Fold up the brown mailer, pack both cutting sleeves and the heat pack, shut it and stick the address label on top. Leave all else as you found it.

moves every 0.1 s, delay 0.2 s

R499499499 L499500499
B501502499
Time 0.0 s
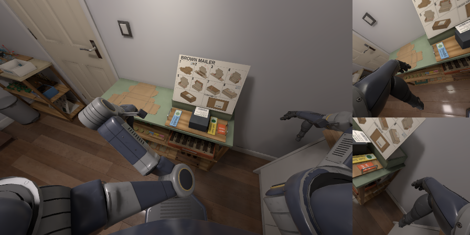C553 R640621326500600500497500600096t515488623i521606624m504606625r487607622l472604602e603611251 L453611328500600500503500400096t515512623i521394624m504394625r487393622l472396602e501604266 E498553

B502507497
B504514495
B505522493
B507529490
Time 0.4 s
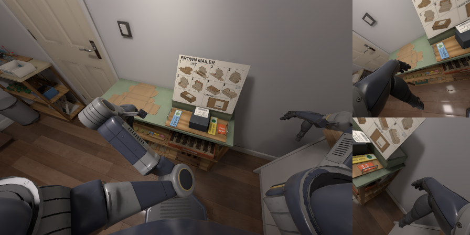C553 R639621326500600500497500600096t515488623i521606624m504606625r487607622l472604602e602611251 L452611328499600500503500400096t515512623i521394624m504394625r487393622l472396602e499604266 E498553

B510535487
B512541485
B513547483
B514552482
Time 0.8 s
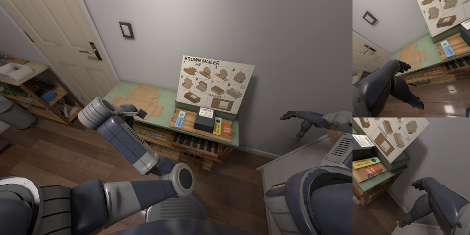C553 R639621326500600500497500600096t515488623i521606624m504606625r487607622l472604602e603611251 L453611328500600500503500400096t515512623i521394624m504394625r487393622l472396602e500604267 E498553

B516556480
B517560478
B518564477
B518566477
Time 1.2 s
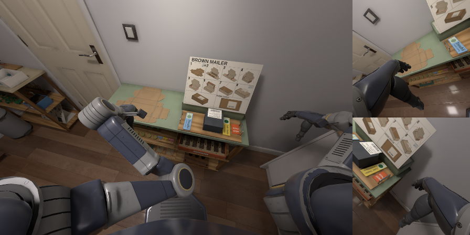C553 R639621326500600500497500600096t515488623i521606624m504606625r487607622l472604602e603611251 L453611328500600500503500400096t515512623i521394624m504394625r487393622l472396602e500604267 E498553

B519567476
B519568475
B519569475
B519569476
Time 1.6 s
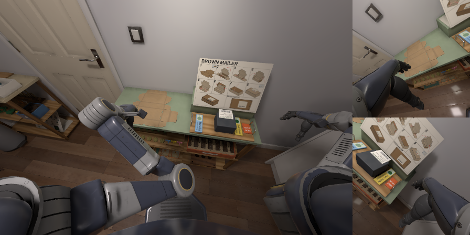C553 R640621326500600500497500600096t515488623i521606624m504606625r487607622l472604602e603611251 L453611328500600500503500400096t515512623i521394624m504394625r487393622l472396602e501604266 E498553

B519567476
B519565476
B518562477
B516558479
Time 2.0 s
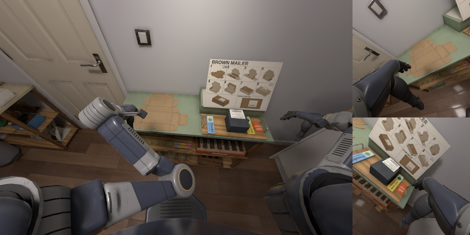C553 R640620326500600500497500600096t515488623i521606624m504606625r487607622l472604602e604611251 L453611328500600500503500400096t515512623i521394624m504394625r487393622l472396602e501604266 E498553

B515554481
B514550482
B512545484
B510539486
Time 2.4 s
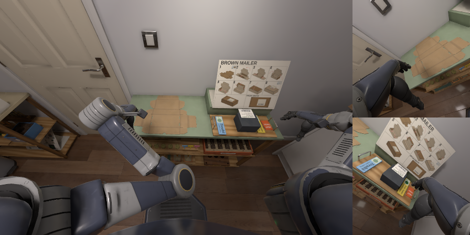C553 R640620326500600500497500600096t515488623i521606624m504606625r487607622l472604602e604611251 L453611328500600500503500400096t515512623i521394624m504394625r487393622l472396602e501604266 E498553

B509532489
B507525491
B505519493
B503512496
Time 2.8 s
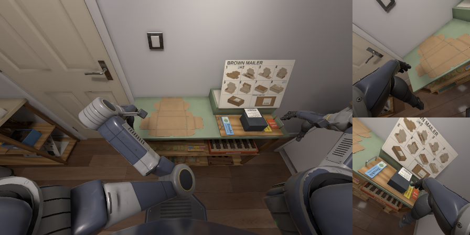C553 R640620326500600500497500600096t515488623i521606624m504606625r487607622l472604602e604611250 L454611328500600500503500400096t515512623i521394624m504394625r487393622l472396602e502604266 E498553

hold
hold
hold
hold
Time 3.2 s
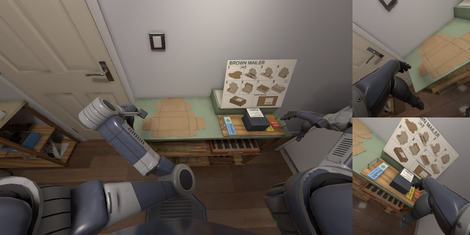C553 R640620326500600500497500600096t515488623i521606624m504606625r487607622l472604602e604611250 L453611328500600500503500400096t515512623i521394624m504394625r487393622l472396602e501604266 E498553

hold
hold
R498501499 L499502499
R500508499e500508500 L500508499e500508499
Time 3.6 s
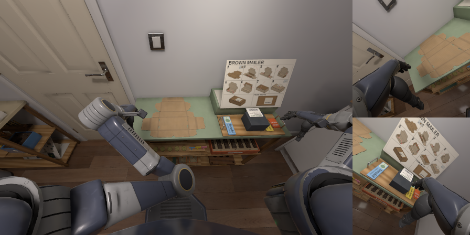C553 R640621326500600500497500600096t515488623i521606624m504606625r487607622l472604602e603611251 L453611328500600500503500400096t515512623i521394624m504394625r487393622l472396602e501604266 E498553

R500516498e500516500 L500516499e500517500
R500522499e499522500 L499523499e500522498
R499524499e498522500 L499525499e499523496
R499522499e499521500 L498522499e499522498
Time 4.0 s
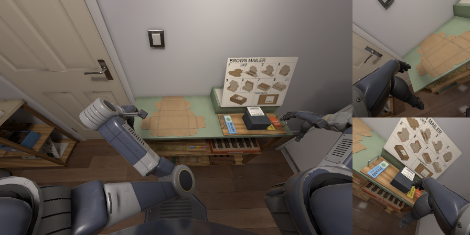C553 R640622326500600500497500600096t515488623i521606624m504606625r487607622l472604602e603612251 L453612328500600500503500400096t515512623i521394624m504394625r487393622l472396602e500604265 E498553

R499518499e501519500 L498518499e500520501
R499517499e501519501 L499518499e501519501
R499515499e502518501 L499516499e501517503
R499508499e503513501 L499509499e502511505
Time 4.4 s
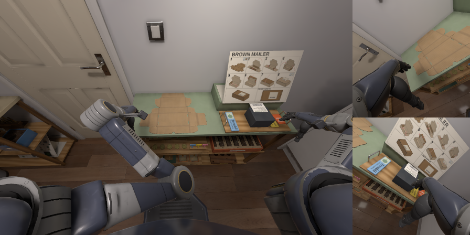C553 R640622326500600500497500600096t515488623i521606624m504606625r487607622l472604602e603612250 L453613328500600500503500400096t515512623i521394624m504394625r487393622l472396602e500605265 E498553

hold
hold
hold
hold
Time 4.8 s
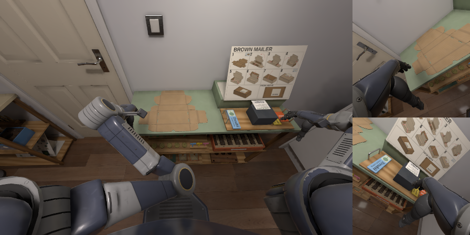C553 R640620326500600500497500600096t515488623i521606624m504606625r487607622l472604602e604611251 L453611328500600500503500400096t515512623i521394624m504394625r487393622l472396602e501603266 E498553

hold
E491493
E473481
E459471
E462473
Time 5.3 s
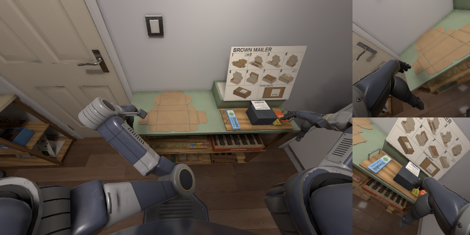C552 R638621328500600500495500600096t515488623i521606624m504606625r487607622l472604602e603612252 L451611327500600500505500400096t515512623i521394624m504394625r487393622l472396602e500604266 E497552

hold
hold
hold
hold
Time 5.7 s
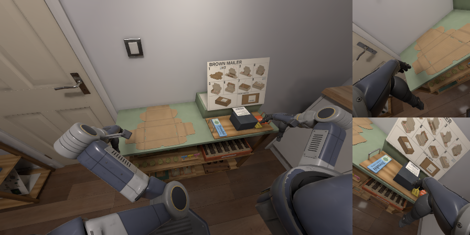C546 R623623345500600500481500598096t515488623i521606624m504606625r487607622l472604602e599614265 L438613317500600500519500402096t515512623i521394624m504394625r487393622l472396602e495606264 E489546

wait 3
Lt507496501i500497499m500499500
Lt537473501i501491496m500491499r500496499
Lt558443487i503475486m500478495r499487495l497496497
Lt550418467i505470479m500461483r496472485l494491493
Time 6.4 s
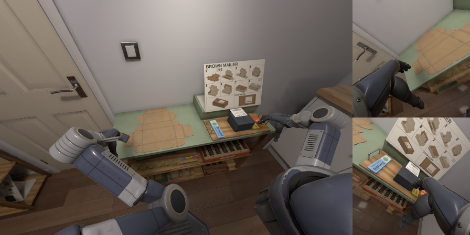C546 R622623346500600500480500598096t515488623i521606624m504606625r487607622l472604602e599614266 L437613317500600500520500402096t527506625i521391623m504391625r487392621l472396602e495606264 E488546

Lt510412453i505470475m500465479r496469480l490484486
Lt486438464i503484485r496479484l491484485
Lm500491491r498489489l493487487
Lt487490495i500497496l497495494
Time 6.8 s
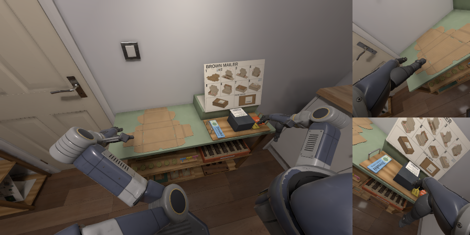C546 R622623346500600500480500598096t515488623i521606624m504606625r487607622l472604602e599614266 L437613317500600500520500402038t571408581i526359601m504350605r483360602l463383592e495606264 E488546

Lt492495498l499497496
Rt507504501i500503499m500501500 Lt495497499
Rt537527501i501509496m500509499r500504499 Li500499499
Rt558557487i503525486m500522495r499513495l497504497 Li500499499
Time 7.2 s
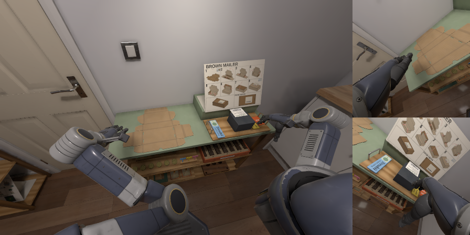C546 R622623346500600500480500598096t516489623i521606624m504606625r487607622l472604602e599614266 L437613317500600500520500402029t557397575i526359600m504347602r482355597l460377585e495606264 E488546

Rt550582467i505530479m500539482r497528485l494509493
Rt510588453i505530475m500535479r496531480l490516486 Li500499498l500501500
Rt486562464i503516485r496521484l491516485
Rm501509491r498511489l493513487
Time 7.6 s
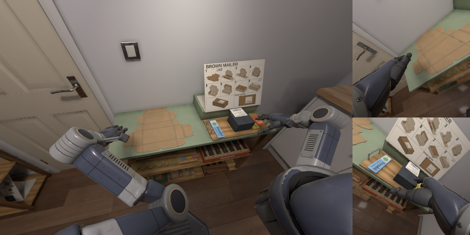C546 R622623346500600500480500598054t580570594i525635606m504644610r485633608l467611598e599614266 L437613317500600500520500402029t556396575i526358599m504347602r482355597l460377585e495606264 E488546

Rt488510495i500503496m501503497l497505494 Li500499499
R499499499t492505498m500502498l499503496 Li500499499l500500501
R489502502499499500500t495503499 L497503502499502500500
R474506506498497499500i500501499 L493509508498505500500i501498498l499500500
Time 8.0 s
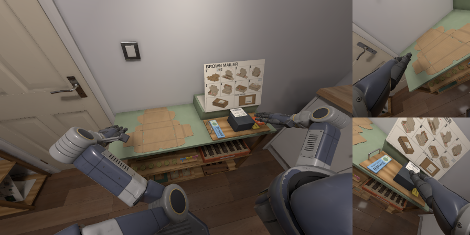C546 R622623346500600500480500598031t560601576i526642599m505653602r483644598l460622586e599614266 L437613317500600500520500402029t556396575i526359601m504347602r482355597l461378585e495606264 E488546

R460509510497495498500i500501499 L488515514497507500500i501498497
R453511512497494498500 L486518517497509500500l500500499
R450513513497493499500t500500499i500501498 L486518517496509500500i500499499
R450513513497493499500 L486518517496509501500i500500499
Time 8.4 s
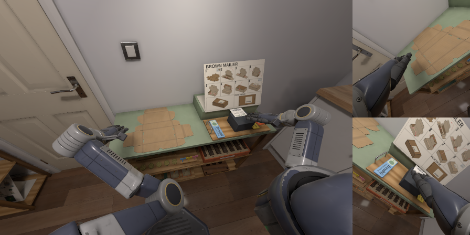C546 R607627350502600496474505596029t556604575i526642599m504653602r483644597l460623585e594617268 L433619323499600496509496401029t556396575i527359600m504347602r482355597l460378585e490607269 E488546

R450512513496493498500 L487518517497510501500i500499499l500500501
R450512513496493498500i500501499e492501512 L487518517497510500500i500498497
R450513513497494499500i500501499e493500512 L486518518497509500500l500500501
R450513513497494499500 L486518518497509501500
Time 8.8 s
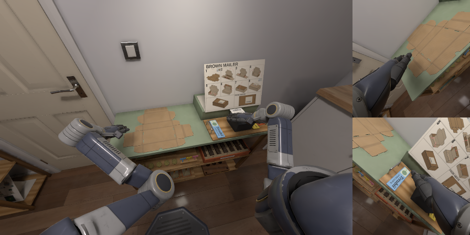C546 R586633356505599490464511593028t556604574i526640601m504653602r483644597l460623585e589619273 L428627330498599489495489401030t556396575i527357598m504347602r482355597l460377585e483607276 E488546

R450513512497493499500i501502498 L487518517497509501500i500501500
R450512512497493498500i501503497 L487518517497509500500i500501500e483495515
R451513512497494498500 L486518518497509500500i500497496l500500499
R450513513497494499500i500501498 L486518517496509501500
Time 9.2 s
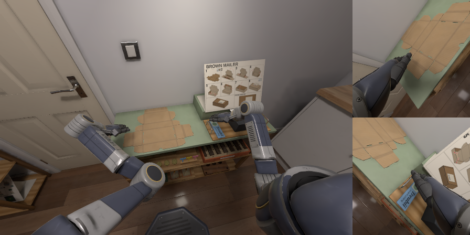C546 R564639362509599485456517588029t556604574i527642599m504653602r483644597l460623585e585618280 L422636338495599484481483403028t556396575i526361603m504347602r482355597l460377586e476606282 E488546

R451512513497493499500 L487518517496510501500
R451512513497493499500 L487518517497510500500
R453512512497494499500 L488517516497509500500
R458510510497495499500 L489514515498507500500
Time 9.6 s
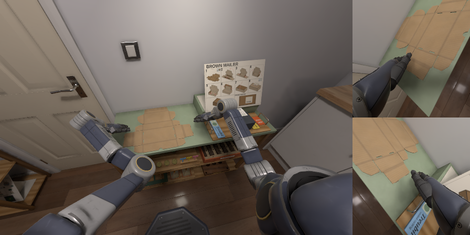C546 R543645368513597481448523582030t556604574i527643597m504653602r483644597l460623585e579616291 L417644346492597478467477408028t556396575i526360601m504347602r482355597l460377585e466604287 E488546

R471506506499496499500 L492509509499505501500
R488502502 L496504503
Re502497502 L500500499
hold
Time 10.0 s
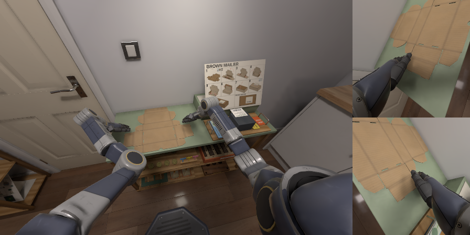C546 R531648371516596479443526578030t556604574i527643597m504653602r483644597l460623585e574613297 L413649350489597476460474412028t556396575i526360601m504347602r482355597l460377585e461602290 E488546

hold
hold
hold
hold
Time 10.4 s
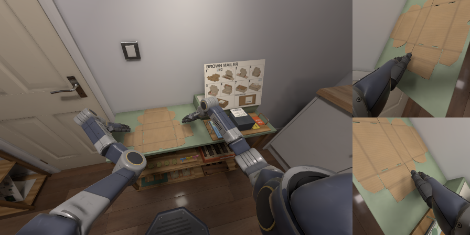C546 R531648371515597479443526578030t556604574i527643597m504653602r483644597l460623585e575612297 L413648351489597477461474412028t556396575i526360601m504347602r482355597l460377585e461603290 E488546

hold
R500499498 L500499498
R500499498
hold
L500499499
hold
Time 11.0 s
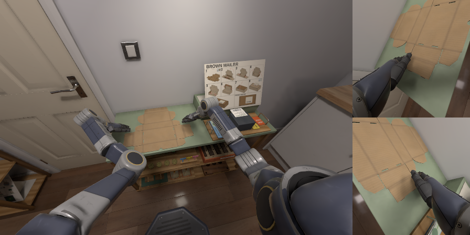C546 R531648371515597479443526578030t556604574i527643597m504653602r483644597l460623585e575613297 L413648350489597477461474412028t556396575i526360601m504347602r482355597l460377585e461603290 E488546

R500501499 L500501499
R500508499 L500509498
R500516499 L500517498
R500519499 L500520498
R500518497 L500517497e500503498
R501510493 L501510492
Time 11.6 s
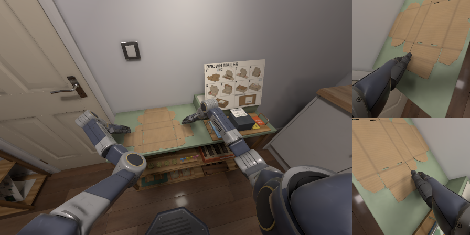C546 R531653371515597479443526578030t556604574i527643597m504653602r483644597l460623585e574614295 L413653350489597476461474412028t556396575i526360601m504347602r482355597l460377585e460605288 E488546

R502503488m501499502 L503504488
R503502483m501499502 L504503483i501498496m501502503
R504501479m501498503 L504502479i502498496
R505500474m501496505 L505501474i502498496m502504505
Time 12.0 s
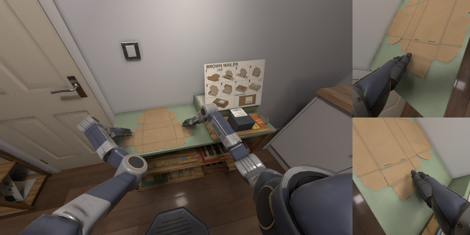C546 R531657368515597480443525579031t556604574i527643597m504656598r483644597l460623585e574618291 L414657347490597478461476411030t556396575i525358599m503344599r482355597l460377585e463607286 E488546

R505500471m501495506 L505501471i502498496m502503504
R505500470m501495506 L505501471498501500500i501498496m502504504
R505501470498500499500 L505502472i500498495m502504505e509508487
R505501473m501495506 L505501474i500498495
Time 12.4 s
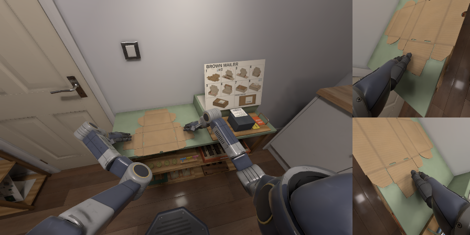C546 R534657358515597481443524579031t556604574i527643597m504656599r483644597l460623585e575623280 L416657337489597478461476411031t556396575i527358599m504344599r482355597l460377585e467612279 E488546

R505501476 L505501476m502506507
R504501479m501494506e499506485 L504501479i500500501m502505506
R503501483 L503501483i499500502m501505506
R502501490498500499500m502494506 L502502490m501506506
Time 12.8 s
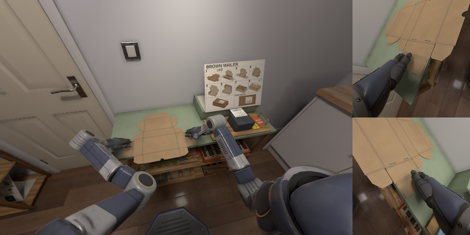C546 R536657347514597481444524579031t556604574i527643597m504655600r483644597l460623585e573628271 L418657327489597479460476411031t556396575i527356594m505345600r482355597l460377585e471616273 E488546

Lm501506506
R500502498m501494507 Li500501501m501506507
Rm501494507 Lm501507508
hold
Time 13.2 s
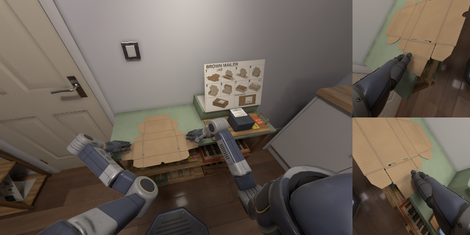C546 R536656345514597480444524579030t556604574i527643597m505654601r483644597l460623585e572628269 L419657324490597479460476411031t556396575i526356596m505345600r482355597l460377585e471617272 E488546

Lm501508508
R499499498 L499500500498501500500
R496487501 L495493507501504499500m501508508
R490478499 L491488515505507497500
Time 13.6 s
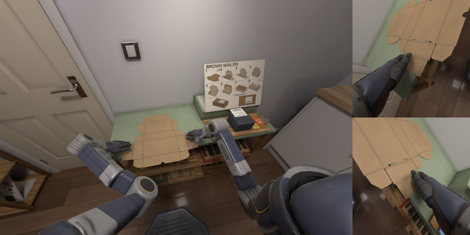C546 R536656344514597481444524579030t556604574i527643597m505653602r483644597l460623585e572628269 L418656325490597479460477411030t556396575i527357597m505347602r482355597l460377585e471617273 E488546

R479482484500501500500m500501500 L491494522509509495500m500501502
R470492466500502500500m499504495 L493505524512511494500m499495496
R466498456500502500500m499504495 L493511524513511494500m499494494e483493514
R466500455501502501500m499500499 L493512525514511493500
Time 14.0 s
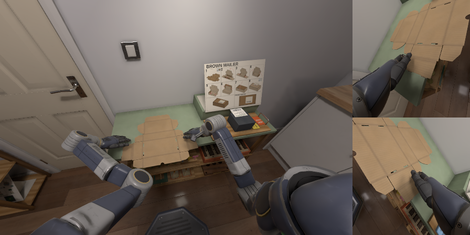C546 R528650337514597480445525580029t556604574i527643597m505651605r483644597l460623585e570629269 L415655334495600492447490416028t556396575i527357597m505351607r482355597l460377585e464614279 E488546

R467501456501502501500m500499500 L494513526514510493500
R467502456501502500500m500504495 L494513526514510494500
R467501456501502500500 L494513526514510494500
R467501457501502501500e458496447 L494514526514511493500
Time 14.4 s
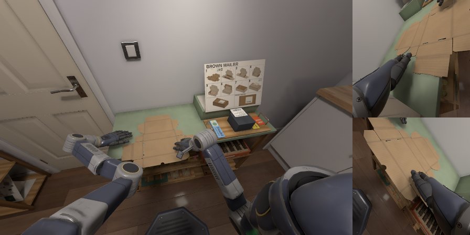C546 R513650319513597481447523582027t556604574i527643597m504648609r483644597l460623585e557634252 L413661346505599512434512426030t556396575i527357597m504347602r482355597l460377585e455611284 E488546

R470505460501502501500e461489444 L494514526514511493500
R476509467m500499500e475487452 L494513525513510494500
R487512480500501500500 L496510520511508495500
R496513493m500503495 L497508517509506496500
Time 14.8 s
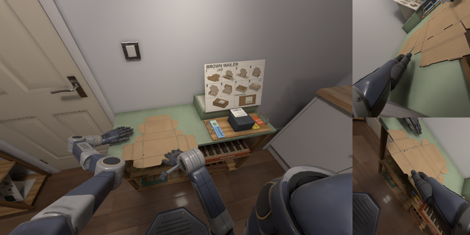C546 R500652302511598482450521584028t556604574i527643597m504650606r483644597l460623585e542630229 L411667359519594529426533441030t556396575i527357597m504347602r482355597l460377585e438606288 E488546

R500513498 L500507514507505497500
R500515499m500506492 L513503512505503498500
R500516499m500505494 L527500512
R501511499m500504494 L536499513
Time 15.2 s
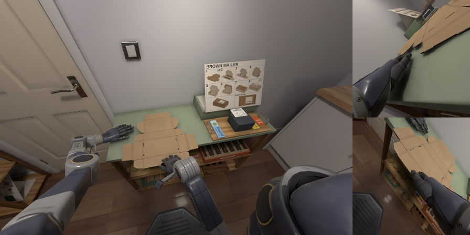C546 R499658301511598482450521584028t556604574i527643597m504650606r483644597l460623585e540628223 L413670366526589537424542451030t556396575i527357597m504347602r482355597l460377585e423602287 E488546

Rm500504494 L538499513
Rm500503494 L536499513
R501498500m500503494 L531499511
R499489502501500501500m500503494 L519496506
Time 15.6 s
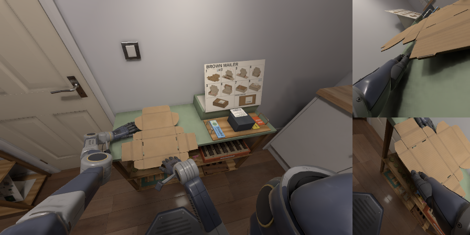C546 R498661301510598482450521584029t556604574i527643597m504652604r483644597l460623585e540627222 L427670372526589537424543451030t556396575i527357597m504347602r482355597l460377585e435604290 E488546

R496481505503501502500m500499499 L507493502
R487485515506502503500m500502496
R477493526509503504500m500500499e507510529 L501497499500500500500
R473498532510504505500m500501499
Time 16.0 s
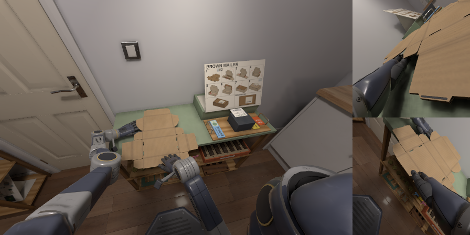C546 R495656304508599487451515586029t556604574i527643597m505651606r483644597l460623585e541629227 L432668374526589537424543451030t556396575i527357597m504347602r482355597l460377585e440604290 E488546

R474500531510504506500
R477504527509504506500
R480508522508503505500m500502498
R486511514
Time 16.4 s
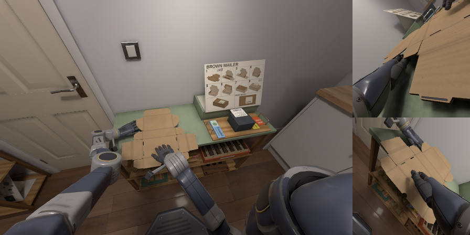C546 R486656316502600499455502589029t556604574i527643597m505651605r483644597l460623585e545633238 L432669374526589537424542451030t556396575i527357597m504347602r482355597l460377585e440604290 E488546

R494515505m500501498
R498517502m500499501
R499519501501500501500m500499500 L501499500
R500521500m501500500 Lt500500499
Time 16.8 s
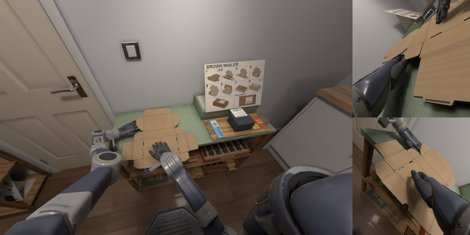C546 R480662323498600505457495590031t556604574i527643597m504655601r483644597l460623585e542632239 L432669374526589537424542451030t556396575i526357597m504347602r482355597l460377585e440604290 E488546

R500522499r500499501
R501518497m501496504r500499502 Lt501500499i501499499
R503513496m501496505r500499502
Rm502495506 Lt503500499i501499498
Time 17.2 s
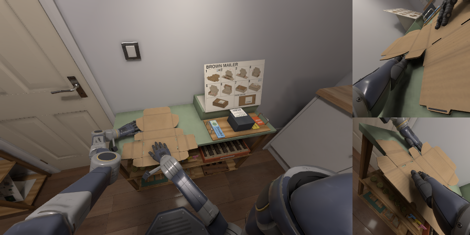C546 R479667324496599510457489590034t556604574i526646594m503658595r482647594l460623585e546633241 L432669374526589537424542451029t553396575i527357598m504347602r482355597l460377585e439604291 E488546

Rm502492510r500496504 Li500499499
Ri501497504m502491511r500496505 Lt501499499
Rr501495506 Lt502500499i500499499
Ri501496505m503490511 Lt503500499
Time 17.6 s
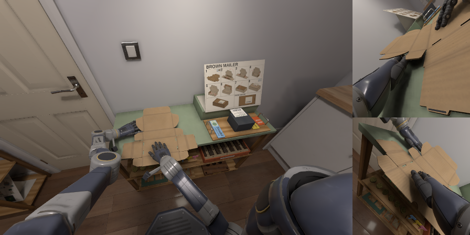C546 R479667325495599511457488590033t556604574i526646594m503658596r482647594l460623585e547633241 L432669374526589537424542451029t554396575i527356597m504347602r482355597l460377585e439604291 E488546

Ri501496505m503490512r501495506
Ri501496505m503490512
Ri501496505m503490512
Rm503489512r500495505 L500496501500502500500t505501499
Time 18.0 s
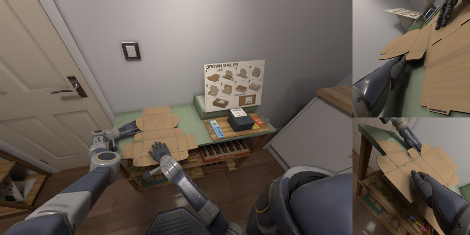C546 R479667325495599511457488590032t556604574i527644596m504657598r482646596l460623585e547633241 L432669374526589537424542451029t553395574i527357597m504347602r482355597l460377585e439604291 E488546

L494488506499506502500
Ri501496504 L486478510498509504500
Ri500496504m503488512 L483470505498510505500t503500498
Rr500496505 L485467497498510504500
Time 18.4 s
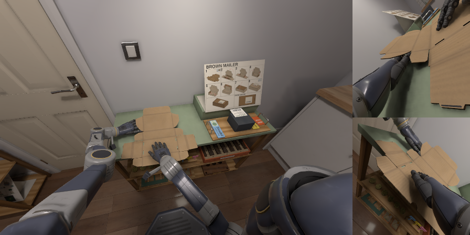C546 R478666325495599512457487589031t556604574i527643597m504656599r482645597l460623585e547633241 L429665377525591533419539456031t557397575i527356596m504347602r482355597l460377585e430598293 E488546

Ri500497503m503488512 L491468488497509504500i500500501
Rm504488513 L495469481497508504500e525499507
Ri500498502m504487513 L499471476497507504500t499499499e529502505
Rr501497504 L500474474497507504500t497500501i500502501
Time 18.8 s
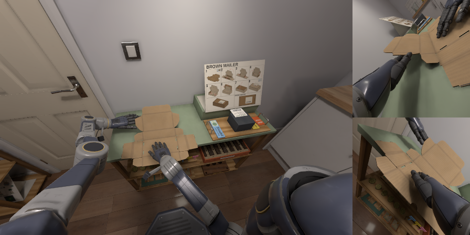C546 R479666325495599512457487590031t556604574i527643597m504655600r482645598l460623585e547633241 L424651373522594527411531466030t559397573i526357598m504347602r482355597l460377585e434594296 E488546

Rr500497503 L501477472496508505500i501502502
Rm503486514 L501480470496509506500t498500501i501500500
Rr500497503 L501483468497509506500i502497496
Rm503485514 L501488469498508506500i503495494
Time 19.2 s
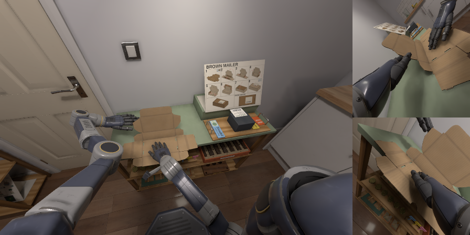C546 R479666325495599512457487590030t556604574i527643597m504655600r483644599l460623585e547633241 L424641361517596521406522475028t556396574i525360601m504347602r482355597l460377585e443597296 E488546

Rm503485515 L502494476499506504500i503495494
Rr500498502 L500498485500503502500i504496495e510499501
Ri500499501r500498501 L496498491501501502500e517477513
Rm504484515r500498501 L502500489500502502500e523462519
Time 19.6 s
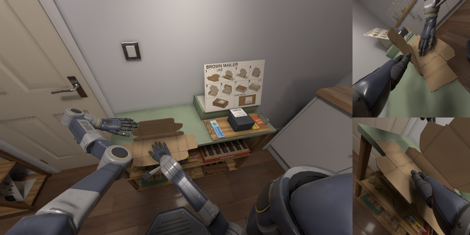C546 R479666325495599512457487589030t556604574i527643597m504655600r483644599l460623585e547633241 L424638350512597519403516482030t556396574i526356596m504347602r482355597l460377585e449599294 E488546

Rr500498500 L507502486499504501500i503500499e519474511
L506503484500504502500e513493502
Rr499499499 L503506479501503503500e516495500
Rm503483516r499498500 L503510474501503504500i503498498e517494500
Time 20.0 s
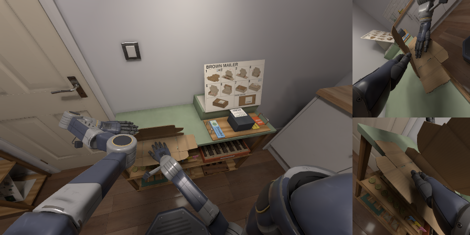C546 R478666325495599512457487589031t556604574i527643597m505655600r483644597l460623585e547633241 L425638345511598519402513485030t555396574i527356595m504347602r482355597l460377585e457590299 E488546

Rm503482517r499498501 L504512476501503504500i503498498e515500497
Rr500498501 L503512482501503503500e510506495
Rm503481517r500499501 L502512486501503502500i502500501e507508495
Ri499499502r500501500 L501511488500502502500i502501501
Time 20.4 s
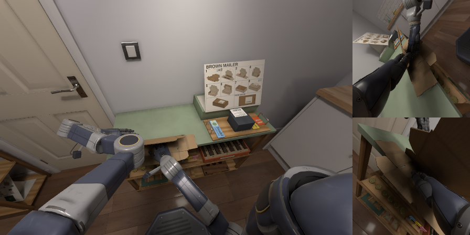C546 R479666325495599512457487589031t556604574i527643597m505655600r482643597l460623585e547633241 L426642336507598521401509489031t555396574i527354593m504347602r482355597l460377585e463588298 E488546

Rm503481518r500499501 L501506493i502503503
Rm503480518r500500501 L500502497500501501500i502504504
Ri499500500m503480519r500499502 Li502503503
Rm503479519 L499498502500500500500
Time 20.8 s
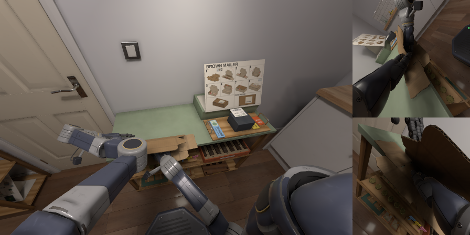C546 R479666325495599511457487589031t556604574i527644597m505655600r482644596l460623585e547633241 L426645332505598521401507491030t555396574i527355594m504347602r482355597l460377585e465591297 E488546

Rr500498503 L498490512499499499500i502502503e494487507
R504510492m503478519 L497482524499498497500i501501502e488478512
R504504493m503478520 L495480534498496495500i500502503e481477513
R504496494i500499500m503478520r501498503 L494484540497495495500e475480512
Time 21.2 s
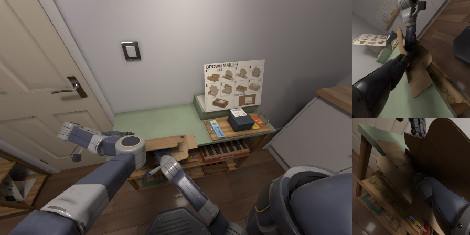C546 R479666325495599511457487589031t556604574i526644596m505655600r482644598l460623585e547633241 L425642337508598520401510489030t555396574i529356596m504347602r482355597l460377585e463587299 E488546

R504482494i501499501 L495493543498494494500i499502502e470484509
R503470494i501500500m501481515r500502498 L495502543500493494500e467490505
R502463496m499490507 L493510540502492493500i499499499e462497501
R501463498m498510492 L488515534504491493500e458505497
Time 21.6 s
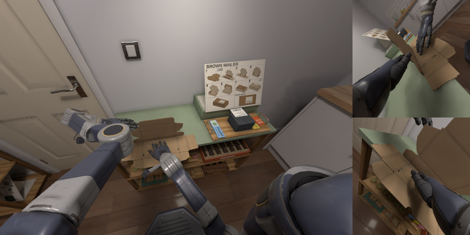C546 R479660324497600508457492590022t556604574i527643597m507639616r483642600l460623585e543633239 L424638353514598517403517482029t555396574i528358599m504347602r482355597l460377585e454580302 E488546

R501477499m498519485 L479515523503494496500
R501492499m498516486 L474511512
Rm499509491 L483505504
Rm499504494
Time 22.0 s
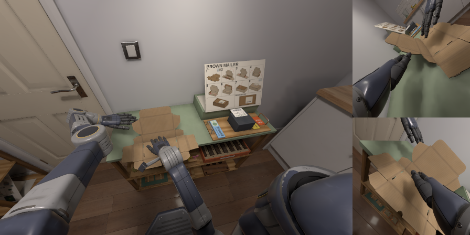C546 R480648323498600505457494590029t556604574i527643597m505651606r482645597l460623585e530629236 L416644366520596520407525473029t555396574i527357597m504347602r482355597l460377585e431581300 E488546

Rm500503496 L502500499501499500500
Rm500503496
hold
Rm500503496
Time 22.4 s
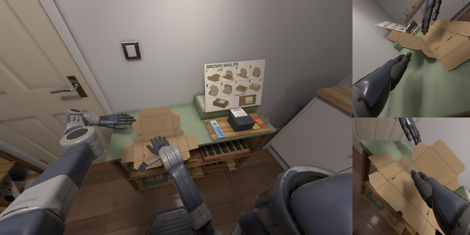C546 R480648323498600505457495590029t556604574i527643597m504651606r482645597l460623585e530629236 L414645366519596521407525473029t555396574i527357597m504347602r482355597l460377585e428581300 E488546

L501499498
R501501499
hold
L502499499
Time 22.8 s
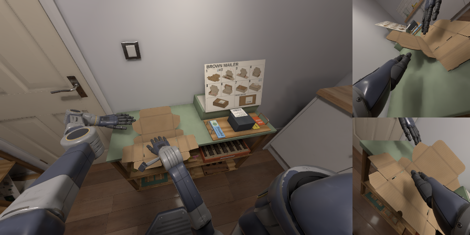C546 R480648323498600505457495590029t556604574i527643597m504651606r482645597l460623585e530629236 L414645366520596522407525473029t555396574i527357597m504347602r482355597l460377585e429581300 E488546

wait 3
Lt504503502i498502502m500502502
Lt520521513i495510511m499527519r500511510l500502503
Lt521550532i492523520m499573520r502551523l503524517
Lt497578545i491530522m501600485r506592502l512566513
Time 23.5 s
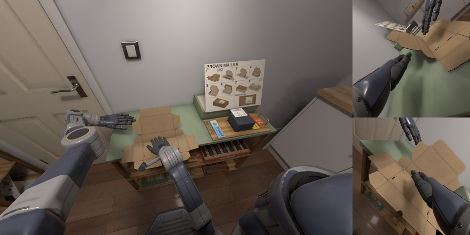C546 R480648323498600505457495590029t556604574i527643597m504651606r482645597l460623585e530630236 L414645366520596522407525473030t558398575i526358599m504348604r482356598l460377585e429581300 E488546

Lt453591539i493522514m503578455r507588462l517578482
Lt446568520i496517508m502536457r505551448l513555458
Lt457540503m501507480r502513465l509519462
Lt481517497i500505502m500502493l504501484
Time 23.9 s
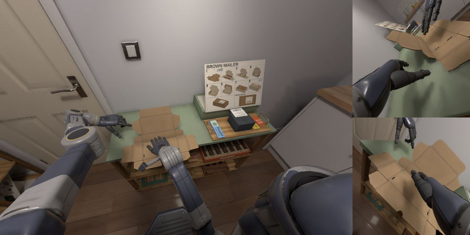C546 R480648323498600505457495590029t556604574i527643597m504651606r482645597l460623585e530630236 L414645366519596522407525473050t548485625i516387621m506454588r489456588l472455587e429581300 E488546

Rm500501498 Lt491507498m500500495r500500496l502500496
Rt504498502i499498502m500497502 Lt495503499l501500499
Rt519479514i495489511m499472517r500489510l500497503 Lr500500499
Rt520450532i491476520m499425513r502448523l503474517
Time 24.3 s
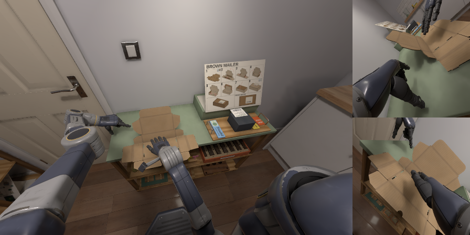C546 R480648323498600505457495590028t556604574i527643597m504650607r482645597l460623585e530630236 L414645366520596522407525473071t517512623i515394624m506457575r490460567l479461560e429581300 E488546

Rt496422545i490468522m501403477r506408502l512434512
Rt452409538i493474515m503429453r507412462l517422481
Rt445434521i497484508m502470459r505450447l513445461
Rt456460503r502487464l509481463
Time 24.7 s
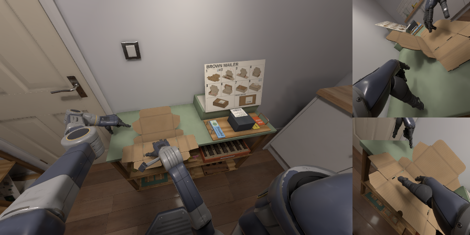C546 R480648323498600505457495590028t570544613i517616619m505557608r487569614l469575603e530630236 L414645366520596522407525473072t515512623i515394624m506456574r490460566l479461560e429581300 E488546

Rt481483497m500498493
Rt492496499m500499495l501501494 Lt500499500i499501500
R503500497500500501500t497510500i500491502m500500496 L502498496t500491502i499509502
R506499495502500502500t498511501i500489502 L505496490500501501500t500488501i500512501
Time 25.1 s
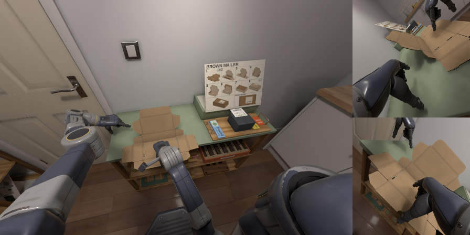C546 R480648323498600505457495590069t518491624i515606624m506544578r490540567l478539561e530630236 L414645366520596522407525473072t515512623i515394624m506456574r490460566l479461560e429581300 E488546

R508497495504500504500t499510500i500488501 L507495487500501502500t500485501i500510500
R509498494503499504500t500503500i500496500e532506504 L508495486i500506499
R510499493503499503500t500502500i500497500e529504502 L507495486499500502500t500495500
R507495495504499504500t500505500i500495500m500500499r500500499e524502500 L506496485499501502500t500495500i500505500
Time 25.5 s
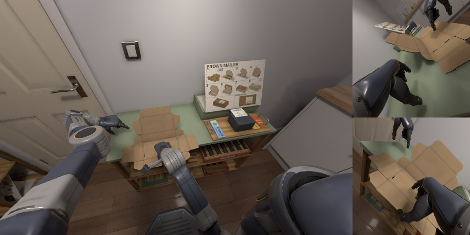C546 R482648322494599509457490590052t515501625i515593626m506544575r490540566l479539560e541632238 L416644363518596522407524473051t515498625i515409626m506456574r490460566l479461560e438582302 E488546

R507490496506499508500t500501500i500499500m501500500 L509493479499501503500t500499500i500502500
R513491493508499509500t500508500i500492500m500500499l500500499 L513490470498501504500t500492500i500507500r500500499l500500499
R520494488509499508500t500498500i500501500m500500501l500499500 L516488464498502504500t500501500i500499500r500501500e537502498
R524494486511499510500 L519487459498502505500r500501500e539503495
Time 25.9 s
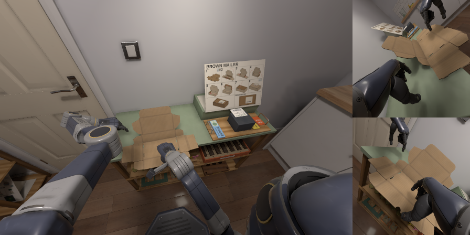C546 R485645320485598516457479588047t515504625i515590626m506544574r490540566l479539560e543629225 L419641354515597521406520474044t515494625i515413626m506456574r490460566l479461560e450583301 E488546

R525493486512499512500r500500501 L524487459497502505500r500500501e543505491
R526493487512499512500 L535490468496502505500r500499500l500500501e546497490
R525493488512499511500m500500499 L543494481495502504500e546483491
R520496490512499510500 L545499494494502503500e540474492
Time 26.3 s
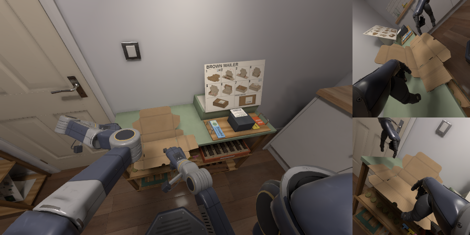C546 R494642315469590531460458581049t515503625i515590626m506544575r490540566l478539560e550618205 L428636338508598517404512476045t515494625i515412626m506456574r490460566l478461559e469583299 E488546

R514500492510499510500 L542502503494501502500l501500500e533474492
R511504493509500509500 L539503506495501502500e526483491
R507507494509500508500 L537502506495501502500e524492488
R504509495509500508500 L536502506496501501500e522496487
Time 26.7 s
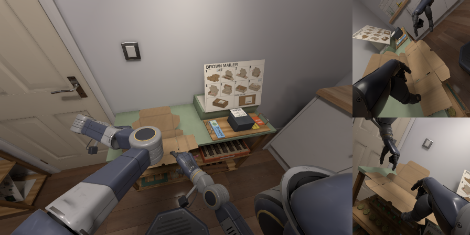C546 R500640312455578544466440572049t515503625i515590626m506544574r490540566l478539560e576612205 L446636336504599510403506477046t515494625i515412626m506456574r490460566l479461560e484574295 E488546

R501513496509499510500 L538505507496501501500e520497487
R497519496511498511500 L543510508495501501500e519500486
R494524496513498512500 L538519508495501501500e512506489
R491526496513499513500 L525531507496501501500e502512495
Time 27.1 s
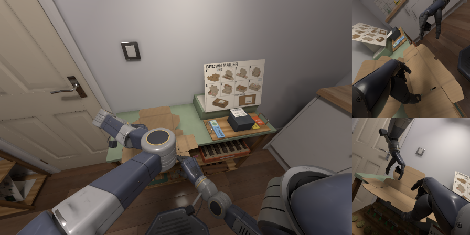C546 R502645310445564553475426563049t515503625i515590626m506544574r490540566l478539560e596611223 L463638339501600503402502478046t515494625i515412626m506456574r490460566l479461560e493572289 E488546

R489524500512499512500 L512535505498500500500e495518499
R487520506510499509500 L504532502499500499500e493520499
R486512513507499506500 L501526501e492517500
R487502519 L501521500
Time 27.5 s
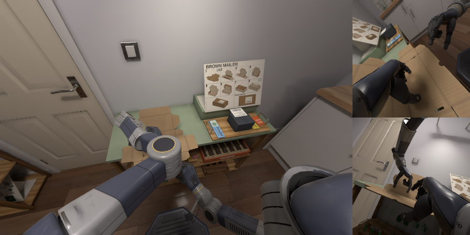C546 R498655310434542562488413547049t515503625i515590626m506544574r490540566l478539560e591619236 L473651341500600497402500479046t515494625i515412626m506456574r490460566l479461560e492579287 E488546

R488497522 L500514499500500500500
R488497524 L498515498
R490492520 Lt500497500
R494481511499500499500 Li500497500
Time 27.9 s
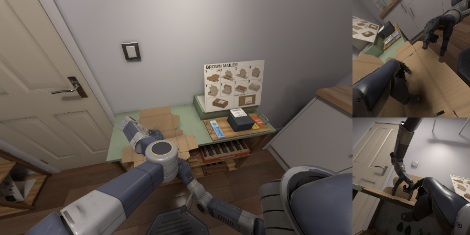C546 R493656319432537563491410543049t515503625i515590626m506544574r490540566l478539560e586624241 L474656343501600497402501479047t515497624i515414625m506456574r490460566l479461560e491582288 E488546

R497473507 Lt500496500
R498471509498500499500 Li500497500
R497472515498500498500t500503500 Lt500496501i500496500
R495475522t500507501 Lt500495501
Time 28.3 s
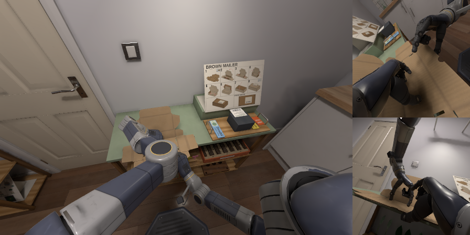C546 R490648325432539562490411544054t515498624i515590626m506544574r490540566l478539560e585624240 L473656343501600497402501479047t515496624i515413625m506456574r490460566l479461560e491582288 E488546

R494482525499501499500t499511501
R493491526499501499500t498512501
R493498524499500499500t497514501e489508513 Lt500495501
R494502522t497514501e491507513 Li500496501
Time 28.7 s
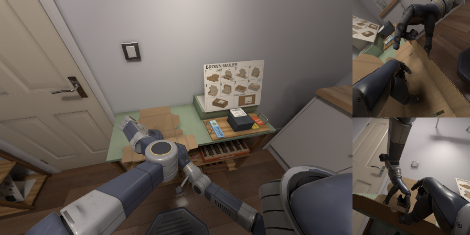C546 R488640332433542561488412547057t517495624i515590626m506544574r490540566l478539560e583625241 L473656343501600497402500479047t515496624i515413625m506456574r490460566l479461560e491582289 E488546

R496503516500501500500t497514501e492505509 Lt500495501
R498503509t497515500e494502504 Lt500494500i500495500
R501502496t496511500e502498497 Lt500497500i500498500
R505502479502500501500t496508500e512493489 Lt500493500i500506500m500500499r500500499l500500499
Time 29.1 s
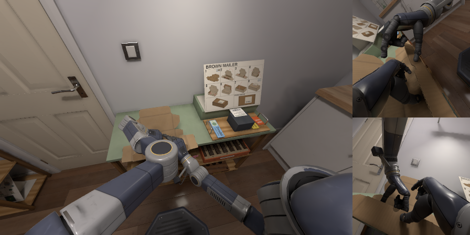C546 R487639340434544561487413548048t517504625i515590626m506544574r490540566l478539560e579628245 L473656343501600497402501479046t515495625i515413626m506456574r490460566l479461560e491582289 E488546

R511504472499500500500t496504500e520489484 Lt501486500i501514500m500500497r500500497l500500497
R518510478493500496500t496499500 Lt501487500i501512500l501500497
R521511489487499493500t498496500 Lt501489500i501508500m500500497r500500497
R522510498484499491500t500494500 Lt500491500i500505500m500500497r500500497l501499497
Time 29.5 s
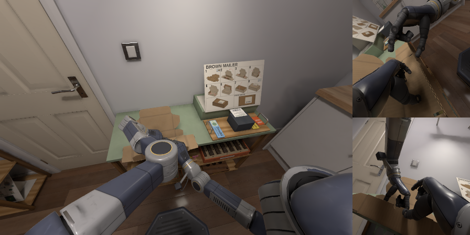C546 R490640331434545560487414549040t514512624i515590626m506544574r490540566l478539560e586623239 L473656343501600497402501479046t515496624i515414625m506456572r490460564l479461558e491582288 E488546

R521508505484499490500t502493500 Lt500492500i500503500m500500497
R520508509484499490500t502494500 Lt500493500i500502500m501500497r500499497l500499498
R520508512483500491500t502496500 Lt500494501i500501501m500500499r500499499
R519509515483500491500 Lt500495501m500500501r500499500l500500501
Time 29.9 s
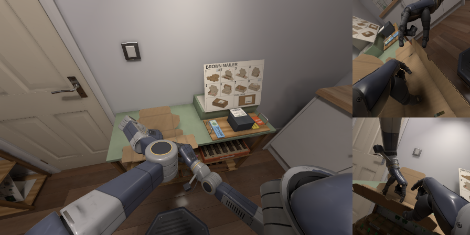C546 R500644330441565547476430567046t514506625i515590626m506544574r490540566l478539560e590619234 L473656343501600497402501479047t515497624i515414625m506456568r490460561l479460555e491582288 E488546

R518510516484500491500 Li500500501m500500502r500500502l500500502
R517511516485499491500 Lm500500503
R513508513489500493500 Lt500496500r500501502l500500502
Li500499500m500500502r500500502
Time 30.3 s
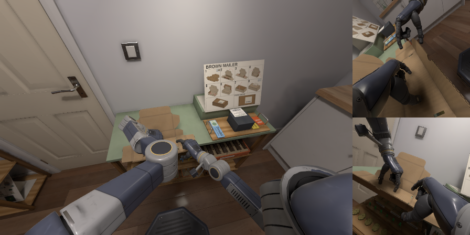C546 R509649335450582529468452582049t515503625i515590626m506544574r490540566l478539560e588622238 L474656343502600497402501479047t515497624i515414626m506456569r490459561l479460556e491582288 E488546

R501501502499500499500
Lm500500501l500501501
Lm500500501r500500501
hold
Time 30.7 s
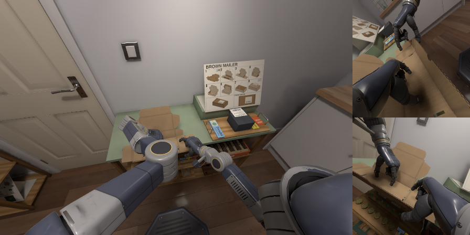C546 R512650337454586522466459585049t515503625i515590626m506544574r490540566l478539560e587623239 L473656343502600497402501479047t515497624i515414625m506456571r490459563l479460557e491582288 E488546

hold
Lt500497501
hold
R498501502 Lm500500501l501500501
R498501503
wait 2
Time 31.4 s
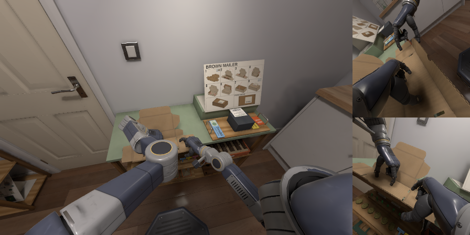C546 R511650337454586523466459585049t515503625i515590626m506544574r490540566l478539560e586623239 L473656343501600497402501479047t515497624i515414625m506456573r490459564l479461558e491582288 E488546

hold
Re491503495
Re482507491
Re479508490
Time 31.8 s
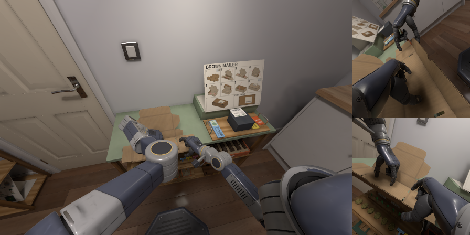C546 R511650338454586523465459584049t515503625i515590626m506544574r490540566l478539560e584624239 L473656343501600497402501479047t515497624i515414625m506456573r490459564l479461559e491582288 E488546

Re479508491
Re478507492
Re479506492
Re480505494
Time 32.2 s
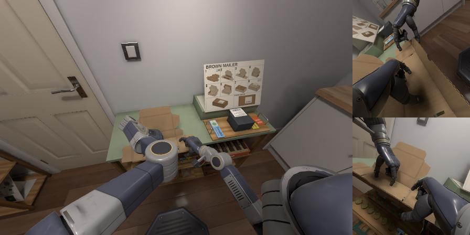C546 R511650338454586523466459584049t515503625i515590626m506544574r490540566l478539560e575627234 L474656343501600497402501479047t515497624i515414625m506456573r490459564l479461559e491582288 E488546

Re481504495
Re482504495
Re483503496
Re484503497
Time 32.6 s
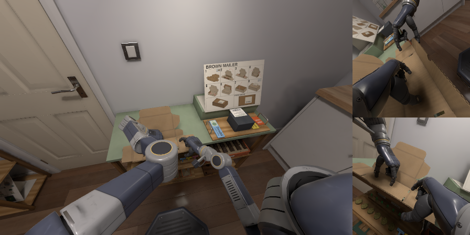C546 R511650338454586523466459584049t515503625i515590626m506544574r490540566l478539560e567629232 L474656343501600497402501479047t515497624i515414625m506456573r490459564l479461559e491582288 E488546

R499501501e485502497
R499499507498500499500e483505506
R500495519495500498500
R495493526492500497500
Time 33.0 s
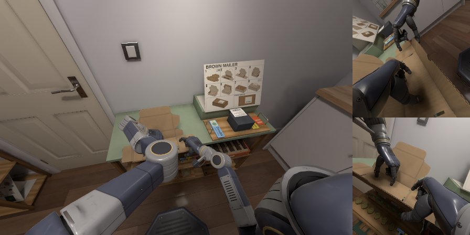C546 R511650339454586522465460585049t515503625i515590626m506544574r490540566l478539560e560631232 L474656343501600497402501479047t515497624i515414625m506456573r490459564l479461559e491582288 E488546

R487493527490500496500
R479495522488500495500
R472499515488501494500t500503500
R471503506489501495500t501504500
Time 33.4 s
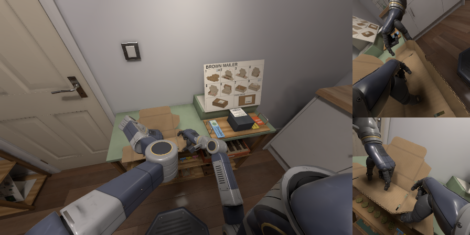C546 R507648348459591509463475589052t514500624i515590626m506544574r490540566l478539560e549634249 L474656343501600497402501479047t515497624i515414625m506456573r490459564l479461559e491582288 E488546

R474507496490500496500t502504500
R479510491492500497500t503503501
R483511488494500497500
R489509490496500498500
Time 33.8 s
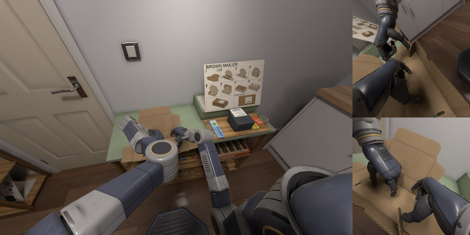C546 R496650347465593495463490592048t514504624i515590626m506544574r490540566l478539560e544634257 L474656343501600497402501479047t515497624i515414625m506456573r490459564l479461559e491582288 E488546

R495504495498500499500t502500500
R506498505500501500500t501499500
R519490515502502502500
R528489519498505503500t500498499
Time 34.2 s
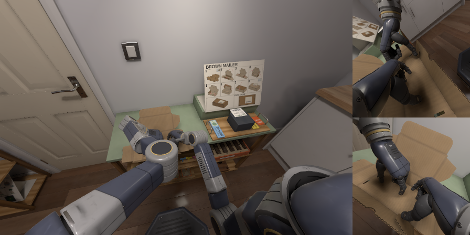C546 R495652345466594492463494593047t516505625i515590626m506544574r490540566l478539560e544634257 L474656343501600497402501479047t515497624i515414625m506456573r490459564l479461559e491582288 E488546

R530493516491507501500
R529497513485508500500t499498500
R525499512483509499500t499499500
R520499511484510499500
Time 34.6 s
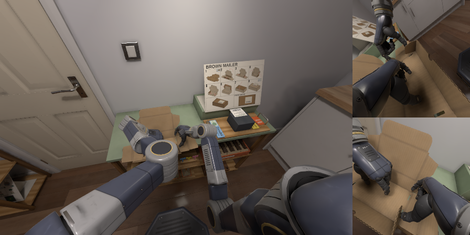C546 R507648351463592485472504596049t516503624i515590626m506544574r490540566l478539560e540632265 L474656343501600497402501479047t515497624i515414625m506456573r490459564l479461559e491582288 E488546

R517498511484510499500
R515498511484509499500
R513498512484509499500
R509500517485509499500
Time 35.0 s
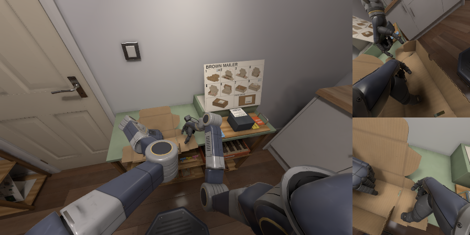C546 R515647355461587471485525596049t515503624i515590626m506544574r490540566l478539560e537630274 L474656343501600497402501479047t515497624i515414625m506456573r490459564l479461559e491582288 E488546

R504502524486507500500
R494505523490505500500
R481507515
R476506501
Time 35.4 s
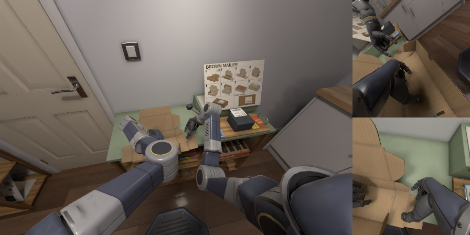C546 R517647363456578456496547588049t515503624i515590626m506544574r490540566l478539560e534621291 L474656343501600497402501479047t515497624i515414625m506456573r490459564l479461559e491582288 E488546

R481501486
R489497475503500500500
R495494470504500500500
R493494470504500500500
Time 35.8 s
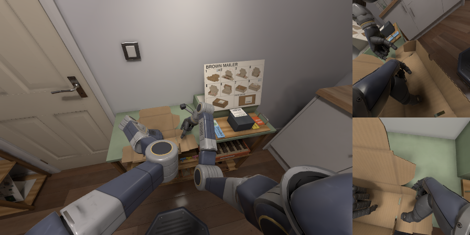C546 R509648359456579458497546589049t515503624i515591626m506544574r490540566l478539560e532624285 L474656343501600497402501479047t515497624i515414625m506456573r490459564l479461559e491582288 E488546

R484496473504500500500
R476500481505500501500
R472505490505499501500i500496500
R473507499505499500500
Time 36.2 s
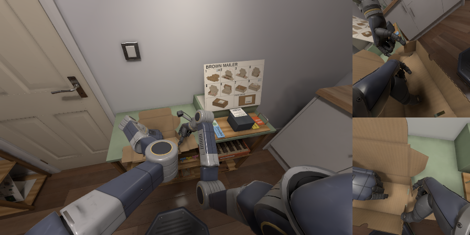C546 R503646348456582464497539592050t515503624i515593625m506544574r490540566l478539560e534629274 L474656343501600497402501479047t515497624i515414625m506456573r490459564l479461559e491582288 E488546

R477509505504500500500
R484507507503500500500
R493504504
Ri500501500
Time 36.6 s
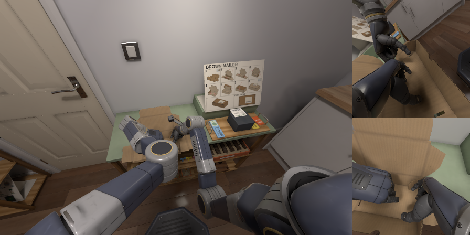C546 R494649349456584469497533594048t515503624i515589625m506544574r490540566l478539560e534630271 L474656343501600497402501479047t515497624i515414625m506456573r490459564l479461559e491582288 E488546

hold
Ri500502500
hold
hold
Ri501502500
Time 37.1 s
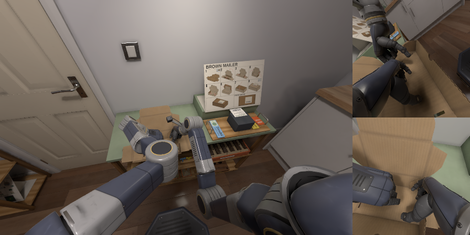C546 R493650349456584469497532595049t515503624i515589625m506544574r490540566l478539560e534630271 L474656343501600497402501479047t515497624i515414625m506456573r490459564l479461559e491582288 E488546

hold
Ri500502500 Le497513497
Ri500502500 Le496526491
Le494535486
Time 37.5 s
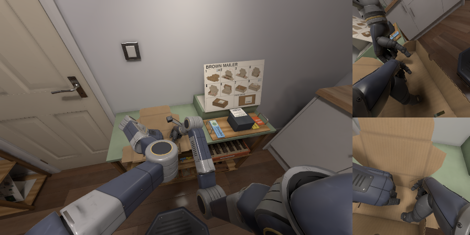C546 R493650349456584469497532595049t515503624i516590626m506544574r490540566l478539560e534630271 L474656343501600497402501479047t515497624i515414625m506456573r490459564l479461559e491583288 E488546

Le491537485
Le489536485
Ri499502499 Le486535485
Le483533485
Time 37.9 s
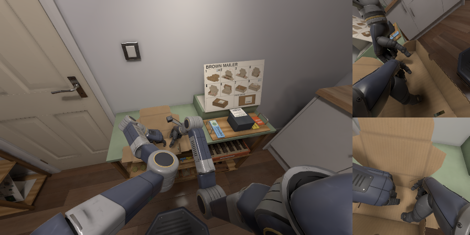C546 R493650349456584469497532595049t515503624i515591626m506544574r490540566l478539560e534630271 L474656343501600497402501479047t515496624i515414625m506456573r490459564l479461559e489596282 E488546

Le482531486
Ri500501500 Le480530486
Le478528487
Le477525487
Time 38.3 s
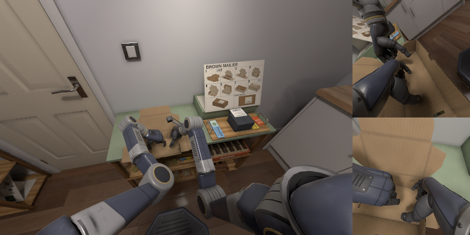C546 R493650349456584469497532595050t515503624i515592625m506544574r490540566l478539560e534630271 L474656343501600497402501479047t515496624i515414625m506456573r490459564l479461559e482607277 E488546

Le476523488
Ri500500501 Le475521489
Le475519489
Le475516490
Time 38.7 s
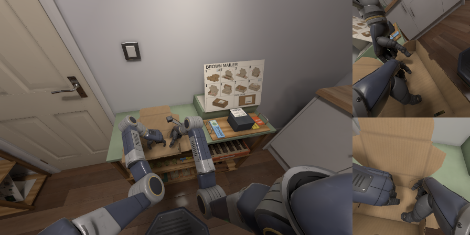C546 R494650349456584469497532595050t515503624i515592625m506544574r490540566l478539560e534630271 L474656343501600497402501479047t515496624i515413625m506456573r490459564l479461559e473616274 E488546

Le475514491
Ri501500499 Le475513491
hold
hold
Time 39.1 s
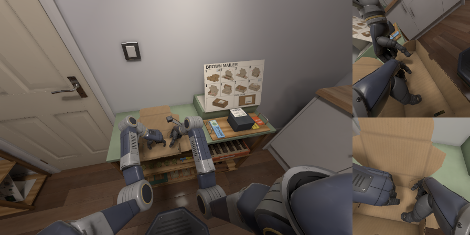C546 R494650349456584470497532595049t515503624i515591626m506544574r490540566l478539560e534630271 L474656343501600497402501479047t515496624i515413625m506456573r490459564l479461559e463621271 E488546

hold
hold
R514493498500499500500t500509500i500490500
R528487496502498501500t500512500i500487500
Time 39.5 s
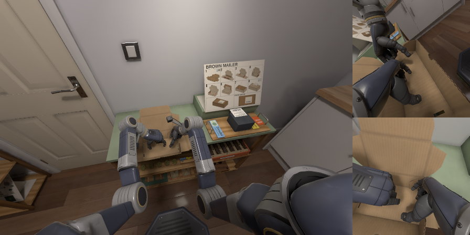C546 R493650349456584469497532595049t515503624i515590625m506544574r490540566l478539560e534630271 L474656343501600497402501479047t515496624i515413625m506456573r490459564l479461559e462621271 E488546

R531487497508497501500t500512500i500487500
R527489500514495500500t500510500i500495500
R523492501517494501500t500502500i500495500
R521495500517494501500t500502500
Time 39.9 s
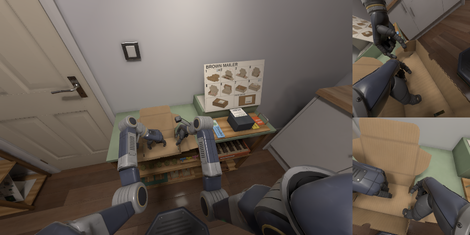C546 R506644348457587478492521597029t515516624i515577625m506544574r490540566l478539560e538632267 L474656343501600497402501479047t515496624i515413625m506456573r490459564l479461559e462621271 E488546

R520498498517494501500t500498500i499500500
R519500497517494501500t500509499i500492499m500500499r500500499l500501499
R519503494517494501500t501520496i502482496m500500497r500500497l501501497
R518506492518494501500t502527493i503474493m500500497
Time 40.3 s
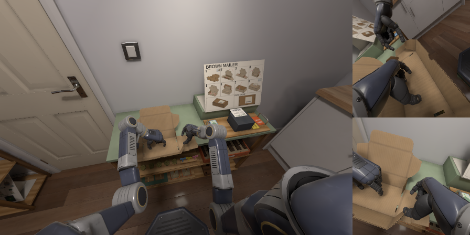C546 R515643348457590497482495598026t515518624i515574625m506544574r490540566l478539560e545634256 L474656343501600497402501479047t515496624i515413625m506456573r490459564l479461559e462621271 E488546

R517508490518495501500t499495501i499507501m500500502r500500501l500500501
R517510488517495501500t499485503m500500502l500500502
R517511487517494501500m500500502
R517512488517494501500m500500501e519490466
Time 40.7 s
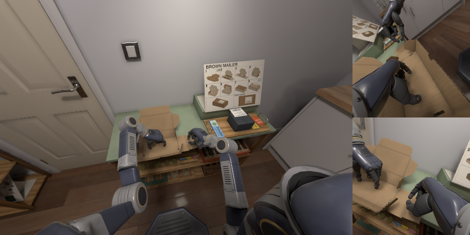C546 R522645344455588517474469592014t515527623i516568624m506544573r490540566l479539559e553633239 L473656343501600497402501479047t515496624i515413625m506456573r490459564l479461559e462621271 E488546

R517512488517494501500e517490470
R517512487518494501500
R517512487518494501500
R517512488517494501500
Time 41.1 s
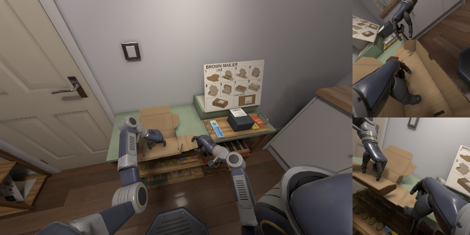C546 R530650339452580535467446578024t515520624i515574625m506543574r490540566l479539559e560629226 L473656343501600497402501479047t515496624i515413625m506456573r490459564l479461559e462621271 E488546

R516513488518494501500
R515514489518495501500
R514517489518495502500
R510522490518496503500
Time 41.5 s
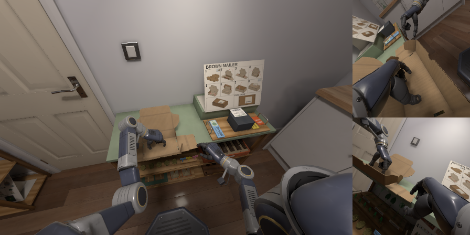C546 R537655334447568551463427558024t515520624i515574625m506543574r490540566l479539559e558627223 L473656343501600497402501479047t515496624i515413625m506456573r490459564l479461559e462621271 E488546

R502531492516500504500
R493538497512503505500
R485531507507503504500
R481518518504501502500
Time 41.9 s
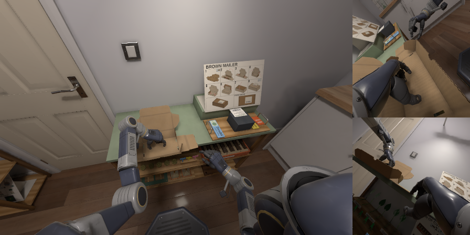C546 R539667331443550565468414539024t515520624i515574625m506543574r490540566l479539559e553630228 L473656343501600498402501479047t515496624i515413625m506456573r490459564l479461559e462621271 E488546

R482509523
R484504523
R490501514
hold
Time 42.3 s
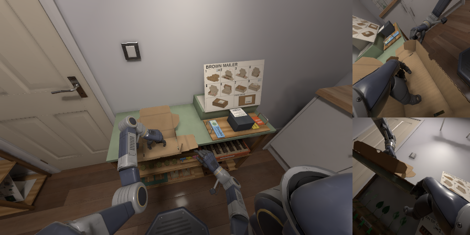C546 R532672340443546568470411535024t515520624i515574625m506543574r490540566l479539559e551633237 L473656343501600497402501479047t515496624i515413625m506456573r490459564l479461559e462621271 E488546

hold
hold
R500488502498498499500
R501474503497494498500
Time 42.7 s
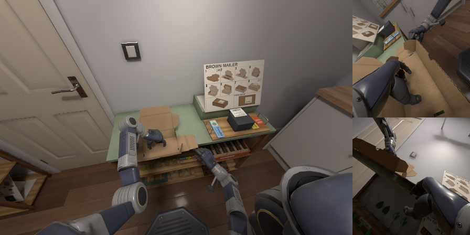C546 R531672341443547568470412536024t515520624i515574625m506543574r490540566l479539559e551633238 L473656343501600498402501479047t515496624i515413625m506456573r490459564l479461559e462621271 E488546

R500468503497490497500
R498468503496487496500
R495471504496485495500
R494475505496485494500
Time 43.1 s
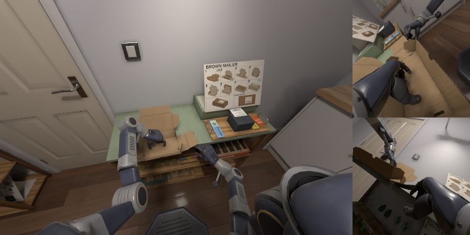C546 R531659341437553557461415535024t515520624i515573625m506543574r490540566l479539559e551633238 L473656343501600498402501479047t515496624i515413625m506456573r490459564l479461559e462621271 E488546

R493479505496485494500
R491482505496484495500
R489484505497484495500
R488486505498484495500i500502500
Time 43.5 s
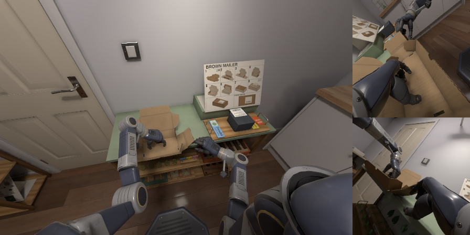C546 R527650342430561538446421529024t515520624i515573625m506543574r490540566l479539559e547634251 L473656343501600497402501479047t515496624i515413625m506456573r490459564l479461559e462621271 E488546

R487487505498484495500i500502501
R485489505498484496500e491494535
R484490505499484496500
R483491506499484496500
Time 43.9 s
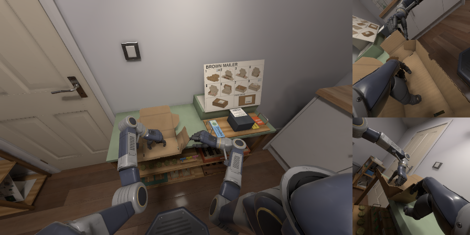C546 R522645343428567519436425517024t515520624i515574626m506543574r490540566l479539559e543633266 L473656343501600497402501479047t515496624i515413625m506456573r490459564l479461559e462621271 E488546

R484493506499484496500
R485494505499486497500
R491497504500492498500
R498500502
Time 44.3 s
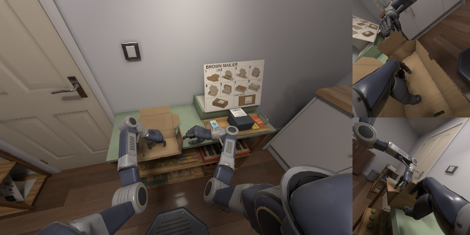C546 R516641344429570502430429502024t515520624i515574626m506543574r490540566l479539559e541629278 L473656343501600497402501479047t515496624i515413625m506456573r490459564l479461559e462621271 E488546

R511505502500501500500i499501499e509501501
R524509504500502499500e516501503
R533511505500503498500e520500505
R536510505500502498500e522498507
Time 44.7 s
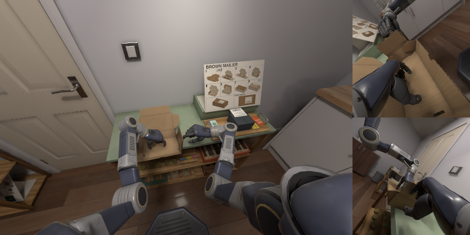C546 R520643345430571501429430501024t515520624i515574625m506543574r490540566l479539559e545628280 L474656343501600497402501479047t515496624i515413625m506456573r490459564l479461559e462621271 E488546

R535508505500501497500e523496508
R531505505499500497500i501499500e523496507
R518503503499500498500e515497504
hold
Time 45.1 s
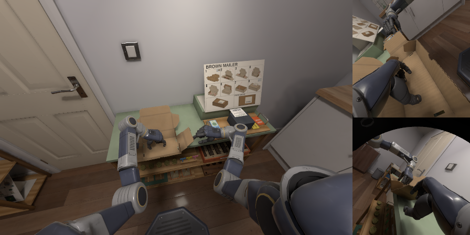C546 R535646347432574502426432503025t515520624i515574625m506543574r490540566l479539559e555627284 L473656343501600497402501479047t515496624i515413625m506456573r490459564l479461559e462621271 E488546

hold
hold
R499500500
hold
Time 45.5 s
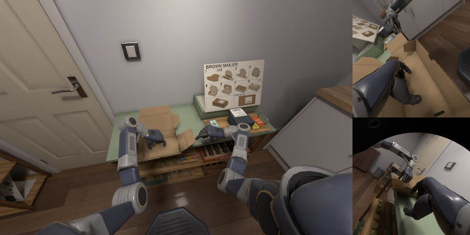C546 R537647347433574502426433503024t515519624i516574625m506543574r490540566l479539559e556627284 L473656343501600497402501479047t515496624i515413625m506456573r490459564l479461559e462621271 E488546

R500500500
hold
R499500500
R499500500
hold
R499497501500500499500t500502500i500498500 L497512497
R499483501500498495500t500503500m500500499r500500499e506500499 L495500497499498500500t500498500i500499500r500501501
R496467501500496491500t500502500m499500500r500501500e512499500 L492486496500495499500t500500501i500497500m500500501
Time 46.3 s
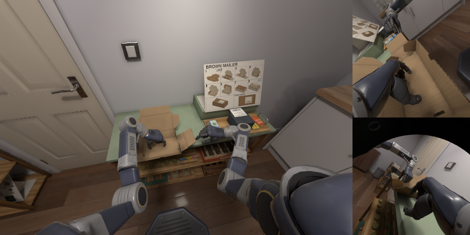C546 R537646347433574502426433503024t515520624i516573625m506543574r490540566l479539559e556627284 L473656343501600497402501479046t515496624i515413625m506456573r490459564l479461559e462621271 E488546

R489458499502495488500t500502500i500499500m500500499r500500499e510497504 L487476493501491496500t500503500i500498500r500500501l500500501
R479458496503495486500t499500500m500500501r500500501e506495506 L481474490502487494500
R465472494504495485500t500502500i500499500m500500499r500500499e504497502 L478479488502484493500
R453487493506495486500t500499500i499501500m500500501r500500501e504500498 L477483489502484493500
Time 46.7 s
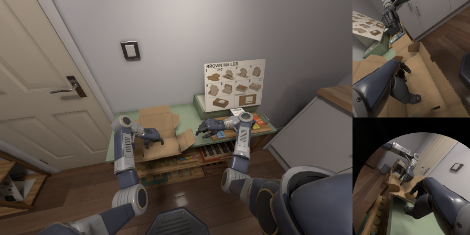C546 R535633346445584500417445497021t515522624i516572625m506543574r490540566l479539559e559626283 L469649340505600498405504469048t515496625i515410625m506456574r490460566l479461559e462622268 E488546

R447496493507496487500t500502500i499499500m500500499r500500499l500500499e498501498 L479486490502484493500
R446500493507496487500t500499500i499500500m500500501r500500501l500499500 L481487490502484493500e494508485
R446501492507496487500 L483489488502484493500e495509482
R447502492508496487500l500500501 L484492487501484493500
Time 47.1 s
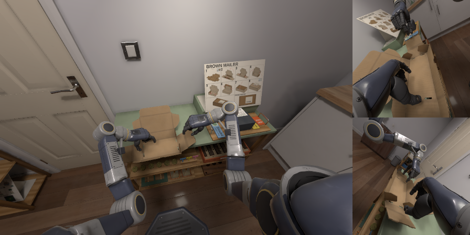C546 R512628344467594505406468486020t515523624i515572625m506543574r490540566l479539559e559626284 L460641336517598505418516445049t515497624i515410625m506456574r490460566l479461560e460626261 E488546

R450507493507497488500 L486495486501484494500
R456515494507497489500 L487497485502484494500
R467527496506498491500r500500499 L489498485502484493500
R478536497504500494500 L490499484502484493500
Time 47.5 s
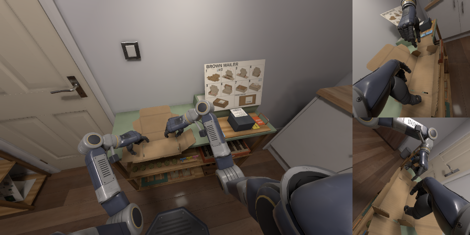C546 R492631342485598514403488479021t515522624i515572625m506543574r490540567l478539560e553625287 L454638330524596512436525427049t515497624i515410625m506456574r490460566l479461560e459630250 E488546

R486541497503501495500 L490499484502484494500
R489541498503501496500 L490500484502484494500
R493536499503501497500 L491502485502484493500
R496530498 L493505486502484493500
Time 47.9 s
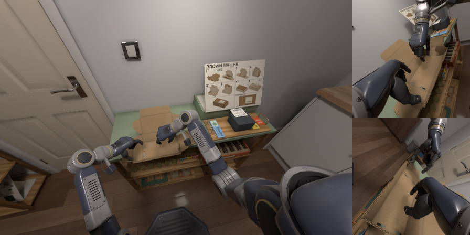C546 R484648342494598519402498479021t515522624i515572625m506543574r490540566l478539560e551627283 L449638324530593521459533415049t515497624i515410625m506456574r490460566l479461560e453634232 E488546

R498523499 L496509488502484493500
R500517499 L499514490502484493500
R501516499500500499500 L502519493502484494500
Rt501503500i501498500m500500498r500500499l501500499 L505522497502485494500
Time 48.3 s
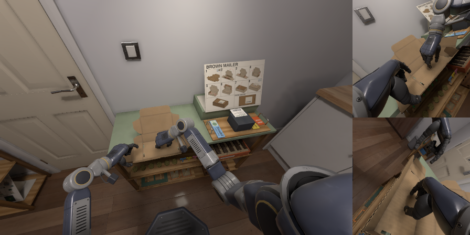C546 R482656343495598522402500479022t514521624i515572625m506543574r490540566l478539560e551628281 L447641320533589531484538409049t515497624i515410625m506456574r490460566l479461560e439630210 E488546

Rr500500498l501500498 L506522505502489495500
Rt501503500m500500497r500500497l500500497 L506519511501493497500
L505511509
hold
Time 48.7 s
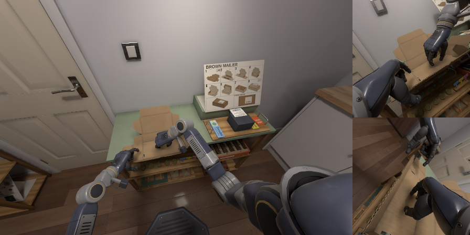C546 R482656343496597522402500480022t514520624i515571625m506543572r490540564l479539558e551628281 L450650321533586539503540409049t515497624i515410625m506456574r490460566l479461560e436627202 E488546

R502516500
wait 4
L499501503
L498502504
L499502504500500500500
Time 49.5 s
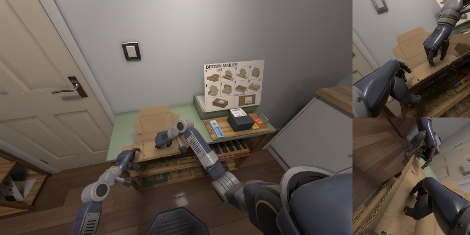C546 R482656343495597522402500480022t514520624i515571625m506543571r490540563l478539557e551628281 L450651322533586539503541409049t515497624i515410625m506456574r490460566l479461560e436627202 E488546

hold
hold
L494496512497500500500
L490491524494499500500
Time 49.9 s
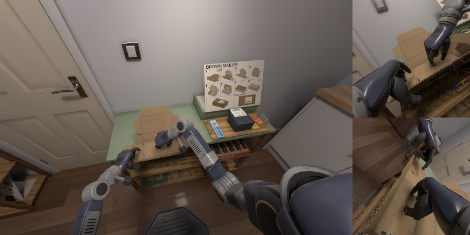C546 R482656343495597522402500480022t514520624i515571625m506543571r490540563l478539557e551628281 L450651323533586539503541409049t515497624i515410625m506456574r490460566l479461560e436627203 E488546

L496490531491499500500
L503493532488500500500
L513496529487500499500t501498500
L522500523487500499500
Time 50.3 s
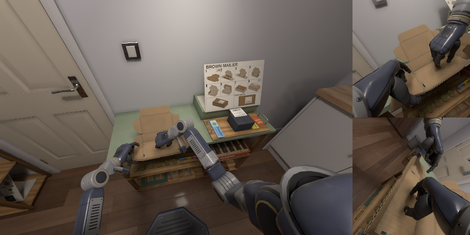C546 R482656343495597522402500480022t514520624i515571625m506543571r490540563l478539557e551628281 L448648331533588533504534406051t514498624i515410625m506456574r490460566l479461560e443632216 E488546

L526505514488500500500
L525508506490499500500t503496501
L522511500492500500500
L518511496493500500500
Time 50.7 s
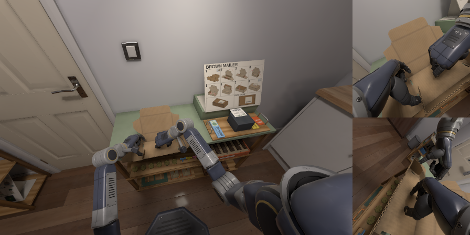C546 R482656343495597522402500480022t514520624i515571625m506543571r490540563l478539557e551628281 L457649339534593514504513401050t513498624i515410625m506456574r490460566l479461560e453634237 E488546

L510507497t503500500
L500502500t502501500
L485495504501499499500t501502500
L471488507502497498500t500503500
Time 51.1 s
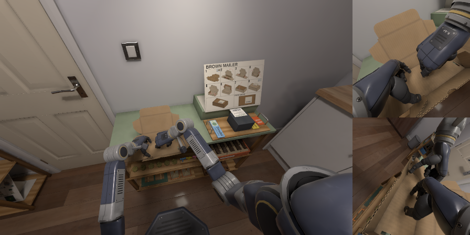C546 R482656343495597522402500480022t514520624i515571625m506543571r490540563l478539557e551628281 L463652338534594507504506400046t516494625i515410625m506456574r490460566l479461560e453634237 E488546

L465490504496494496500e510496521
L466495501489492494500t499502499
L471499500485491494500
L474500501485490494500t499500500
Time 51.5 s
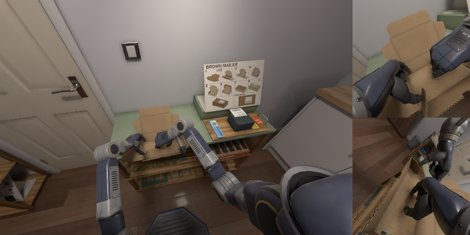C546 R482656343495597522402500480022t514520624i515571625m506543571r490540563l478539557e551628281 L451648339538592506510502401049t517497625i515410625m506456574r490460566l479461560e457632246 E488546

L478499502485490494500t499500500
L480499504485491494500
L482498505485491494500
L483499507485491494500
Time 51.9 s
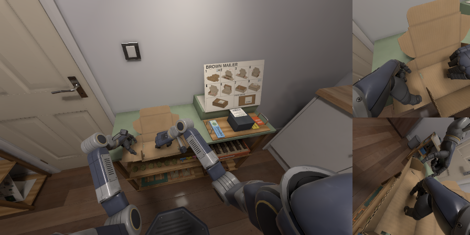C546 R482656343495597522402500480022t514520624i515571625m506543571r490540563l478539557e551628281 L441647339547588492524478405050t516497624i515410625m506456574r490460566l479461560e458628260 E488546

L486501516486492495500
L490504524489493496500
L503507524494496498500
L516508518
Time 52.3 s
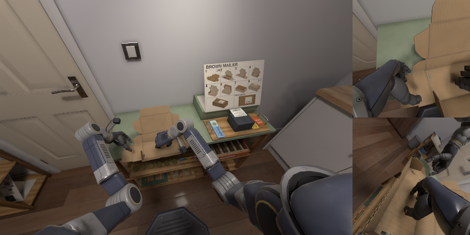C546 R482656343495597522402500480022t514520624i515571625m506543571r490540563l478539557e551628281 L434647343556580480532456416050t515497624i515410625m506456574r490460566l479461560e455620275 E488546

L522505504
L521500490
L518494480503500501500
L516491476504500501500
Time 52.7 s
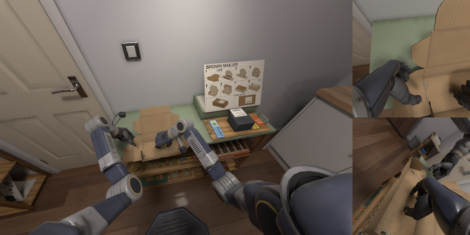C546 R482656342495597522402500479022t514520624i515571625m506543571r490540563l478539557e551628281 L441649347558579479533453418049t515497624i515410625m506456574r490460566l479461560e458621273 E488546

L521493480504500501500
L528496488504500502500
L530501498505501502500
L527506506505501502500i501503501
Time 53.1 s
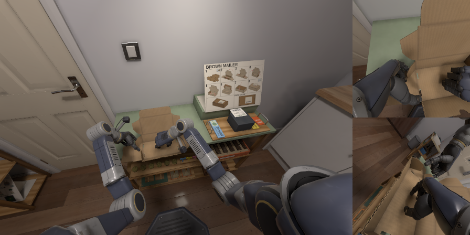C546 R482656343495597522402500479022t514520624i515571625m506543571r490540563l478539557e551628281 L449646339556581484535459416051t515497624i515407625m506456574r490460566l479461560e462627261 E488546

L521510512504500501500i501503501e506502492
L515511514503500501500
L508507510
L503503504501500500500
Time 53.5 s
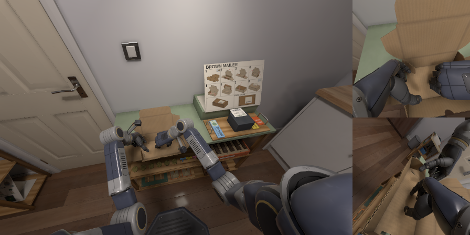C546 R482656343495597522402500480022t514520624i515571625m506543571r490540563l478539557e551628281 L459648341553584489536466413049t515497624i515410626m506456574r490460566l479461560e463628257 E488546

L500501501
Li501498499
Li500498499
Li500497499
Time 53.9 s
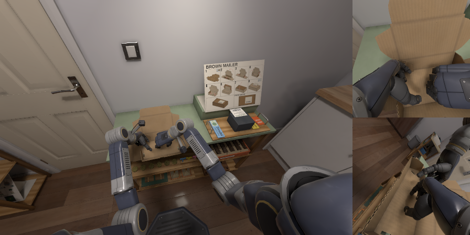C546 R482656343495597522402500480022t514520624i515571625m506543571r490540563l478539557e551628281 L461649343553584491536468413049t515497624i515411626m506456574r490460566l479461560e464628256 E488546

hold
hold
Li500498500
L496499499
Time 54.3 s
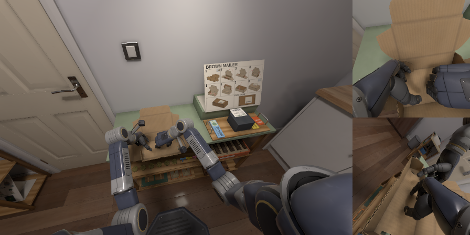C546 R482656343495597522402500480022t514520624i515571625m506543571r490540563l478539557e551628281 L461649343553584491536468412049t515497624i515410625m506456574r490460566l479461560e464628256 E488546

L487493492500501498500
L478490486501501495500
L474490487506502493500
L474492491512503492500
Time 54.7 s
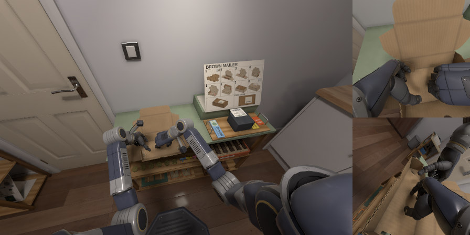C546 R482656343495597522402500479022t514520624i515571625m506543571r490540563l478539557e551628281 L457647340555583491535467412050t515497624i515409625m506456574r490460566l479461560e462628256 E488546

L475495494514504491500i500501500
L477496496515503491500
L478496497515503491500
L479497497514503492500
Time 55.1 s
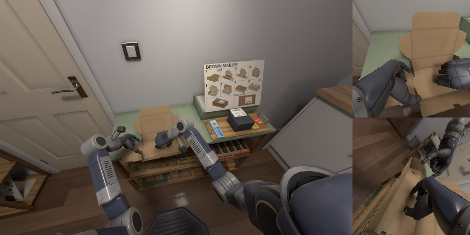C546 R482656343495597522402500479022t514520624i515571625m506543571r490540563l478539557e551628281 L447644337564576502527479406050t515497624i515409625m506456574r490460566l479461560e458631251 E488546

L480497497514503492500
L483498497512502493500
L491499499506501496500
hold
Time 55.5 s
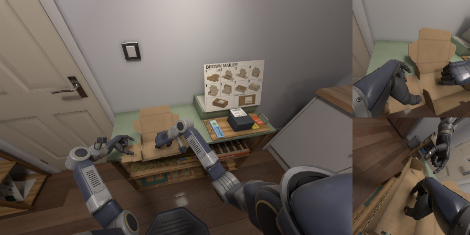C546 R482656343495597522402500480022t514520624i515571625m506543571r490540563l478539557e551628281 L438641336573566514522497402050t515497624i515409625m506456574r490460566l479461560e456631250 E488546

hold
hold
hold
Li500499500
Lt500507500i500491498m500498508r499500503
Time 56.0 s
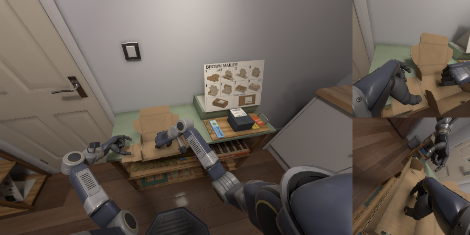C546 R482656343495597522402500480022t514520624i515571625m506543571r490540563l478539557e551628281 L437641335575564516521500402050t515497624i515409625m506456574r490460566l479461560e455631250 E488546

Lt499520497i502477493m498485527r499496521l501503507
Lt499530489i504468486m497447540r496470544l498489534
Lt499530484i505471484m498424527r495429541l493451544
Lt499520486m500429505r497418517l490415516
L499501501t501509492r501445498l492428493
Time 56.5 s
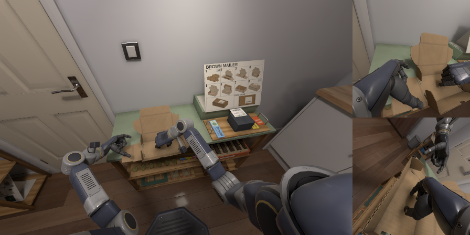C546 R482656343495597522402500480022t514520624i515571625m506543571r490540563l478539557e551628281 L437641335575564516521500402096t514522619i518382616m503426612r488446601l479460583e455631250 E488546

Lt501503496r503480493l497464482
L500501501r502490494l500491491
L504504500500498500500l500495494
L513515496500495500500
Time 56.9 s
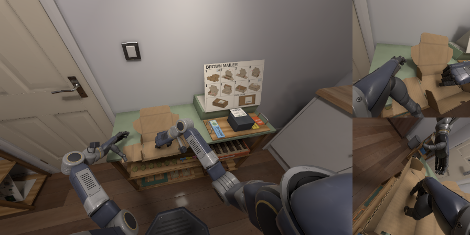C546 R482656343495597522402500480022t514520624i515571625m506543571r490540563l478539557e551628281 L437641335575564516521500402096t515536607i521370607m504370608r488377609l469380589e455631251 E488546

L521524493500492500500
L526526493500490500500l500499499
L527523495500491500500
L525515502
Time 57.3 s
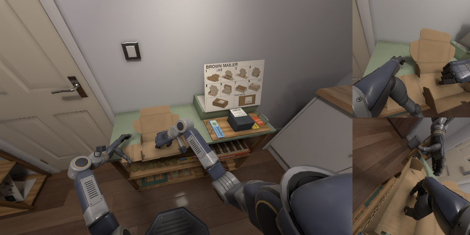C546 R482656343495597522402500480022t514520624i515571625m506543571r490540563l478539557e551628281 L443648333573565522530500404096t515536606i521370607m504370608r488370604l469375584e450634229 E488546

L521507509
L512504514
L503502517500502500500
L500501518500504500500
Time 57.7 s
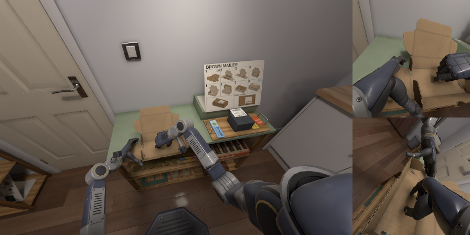C546 R482656343495597522402500480022t514520624i515571625m506543571r490540563l478539557e551628281 L453653335572564527535500406096t515536606i521370607m504370608r488370604l469375583e446634224 E488546

L501501517500506500500t502500500
L505502513500510500500
L507501509500511500500e516496531
L505501505500507500500t502500500i501500500
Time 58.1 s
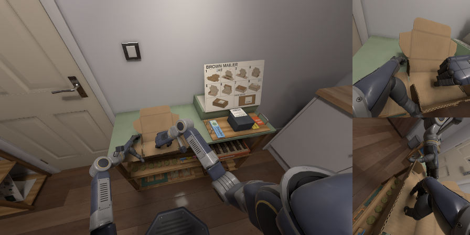C546 R482656343496597522402500480022t514520624i515571624m506543571r490540563l478539557e551628281 L454653341574564521527500404096t514536606i521370607m504370608r488370604l469375583e454634237 E488546

L504501503
L503500502
Li503501501
Lt501495505i502501501m500506505r500505505l502505506
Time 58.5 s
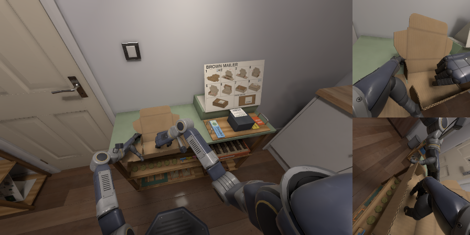C546 R482656343496597522402500480022t514520624i515571624m506543571r490540563l478539557e551628281 L455654342576564515519500402096t515537605i519369606m504370608r488370604l469375583e457633242 E488546

L503499501t501487511m500512510r500511510l503510511
L503499499501500499500m500512510l502511511
L502499499501500498500t501488509m500505504r500507506l501505505
L502499499t502497503m500503502
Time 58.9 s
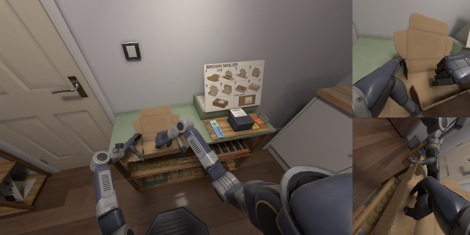C546 R482656343496597522402500480022t514520624i515571624m506543571r490540563l478539557e551628281 L455653341576564515520500402096t514534609i519370606m504378615r488377611l471382591e456633241 E488546

L503499499500499499500t502498500i501504503m500501500r499500500
L502499499501499498500t502500498m500501500l500499499
L501499498t503497501i500506504m500502500r500501500l500501501
L502499498500500499500i500504503
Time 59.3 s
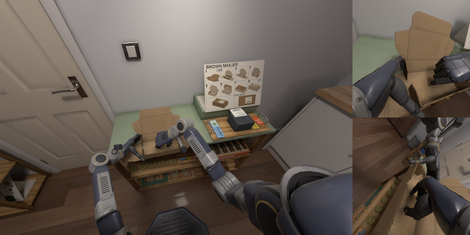C546 R482656343496597522402500480022t514520624i515571624m506543571r490540563l478539557e551628281 L455653340577562516520500402096t512531612i520371607m504382618r488381614l472384594e455633239 E488546

Li500502502
Lt504498502
L501500501m500502501
Lr500501501
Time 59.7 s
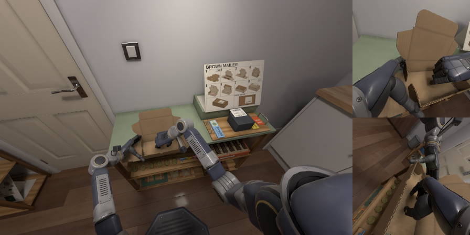C546 R482656343496597522402500480022t514520624i515571624m506543571r490540563l478539557e551628281 L455652339578560517521500402096t513529613i520373609m504383618r488382615l472385595e455633238 E488546

Lt502498502i500503502m500504502l500501501
Lt501496502i500504502m500505502r500502502l500502501
Lt501495503i500504503m500505503l500502502
Lt501494503i500504503m500506503r500502501
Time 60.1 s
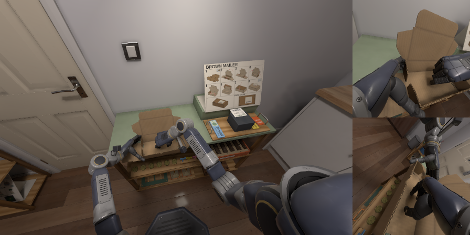C546 R482656343496597522402500480022t514520624i515571624m506543571r490540563l478539557e551628281 L455652339578560517521500402096t514528614i520374610m504383619r488383615l472386595e455633238 E488546

Lt501493503m501506502r500502501l500501501
Lt501491504i500504503m501507503r500503501l500502502
Lt501491504i500504503m501508503r500503502
Lt501491504i500505503m500509503l500502502
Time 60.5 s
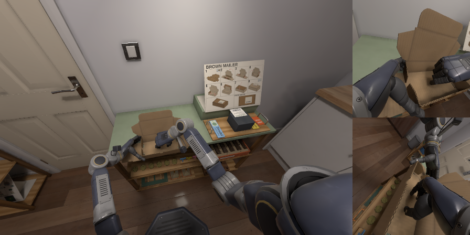C546 R482656343496597522402500480022t514520624i515571624m506543571r490540563l478539557e551628281 L455652339578560517521500402096t514524616i520377613m504386621r488385617l472388597e455633238 E488546

Lt501490504i500505503m500509503r500502502l500502501
Lt500489504i500504503m500510503r500502501l500502501
Lt500489504i500504502m500511503r500503501l500502501
Lt500488504i501504502m500512503r500503501l500502502
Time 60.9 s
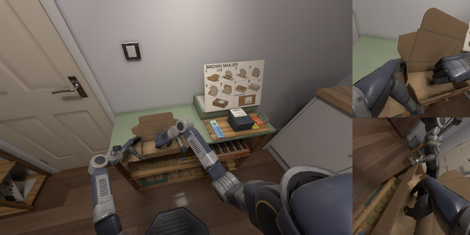C546 R482656343496597522402500480022t514520624i515571624m506543571r490540563l478539557e551628281 L455652339578560517521500402096t514518619i519382616m504389623r488388619l472391599e455633238 E488546

Lt500493502i501501500m500508502
Lt501496501i501498500m500507502r500502501l500502502
Lt501499500m500505501
R502513500m500500499 Lt501502499i501497499m500504501
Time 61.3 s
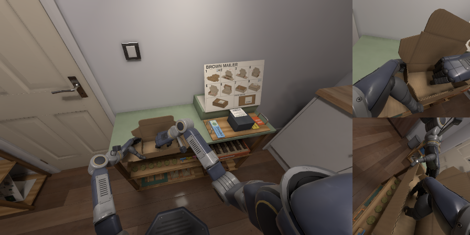C546 R482656343496597522402500480022t514520624i515571624m506543571r490540563l478539557e551628281 L455652339578560517521501402096t514515620i520386618m504390624r488391620l472393601e455633238 E488546

R503499500t501502501i501500501m500501500 Lt501503499i501499500
R504481500497500500500t501501501i501502501m500500502r500500502l501500502 Lt501503499m500503501
R510461501497499503500t500498500i500502500 Li500501501
R518450499497499505500t500498500m500500502r500500502 Lt500501499i500501500m499502500
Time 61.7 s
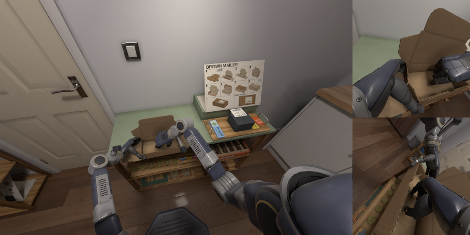C546 R483654342496598520402501479021t515522624i515571625m506544571r490540563l478539557e551628282 L455652339578560517521500402096t515519619i521382617m505391624r488392621l473395602e455633237 E488546

R525451499495499506500m500500502r500500502l500500501
R532455500494499508500i500501500l500500501
R541465503493500511500
R549477504492502514500 Lt499500500m500502501
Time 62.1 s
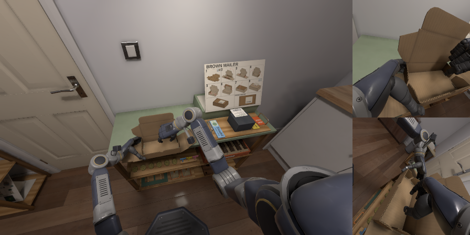C546 R491634342488598515403492479024t515520624i515573625m506543573r490540566l479539559e553625287 L455652339578560516520500402096t515521618i521383617m504390624r488392621l473395602e455633236 E488546

R555489505492504515500
R557498506493505516500
R557502507493506516500
R556503506493506516500e523499494
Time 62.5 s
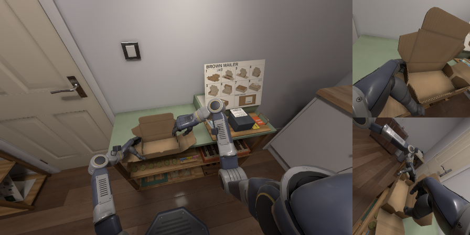C546 R509626343471595507405472483024t515520624i515574625m506543574r490540566l479539559e558625285 L455652338578560516520500402096t515521618i521383617m504390624r488392621l473395602e455633236 E488546

R553509506494506516500e530497493
R547517505494506516500e528497491
R529531503496505514500e514501490
R511543502499504511500
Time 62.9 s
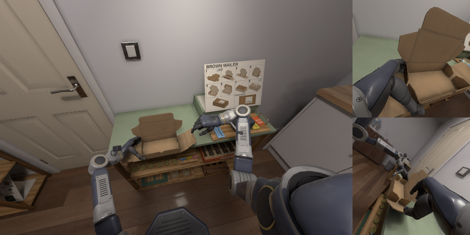C546 R535629346446584501416446497024t515520624i515574625m506543574r490540566l479539560e570625280 L455652338578561516521500402096t515521618i521383617m504390624r488392621l473395602e455633236 E488546

R495544500500503509500
R485536498500501507500
R474516496500499504500 L500500499
R466497496500497502500
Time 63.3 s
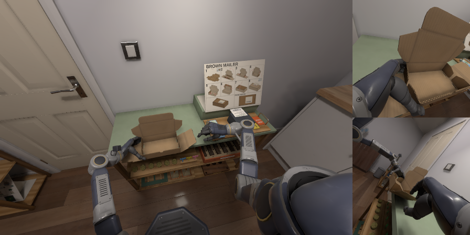C546 R537645347432573502427432503024t515520624i515574625m506543574r490540566l479539560e568627277 L455652339578561516521500402096t515521618i521383617m504390624r488392621l473395602e455633236 E488546

R463488496500494501500
R463488496500492500500
R465490497500491499500
R466493498500492498500
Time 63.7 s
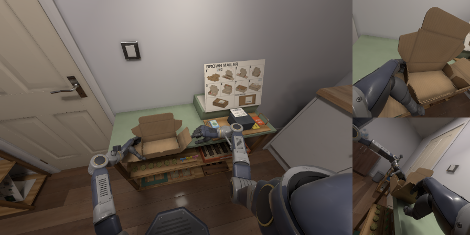C546 R523644346429571498429429498024t515520624i515574625m506543574r490540566l479539560e564628278 L455652339578561516520500402096t515521618i521383617m504390624r488392621l473395602e455633236 E488546

R468496498501492497500
R470499497501493496500i499501501
R474501496502495491500
R478502496503496486500i499507502
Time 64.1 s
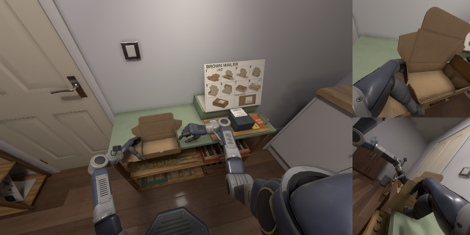C546 R509642345433573489428432488022t515520624i516569624m506543574r490540566l479539560e562626282 L455652339578561517521500402096t514521618i521383617m504390624r488392621l473395602e455633236 E488546

R486503497504498483500e502496506
R492503498504499482500i500503500e504497505
R495503498504500481500
R495505498504500481500
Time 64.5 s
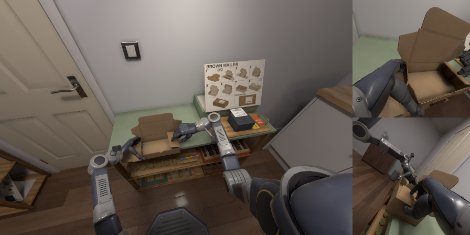C546 R502644344451586489416450482025t515519624i515575626m506543574r490540566l479539560e562625284 L455652338578560517521500402096t514521618i521383617m504390624r488392621l473395602e455633236 E488546

R495508498505500482500t500501500i500500499
R495511498505500482500i500499500
R496514498504500482500i500499500
R497515499503500484500t500502500
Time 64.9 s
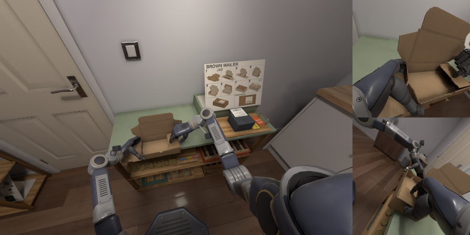C546 R501646344473596494406473480026t515519624i515576626m506543574r490540566l479539560e562624286 L455652338578561517521500402096t514521618i521383617m504390624r488392621l473395602e455633236 E488546

R498510499502500491500t501508499i501494499m500500499r500500499l500500499
Ri501492499m500500497r500500497l500500498
Rt501509499l500500497
Rt501510498i501493499m500500497r500500497
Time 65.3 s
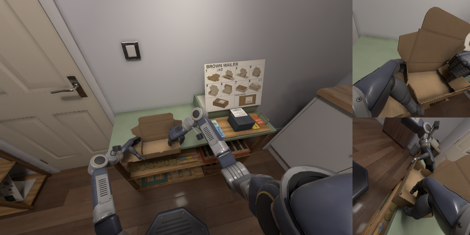C546 R501651344495600499402495479024t515520624i515574625m506543574r490540566l479539559e561623288 L455652339578560517521500402096t514521618i521383617m504390624r488392621l473395602e455633236 E488546

Rt500509498i500495499m500500497r500500497l501501498
Rt500506499i500498500m500500497r500500497l501501498
Rt500504500i500499500m500500497r500501498l500501498
R499500499501500499500t501509499i501496500m500501499
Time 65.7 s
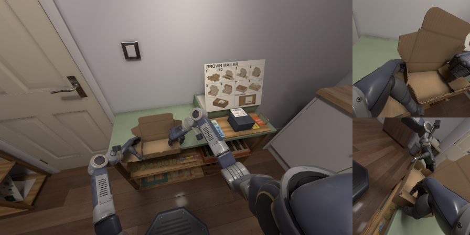C546 R501651344495600499402495479022t515521624i515571625m506543569r490540562l479540556e561623288 L455652338578561517521500402096t514521618i521383617m504390624r488392621l473395602e455633236 E488546

R498501499502500494500t501516497i501489498
R498502498502500489500t501519496i501487497
R498502498502500487500t501520496i501487497
R499501499503500487500t502521495i501489497
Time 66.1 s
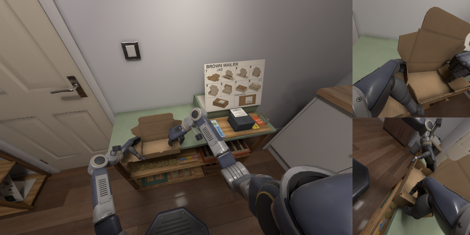C546 R501652344501600501402502479019t515522624i516568625m506544568r491541560l478540554e560623290 L455652338578561517521500402096t514521618i521383617m504390624r488392621l473395602e455633236 E488546

R499501499503500488500t502521495i501490498
R500500499503500490500t502521494i502490497
R501499499502499494500t502521494i502488497
R502500500t502522493i502487496
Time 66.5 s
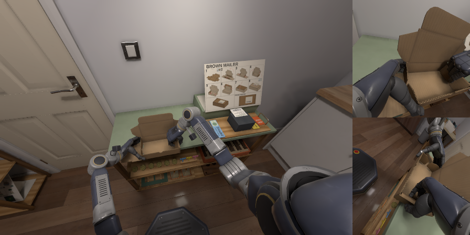C546 R502653344520598504404520480011t516528624i516562624m506544568r491541560l478540554e559621293 L455652338578561517521500402096t514521617i521383617m504390624r488392621l473395602e455633236 E488546

R502500500500500499500t502523492i502485495m500500499 Lr500499500
R502500500t502524492i502484495r499501499
Rt502525491i502483494l500500499
R501499499
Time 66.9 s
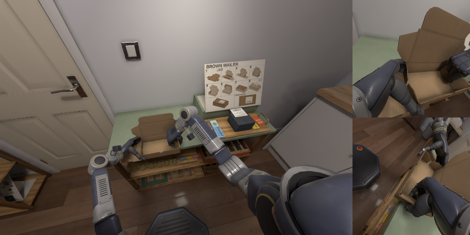C546 R502652344523597505405524480010t516529624i516563624m506544567r491541560l478540554e559620293 L455652338578560517521500402096t514521618i521383617m504390624r488391621l473395602e455633236 E488546

Rt502526489i503481493m500500499
hold
Rt503527489i504480492r500500499
Rt503528489i503480492
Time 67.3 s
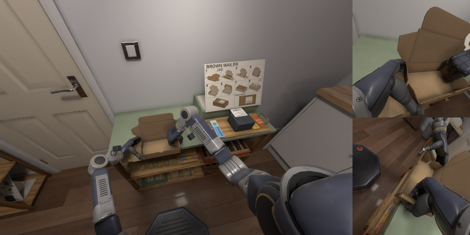C546 R503652344523597505405524480008t516530624i516562624m506544566r490542559l478540554e559620293 L455652338578560517521500402096t514521618i521383617m504390624r488391621l473395602e455633236 E488546

R499500499t502528488i502481492m500500499l501501499
Rt502529487i502480491
Rt502530486i503483493r500501499
Rt503531485i503482492
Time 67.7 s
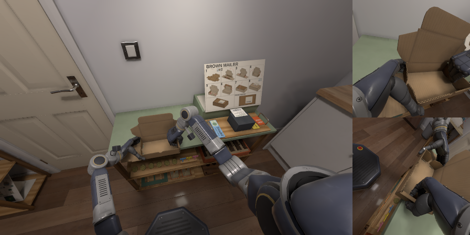C546 R503653344524597505405524480000t517535622i517554621m506544565r490542558l478541553e559620293 L455652338578561517521500402096t514521618i520382617m504390624r488391621l473395602e455633236 E488546

Rt503532485i503481491m500500499l500500499
Rt503532484i503479490r500500499
R498499499500500502500i504478489
R500498499499500507500t502526488i503484493m500501499r500501499
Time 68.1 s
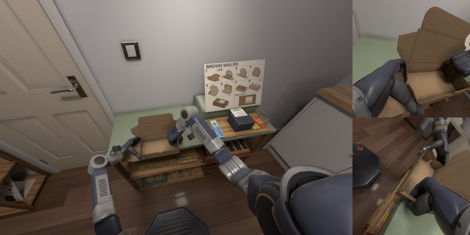C546 R503652344524597505405524480000t517536623i517554622m506544564r490542558l478541552e559620293 L455652338578561517521500402096t514521617i520382617m504390624r488391621l473395602e455633236 E488546

R502498500497500511500t502522491i502489495r500501499l500500499
R503497500497500514500t501518493i501492497
R503498500497500515500t501516494i501494498m500500499r500500499
R503500500498500512500t501513495i501495498
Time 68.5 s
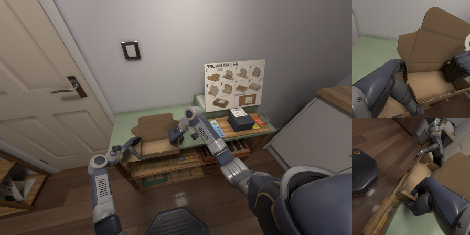C546 R504652344510599502403510479000t516536623i517555623m507545563r490543557l478541551e561622290 L455652338578560517521500402096t514521618i520382617m504390624r488391621l473395602e455633236 E488546

R502502500499500507500t501512496i501496499
R500506500499500502500t501511497i501497499
R499510500500500499500t501511497i500497499
R499513499500500498500t501510497i500498499
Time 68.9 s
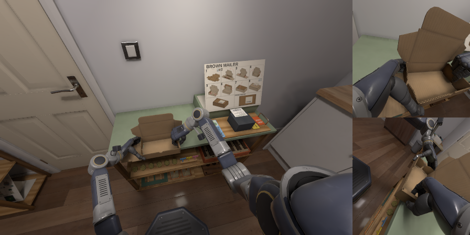C546 R504652344498600500402499479000t516535623i517556623m507546562r490543556l478541551e561623288 L455652339578560517521501402096t514521618i521382617m504390624r488391621l473395602e455633236 E488546

R500515499t500510497i500496498
Rt500510497
R501514499i500498499
hold
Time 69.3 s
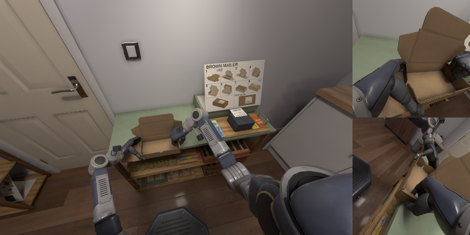C546 R504653345500600502402500479001t516533624i517554622m507546559r490543556l478541551e561624289 L455652339578560517521501402096t514521618i521382617m504390624r488391621l473395602e455633237 E488546

hold
R502504499t500508498i500499500m500500502
R502496498498501500500t500502499i500499500m500500501
R501495498t500499500i500501500
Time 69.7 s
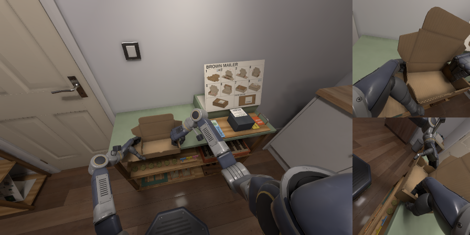C546 R504653345500600502402501479002t516533624i517554622m507546559r490543556l478541551e561624289 L455652339578560517521501402096t514521618i521382617m504390624r488391621l473395602e455633237 E488546

R501494498t500497500i500501500
R500481497501500501500t500497500i500503500
R499466498503500501500t501495500i500505500
R496457498505500501500t500492500i499511501m500499504r500500503l501498503e504491512
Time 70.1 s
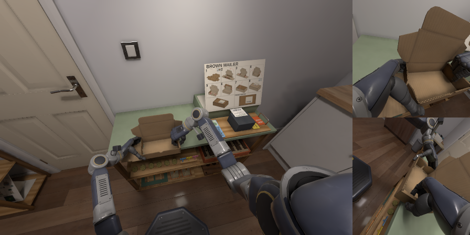C546 R504649343500600501402500479006t516530624i517556623m507546560r490543556l478541551e561623288 L455652338578561516520500402096t515521618i521383617m504390624r488391621l473395602e455633236 E488546

R489457497506500501500i499511502m500499507r500499504l501498505
R473472494506500501500t499495500i499509502m500498510r500498507
R458493491505500501500i499506501m499500507
R460513491504500501500m499500506r500500503l500500502
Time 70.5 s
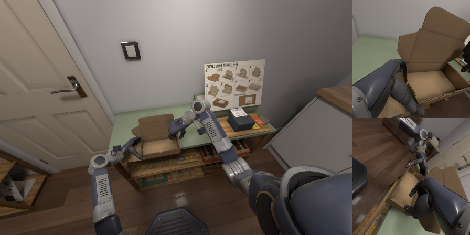C546 R498633343499600509402500480018t516523624i516568625m507544567r490542560l479539555e561620293 L455652338578561516520500402096t515521618i521383617m504390624r488391621l473395602e455633236 E488546

R471527494503500501500m500499503r500500502
R485537496m500500503r500500502l500500502
R494541498m500500502
R499536499l500500502
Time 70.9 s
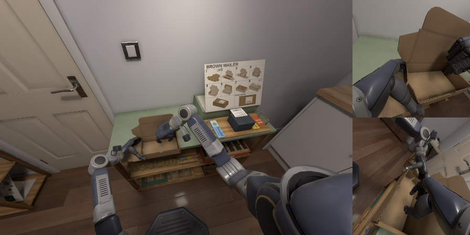C546 R485643340498599513402501480021t515522624i515572625m506543573r490541564l478539557e556623290 L455652338578560516520500402096t515521618i521383617m504390624r488391621l473395602e455633236 E488546

R500529499r500499501
R500523499
R500518499l501500501
R501515499i500501501
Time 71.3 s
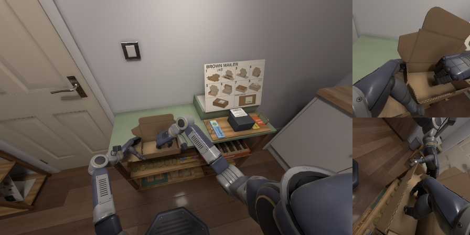C546 R484656341497599514402500480022t515521624i515571625m506543574r490540566l478539559e556626285 L455652339578561516520500402096t514521618i521383617m504390624r488391621l473395602e455633236 E488546

R501515499t500502500i500500501m500500499r500500499l501500499 Lr500501500
Rm500500498r500500498l500500498 Lt501500500
Rm500500497r500500497
Rr500501498l500500498 Lm500502500
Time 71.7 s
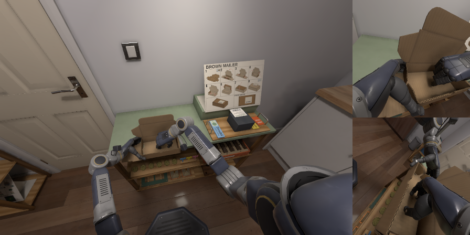C546 R483656341497599515402500480022t515520624i515570625m506543572r490540564l479539558e556626286 L455652339578560517521500402096t515521618i521383617m504390624r488391620l473395602e455633238 E488546

Lt499500500m500501500l499500500
Lt499501500i500499500m500499500r500499500l500499500
Lt500502498i500497498m500498499r500497499l500498499
Lt501504498i500496497m500496498r500496498
Lt500505497i500495496m500496497r500495497l500498498
Lt500509493i500489490m500490491r500486489l497483484
Lt500506496i501489490m500490491
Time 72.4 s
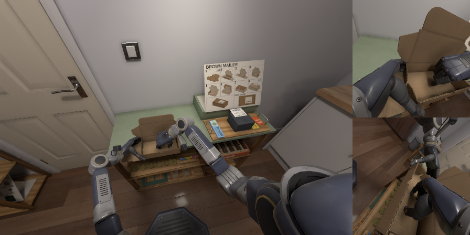C546 R483656341496599515402499480022t515520624i515570625m506543571r490541563l479539557e556626286 L455652339578560516520500402096t515524616i520380615m504386623r488388619l474393601e455633238 E488546

Lt500504496i501494494m500490491r500490492l497487488
Lt500501499i500501502m500494496
L498499500i500505505r500498499
L488495497501501501500i500504504
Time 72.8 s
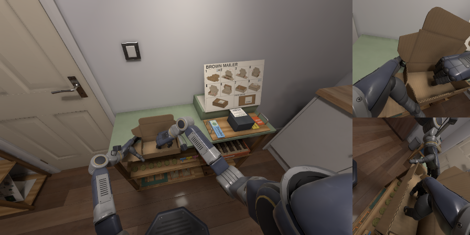C546 R483656341496599515402499480022t515520624i515570625m506543571r490541563l479539557e556626286 L455652339578560516520500402096t515532610i521370606m504375612r488374609l471380589e455633238 E488546

L477489493503503502500
L468485489504504503500
L465483488503504503500
L467485488503504503500
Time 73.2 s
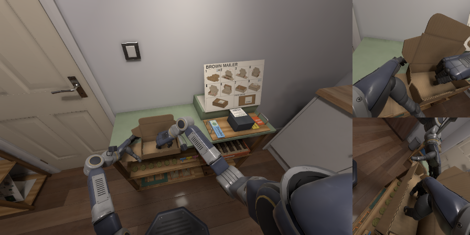C546 R483656341496599515402499480022t515520624i515570625m506543571r490541563l479539557e556626286 L448649337577562516518504402096t515532610i521374610m504373612r488373608l471379589e455633242 E488546

L472487491503504502500
L484493495
L495498499500501501500
hold
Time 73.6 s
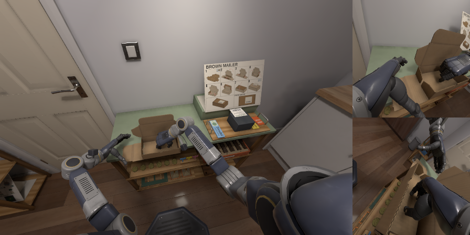C546 R483656341496599515402499480022t515520624i515570625m506543571r490541563l479539557e556626286 L436643332576564515513509401096t515532610i521374610m504373612r488373608l471379589e455632249 E488546

hold
Li500501501m500502500
Lt501496504i498505505m500515504r500509504l499500500
Lt503490508i496512510m500557498r499541508l501520513
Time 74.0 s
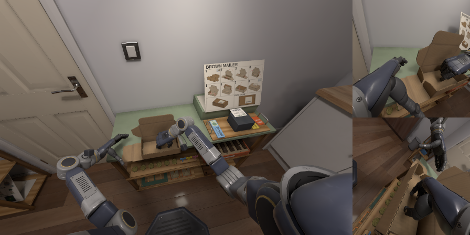C546 R483656341496599515402499480022t515520624i515570625m506543571r490541563l479539557e556626286 L435642332575564515512509401096t515532610i521374610m504374612r488373608l471379589e454631251 E488546

Lt501484511i495517512m501572478r501578484l505557514
Lt500484509i496516509m502561459r502573462l508577485
Lt501489505r503542453l506558458
Lt499495502r502511474l504525459
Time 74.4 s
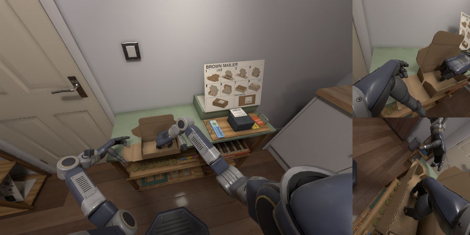C546 R483656341496599515402499480022t515520624i515570625m506543571r490541563l479539557e556626286 L435642332575564515512509401084t516518621i516390622m505447593r488449596l475437602e454631251 E488546

Lm501502495l501502480
Lr500500498l500500495
Lr500500498l500500498
L499502498503500502500t500491502i500514502r500500496
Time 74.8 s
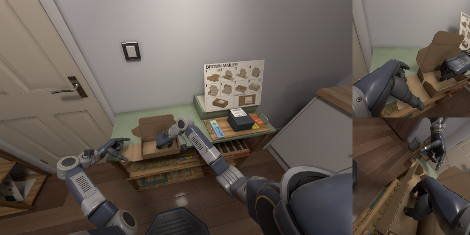C546 R483656341496599515402499480022t515520624i515570625m506543571r490541563l479539557e556626286 L435642332575564515512509401073t515513623i515394624m506456575r490460570l479461561e454631251 E488546

L497505492509500506500t500488502i500517502
L495508486513500509500t500488501i500515501
L494508484514500510500t500489500i500511500
L494508485514500511500t500490500i500511500
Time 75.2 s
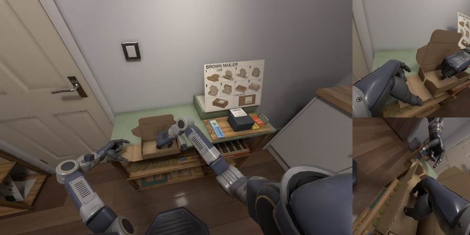C546 R483656341496599514402499480022t515520624i515570625m506543571r490541563l479539557e556626286 L433644328570568522511521403053t516501625i515410626m506456575r490460566l478461560e454633242 E488546

L495509485515500511500t500489500i500511500
L495509485515500511500t500490500i500506500
L494509485514500510500t500490500i500505500e482494453
L494509485514499510500t500501500i500501500e485491458
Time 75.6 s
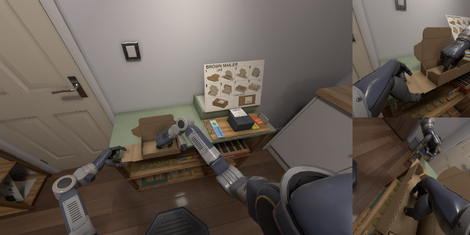C546 R483656341496599515402499480022t515520624i515570625m506543571r490541563l479539557e556626286 L430648322558572538505543410035t515489625i515423626m506456575r490460566l478461560e448633222 E488546

L495510485515499510500t500501499i500505499m500500498r500500499l501499499
L495510485515500511500t500499500i500502500m500500499r500500499l501500500
L495510485515500511500t500495500r500500501
L495511486515500510500t500495500m500500501r500500501
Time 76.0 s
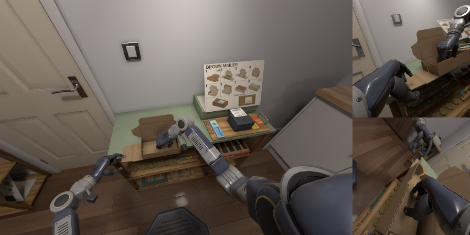C546 R484656342496599515402499480022t515520624i515570625m506543571r490541563l479539557e556626286 L427652316546570554497562422031t515487624i515427625m506456573r490460566l479461559e444630207 E488546

L495513486515500510500t500498500i500502500
L496515487515499510500t500498499i500503499m500500499r500500498l500499499
L498519487515498510500t500498500i499500500m500500501r500500499l500499500
R501515500497500498500 L502526491514497508500t499498500m500500501
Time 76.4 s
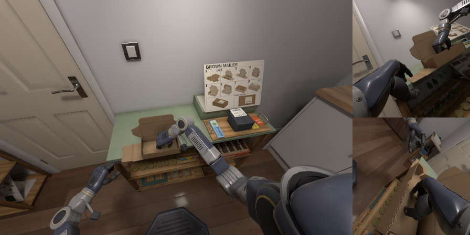C546 R484656342496599515402499480022t515520624i515570625m506543571r490541563l479539557e556626286 L425657310535562570487577438026t516482624i515428625m506456574r490460566l479461560e448628203 E488546

R501515501493500498500 L507535497514496504500i500498500m500500501r500500501
R501515501489500497500 L510534508511496501500l500501500
R501515501488500497500 L510523520506497499500
R501515501488500497500 L508512527
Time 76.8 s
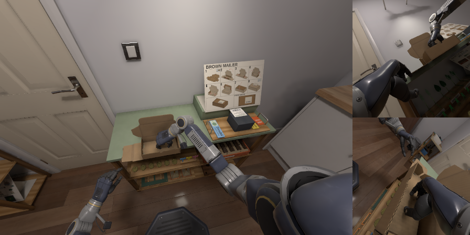C546 R483656342498600507402499480022t515520624i515570625m506543571r490541563l479539557e555624290 L427669309527548583485587454024t515480624i515426625m506456575r490460566l479461560e451630208 E488546

R501515500489500497500 L506505528500500500500
R501515499491500497500 L504501522
L502500511
hold
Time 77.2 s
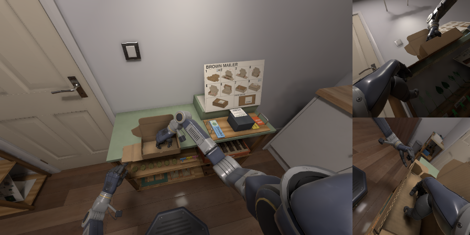C546 R483656342501600492402499481022t515520624i515570625m506543571r490541563l479539557e553620295 L430672319526546585486589456024t515480624i515426625m506456575r490460566l479461560e450632217 E488546

hold
hold
hold
L500501500
L500501499
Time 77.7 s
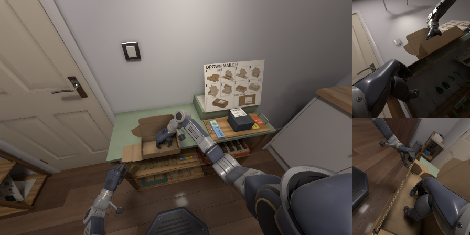C546 R483656342501600492402499481022t515520623i515570625m506543571r490541563l479539557e553620296 L430672320526547584486588455024t515480624i515426625m506456575r490460566l479461560e450632217 E488546

hold
hold
hold
R502515498494500498500 L499486501498503501500
R502515498491500497500 L498472501497507501500e497498491
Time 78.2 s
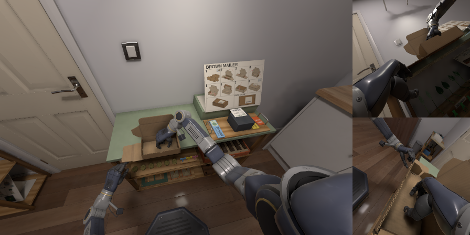C546 R483656342501600492402499481022t515520623i515570625m506543571r490541563l479539557e553620296 L430672319526547584486588455024t515480624i515426625m506456575r490460566l479461560e450632217 E488546

R501515498493500497500 L499466502495511502500
L501467505494514503500
L502470506494516503500
L504474507494517503500
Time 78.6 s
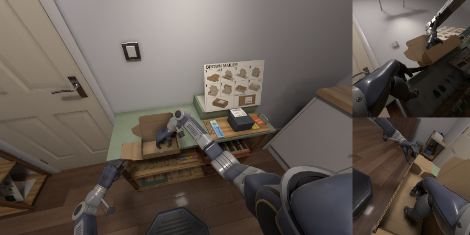C546 R483656342503599485402500481022t515520623i515570625m506543571r490541563l479539557e552618299 L430659320537553576476585452024t515480624i515427625m506456575r490460566l479461560e450632216 E488546

L506479508494517504500i499498501
L508482509494516504500
L509484509495517504500
L510485509495517504500
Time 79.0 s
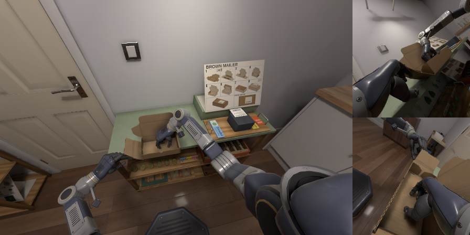C546 R483656342503599485402500481022t515520623i515570625m506543571r490541563l479539557e552618298 L433649322551562560460579453024t515480624i515426626m506456575r490460566l479461560e451634234 E488546

L511487511496517503500
L512489512497518503500
L514491513498518503500i500499499
L516493514498518503500e489492527
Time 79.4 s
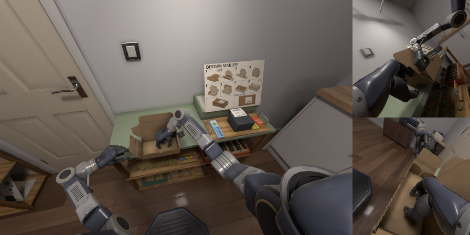C546 R483656342503599485402500481022t515520623i515570625m506543571r490541563l479539557e552618298 L438644326561567542444574462024t515480624i515426626m506456575r490460566l479461560e449631252 E488546

L519496515498517504500e488493521
L521499515498516504500e489493518
L523501514498515505500e490493515
L523503514498513507500i500498501e492494512
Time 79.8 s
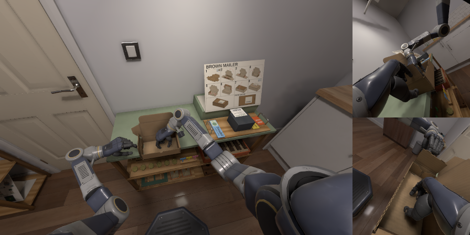C546 R483656342503599485402500481022t515520623i515570625m506543571r490541563l479539557e552618298 L446642331566572523432570476024t515480624i515427625m506456575r490460566l479461560e445628262 E488546

L520504511497509511500e497496508
L516504507497505515500
R502515496502499500500 L511503504497502517500i499498500
R502515495506499501500 L507503502496500517500
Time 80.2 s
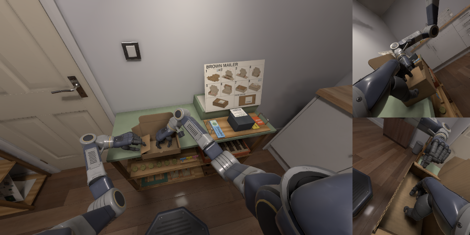C546 R483656342503599485402500481022t515520623i515570625m506543571r490541563l479539557e552618298 L454643335556582511419557485025t515480624i515426626m506456575r490460566l479461560e443626266 E488546

R503515495508500501500 L505504501496499518500
R503515495509500501500 L504506501497499518500
R502515495509499501500 L505509501497500518500
R502515496509499501500 L505512501496500517500i500501500
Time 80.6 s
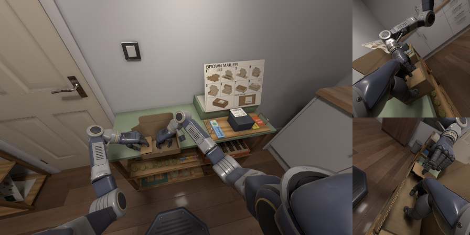C546 R483656342499600498402499481022t515520623i515570625m506543571r490541563l479539557e554622293 L456645335532595506407533482025t515480624i514425625m506456575r490460566l479461560e444626266 E488546

R502515496509499501500 L504514501497500516500i501501500
R502515497509499501500 L503515501497500515500
R502515498505500500500 L501511501498500510500
Li500502501
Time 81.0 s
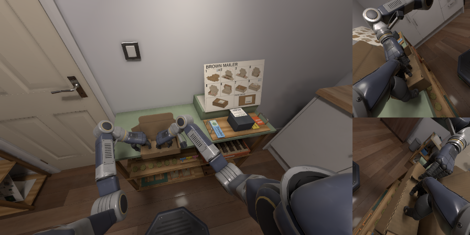C546 R483655342497599511402499480022t515520623i515570625m506543571r490541563l479539557e555625288 L456650335511599502402511481025t515480624i515425625m506456575r490460566l479461560e445626265 E488546

hold
hold
Li500502500
L500501501500500501500t500496500i500504499
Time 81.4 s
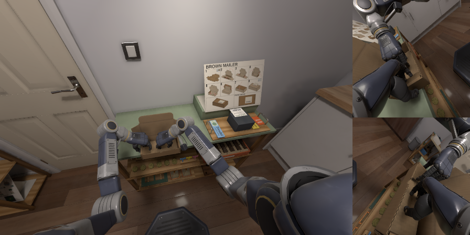C546 R483655341496599514402499480022t515520623i515570625m506543571r490541563l479539557e555626286 L456652335505600501402505481025t515480624i515425626m506456575r490460566l479461560e445626265 E488546

L500502501499500505500t500495500
L500503500497500511500t500495500
L500503500497500513500t501494499i501510499m500500499r500500499
L499502500497500513500m500500498r500500498l500499499
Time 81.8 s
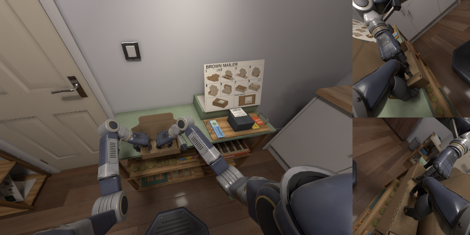C546 R483655341496599514402499480022t515520623i515570625m506543571r490541563l479539557e556626286 L456652335497600499402497481021t515477625i515427626m506456575r490460566l479461560e446626266 E488546

L498502500497500513500t501494499i501510499m500500498l500499498
L498502500498500511500t501494499i501508498m500500498r500500498
L497501500499501507500t500494499i500507498
L497500500t500495499i500507498m500500499l501500499
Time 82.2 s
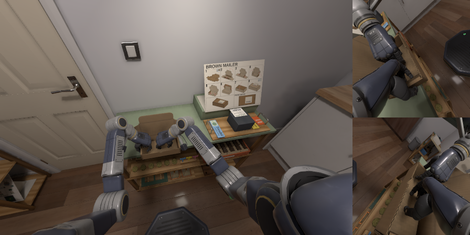C546 R483655341496599514402499480022t515520623i515570625m506543571r490541563l479539557e555626286 L455653335480598496404480481014t515473624i515433625m507456573r490460564l478460558e446625267 E488546

L496500500i501508498m500500499r500499499
Lt500495499i501510498
Lm500500499l500500499
Lm500500499r500500499
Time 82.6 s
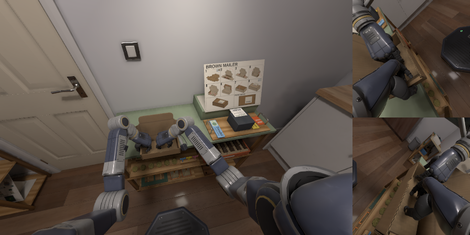C546 R483655341496599514402499480022t515520623i515571625m506543571r490541563l479539557e555626286 L454653335476597496405476483010t515470623i515433625m507456571r490459563l479460557e446625267 E488546

Li502512497
Lt501494499i502513497
Lt501493498i502514496m500500499
Lt501492498i502515496
Lt501491498i503516496r500500499l500500499
Lt501490497i503517495m500500499
Lt501489497i503518495
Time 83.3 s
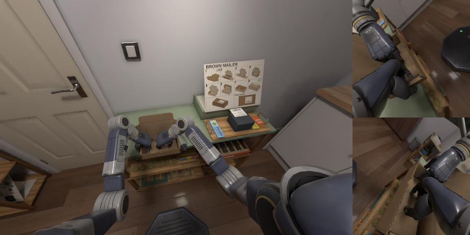C546 R483655341496599514402499480022t515520623i515571625m506543571r490541563l479539557e555626286 L454653335476597496405476483010t515469623i515433625m507456569r490459562l479460556e446625267 E488546

L497500500t501488496
Lt501487496i503519494m500500499r500499499
Lt501486495i503521493l500499499
Lt501486495i503522492
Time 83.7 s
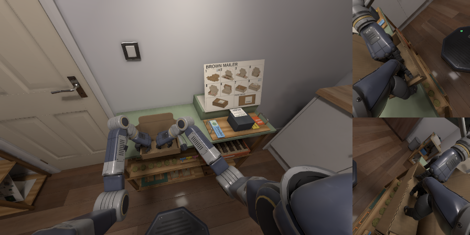C546 R483655341496599514402499480022t515520623i515571625m506543571r490541563l479539557e555626286 L454653335476597496405476482009t515469623i515434625m507456569r490459561l478460555e446625267 E488546

Lt501485495i503523492m500500499
Lt502482494i504523492r499500499
Lt502481493
Lt502480493i503519493m500500499l501500499
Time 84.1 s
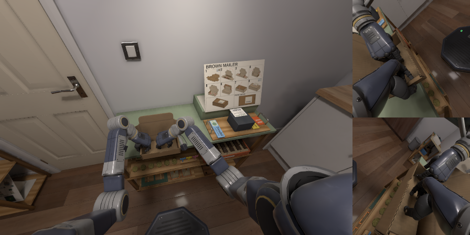C546 R483655341496599514402499480022t515520623i515570625m506543571r490541563l479539557e555626286 L454653335476597496405476482003t515466623i516440624m507456567r490459560l478459554e446625267 E488546

Lt502478491
L500499501500500497500t503476490i502517492r500499499
L499499501501500492500t503474489i503519491
L498498501503500488500t504473489i504520491m500500499l500500499
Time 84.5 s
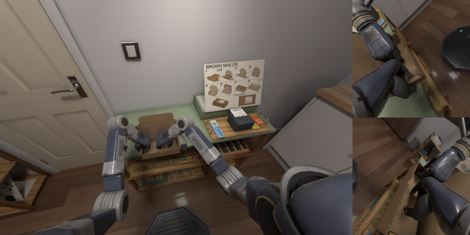C546 R483655341496599514402499480022t515520623i515570625m506543571r490541563l479539557e555626286 L454653335476597496405476482000t515465623i517446623m507456566r490459560l479459554e446625267 E488546

L497498500503499485500t504472487i504521490r500500499
L496498500503499484500t504470486i503521489
L496498500503500484500t505469485i505522488
L495497500503500484500i505524488m500501500
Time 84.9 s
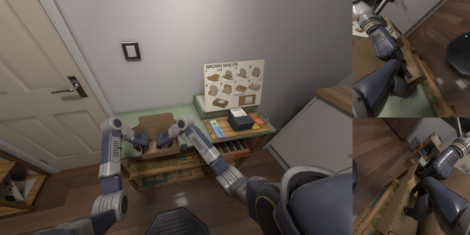C546 R483655341496599514402499480022t515520623i515570625m506543571r490541563l479539557e555626286 L454652335495600499402495481000t515464623i517446624m507455565r490458559l478459553e445626265 E488546

L495497500503500485500t505468484i505525486r500499499l500499499
L495497500502500486500t505466483i506528485
L496497500502500489500t505465482i506530483m500501499
L497497500501500493500i507532482r500500499
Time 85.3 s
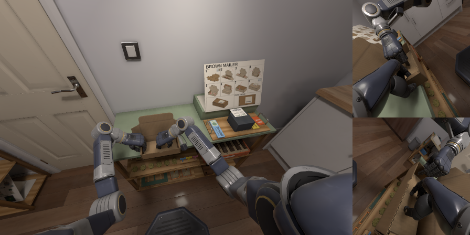C546 R483655341496599514402499480022t515520623i515570625m506543571r490541563l479539557e555626286 L453651334517599503403517482000t515463623i516445624m507455565r490458558l478459552e443626264 E488546

Lt506465481i507533480m500500499
Lt506464481i507535479
Lt506464480i508536478m500500499
Lt506463479i508536477r500499499l500500499
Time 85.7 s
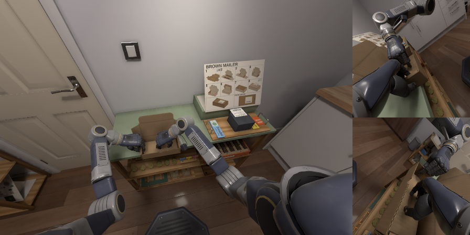C546 R483655341496599514402499480022t515520623i515570625m506543571r490541563l479539557e556626286 L453651334525597505405525482000t515462623i516444625m507455564r490458557l478458552e443626264 E488546

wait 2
L500498500499500505500t506466481i507534479m500500499
L501499501498500512500t505473487i506528485
L502501501497500514500t504478491i504523489
L502503501497500514500t504481493i504520491
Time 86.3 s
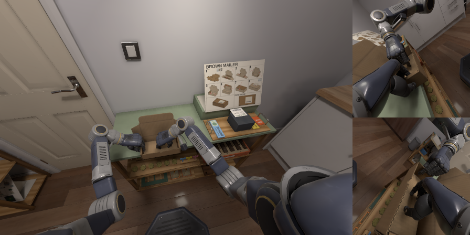C546 R483655341496599514402499480022t515520623i515570625m506543571r490541563l479539557e556626286 L453651334517599503403517482000t515461623i516444625m507454562r490457556l478458551e443626265 E488546

R501515499 L501507500498500511500t504483494i503517493
L500512500499500507500t503485494i503515494
L500516500t503486495i502513495
L500518500t501487496i502514495
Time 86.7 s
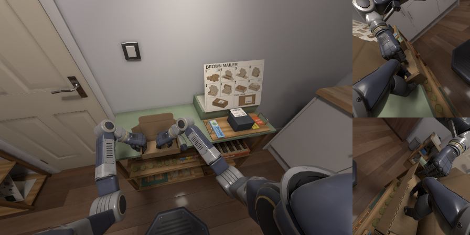C546 R483656342496599515402499480022t515520623i515570625m506543571r490541563l479539557e555626286 L453652335501600501402501482000t516462623i516444625m507454562r490457556l478458551e444626265 E488546

L499518499t500488496i502513495
Li502512496
L498516499i502511496
Lt501487496
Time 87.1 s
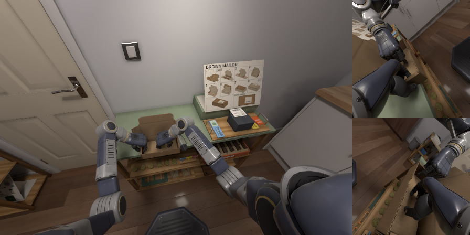C546 R483656342496599515402499480021t514521623i514571625m506543571r490541563l479539557e555626286 L453653336500600502402501482000t516464624i516445625m507454560r490457556l478458551e444626265 E488546

hold
Li502510496
L498514499t500491497i501508497m500500502
L498507499t500497499i500503499m500500501
L498499499t500501500i500499500
L498498499t500502500i500498500
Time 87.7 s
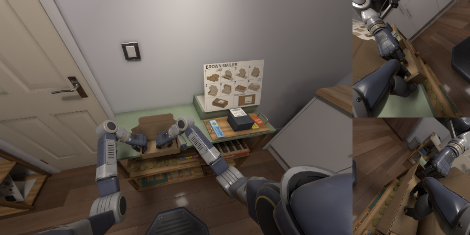C546 R483655342496599515402499480021t514521623i514571625m506543571r490541563l479539557e555626286 L453653335500600502402500482001t516465624i516445625m507454560r490457556l478458551e444626265 E488546

L499497499t500503500i500498500
L499485499501500500500t500505500i499497499
L499470500503500500500t500512500i499487499m500500504r500502503l501501504
L497460499503499500500t500512500i499482499m500504506r500501503l500501503e502493511
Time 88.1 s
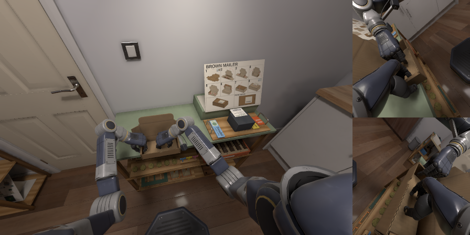C546 R483655341496599515402499480022t515520623i515570625m506543571r490541563l479539557e556626286 L453649334500600501402500482006t516468624i516441625m507454561r490457556l478458551e444626266 E488546

L492459498503498499500i500487500m500502506r500502507l501502506
L477475495501494495500i500495501m499502507r500500504l500500503e490497504
L460494492498490491500i500501501m499500506r500500504l500500503e478501495
L455504493497488488500m499500506r500500502l500500502e476501493
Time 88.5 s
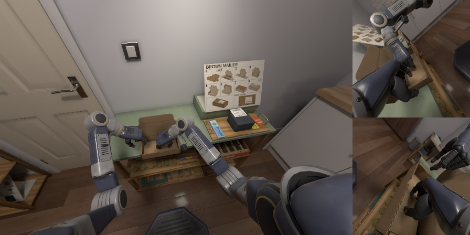C546 R483656341496599515402499480022t515520623i515570625m506543571r490541563l479539557e555626286 L448634333502600506403504477024t515479624i515425625m507457568r490459562l478460556e442624269 E488546

L459507498497488488500r500500502e481499497
L468506509496488488500
L477504519496488488500r500501501l501500501
L484503527496488489500r500501501
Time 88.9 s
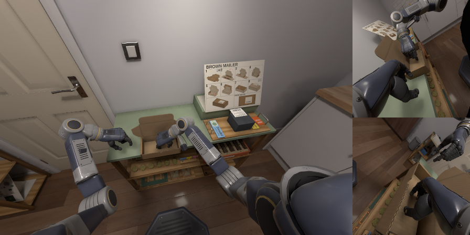C546 R484656341496599515402499480022t515520623i515570625m506543571r490541563l479539557e556626286 L432636333520598503411519460024t515480624i515426625m506457574r490459564l478460558e434623269 E488546

L489502532495489489500
L497501535495489489500r500500501l500501501
L506501533496490490500r500500501
L519501523497493494500
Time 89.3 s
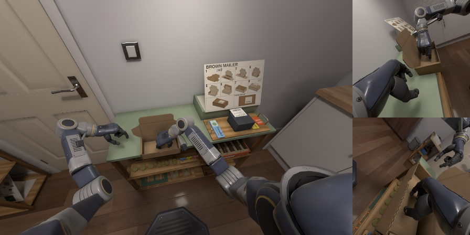C546 R483656341496599515402499480022t515520623i515570625m506543571r490541563l479539557e556626286 L427636346537593500423530443024t515480624i515426625m506457574r490460565l479461559e430617276 E488546

L528501510499497498500
L523501494501499499500
L512501482503499498500
L505502477504499497500
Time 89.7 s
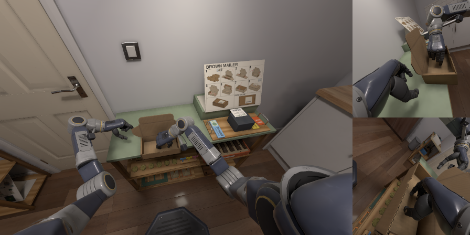C546 R483656341496599514402499480022t515520623i515570625m506543571r490541563l479539557e555626286 L436637350542591501429534438024t515480624i515426625m506457574r490460566l478461560e434618276 E488546

L504503477505499496500
L507503478506499497500
L510502480508499498500
L515500487511499499500
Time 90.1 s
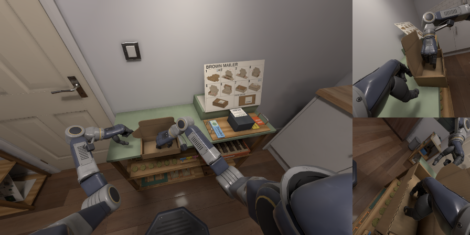C546 R483656341496599514402499480022t515520623i515570625m506543571r490541563l479539557e556626286 L439637341546588509432542439025t515480624i514425625m506457574r490460566l478461560e439625266 E488546

L518499495515499501500i501502500
L519499502516499503500
L517499506516499505500
L515498510516498507500
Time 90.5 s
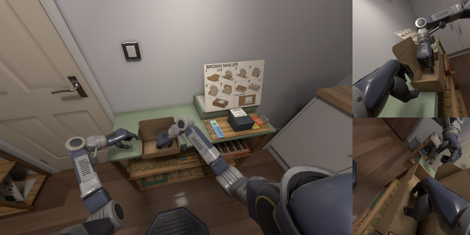C546 R483656341496599515402499480022t515520623i515570625m506543571r490541563l479539557e556626286 L446637339544585528433552448023t516480624i515428625m506457574r490460566l478461560e444630255 E488546

L514498513515497508500
L513498515513496509500i499497500
L511498517512495509500
L509498517509495508500i499496500
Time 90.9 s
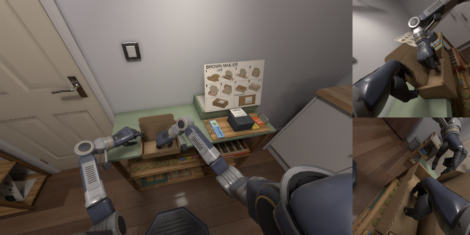C546 R483656342496599515402499480022t515520623i515570625m506543571r490541563l479539557e556626286 L451635344533581548428555457022t516480624i516429625m506457574r490460566l478461560e447632248 E488546

L507498515507495506500i499495501
L504499510504497503500i499494501
Li499494501
Li499494500
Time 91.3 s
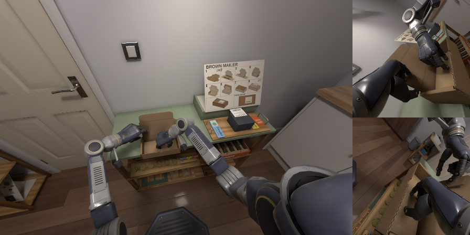C546 R483656342496599515402499480022t515520623i515570625m506543571r490541563l479539557e556626286 L454634350522578558426553458023t516480624i515429625m506457574r490460566l478461560e448633246 E488546

L500501499
L504501489498500501500
L507501479497501502500i499496501
L509500473496502503500i499498501
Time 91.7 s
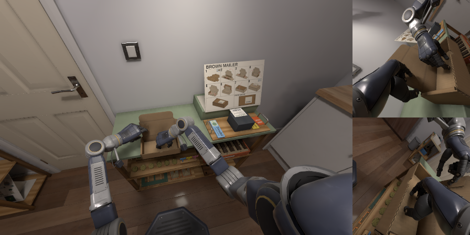C546 R483656341496599515402499480022t515520623i515570625m506543571r490541563l479539557e556626286 L454634348522579558426552458025t516480624i515424625m506457574r490460566l478461560e448633244 E488546

L509500474496502502500
L506500484i500502500
L502501495499501500500i501504499
hold
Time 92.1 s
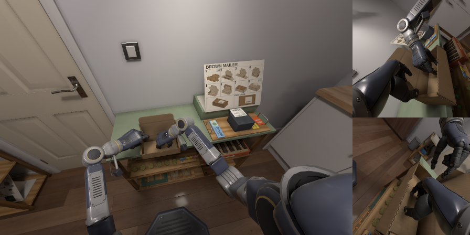C546 R483656342496599515402499480022t515520623i515570625m506543571r490541563l479539557e555626286 L458634338521581554423548457026t516480624i514422626m506457574r490460566l478461560e448634236 E488546

hold
Li500501500
hold
hold
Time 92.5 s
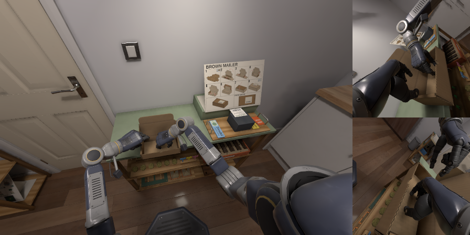C546 R483656341496599515402499480022t515520623i515570625m506543571r490541563l479539557e556626286 L458634338521582554423548457024t516480624i515425625m506457574r490460566l478461560e448634237 E488546

hold
R503499499i501500500 Lt500499500i500502500
R505482499t500502501i500502501m500500501r500500501l500500501e504496508 L501501501499500501500t500498500i500503500m500500499r500500498l500499498
R510462500t500499501i500502500m500500502r500500502l500500502 L509503501496501505500t500499500i500501500m500499500r500500499l501500500
R519453499t500498501i500503500 L519506499493503508500t500498500i500502500m500499499r500500499l501500499
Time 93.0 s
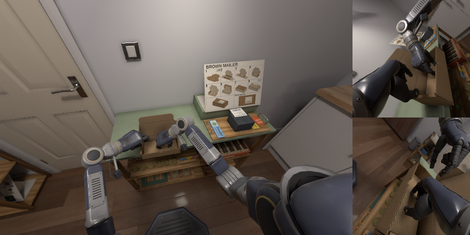C546 R484654340497599513402500480020t515522624i515571625m506543571r490541563l479539557e556625286 L458634337521582553423547457024t516480624i515426625m506457574r490460566l478461560e449634236 E488546

R531461501498502502500t500498500m500500502r500500502l500500502 L524508498490503510500t500499500m500500501r500500501l500500501
R542475505495505504500m500500502r500499501 L525511500489503512500t500498500i500503500m500500499r500500499l500500499
R549489509493507505500 L525516502488504512500
R552498510492509506500 L524521504488504512500t500498500i500503500m500500498r500500498l500499498
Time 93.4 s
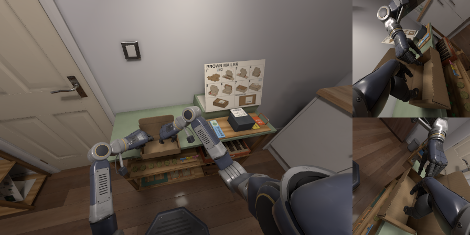C546 R494637341495599512402498482023t515520624i515574625m506543573r490541565l478539559e561623289 L466637337512589543416532456021t516478624i515428625m506457573r490460565l479461559e449633241 E488546

R552500511492510506500 L519525506489503512500t499501500i499499500m500500502r500500502l500500501
R550500512492510506500 L513530506491502512500
R540501518491510507500 L508529505494501509500
R526501525490511509500 L504525504496501505500
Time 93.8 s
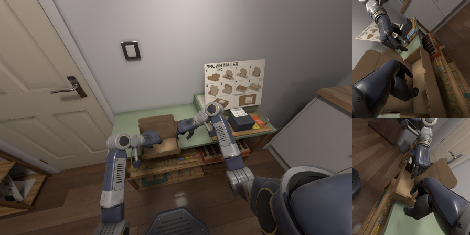C546 R516636345487599502401487497024t515520624i515574625m506543574r490540566l478539560e566624284 L474647338496596527410508456020t515477624i515429625m506457573r490460565l478461558e450632248 E488546

R512500532491512509500 L501521502
R501500535491513509500 L500516500
R491501535491512509500 L498516498
R483502532492511509500 Lt501497500i501502500r500500499
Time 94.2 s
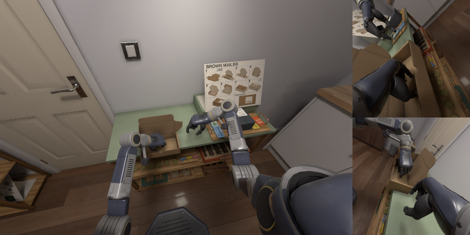C546 R526636357473596491405474516024t515520624i515574625m506543574r490540566l478539560e568620291 L476655341490597523410501457022t515479624i515429625m506457574r490460566l478461559e450632250 E488546

R473502518494507505500 Lm500500498r500500498l501500499
R468501501497503502500e492503499 Lr500500497l501499498
R479501488501502502500 Lm500500497
R494501480503502504500
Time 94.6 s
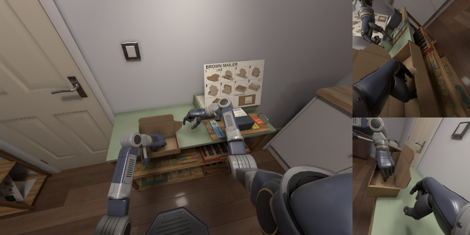C546 R519636367461591485411467531024t515520624i515574625m506543574r490540566l478539560e565617297 L476656341489597523410501457022t514480624i515430625m506457574r490460565l479461559e450632250 E488546

R503502477503501504500
R504502477503501504500
R501502477504501505500
R497501477506501505500i500498500
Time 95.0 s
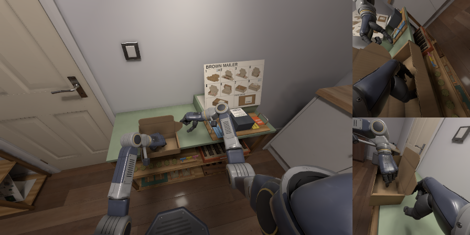C546 R514637359457589489413462532025t515520624i515575625m506543574r490540566l478539560e564625286 L476656341489597523410501457022t514480624i515430625m506457571r490460563l479460557e450632250 E488546

R491500482510500505500i501497500
R484499488514500505500i501497500
R481499494516501503500i501498500
R480498499517501501500
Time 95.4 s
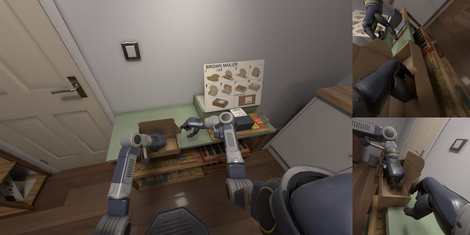C546 R513637352451587499417453530024t515520624i514575625m506543574r490540566l478539560e561629276 L476656341490597523410501457022t514480624i515430625m506457571r490460563l479460557e450632250 E488546

R480498503518502499500
R481498506517503497500
R481497509516504496500i500503501
R482497511514504496500i500504501
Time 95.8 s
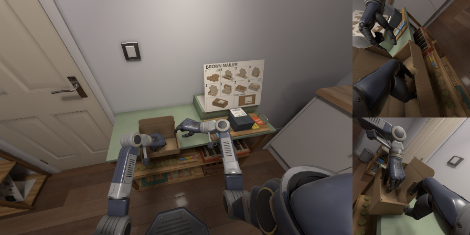C546 R505636352450583525418445518022t515520624i515570625m506543574r490540566l478539560e556632266 L476656341490597523410501457022t514480624i515430625m506457571r490460563l479460557e450632250 E488546

R484498512512505496500i500506501
R487499512509505497500i500507501
R492500509505503498500i499508500
Ri499507500
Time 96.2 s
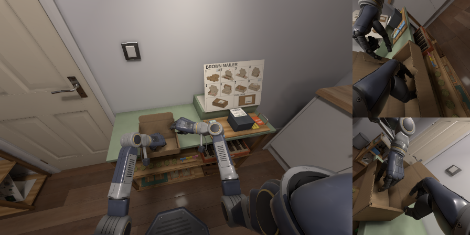C546 R498634357457579544416447513022t515520624i516570625m506543574r490540566l478539560e555633264 L476656341490597524410501457022t514480624i515430625m506457571r490460563l479460557e450632250 E488546

hold
R499500499
R499500489499499499500i498506501
R500500477498498497500
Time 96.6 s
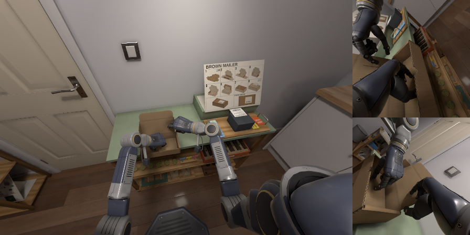C546 R497634359459578547416448513024t515520624i516574625m506543574r490540566l478539560e555633264 L476656342490597524410501457022t514480624i515430625m506457571r490460563l479460557e450632250 E488546

R501501472497498496500i499502500
R501500473497499496500
R501500483i500497499
Ri500496500
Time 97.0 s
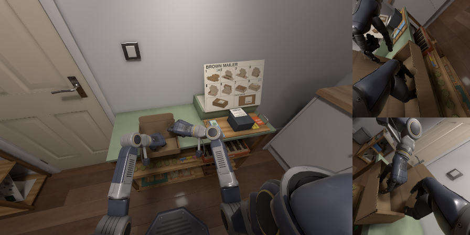C546 R498634349461581544413451512026t515520624i514578626m506543574r490540566l478539560e553634256 L476656341490597524410501457022t514480624i515430625m506457571r490460563l479460557e450632250 E488546

Ri501496500
hold
hold
hold
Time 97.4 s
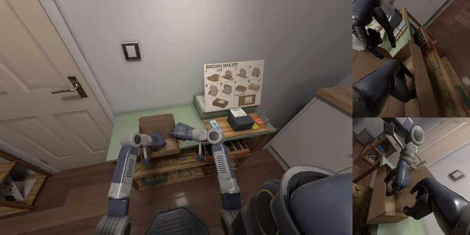C546 R498634346462582543413453513024t515520624i515575625m506543574r490540566l478539560e552634255 L476656341490597524410501457022t514480624i515430625m506457571r490460563l479460557e450632250 E488546

R499501501
hold
hold
R500501501 L500501501500500500500
hold
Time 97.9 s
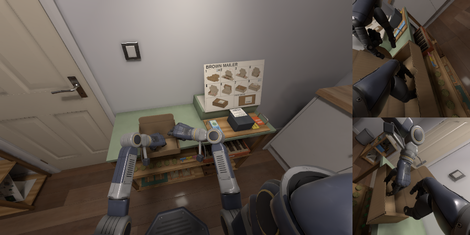C546 R498634346462582543413453513024t515520624i515574625m506543574r490540566l478539560e552634255 L476656341490597524410501457022t514480624i515430625m506457571r490460563l479460557e450632250 E488546

Lr500499499l500500499
R500499499500499500500 L499501498
Lt500498500
L500499499
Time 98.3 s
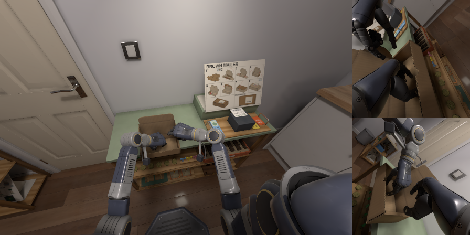C546 R498634345462582543413453513024t515520624i515574625m506543574r490540566l478539560e553634254 L476655341489597523410501457019t515478624i516431625m506457571r490459563l479460557e451631249 E488546

hold
hold
hold
R509494491496504499500t500495500i500504500 Lt500499500
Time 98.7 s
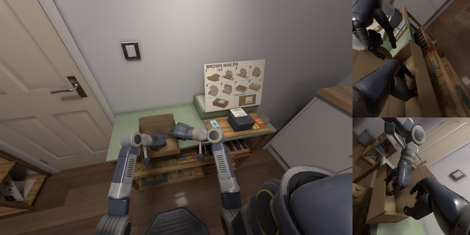C546 R498634345462582543413453512024t515520624i515574625m506543574r490540566l478539560e553634254 L476655341490597523410501457017t515476624i516431625m506457571r490459563l479460557e451631249 E488546

R520488484493507497500t500489500i500511500 L500498499t500501500i499499500r500501501l500500501
R528486483491506494500 L499492497499502500500t500503500i499497500m500500502r500500502l500500502
R532488486490503491500 L499484494499504500500t500504500i499496500
R529493493492496490500 L502474492501509501500m500500502r500500502
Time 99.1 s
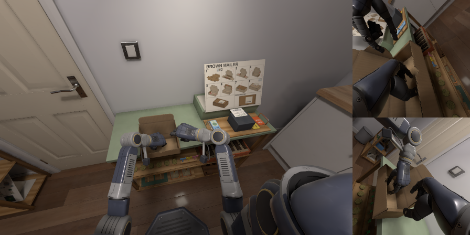C546 R506630340468587538412458522037t515511624i515583626m506543574r490540566l478539560e552634252 L476654341490597523409500458019t515477624i515430625m506457571r490459564l479460557e451631250 E488546

R524499499495490489500 L506467490503514501500i500498500m500500502l500501501
R520501503497487489500 L508467484505515502500m500499502
R517502505497486489500 L509472476507514502500
R516504505497486490500 L509487464508509502500
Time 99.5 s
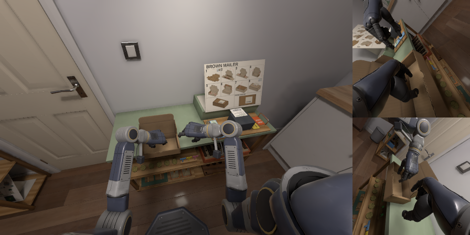C546 R517629339479594527404474515040t515509624i515585625m506543574r490540566l478539560e556633263 L478641336493595529403500474023t515479624i515426625m506457574r490459565l479461559e450630253 E488546

R516506504498486490500 L509503457508504502500
R516509504498486490500 L506522467506501501500
R516513505498487490500 L502534484504500500500
R514521505498488491500 L500536500503500500500
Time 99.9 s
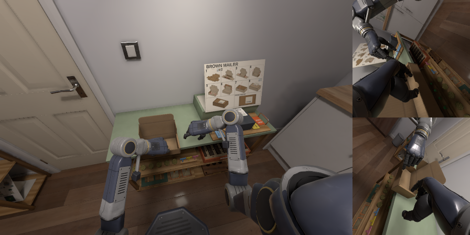C546 R524632340487597521401488497040t515509624i515585625m506543574r490540566l478539560e560630272 L482639323493592539401500483024t515480624i515426625m506456574r490459565l478461559e449633242 E488546

R511526504498490492500 L498530509
R507517502 L497518514501500500500
R502505500500498498500 L497506516501499500500
L496500517
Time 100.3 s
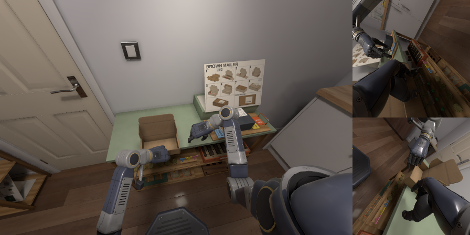C546 R530641342496599516402500481040t515509624i515585625m506543574r490540566l478539560e563628278 L481654324493590543402500483024t515480624i515426625m506456574r490459565l478461559e447634231 E488546

R499499498501500500500 L496499517
L496500518
L496500518
L496500518500499500500
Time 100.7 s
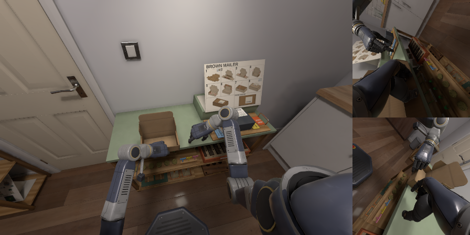C546 R530641342497598517402500480040t515509624i515585625m506543574r490540566l478539560e563628278 L480654333492590543402500482024t515480624i515426625m506456574r490459565l478461559e448634239 E488546

L497499514
L496495494
L493489474
L481484468498498498500
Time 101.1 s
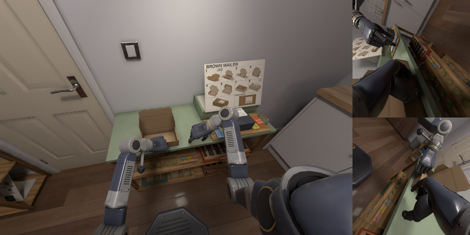C546 R530641342497598517402500481040t515509624i515585625m506543574r490540566l478539560e563628277 L478653336492590542402500481024t515480624i515426625m506456574r490459565l478461559e449633242 E488546

L468482471496496496500
L459482476495495495500
L454482479494495495500
L453482481493495495500
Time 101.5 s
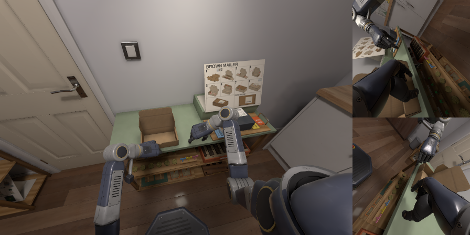C546 R530641342497598517402500481040t515509624i515585625m506543574r490540566l478539560e563628278 L466646325494592539403504476024t515480624i515426625m506456574r490459565l478461559e448634235 E488546

L453481481493495495500
L453481480493495495500
L454482482494496495500
L463486487495497496500
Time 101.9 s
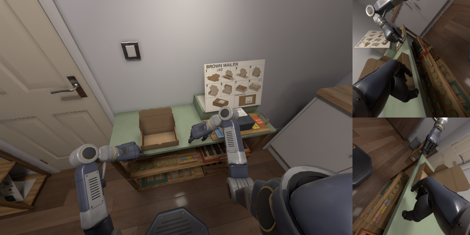C546 R530641342497598517402500480040t515509624i515585625m506543574r490540566l478539560e563628278 L448639317498595531405508469024t515480624i515426625m506456574r490459565l478461559e447634238 E488546

L472490492496497497500e485497515
L477492495497498498500e475498505
L477493495497498498500e469497499
L470493497497497497500e464494499
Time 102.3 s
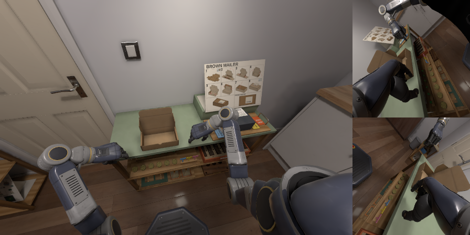C546 R530641342497598517402500480040t515509624i515585625m506543574r490540566l478539560e563628278 L433634312503597524407512464024t515480624i515426625m506456574r490459565l478461559e440632245 E488546

L458494502496497496500e457490503
L449495506496497497500e455485507
L447496509496496497500e458482510
L448496510496496497500e458479509
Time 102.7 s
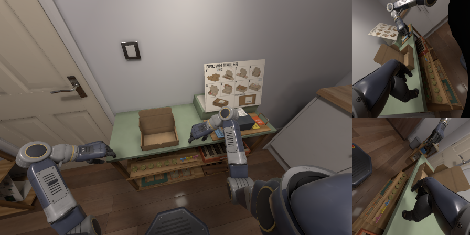C546 R530641342497598517402500480040t515509624i515585625m506543574r490540566l478539560e563628278 L416631313507598519410514459024t515480624i515426625m506456574r490459565l478461559e423628247 E488546

L449495511496497497500e455475505
L449495511497497497500e453470501
L448496510497497497500e454465500
L450496509497496497500e461463504
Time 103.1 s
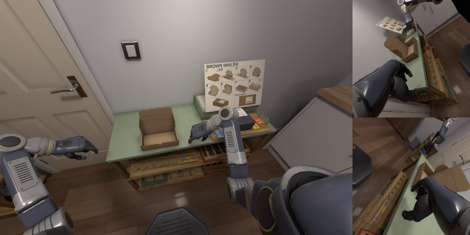C546 R530641342497598517402500480040t515509624i515585625m506543574r490540566l478539560e563628278 L393630318511599513413516454024t515480624i515426625m506456574r490459565l478461559e403617249 E488546

L456496509497496498500e471465511
L470497506498498499500
L488499502
L499499500
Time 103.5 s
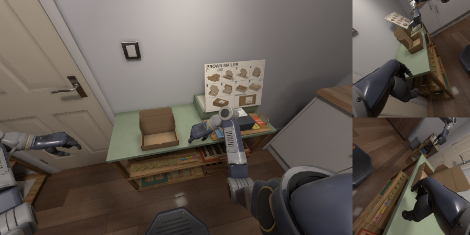C546 R531641342497598517402500481040t515509624i515585625m506543574r490540566l478539560e564628277 L375628321515598509416517449024t515480624i515426625m506456574r490459565l478461559e391603252 E488546

hold
hold
hold
hold
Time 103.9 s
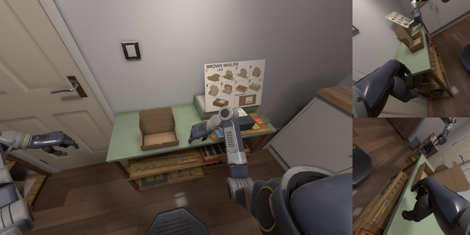C546 R530641342497598517402500480040t515509624i515585625m506543574r490540566l478539560e564628278 L374628321515599509415517450024t515480624i515426625m506456574r490459565l478461559e390602253 E488546

R502499499
hold
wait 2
B501497500
B504487500
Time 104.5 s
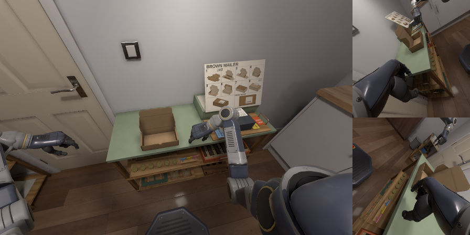C546 R531641342497598517402500481040t515509624i515585625m506543574r490540566l478539560e564628277 L374628321515599509415517450024t515480624i515426625m506456574r490459565l478461559e390602252 E488546

B508473500
L505497501500500500500 B512460500
B515451500
B517445500
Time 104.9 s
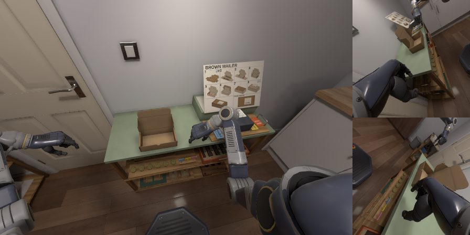C546 R532641343497598518402501480040t515509624i515585625m506543574r490540566l478539560e568628280 L375629322515598509416518450024t515480624i515426625m506456574r490459565l478461559e395603255 E488546

B517444500
L499500498 B517447500
B515454500
B511463500
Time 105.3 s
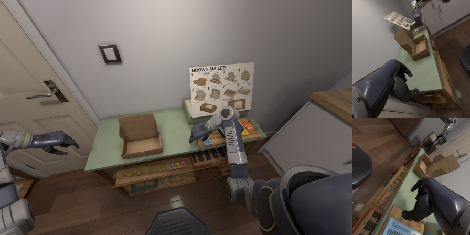C546 R531641342497598517402500481040t515509624i515585625m506543574r490540566l478539560e566628279 L374628321515598509415517450024t515480624i515426625m506456574r490459565l478461559e392602254 E488546

B507475500
B503489500
hold
hold
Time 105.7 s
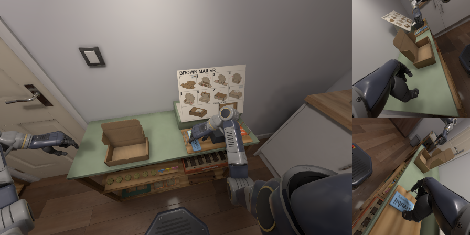C546 R530641342496598517402500480040t515509624i515585625m506543574r490540566l478539560e562628277 L373628321515599509415517449024t515480624i515426625m506456574r490459565l478461559e389603252 E488546

hold
hold
hold
hold
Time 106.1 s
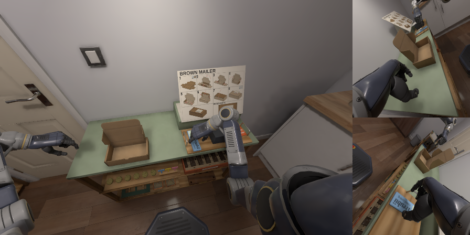C546 R531641342497598517402501480040t515509624i515585625m506543574r490540566l478539560e564628278 L374629322515598509416518449024t515480624i515426625m506456574r490459565l478461559e391603253 E488546

hold
hold
R500510500
R501521502500501500500
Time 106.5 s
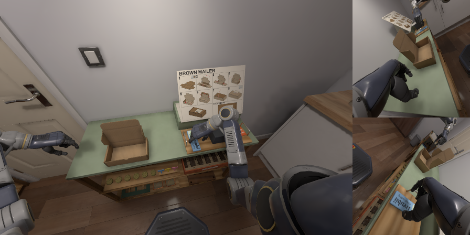C546 R531641342497598517402500481040t515509624i515585625m506543574r490540566l478539560e564628277 L374628321515598509415518450024t515480624i515426625m506456574r490459565l478461559e390602252 E488546

R501522502
R501518500
R501516499
R500514499
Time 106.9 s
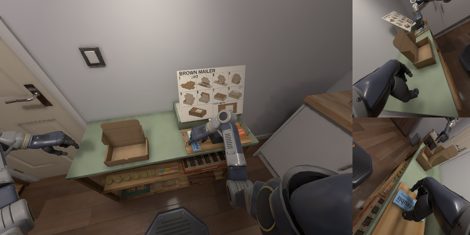C546 R531649343497599517402500481040t515509624i515585625m506543574r490540566l478539560e562629274 L374628321515598509415518450024t515480624i515426625m506456574r490459565l478461559e390602252 E488546

R500508499
hold
R501502500
hold
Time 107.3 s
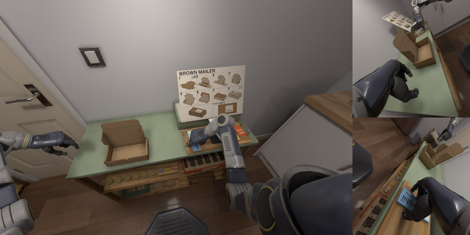C546 R531653343497598517402500481040t515509624i515585625m506543574r490540566l478539560e562630273 L374628322515598509415518450024t515480624i515426625m506456574r490459565l478461559e390603253 E488546

Rt500505500i500496500
Rt500506500i500495500
hold
Ri500495500
Rt501504500
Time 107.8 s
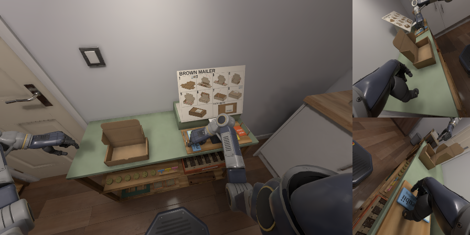C546 R531653343497598517402500481037t514512624i515584625m506543574r490540566l478539560e562630273 L374628322515598509415518450024t515480624i515426625m506456574r490459565l478461559e390602253 E488546

Ri500495500
Ri500496500
Rt501510500i501489500m500500498r500501498l501500498
Rt501517498i501483498m500500497r500500497
Rt502518498i502481498m500500497l501500497
Rt502517497i502482497m500500497r500500497
Rm500500497r500500497l501500497
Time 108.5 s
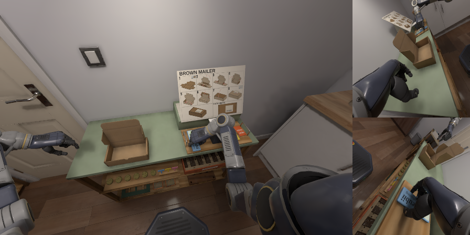C546 R531653343497598518402500481028t515518624i515578625m506543571r491540563l479539557e562630273 L374628322515598509415518450024t515480624i515426625m506456574r490459565l478461559e390602253 E488546

Rt501517497m500500497
Rt501517497i502482497m500500497r500500497l500500498
Rm500500497l500500498
R501499499
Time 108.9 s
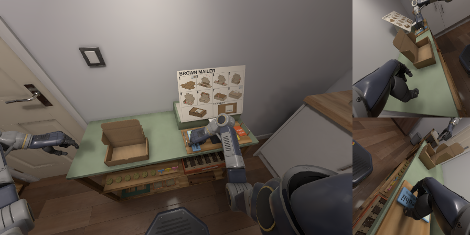C546 R531653343497598518402500481027t515518624i515578625m506543568r491540560l479539554e562630273 L374628322515598509415518450024t515480624i515426625m506456574r490459565l478461559e390602253 E488546

R501485499m500500497r499501498l500501498
R499468498500501500500
R490463495500506500500
R480469491500512500500m500501499r500501499l500501499
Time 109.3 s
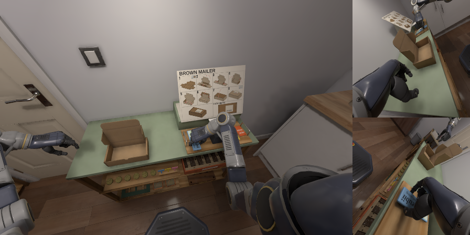C546 R530647343497598517402500482027t515518624i515577625m506543564r490541558l479540552e563629275 L374628321515598509415518450024t515480624i515426625m506456574r490459565l478461559e390602252 E488546

R473481489500516501500
R470492488500518501500
R469497488500519500500m500501499r500501499l500501499
R468497488500519500500
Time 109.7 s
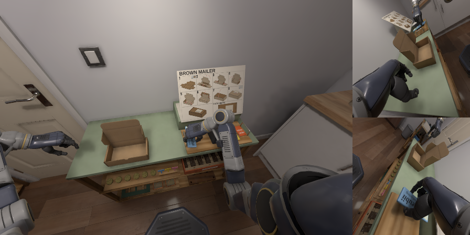C546 R521638340500598517400500501028t515518624i515577625m506544563r490541557l478541551e560630274 L374628321515598509415518450024t515480624i515426625m506456574r490459565l478461559e390602253 E488546

R468497488500518500500
R469497488500518501500
R469496487501519501500
R469496487501519500500
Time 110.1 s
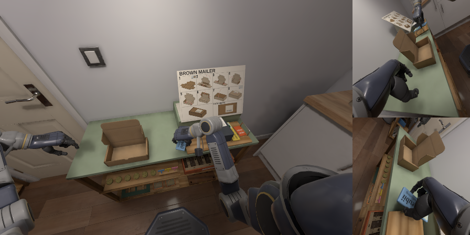C546 R506637334506599516405500532028t515518624i515577625m506545563r490542556l478542551e555632267 L374628321515598509415518450024t515480624i515426625m506456574r490459565l478461559e390602253 E488546

R469497488500518500500
R469497488500518501500
R469497488500519501500
R469497488500519500500
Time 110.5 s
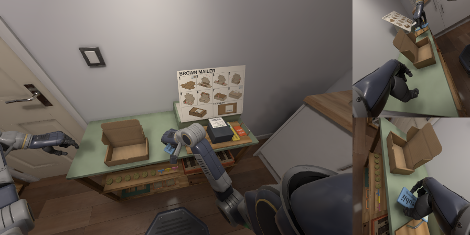C546 R492635329510598514418500557028t515518624i515577625m506545563r490542556l478542551e552632267 L374628322515598509415518450024t515480624i515426625m506456574r490459565l478461559e390602253 E488546

R469497488500519500500
R469497488500519500500
R468497489500518500500
R464497490500518501500
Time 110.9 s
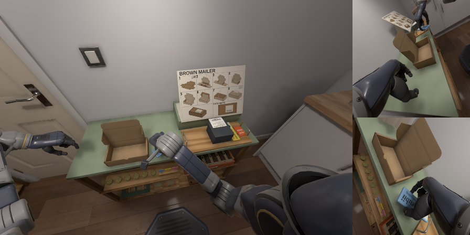C546 R478634324514598511437501578028t515518624i515577625m506545563r490542556l478542551e545630275 L374628322515598509415518450024t515480624i515426625m506456574r490459565l478461559e390602253 E488546

R458497492500518501500
R453498494500517500500
R449499498500515500500
R448500501500512501500
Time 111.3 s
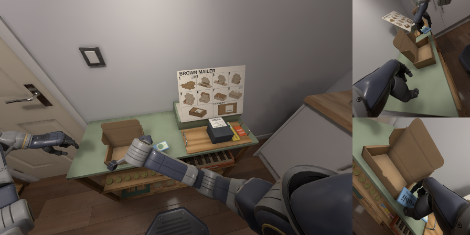C546 R462633321516598507457500590028t515518624i515577625m506545563r490542556l478542551e534625283 L374628322515598509415518450024t515480624i515426625m506456574r490459565l478461559e390603253 E488546

R448501503500510501500t502518496i501483497r499501500
R449502505500509501500
R456505510500507501500
R465508515500505501500
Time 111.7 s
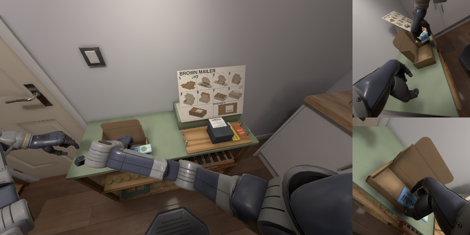C546 R436634322518598504476501597028t515518624i515577625m506545563r490543556l478542551e508609287 L374628321515598509415518450024t515480624i515426625m506456574r490459565l478461559e391603252 E488546

R476511519
R485512521
R494508514501500501500
hold
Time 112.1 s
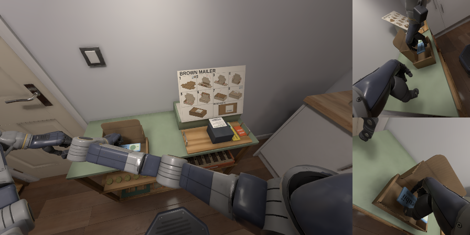C546 R425638329518598503481501598028t516518624i514577625m506545563r489543556l478542551e499600287 L375628322515598509415518450024t515480624i515426625m506456574r490459565l478461559e391603253 E488546

R502500501
R502500500500500501500
R502502500
R501513500
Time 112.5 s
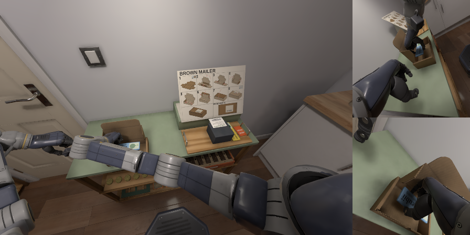C546 R424639331518598503481500598028t516518624i514577625m506545563r489543556l478542551e497598287 L375628321515598509415518450024t515480624i515426625m506456574r490459565l478461559e391603253 E488546

R501525500
R501529499t500517497
R501526499
R501521499
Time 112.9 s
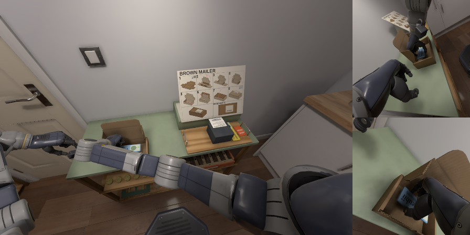C546 R424648331517598503482500598028t515518624i514577625m506545563r489543556l478542551e498599285 L375628321515598509415518450024t515480624i515426625m506456574r490459565l478461559e391603252 E488546

R501515500
R501508500
hold
hold
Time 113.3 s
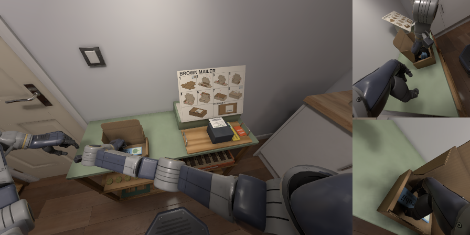C546 R423655332517598503481500598028t514518624i514577625m506545563r489543556l478542551e497599284 L375628322515598509415518450024t515480624i515426625m506456574r490459565l478461559e391603253 E488546

Rt501513498i502487498
Rt501504500i501496500
Rt500499500i500501500
Rt500498500i500502500
Rt500497500i500503500
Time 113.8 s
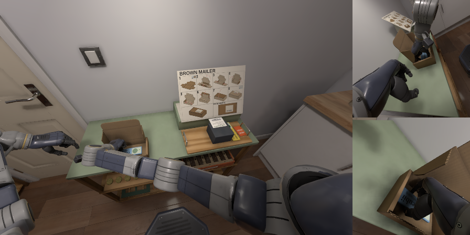C546 R423655332517599503481500598030t514517624i515578625m506545563r489543556l478542551e497599284 L374628322515598509415518450024t515480624i515426625m506456574r490459565l478461559e391603253 E488546

Rt500496500i500504500
Rt501493500i500505500m500499505r500498504l500498504
Rt501492500i500505500m500499506r500499503l500499503
Rt502493500i501505500m500500506r500498507l501498506
Rt502495500m500500506l501500503
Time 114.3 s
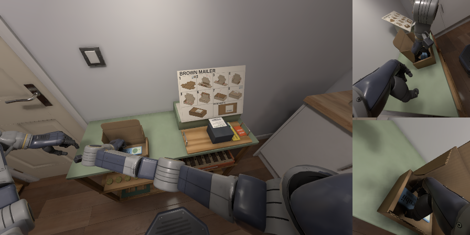C546 R423655332517599503481500598035t514513624i514582625m506544565r490542558l478541553e497599284 L374628322515598509415518450024t515480624i515426625m506456574r490459565l478461559e391603253 E488546

R502498499i501504500m500500505r500500504l500500503
R502486499m500499504r500500502l500500502
R502472499t500501500i500501500r500500502
R503464497t499503500i500498500m500500501e500495508
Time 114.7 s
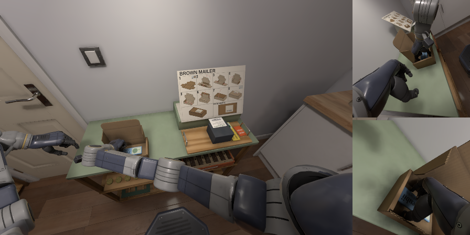C546 R423655331517598503481500598043t516507624i515586625m506544572r490541564l478540557e497600284 L375628322515598509415518450024t515480624i515426625m506456574r490459565l478461559e391603253 E488546

R506463492i500497500r500500502l501500501e503497508
R517469481i500497500
R529478473500499499500t500501500
R542488477501496499500l500499501
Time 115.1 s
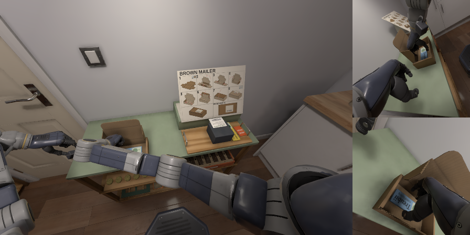C546 R425640329516599504481500598040t515509624i515585625m506544574r490540566l478540559e501601287 L375628321515598509416518450024t515480624i515426625m506456574r490459565l478461559e391603252 E488546

R551494487501494498500
R555498493501493498500
R555498495501492498500
R555499496501492498500
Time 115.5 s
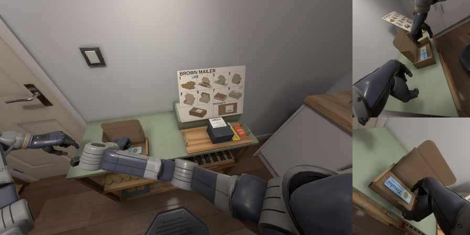C546 R443635321517598506475498597039t515510624i515584625m506544574r490540566l478539560e517616287 L375628322515598509416518450024t515480624i515426625m506456574r490459565l478461559e391603253 E488546

R554499497501492498500
R555500499502491497500
R555501501502489497500
R554502503502488497500
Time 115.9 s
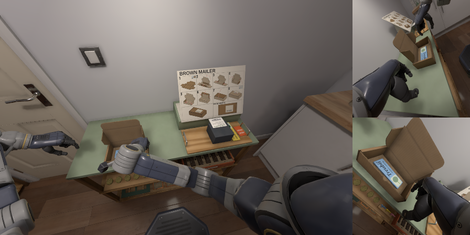C546 R464634320518598510465497593039t515510624i515584625m506544574r490540566l478539560e532624283 L374628321515598509416518450024t515480624i515426625m506456574r490459565l478461559e391603253 E488546

R554501505502487497500
R554501505503487498500
R554502505503487498500
R554502506503487497500
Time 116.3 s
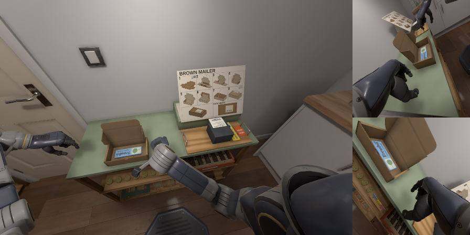C546 R490635322519597517446496584039t515510624i515584625m506544574r490540566l478539560e552633261 L374628321515598509416518450024t515480624i515426625m506456574r490459565l478461559e390602253 E488546

R554502506503486497500
R554502506503486497500
R554502506503486497500
R555502506503486498500
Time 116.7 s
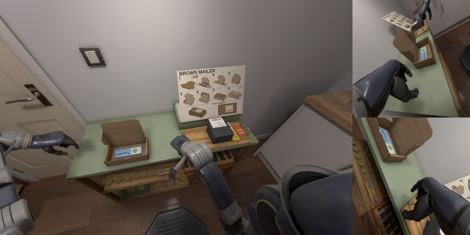C546 R513636325517595524430495571039t515510624i515584625m506544574r490540566l478539560e552633239 L374628322515598509416518450024t515480624i515426625m506456574r490459565l478461559e390602253 E488546

R555502506503486498500
R554502507503486497500
R553503507503486497500
R553504509502486498500
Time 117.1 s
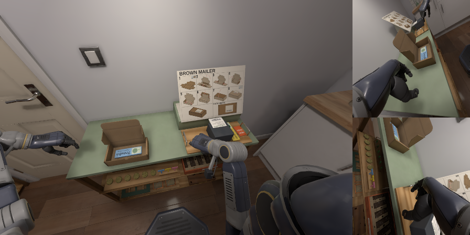C546 R536637328515594532417494555039t515510624i515584625m506544574r490540566l478539560e547633239 L374628322515598509415518450024t515480624i515426625m506456574r490459565l478461559e390602253 E488546

R553505511502486498500
R552506513503486497500
R552507514503486497500
R552508514502487497500e528495536
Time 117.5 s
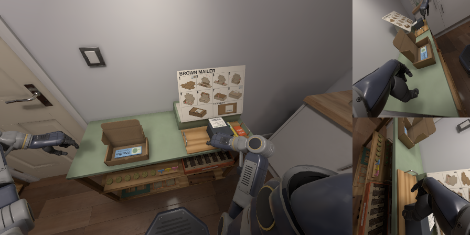C546 R559638332510592538407495536039t515510624i515584625m506544574r490540566l478539560e551634254 L374628322515598509416518450024t515480624i515426625m506456574r490459565l478461559e390602253 E488546

R551508514502487498500
R549508514502486498500
R546509514503487497500
R540511513503488497500
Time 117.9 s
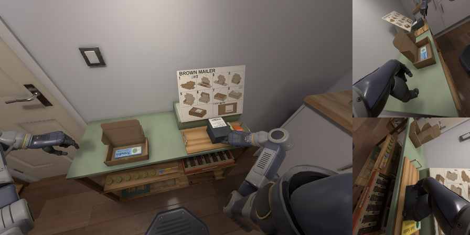C546 R581642339504590543401497516039t515510624i515584625m506544574r490540566l478539560e564631269 L374628322515598509416518450024t515480624i515426625m506456574r490459565l478461559e390602253 E488546

R532512511502489498500
R518507506501493498500
hold
hold
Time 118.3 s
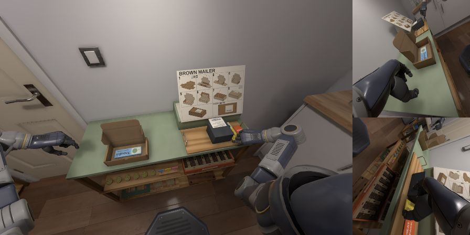C546 R596646344498588547400499498039t515510624i515584625m506544574r490540566l478539560e574625276 L374628321515598509415518450024t515480624i515426625m506456574r490459565l478461559e390602252 E488546

hold
R500500500
R501500500
R501501501500499500500
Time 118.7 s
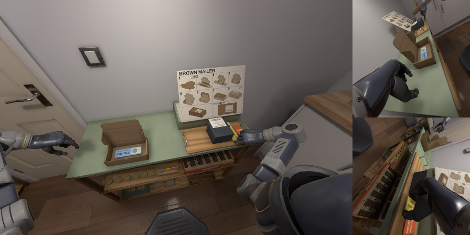C546 R597646345499588547400500497039t515510624i515584625m506544574r490540566l478539560e574626276 L374628321515598509415518450024t515480624i515426625m506456574r490459565l478461559e390602253 E488546

R499507507501495500500
R498513514502490500500
R498515515502490501500
R500512512502493501500
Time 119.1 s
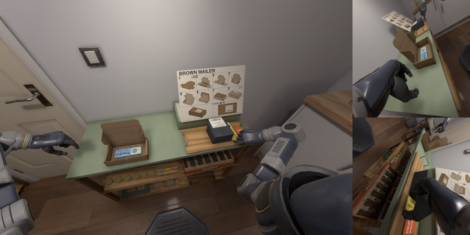C546 R596649347497588548400500492039t515510624i515584625m506544574r490540566l478539560e576624278 L374628322515598509415518450024t515480624i515426625m506456574r490459565l478461559e390602253 E488546

R500507506502496500500
R502502503
R505502504
R509502505i498498500
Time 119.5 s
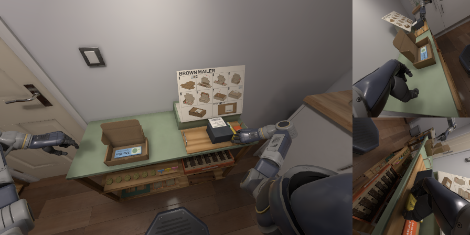C546 R596653351491587549402499482039t515510624i516584625m506544574r490540566l478539560e577622281 L374628322515598509415518450024t515480624i515426625m506456574r490459565l478461559e390603253 E488546

hold
R503501505i498493501
R500501507i498490501
R498501509i497489501
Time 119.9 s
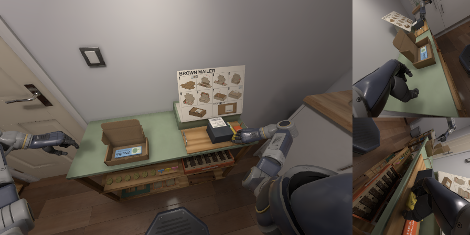C546 R598653352490587549402499481042t515510624i516590625m506544574r490540566l478539560e580621282 L374628322515598509415518450024t515480624i515426625m506456574r490459565l478461559e390602253 E488546

R498502511i497488500
R498502512i497489500
Ri497490499
Ri496491499
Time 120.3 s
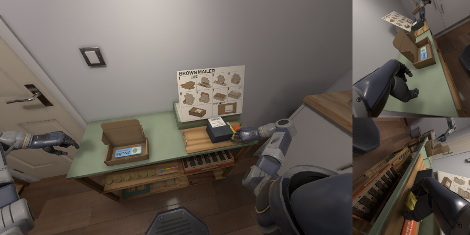C546 R597653354489587548402499480039t515510624i516585626m506544574r490540566l478539560e580620284 L374628322515598509415518450024t515480624i515426625m506456574r490459565l478461559e390602254 E488546

hold
hold
Ri498494500
Ri498495500
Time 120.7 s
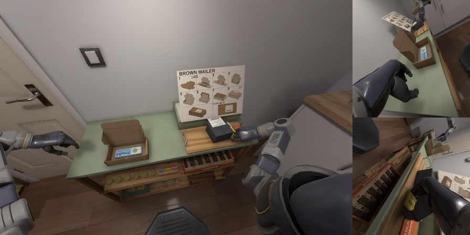C546 R597653355490587548402499481037t515510624i515581625m506544574r490540566l478539560e579620284 L374628322515598509415518450024t515480624i515426625m506456574r490459565l478461559e390602253 E488546

Rt500504500i499492500
R503501501t500505500i500494500
R504502499t500505500
Rt500504500i501495500
Rt501502500
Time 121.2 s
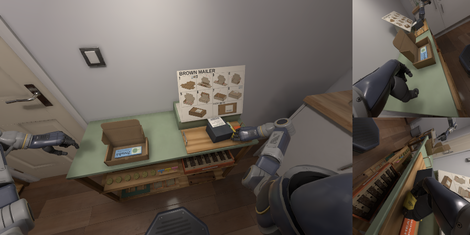C546 R597653355491587549402500482031t515514624i514577626m506544574r490540566l478539560e579620283 L374628322515598509415518449024t515480624i515426625m506456574r490459565l478461559e390602253 E488546

Rt501506500i501491499m500500498r500500498l501501498
Rt502511499i502486498m500500497r500500497
Rt502512499i502485498m500500497l501501497
Rt502514498i502485497m500500497r500500497
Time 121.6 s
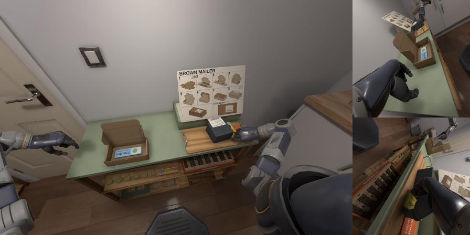C546 R598653354491586550402500482030t514515624i514576626m506544573r490540565l479539559e579621283 L374628321515598509415518450024t515480624i515426625m506456574r490459565l478461559e390602253 E488546

Rm500500497r500500497l501500498
Rm500500497l500500498
Rm500500497r500500497l500500498
hold
R501500496m500500497r500501497l500501498
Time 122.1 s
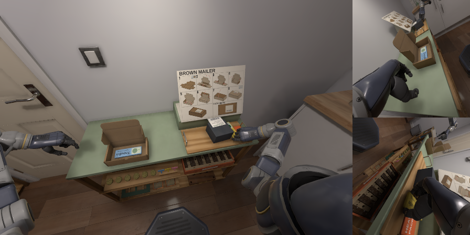C546 R598653354491586550402500483029t514516624i515575625m506544568r490540561l479540555e579621282 L374628321515598509415518450024t515480624i515426625m506456574r490459565l478461559e390602253 E488546

R502500489
R502500481m500500497r500501497l500501498
R502500477
R503500477
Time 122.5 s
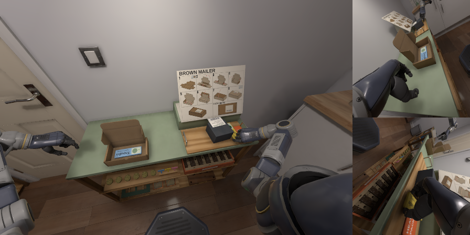C546 R598653350492586550402500483029t515515624i515575625m506544564r490541558l478541553e578622280 L374628321515598509415518450024t515480624i515426625m506456574r490459565l478461559e390602252 E488546

R503500478t503514498m500501499r500501499l500501499e499505487
R503500480e502505485
R502500488
R501500495
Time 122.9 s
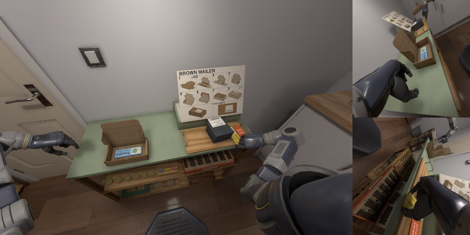C546 R599653341492586550401500483030t516515624i515575625m506545563r490542556l478542551e577625274 L374628321515598509415518450024t515480624i515426625m506456574r490459565l478461559e390602253 E488546

hold
hold
hold
Rt500510499i501490499r500501499
Rt500503500i500497500r500501500
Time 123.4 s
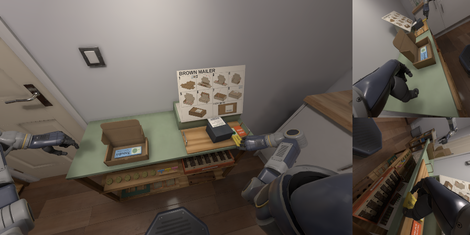C546 R599653340492587549401500483030t516515624i515575625m506545563r490542556l478542551e577625273 L374628322515598509415518450024t515480624i515426625m506456574r490459565l478461559e390602253 E488546

Rt500499500i500501500r500499500
Rt500498500i500502500r500499500
Rt500497500i500503500
Rt500496500i500504500
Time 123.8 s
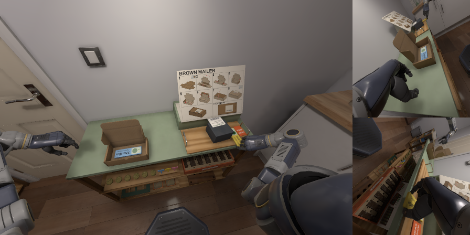C546 R599653340492587549401500483032t516514624i515577625m506545563r490542556l478542551e577625273 L374628322515598509415518450024t515480624i515426625m506456574r490459565l478461559e390602253 E488546

Rt500494500i500507500m500499505r500498503l501498502
Rt499497500m500499506r500499506l500499503
Rm500500506r500499505l500499504
Rm500500506l500499503
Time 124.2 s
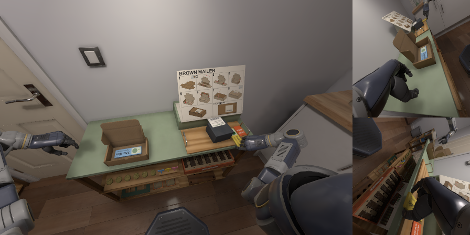C546 R599653340491587549401500483040t516509624i514584626m506544567r490540559l478541553e577625273 L374628321515598509415518450024t515480624i515426625m506456574r490459565l478461559e390602253 E488546

Rm500500506r500500502l501498504
Rr500500502
R500500501499499500500r500500502l501499503
R498500509495498499500r500500502
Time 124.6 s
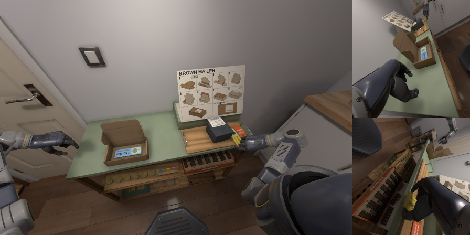C546 R599653340491587549401500483041t515509624i514585625m506544574r490540563l479539557e577625273 L374628321515598509415518450024t515480624i515426625m506456574r490459565l478461559e390602253 E488546

R497499517491497498500r500500502
R496499521489496497500r500500502
R496500520490495498500
R498501513494497499500
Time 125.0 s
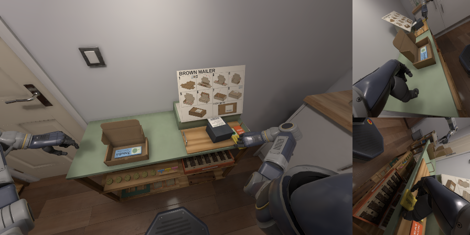C546 R598653346492592538402500478041t517509624i515585625m506544574r490540565l479538559e581621280 L374628322515598509415518450024t515480624i515426625m506456574r490459565l478461559e390602253 E488546

hold
Rt495500500
hold
Rt497504500i500496500
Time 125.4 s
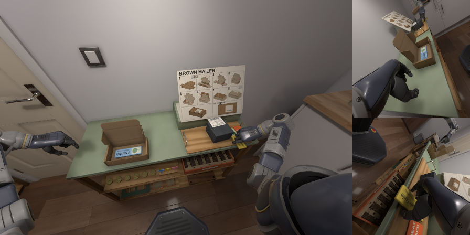C546 R598653349493594533403501476041t517509624i515585625m506544574r490540566l479539559e583618284 L374628322515598509415518450024t515480624i515426625m506456574r490459565l478461559e390602253 E488546

R500501499t499505500i500495500
R500499500
Rt501504500i501495500
Rt501504500i501495500
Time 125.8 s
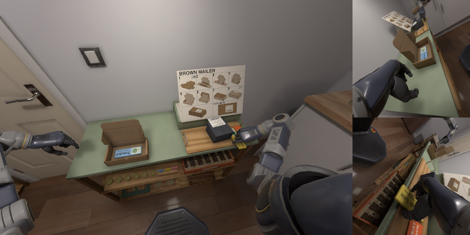C546 R598653349492594533403500476037t514511624i514583625m506544574r490540566l479539559e583618284 L374628322515598509415518450024t515480624i515426625m506456574r490459565l478461559e390602253 E488546

Ri501495500
Rt500503500i500495500
Rt500502500i500498500
Rt501509499i501492499m500500498r500500498l500501499
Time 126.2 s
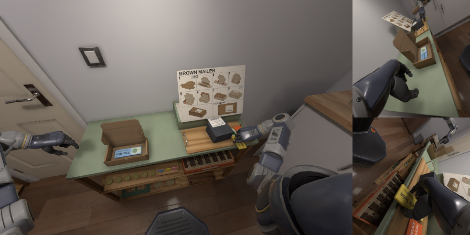C546 R598653349492594533403500476031t515515624i515577626m506544574r490540566l479539559e583618284 L374628321515598509415518450024t515480624i515426625m506456574r490459565l478461559e390602252 E488546

Rt501515498i501485498m500500497r500500497l500500498
Rt502517497i502483497m500500497l501500497
Rt501518497i502481496m500500497r500500497l501500497
Rt501519497m500500497r500500497
Rt501518497m500500497r500500497l500500498
Rm500500497r500500497l500500498
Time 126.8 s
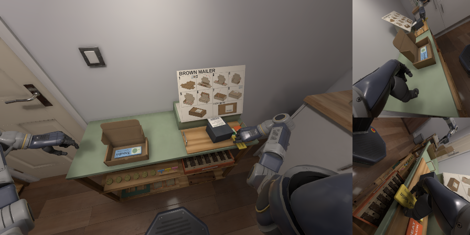C546 R598653349492594533403500476028t515517624i515576625m506544570r490540562l479539556e583618284 L374628321515598509415518450024t515480624i515426625m506456574r490459565l478461559e390602252 E488546

R501498498
R502487495500501500500m500500497r500501497l500501498e506499495
R504476491500504500500e514498486
R504474484500510500500m500500497e513503477
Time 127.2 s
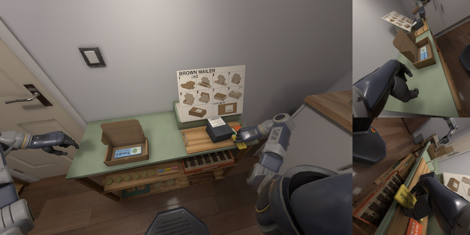C546 R598652349492594533403500476028t515517624i515575625m506544567r491540559l479539554e584618283 L374628321515598509415518450024t515480624i515426625m506456574r490459565l478461559e390602252 E488546

R504476478500515500500m500501498r499501499l500501499e506509473
R503477476500518501500e500511473
R501478475500518501500e497510475
R494480474500518500500m500500499r500501499l500501499e490512475
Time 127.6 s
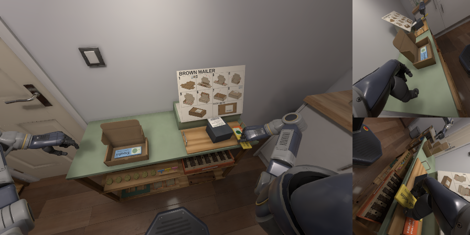C546 R600641342498594534400501493029t515517624i515575625m506545564r490541557l479540552e587621272 L374628321515598509415518449024t515480624i515426625m506456574r490459565l478461559e390602253 E488546

R485482473500518500500e482515476
R472485472500519501500e471518477
R461488471500518501500e462519477
R455489473500517500500
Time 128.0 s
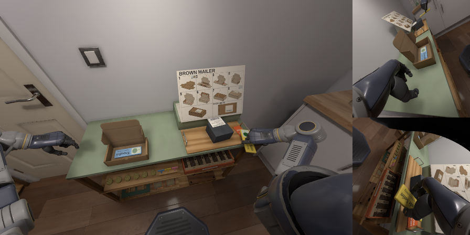C546 R597634332507594534402501518029t515517624i515575625m506545563r490542556l478542551e583625264 L374628322515598509415518450024t515480624i515426625m506456574r490459565l478461559e390602253 E488546

R453491477500516500500
R450495484500514500500
R448499491500512501500
R447501495499510501500
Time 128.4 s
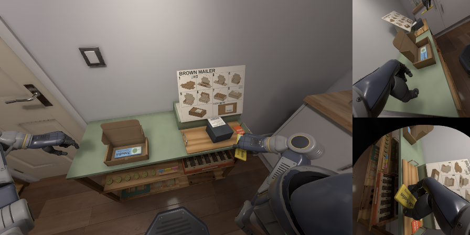C546 R576629320516594531411500546029t515517624i515575625m506545562r490542556l478542551e559633253 L374628322515598509415518450024t515480624i515426625m506456574r490459565l478461559e390602253 E488546

R447501497499509500500
R447501498500508500500
R447501498501508501500
R447502498501509501500e479491468
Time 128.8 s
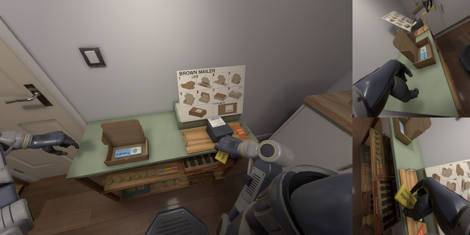C546 R553629318521594527419501559029t515517624i515575625m506545562r490542556l478542551e542633242 L374628322515598509415518450024t515480624i515426625m506456574r490459565l478461559e390602253 E488546

R448502498500509500500e490492474
R448501498500509500500e504497485
R450501498501508500500e513502498
R462501498501507500500
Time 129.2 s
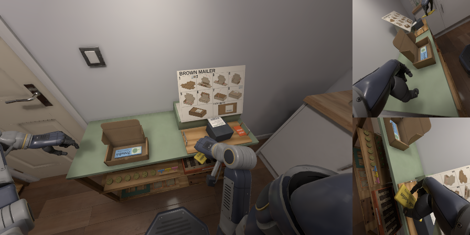C546 R529630318524594524428501569029t515517624i515575625m506545562r490542556l478542551e538630232 L374628322515598509415518450024t515480624i515426625m506456574r490459565l478461559e391602253 E488546

R475500499
R480500499500503501500e526508529
R482501499500504501500e540508547
R482502498500503501500e551502567
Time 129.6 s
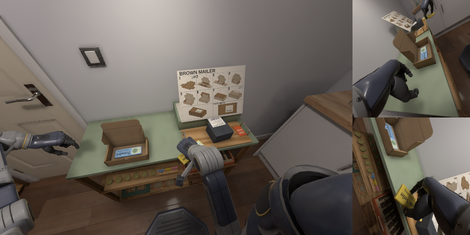C546 R513630317526594523434500575029t515517624i515575625m506545562r490542556l478542551e547633239 L374628322515598509415518450024t515480624i515426625m506456574r490459565l478461559e391602253 E488546

R481502499499503500500e540494572
R478501499499504500500e515490562
R473500498500505501500
R473500498500505501500
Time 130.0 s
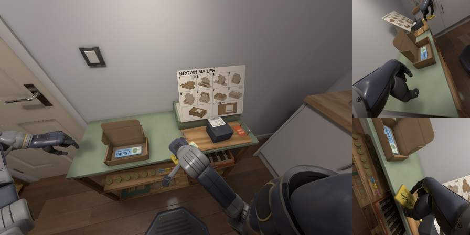C546 R504631317528594521438501578029t515517624i515575625m506545562r490542556l478542551e561632266 L374628322515598509415517450024t515480624i515426625m506456574r490459565l478461559e390602253 E488546

R466501499500506500500
R456502499500508500500
R449501498500509501500
R446501498500508501500
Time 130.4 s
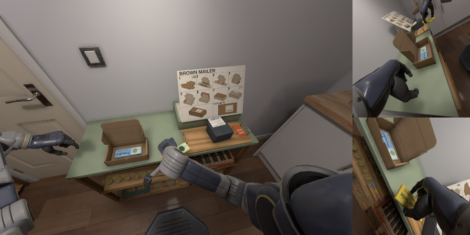C546 R490632317530594519445501584029t515517624i515575625m506545562r490542556l478542551e551626285 L374628322515598509415518450024t515480624i515426625m506456574r490459565l478461559e390602253 E488546

R446501499500508501500
R447502501500507501500e452476514
R448503505500506501500e454475509
R449504508500506501500e454475503
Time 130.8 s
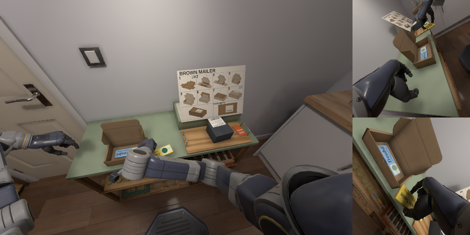C546 R467632317531594514457501590029t515517624i515575625m506545562r490542556l478542551e530616294 L374628321515598509415518450024t515480624i515426625m506456574r490459565l478461559e391602252 E488546

R449505509500506501500e454474498
R449505509501506501500e454470494
R452505512501505501500
R458507515501503501500
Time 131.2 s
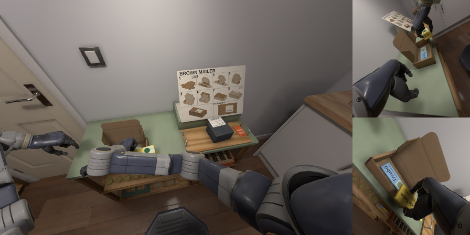C546 R444634320533594511467501594029t515517624i515575625m506545562r490542556l478542551e509604294 L374628321515598509415518450024t515480624i515426625m506456574r490459565l478461559e391603252 E488546

R470509519500502501500
R481510522
R490508518
hold
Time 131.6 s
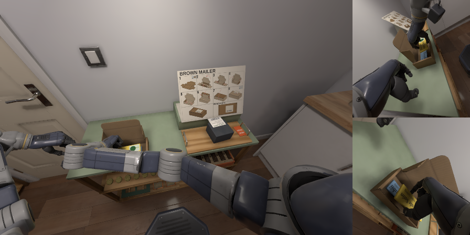C546 R427638327534594509472501596029t515517624i515575625m506545562r490542556l478542551e496593290 L375629322515598509415518450024t515480624i515426625m506456574r490459565l478461559e391603253 E488546

R502501503
hold
R502500500
R502500500501500500500
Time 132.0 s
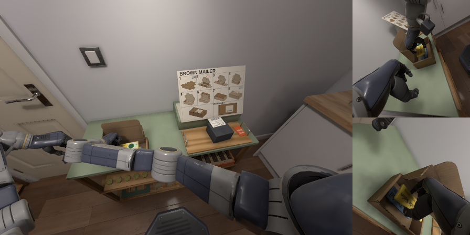C546 R425639331533594509472501596029t515517624i515575625m506545562r490542556l478542551e495592289 L375629321515598509415518450024t515480624i515426625m506456574r490459565l478461559e391603252 E488546

R502503500
R502512500
R502521500
R501523499
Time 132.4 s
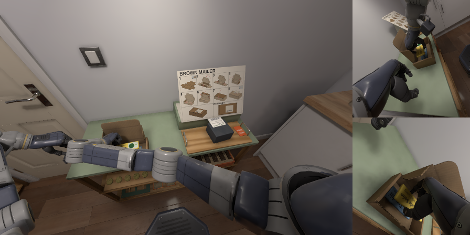C546 R425640331533594510472500596029t515517624i515575625m506545562r490542556l478542551e495592289 L375629321515598509416518450024t515480624i515426625m506456574r490459565l478461559e391603252 E488546

R501520499
R501516499
R502512499
R502506499
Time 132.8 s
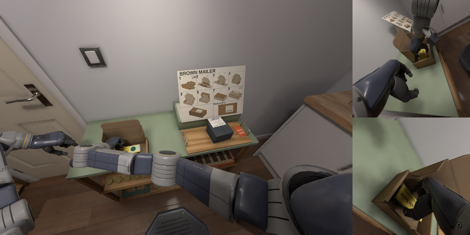C546 R426650331533594510472500596029t515517624i515575625m506545562r490542556l478542551e494593286 L375629321515598509415518450024t515480624i515426625m506456574r490459565l478461559e391603252 E488546

hold
hold
Rt500513498i501488498r500501500
Rt500504500i500496500r500501500
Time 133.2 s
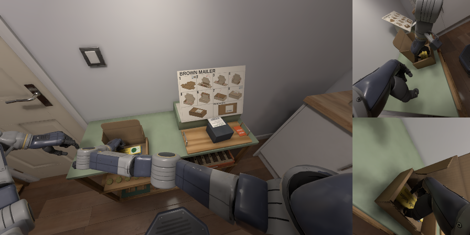C546 R425653331533594510472500596030t514515624i514576625m506545562r490543556l478542551e494594286 L375629322515598509415518450024t515480624i515426625m506456574r490459565l478461559e391603253 E488546

Rt500499500i500501500r500499500
Rt500498500i500502500r500499500
Rt501497500i501503500
Rt500496500i500504500m500500501
Ri500505500m500499505r500498503l500499501
Rt500498500m500498507r500499506l501498505
Rm500498508r500499505l500498504
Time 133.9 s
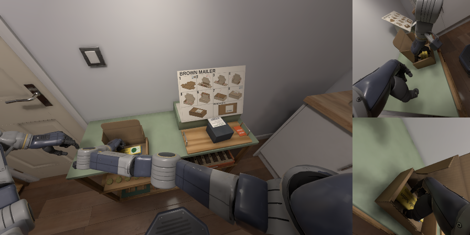C546 R426653331533594510472500596036t514512624i515580625m506545563r490542556l478542551e494594286 L375629322515598509415518450024t515480624i515426625m506456574r490459565l478461559e391603252 E488546

Rm500500506r500500503
R501496499m500501504r500500502l501498503
R501484499m500501503r500500502l501499503
R502472498r500500502
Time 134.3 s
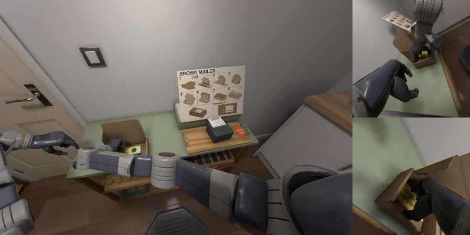C546 R426653331533594510472500596038t515510624i515583625m506543572r490540562l478539555e494594286 L375629321515598509415518450024t515480624i515426625m506456574r490459565l478461559e391603252 E488546

R506465493r500500502
R510465486r500500502l500500501
R514473480r500500502l500500501
R515482478
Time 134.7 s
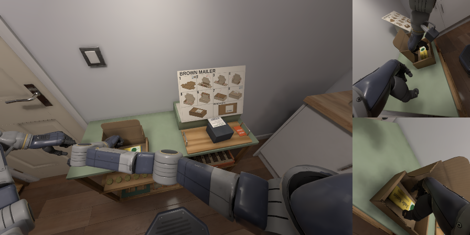C546 R427641329532594510471500596038t515510624i515583625m506544574r490540564l479538558e497595290 L375629321515598509416518450024t515480624i515426625m506456574r490459565l478461559e391603252 E488546

R510491486l500501501
hold
hold
R501499499
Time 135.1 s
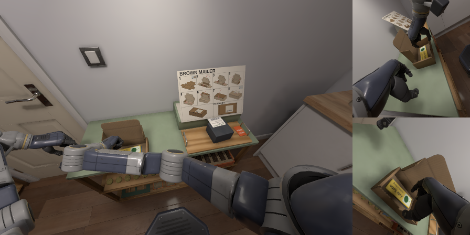C546 R431634323532594510471499596038t515510624i515583625m506544574r490540566l479539559e500598291 L374629322515598509415518450024t515480624i515426625m506456574r490459565l478461559e391603253 E488546

hold
Rt500497501i500504501
Rt500490501i500512501
Rt500483499i500518499
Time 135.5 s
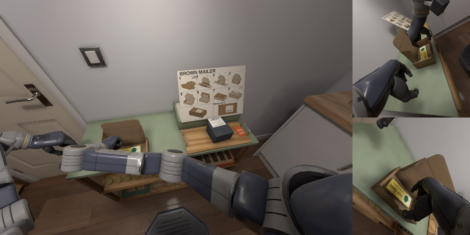C546 R431634322533594510472500596038t515510624i515583625m506544574r490540566l479539559e500598290 L375629322515598509415518450024t515480624i515426625m506456574r490459565l478461559e391603252 E488546

Rt501482498i501517498
Rt501487498
hold
hold
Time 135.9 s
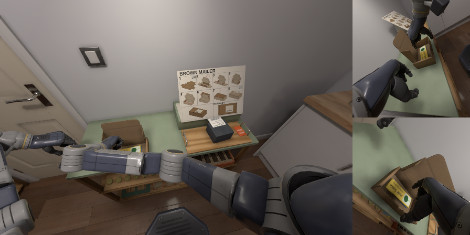C546 R431634322533594510472500596067t515492624i515604624m506544574r490540566l479539559e500598290 L375629321515598509415518450024t515480624i515426625m506456574r490459565l478461559e391603252 E488546

hold
R519500498t499504501i499497501
R538500497500501500500e529521513
R550500497t500504501e538525514
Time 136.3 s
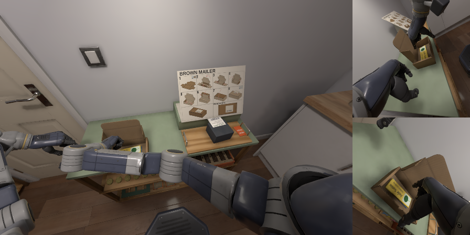C546 R432634322533594510471500596070t515488623i516603625m506544574r490540566l479539559e500598291 L375629321515598509416518450024t515480624i515426625m506456574r490459565l478461559e391603253 E488546

R554499497t500506501i500496501m500500499
R555499497t500501500i500499500m499500500
R555499499t500505501i500497501m500500499r500500499
R555499503500501499500t500498500i500502500m500500501r499500500
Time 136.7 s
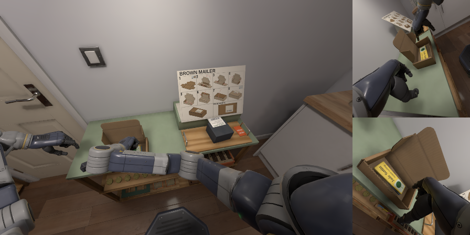C546 R453634321532594510472499596061t515495625i515598626m506544574r490540566l479539559e516609295 L374628321515598509415518450024t515480624i515426625m506456574r490459565l478461559e391603252 E488546

R556498508
R555498513e542515495
R553497516e540512494
R552497517500501499500r501500500e538511489
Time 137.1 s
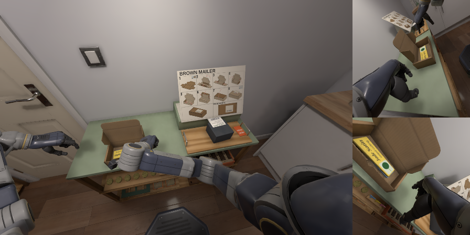C546 R479634324532594510473500596063t515493625i515598626m506544575r490540566l478539559e539620293 L374628321515598509416518450024t515480624i515426625m506456574r490459565l478461559e391603253 E488546

R552497518
R552497518
R552496518500501500500
R551496518
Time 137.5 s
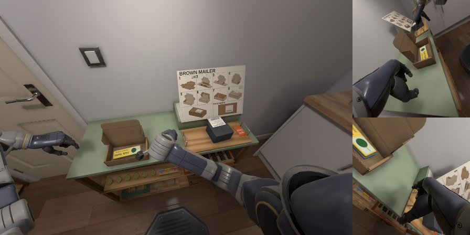C546 R501633332533594509473500596063t515493625i515598626m506544575r490540566l479539559e555626285 L374628321515598509416518450024t515480624i515426625m506456574r490459565l478461559e390603253 E488546

R551497518e521506479
R552497518
R552496518500501500500
R552496518
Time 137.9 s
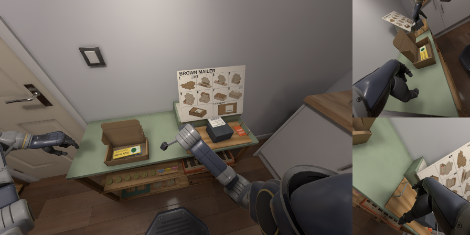C546 R523631340533594509474500597063t515493625i515598626m506544575r490540566l479539559e565629275 L374628321515598509416518449024t515480624i515426625m506456574r490459565l478461559e390602253 E488546

R551497519
R551497519501501499500
R552497518e514497497
R552497518e516495499
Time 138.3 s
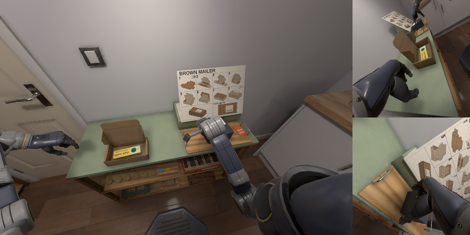C546 R546630349533594508476500597063t515493625i515598626m506544575r490540566l479539559e569629269 L374628321515598509416518450024t515480624i515426625m506456574r490459565l478461559e390602253 E488546

R552497518e516494502
R551498518500501500500e516493503
R551499518e517492505
R551500518e517491506
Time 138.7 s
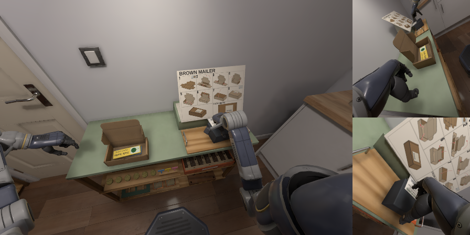C546 R568629357534594508476500597063t515493625i515598626m506544575r490540566l479539559e576627270 L374628321515598509415518450024t515480624i515426625m506456574r490459565l478461559e390602253 E488546

R551500518501501500500e518490506
R551499518
R551500517
R547507516
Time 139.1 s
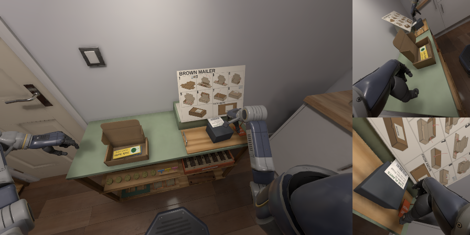C546 R590629365534594507477500597063t515493625i515598626m506544575r490540566l479539559e584623273 L374628321515598509415518450024t515480624i515426625m506456574r490459565l478461559e390603252 E488546

R540516513500501500500
R523526508
R508530502
R500521499
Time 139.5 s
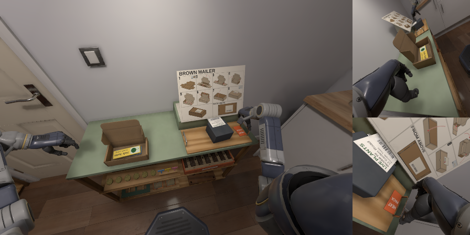C546 R607636371533594507478501598063t515493625i515598626m506544575r490540566l479539559e587620274 L374628321515598509415518450024t515480624i515426625m506456574r490459565l478461559e390603252 E488546

R499507499
hold
hold
R500500499
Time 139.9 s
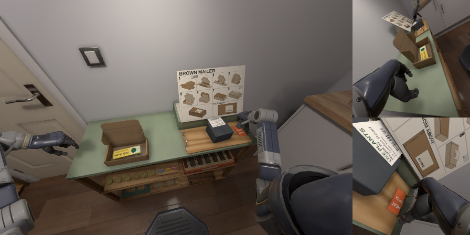C546 R607641371534594507478501598063t515493625i515598626m506544575r490540566l479539559e586621273 L374628321515598509415518450024t515480624i515426625m506456574r490459565l478461559e390603252 E488546

R500502499
R500511499501499500500
R500520499501497500500
R501521499
R501517499
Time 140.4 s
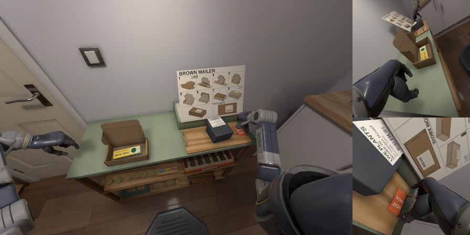C546 R607643371534594508477500597063t515493625i515598626m506544575r490540566l479539559e585622272 L374628321515598509415518450024t515480624i515426625m506456574r490459565l478461559e390603252 E488546

R500515499
R500513499500500500500
R500508499
hold
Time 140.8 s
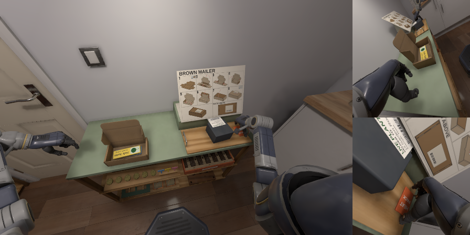C546 R607652371533594509476500597063t515493625i515598626m506544575r490540566l479539559e582624270 L374628321515598509415518450024t515480624i515426625m506456574r490459565l478461559e390603252 E488546

R500500499t500501500
Rt500508502i500494501m500500498r500500499l500500499
Rt500516502i500487502m500500497r500500497l501500497
Rt501515502i501487502m500500497
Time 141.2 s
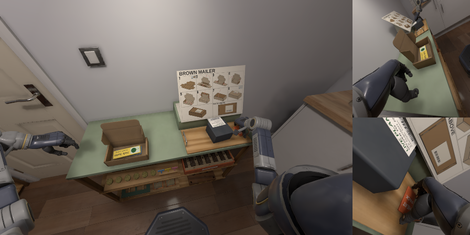C546 R607654371533594509475500597061t515495625i515597626m506544574r490540566l479539559e582624270 L374628321515598509415518450024t515480624i515426625m506456574r490459565l478461559e390603253 E488546

Rt501510501i501494501m500500497r500500497l501501497
Rm500500497r500500497l501500498
R501500499t501508501i500497500m500500497l500500498
Rm500500497r499500497l500500498
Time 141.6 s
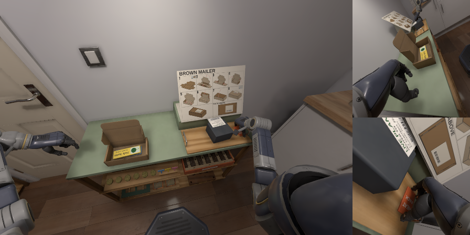C546 R607653371533594509475500597053t514499626i515590628m506544571r491540562l479540556e582624270 L374628321515598509415518450024t515480624i515426625m506456574r490459565l478461559e390603253 E488546

R500500498500501500500m500500497l500500498
R499500493500507500500t501507501m500500497r500501497l500501498e498502496
R498500489500514500500m500500497l500501498
R498500485499517500500t503505501i500496501m500500497r500501498
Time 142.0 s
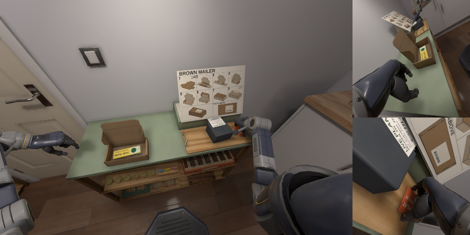C546 R606653370534594508479500598052t514501626i515592627m506544566r490540559l479540553e581625269 L374628321515598509415518449024t515480624i515426625m506456574r490459565l478461559e390603252 E488546

R499500483499518500500t503502501m500501498r499501498l500501499
R500500482500519500500t503500500i498492501m500501498l500501499
R500500483500520500500r500501499
R501501483500520500500t500503500i498490502r500502499
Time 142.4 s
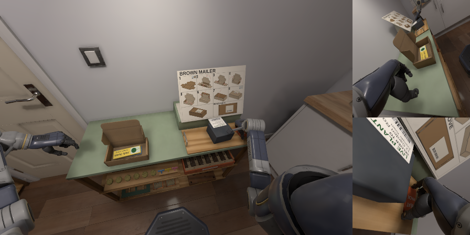C546 R604653364534594499504500600054t515503627i517598626m506545563r490542556l478541551e576628266 L374629321515598509415518450024t515480624i515426625m506456574r490459565l478461559e390603252 E488546

R502501484499518500500
R502501489499511500500
hold
hold
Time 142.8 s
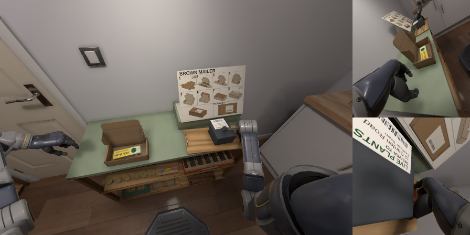C546 R603653360533594492524500597050t514505626i518596627m506545563r490543556l478542551e573629265 L374629321515598509416518449024t515480624i515426625m506456574r490459565l478461559e391603252 E488546

R501500499500500500500
hold
hold
hold
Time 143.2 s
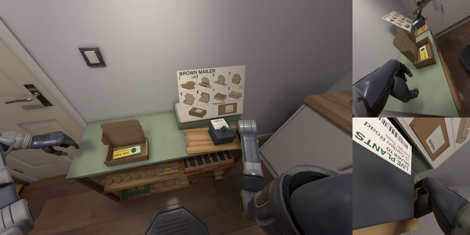C546 R603653360533594492524500597049t514506627i517594627m506545563r490543556l478542551e572629265 L374629321515598509415518450024t515480624i515426625m506456574r490459565l478461559e390603252 E488546

hold
R506501495500503500500
R509501493500505500500
hold
R507502495
hold
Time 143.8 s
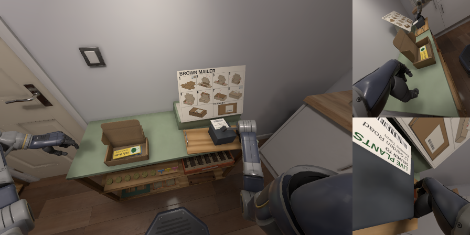C546 R604653359533594492526499596050t515506627i518596627m506545563r490543556l478542551e573629265 L374629321515598509416518449024t515480624i515426625m506456574r490459565l478461559e391603252 E488546

hold
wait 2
R501500499500500500500
hold
hold
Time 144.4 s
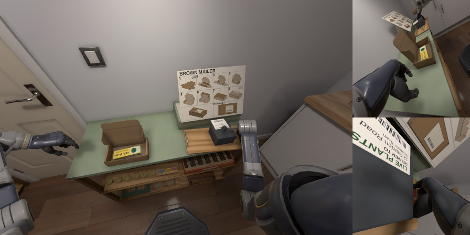C546 R603653360533594491526500597050t515506627i518596627m506545563r490543556l478542551e573629265 L374629321515598509416518450024t515480624i515426625m506456574r490459565l478461559e391603252 E488546

hold
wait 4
R506501496500502500500
R507502494500503500500
R507502494499503499500
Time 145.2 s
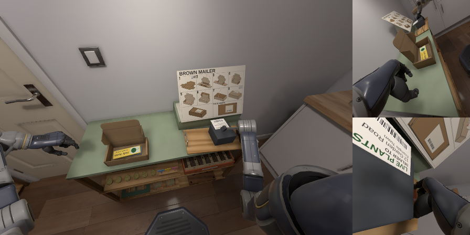C546 R603653360533594492525499597049t515505627i518594627m506545563r490543556l478542551e572629265 L374629321515598509415518450024t515480624i515426625m506456574r490459565l478461559e390603252 E488546

hold
hold
R506502496500502500500
hold
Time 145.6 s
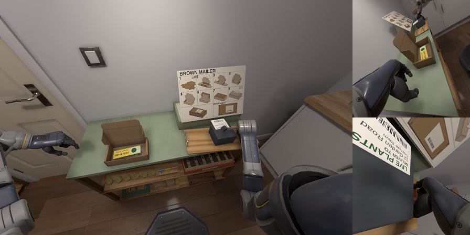C546 R604653359533594491527500596050t515506627i518596627m506545563r490543556l478542551e573629265 L374629321515598509416518450024t515480624i515426625m506456574r490459565l478461559e391603252 E488546

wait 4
R501500499500500500500
hold
hold
hold
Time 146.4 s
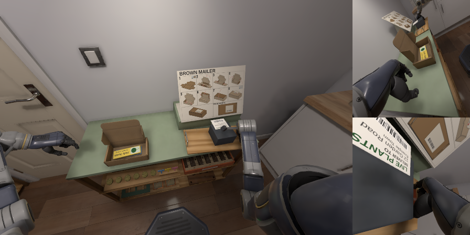C546 R603653360533594491526500597049t515506627i518594627m506545563r490543556l478542551e572629266 L374629321515598509415518450024t515480624i515426625m506456574r490459565l478461559e390603252 E488546

R501500499500500500500
hold
hold
hold
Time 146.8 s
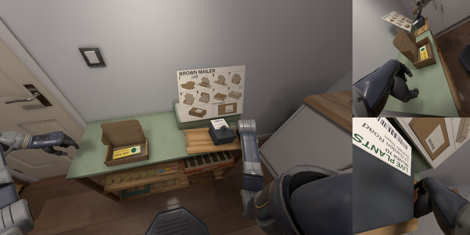C546 R603653360533594492525500597048t515506627i517593627m506545563r490543556l478542551e573629266 L374629321515598509415518450024t515480624i515426625m506456574r490459565l478461559e390603252 E488546

R501500499500500500500
hold
hold
hold
Rt501504501i499492501
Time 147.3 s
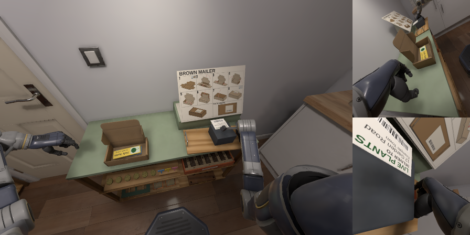C546 R602653360533594492524500597048t514506627i516592628m506545563r490543556l478542551e572629266 L374628321515598509415518450024t515480624i515426625m506456574r490459565l478461559e390603252 E488546

Rt501523499i500474500m500500502r500499502l500499501
R502499498t503538495i502459496r500499501l500500501
R505494496500504500500t503534495m500500501
R511489491t502519494i501470492m500500499r500501499l500501499
R513483492500504499500t499507496i499481493m500500497r500501498l500501498
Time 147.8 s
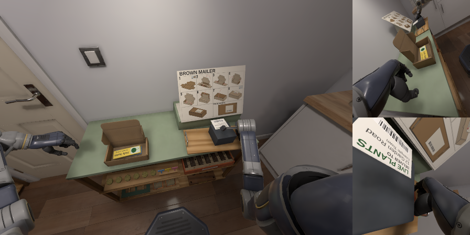C546 R602652361533594492524500597016t516529626i518576629m506545564r490542557l478541552e573629266 L374629321515598509416518449024t515480624i515426625m506456574r490459565l478461559e391603252 E488546

R506482497t498461501i497537500m500499503r500499502l501499502
R501487500t498457503i497543503m500499510r500498507l501497507
Rt499465501r500498507
R500498500
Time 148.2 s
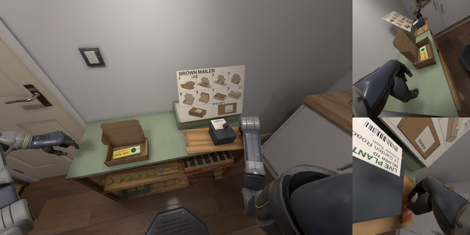C546 R605646359533594491528499596024t515521625i516575627m506544565r490542557l478541552e574628268 L374628321515598509415518450024t515480624i515426625m506456574r490459565l478461559e390603253 E488546

Rm500500503r500500502l501499502
Rr500500502l500500502
Rr500500502
R500500499500497501500t500506500i500495500r500499502
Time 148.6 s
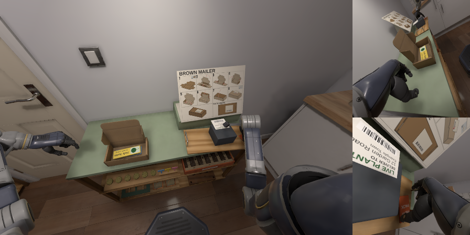C546 R605645359533594491528500596057t515497624i515596626m506543574r490541564l479539558e574628268 L374628321515598509415518450024t515480624i515426625m506456574r490459565l478461559e390603252 E488546

R500500499499491502500t501509496i500489492
R501500498498486503500t500511490i500490491r500500501
R501500498498483504500t501509493i500494496
R501500498498483504500t501514499i501489500m500500498r500501498l501500498
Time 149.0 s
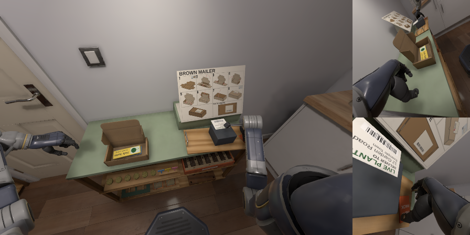C546 R604645359532594492520501598045t515505623i515586622m506543574r490540566l478539560e575628267 L374628321515598509415518450024t515480624i515426625m506456574r490459565l478461559e390603252 E488546

R501500498498483504500t500500498i500498496m500501500r499500500l501500500
R501501498498483504500t500505497i501496498m500500499r500500499l501500500
R501501498498483504500t500512494i501489497m500500498r500500498l500500498
R501500498498483504500t499498499i499503500m500500501r500500501l500500501
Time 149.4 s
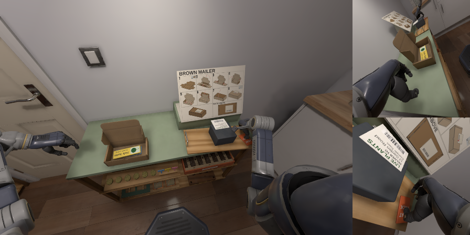C546 R604646358528596497494505600032t516514617i516579617m506544573r490540565l479539559e578627267 L374628321515598509415518450024t515480624i515426625m506456574r490459565l478461559e390603253 E488546

R501500498498483504500t500501500i500497498m500500499r500500499l500500499
R501500499498483504500t500491499i500507495m500500502r500500502l500500502e515492503
R501500498498483504500t500494498i500506498
R501500498498483504500
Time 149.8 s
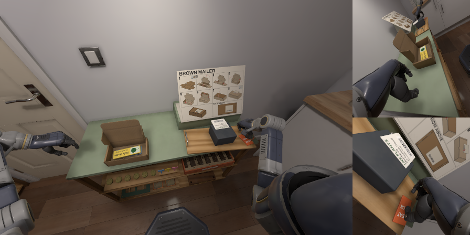C546 R604646358523597500471507595029t515517615i515577616m506544573r490540565l479539559e582625268 L374628321515598509415518450024t515480624i515426625m506456574r490459565l478461559e390603253 E488546

R501500498498483504500i499504501
R501500499498483504500
R501500499498483504500
R501500498498483504500
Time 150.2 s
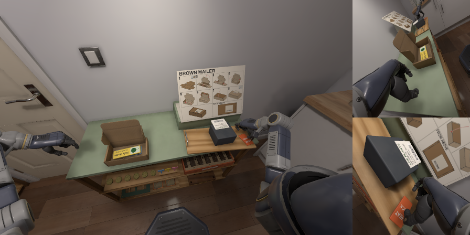C546 R604646358517599502444507583037t515511613i515583614m506544574r490540566l478539560e589620271 L374628321515598509415518450024t515480624i515426625m506456574r490459565l478461559e390603253 E488546

R501501498498483504500
R501501499498483504500
R501500499498483504500
R501500499498483504500
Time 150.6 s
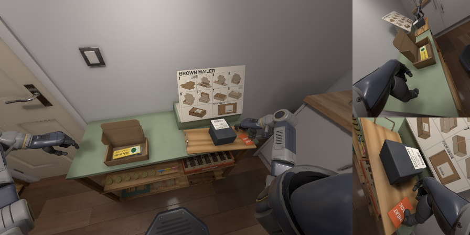C546 R604647358511599503426506567038t515511613i515583614m506544574r490540566l478539560e593616274 L374628321515598509415518450024t515480624i515426625m506456574r490459565l478461559e390603253 E488546

R500500499498483504500
R501500499498484504500
R501500499498484503500
R501500499498486502500
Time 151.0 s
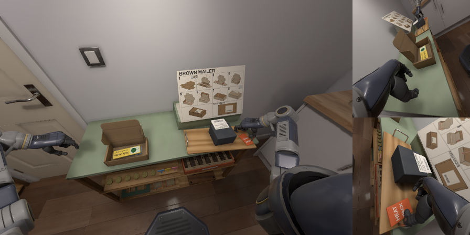C546 R604647357504600502410502543038t515511613i515583614m506544574r490540566l478539560e598608282 L374628321515598509415518450024t515480624i515426625m506456574r490459565l478461559e390603252 E488546

R500500499499492502500
hold
hold
hold
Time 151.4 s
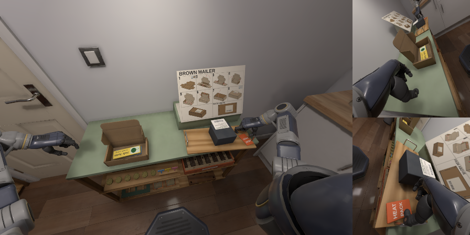C546 R605647357500600500404500528038t515511613i515583614m506544574r490540566l478539560e599604286 L374628321515598509415517450024t515480624i515426625m506456574r490459565l478461559e390603252 E488546

hold
hold
R500499498
hold
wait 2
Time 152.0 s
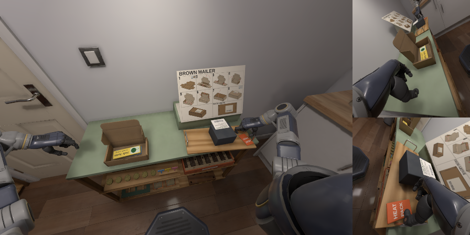C546 R605647357500600500404500528038t515511613i515583614m506544574r490540566l478539560e599604286 L374628321515598509415518450024t515480624i515426625m506456574r490459565l478461559e390603252 E488546

R501490498501501499500t500497506i500506509
R503481497503501499500t500491511i500510511
R508482493507503498500t498491510
R513488489510505497500t500495505e504511477
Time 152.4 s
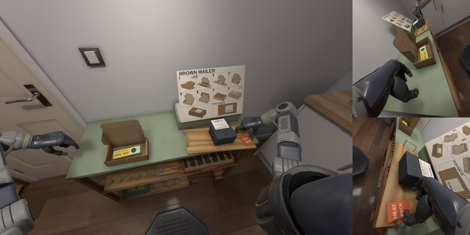C546 R605643357501600502404500529045t515507619i515590622m506544574r490540566l478539560e599605284 L374628321515598509415517450024t515480624i515426625m506456574r490459565l478461559e390603252 E488546

R514497488510505497500t502498501
R511506491508504498500t503499500
R506513495504502499500t500498500
R502516499
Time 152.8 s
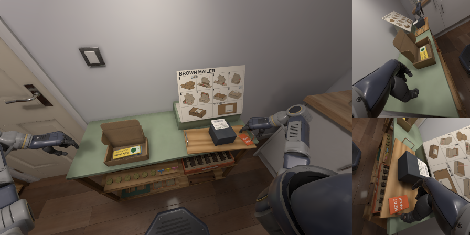C546 R611642353506599515406500535052t516501624i515593625m506544574r490540566l478539560e599610276 L374628321515598509415518450024t515480624i515426625m506456574r490459565l478461559e390603253 E488546

R500517500
R500516499t499500500
R500514498
R500512499
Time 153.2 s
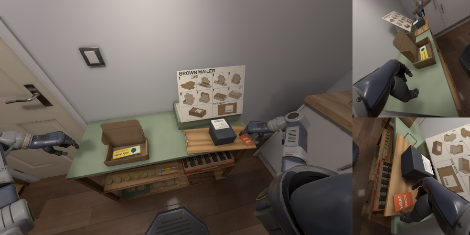C546 R611649353506599516407500536054t515500624i515593625m506544574r490540566l478539560e598612274 L374628321515598509415517450024t515480624i515426625m506456574r490459565l478461559e390602252 E488546

R499507499
hold
hold
hold
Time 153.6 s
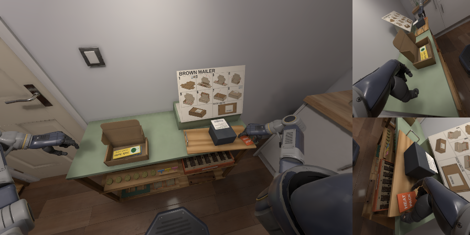C546 R611652353506599516407500536054t515500624i515593625m506544574r490540566l478539560e597613274 L374628321515598509415518450024t515480624i515426625m506456574r490459565l478461559e390603252 E488546

R500500499501502501500
R499501499501505502500
R497501499501508501500
R496500499500511500500
R495499499500513500500
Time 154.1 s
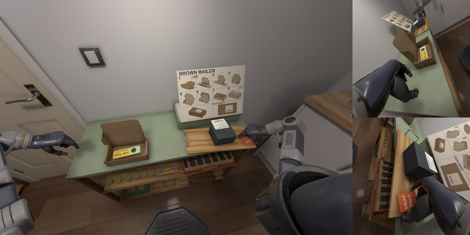C546 R611653353505598516409498540054t515500624i515593625m506544574r490540566l478539560e595615272 L374628321515598509415518450024t515480624i515426625m506456574r490459565l478461559e390603252 E488546

R495499500500515500500
R494499501500517500500
R494499501500518500500
R495500501500517500500
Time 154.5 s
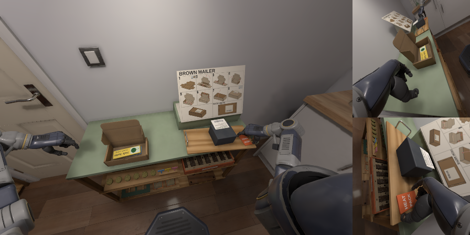C546 R608653353509599515419498558054t515500624i515593625m506544574r490540566l478539560e590620268 L374628321515598509415518450024t515480624i515426625m506456574r490459565l478461559e390603253 E488546

R495500501501517500500
R495500502501518500500
R495500502500518500500
R495499502500517500500
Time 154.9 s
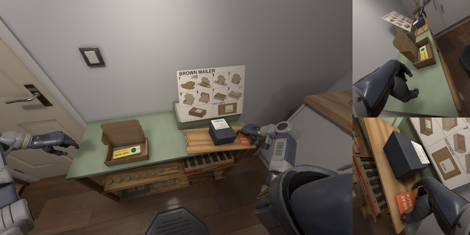C546 R606653354512598513437498578054t515500624i515593625m506544574r490540566l478539560e583625265 L374628322515598509415518450024t515480624i515426625m506456574r490459565l478461559e390603253 E488546

R495499503500517500500t501501500
R495500504500518500500e490505495
R496500503500518500500
R498500503500517500500
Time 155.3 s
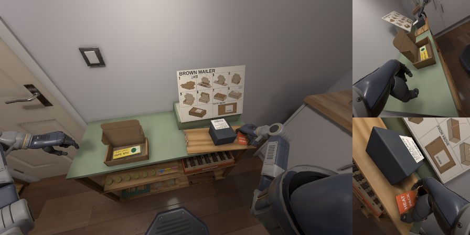C546 R604653355515599508460498592053t515500624i515593625m506544574r490540566l478539560e578628263 L374628322515598509415518450024t515480624i515426625m506456574r490459565l478461559e390602253 E488546

R498499504500516500500
R499500504500513500500
R500500502500510500500
R500500501500506500500
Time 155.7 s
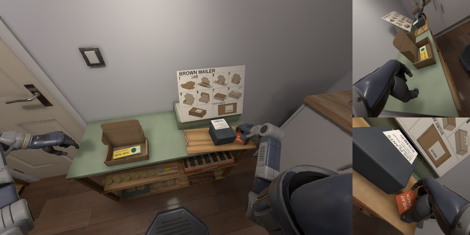C546 R603653357516599504485498599053t515501624i515593625m506544574r490540566l478539560e575629263 L374628322515598509415518450024t515480624i515426625m506456574r490459565l478461559e390603253 E488546

R500499500
R500496499500497499500
R500492499501494500500
R501488499501493500500
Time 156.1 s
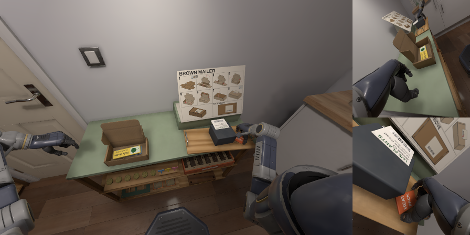C546 R603653358517599503491499600053t515501624i515593625m506544574r490540566l478539560e574629263 L374628321515598509415518450024t515480624i515426625m506456574r490459565l478461559e390603253 E488546

R501487499500493500500
R500492499
hold
R500499499
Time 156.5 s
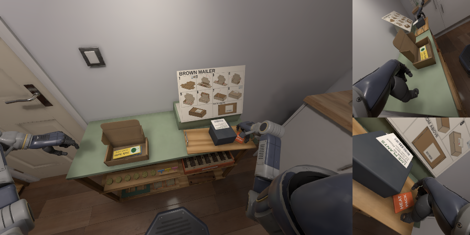C546 R603648358517598505482498598053t515501624i515593625m506544574r490540566l478539560e577628264 L374628321515598509415518450024t515480624i515426625m506456574r490459565l478461559e390603253 E488546

hold
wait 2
R501501499499493501500t500504498i500493494
R501502499498486503500t500506496
R502502499497484504500t499506493i500494492
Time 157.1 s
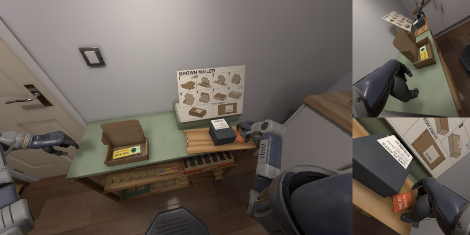C546 R603648357516599505480498598052t515501624i515593625m506544574r490540566l478539560e578627264 L374628321515598509415518450024t515480624i515426625m506456574r490459565l478461559e390603253 E488546

R502502499497484504500t499504494i500497494
R501502498498484504500t500504493
R501502498498483504500t500506498i500495499m500500499r500500499l500500499
R501502498497483504500t500502497i500500499m500500501r500499500l501500500
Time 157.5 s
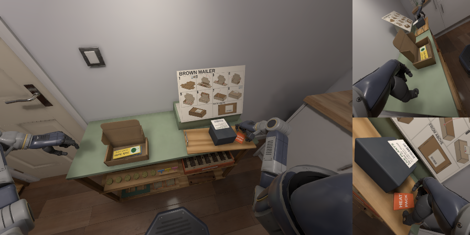C546 R603649357511599504460501592041t515508618i515584616m506544574r490540566l478539560e583625267 L374628321515598509415518450024t515480624i515426625m506456574r490459565l478461559e390603253 E488546

R501502499497483503500m500500501r500499500
R500502499498484503500i500502499m500500501r500500501
R500503499498485504500
R501506499498488503500m500500499
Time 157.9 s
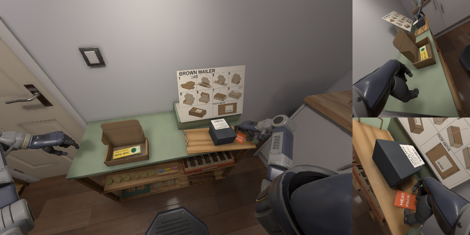C546 R603650357504600502436501576037t515512614i515583614m506544575r490540566l479539560e590619272 L374628321515598509415518450024t515480624i515426625m506456574r490459565l478461559e390603253 E488546

R501510499499492502500
R500513499e503498501
R500513499
R500508498
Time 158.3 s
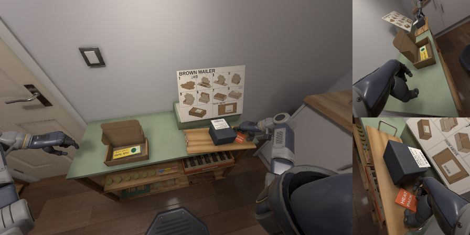C546 R603654357500600500424500565037t515511613i515583614m506544574r490540567l479539560e592616275 L374628321515598509415518450024t515480624i515426625m506456574r490459565l478461559e390603252 E488546

hold
hold
hold
R500504499t502505494i501495494
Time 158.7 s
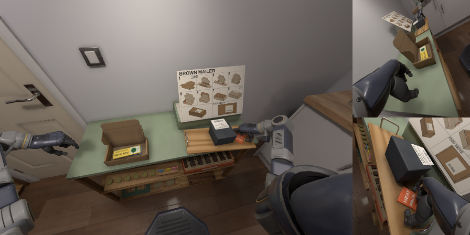C546 R603656357500600500424500565037t514511613i515583614m506544574r490540567l479539560e592616275 L374628322515598509415518450024t515480624i515426625m506456574r490459565l478461559e390603253 E488546

R500507499
R499507499i501495495
R499504500500500500500t500502499i500496499
R500503499t500502500i500498500r500500499l500500499
R500503499t500505500i500495500m500500497r500500497l500500498
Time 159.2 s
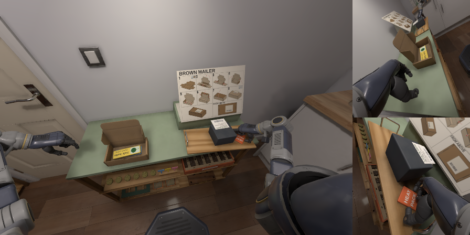C546 R603658357500600500424500565030t516516607i516578608m506544574r490540567l479539560e592617275 L374628322515598509415518450024t515480624i515426625m506456574r490459565l478461559e390602253 E488546

Rt500508499i501492499l500500497
Rm500500497r500500497
Rt501510498i502491498m500500497r500500497l501500497
Rm500500497r500500497
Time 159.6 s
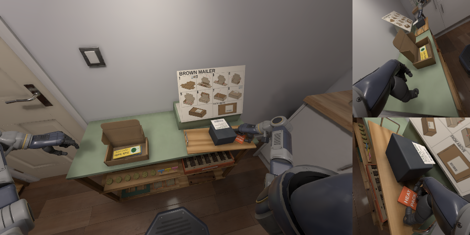C546 R603658357500600500424500565029t516517607i516577608m506544571r490540564l479539557e592617275 L374628322515598509415518450024t515480624i515426625m506456574r490459565l478461559e390602253 E488546

Rm500500497r500500497l501501498
Ri501491498m500500497r500500497l500500498
R500502498
R500495498m500500497r500501497l500500498
R501486496
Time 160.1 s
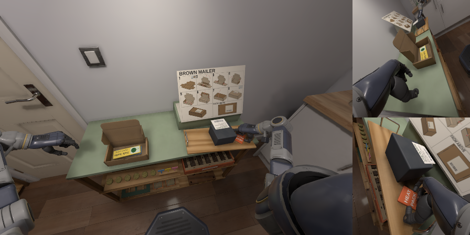C546 R603658357500600501424500565028t516518607i516577608m506544567r490540560l479540554e592617275 L374628322515598509415518450024t515480624i515426625m506456574r490459565l478461559e390602253 E488546

R502474493
R502467488m500501498r499501499l500501499
R496465477500498500500
R488465468500495500500
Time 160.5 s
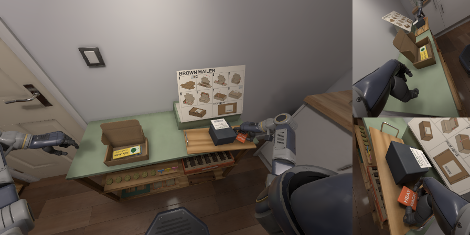C546 R603650355500600500424500565028t516518607i516577608m506544564r490541557l479540552e592616274 L374628321515598509415517450024t515480624i515426625m506456574r490459565l478461559e390602252 E488546

R481467463500494500500r500501499l500501499
R476470463501494500500
R465479469501493500500e493509483
R455488477500492500500e496506480
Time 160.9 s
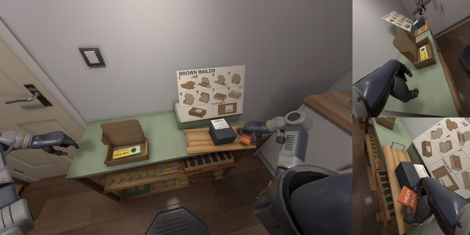C546 R596634340501600502419500559028t516518607i516577608m506545563r490542556l478541551e590620267 L374628321515598509415518450024t515480624i515426625m506456574r490459565l478461559e390602253 E488546

R449494482500492501500e494506484
R447497485500492501500e486510490
R446498486501493501500e486509492
R446498486501493501500e489507492
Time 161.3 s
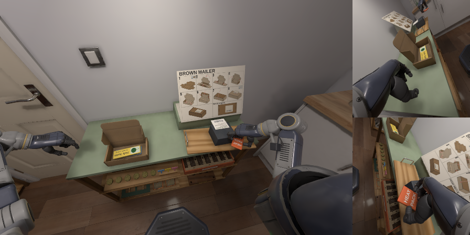C546 R575631331501600503413500550028t516518607i516577608m506545563r490542556l478542551e586624260 L374628322515598509415518450024t515480624i515426625m506456574r490459565l478461559e390603253 E488546

R447498486501492500500e488507496
R447499487501492500500e485507501
R446500490501492501500
R446501493501492501500
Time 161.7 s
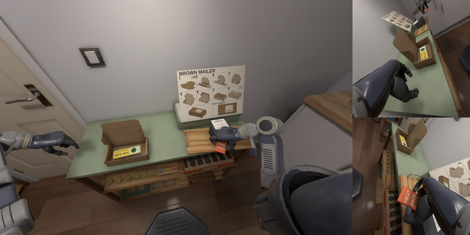C546 R554630327502600505409500541028t516518607i516577608m506545563r490542556l478542551e582626258 L374628322515598509415518450024t515480624i515426625m506456574r490459565l478461559e390603253 E488546

R447502495501491500500
R447503495502491500500
R447503495502491500500
R447503495502491500500e499496522
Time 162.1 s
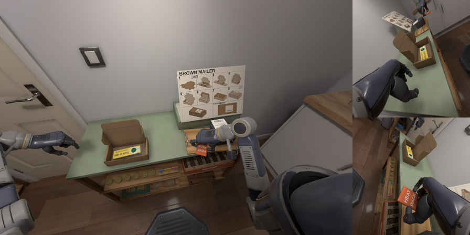C546 R528631324501600507404499527028t516518607i516577608m506545563r490542556l478542551e576628263 L374628322515598509415518450024t515480624i515426625m506456574r490459565l478461559e390602253 E488546

R447503496502491500500e499493527
R447503496502492501500e493493529
R447503496502492501500e487494531
R447503496502491501500e484492534
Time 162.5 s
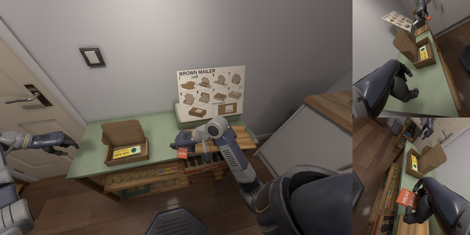C546 R507633323501600509401500515028t516518607i516577608m506545563r490542556l478542551e576627271 L374629322515598509415518450024t515480624i515426625m506456574r490459565l478461559e390603253 E488546

R447503496502491501500
R447503497501492501500
R447502499501492500500
R447502501502493500500
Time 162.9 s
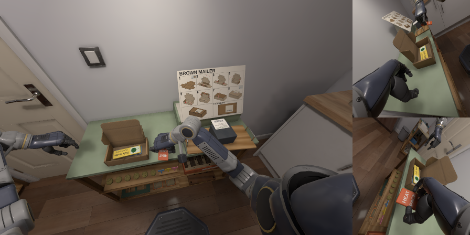C546 R480634321500599511400500501028t516518607i516577608m506545563r490542556l478542551e567621290 L374628321515598509415518450024t515480624i515426625m506456574r490459565l478461559e390602252 E488546

R447502503502494501500
R447502504501494501500
R447502505501494501500
R449502507502495501500e461478518
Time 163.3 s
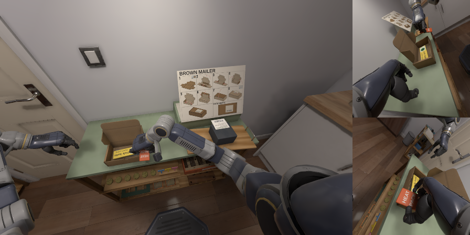C546 R457636322500599512400501490028t516518607i516577608m506545563r490542556l478542551e551613303 L374628321515598509415518450024t515480624i515426625m506456574r490459565l478461559e391603252 E488546

R456505511501496501500e465480512
R464509516501497502500e470484507
R475513520
R486513521
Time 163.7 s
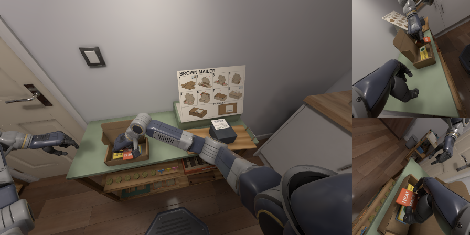C546 R437639326499599513401501483028t516518607i516577608m506545563r490542556l478542551e536605309 L374628321515598509415518450024t515480624i515426625m506456574r490459565l478461559e391603252 E488546

R494508515
hold
hold
hold
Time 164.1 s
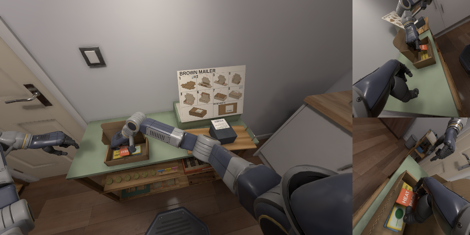C546 R432643332498599513401500483028t516518607i516577608m506545563r490542556l478542551e531603309 L374628321515598509415518450024t515480624i515426625m506456574r490459565l478461559e391603252 E488546

Rt499508498i501491497r500501500
hold
R502499500
hold
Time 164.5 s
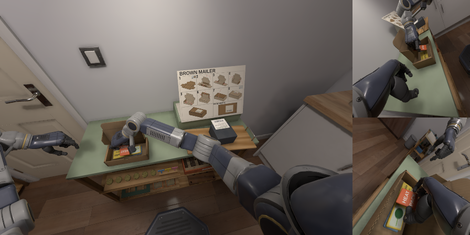C546 R432643332498599514401500483028t516518607i516577608m506545563r490543556l478542551e532603309 L374628321515598509416518450024t515480624i515426625m506456574r490459565l478461559e391603252 E488546

R502499500
hold
hold
hold
R501509499
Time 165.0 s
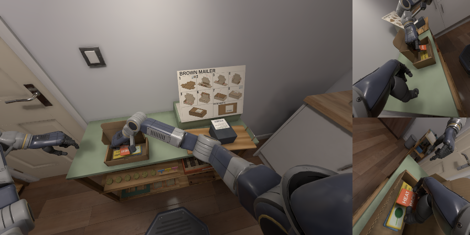C546 R433643332498599514401500483028t516518607i516577608m506545563r490543556l478542551e532603309 L374628321515598509415518450024t515480624i515426625m506456574r490459565l478461559e391603252 E488546

R501518499
R501520499
R501516500
R502513499
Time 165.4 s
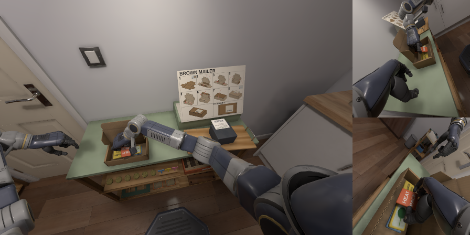C546 R432649332498599514401500483028t516518607i516577608m506545563r490543556l478542551e532605307 L374628321515598509415518450024t515480624i515426625m506456574r490459565l478461559e391603252 E488546

R502511499
R501506499
R501502499
hold
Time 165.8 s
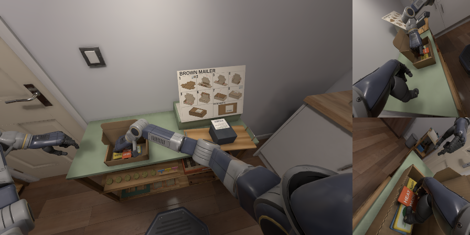C546 R432653332497599514401500483028t515518607i516577608m506545563r490543556l478542551e532606306 L374628321515598509415518450024t515480624i515426625m506456574r490459565l478461559e391603252 E488546

hold
R501502500t500504499i501495499 Lt500510500i500491500
R501503501t500500501i500499500
R501501500t500498500i500502500
R501496500t499497502i499503503
R501484499t499496503i499505505
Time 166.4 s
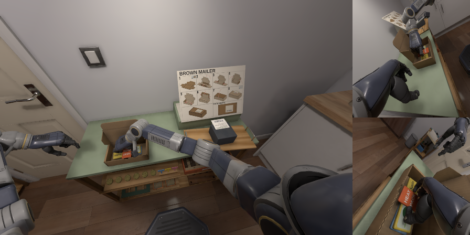C546 R432653333497599514401500483029t515517607i516577608m506545563r490543556l478542551e531606306 L374628322515598509415518450036t515488624i515418625m506456574r490459565l478461559e391603253 E488546

R502471496t499495506i499505506m500499503r500499502l500499501
R503464488i500503504m500500506r500499504l501497503
R505462482m500500506l501498505e504491508
R505466478t501499501m500500506r500499506
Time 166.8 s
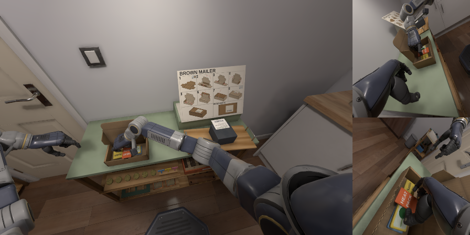C546 R433645331497599514401500483037t514512612i515583613m506544564r490542557l478541552e532605308 L374628321515598509415518450038t515489624i515417625m506456574r490459565l478461559e391603252 E488546

R505474478m500499505l500500502
R504486486m500499504r500499505l500500502
R502495495m500500503r500500502
Rr500500502l500500502
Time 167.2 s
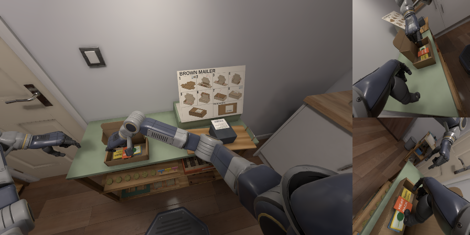C546 R434633323497599514401500484038t515511614i515583615m506543572r490541563l479539556e534603310 L374629321515598509416518450038t515489624i515417625m506456574r490459565l478461559e391603252 E488546

hold
R501499499l500500502
hold
hold
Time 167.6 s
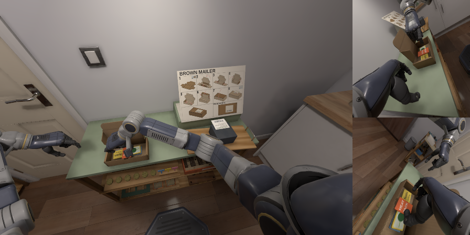C546 R434632322498599514401500483038t515511614i515583615m506544574r490541566l478539559e534603310 L374629321515598509415518450038t515489624i515417625m506456574r490459565l478461559e391603252 E488546

R501499499 L502498499
hold
R501499499
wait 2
R501499499i500500501
Rt501496505i499506506 L501499499
Rt503488509i499514509
Rt497482509i500519507
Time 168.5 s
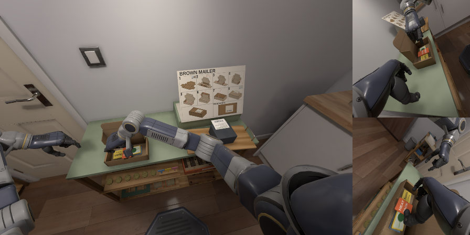C546 R434632322498599514401500483040t515510615i515585617m506544574r490541566l478539559e534603310 L375628321515598509416518450038t515489624i515417625m506456574r490459565l478461559e391603252 E488546

Rt499483505i501515503
Rt501490501
Rt501495499
hold
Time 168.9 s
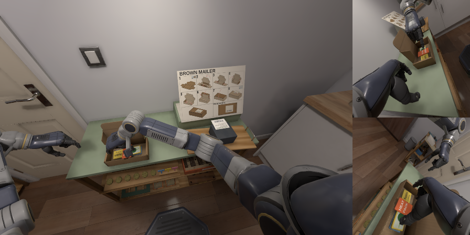C546 R434632322498599514401500483070t515490624i515606624m506544574r490541566l478539559e534603310 L374628321515598509415518450038t515489624i515417625m506456574r490459565l478461559e391603252 E488546

hold
R501494498500507501500t499513502i500492502 L508502510500505503500
R501490497500514503500t500517502i500488502 L515505522499510505500
R502488497500517504500t500516501i500488501 L520507530499514507500
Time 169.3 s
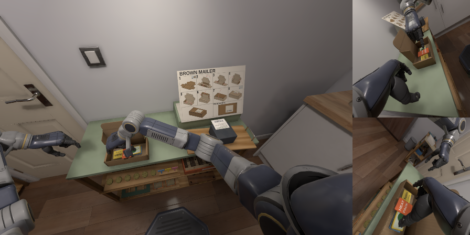C546 R434631322498599514401499487069t515490623i515604624m506544574r490541566l478539559e534603310 L376629323514599509414516452038t515489624i515417625m506456574r490459565l478461559e391602254 E488546

R502488497501518504500t500510500i500488500 L523508534499515508500
R501487497501518504500t500510500i500489500 L527512535498514507500
R501488496501517504500t500513500i500488500 L530516534497512506500
R501487497501518504500i500489500 L534518531495509504500
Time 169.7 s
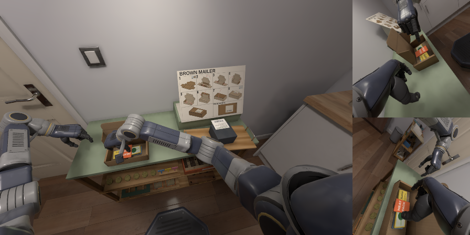C546 R434626321496599515401493514042t515508625i515587626m506544574r490541566l478539559e535606307 L385633337505600504404506471038t515489624i515417625m506456574r490459565l478461559e393596267 E488546

R501487497500518504500t500504500i500496500 L536518526494506502500
R501487497500518503500t501517496i502483497m500500498r500500498l501500498e492498499 L539516519493504500500
R501487497501518503500t500500499i500496499m500499500r500499500l501500500e490496500 L541513513492502500500
R500485498501518504500t501515497i502482497m500500498r500500498l501500499 L541509509492501499500
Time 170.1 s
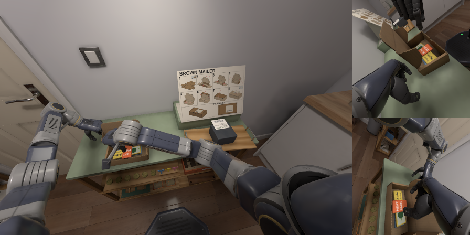C546 R434621320494598517409488540024t516520624i516575625m506544574r490541566l478539559e532606306 L400642348502600494402501481038t515489624i515417625m506456574r490459565l478461559e402590281 E488546

R500484499500517504500t499493501i499506501m500500501r500500501l500500501 L541507505492500499500
R500484500500517503500t499494501l500500501 L537506501492499499500
R499484501501518503500 L532506497493500499500
R498483502501518503500 L522505492496500499500
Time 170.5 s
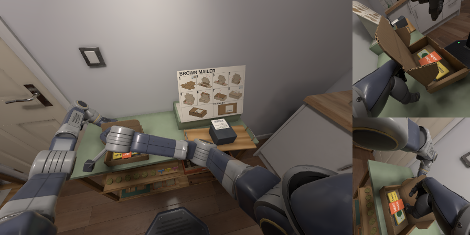C546 R434614320494598519424483562020t515523624i516571625m506543574r490540566l479539559e526605305 L417646351503598481402499482038t515489624i515417625m506456574r490459565l478461559e410591287 E488546

R498481503501518504500 L513503488498500499500
R498480504501517504500 L506501490
R498479505501517503500
R498479507500518503500
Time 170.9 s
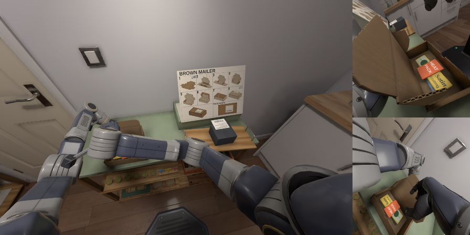C546 R433606322494597522444478580026t515518624i515575625m506544574r490540566l479539559e518600304 L423647348504597477402500482038t515489624i515417625m506456574r490459565l478461559e411596285 E488546

R497480510500518504500
R495484517501516504500
R494490524501514503500e488483502
R493497529501511502500
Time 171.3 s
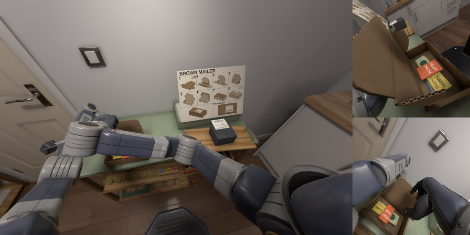C546 R431598327494597524468476592026t515518624i515575625m506544574r490540566l479539559e510594303 L423647348504597476402500482038t515489624i515417625m506456574r490459565l478461559e411596285 E488546

R493502532501507502500
R494505532500505501500
R495505529500504501500
R497502517501503501500
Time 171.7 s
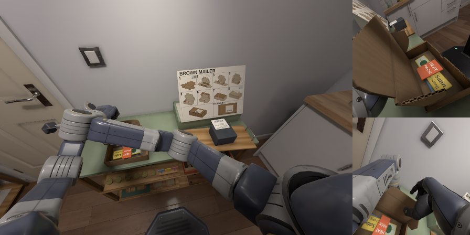C546 R427599341496597525481475595026t515518624i515575625m506544574r490540566l479539559e507588304 L423647348504597477402500482038t515489624i515417625m506456574r490459565l478461559e411596285 E488546

R500500505501501501500
hold
hold
hold
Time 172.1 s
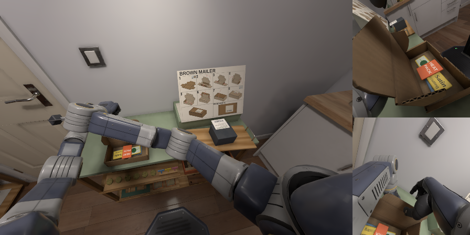C546 R426599346495597525484474595026t515518624i515575625m506544574r490540566l479539559e506587304 L423647347504597477402500482038t515489624i515417625m506456574r490459565l478461559e411596285 E488546

hold
R501500499
hold
R502500499
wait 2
R501506499t500504500i499497500
R500514499500499500500t500505500
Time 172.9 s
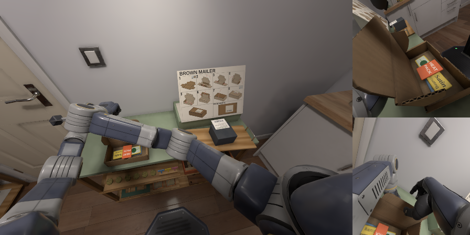C546 R426600346495597525484474595026t515518624i515575625m506544574r490540566l479539559e506588304 L423647347504597477402500482038t515489624i515417625m506456574r490459565l478461559e411596285 E488546

R500517499t500505500i500496500
R500515499t500504500i500496500
R501510499t500503500i500496500
Rt500503500i500496500
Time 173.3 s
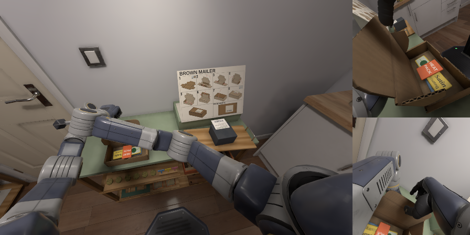C546 R426606346495597525483474595019t515523624i515572625m506543574r490540566l479539559e507591303 L423647347504597477402500482038t515489624i515417625m506456574r490459565l478461559e411596285 E488546

Rt500503500i500496500
Rt500504500i500496500
Ri500496500
Rt500504500i500496500
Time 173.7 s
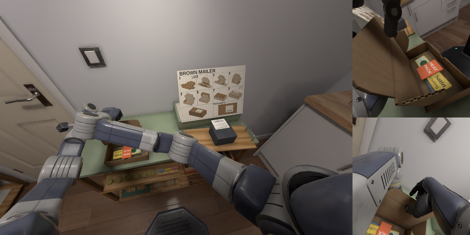C546 R426607346495597525483474595014t515527624i515567625m506543574r490540566l479539559e508591303 L423647347504597477402500482038t515489624i515417625m506456574r490459565l478461559e411596285 E488546

Rt500504500i500496500
Ri500496500
Rt500504500i501496500
Rt500504500i501496500
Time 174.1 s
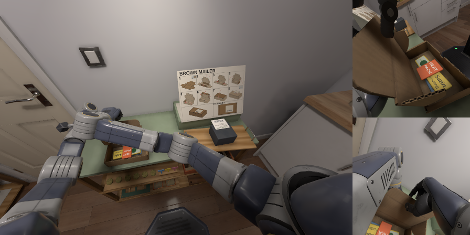C546 R426607346495597525483474595007t515531624i515562625m506543574r490540566l479539559e508591303 L423647347504597476402500482038t515489624i515417625m506456574r490459565l478461559e411596285 E488546

Rt500504500i501496500
Rt500504500i500496500
Rt500504500i500496500
R501499498501500500500t500504500i500496500
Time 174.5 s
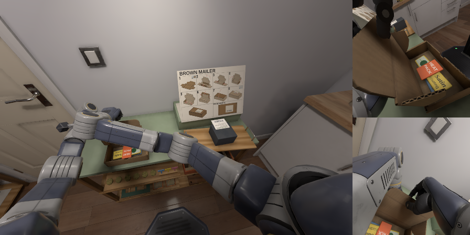C546 R426607346495597525483474595000t515536624i516558625m506544574r490540566l479539559e508591303 L423647347504597477402500482038t515489624i515417625m506456574r490459565l478461559e411596285 E488546

R502500493507500501500t500504500i501495500
R504501487514500503500t500501500i500499500
R504501483517500504500t502514494i503484493m500500499r500500499l500500499e511514499
R504502483518500504500t504529485i506470482m500500497r500500497l500500497
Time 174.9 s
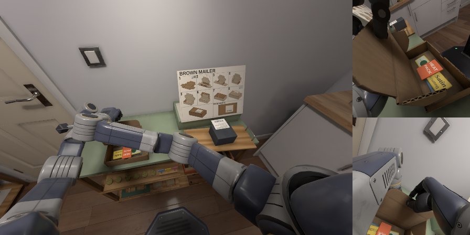C546 R426608344494595532483467593000t515539625i516555626m506544574r490540566l479539559e509595302 L423647347504597476402500482038t515489624i515417625m506456574r490459565l478461559e411596284 E488546

R504503484518500503500t506539476i509461473l501500497
R504504485518500503500t505537478i508462474m500500497r500500497
R503504486518500503500t505535479m500500497r500500497l501501498
R503505488518500503500m500500497l500500498
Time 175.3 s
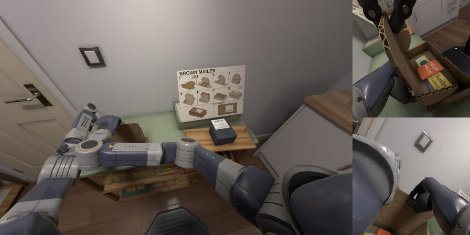C546 R427608338490582556485443581000t516543623i517554625m506544571r490540563l479539557e513600301 L423647347504597476402500482038t515489624i515417625m506456574r490459565l478461559e411596285 E488546

R503505489519500504500m500500497r500500497l500500498
R503506490519500504500m500500497r500500497l500500498
R503507490518500503500
R503509490518500503500m500500497r499501497l500501498
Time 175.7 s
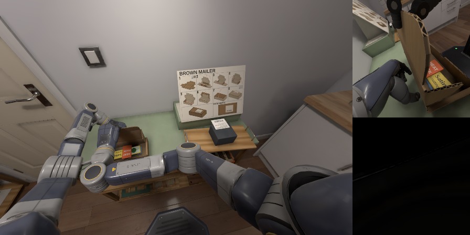C546 R428610334486563576489422562000t515543623i516554625m506544568r491540560l479539554e514604299 L423647348504597477402500482038t515489624i515417625m506456574r490459565l478461559e411596285 E488546

R503511491519500504500e498503494
R503514491519500504500
R503522493516500503500t505532481m500501498r500501499l500501499
R503528496512500502500i509459473
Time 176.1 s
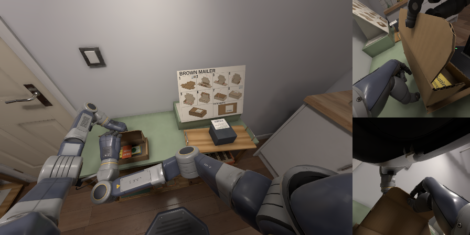C546 R428613331483539591493408538000t515544622i516555625m506544565r490541557l479540552e513607296 L423647348504597477402500482038t515489624i515417625m506456574r490459565l478461559e411596285 E488546

R502523500506500500500t505527484r500502499l500501499
Rt505522487
Rt505520488i511452469
R501508504498501499500
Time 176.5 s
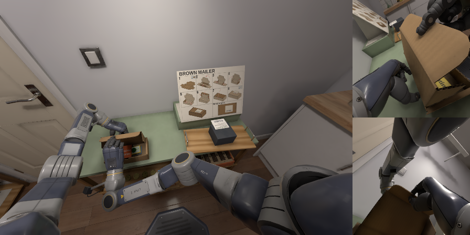C546 R428618329481522596497403522000t515552619i515562627m506545563r490542556l478541551e511609292 L423647348504597477402500482038t515489624i515417625m506456574r490459565l478461559e411596286 E488546

hold
hold
R503509502t504515492i508461481
R503511501t501505498i502486496
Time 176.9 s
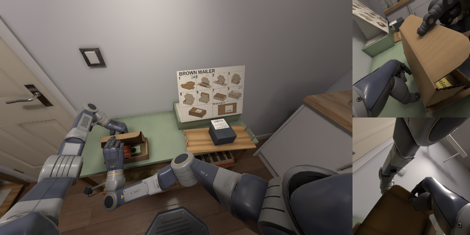C546 R428619329481521596497402521000t515551619i515562626m507545563r490543556l478542551e511609292 L423647348504597477402500482038t515489624i515417625m506456574r490459565l478461559e411596286 E488546

R503512500496501498500t500499500i500501500
R503512501495501498500t500499500i500502500
R503512500t500497499i500501499
R504511498496501499500t500495500i500498498
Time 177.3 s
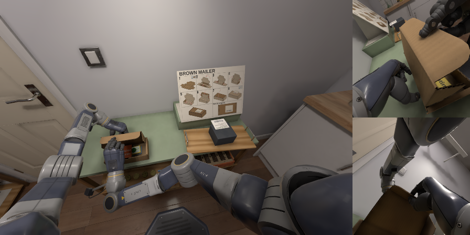C546 R429621328481523596496403522000t515550620i515564627m507545563r490543556l478542551e511609291 L423647348504597477402500482038t515489624i515417625m506456574r490459565l478461559e411596286 E488546

R504511498496501499500t500481503i501500497m500499505r500498503l500499504
R503512498496501499500t500478504i501499497m500498507r500498506l500499503
R503512498495501499500t500480504i501496498m500498508r500500505l501498506
R504512498494501499500t500488502i501491498m500500506r500500503l500500503
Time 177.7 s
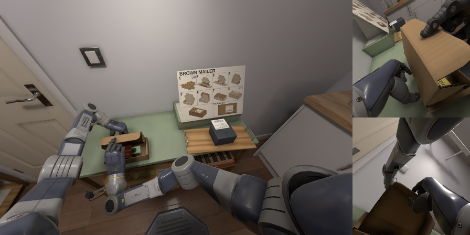C546 R429625326481527595495404526008t515539621i514579626m506544566r490542558l478541553e511611289 L423647348504597477402500482038t515489624i515417625m506456574r490459565l478461559e411596285 E488546

R504512497493501498500i501487499m500501504r500500502l500500503
R503512497493501498500i501484499r500500502l500500502
R503512498493501498500t500498500i501483499r500500502
R503511498492501498500i502483499m500500501r500500502
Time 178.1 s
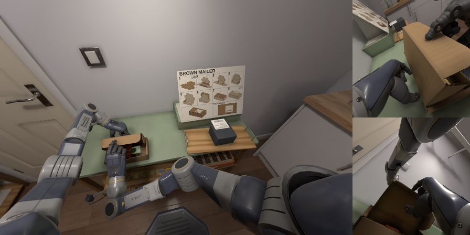C546 R430629323482533593494406532025t515523624i514582624m506543573r490541562l478540557e512612288 L423647348504597477402500482038t515489624i515417625m506456574r490459565l478461559e411596285 E488546

R503510499493501498500i502484499l501500501
R503509500494501499500i502484498r500499501
Ri502486498r500499501
Rr500499501l500499501 Lt501500501
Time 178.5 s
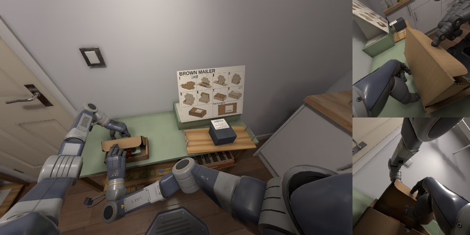C546 R430632322482539590493408539022t514522624i515574625m506544574r490541565l479540559e512613287 L423647348504597477402500482038t514489624i515417625m506456574r490459565l478461559e411596285 E488546

Ri501490499
Ri500494500
Ri500497500
Ri500499500 Li501500501
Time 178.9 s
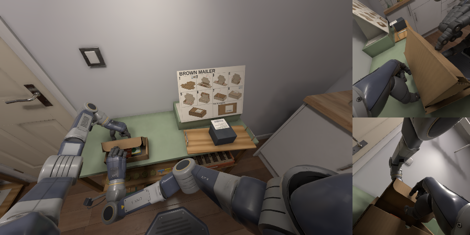C546 R430632321483541590493409540018t514522624i516566624m507544574r490540566l479539560e513613287 L423647348504597477402500482038t515490625i515417625m506456574r490459565l478461559e411596285 E488546

Ri499500500
Ri500501500 Lt501500500
Ri500502500 Lt501498500i500504500
Ri500502500 Lt501491499i501511499m500500497r500500498l500500498
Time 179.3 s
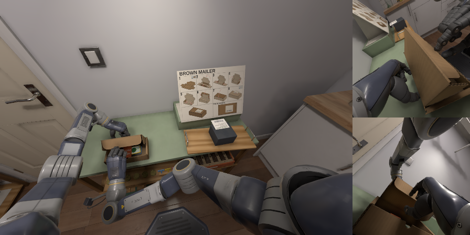C546 R430633321483541589493409541019t515522624i515568625m507544574r490540566l478539560e513613287 L423647348504597477402500482038t515489625i515417626m506456574r490459565l478461559e411596285 E488546

Ri500501500 Lt501483498i501518498r500500497l501500497
Ri499500500 Lt501482497i501516497m500500497
Lt501493499i501505499m500500497r499500497l501499497
Lt501504501i500495501m500500497r499500497
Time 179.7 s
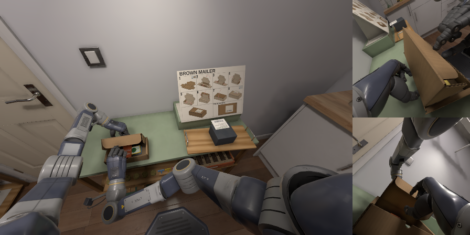C546 R430633321483541589493409541021t515522624i515572625m507544574r490540566l478539560e513613287 L423647348504597477402500482026t515482624i516426625m506456572r491459564l479461558e411596285 E488546

R502497502497500499500t501495500i500504500 Lt500509502i499491502m500500497l500500498
R501485502492501498500i500505500 Lt500510501i499491501m500500497r500499497l500499498
R501475503487501497500t500496500i500505500e504493515 Li500493500r500499498
R501473505484500497500e504491516 Lt501506500i500495500r500499500l500499500
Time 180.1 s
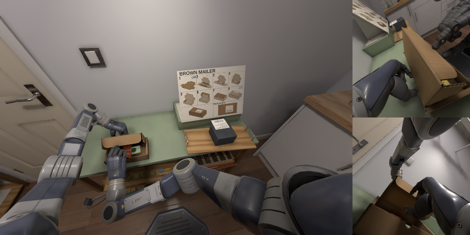C546 R431632322483544588492410543026t515520624i515576626m507544574r490540566l478539560e514613289 L423647348504597477402500482023t515479624i515427625m506456568r490460560l479460554e411596285 E488546

R500475507482500497500 Li500496500m500500502r500500502l500500502
R500477506482500497500 Lt501503500i500496500m500500503r500500503l500501503
R500479506483500497500 Lt500502500m500500503
R500481505483500497500 Lt500502500m500500503r500500502l501501502
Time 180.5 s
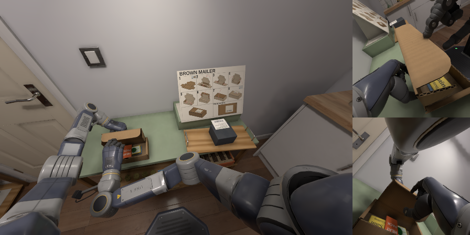C546 R430621323486565575488424564030t515517624i515579625m506544574r490540566l478539560e515609294 L423647348504597477402500482032t515485624i515421625m506456568r490459560l478459554e411596285 E488546

R500482505483500497500i500498500 Lr500500502
R500483504483500497500i500497500 Ll501500501
R501483506482500496500 Lt500501500m500500501l500500501
R502483510482500496500 Li500499500r500501501
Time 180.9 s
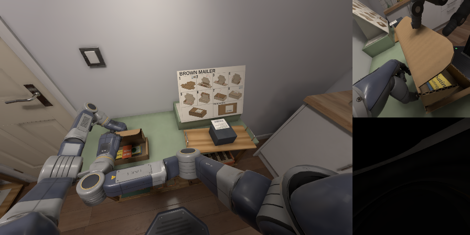C546 R430614325489583555485444581029t515517624i515579626m507544574r490540566l478539560e513605297 L423648348504597476402500482035t515487624i515419625m506456571r490459563l479461557e411596285 E488546

R504482516483500497500 Lm500500501l500500501
R506482522483500497500
R506486527484500497500
R503494530487500498500e499483512
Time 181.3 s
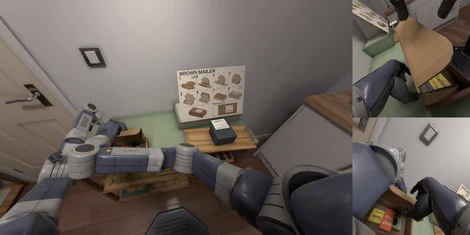C546 R431608330494595531483468593029t515517624i515577626m507544574r490540566l478539560e510598300 L423648348504597477402500482035t515488624i515419625m506456572r490460564l479461558e411596285 E488546

R501500526491500499500e500486510 Lt500502500i500498500m500500502r500500502l500500501
R501501514
R501500503499500500500
hold
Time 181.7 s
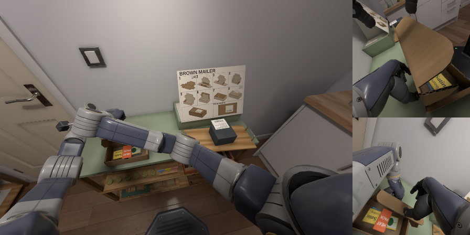C546 R432606341497599514482486597029t515517624i515577626m507544574r490540566l478539560e509593304 L423647347504597476402500482037t515488624i515418625m506456573r490460565l478461559e411596284 E488546

hold
hold
hold
hold
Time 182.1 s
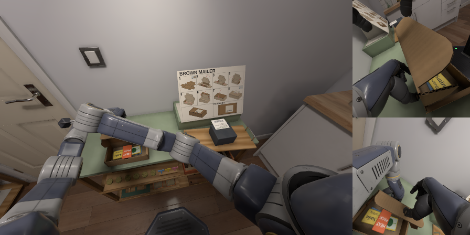C546 R432606341498599513482486597029t515517624i515577626m507544574r490540566l478539560e509593304 L423648347504597476402500482038t514489624i515417625m506456574r490460566l478461559e411596285 E488546

hold
R502510496501500500500
R503520492
R504523487501499501500
R504521484502499501500
R504523483503500500500
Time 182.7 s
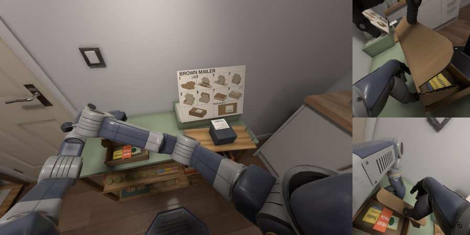C546 R432612339497599514482485597029t515517624i515577626m507544574r490540566l478539560e512598302 L423647347504597477402500482038t514489624i515417625m506456574r490460566l478461559e411596285 E488546

R504524484503500500500
R503526487503500501500
R503527490504500501500
R503528492504500501500t501500501
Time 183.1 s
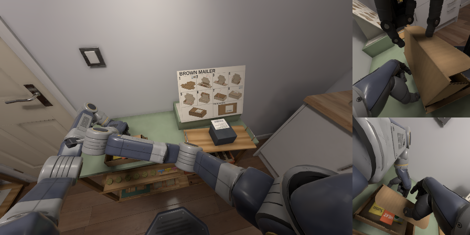C546 R433621332496598518481481596029t514517624i515577626m507544574r490540566l478539560e515605299 L423647348504597477402500482038t514489624i515417625m506456574r490460566l478461559e411596285 E488546

R502527495504500501500
R502518498
Rt502504500
Rt502505500 Lt501500501i501500501
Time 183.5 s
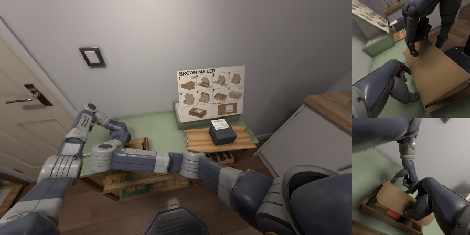C546 R434631330495597523481477595032t514513625i515577626m507544574r490540566l478539560e517609296 L423647348504597477402500482038t514489624i515417625m506456574r490460566l478461559e411596285 E488546

Rt502506500
Rt501507500 Li501501501
Rt501507499
Rt501507499 Lt501499500
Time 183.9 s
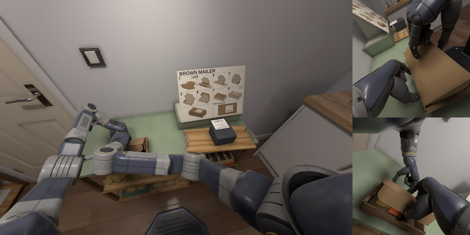C546 R434633329495597523481476595032t515513625i515577626m507544574r490540566l478539560e518610295 L423647348504597477402500482038t514490625i515417626m506456574r490460566l478461559e411596285 E488546

hold
hold
Rt501505500 Lt502499499i501500499
R501502501502501500500
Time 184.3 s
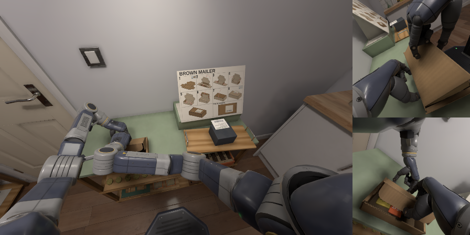C546 R434633329495597523481476595029t515517624i515577626m507544574r490540566l478539560e518610295 L423647348504597477402500482038t515489625i515417626m506456574r490460566l478461559e411596285 E488546

R501508500504500500500e503501501
R502513498506500501500 Lt501500500
R503514496506500502500
R503513494t501504500
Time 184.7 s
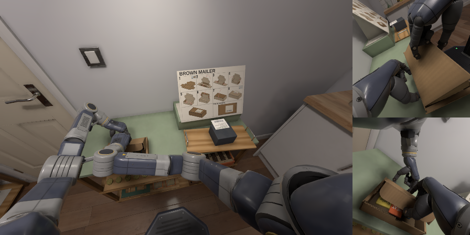C546 R434635329495596527481473594028t515517624i515577626m507544574r490540566l478539560e519611295 L423647348504597477402500482038t515489624i515417625m506456574r490460566l478461559e411596285 E488546

R504510494498500499500
R504507494493500498500t501503500
R504506495488501497500
R503505497484501496500t500506499i501496500 Li500500501
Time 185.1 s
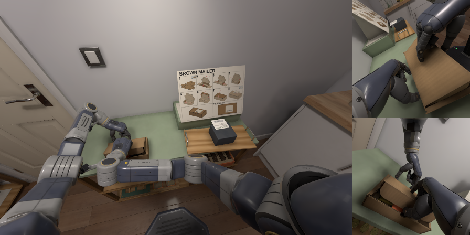C546 R435639326494596528481471594031t516517625i514581626m506544574r490540566l478539560e520613293 L423647348504597477402500482038t515489624i515417625m506456574r490460566l478461559e411596285 E488546

R503505498483500496500t499509498i501491499m500500498r500500499l500501498
R502506499484500497500m500500497r500500498
R502507499485500497500t500508499i501489499m500500497r500500497l501500497 Lt499500500i500501500
R502509498487500497500t500509499i501487499m500500497r500500497l501500498
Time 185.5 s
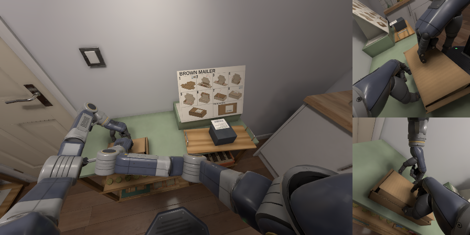C546 R435640325498600507480492598029t516520624i515583625m507544573r490540565l478539559e518611294 L423647348504597477402500482038t516489624i515417626m506456574r490460566l478461559e411596285 E488546

R501508499t500493501i500499501m499500500r500501500l501500500
R501506499m500500503r500500502l500500502
Ri500505501m500500504
R502507498498500499500i500506501m500500502r500500502l500500502
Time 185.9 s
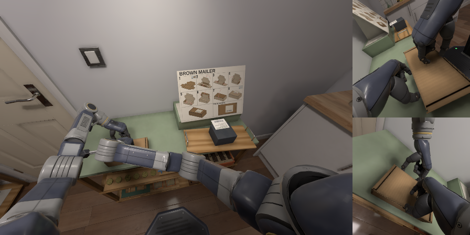C546 R435642325500600495481505598021t515523624i515573625m506544571r490540563l479539557e517610295 L423647348504597477402500482037t515489624i515418626m506456574r490460566l478461559e411596285 E488546

Rm500500501
Ri500506501
Ri500507501 Li500499499
hold
R502503499t500507500i500498501 Lt500494500i500505500
R505488500499501499500t500511500i500497501 Lt500488500i500512500
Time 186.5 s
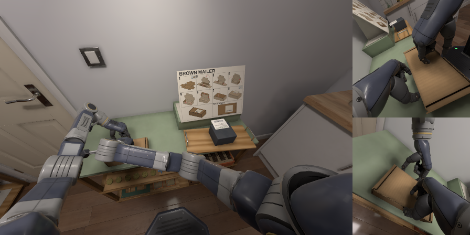C546 R435642325500600495481505598027t515517624i515574625m506543574r490540566l479539559e516610295 L423647348504597477402500482038t515489624i515417625m506456574r490460566l478461559e411596285 E488546

R512477501501504499500t500505500i500495500 Li500512500
R524476503506510499500t500504500i500493500e507499506 Lt500490500i500510500
R535486504509514499500t500505499i500492499 L502494498t501495499i501506499m500500499r500500499
R539492505510515499500t499500500i500498500 L501481500t500502500i500500501m500500501r500499500
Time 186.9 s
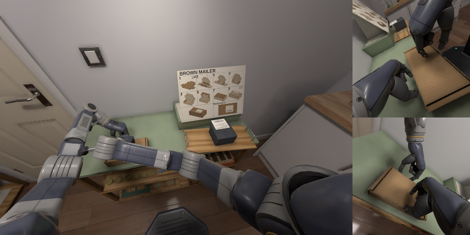C546 R441635325501600498488502599017t515524624i515570626m506543574r490540566l479539559e518609296 L423647348504597476402500482020t515477624i515429625m506456574r490460566l478461559e412596285 E488546

R539494506510516498500t500506499i501492498 L499470501500497500500t501500500i500502500m500500501r500499500
R539495506511516498500t502517495i503481494m500500497r500500498l500500498 L497469498500491500500t501485497i502516496m500500498r500500498l501500499
R539495506511516498500t501500500i500499500m499500500r500500501l500499500 L494476493499486499500t500497501i500502500m500500499r500501500l501500501
R538495506510516498500t500495501i499507502m500500501r500500501 L494484490499484499500t501491498i501510498m500500499r500500499l501500500
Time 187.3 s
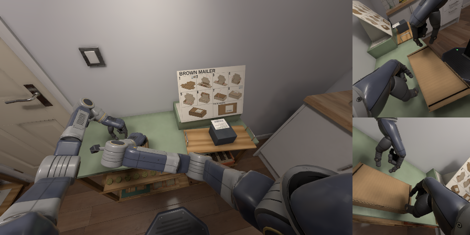C546 R457632328504599513511486598004t515532623i516559624m506543573r490540565l479539559e525614295 L422637348506597477403500476013t516473624i516435625m506456574r490459566l479461559e409596283 E488546

R538495506510516499500i498512503l500500501e510518480 L494490489499483499500t499507502i498492502m500500502r500500501l500500501
R538495506511516499500e507525465 L494493489499482499500m500500501
R540496506511516498500e507522464 L494494490499482498500t499506501
R540497507511516497500e509516472 L495495490499483499500t500502500
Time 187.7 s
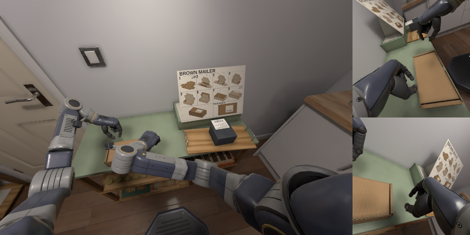C546 R472630331509596525531474591011t515528624i516565625m506544574r490540566l478539559e530619291 L420632344512597478411501455009t515470624i516438625m506456574r490460565l479461559e406601277 E488546

R540498509511516498500e510512477 L495496490499483499500
R542499513511516499500e510511477 L495496490499483499500i500499500
R544500516511516498500e511510478 L496496490499483499500
R547503519511516498500 L497497490499482499500
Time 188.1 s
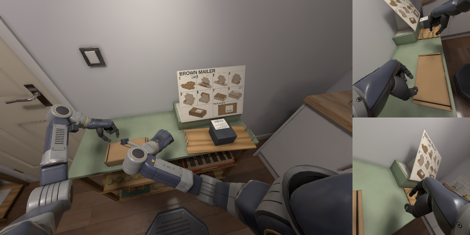C546 R492629336520591538553458574012t515527624i515566625m506544574r490540566l478539560e535628275 L417630340521596481428502431015t515474624i515433625m506456574r490460566l479461560e406610266 E488546

R548505521511516498500 L497497491500482499500
R549505523511516499500 L498498491500483499500
R548505523511515499500 L499498491499483499500
R548505523510515499500 L499499492499483499500
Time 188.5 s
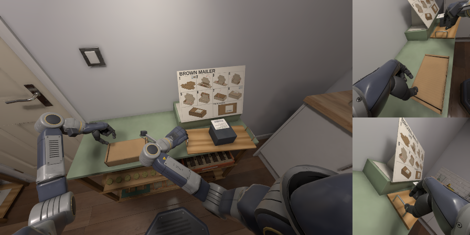C546 R513630346532583545567446551013t515527624i515566625m506544574r490540566l478539560e541631270 L415629336527596487449503414015t515474624i515432625m506456574r490460566l479461560e409617259 E488546

R548505523510515498500 L499500492499483499500
R547505523510515498500 L501500492499483499500
R545506523510514499500 L501500492499483499500e510510486
R541506524508512500500 L501501493499483499500
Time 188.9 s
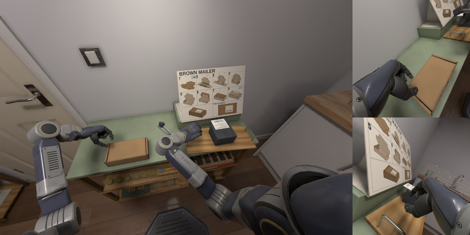C546 R534633356545575548574439527013t515527624i515566625m506544574r490540566l478539560e544631270 L415629334531595493473502404015t515474624i515432625m506456574r490460566l479461560e414622252 E488546

R536507524507509499500 L502502493499483499500
R531508524505507499500 L502502493499482499500
R525507520504505500500 L502501493499483499500
R513503511 L502501493499483499500
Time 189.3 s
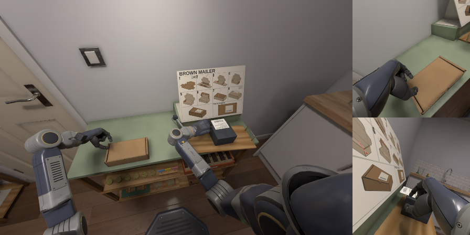C546 R550636367553570548576436509013t515527624i515566625m506544574r490540566l478539560e544630274 L415630331533594501500501400015t515474624i515432625m506456574r490460566l479461560e420627246 E488546

R504500502 L501501493500485500500
R500499499500500500500 L501500495500492500500
hold
hold
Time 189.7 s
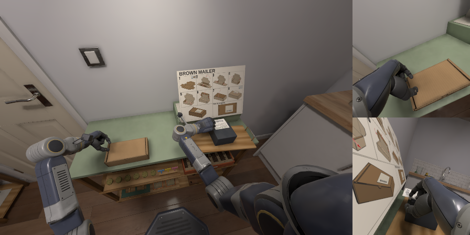C546 R553637370554569549577436506013t515527624i515566625m506544574r490540566l478539560e544629276 L415631329533594507520500402015t515474624i515432625m506456574r490460566l479461560e425629243 E488546

R500500499
hold
hold
R499499498 L500500499
hold
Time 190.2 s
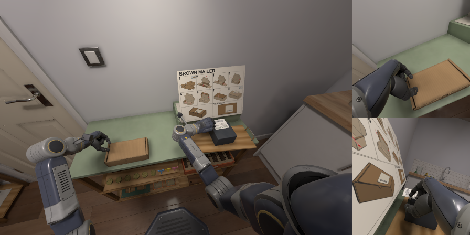C546 R553637370554569549576436506013t515527624i515566625m506544574r490540566l478539560e544629276 L415631329534594507520500402015t515474624i515432625m506456574r490460566l479461560e425630243 E488546

R500500499
hold
hold
R505500507501501497500
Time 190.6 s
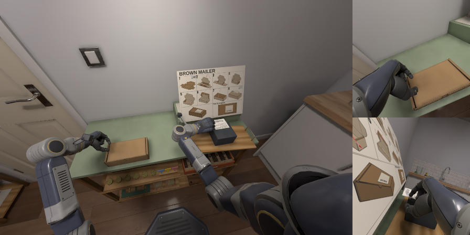C546 R553637370554569549576436506013t515527624i515566625m506544574r490540566l478539560e544629276 L415631329534594507520500402015t515474624i515432625m506456574r490460566l479461560e425630243 E488546

R510501514502502495500
R513501513 L501500500
R513500507
R511498503 L501499499
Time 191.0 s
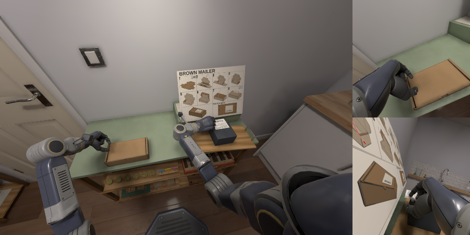C546 R556637374558565549574432504013t515527624i515566625m506544574r490540566l478539560e544628279 L415631329534594507520500402015t515474624i515432625m506456574r490460566l479461560e425630243 E488546

R507497501
hold
R501499500
hold
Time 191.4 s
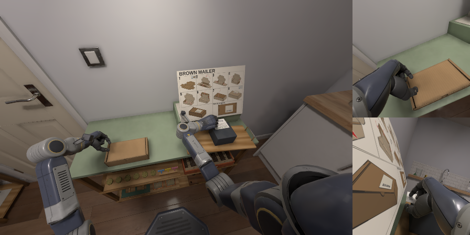C546 R560637376558565549574432503013t515527624i515566625m506544574r490540566l478539560e545628279 L415631329534594507520500402015t515474624i515432625m506456574r490460566l479461560e425630243 E488546

hold
Rt500504500i500497500
Ri500496500
Rt500504500i500496500
Rt499503500i500496500
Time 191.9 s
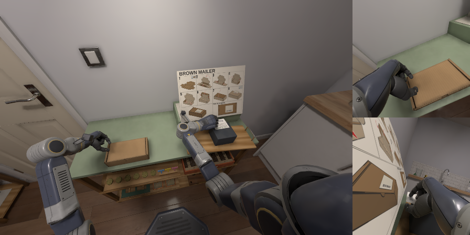C546 R560637376558565549574432503009t515530624i515563625m506543574r490540566l478539560e545628279 L415631329534594507520500402015t515474624i515432625m506456574r490460566l479461560e425630243 E488546

Rt499503500i500496500
Rt500503500i501496500
Rt500504500i500495500
Ri500495500
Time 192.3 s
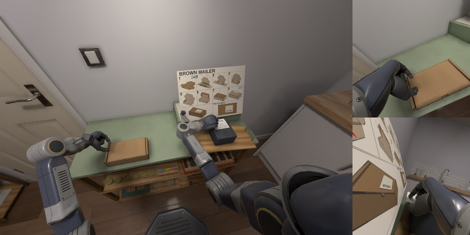C546 R560637376558565549574432504003t515533624i516559625m506543574r490540566l478539560e545628279 L415631329534594507520500402015t515474624i515432625m506456574r490460566l479461560e425630243 E488546

Rt500504500i500495500
Rt500505500i500501500
Rt501504499i501496499
Rt501509497i502491497m500500497r500500497l501500498
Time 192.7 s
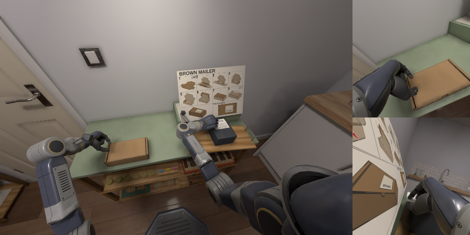C546 R559636376558565549574432504000t515535625i516556626m506543574r490540566l478539560e545628279 L415631329534594507520500402015t515474624i515432625m506456574r490460566l479461560e425630243 E488546

Rt502513495i503485494
Rm500500497r500500497l501500497
Rt501512496i501488495m500500497r500500497
Rt501509497i500491497m500500497r500500497l501500497
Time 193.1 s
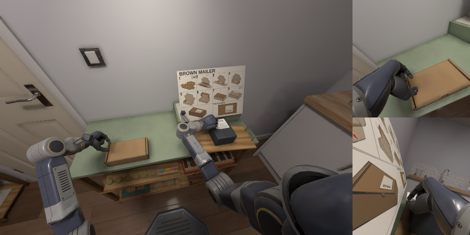C546 R559636376558565549574432503000t515539623i518551624m506544572r490540564l479539557e545628279 L415631329534594507520500402015t515474624i515432625m506456574r490460566l479461560e425630243 E488546

Rt501510497m500500497r500500497
Rt503512496i502489496m500500497r500500497l500500498
Rm500500497l500500498
R502499499m500500497r500501497l500500498
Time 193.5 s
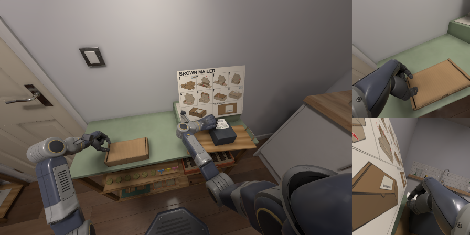C546 R559636376558565549574432504000t514539623i517551625m506544568r491540560l479539554e545628279 L415631329534594507520500402015t515474624i515432625m506456574r490460566l479461560e426630243 E488546

R503495499m500500497l500501498
R505491498
R507489498m500501498r499501499
R506488497
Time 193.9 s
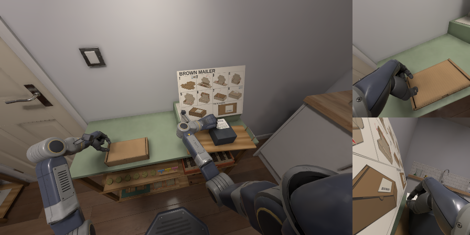C546 R560634376558565549574432504000t516540623i517550625m506544564r491541557l479540552e545628279 L415631329534594507520500402015t515474624i515432625m506456574r490460566l479461560e425630243 E488546

R504492497t501511496m500501499r499501499l500501499
hold
hold
hold
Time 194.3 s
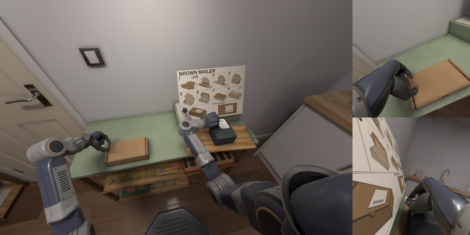C546 R562631375558566549574433504000t517540623i517550625m506545563r490542557l478541551e546629278 L415631329534594507520500402015t515474624i515432625m506456574r490460566l479461560e425630243 E488546

R502502498499501507500
R504504498497501514500
R507501498497500517500
R509497499497500517500
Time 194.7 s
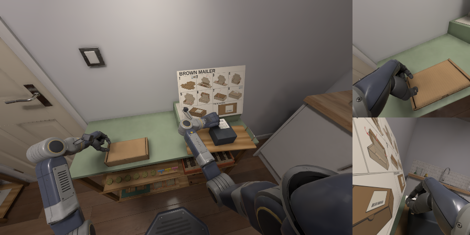C546 R562633375551572547580440504000t517540623i517550625m506545563r490542556l478541551e545628279 L415631329534594507520500402015t515474624i515432625m506456574r490460566l479461560e425630242 E488546

R511497499496500517500
R511498500496500517500t498511496r500501499l500501500
R511499500496500517500
R510499500496500516500
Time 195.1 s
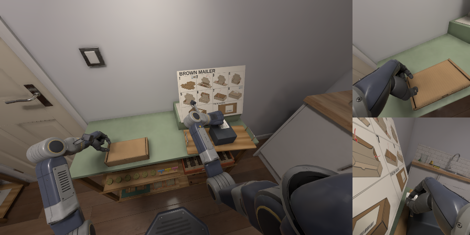C546 R565632376531584544592463507000t518540623i517550625m506545563r490542556l478541551e545628281 L415631329534594507520500402015t515474624i515432625m506456574r490460566l479461560e425630243 E488546

R506499499497500510500
R502498498499500503500
R499497498502500494500
R496496497503500487500
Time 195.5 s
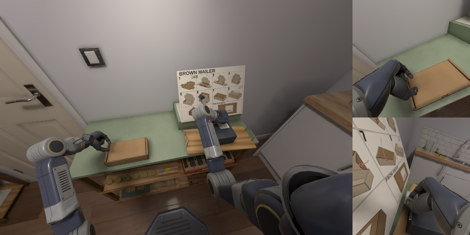C546 R567632376518590540597477508000t518540623i517551625m506545563r490543556l478542551e545627283 L415631329534594507520500402015t515474624i515432625m506456574r490460566l479461560e425630243 E488546

R494496497503500483500
R494496497504501483500
R494497497504500483500t497510496i502489495
R493498497504500483500
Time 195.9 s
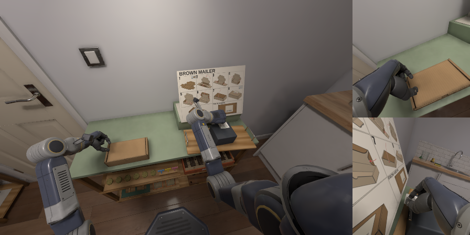C546 R565630376537582544590456506000t518540623i517551625m506545563r490543556l478542551e545628281 L415631329534594507520500402015t515474624i515432625m506456574r490460566l479461560e425630243 E488546

R494499497504500483500
R495499497503500484500
R497499497502500490500
R499499498501500496500
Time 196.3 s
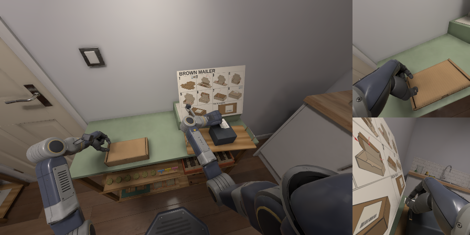C546 R563629375556568548576435504000t518540623i517550625m506545563r490543556l478542551e546628279 L415631329534594507520500402015t515474624i515432625m506456574r490460566l479461560e425630243 E488546

hold
hold
hold
hold
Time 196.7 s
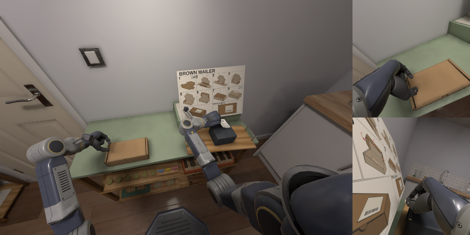C546 R563629375558565549573432503000t516540623i517551625m506545563r490543556l478542551e546629279 L415631329534594507520500402015t515474624i515432625m506456574r490460566l479461560e425630243 E488546

Rt498509497i502490496
Rt497507498i501492497e495500498
Rt497506498i501493497e488501496
Rt498505498i501494497e485501495
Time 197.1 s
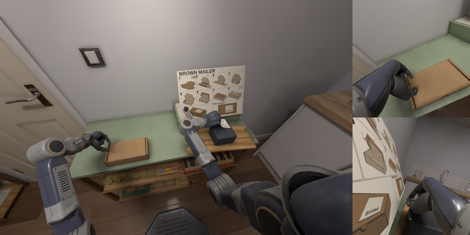C546 R563629375558565549574432503000t516540623i517551625m506545563r490543556l478542551e545629278 L415631329534594507520500402015t515474624i515432625m506456574r490460566l479461560e425630243 E488546

Rt499502499i501497499r500500501e485500495
Rt499500500i500499500m500500502r500500502l501499502e485499495
Rm500499503r500499503e485499495
Rt501501500m500499504r500499503l501499503e484499495
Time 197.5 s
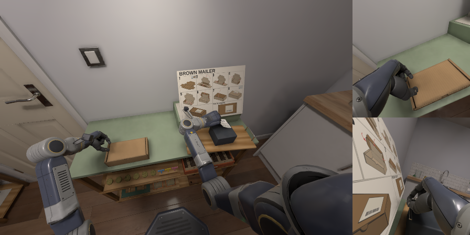C546 R563629375558565549574432503000t514539623i517551625m506545563r490543557l478542551e538629276 L415631329534594507520500402015t515474624i515432625m506456574r490460566l479461560e425630243 E488546

Re484498496
Rt501503499i500498499m500500502e484497496
Rr500500501l500499501e483496496
Re483496496
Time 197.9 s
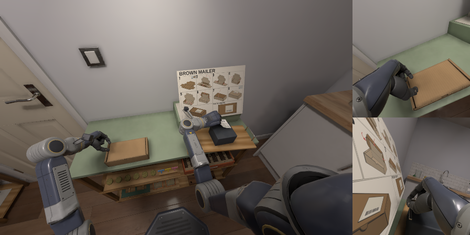C546 R563629375558565549574432503000t514539624i517551625m506544567r490542560l479541554e532628274 L415631329534594507520500402015t515474624i515432625m506456574r490460566l479461560e425630243 E488546

Re483495497
R499496499t501502500e482495497
R494482498499498502500e484495498
R488467495498495504500e488496497
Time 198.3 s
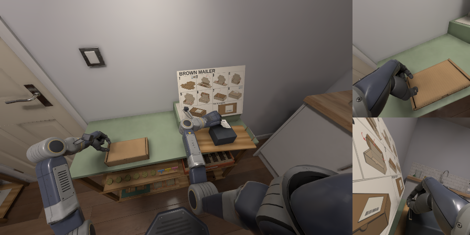C546 R563629375558565549574432503000t514539623i517552625m506544568r490542560l478540555e526627272 L415631329534594507520500402015t515474624i515432625m506456574r490460566l479461560e425630243 E488546

R483467486497491500500
R480476477497486494500
R480484473498484491500
R481488473498484491500
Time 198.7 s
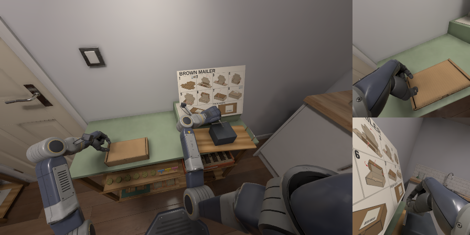C546 R556616370552567553572432516000t514539624i517552625m506544568r490542560l478540555e525628265 L415631329534594507520500402015t515474624i515432625m506456574r490460566l479461560e426630243 E488546

R482491473497484491500
R481493473497484490500t502503499i501497499
R481494473498484490500t502504499i501496499r500500499
R481495473498484491500i501495499m500500499l501501499
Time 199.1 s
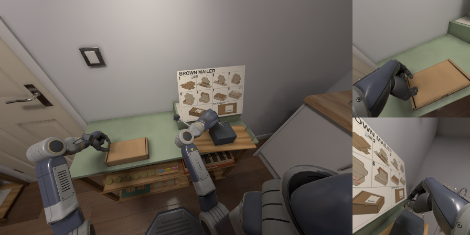C546 R546611359546562563555424535000t514539624i517552625m506544568r490542560l478540555e540633253 L415631329534594507520500402015t515474624i515432625m506456574r490460566l479461560e425630243 E488546

R482496474498484492500t502505498m500500498r500501498
R482496475498484492500t502506498i501494498l500501498
R481496476498483493500m500500498r500501498
R481497478499482495500
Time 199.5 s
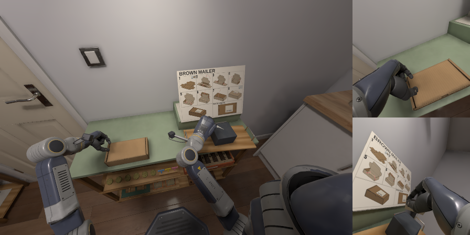C546 R537609348538558572534419548000t515539624i517551625m507544566r490542559l479541554e560633246 L415631329534594507520500402015t515474624i515432625m506456574r490460566l479461560e425630243 E488546

R481497481500482497500i500495498
R481497484500482498500
R481497485500481499500e532488499
R481498486500481500500e532486500
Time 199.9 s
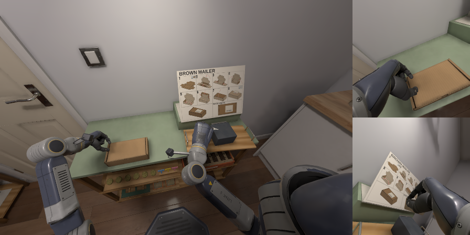C546 R528608340520557580514418555000t515539624i517551625m507544565r490543558l478541553e575629243 L415631329534594507520500402015t515474624i515432625m506456574r490460566l479461560e425630243 E488546

R481497487500481500500e529485500
R481497487500481500500
R481498487500481500500
R481499487500481500500
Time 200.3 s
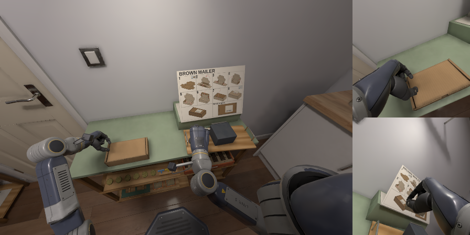C546 R518607335497557582498418557000t515539624i517551625m507544565r490543558l478541553e588623243 L415631329534594507520500402015t515474624i515432625m506456574r490460566l479461560e425630243 E488546

R481498488500481501500
R481498489500481501500
R481499490500481500500e518487506
R480500490500481500500e516488509
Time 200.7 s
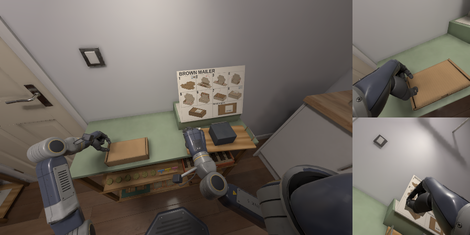C546 R510607330477557579484418555000t515539624i517551625m507544565r490543558l478541553e595618243 L415631329534594507520500402015t515474624i515432625m506456574r490460566l479461560e425630243 E488546

R480500491500481500500e512490510
R480501493500481500500e510492512
R480501494500481500500e508493515
R480501494500481501500e506494519
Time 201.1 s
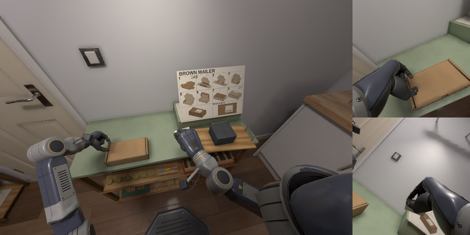C546 R499607326453558567467418547000t515539624i517551625m507544565r490543558l478541553e603612248 L415631329534594507520500402015t515474624i515432625m506456574r490460566l479461560e425630243 E488546

R479502494500481501500
R479502495500481500500
R479501495500481500500
R479501495500482501500
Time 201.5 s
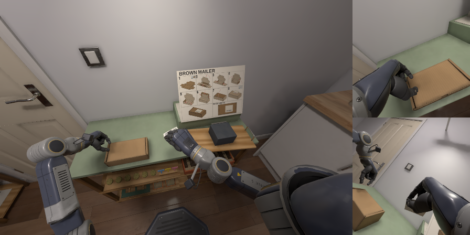C546 R490608324438558553456418537000t515539624i517551625m507544565r490543558l478541553e605610255 L415631329534594507520500402015t515474624i515432625m506456574r490460566l479461560e425630243 E488546

R479502497500482501500
R479503498501482501500t503507498
R482503499501484501500e485509517
R485501500501487502500e474525497
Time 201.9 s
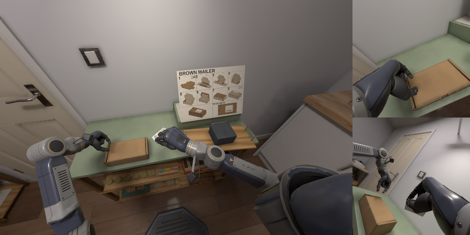C546 R479609322424557531447418522000t515540624i517551625m507544565r490543558l478541553e603609270 L415631329534594507520500402015t515474624i515432625m506456574r490460566l479461560e425630243 E488546

R487502500500489501500e459540480
R489501500501490501500e442547469
R492503500500492500500e427544462
R496506499499496499500e443527470
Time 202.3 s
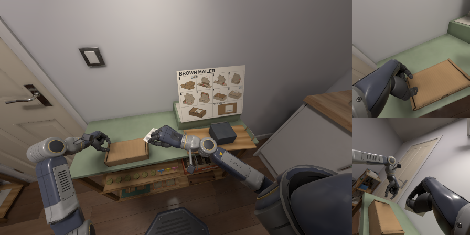C546 R473609322418555518446416511000t515540624i517551625m507544565r490543558l478541553e585624264 L415631329534594507520500402015t515474624i515432625m506456574r490460566l479461560e425630243 E488546

Re475509487
hold
hold
hold
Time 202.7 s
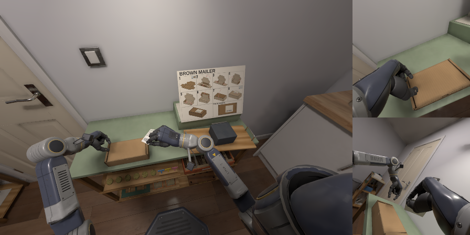C546 R472611322418556514445417510000t515540624i517551625m507544565r490543558l478541553e571631256 L415631329534594507520500402015t515474624i515432625m506456574r490460566l479461560e425630243 E488546

hold
hold
hold
hold
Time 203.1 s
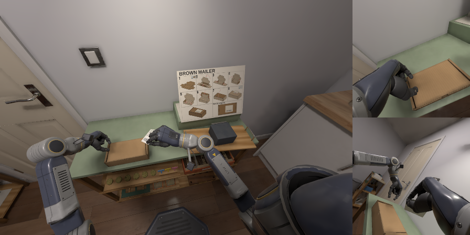C546 R472611322418556514445417510000t515540624i517551625m507544565r490543558l478541553e571631256 L415631329534594507520500402015t515474624i515432625m506456574r490460566l479461560e425630243 E488546

R501500499
R501501498
R500502497
R500503496500499500500
R500505495
R499507494e495502493
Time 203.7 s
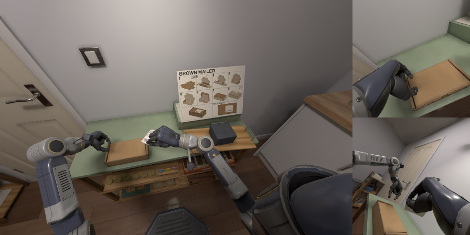C546 R472612321418556514445417510000t515540624i517551625m507544565r490543558l478541553e570631255 L415631329534594507520500402015t515474624i515432625m506456574r490460566l479461560e425630243 E488546

R498507493500499500500e494502492
R497507492e493501492
R496507490500498500500e491502490
R495507489500498500500e488503490
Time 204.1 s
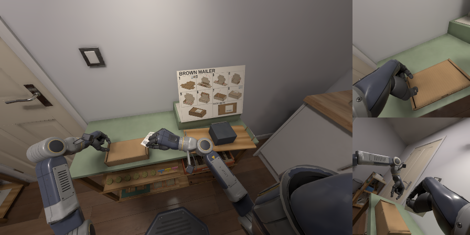C546 R471615319418556513445417509000t515540624i517551625m507544565r490543558l478541553e568632252 L415631329534594507520500402015t515474624i515432625m506456574r490460566l479461560e425630243 E488546

R493504489500497500500e484503490
R492501491500497500500e481503491
R491499491500497500500e479503493
R490497492500497500500e478503495
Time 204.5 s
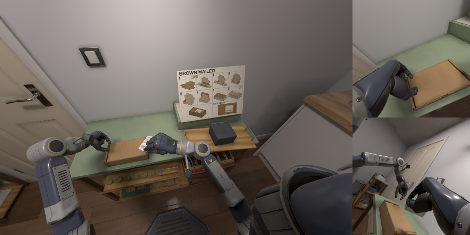C546 R468617315417555510445417507000t515540624i517551625m507544565r490543558l478541553e562633248 L415631329534594507520500402015t515474624i515432625m506456574r490460566l479461560e425630243 E488546

R490493494500497500500e477502498
R490490495500496500500
R490488497500496501500
R490487499500496501500e480500508
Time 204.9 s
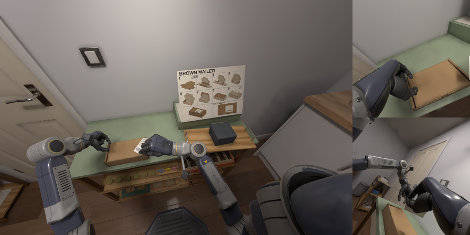C546 R463615312417555506445417505000t515540624i517551625m507544565r490543558l478541553e553634247 L415631329534594507520500402015t515474624i515432625m506456574r490460566l479461560e425630243 E488546

R491486500500496500500e483500512
R492485502500496500500e484499515
R493484503500496500500e486499517
R494484505500496500500e489498519
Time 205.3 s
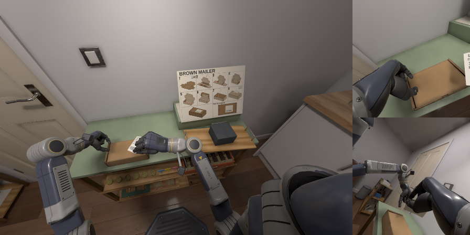C546 R459610312416555501445416501000t515540624i517551625m507544565r490543558l478541553e545634251 L415631329534594507520500402015t515474624i515432625m506456574r490460566l479461560e425630243 E488546

R496485506500496501500e493498521
R498486506500496501500e496498521
R500488507500496501500e499498521
R502489508500497500500e502497520
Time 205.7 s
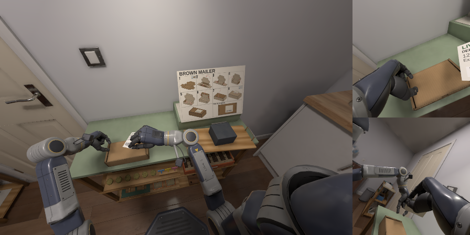C546 R456603314416555496445416498000t515540624i517551625m507544565r490543558l478541553e542633260 L415631329534594507520500402015t515474624i515432625m506456574r490460566l479461560e425630243 E488546

R504492508500497500500e504497519
R505495508500497501500e506497517
R505497508500498501500e508497516
R506499508500498500500e509497514
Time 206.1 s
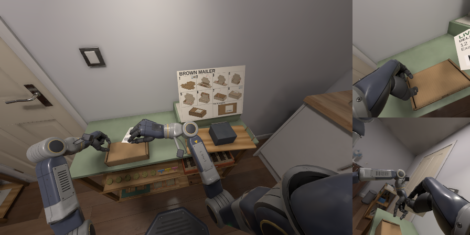C546 R457600317417555492446416496000t515540624i517551625m507544565r490543558l478541553e543632266 L415631329534594507520500402015t515474624i515432625m506456574r490460566l479461560e425630243 E488546

R508502508500498500500e510497512
R508503507e510498509
R508503506500499500500e509498507
R507503505e507498506
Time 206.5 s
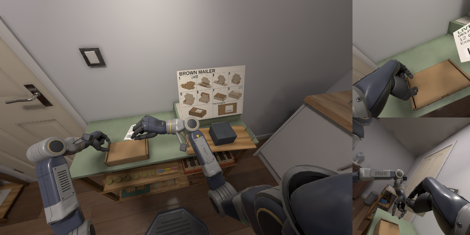C546 R459600321417554489446416494000t515540624i517551625m507544565r490543558l478541553e547631272 L415631329534594507520500402015t515474624i515432625m506456574r490460566l479461560e425630243 E488546

R506503504500499500500e506499505
R505503503e505499503
R504502502e504499502
R503501500e503500501
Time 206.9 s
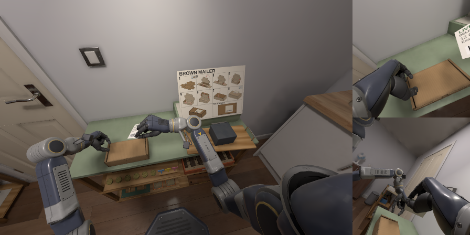C546 R462601324417554488446416493000t515540624i517551625m507544565r490543558l478541553e551630275 L415631329534594507520500402015t515474624i515432625m506456574r490460566l479461560e425630243 E488546

hold
hold
hold
R500501499
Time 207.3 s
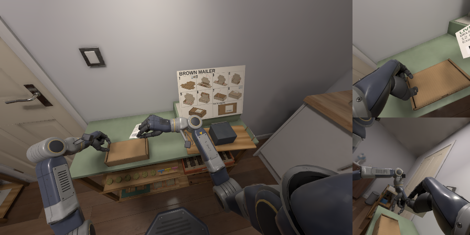C546 R463602324417554488446416493000t515540624i517551625m507544565r490543558l478541553e551630275 L415631329534594507520500402015t515474624i515432625m506456574r490460566l479461560e425630243 E488546

R501504499e500504500 Le496502502
R501508499e500508501 L501498499e493506504
R501511499e500512501 Le491509506
R500513499e500515501 Le491510508
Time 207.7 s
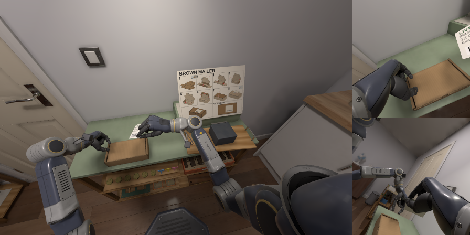C546 R463602324417554488446416493000t515540624i517551625m507544565r490543558l478541553e551631275 L415630329534594507520500402015t515474624i515432625m506456574r490460566l479461560e424630244 E488546

R501516499e500517501 Le489512509
R501518499e500519501 Le488512510
R501519499e500519501 Le488512510
R500518499e499519501 Le488511510
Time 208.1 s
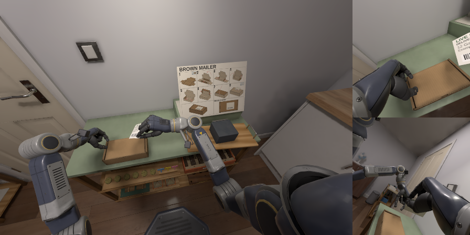C546 R463602324417554487446416493000t515540624i517551625m507544565r490543558l478541553e552631275 L415622329534594507520500402015t515474624i515432625m506456574r490460566l479461560e420628247 E488546

R501517499e499518501 Le489511510
R501515499e500516501 L500500499e491509509
R501512500e500513501 Le493507508
R501509499e500509501 Le494505506
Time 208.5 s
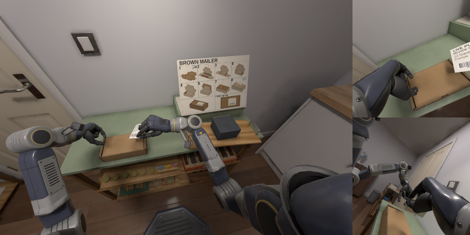C546 R463602324417554487446416493000t515540624i517551625m507544565r490543558l478541553e551631275 L415614329534594507520500402015t515474624i515432625m506456574r490460566l479461560e415625251 E488546

R501506499e500506501
hold
hold
R494500501500493501500
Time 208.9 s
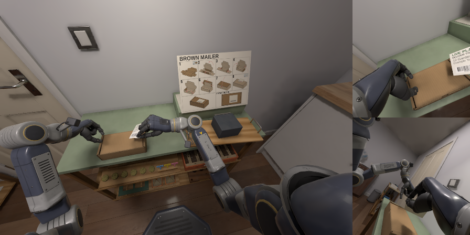C546 R463602324417554488446416493000t515540624i517551625m507544565r490543558l478541553e551630275 L415610329534594507520500402015t515474624i515432625m506456574r490460566l479461560e414622252 E488546

R487500504500487502500
R484500506500485502500
R484500506500484501500 L501500500
R484499505500484501500
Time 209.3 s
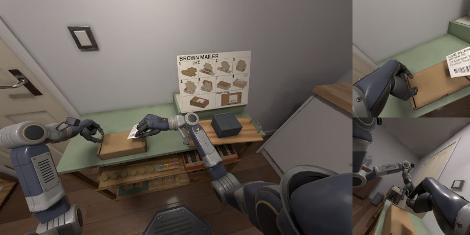C546 R459602325418553477449415487000t515540624i517551625m507544565r490543558l478541553e549626285 L415611329534594507520500402015t515474624i515432625m506456574r490460566l479461560e414622252 E488546

R484499505500484501500
R484499505500484501500
R484499506500484501500
R484499505500484501500
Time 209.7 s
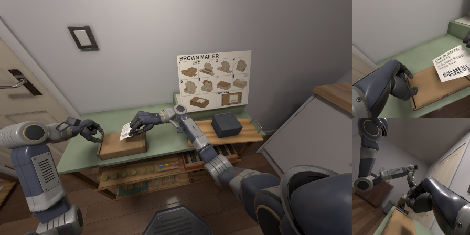C546 R452602327426551457455414475000t516540624i517551625m507544565r490543558l478541553e541615300 L415611329534594507520500402015t515474624i515432625m506456574r490460566l479461560e414622252 E488546

R486499504499486501500
R492499502500492501500
hold
R501500499500500500500
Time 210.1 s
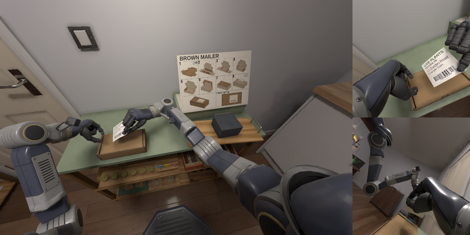C546 R446602328436550441463413467000t516540624i517551625m507544565r490543558l478541553e530602309 L415611329534594507520500402015t515474624i515432625m506456574r490460566l479461560e414622252 E488546

hold
hold
hold
R499512499498498502500t504512496i502490496 Lt500502500i500498500
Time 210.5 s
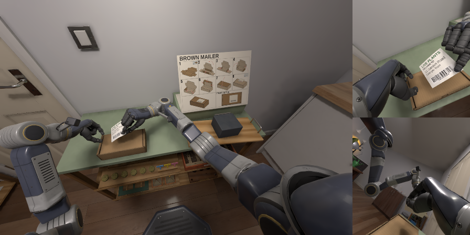C546 R445602329436550441464413466000t516540624i517551625m507544565r490543558l478541553e530602309 L415611329534594507520500402015t515474624i515432625m506456574r490460566l479461560e414622252 E488546

R498524498496496505500t504519492i503482492
R499524498t504521491i504480491m500501499r500500499l500500499
R500518498
R502515498502500498500i503480490m500501498l500501499
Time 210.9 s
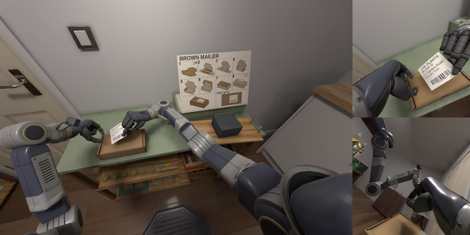C546 R445608328436544437469410468000t516541624i518551625m507544565r490543558l478541553e524598310 L415611329534594507520500402017t515476624i515431625m506456574r490460566l479461560e414622252 E488546

R504513498503500496500i504480491r500501499 L503500499
R505511499504500496500 L514505502
R505511499504500496500i504481491 L525511505
R506511499504500496500 L531515506
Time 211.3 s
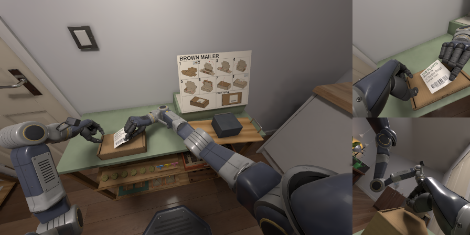C546 R445615328438548438466412466000t516541624i517550625m507545563r490543556l478542551e524597310 L416611329534594507520500402018t515476624i515431625m506456574r490460566l479461560e415623252 E488546

R506509499504500496500 L532516506
R504505499 L524517504
L513517501
L505517500
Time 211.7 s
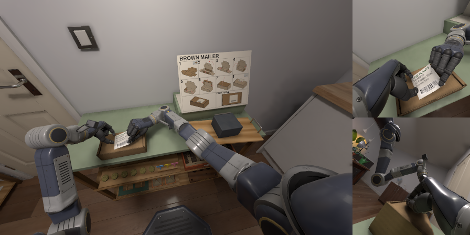C546 R447620328441555441461417461000t516541624i517550625m507545563r490543556l478542551e526598310 L429618332534594507520500402018t515476624i515431625m506456574r490460566l479461560e422627249 E488546

L502515499
L501511498
L501511499i499498501
Li499498501
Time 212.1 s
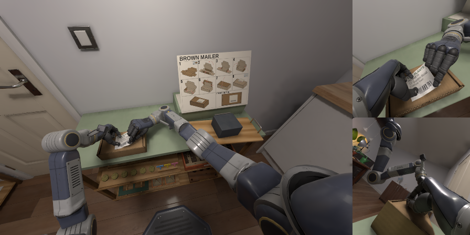C546 R447620329441555441461417461000t515541624i517550625m507545563r490543556l478542551e525598311 L430622333533594509520502402017t515476624i516432625m506456574r490460566l479461560e425629247 E488546

Li498497501
Li498496501
Li498495501
Rt504516494i503485494
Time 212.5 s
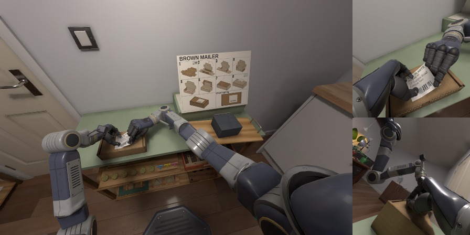C546 R447620329441555441461417461000t515541624i517550625m507545563r490543556l478542551e525598311 L430622333533594509520502402017t515477624i516433625m506456574r490460566l479461560e425629247 E488546

Rt502505498i501495498 Li498494501
Rt500499500i500501500
Rt500498500i500502500
R501500500t500497500i500503500 Li497493502
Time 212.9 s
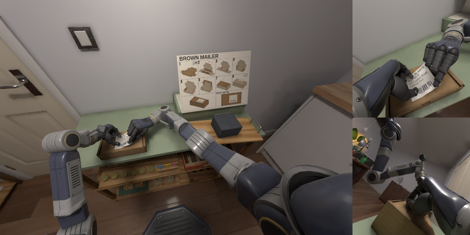C546 R447620329441555441461417461000t515540624i517551625m507545563r490543556l478542551e525598311 L430622333533594509520502402017t515476624i516432625m506456574r490460566l479461560e425629247 E488546

Rt500496500i499504500 Lt499500501
Rt501492500i499509500m500498503r500498503l501498503 Li497492502
Rt501491500i499508500m500499503r500499503l500499503
Rt501492500i499506500m500499507r500498506l500499504 Lt500501500i498491501
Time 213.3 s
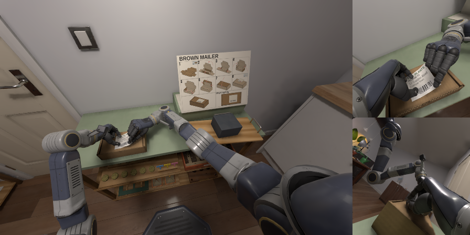C546 R447620329441555441461417461000t514536624i516554625m507545563r490543556l478542551e525598311 L430622333533594509520503402017t515476625i515433625m506456574r490460566l479461560e425629248 E488546

Rt501493501m500500504r500499503
R501500500m500498505l501498504 Li498490501
R504500498i500501500m500499504r500500502
R507500496t502496501l501499503 Li497490501
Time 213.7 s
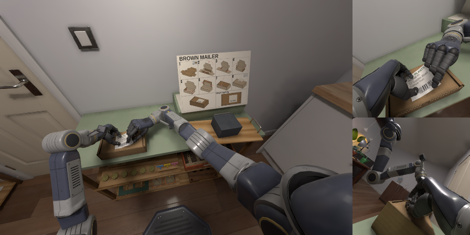C546 R447620329441555441461417461008t514529624i515561625m507544569r490541562l478540556e525598311 L430622333533594509520503402017t515476625i515432625m506456574r490460566l479461560e425629248 E488546

R508500495t502497501r500500502 Li497489501
R508500495m500501502r500500502
R508500495t501499501
R507500495r500500502 Lt500502500i498488501
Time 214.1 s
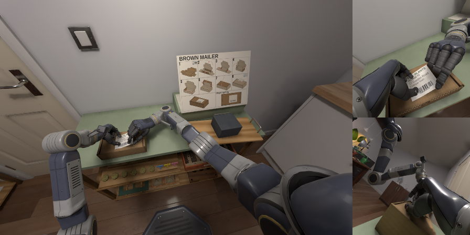C546 R450620327441555441461417461010t515528624i516562625m507543573r490541564l479539559e530603309 L430622333533594509520503402017t515476624i515432625m506456574r490460566l479461560e425629248 E488546

Rr500499501
Rt500501500
R500500500 Lt499503500
Li497488501
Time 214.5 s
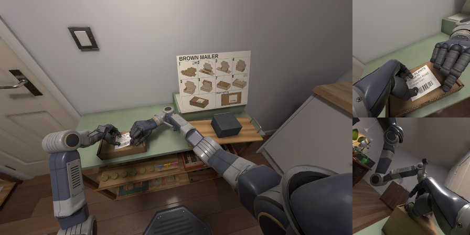C546 R452620326441555441461417461011t516527625i516562625m507543574r490540566l479539559e533606308 L430622333533594509520503402017t515475624i515431625m506456574r490460566l479461560e425629247 E488546

R501499499t499503499 L500510498t499505501i497485501
R505495490500502500500t499503499 L499505497t499505501
R510491481501505500500 L497500496t499505501i497485501
R516487477501508499500 L494496497i497486501
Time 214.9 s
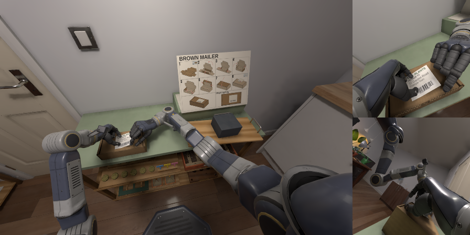C546 R452619325441555441461417461009t515529625i516562625m507543574r490540566l479539559e535609306 L430622333533594509520503402019t515477624i515430625m506456574r490460566l479461560e425629247 E488546

R522485477501512497500t500501500e529533463 L493497497t500499500i498491500
R526484479501515496500 L493500497t500498499i500501500
R528484484502516496500 L496507497i502510500
R528486488502516495500 L499512498t500498500i502511500
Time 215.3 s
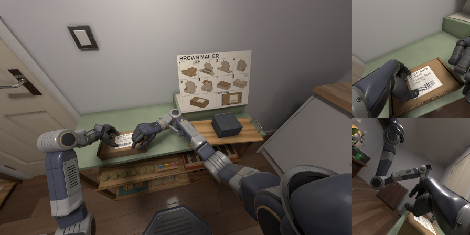C546 R460614316435558452452419466007t515531624i516562625m507543574r490540566l479539559e549623289 L428621331534594507520500402029t514480625i512416626m506456574r490460566l479461560e424628247 E488546

R527488490502517495500 L501512499i502513499
R526489492502517495500 L502510499i501514499
R526489493502517494500 L504503499t500499500i501516499
R526490493502517494500 L508497499i501516498
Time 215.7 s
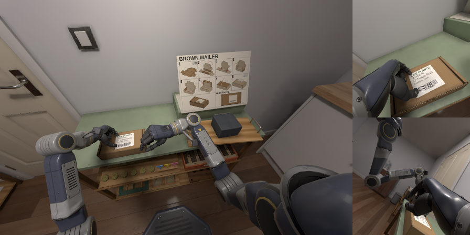C546 R472609312429565472439424478007t515531624i516562625m507543574r490540566l479539559e555631274 L426622332533594510520503402026t515479625i515419626m506456574r490460566l479461560e425629247 E488546

R528490493502516494500 L518496501t502485497i502514497m500500499r500500499l500500499
R531490493502516494500 L523498503t500500499i499498500m500500501r500500501l500501500
R534493494501517495500 L515507502t500503500m500500501r500500501
R537496496501518496500 L506513500i499493502r500500501
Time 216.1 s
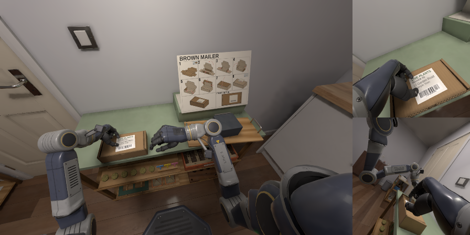C546 R484604310431572492429430494007t515531624i516562625m507543574r490540566l479539559e555633260 L432621332534594507520500402011t516472624i516436624m506456574r490460565l479461559e425628248 E488546

R541499499500517496500 L501511498
R544501502499517497500 L501509499i500495501
R546502503498517497500 L503503500i499494501
R546502502499517497500 L506497500
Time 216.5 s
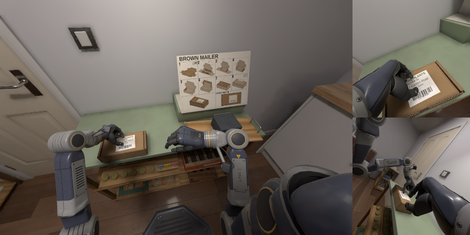C546 R501603310435576511426435513007t515531624i516562625m507543574r490540566l479539559e550634249 L434623333533594509520502402018t516476624i516432625m506456575r490460566l479461560e426629248 E488546

R546502502499518497500 L512496502i499493501
R547502502499518497500 L514499502i499496501
R547501501499517498500 L509506500i500501500
R547501502499517498500 L503512499i500503500
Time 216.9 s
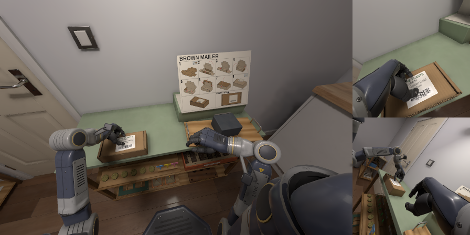C546 R522604311444578526430438535007t515531624i516562625m507543574r490540566l479539559e545633244 L438622333534594507520500402022t515478624i515426625m506456575r490460566l479461560e426629249 E488546

R546502503499518497500 L501512499
R546504504499518497500 L502510498i500503500
R546506505499518497500 L503503499e494499502
R547508506498518498500 L506497499i500504500
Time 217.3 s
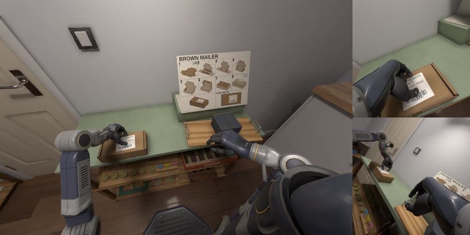C546 R542605313455580539441441554007t515531624i516562625m507543574r490540566l479539559e544634247 L438622334533594510520503402022t515478624i515426625m506456575r490460566l479461560e427629248 E488546

R548511507498518498500 L511496500
R548514507499518499500 L512499501
R548516507499518499500 L508507500i500499500
R548516508498518499500 L502513500
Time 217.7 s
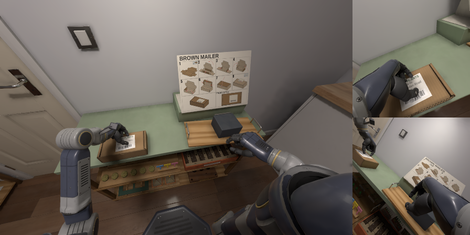C546 R564609315469583547456444570007t515531624i516562625m507543574r490540566l479539559e546634249 L442621334533594507520500402021t515478624i515429625m506456575r490460566l479461560e426628249 E488546

R547516509498518499500 L500512499
R547517509498518498500 L501510499i499497501
R547517510497519498500 L503503500
R547517511498519499500 L505497500
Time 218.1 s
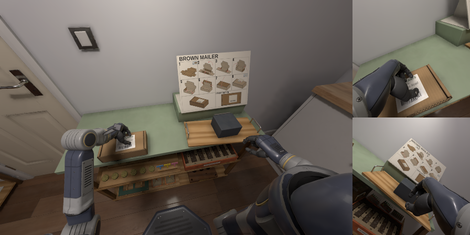C546 R585616320483584552476446581007t515531624i516562625m507543574r490540566l479539559e547634252 L442622335533594509520502402020t516478624i516430625m506456575r490460566l479461560e427629249 E488546

R546518511498518499500 L508496501i499497501
R543520510498516498500 L509499501
R534523512499512498500 L505507499i500500499
R524526514500507499500 L501512499
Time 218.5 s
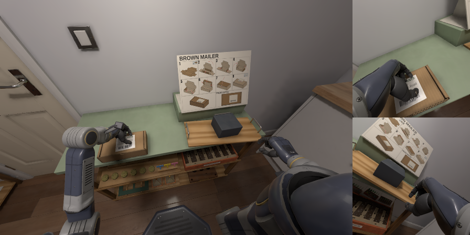C546 R604623323496586551496449586007t515531624i516562625m507543574r490540566l479539559e550634253 L445621335534594507520500402021t515478624i515428626m506456575r490460566l479461560e426628250 E488546

R515527515 L500512498
R509524514 Li500501501
R503514509
Li499502501
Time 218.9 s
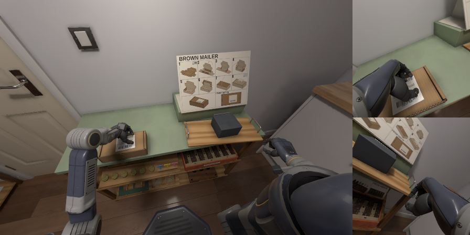C546 R616636330503586550506450586007t515531624i516562625m507543574r490540566l479539559e551634255 L445622336533594509520502402022t516478624i515427625m506456575r490460566l479461560e427629250 E488546

Lt499499500
R499499500
hold
Lt498499500i499502500
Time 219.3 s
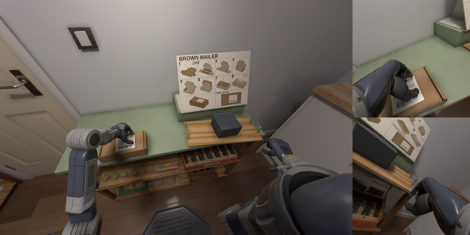C546 R617638331503586550506450586007t515531624i516562625m507543574r490540566l479539559e551634255 L445622336533594510520503402022t516479624i515428625m506456575r490460566l479461560e427629249 E488546

R499499501
R498499502
Lt498498500
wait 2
R499501504 L499499497t498504501i499496501
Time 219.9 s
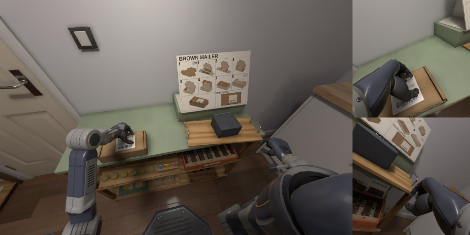C546 R616638331503586550506450586007t515531624i516562625m507543574r490540566l479539559e551634255 L445622336533594509520503402022t515479624i515428625m506456575r490460566l479461560e427629249 E488546

R498503509 L495487495498501500500t498515500i499486500
R497502511 L482480488502503501500t500523500i500475499
R497500509 L470480478506504502500t501526499i501477499
R497499509 L464483473507505502500t501521498i501480498
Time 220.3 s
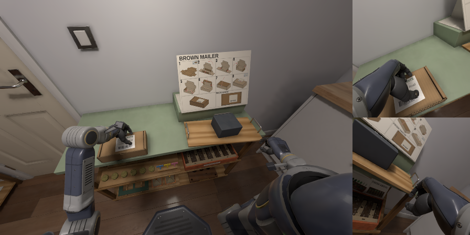C546 R616639334503587550506450586006t515531624i516562625m507543574r490540566l479539559e552634254 L442618332533594508518502402041t514491625i514414626m506456575r490460566l479461560e425628250 E488546

R496500511 L462486473507506502500t501512498
R495500513i499506502 L461488474508506502500
R493501514i498510503 L460489474508506503500i500499500
R493501514i498514504 L461489474507506503500
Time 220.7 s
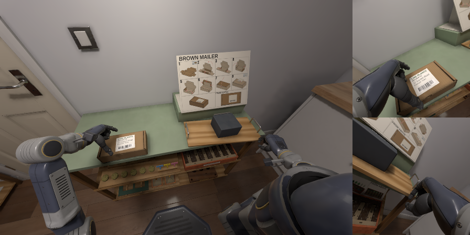C546 R616638338504586550506450586002t515531624i517553622m507543574r490540566l479539559e552634256 L426611322531594517510515402071t515512623i515394624m506456575r490460566l479461560e424629244 E488546

R494500512i498515504 L461488474507506502500
R494500511i498516504 L461488473507505502500e486496491
R494500509i498516503 L461489473507505503500
R495499506i498515503 L465490476507505502500
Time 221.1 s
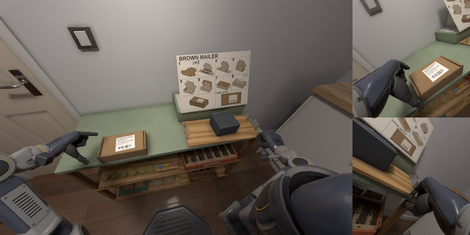C546 R615638342504587550506450586004t515532624i516557624m507543574r490540566l479539559e553634257 L409606311529592525501526404072t515512623i515395624m506456575r490460566l479461560e420629240 E488546

Ri498514502 L471491480506505501500
Ri498514502 L483495488503503501500
L494499496
hold
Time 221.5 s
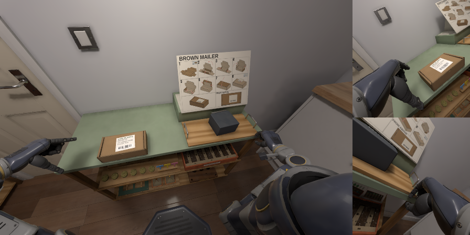C546 R614639343504587550506450586006t515532624i515561625m507543574r490540566l479539559e553634257 L397602303528591532494535406072t515512623i515395624m506456575r490460566l479461560e415627239 E488546

hold
Ri498514502
hold
L499500500
L498501500
hold
Ri498515502
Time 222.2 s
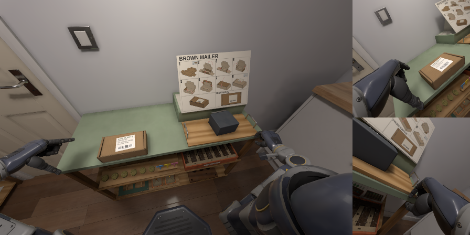C546 R614639343504587550506450586006t515531624i515561625m507543574r490540566l479539559e553634257 L397602303528591531494534406072t515512623i515395624m506456575r490460566l479461560e415627239 E488546

hold
hold
R499493490t500491500i498524501
R500486477t500483500i499536498
R501476470t500476500i501541494
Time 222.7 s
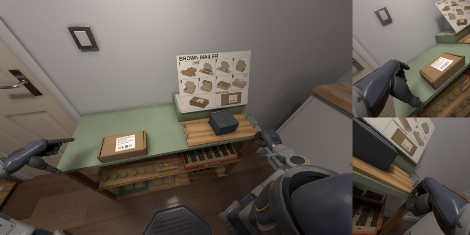C546 R614638342504587550506450586011t515530624i515568626m507543574r490540566l479539559e553634256 L396602303528591531494534406072t515512623i515395624m506456575r490460566l479461560e415627238 E488546

R500467468t500474500i502524496
R499460468t500477500i501511499
R499457470t500480498
R498460474i500499501
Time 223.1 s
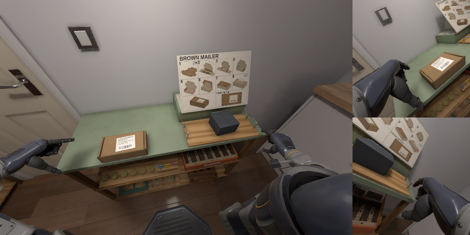C546 R614624329504586550506449586061t515500625i515607622m507543574r490540566l479539559e554634257 L396602303528591531494534406072t515512623i515395624m506456575r490460566l479461560e415627238 E488546

R498466478i500498501e519497507
R499480486
Rt500499500
hold
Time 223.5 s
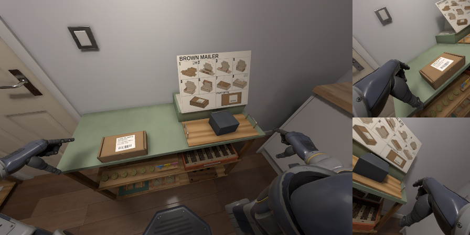C546 R613611320504586550506450586072t515488623i515606624m507543574r490540566l479539559e560633259 L396602303528591531494534406072t515512623i515395624m506456575r490460566l479461560e415627238 E488546

hold
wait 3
R501499499
R502499498
hold
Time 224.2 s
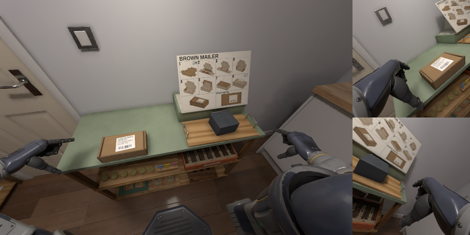C546 R613611320504586550506450586072t515488623i515606624m507543574r490540566l479539559e561633260 L396602303528591531494534406072t515512623i515395624m506456575r490460566l479461560e415627238 E488546

hold
hold
hold
hold
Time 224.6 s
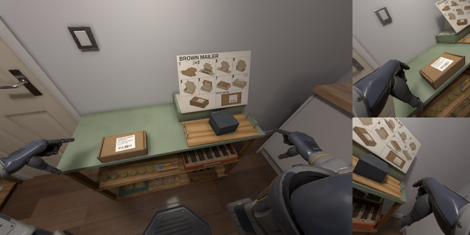C546 R614610319504586550506450586072t515488623i515606624m507543574r490540566l479539559e561633260 L396602303528591531494534406072t515512623i515395624m506456575r490460566l479461560e415627238 E488546

hold
hold
hold
hold
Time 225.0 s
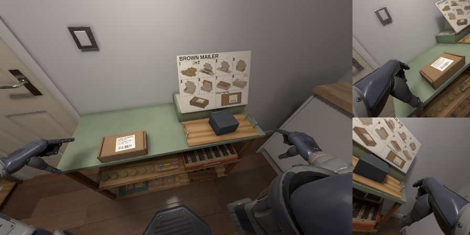C546 R614610319504586550506450586072t515488623i515606624m507543574r490540566l479539559e561633260 L396602303528591531494534406072t515512623i515395624m506456575r490460566l479461560e415627238 E488546

hold
hold
hold
hold
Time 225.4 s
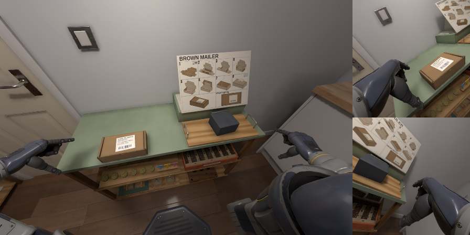C546 R614610319504586550506450586072t515488623i515606624m507543574r490540566l479539559e561633260 L396602303528591531494534406072t515512623i515395624m506456575r490460566l479461560e415627238 E488546

done
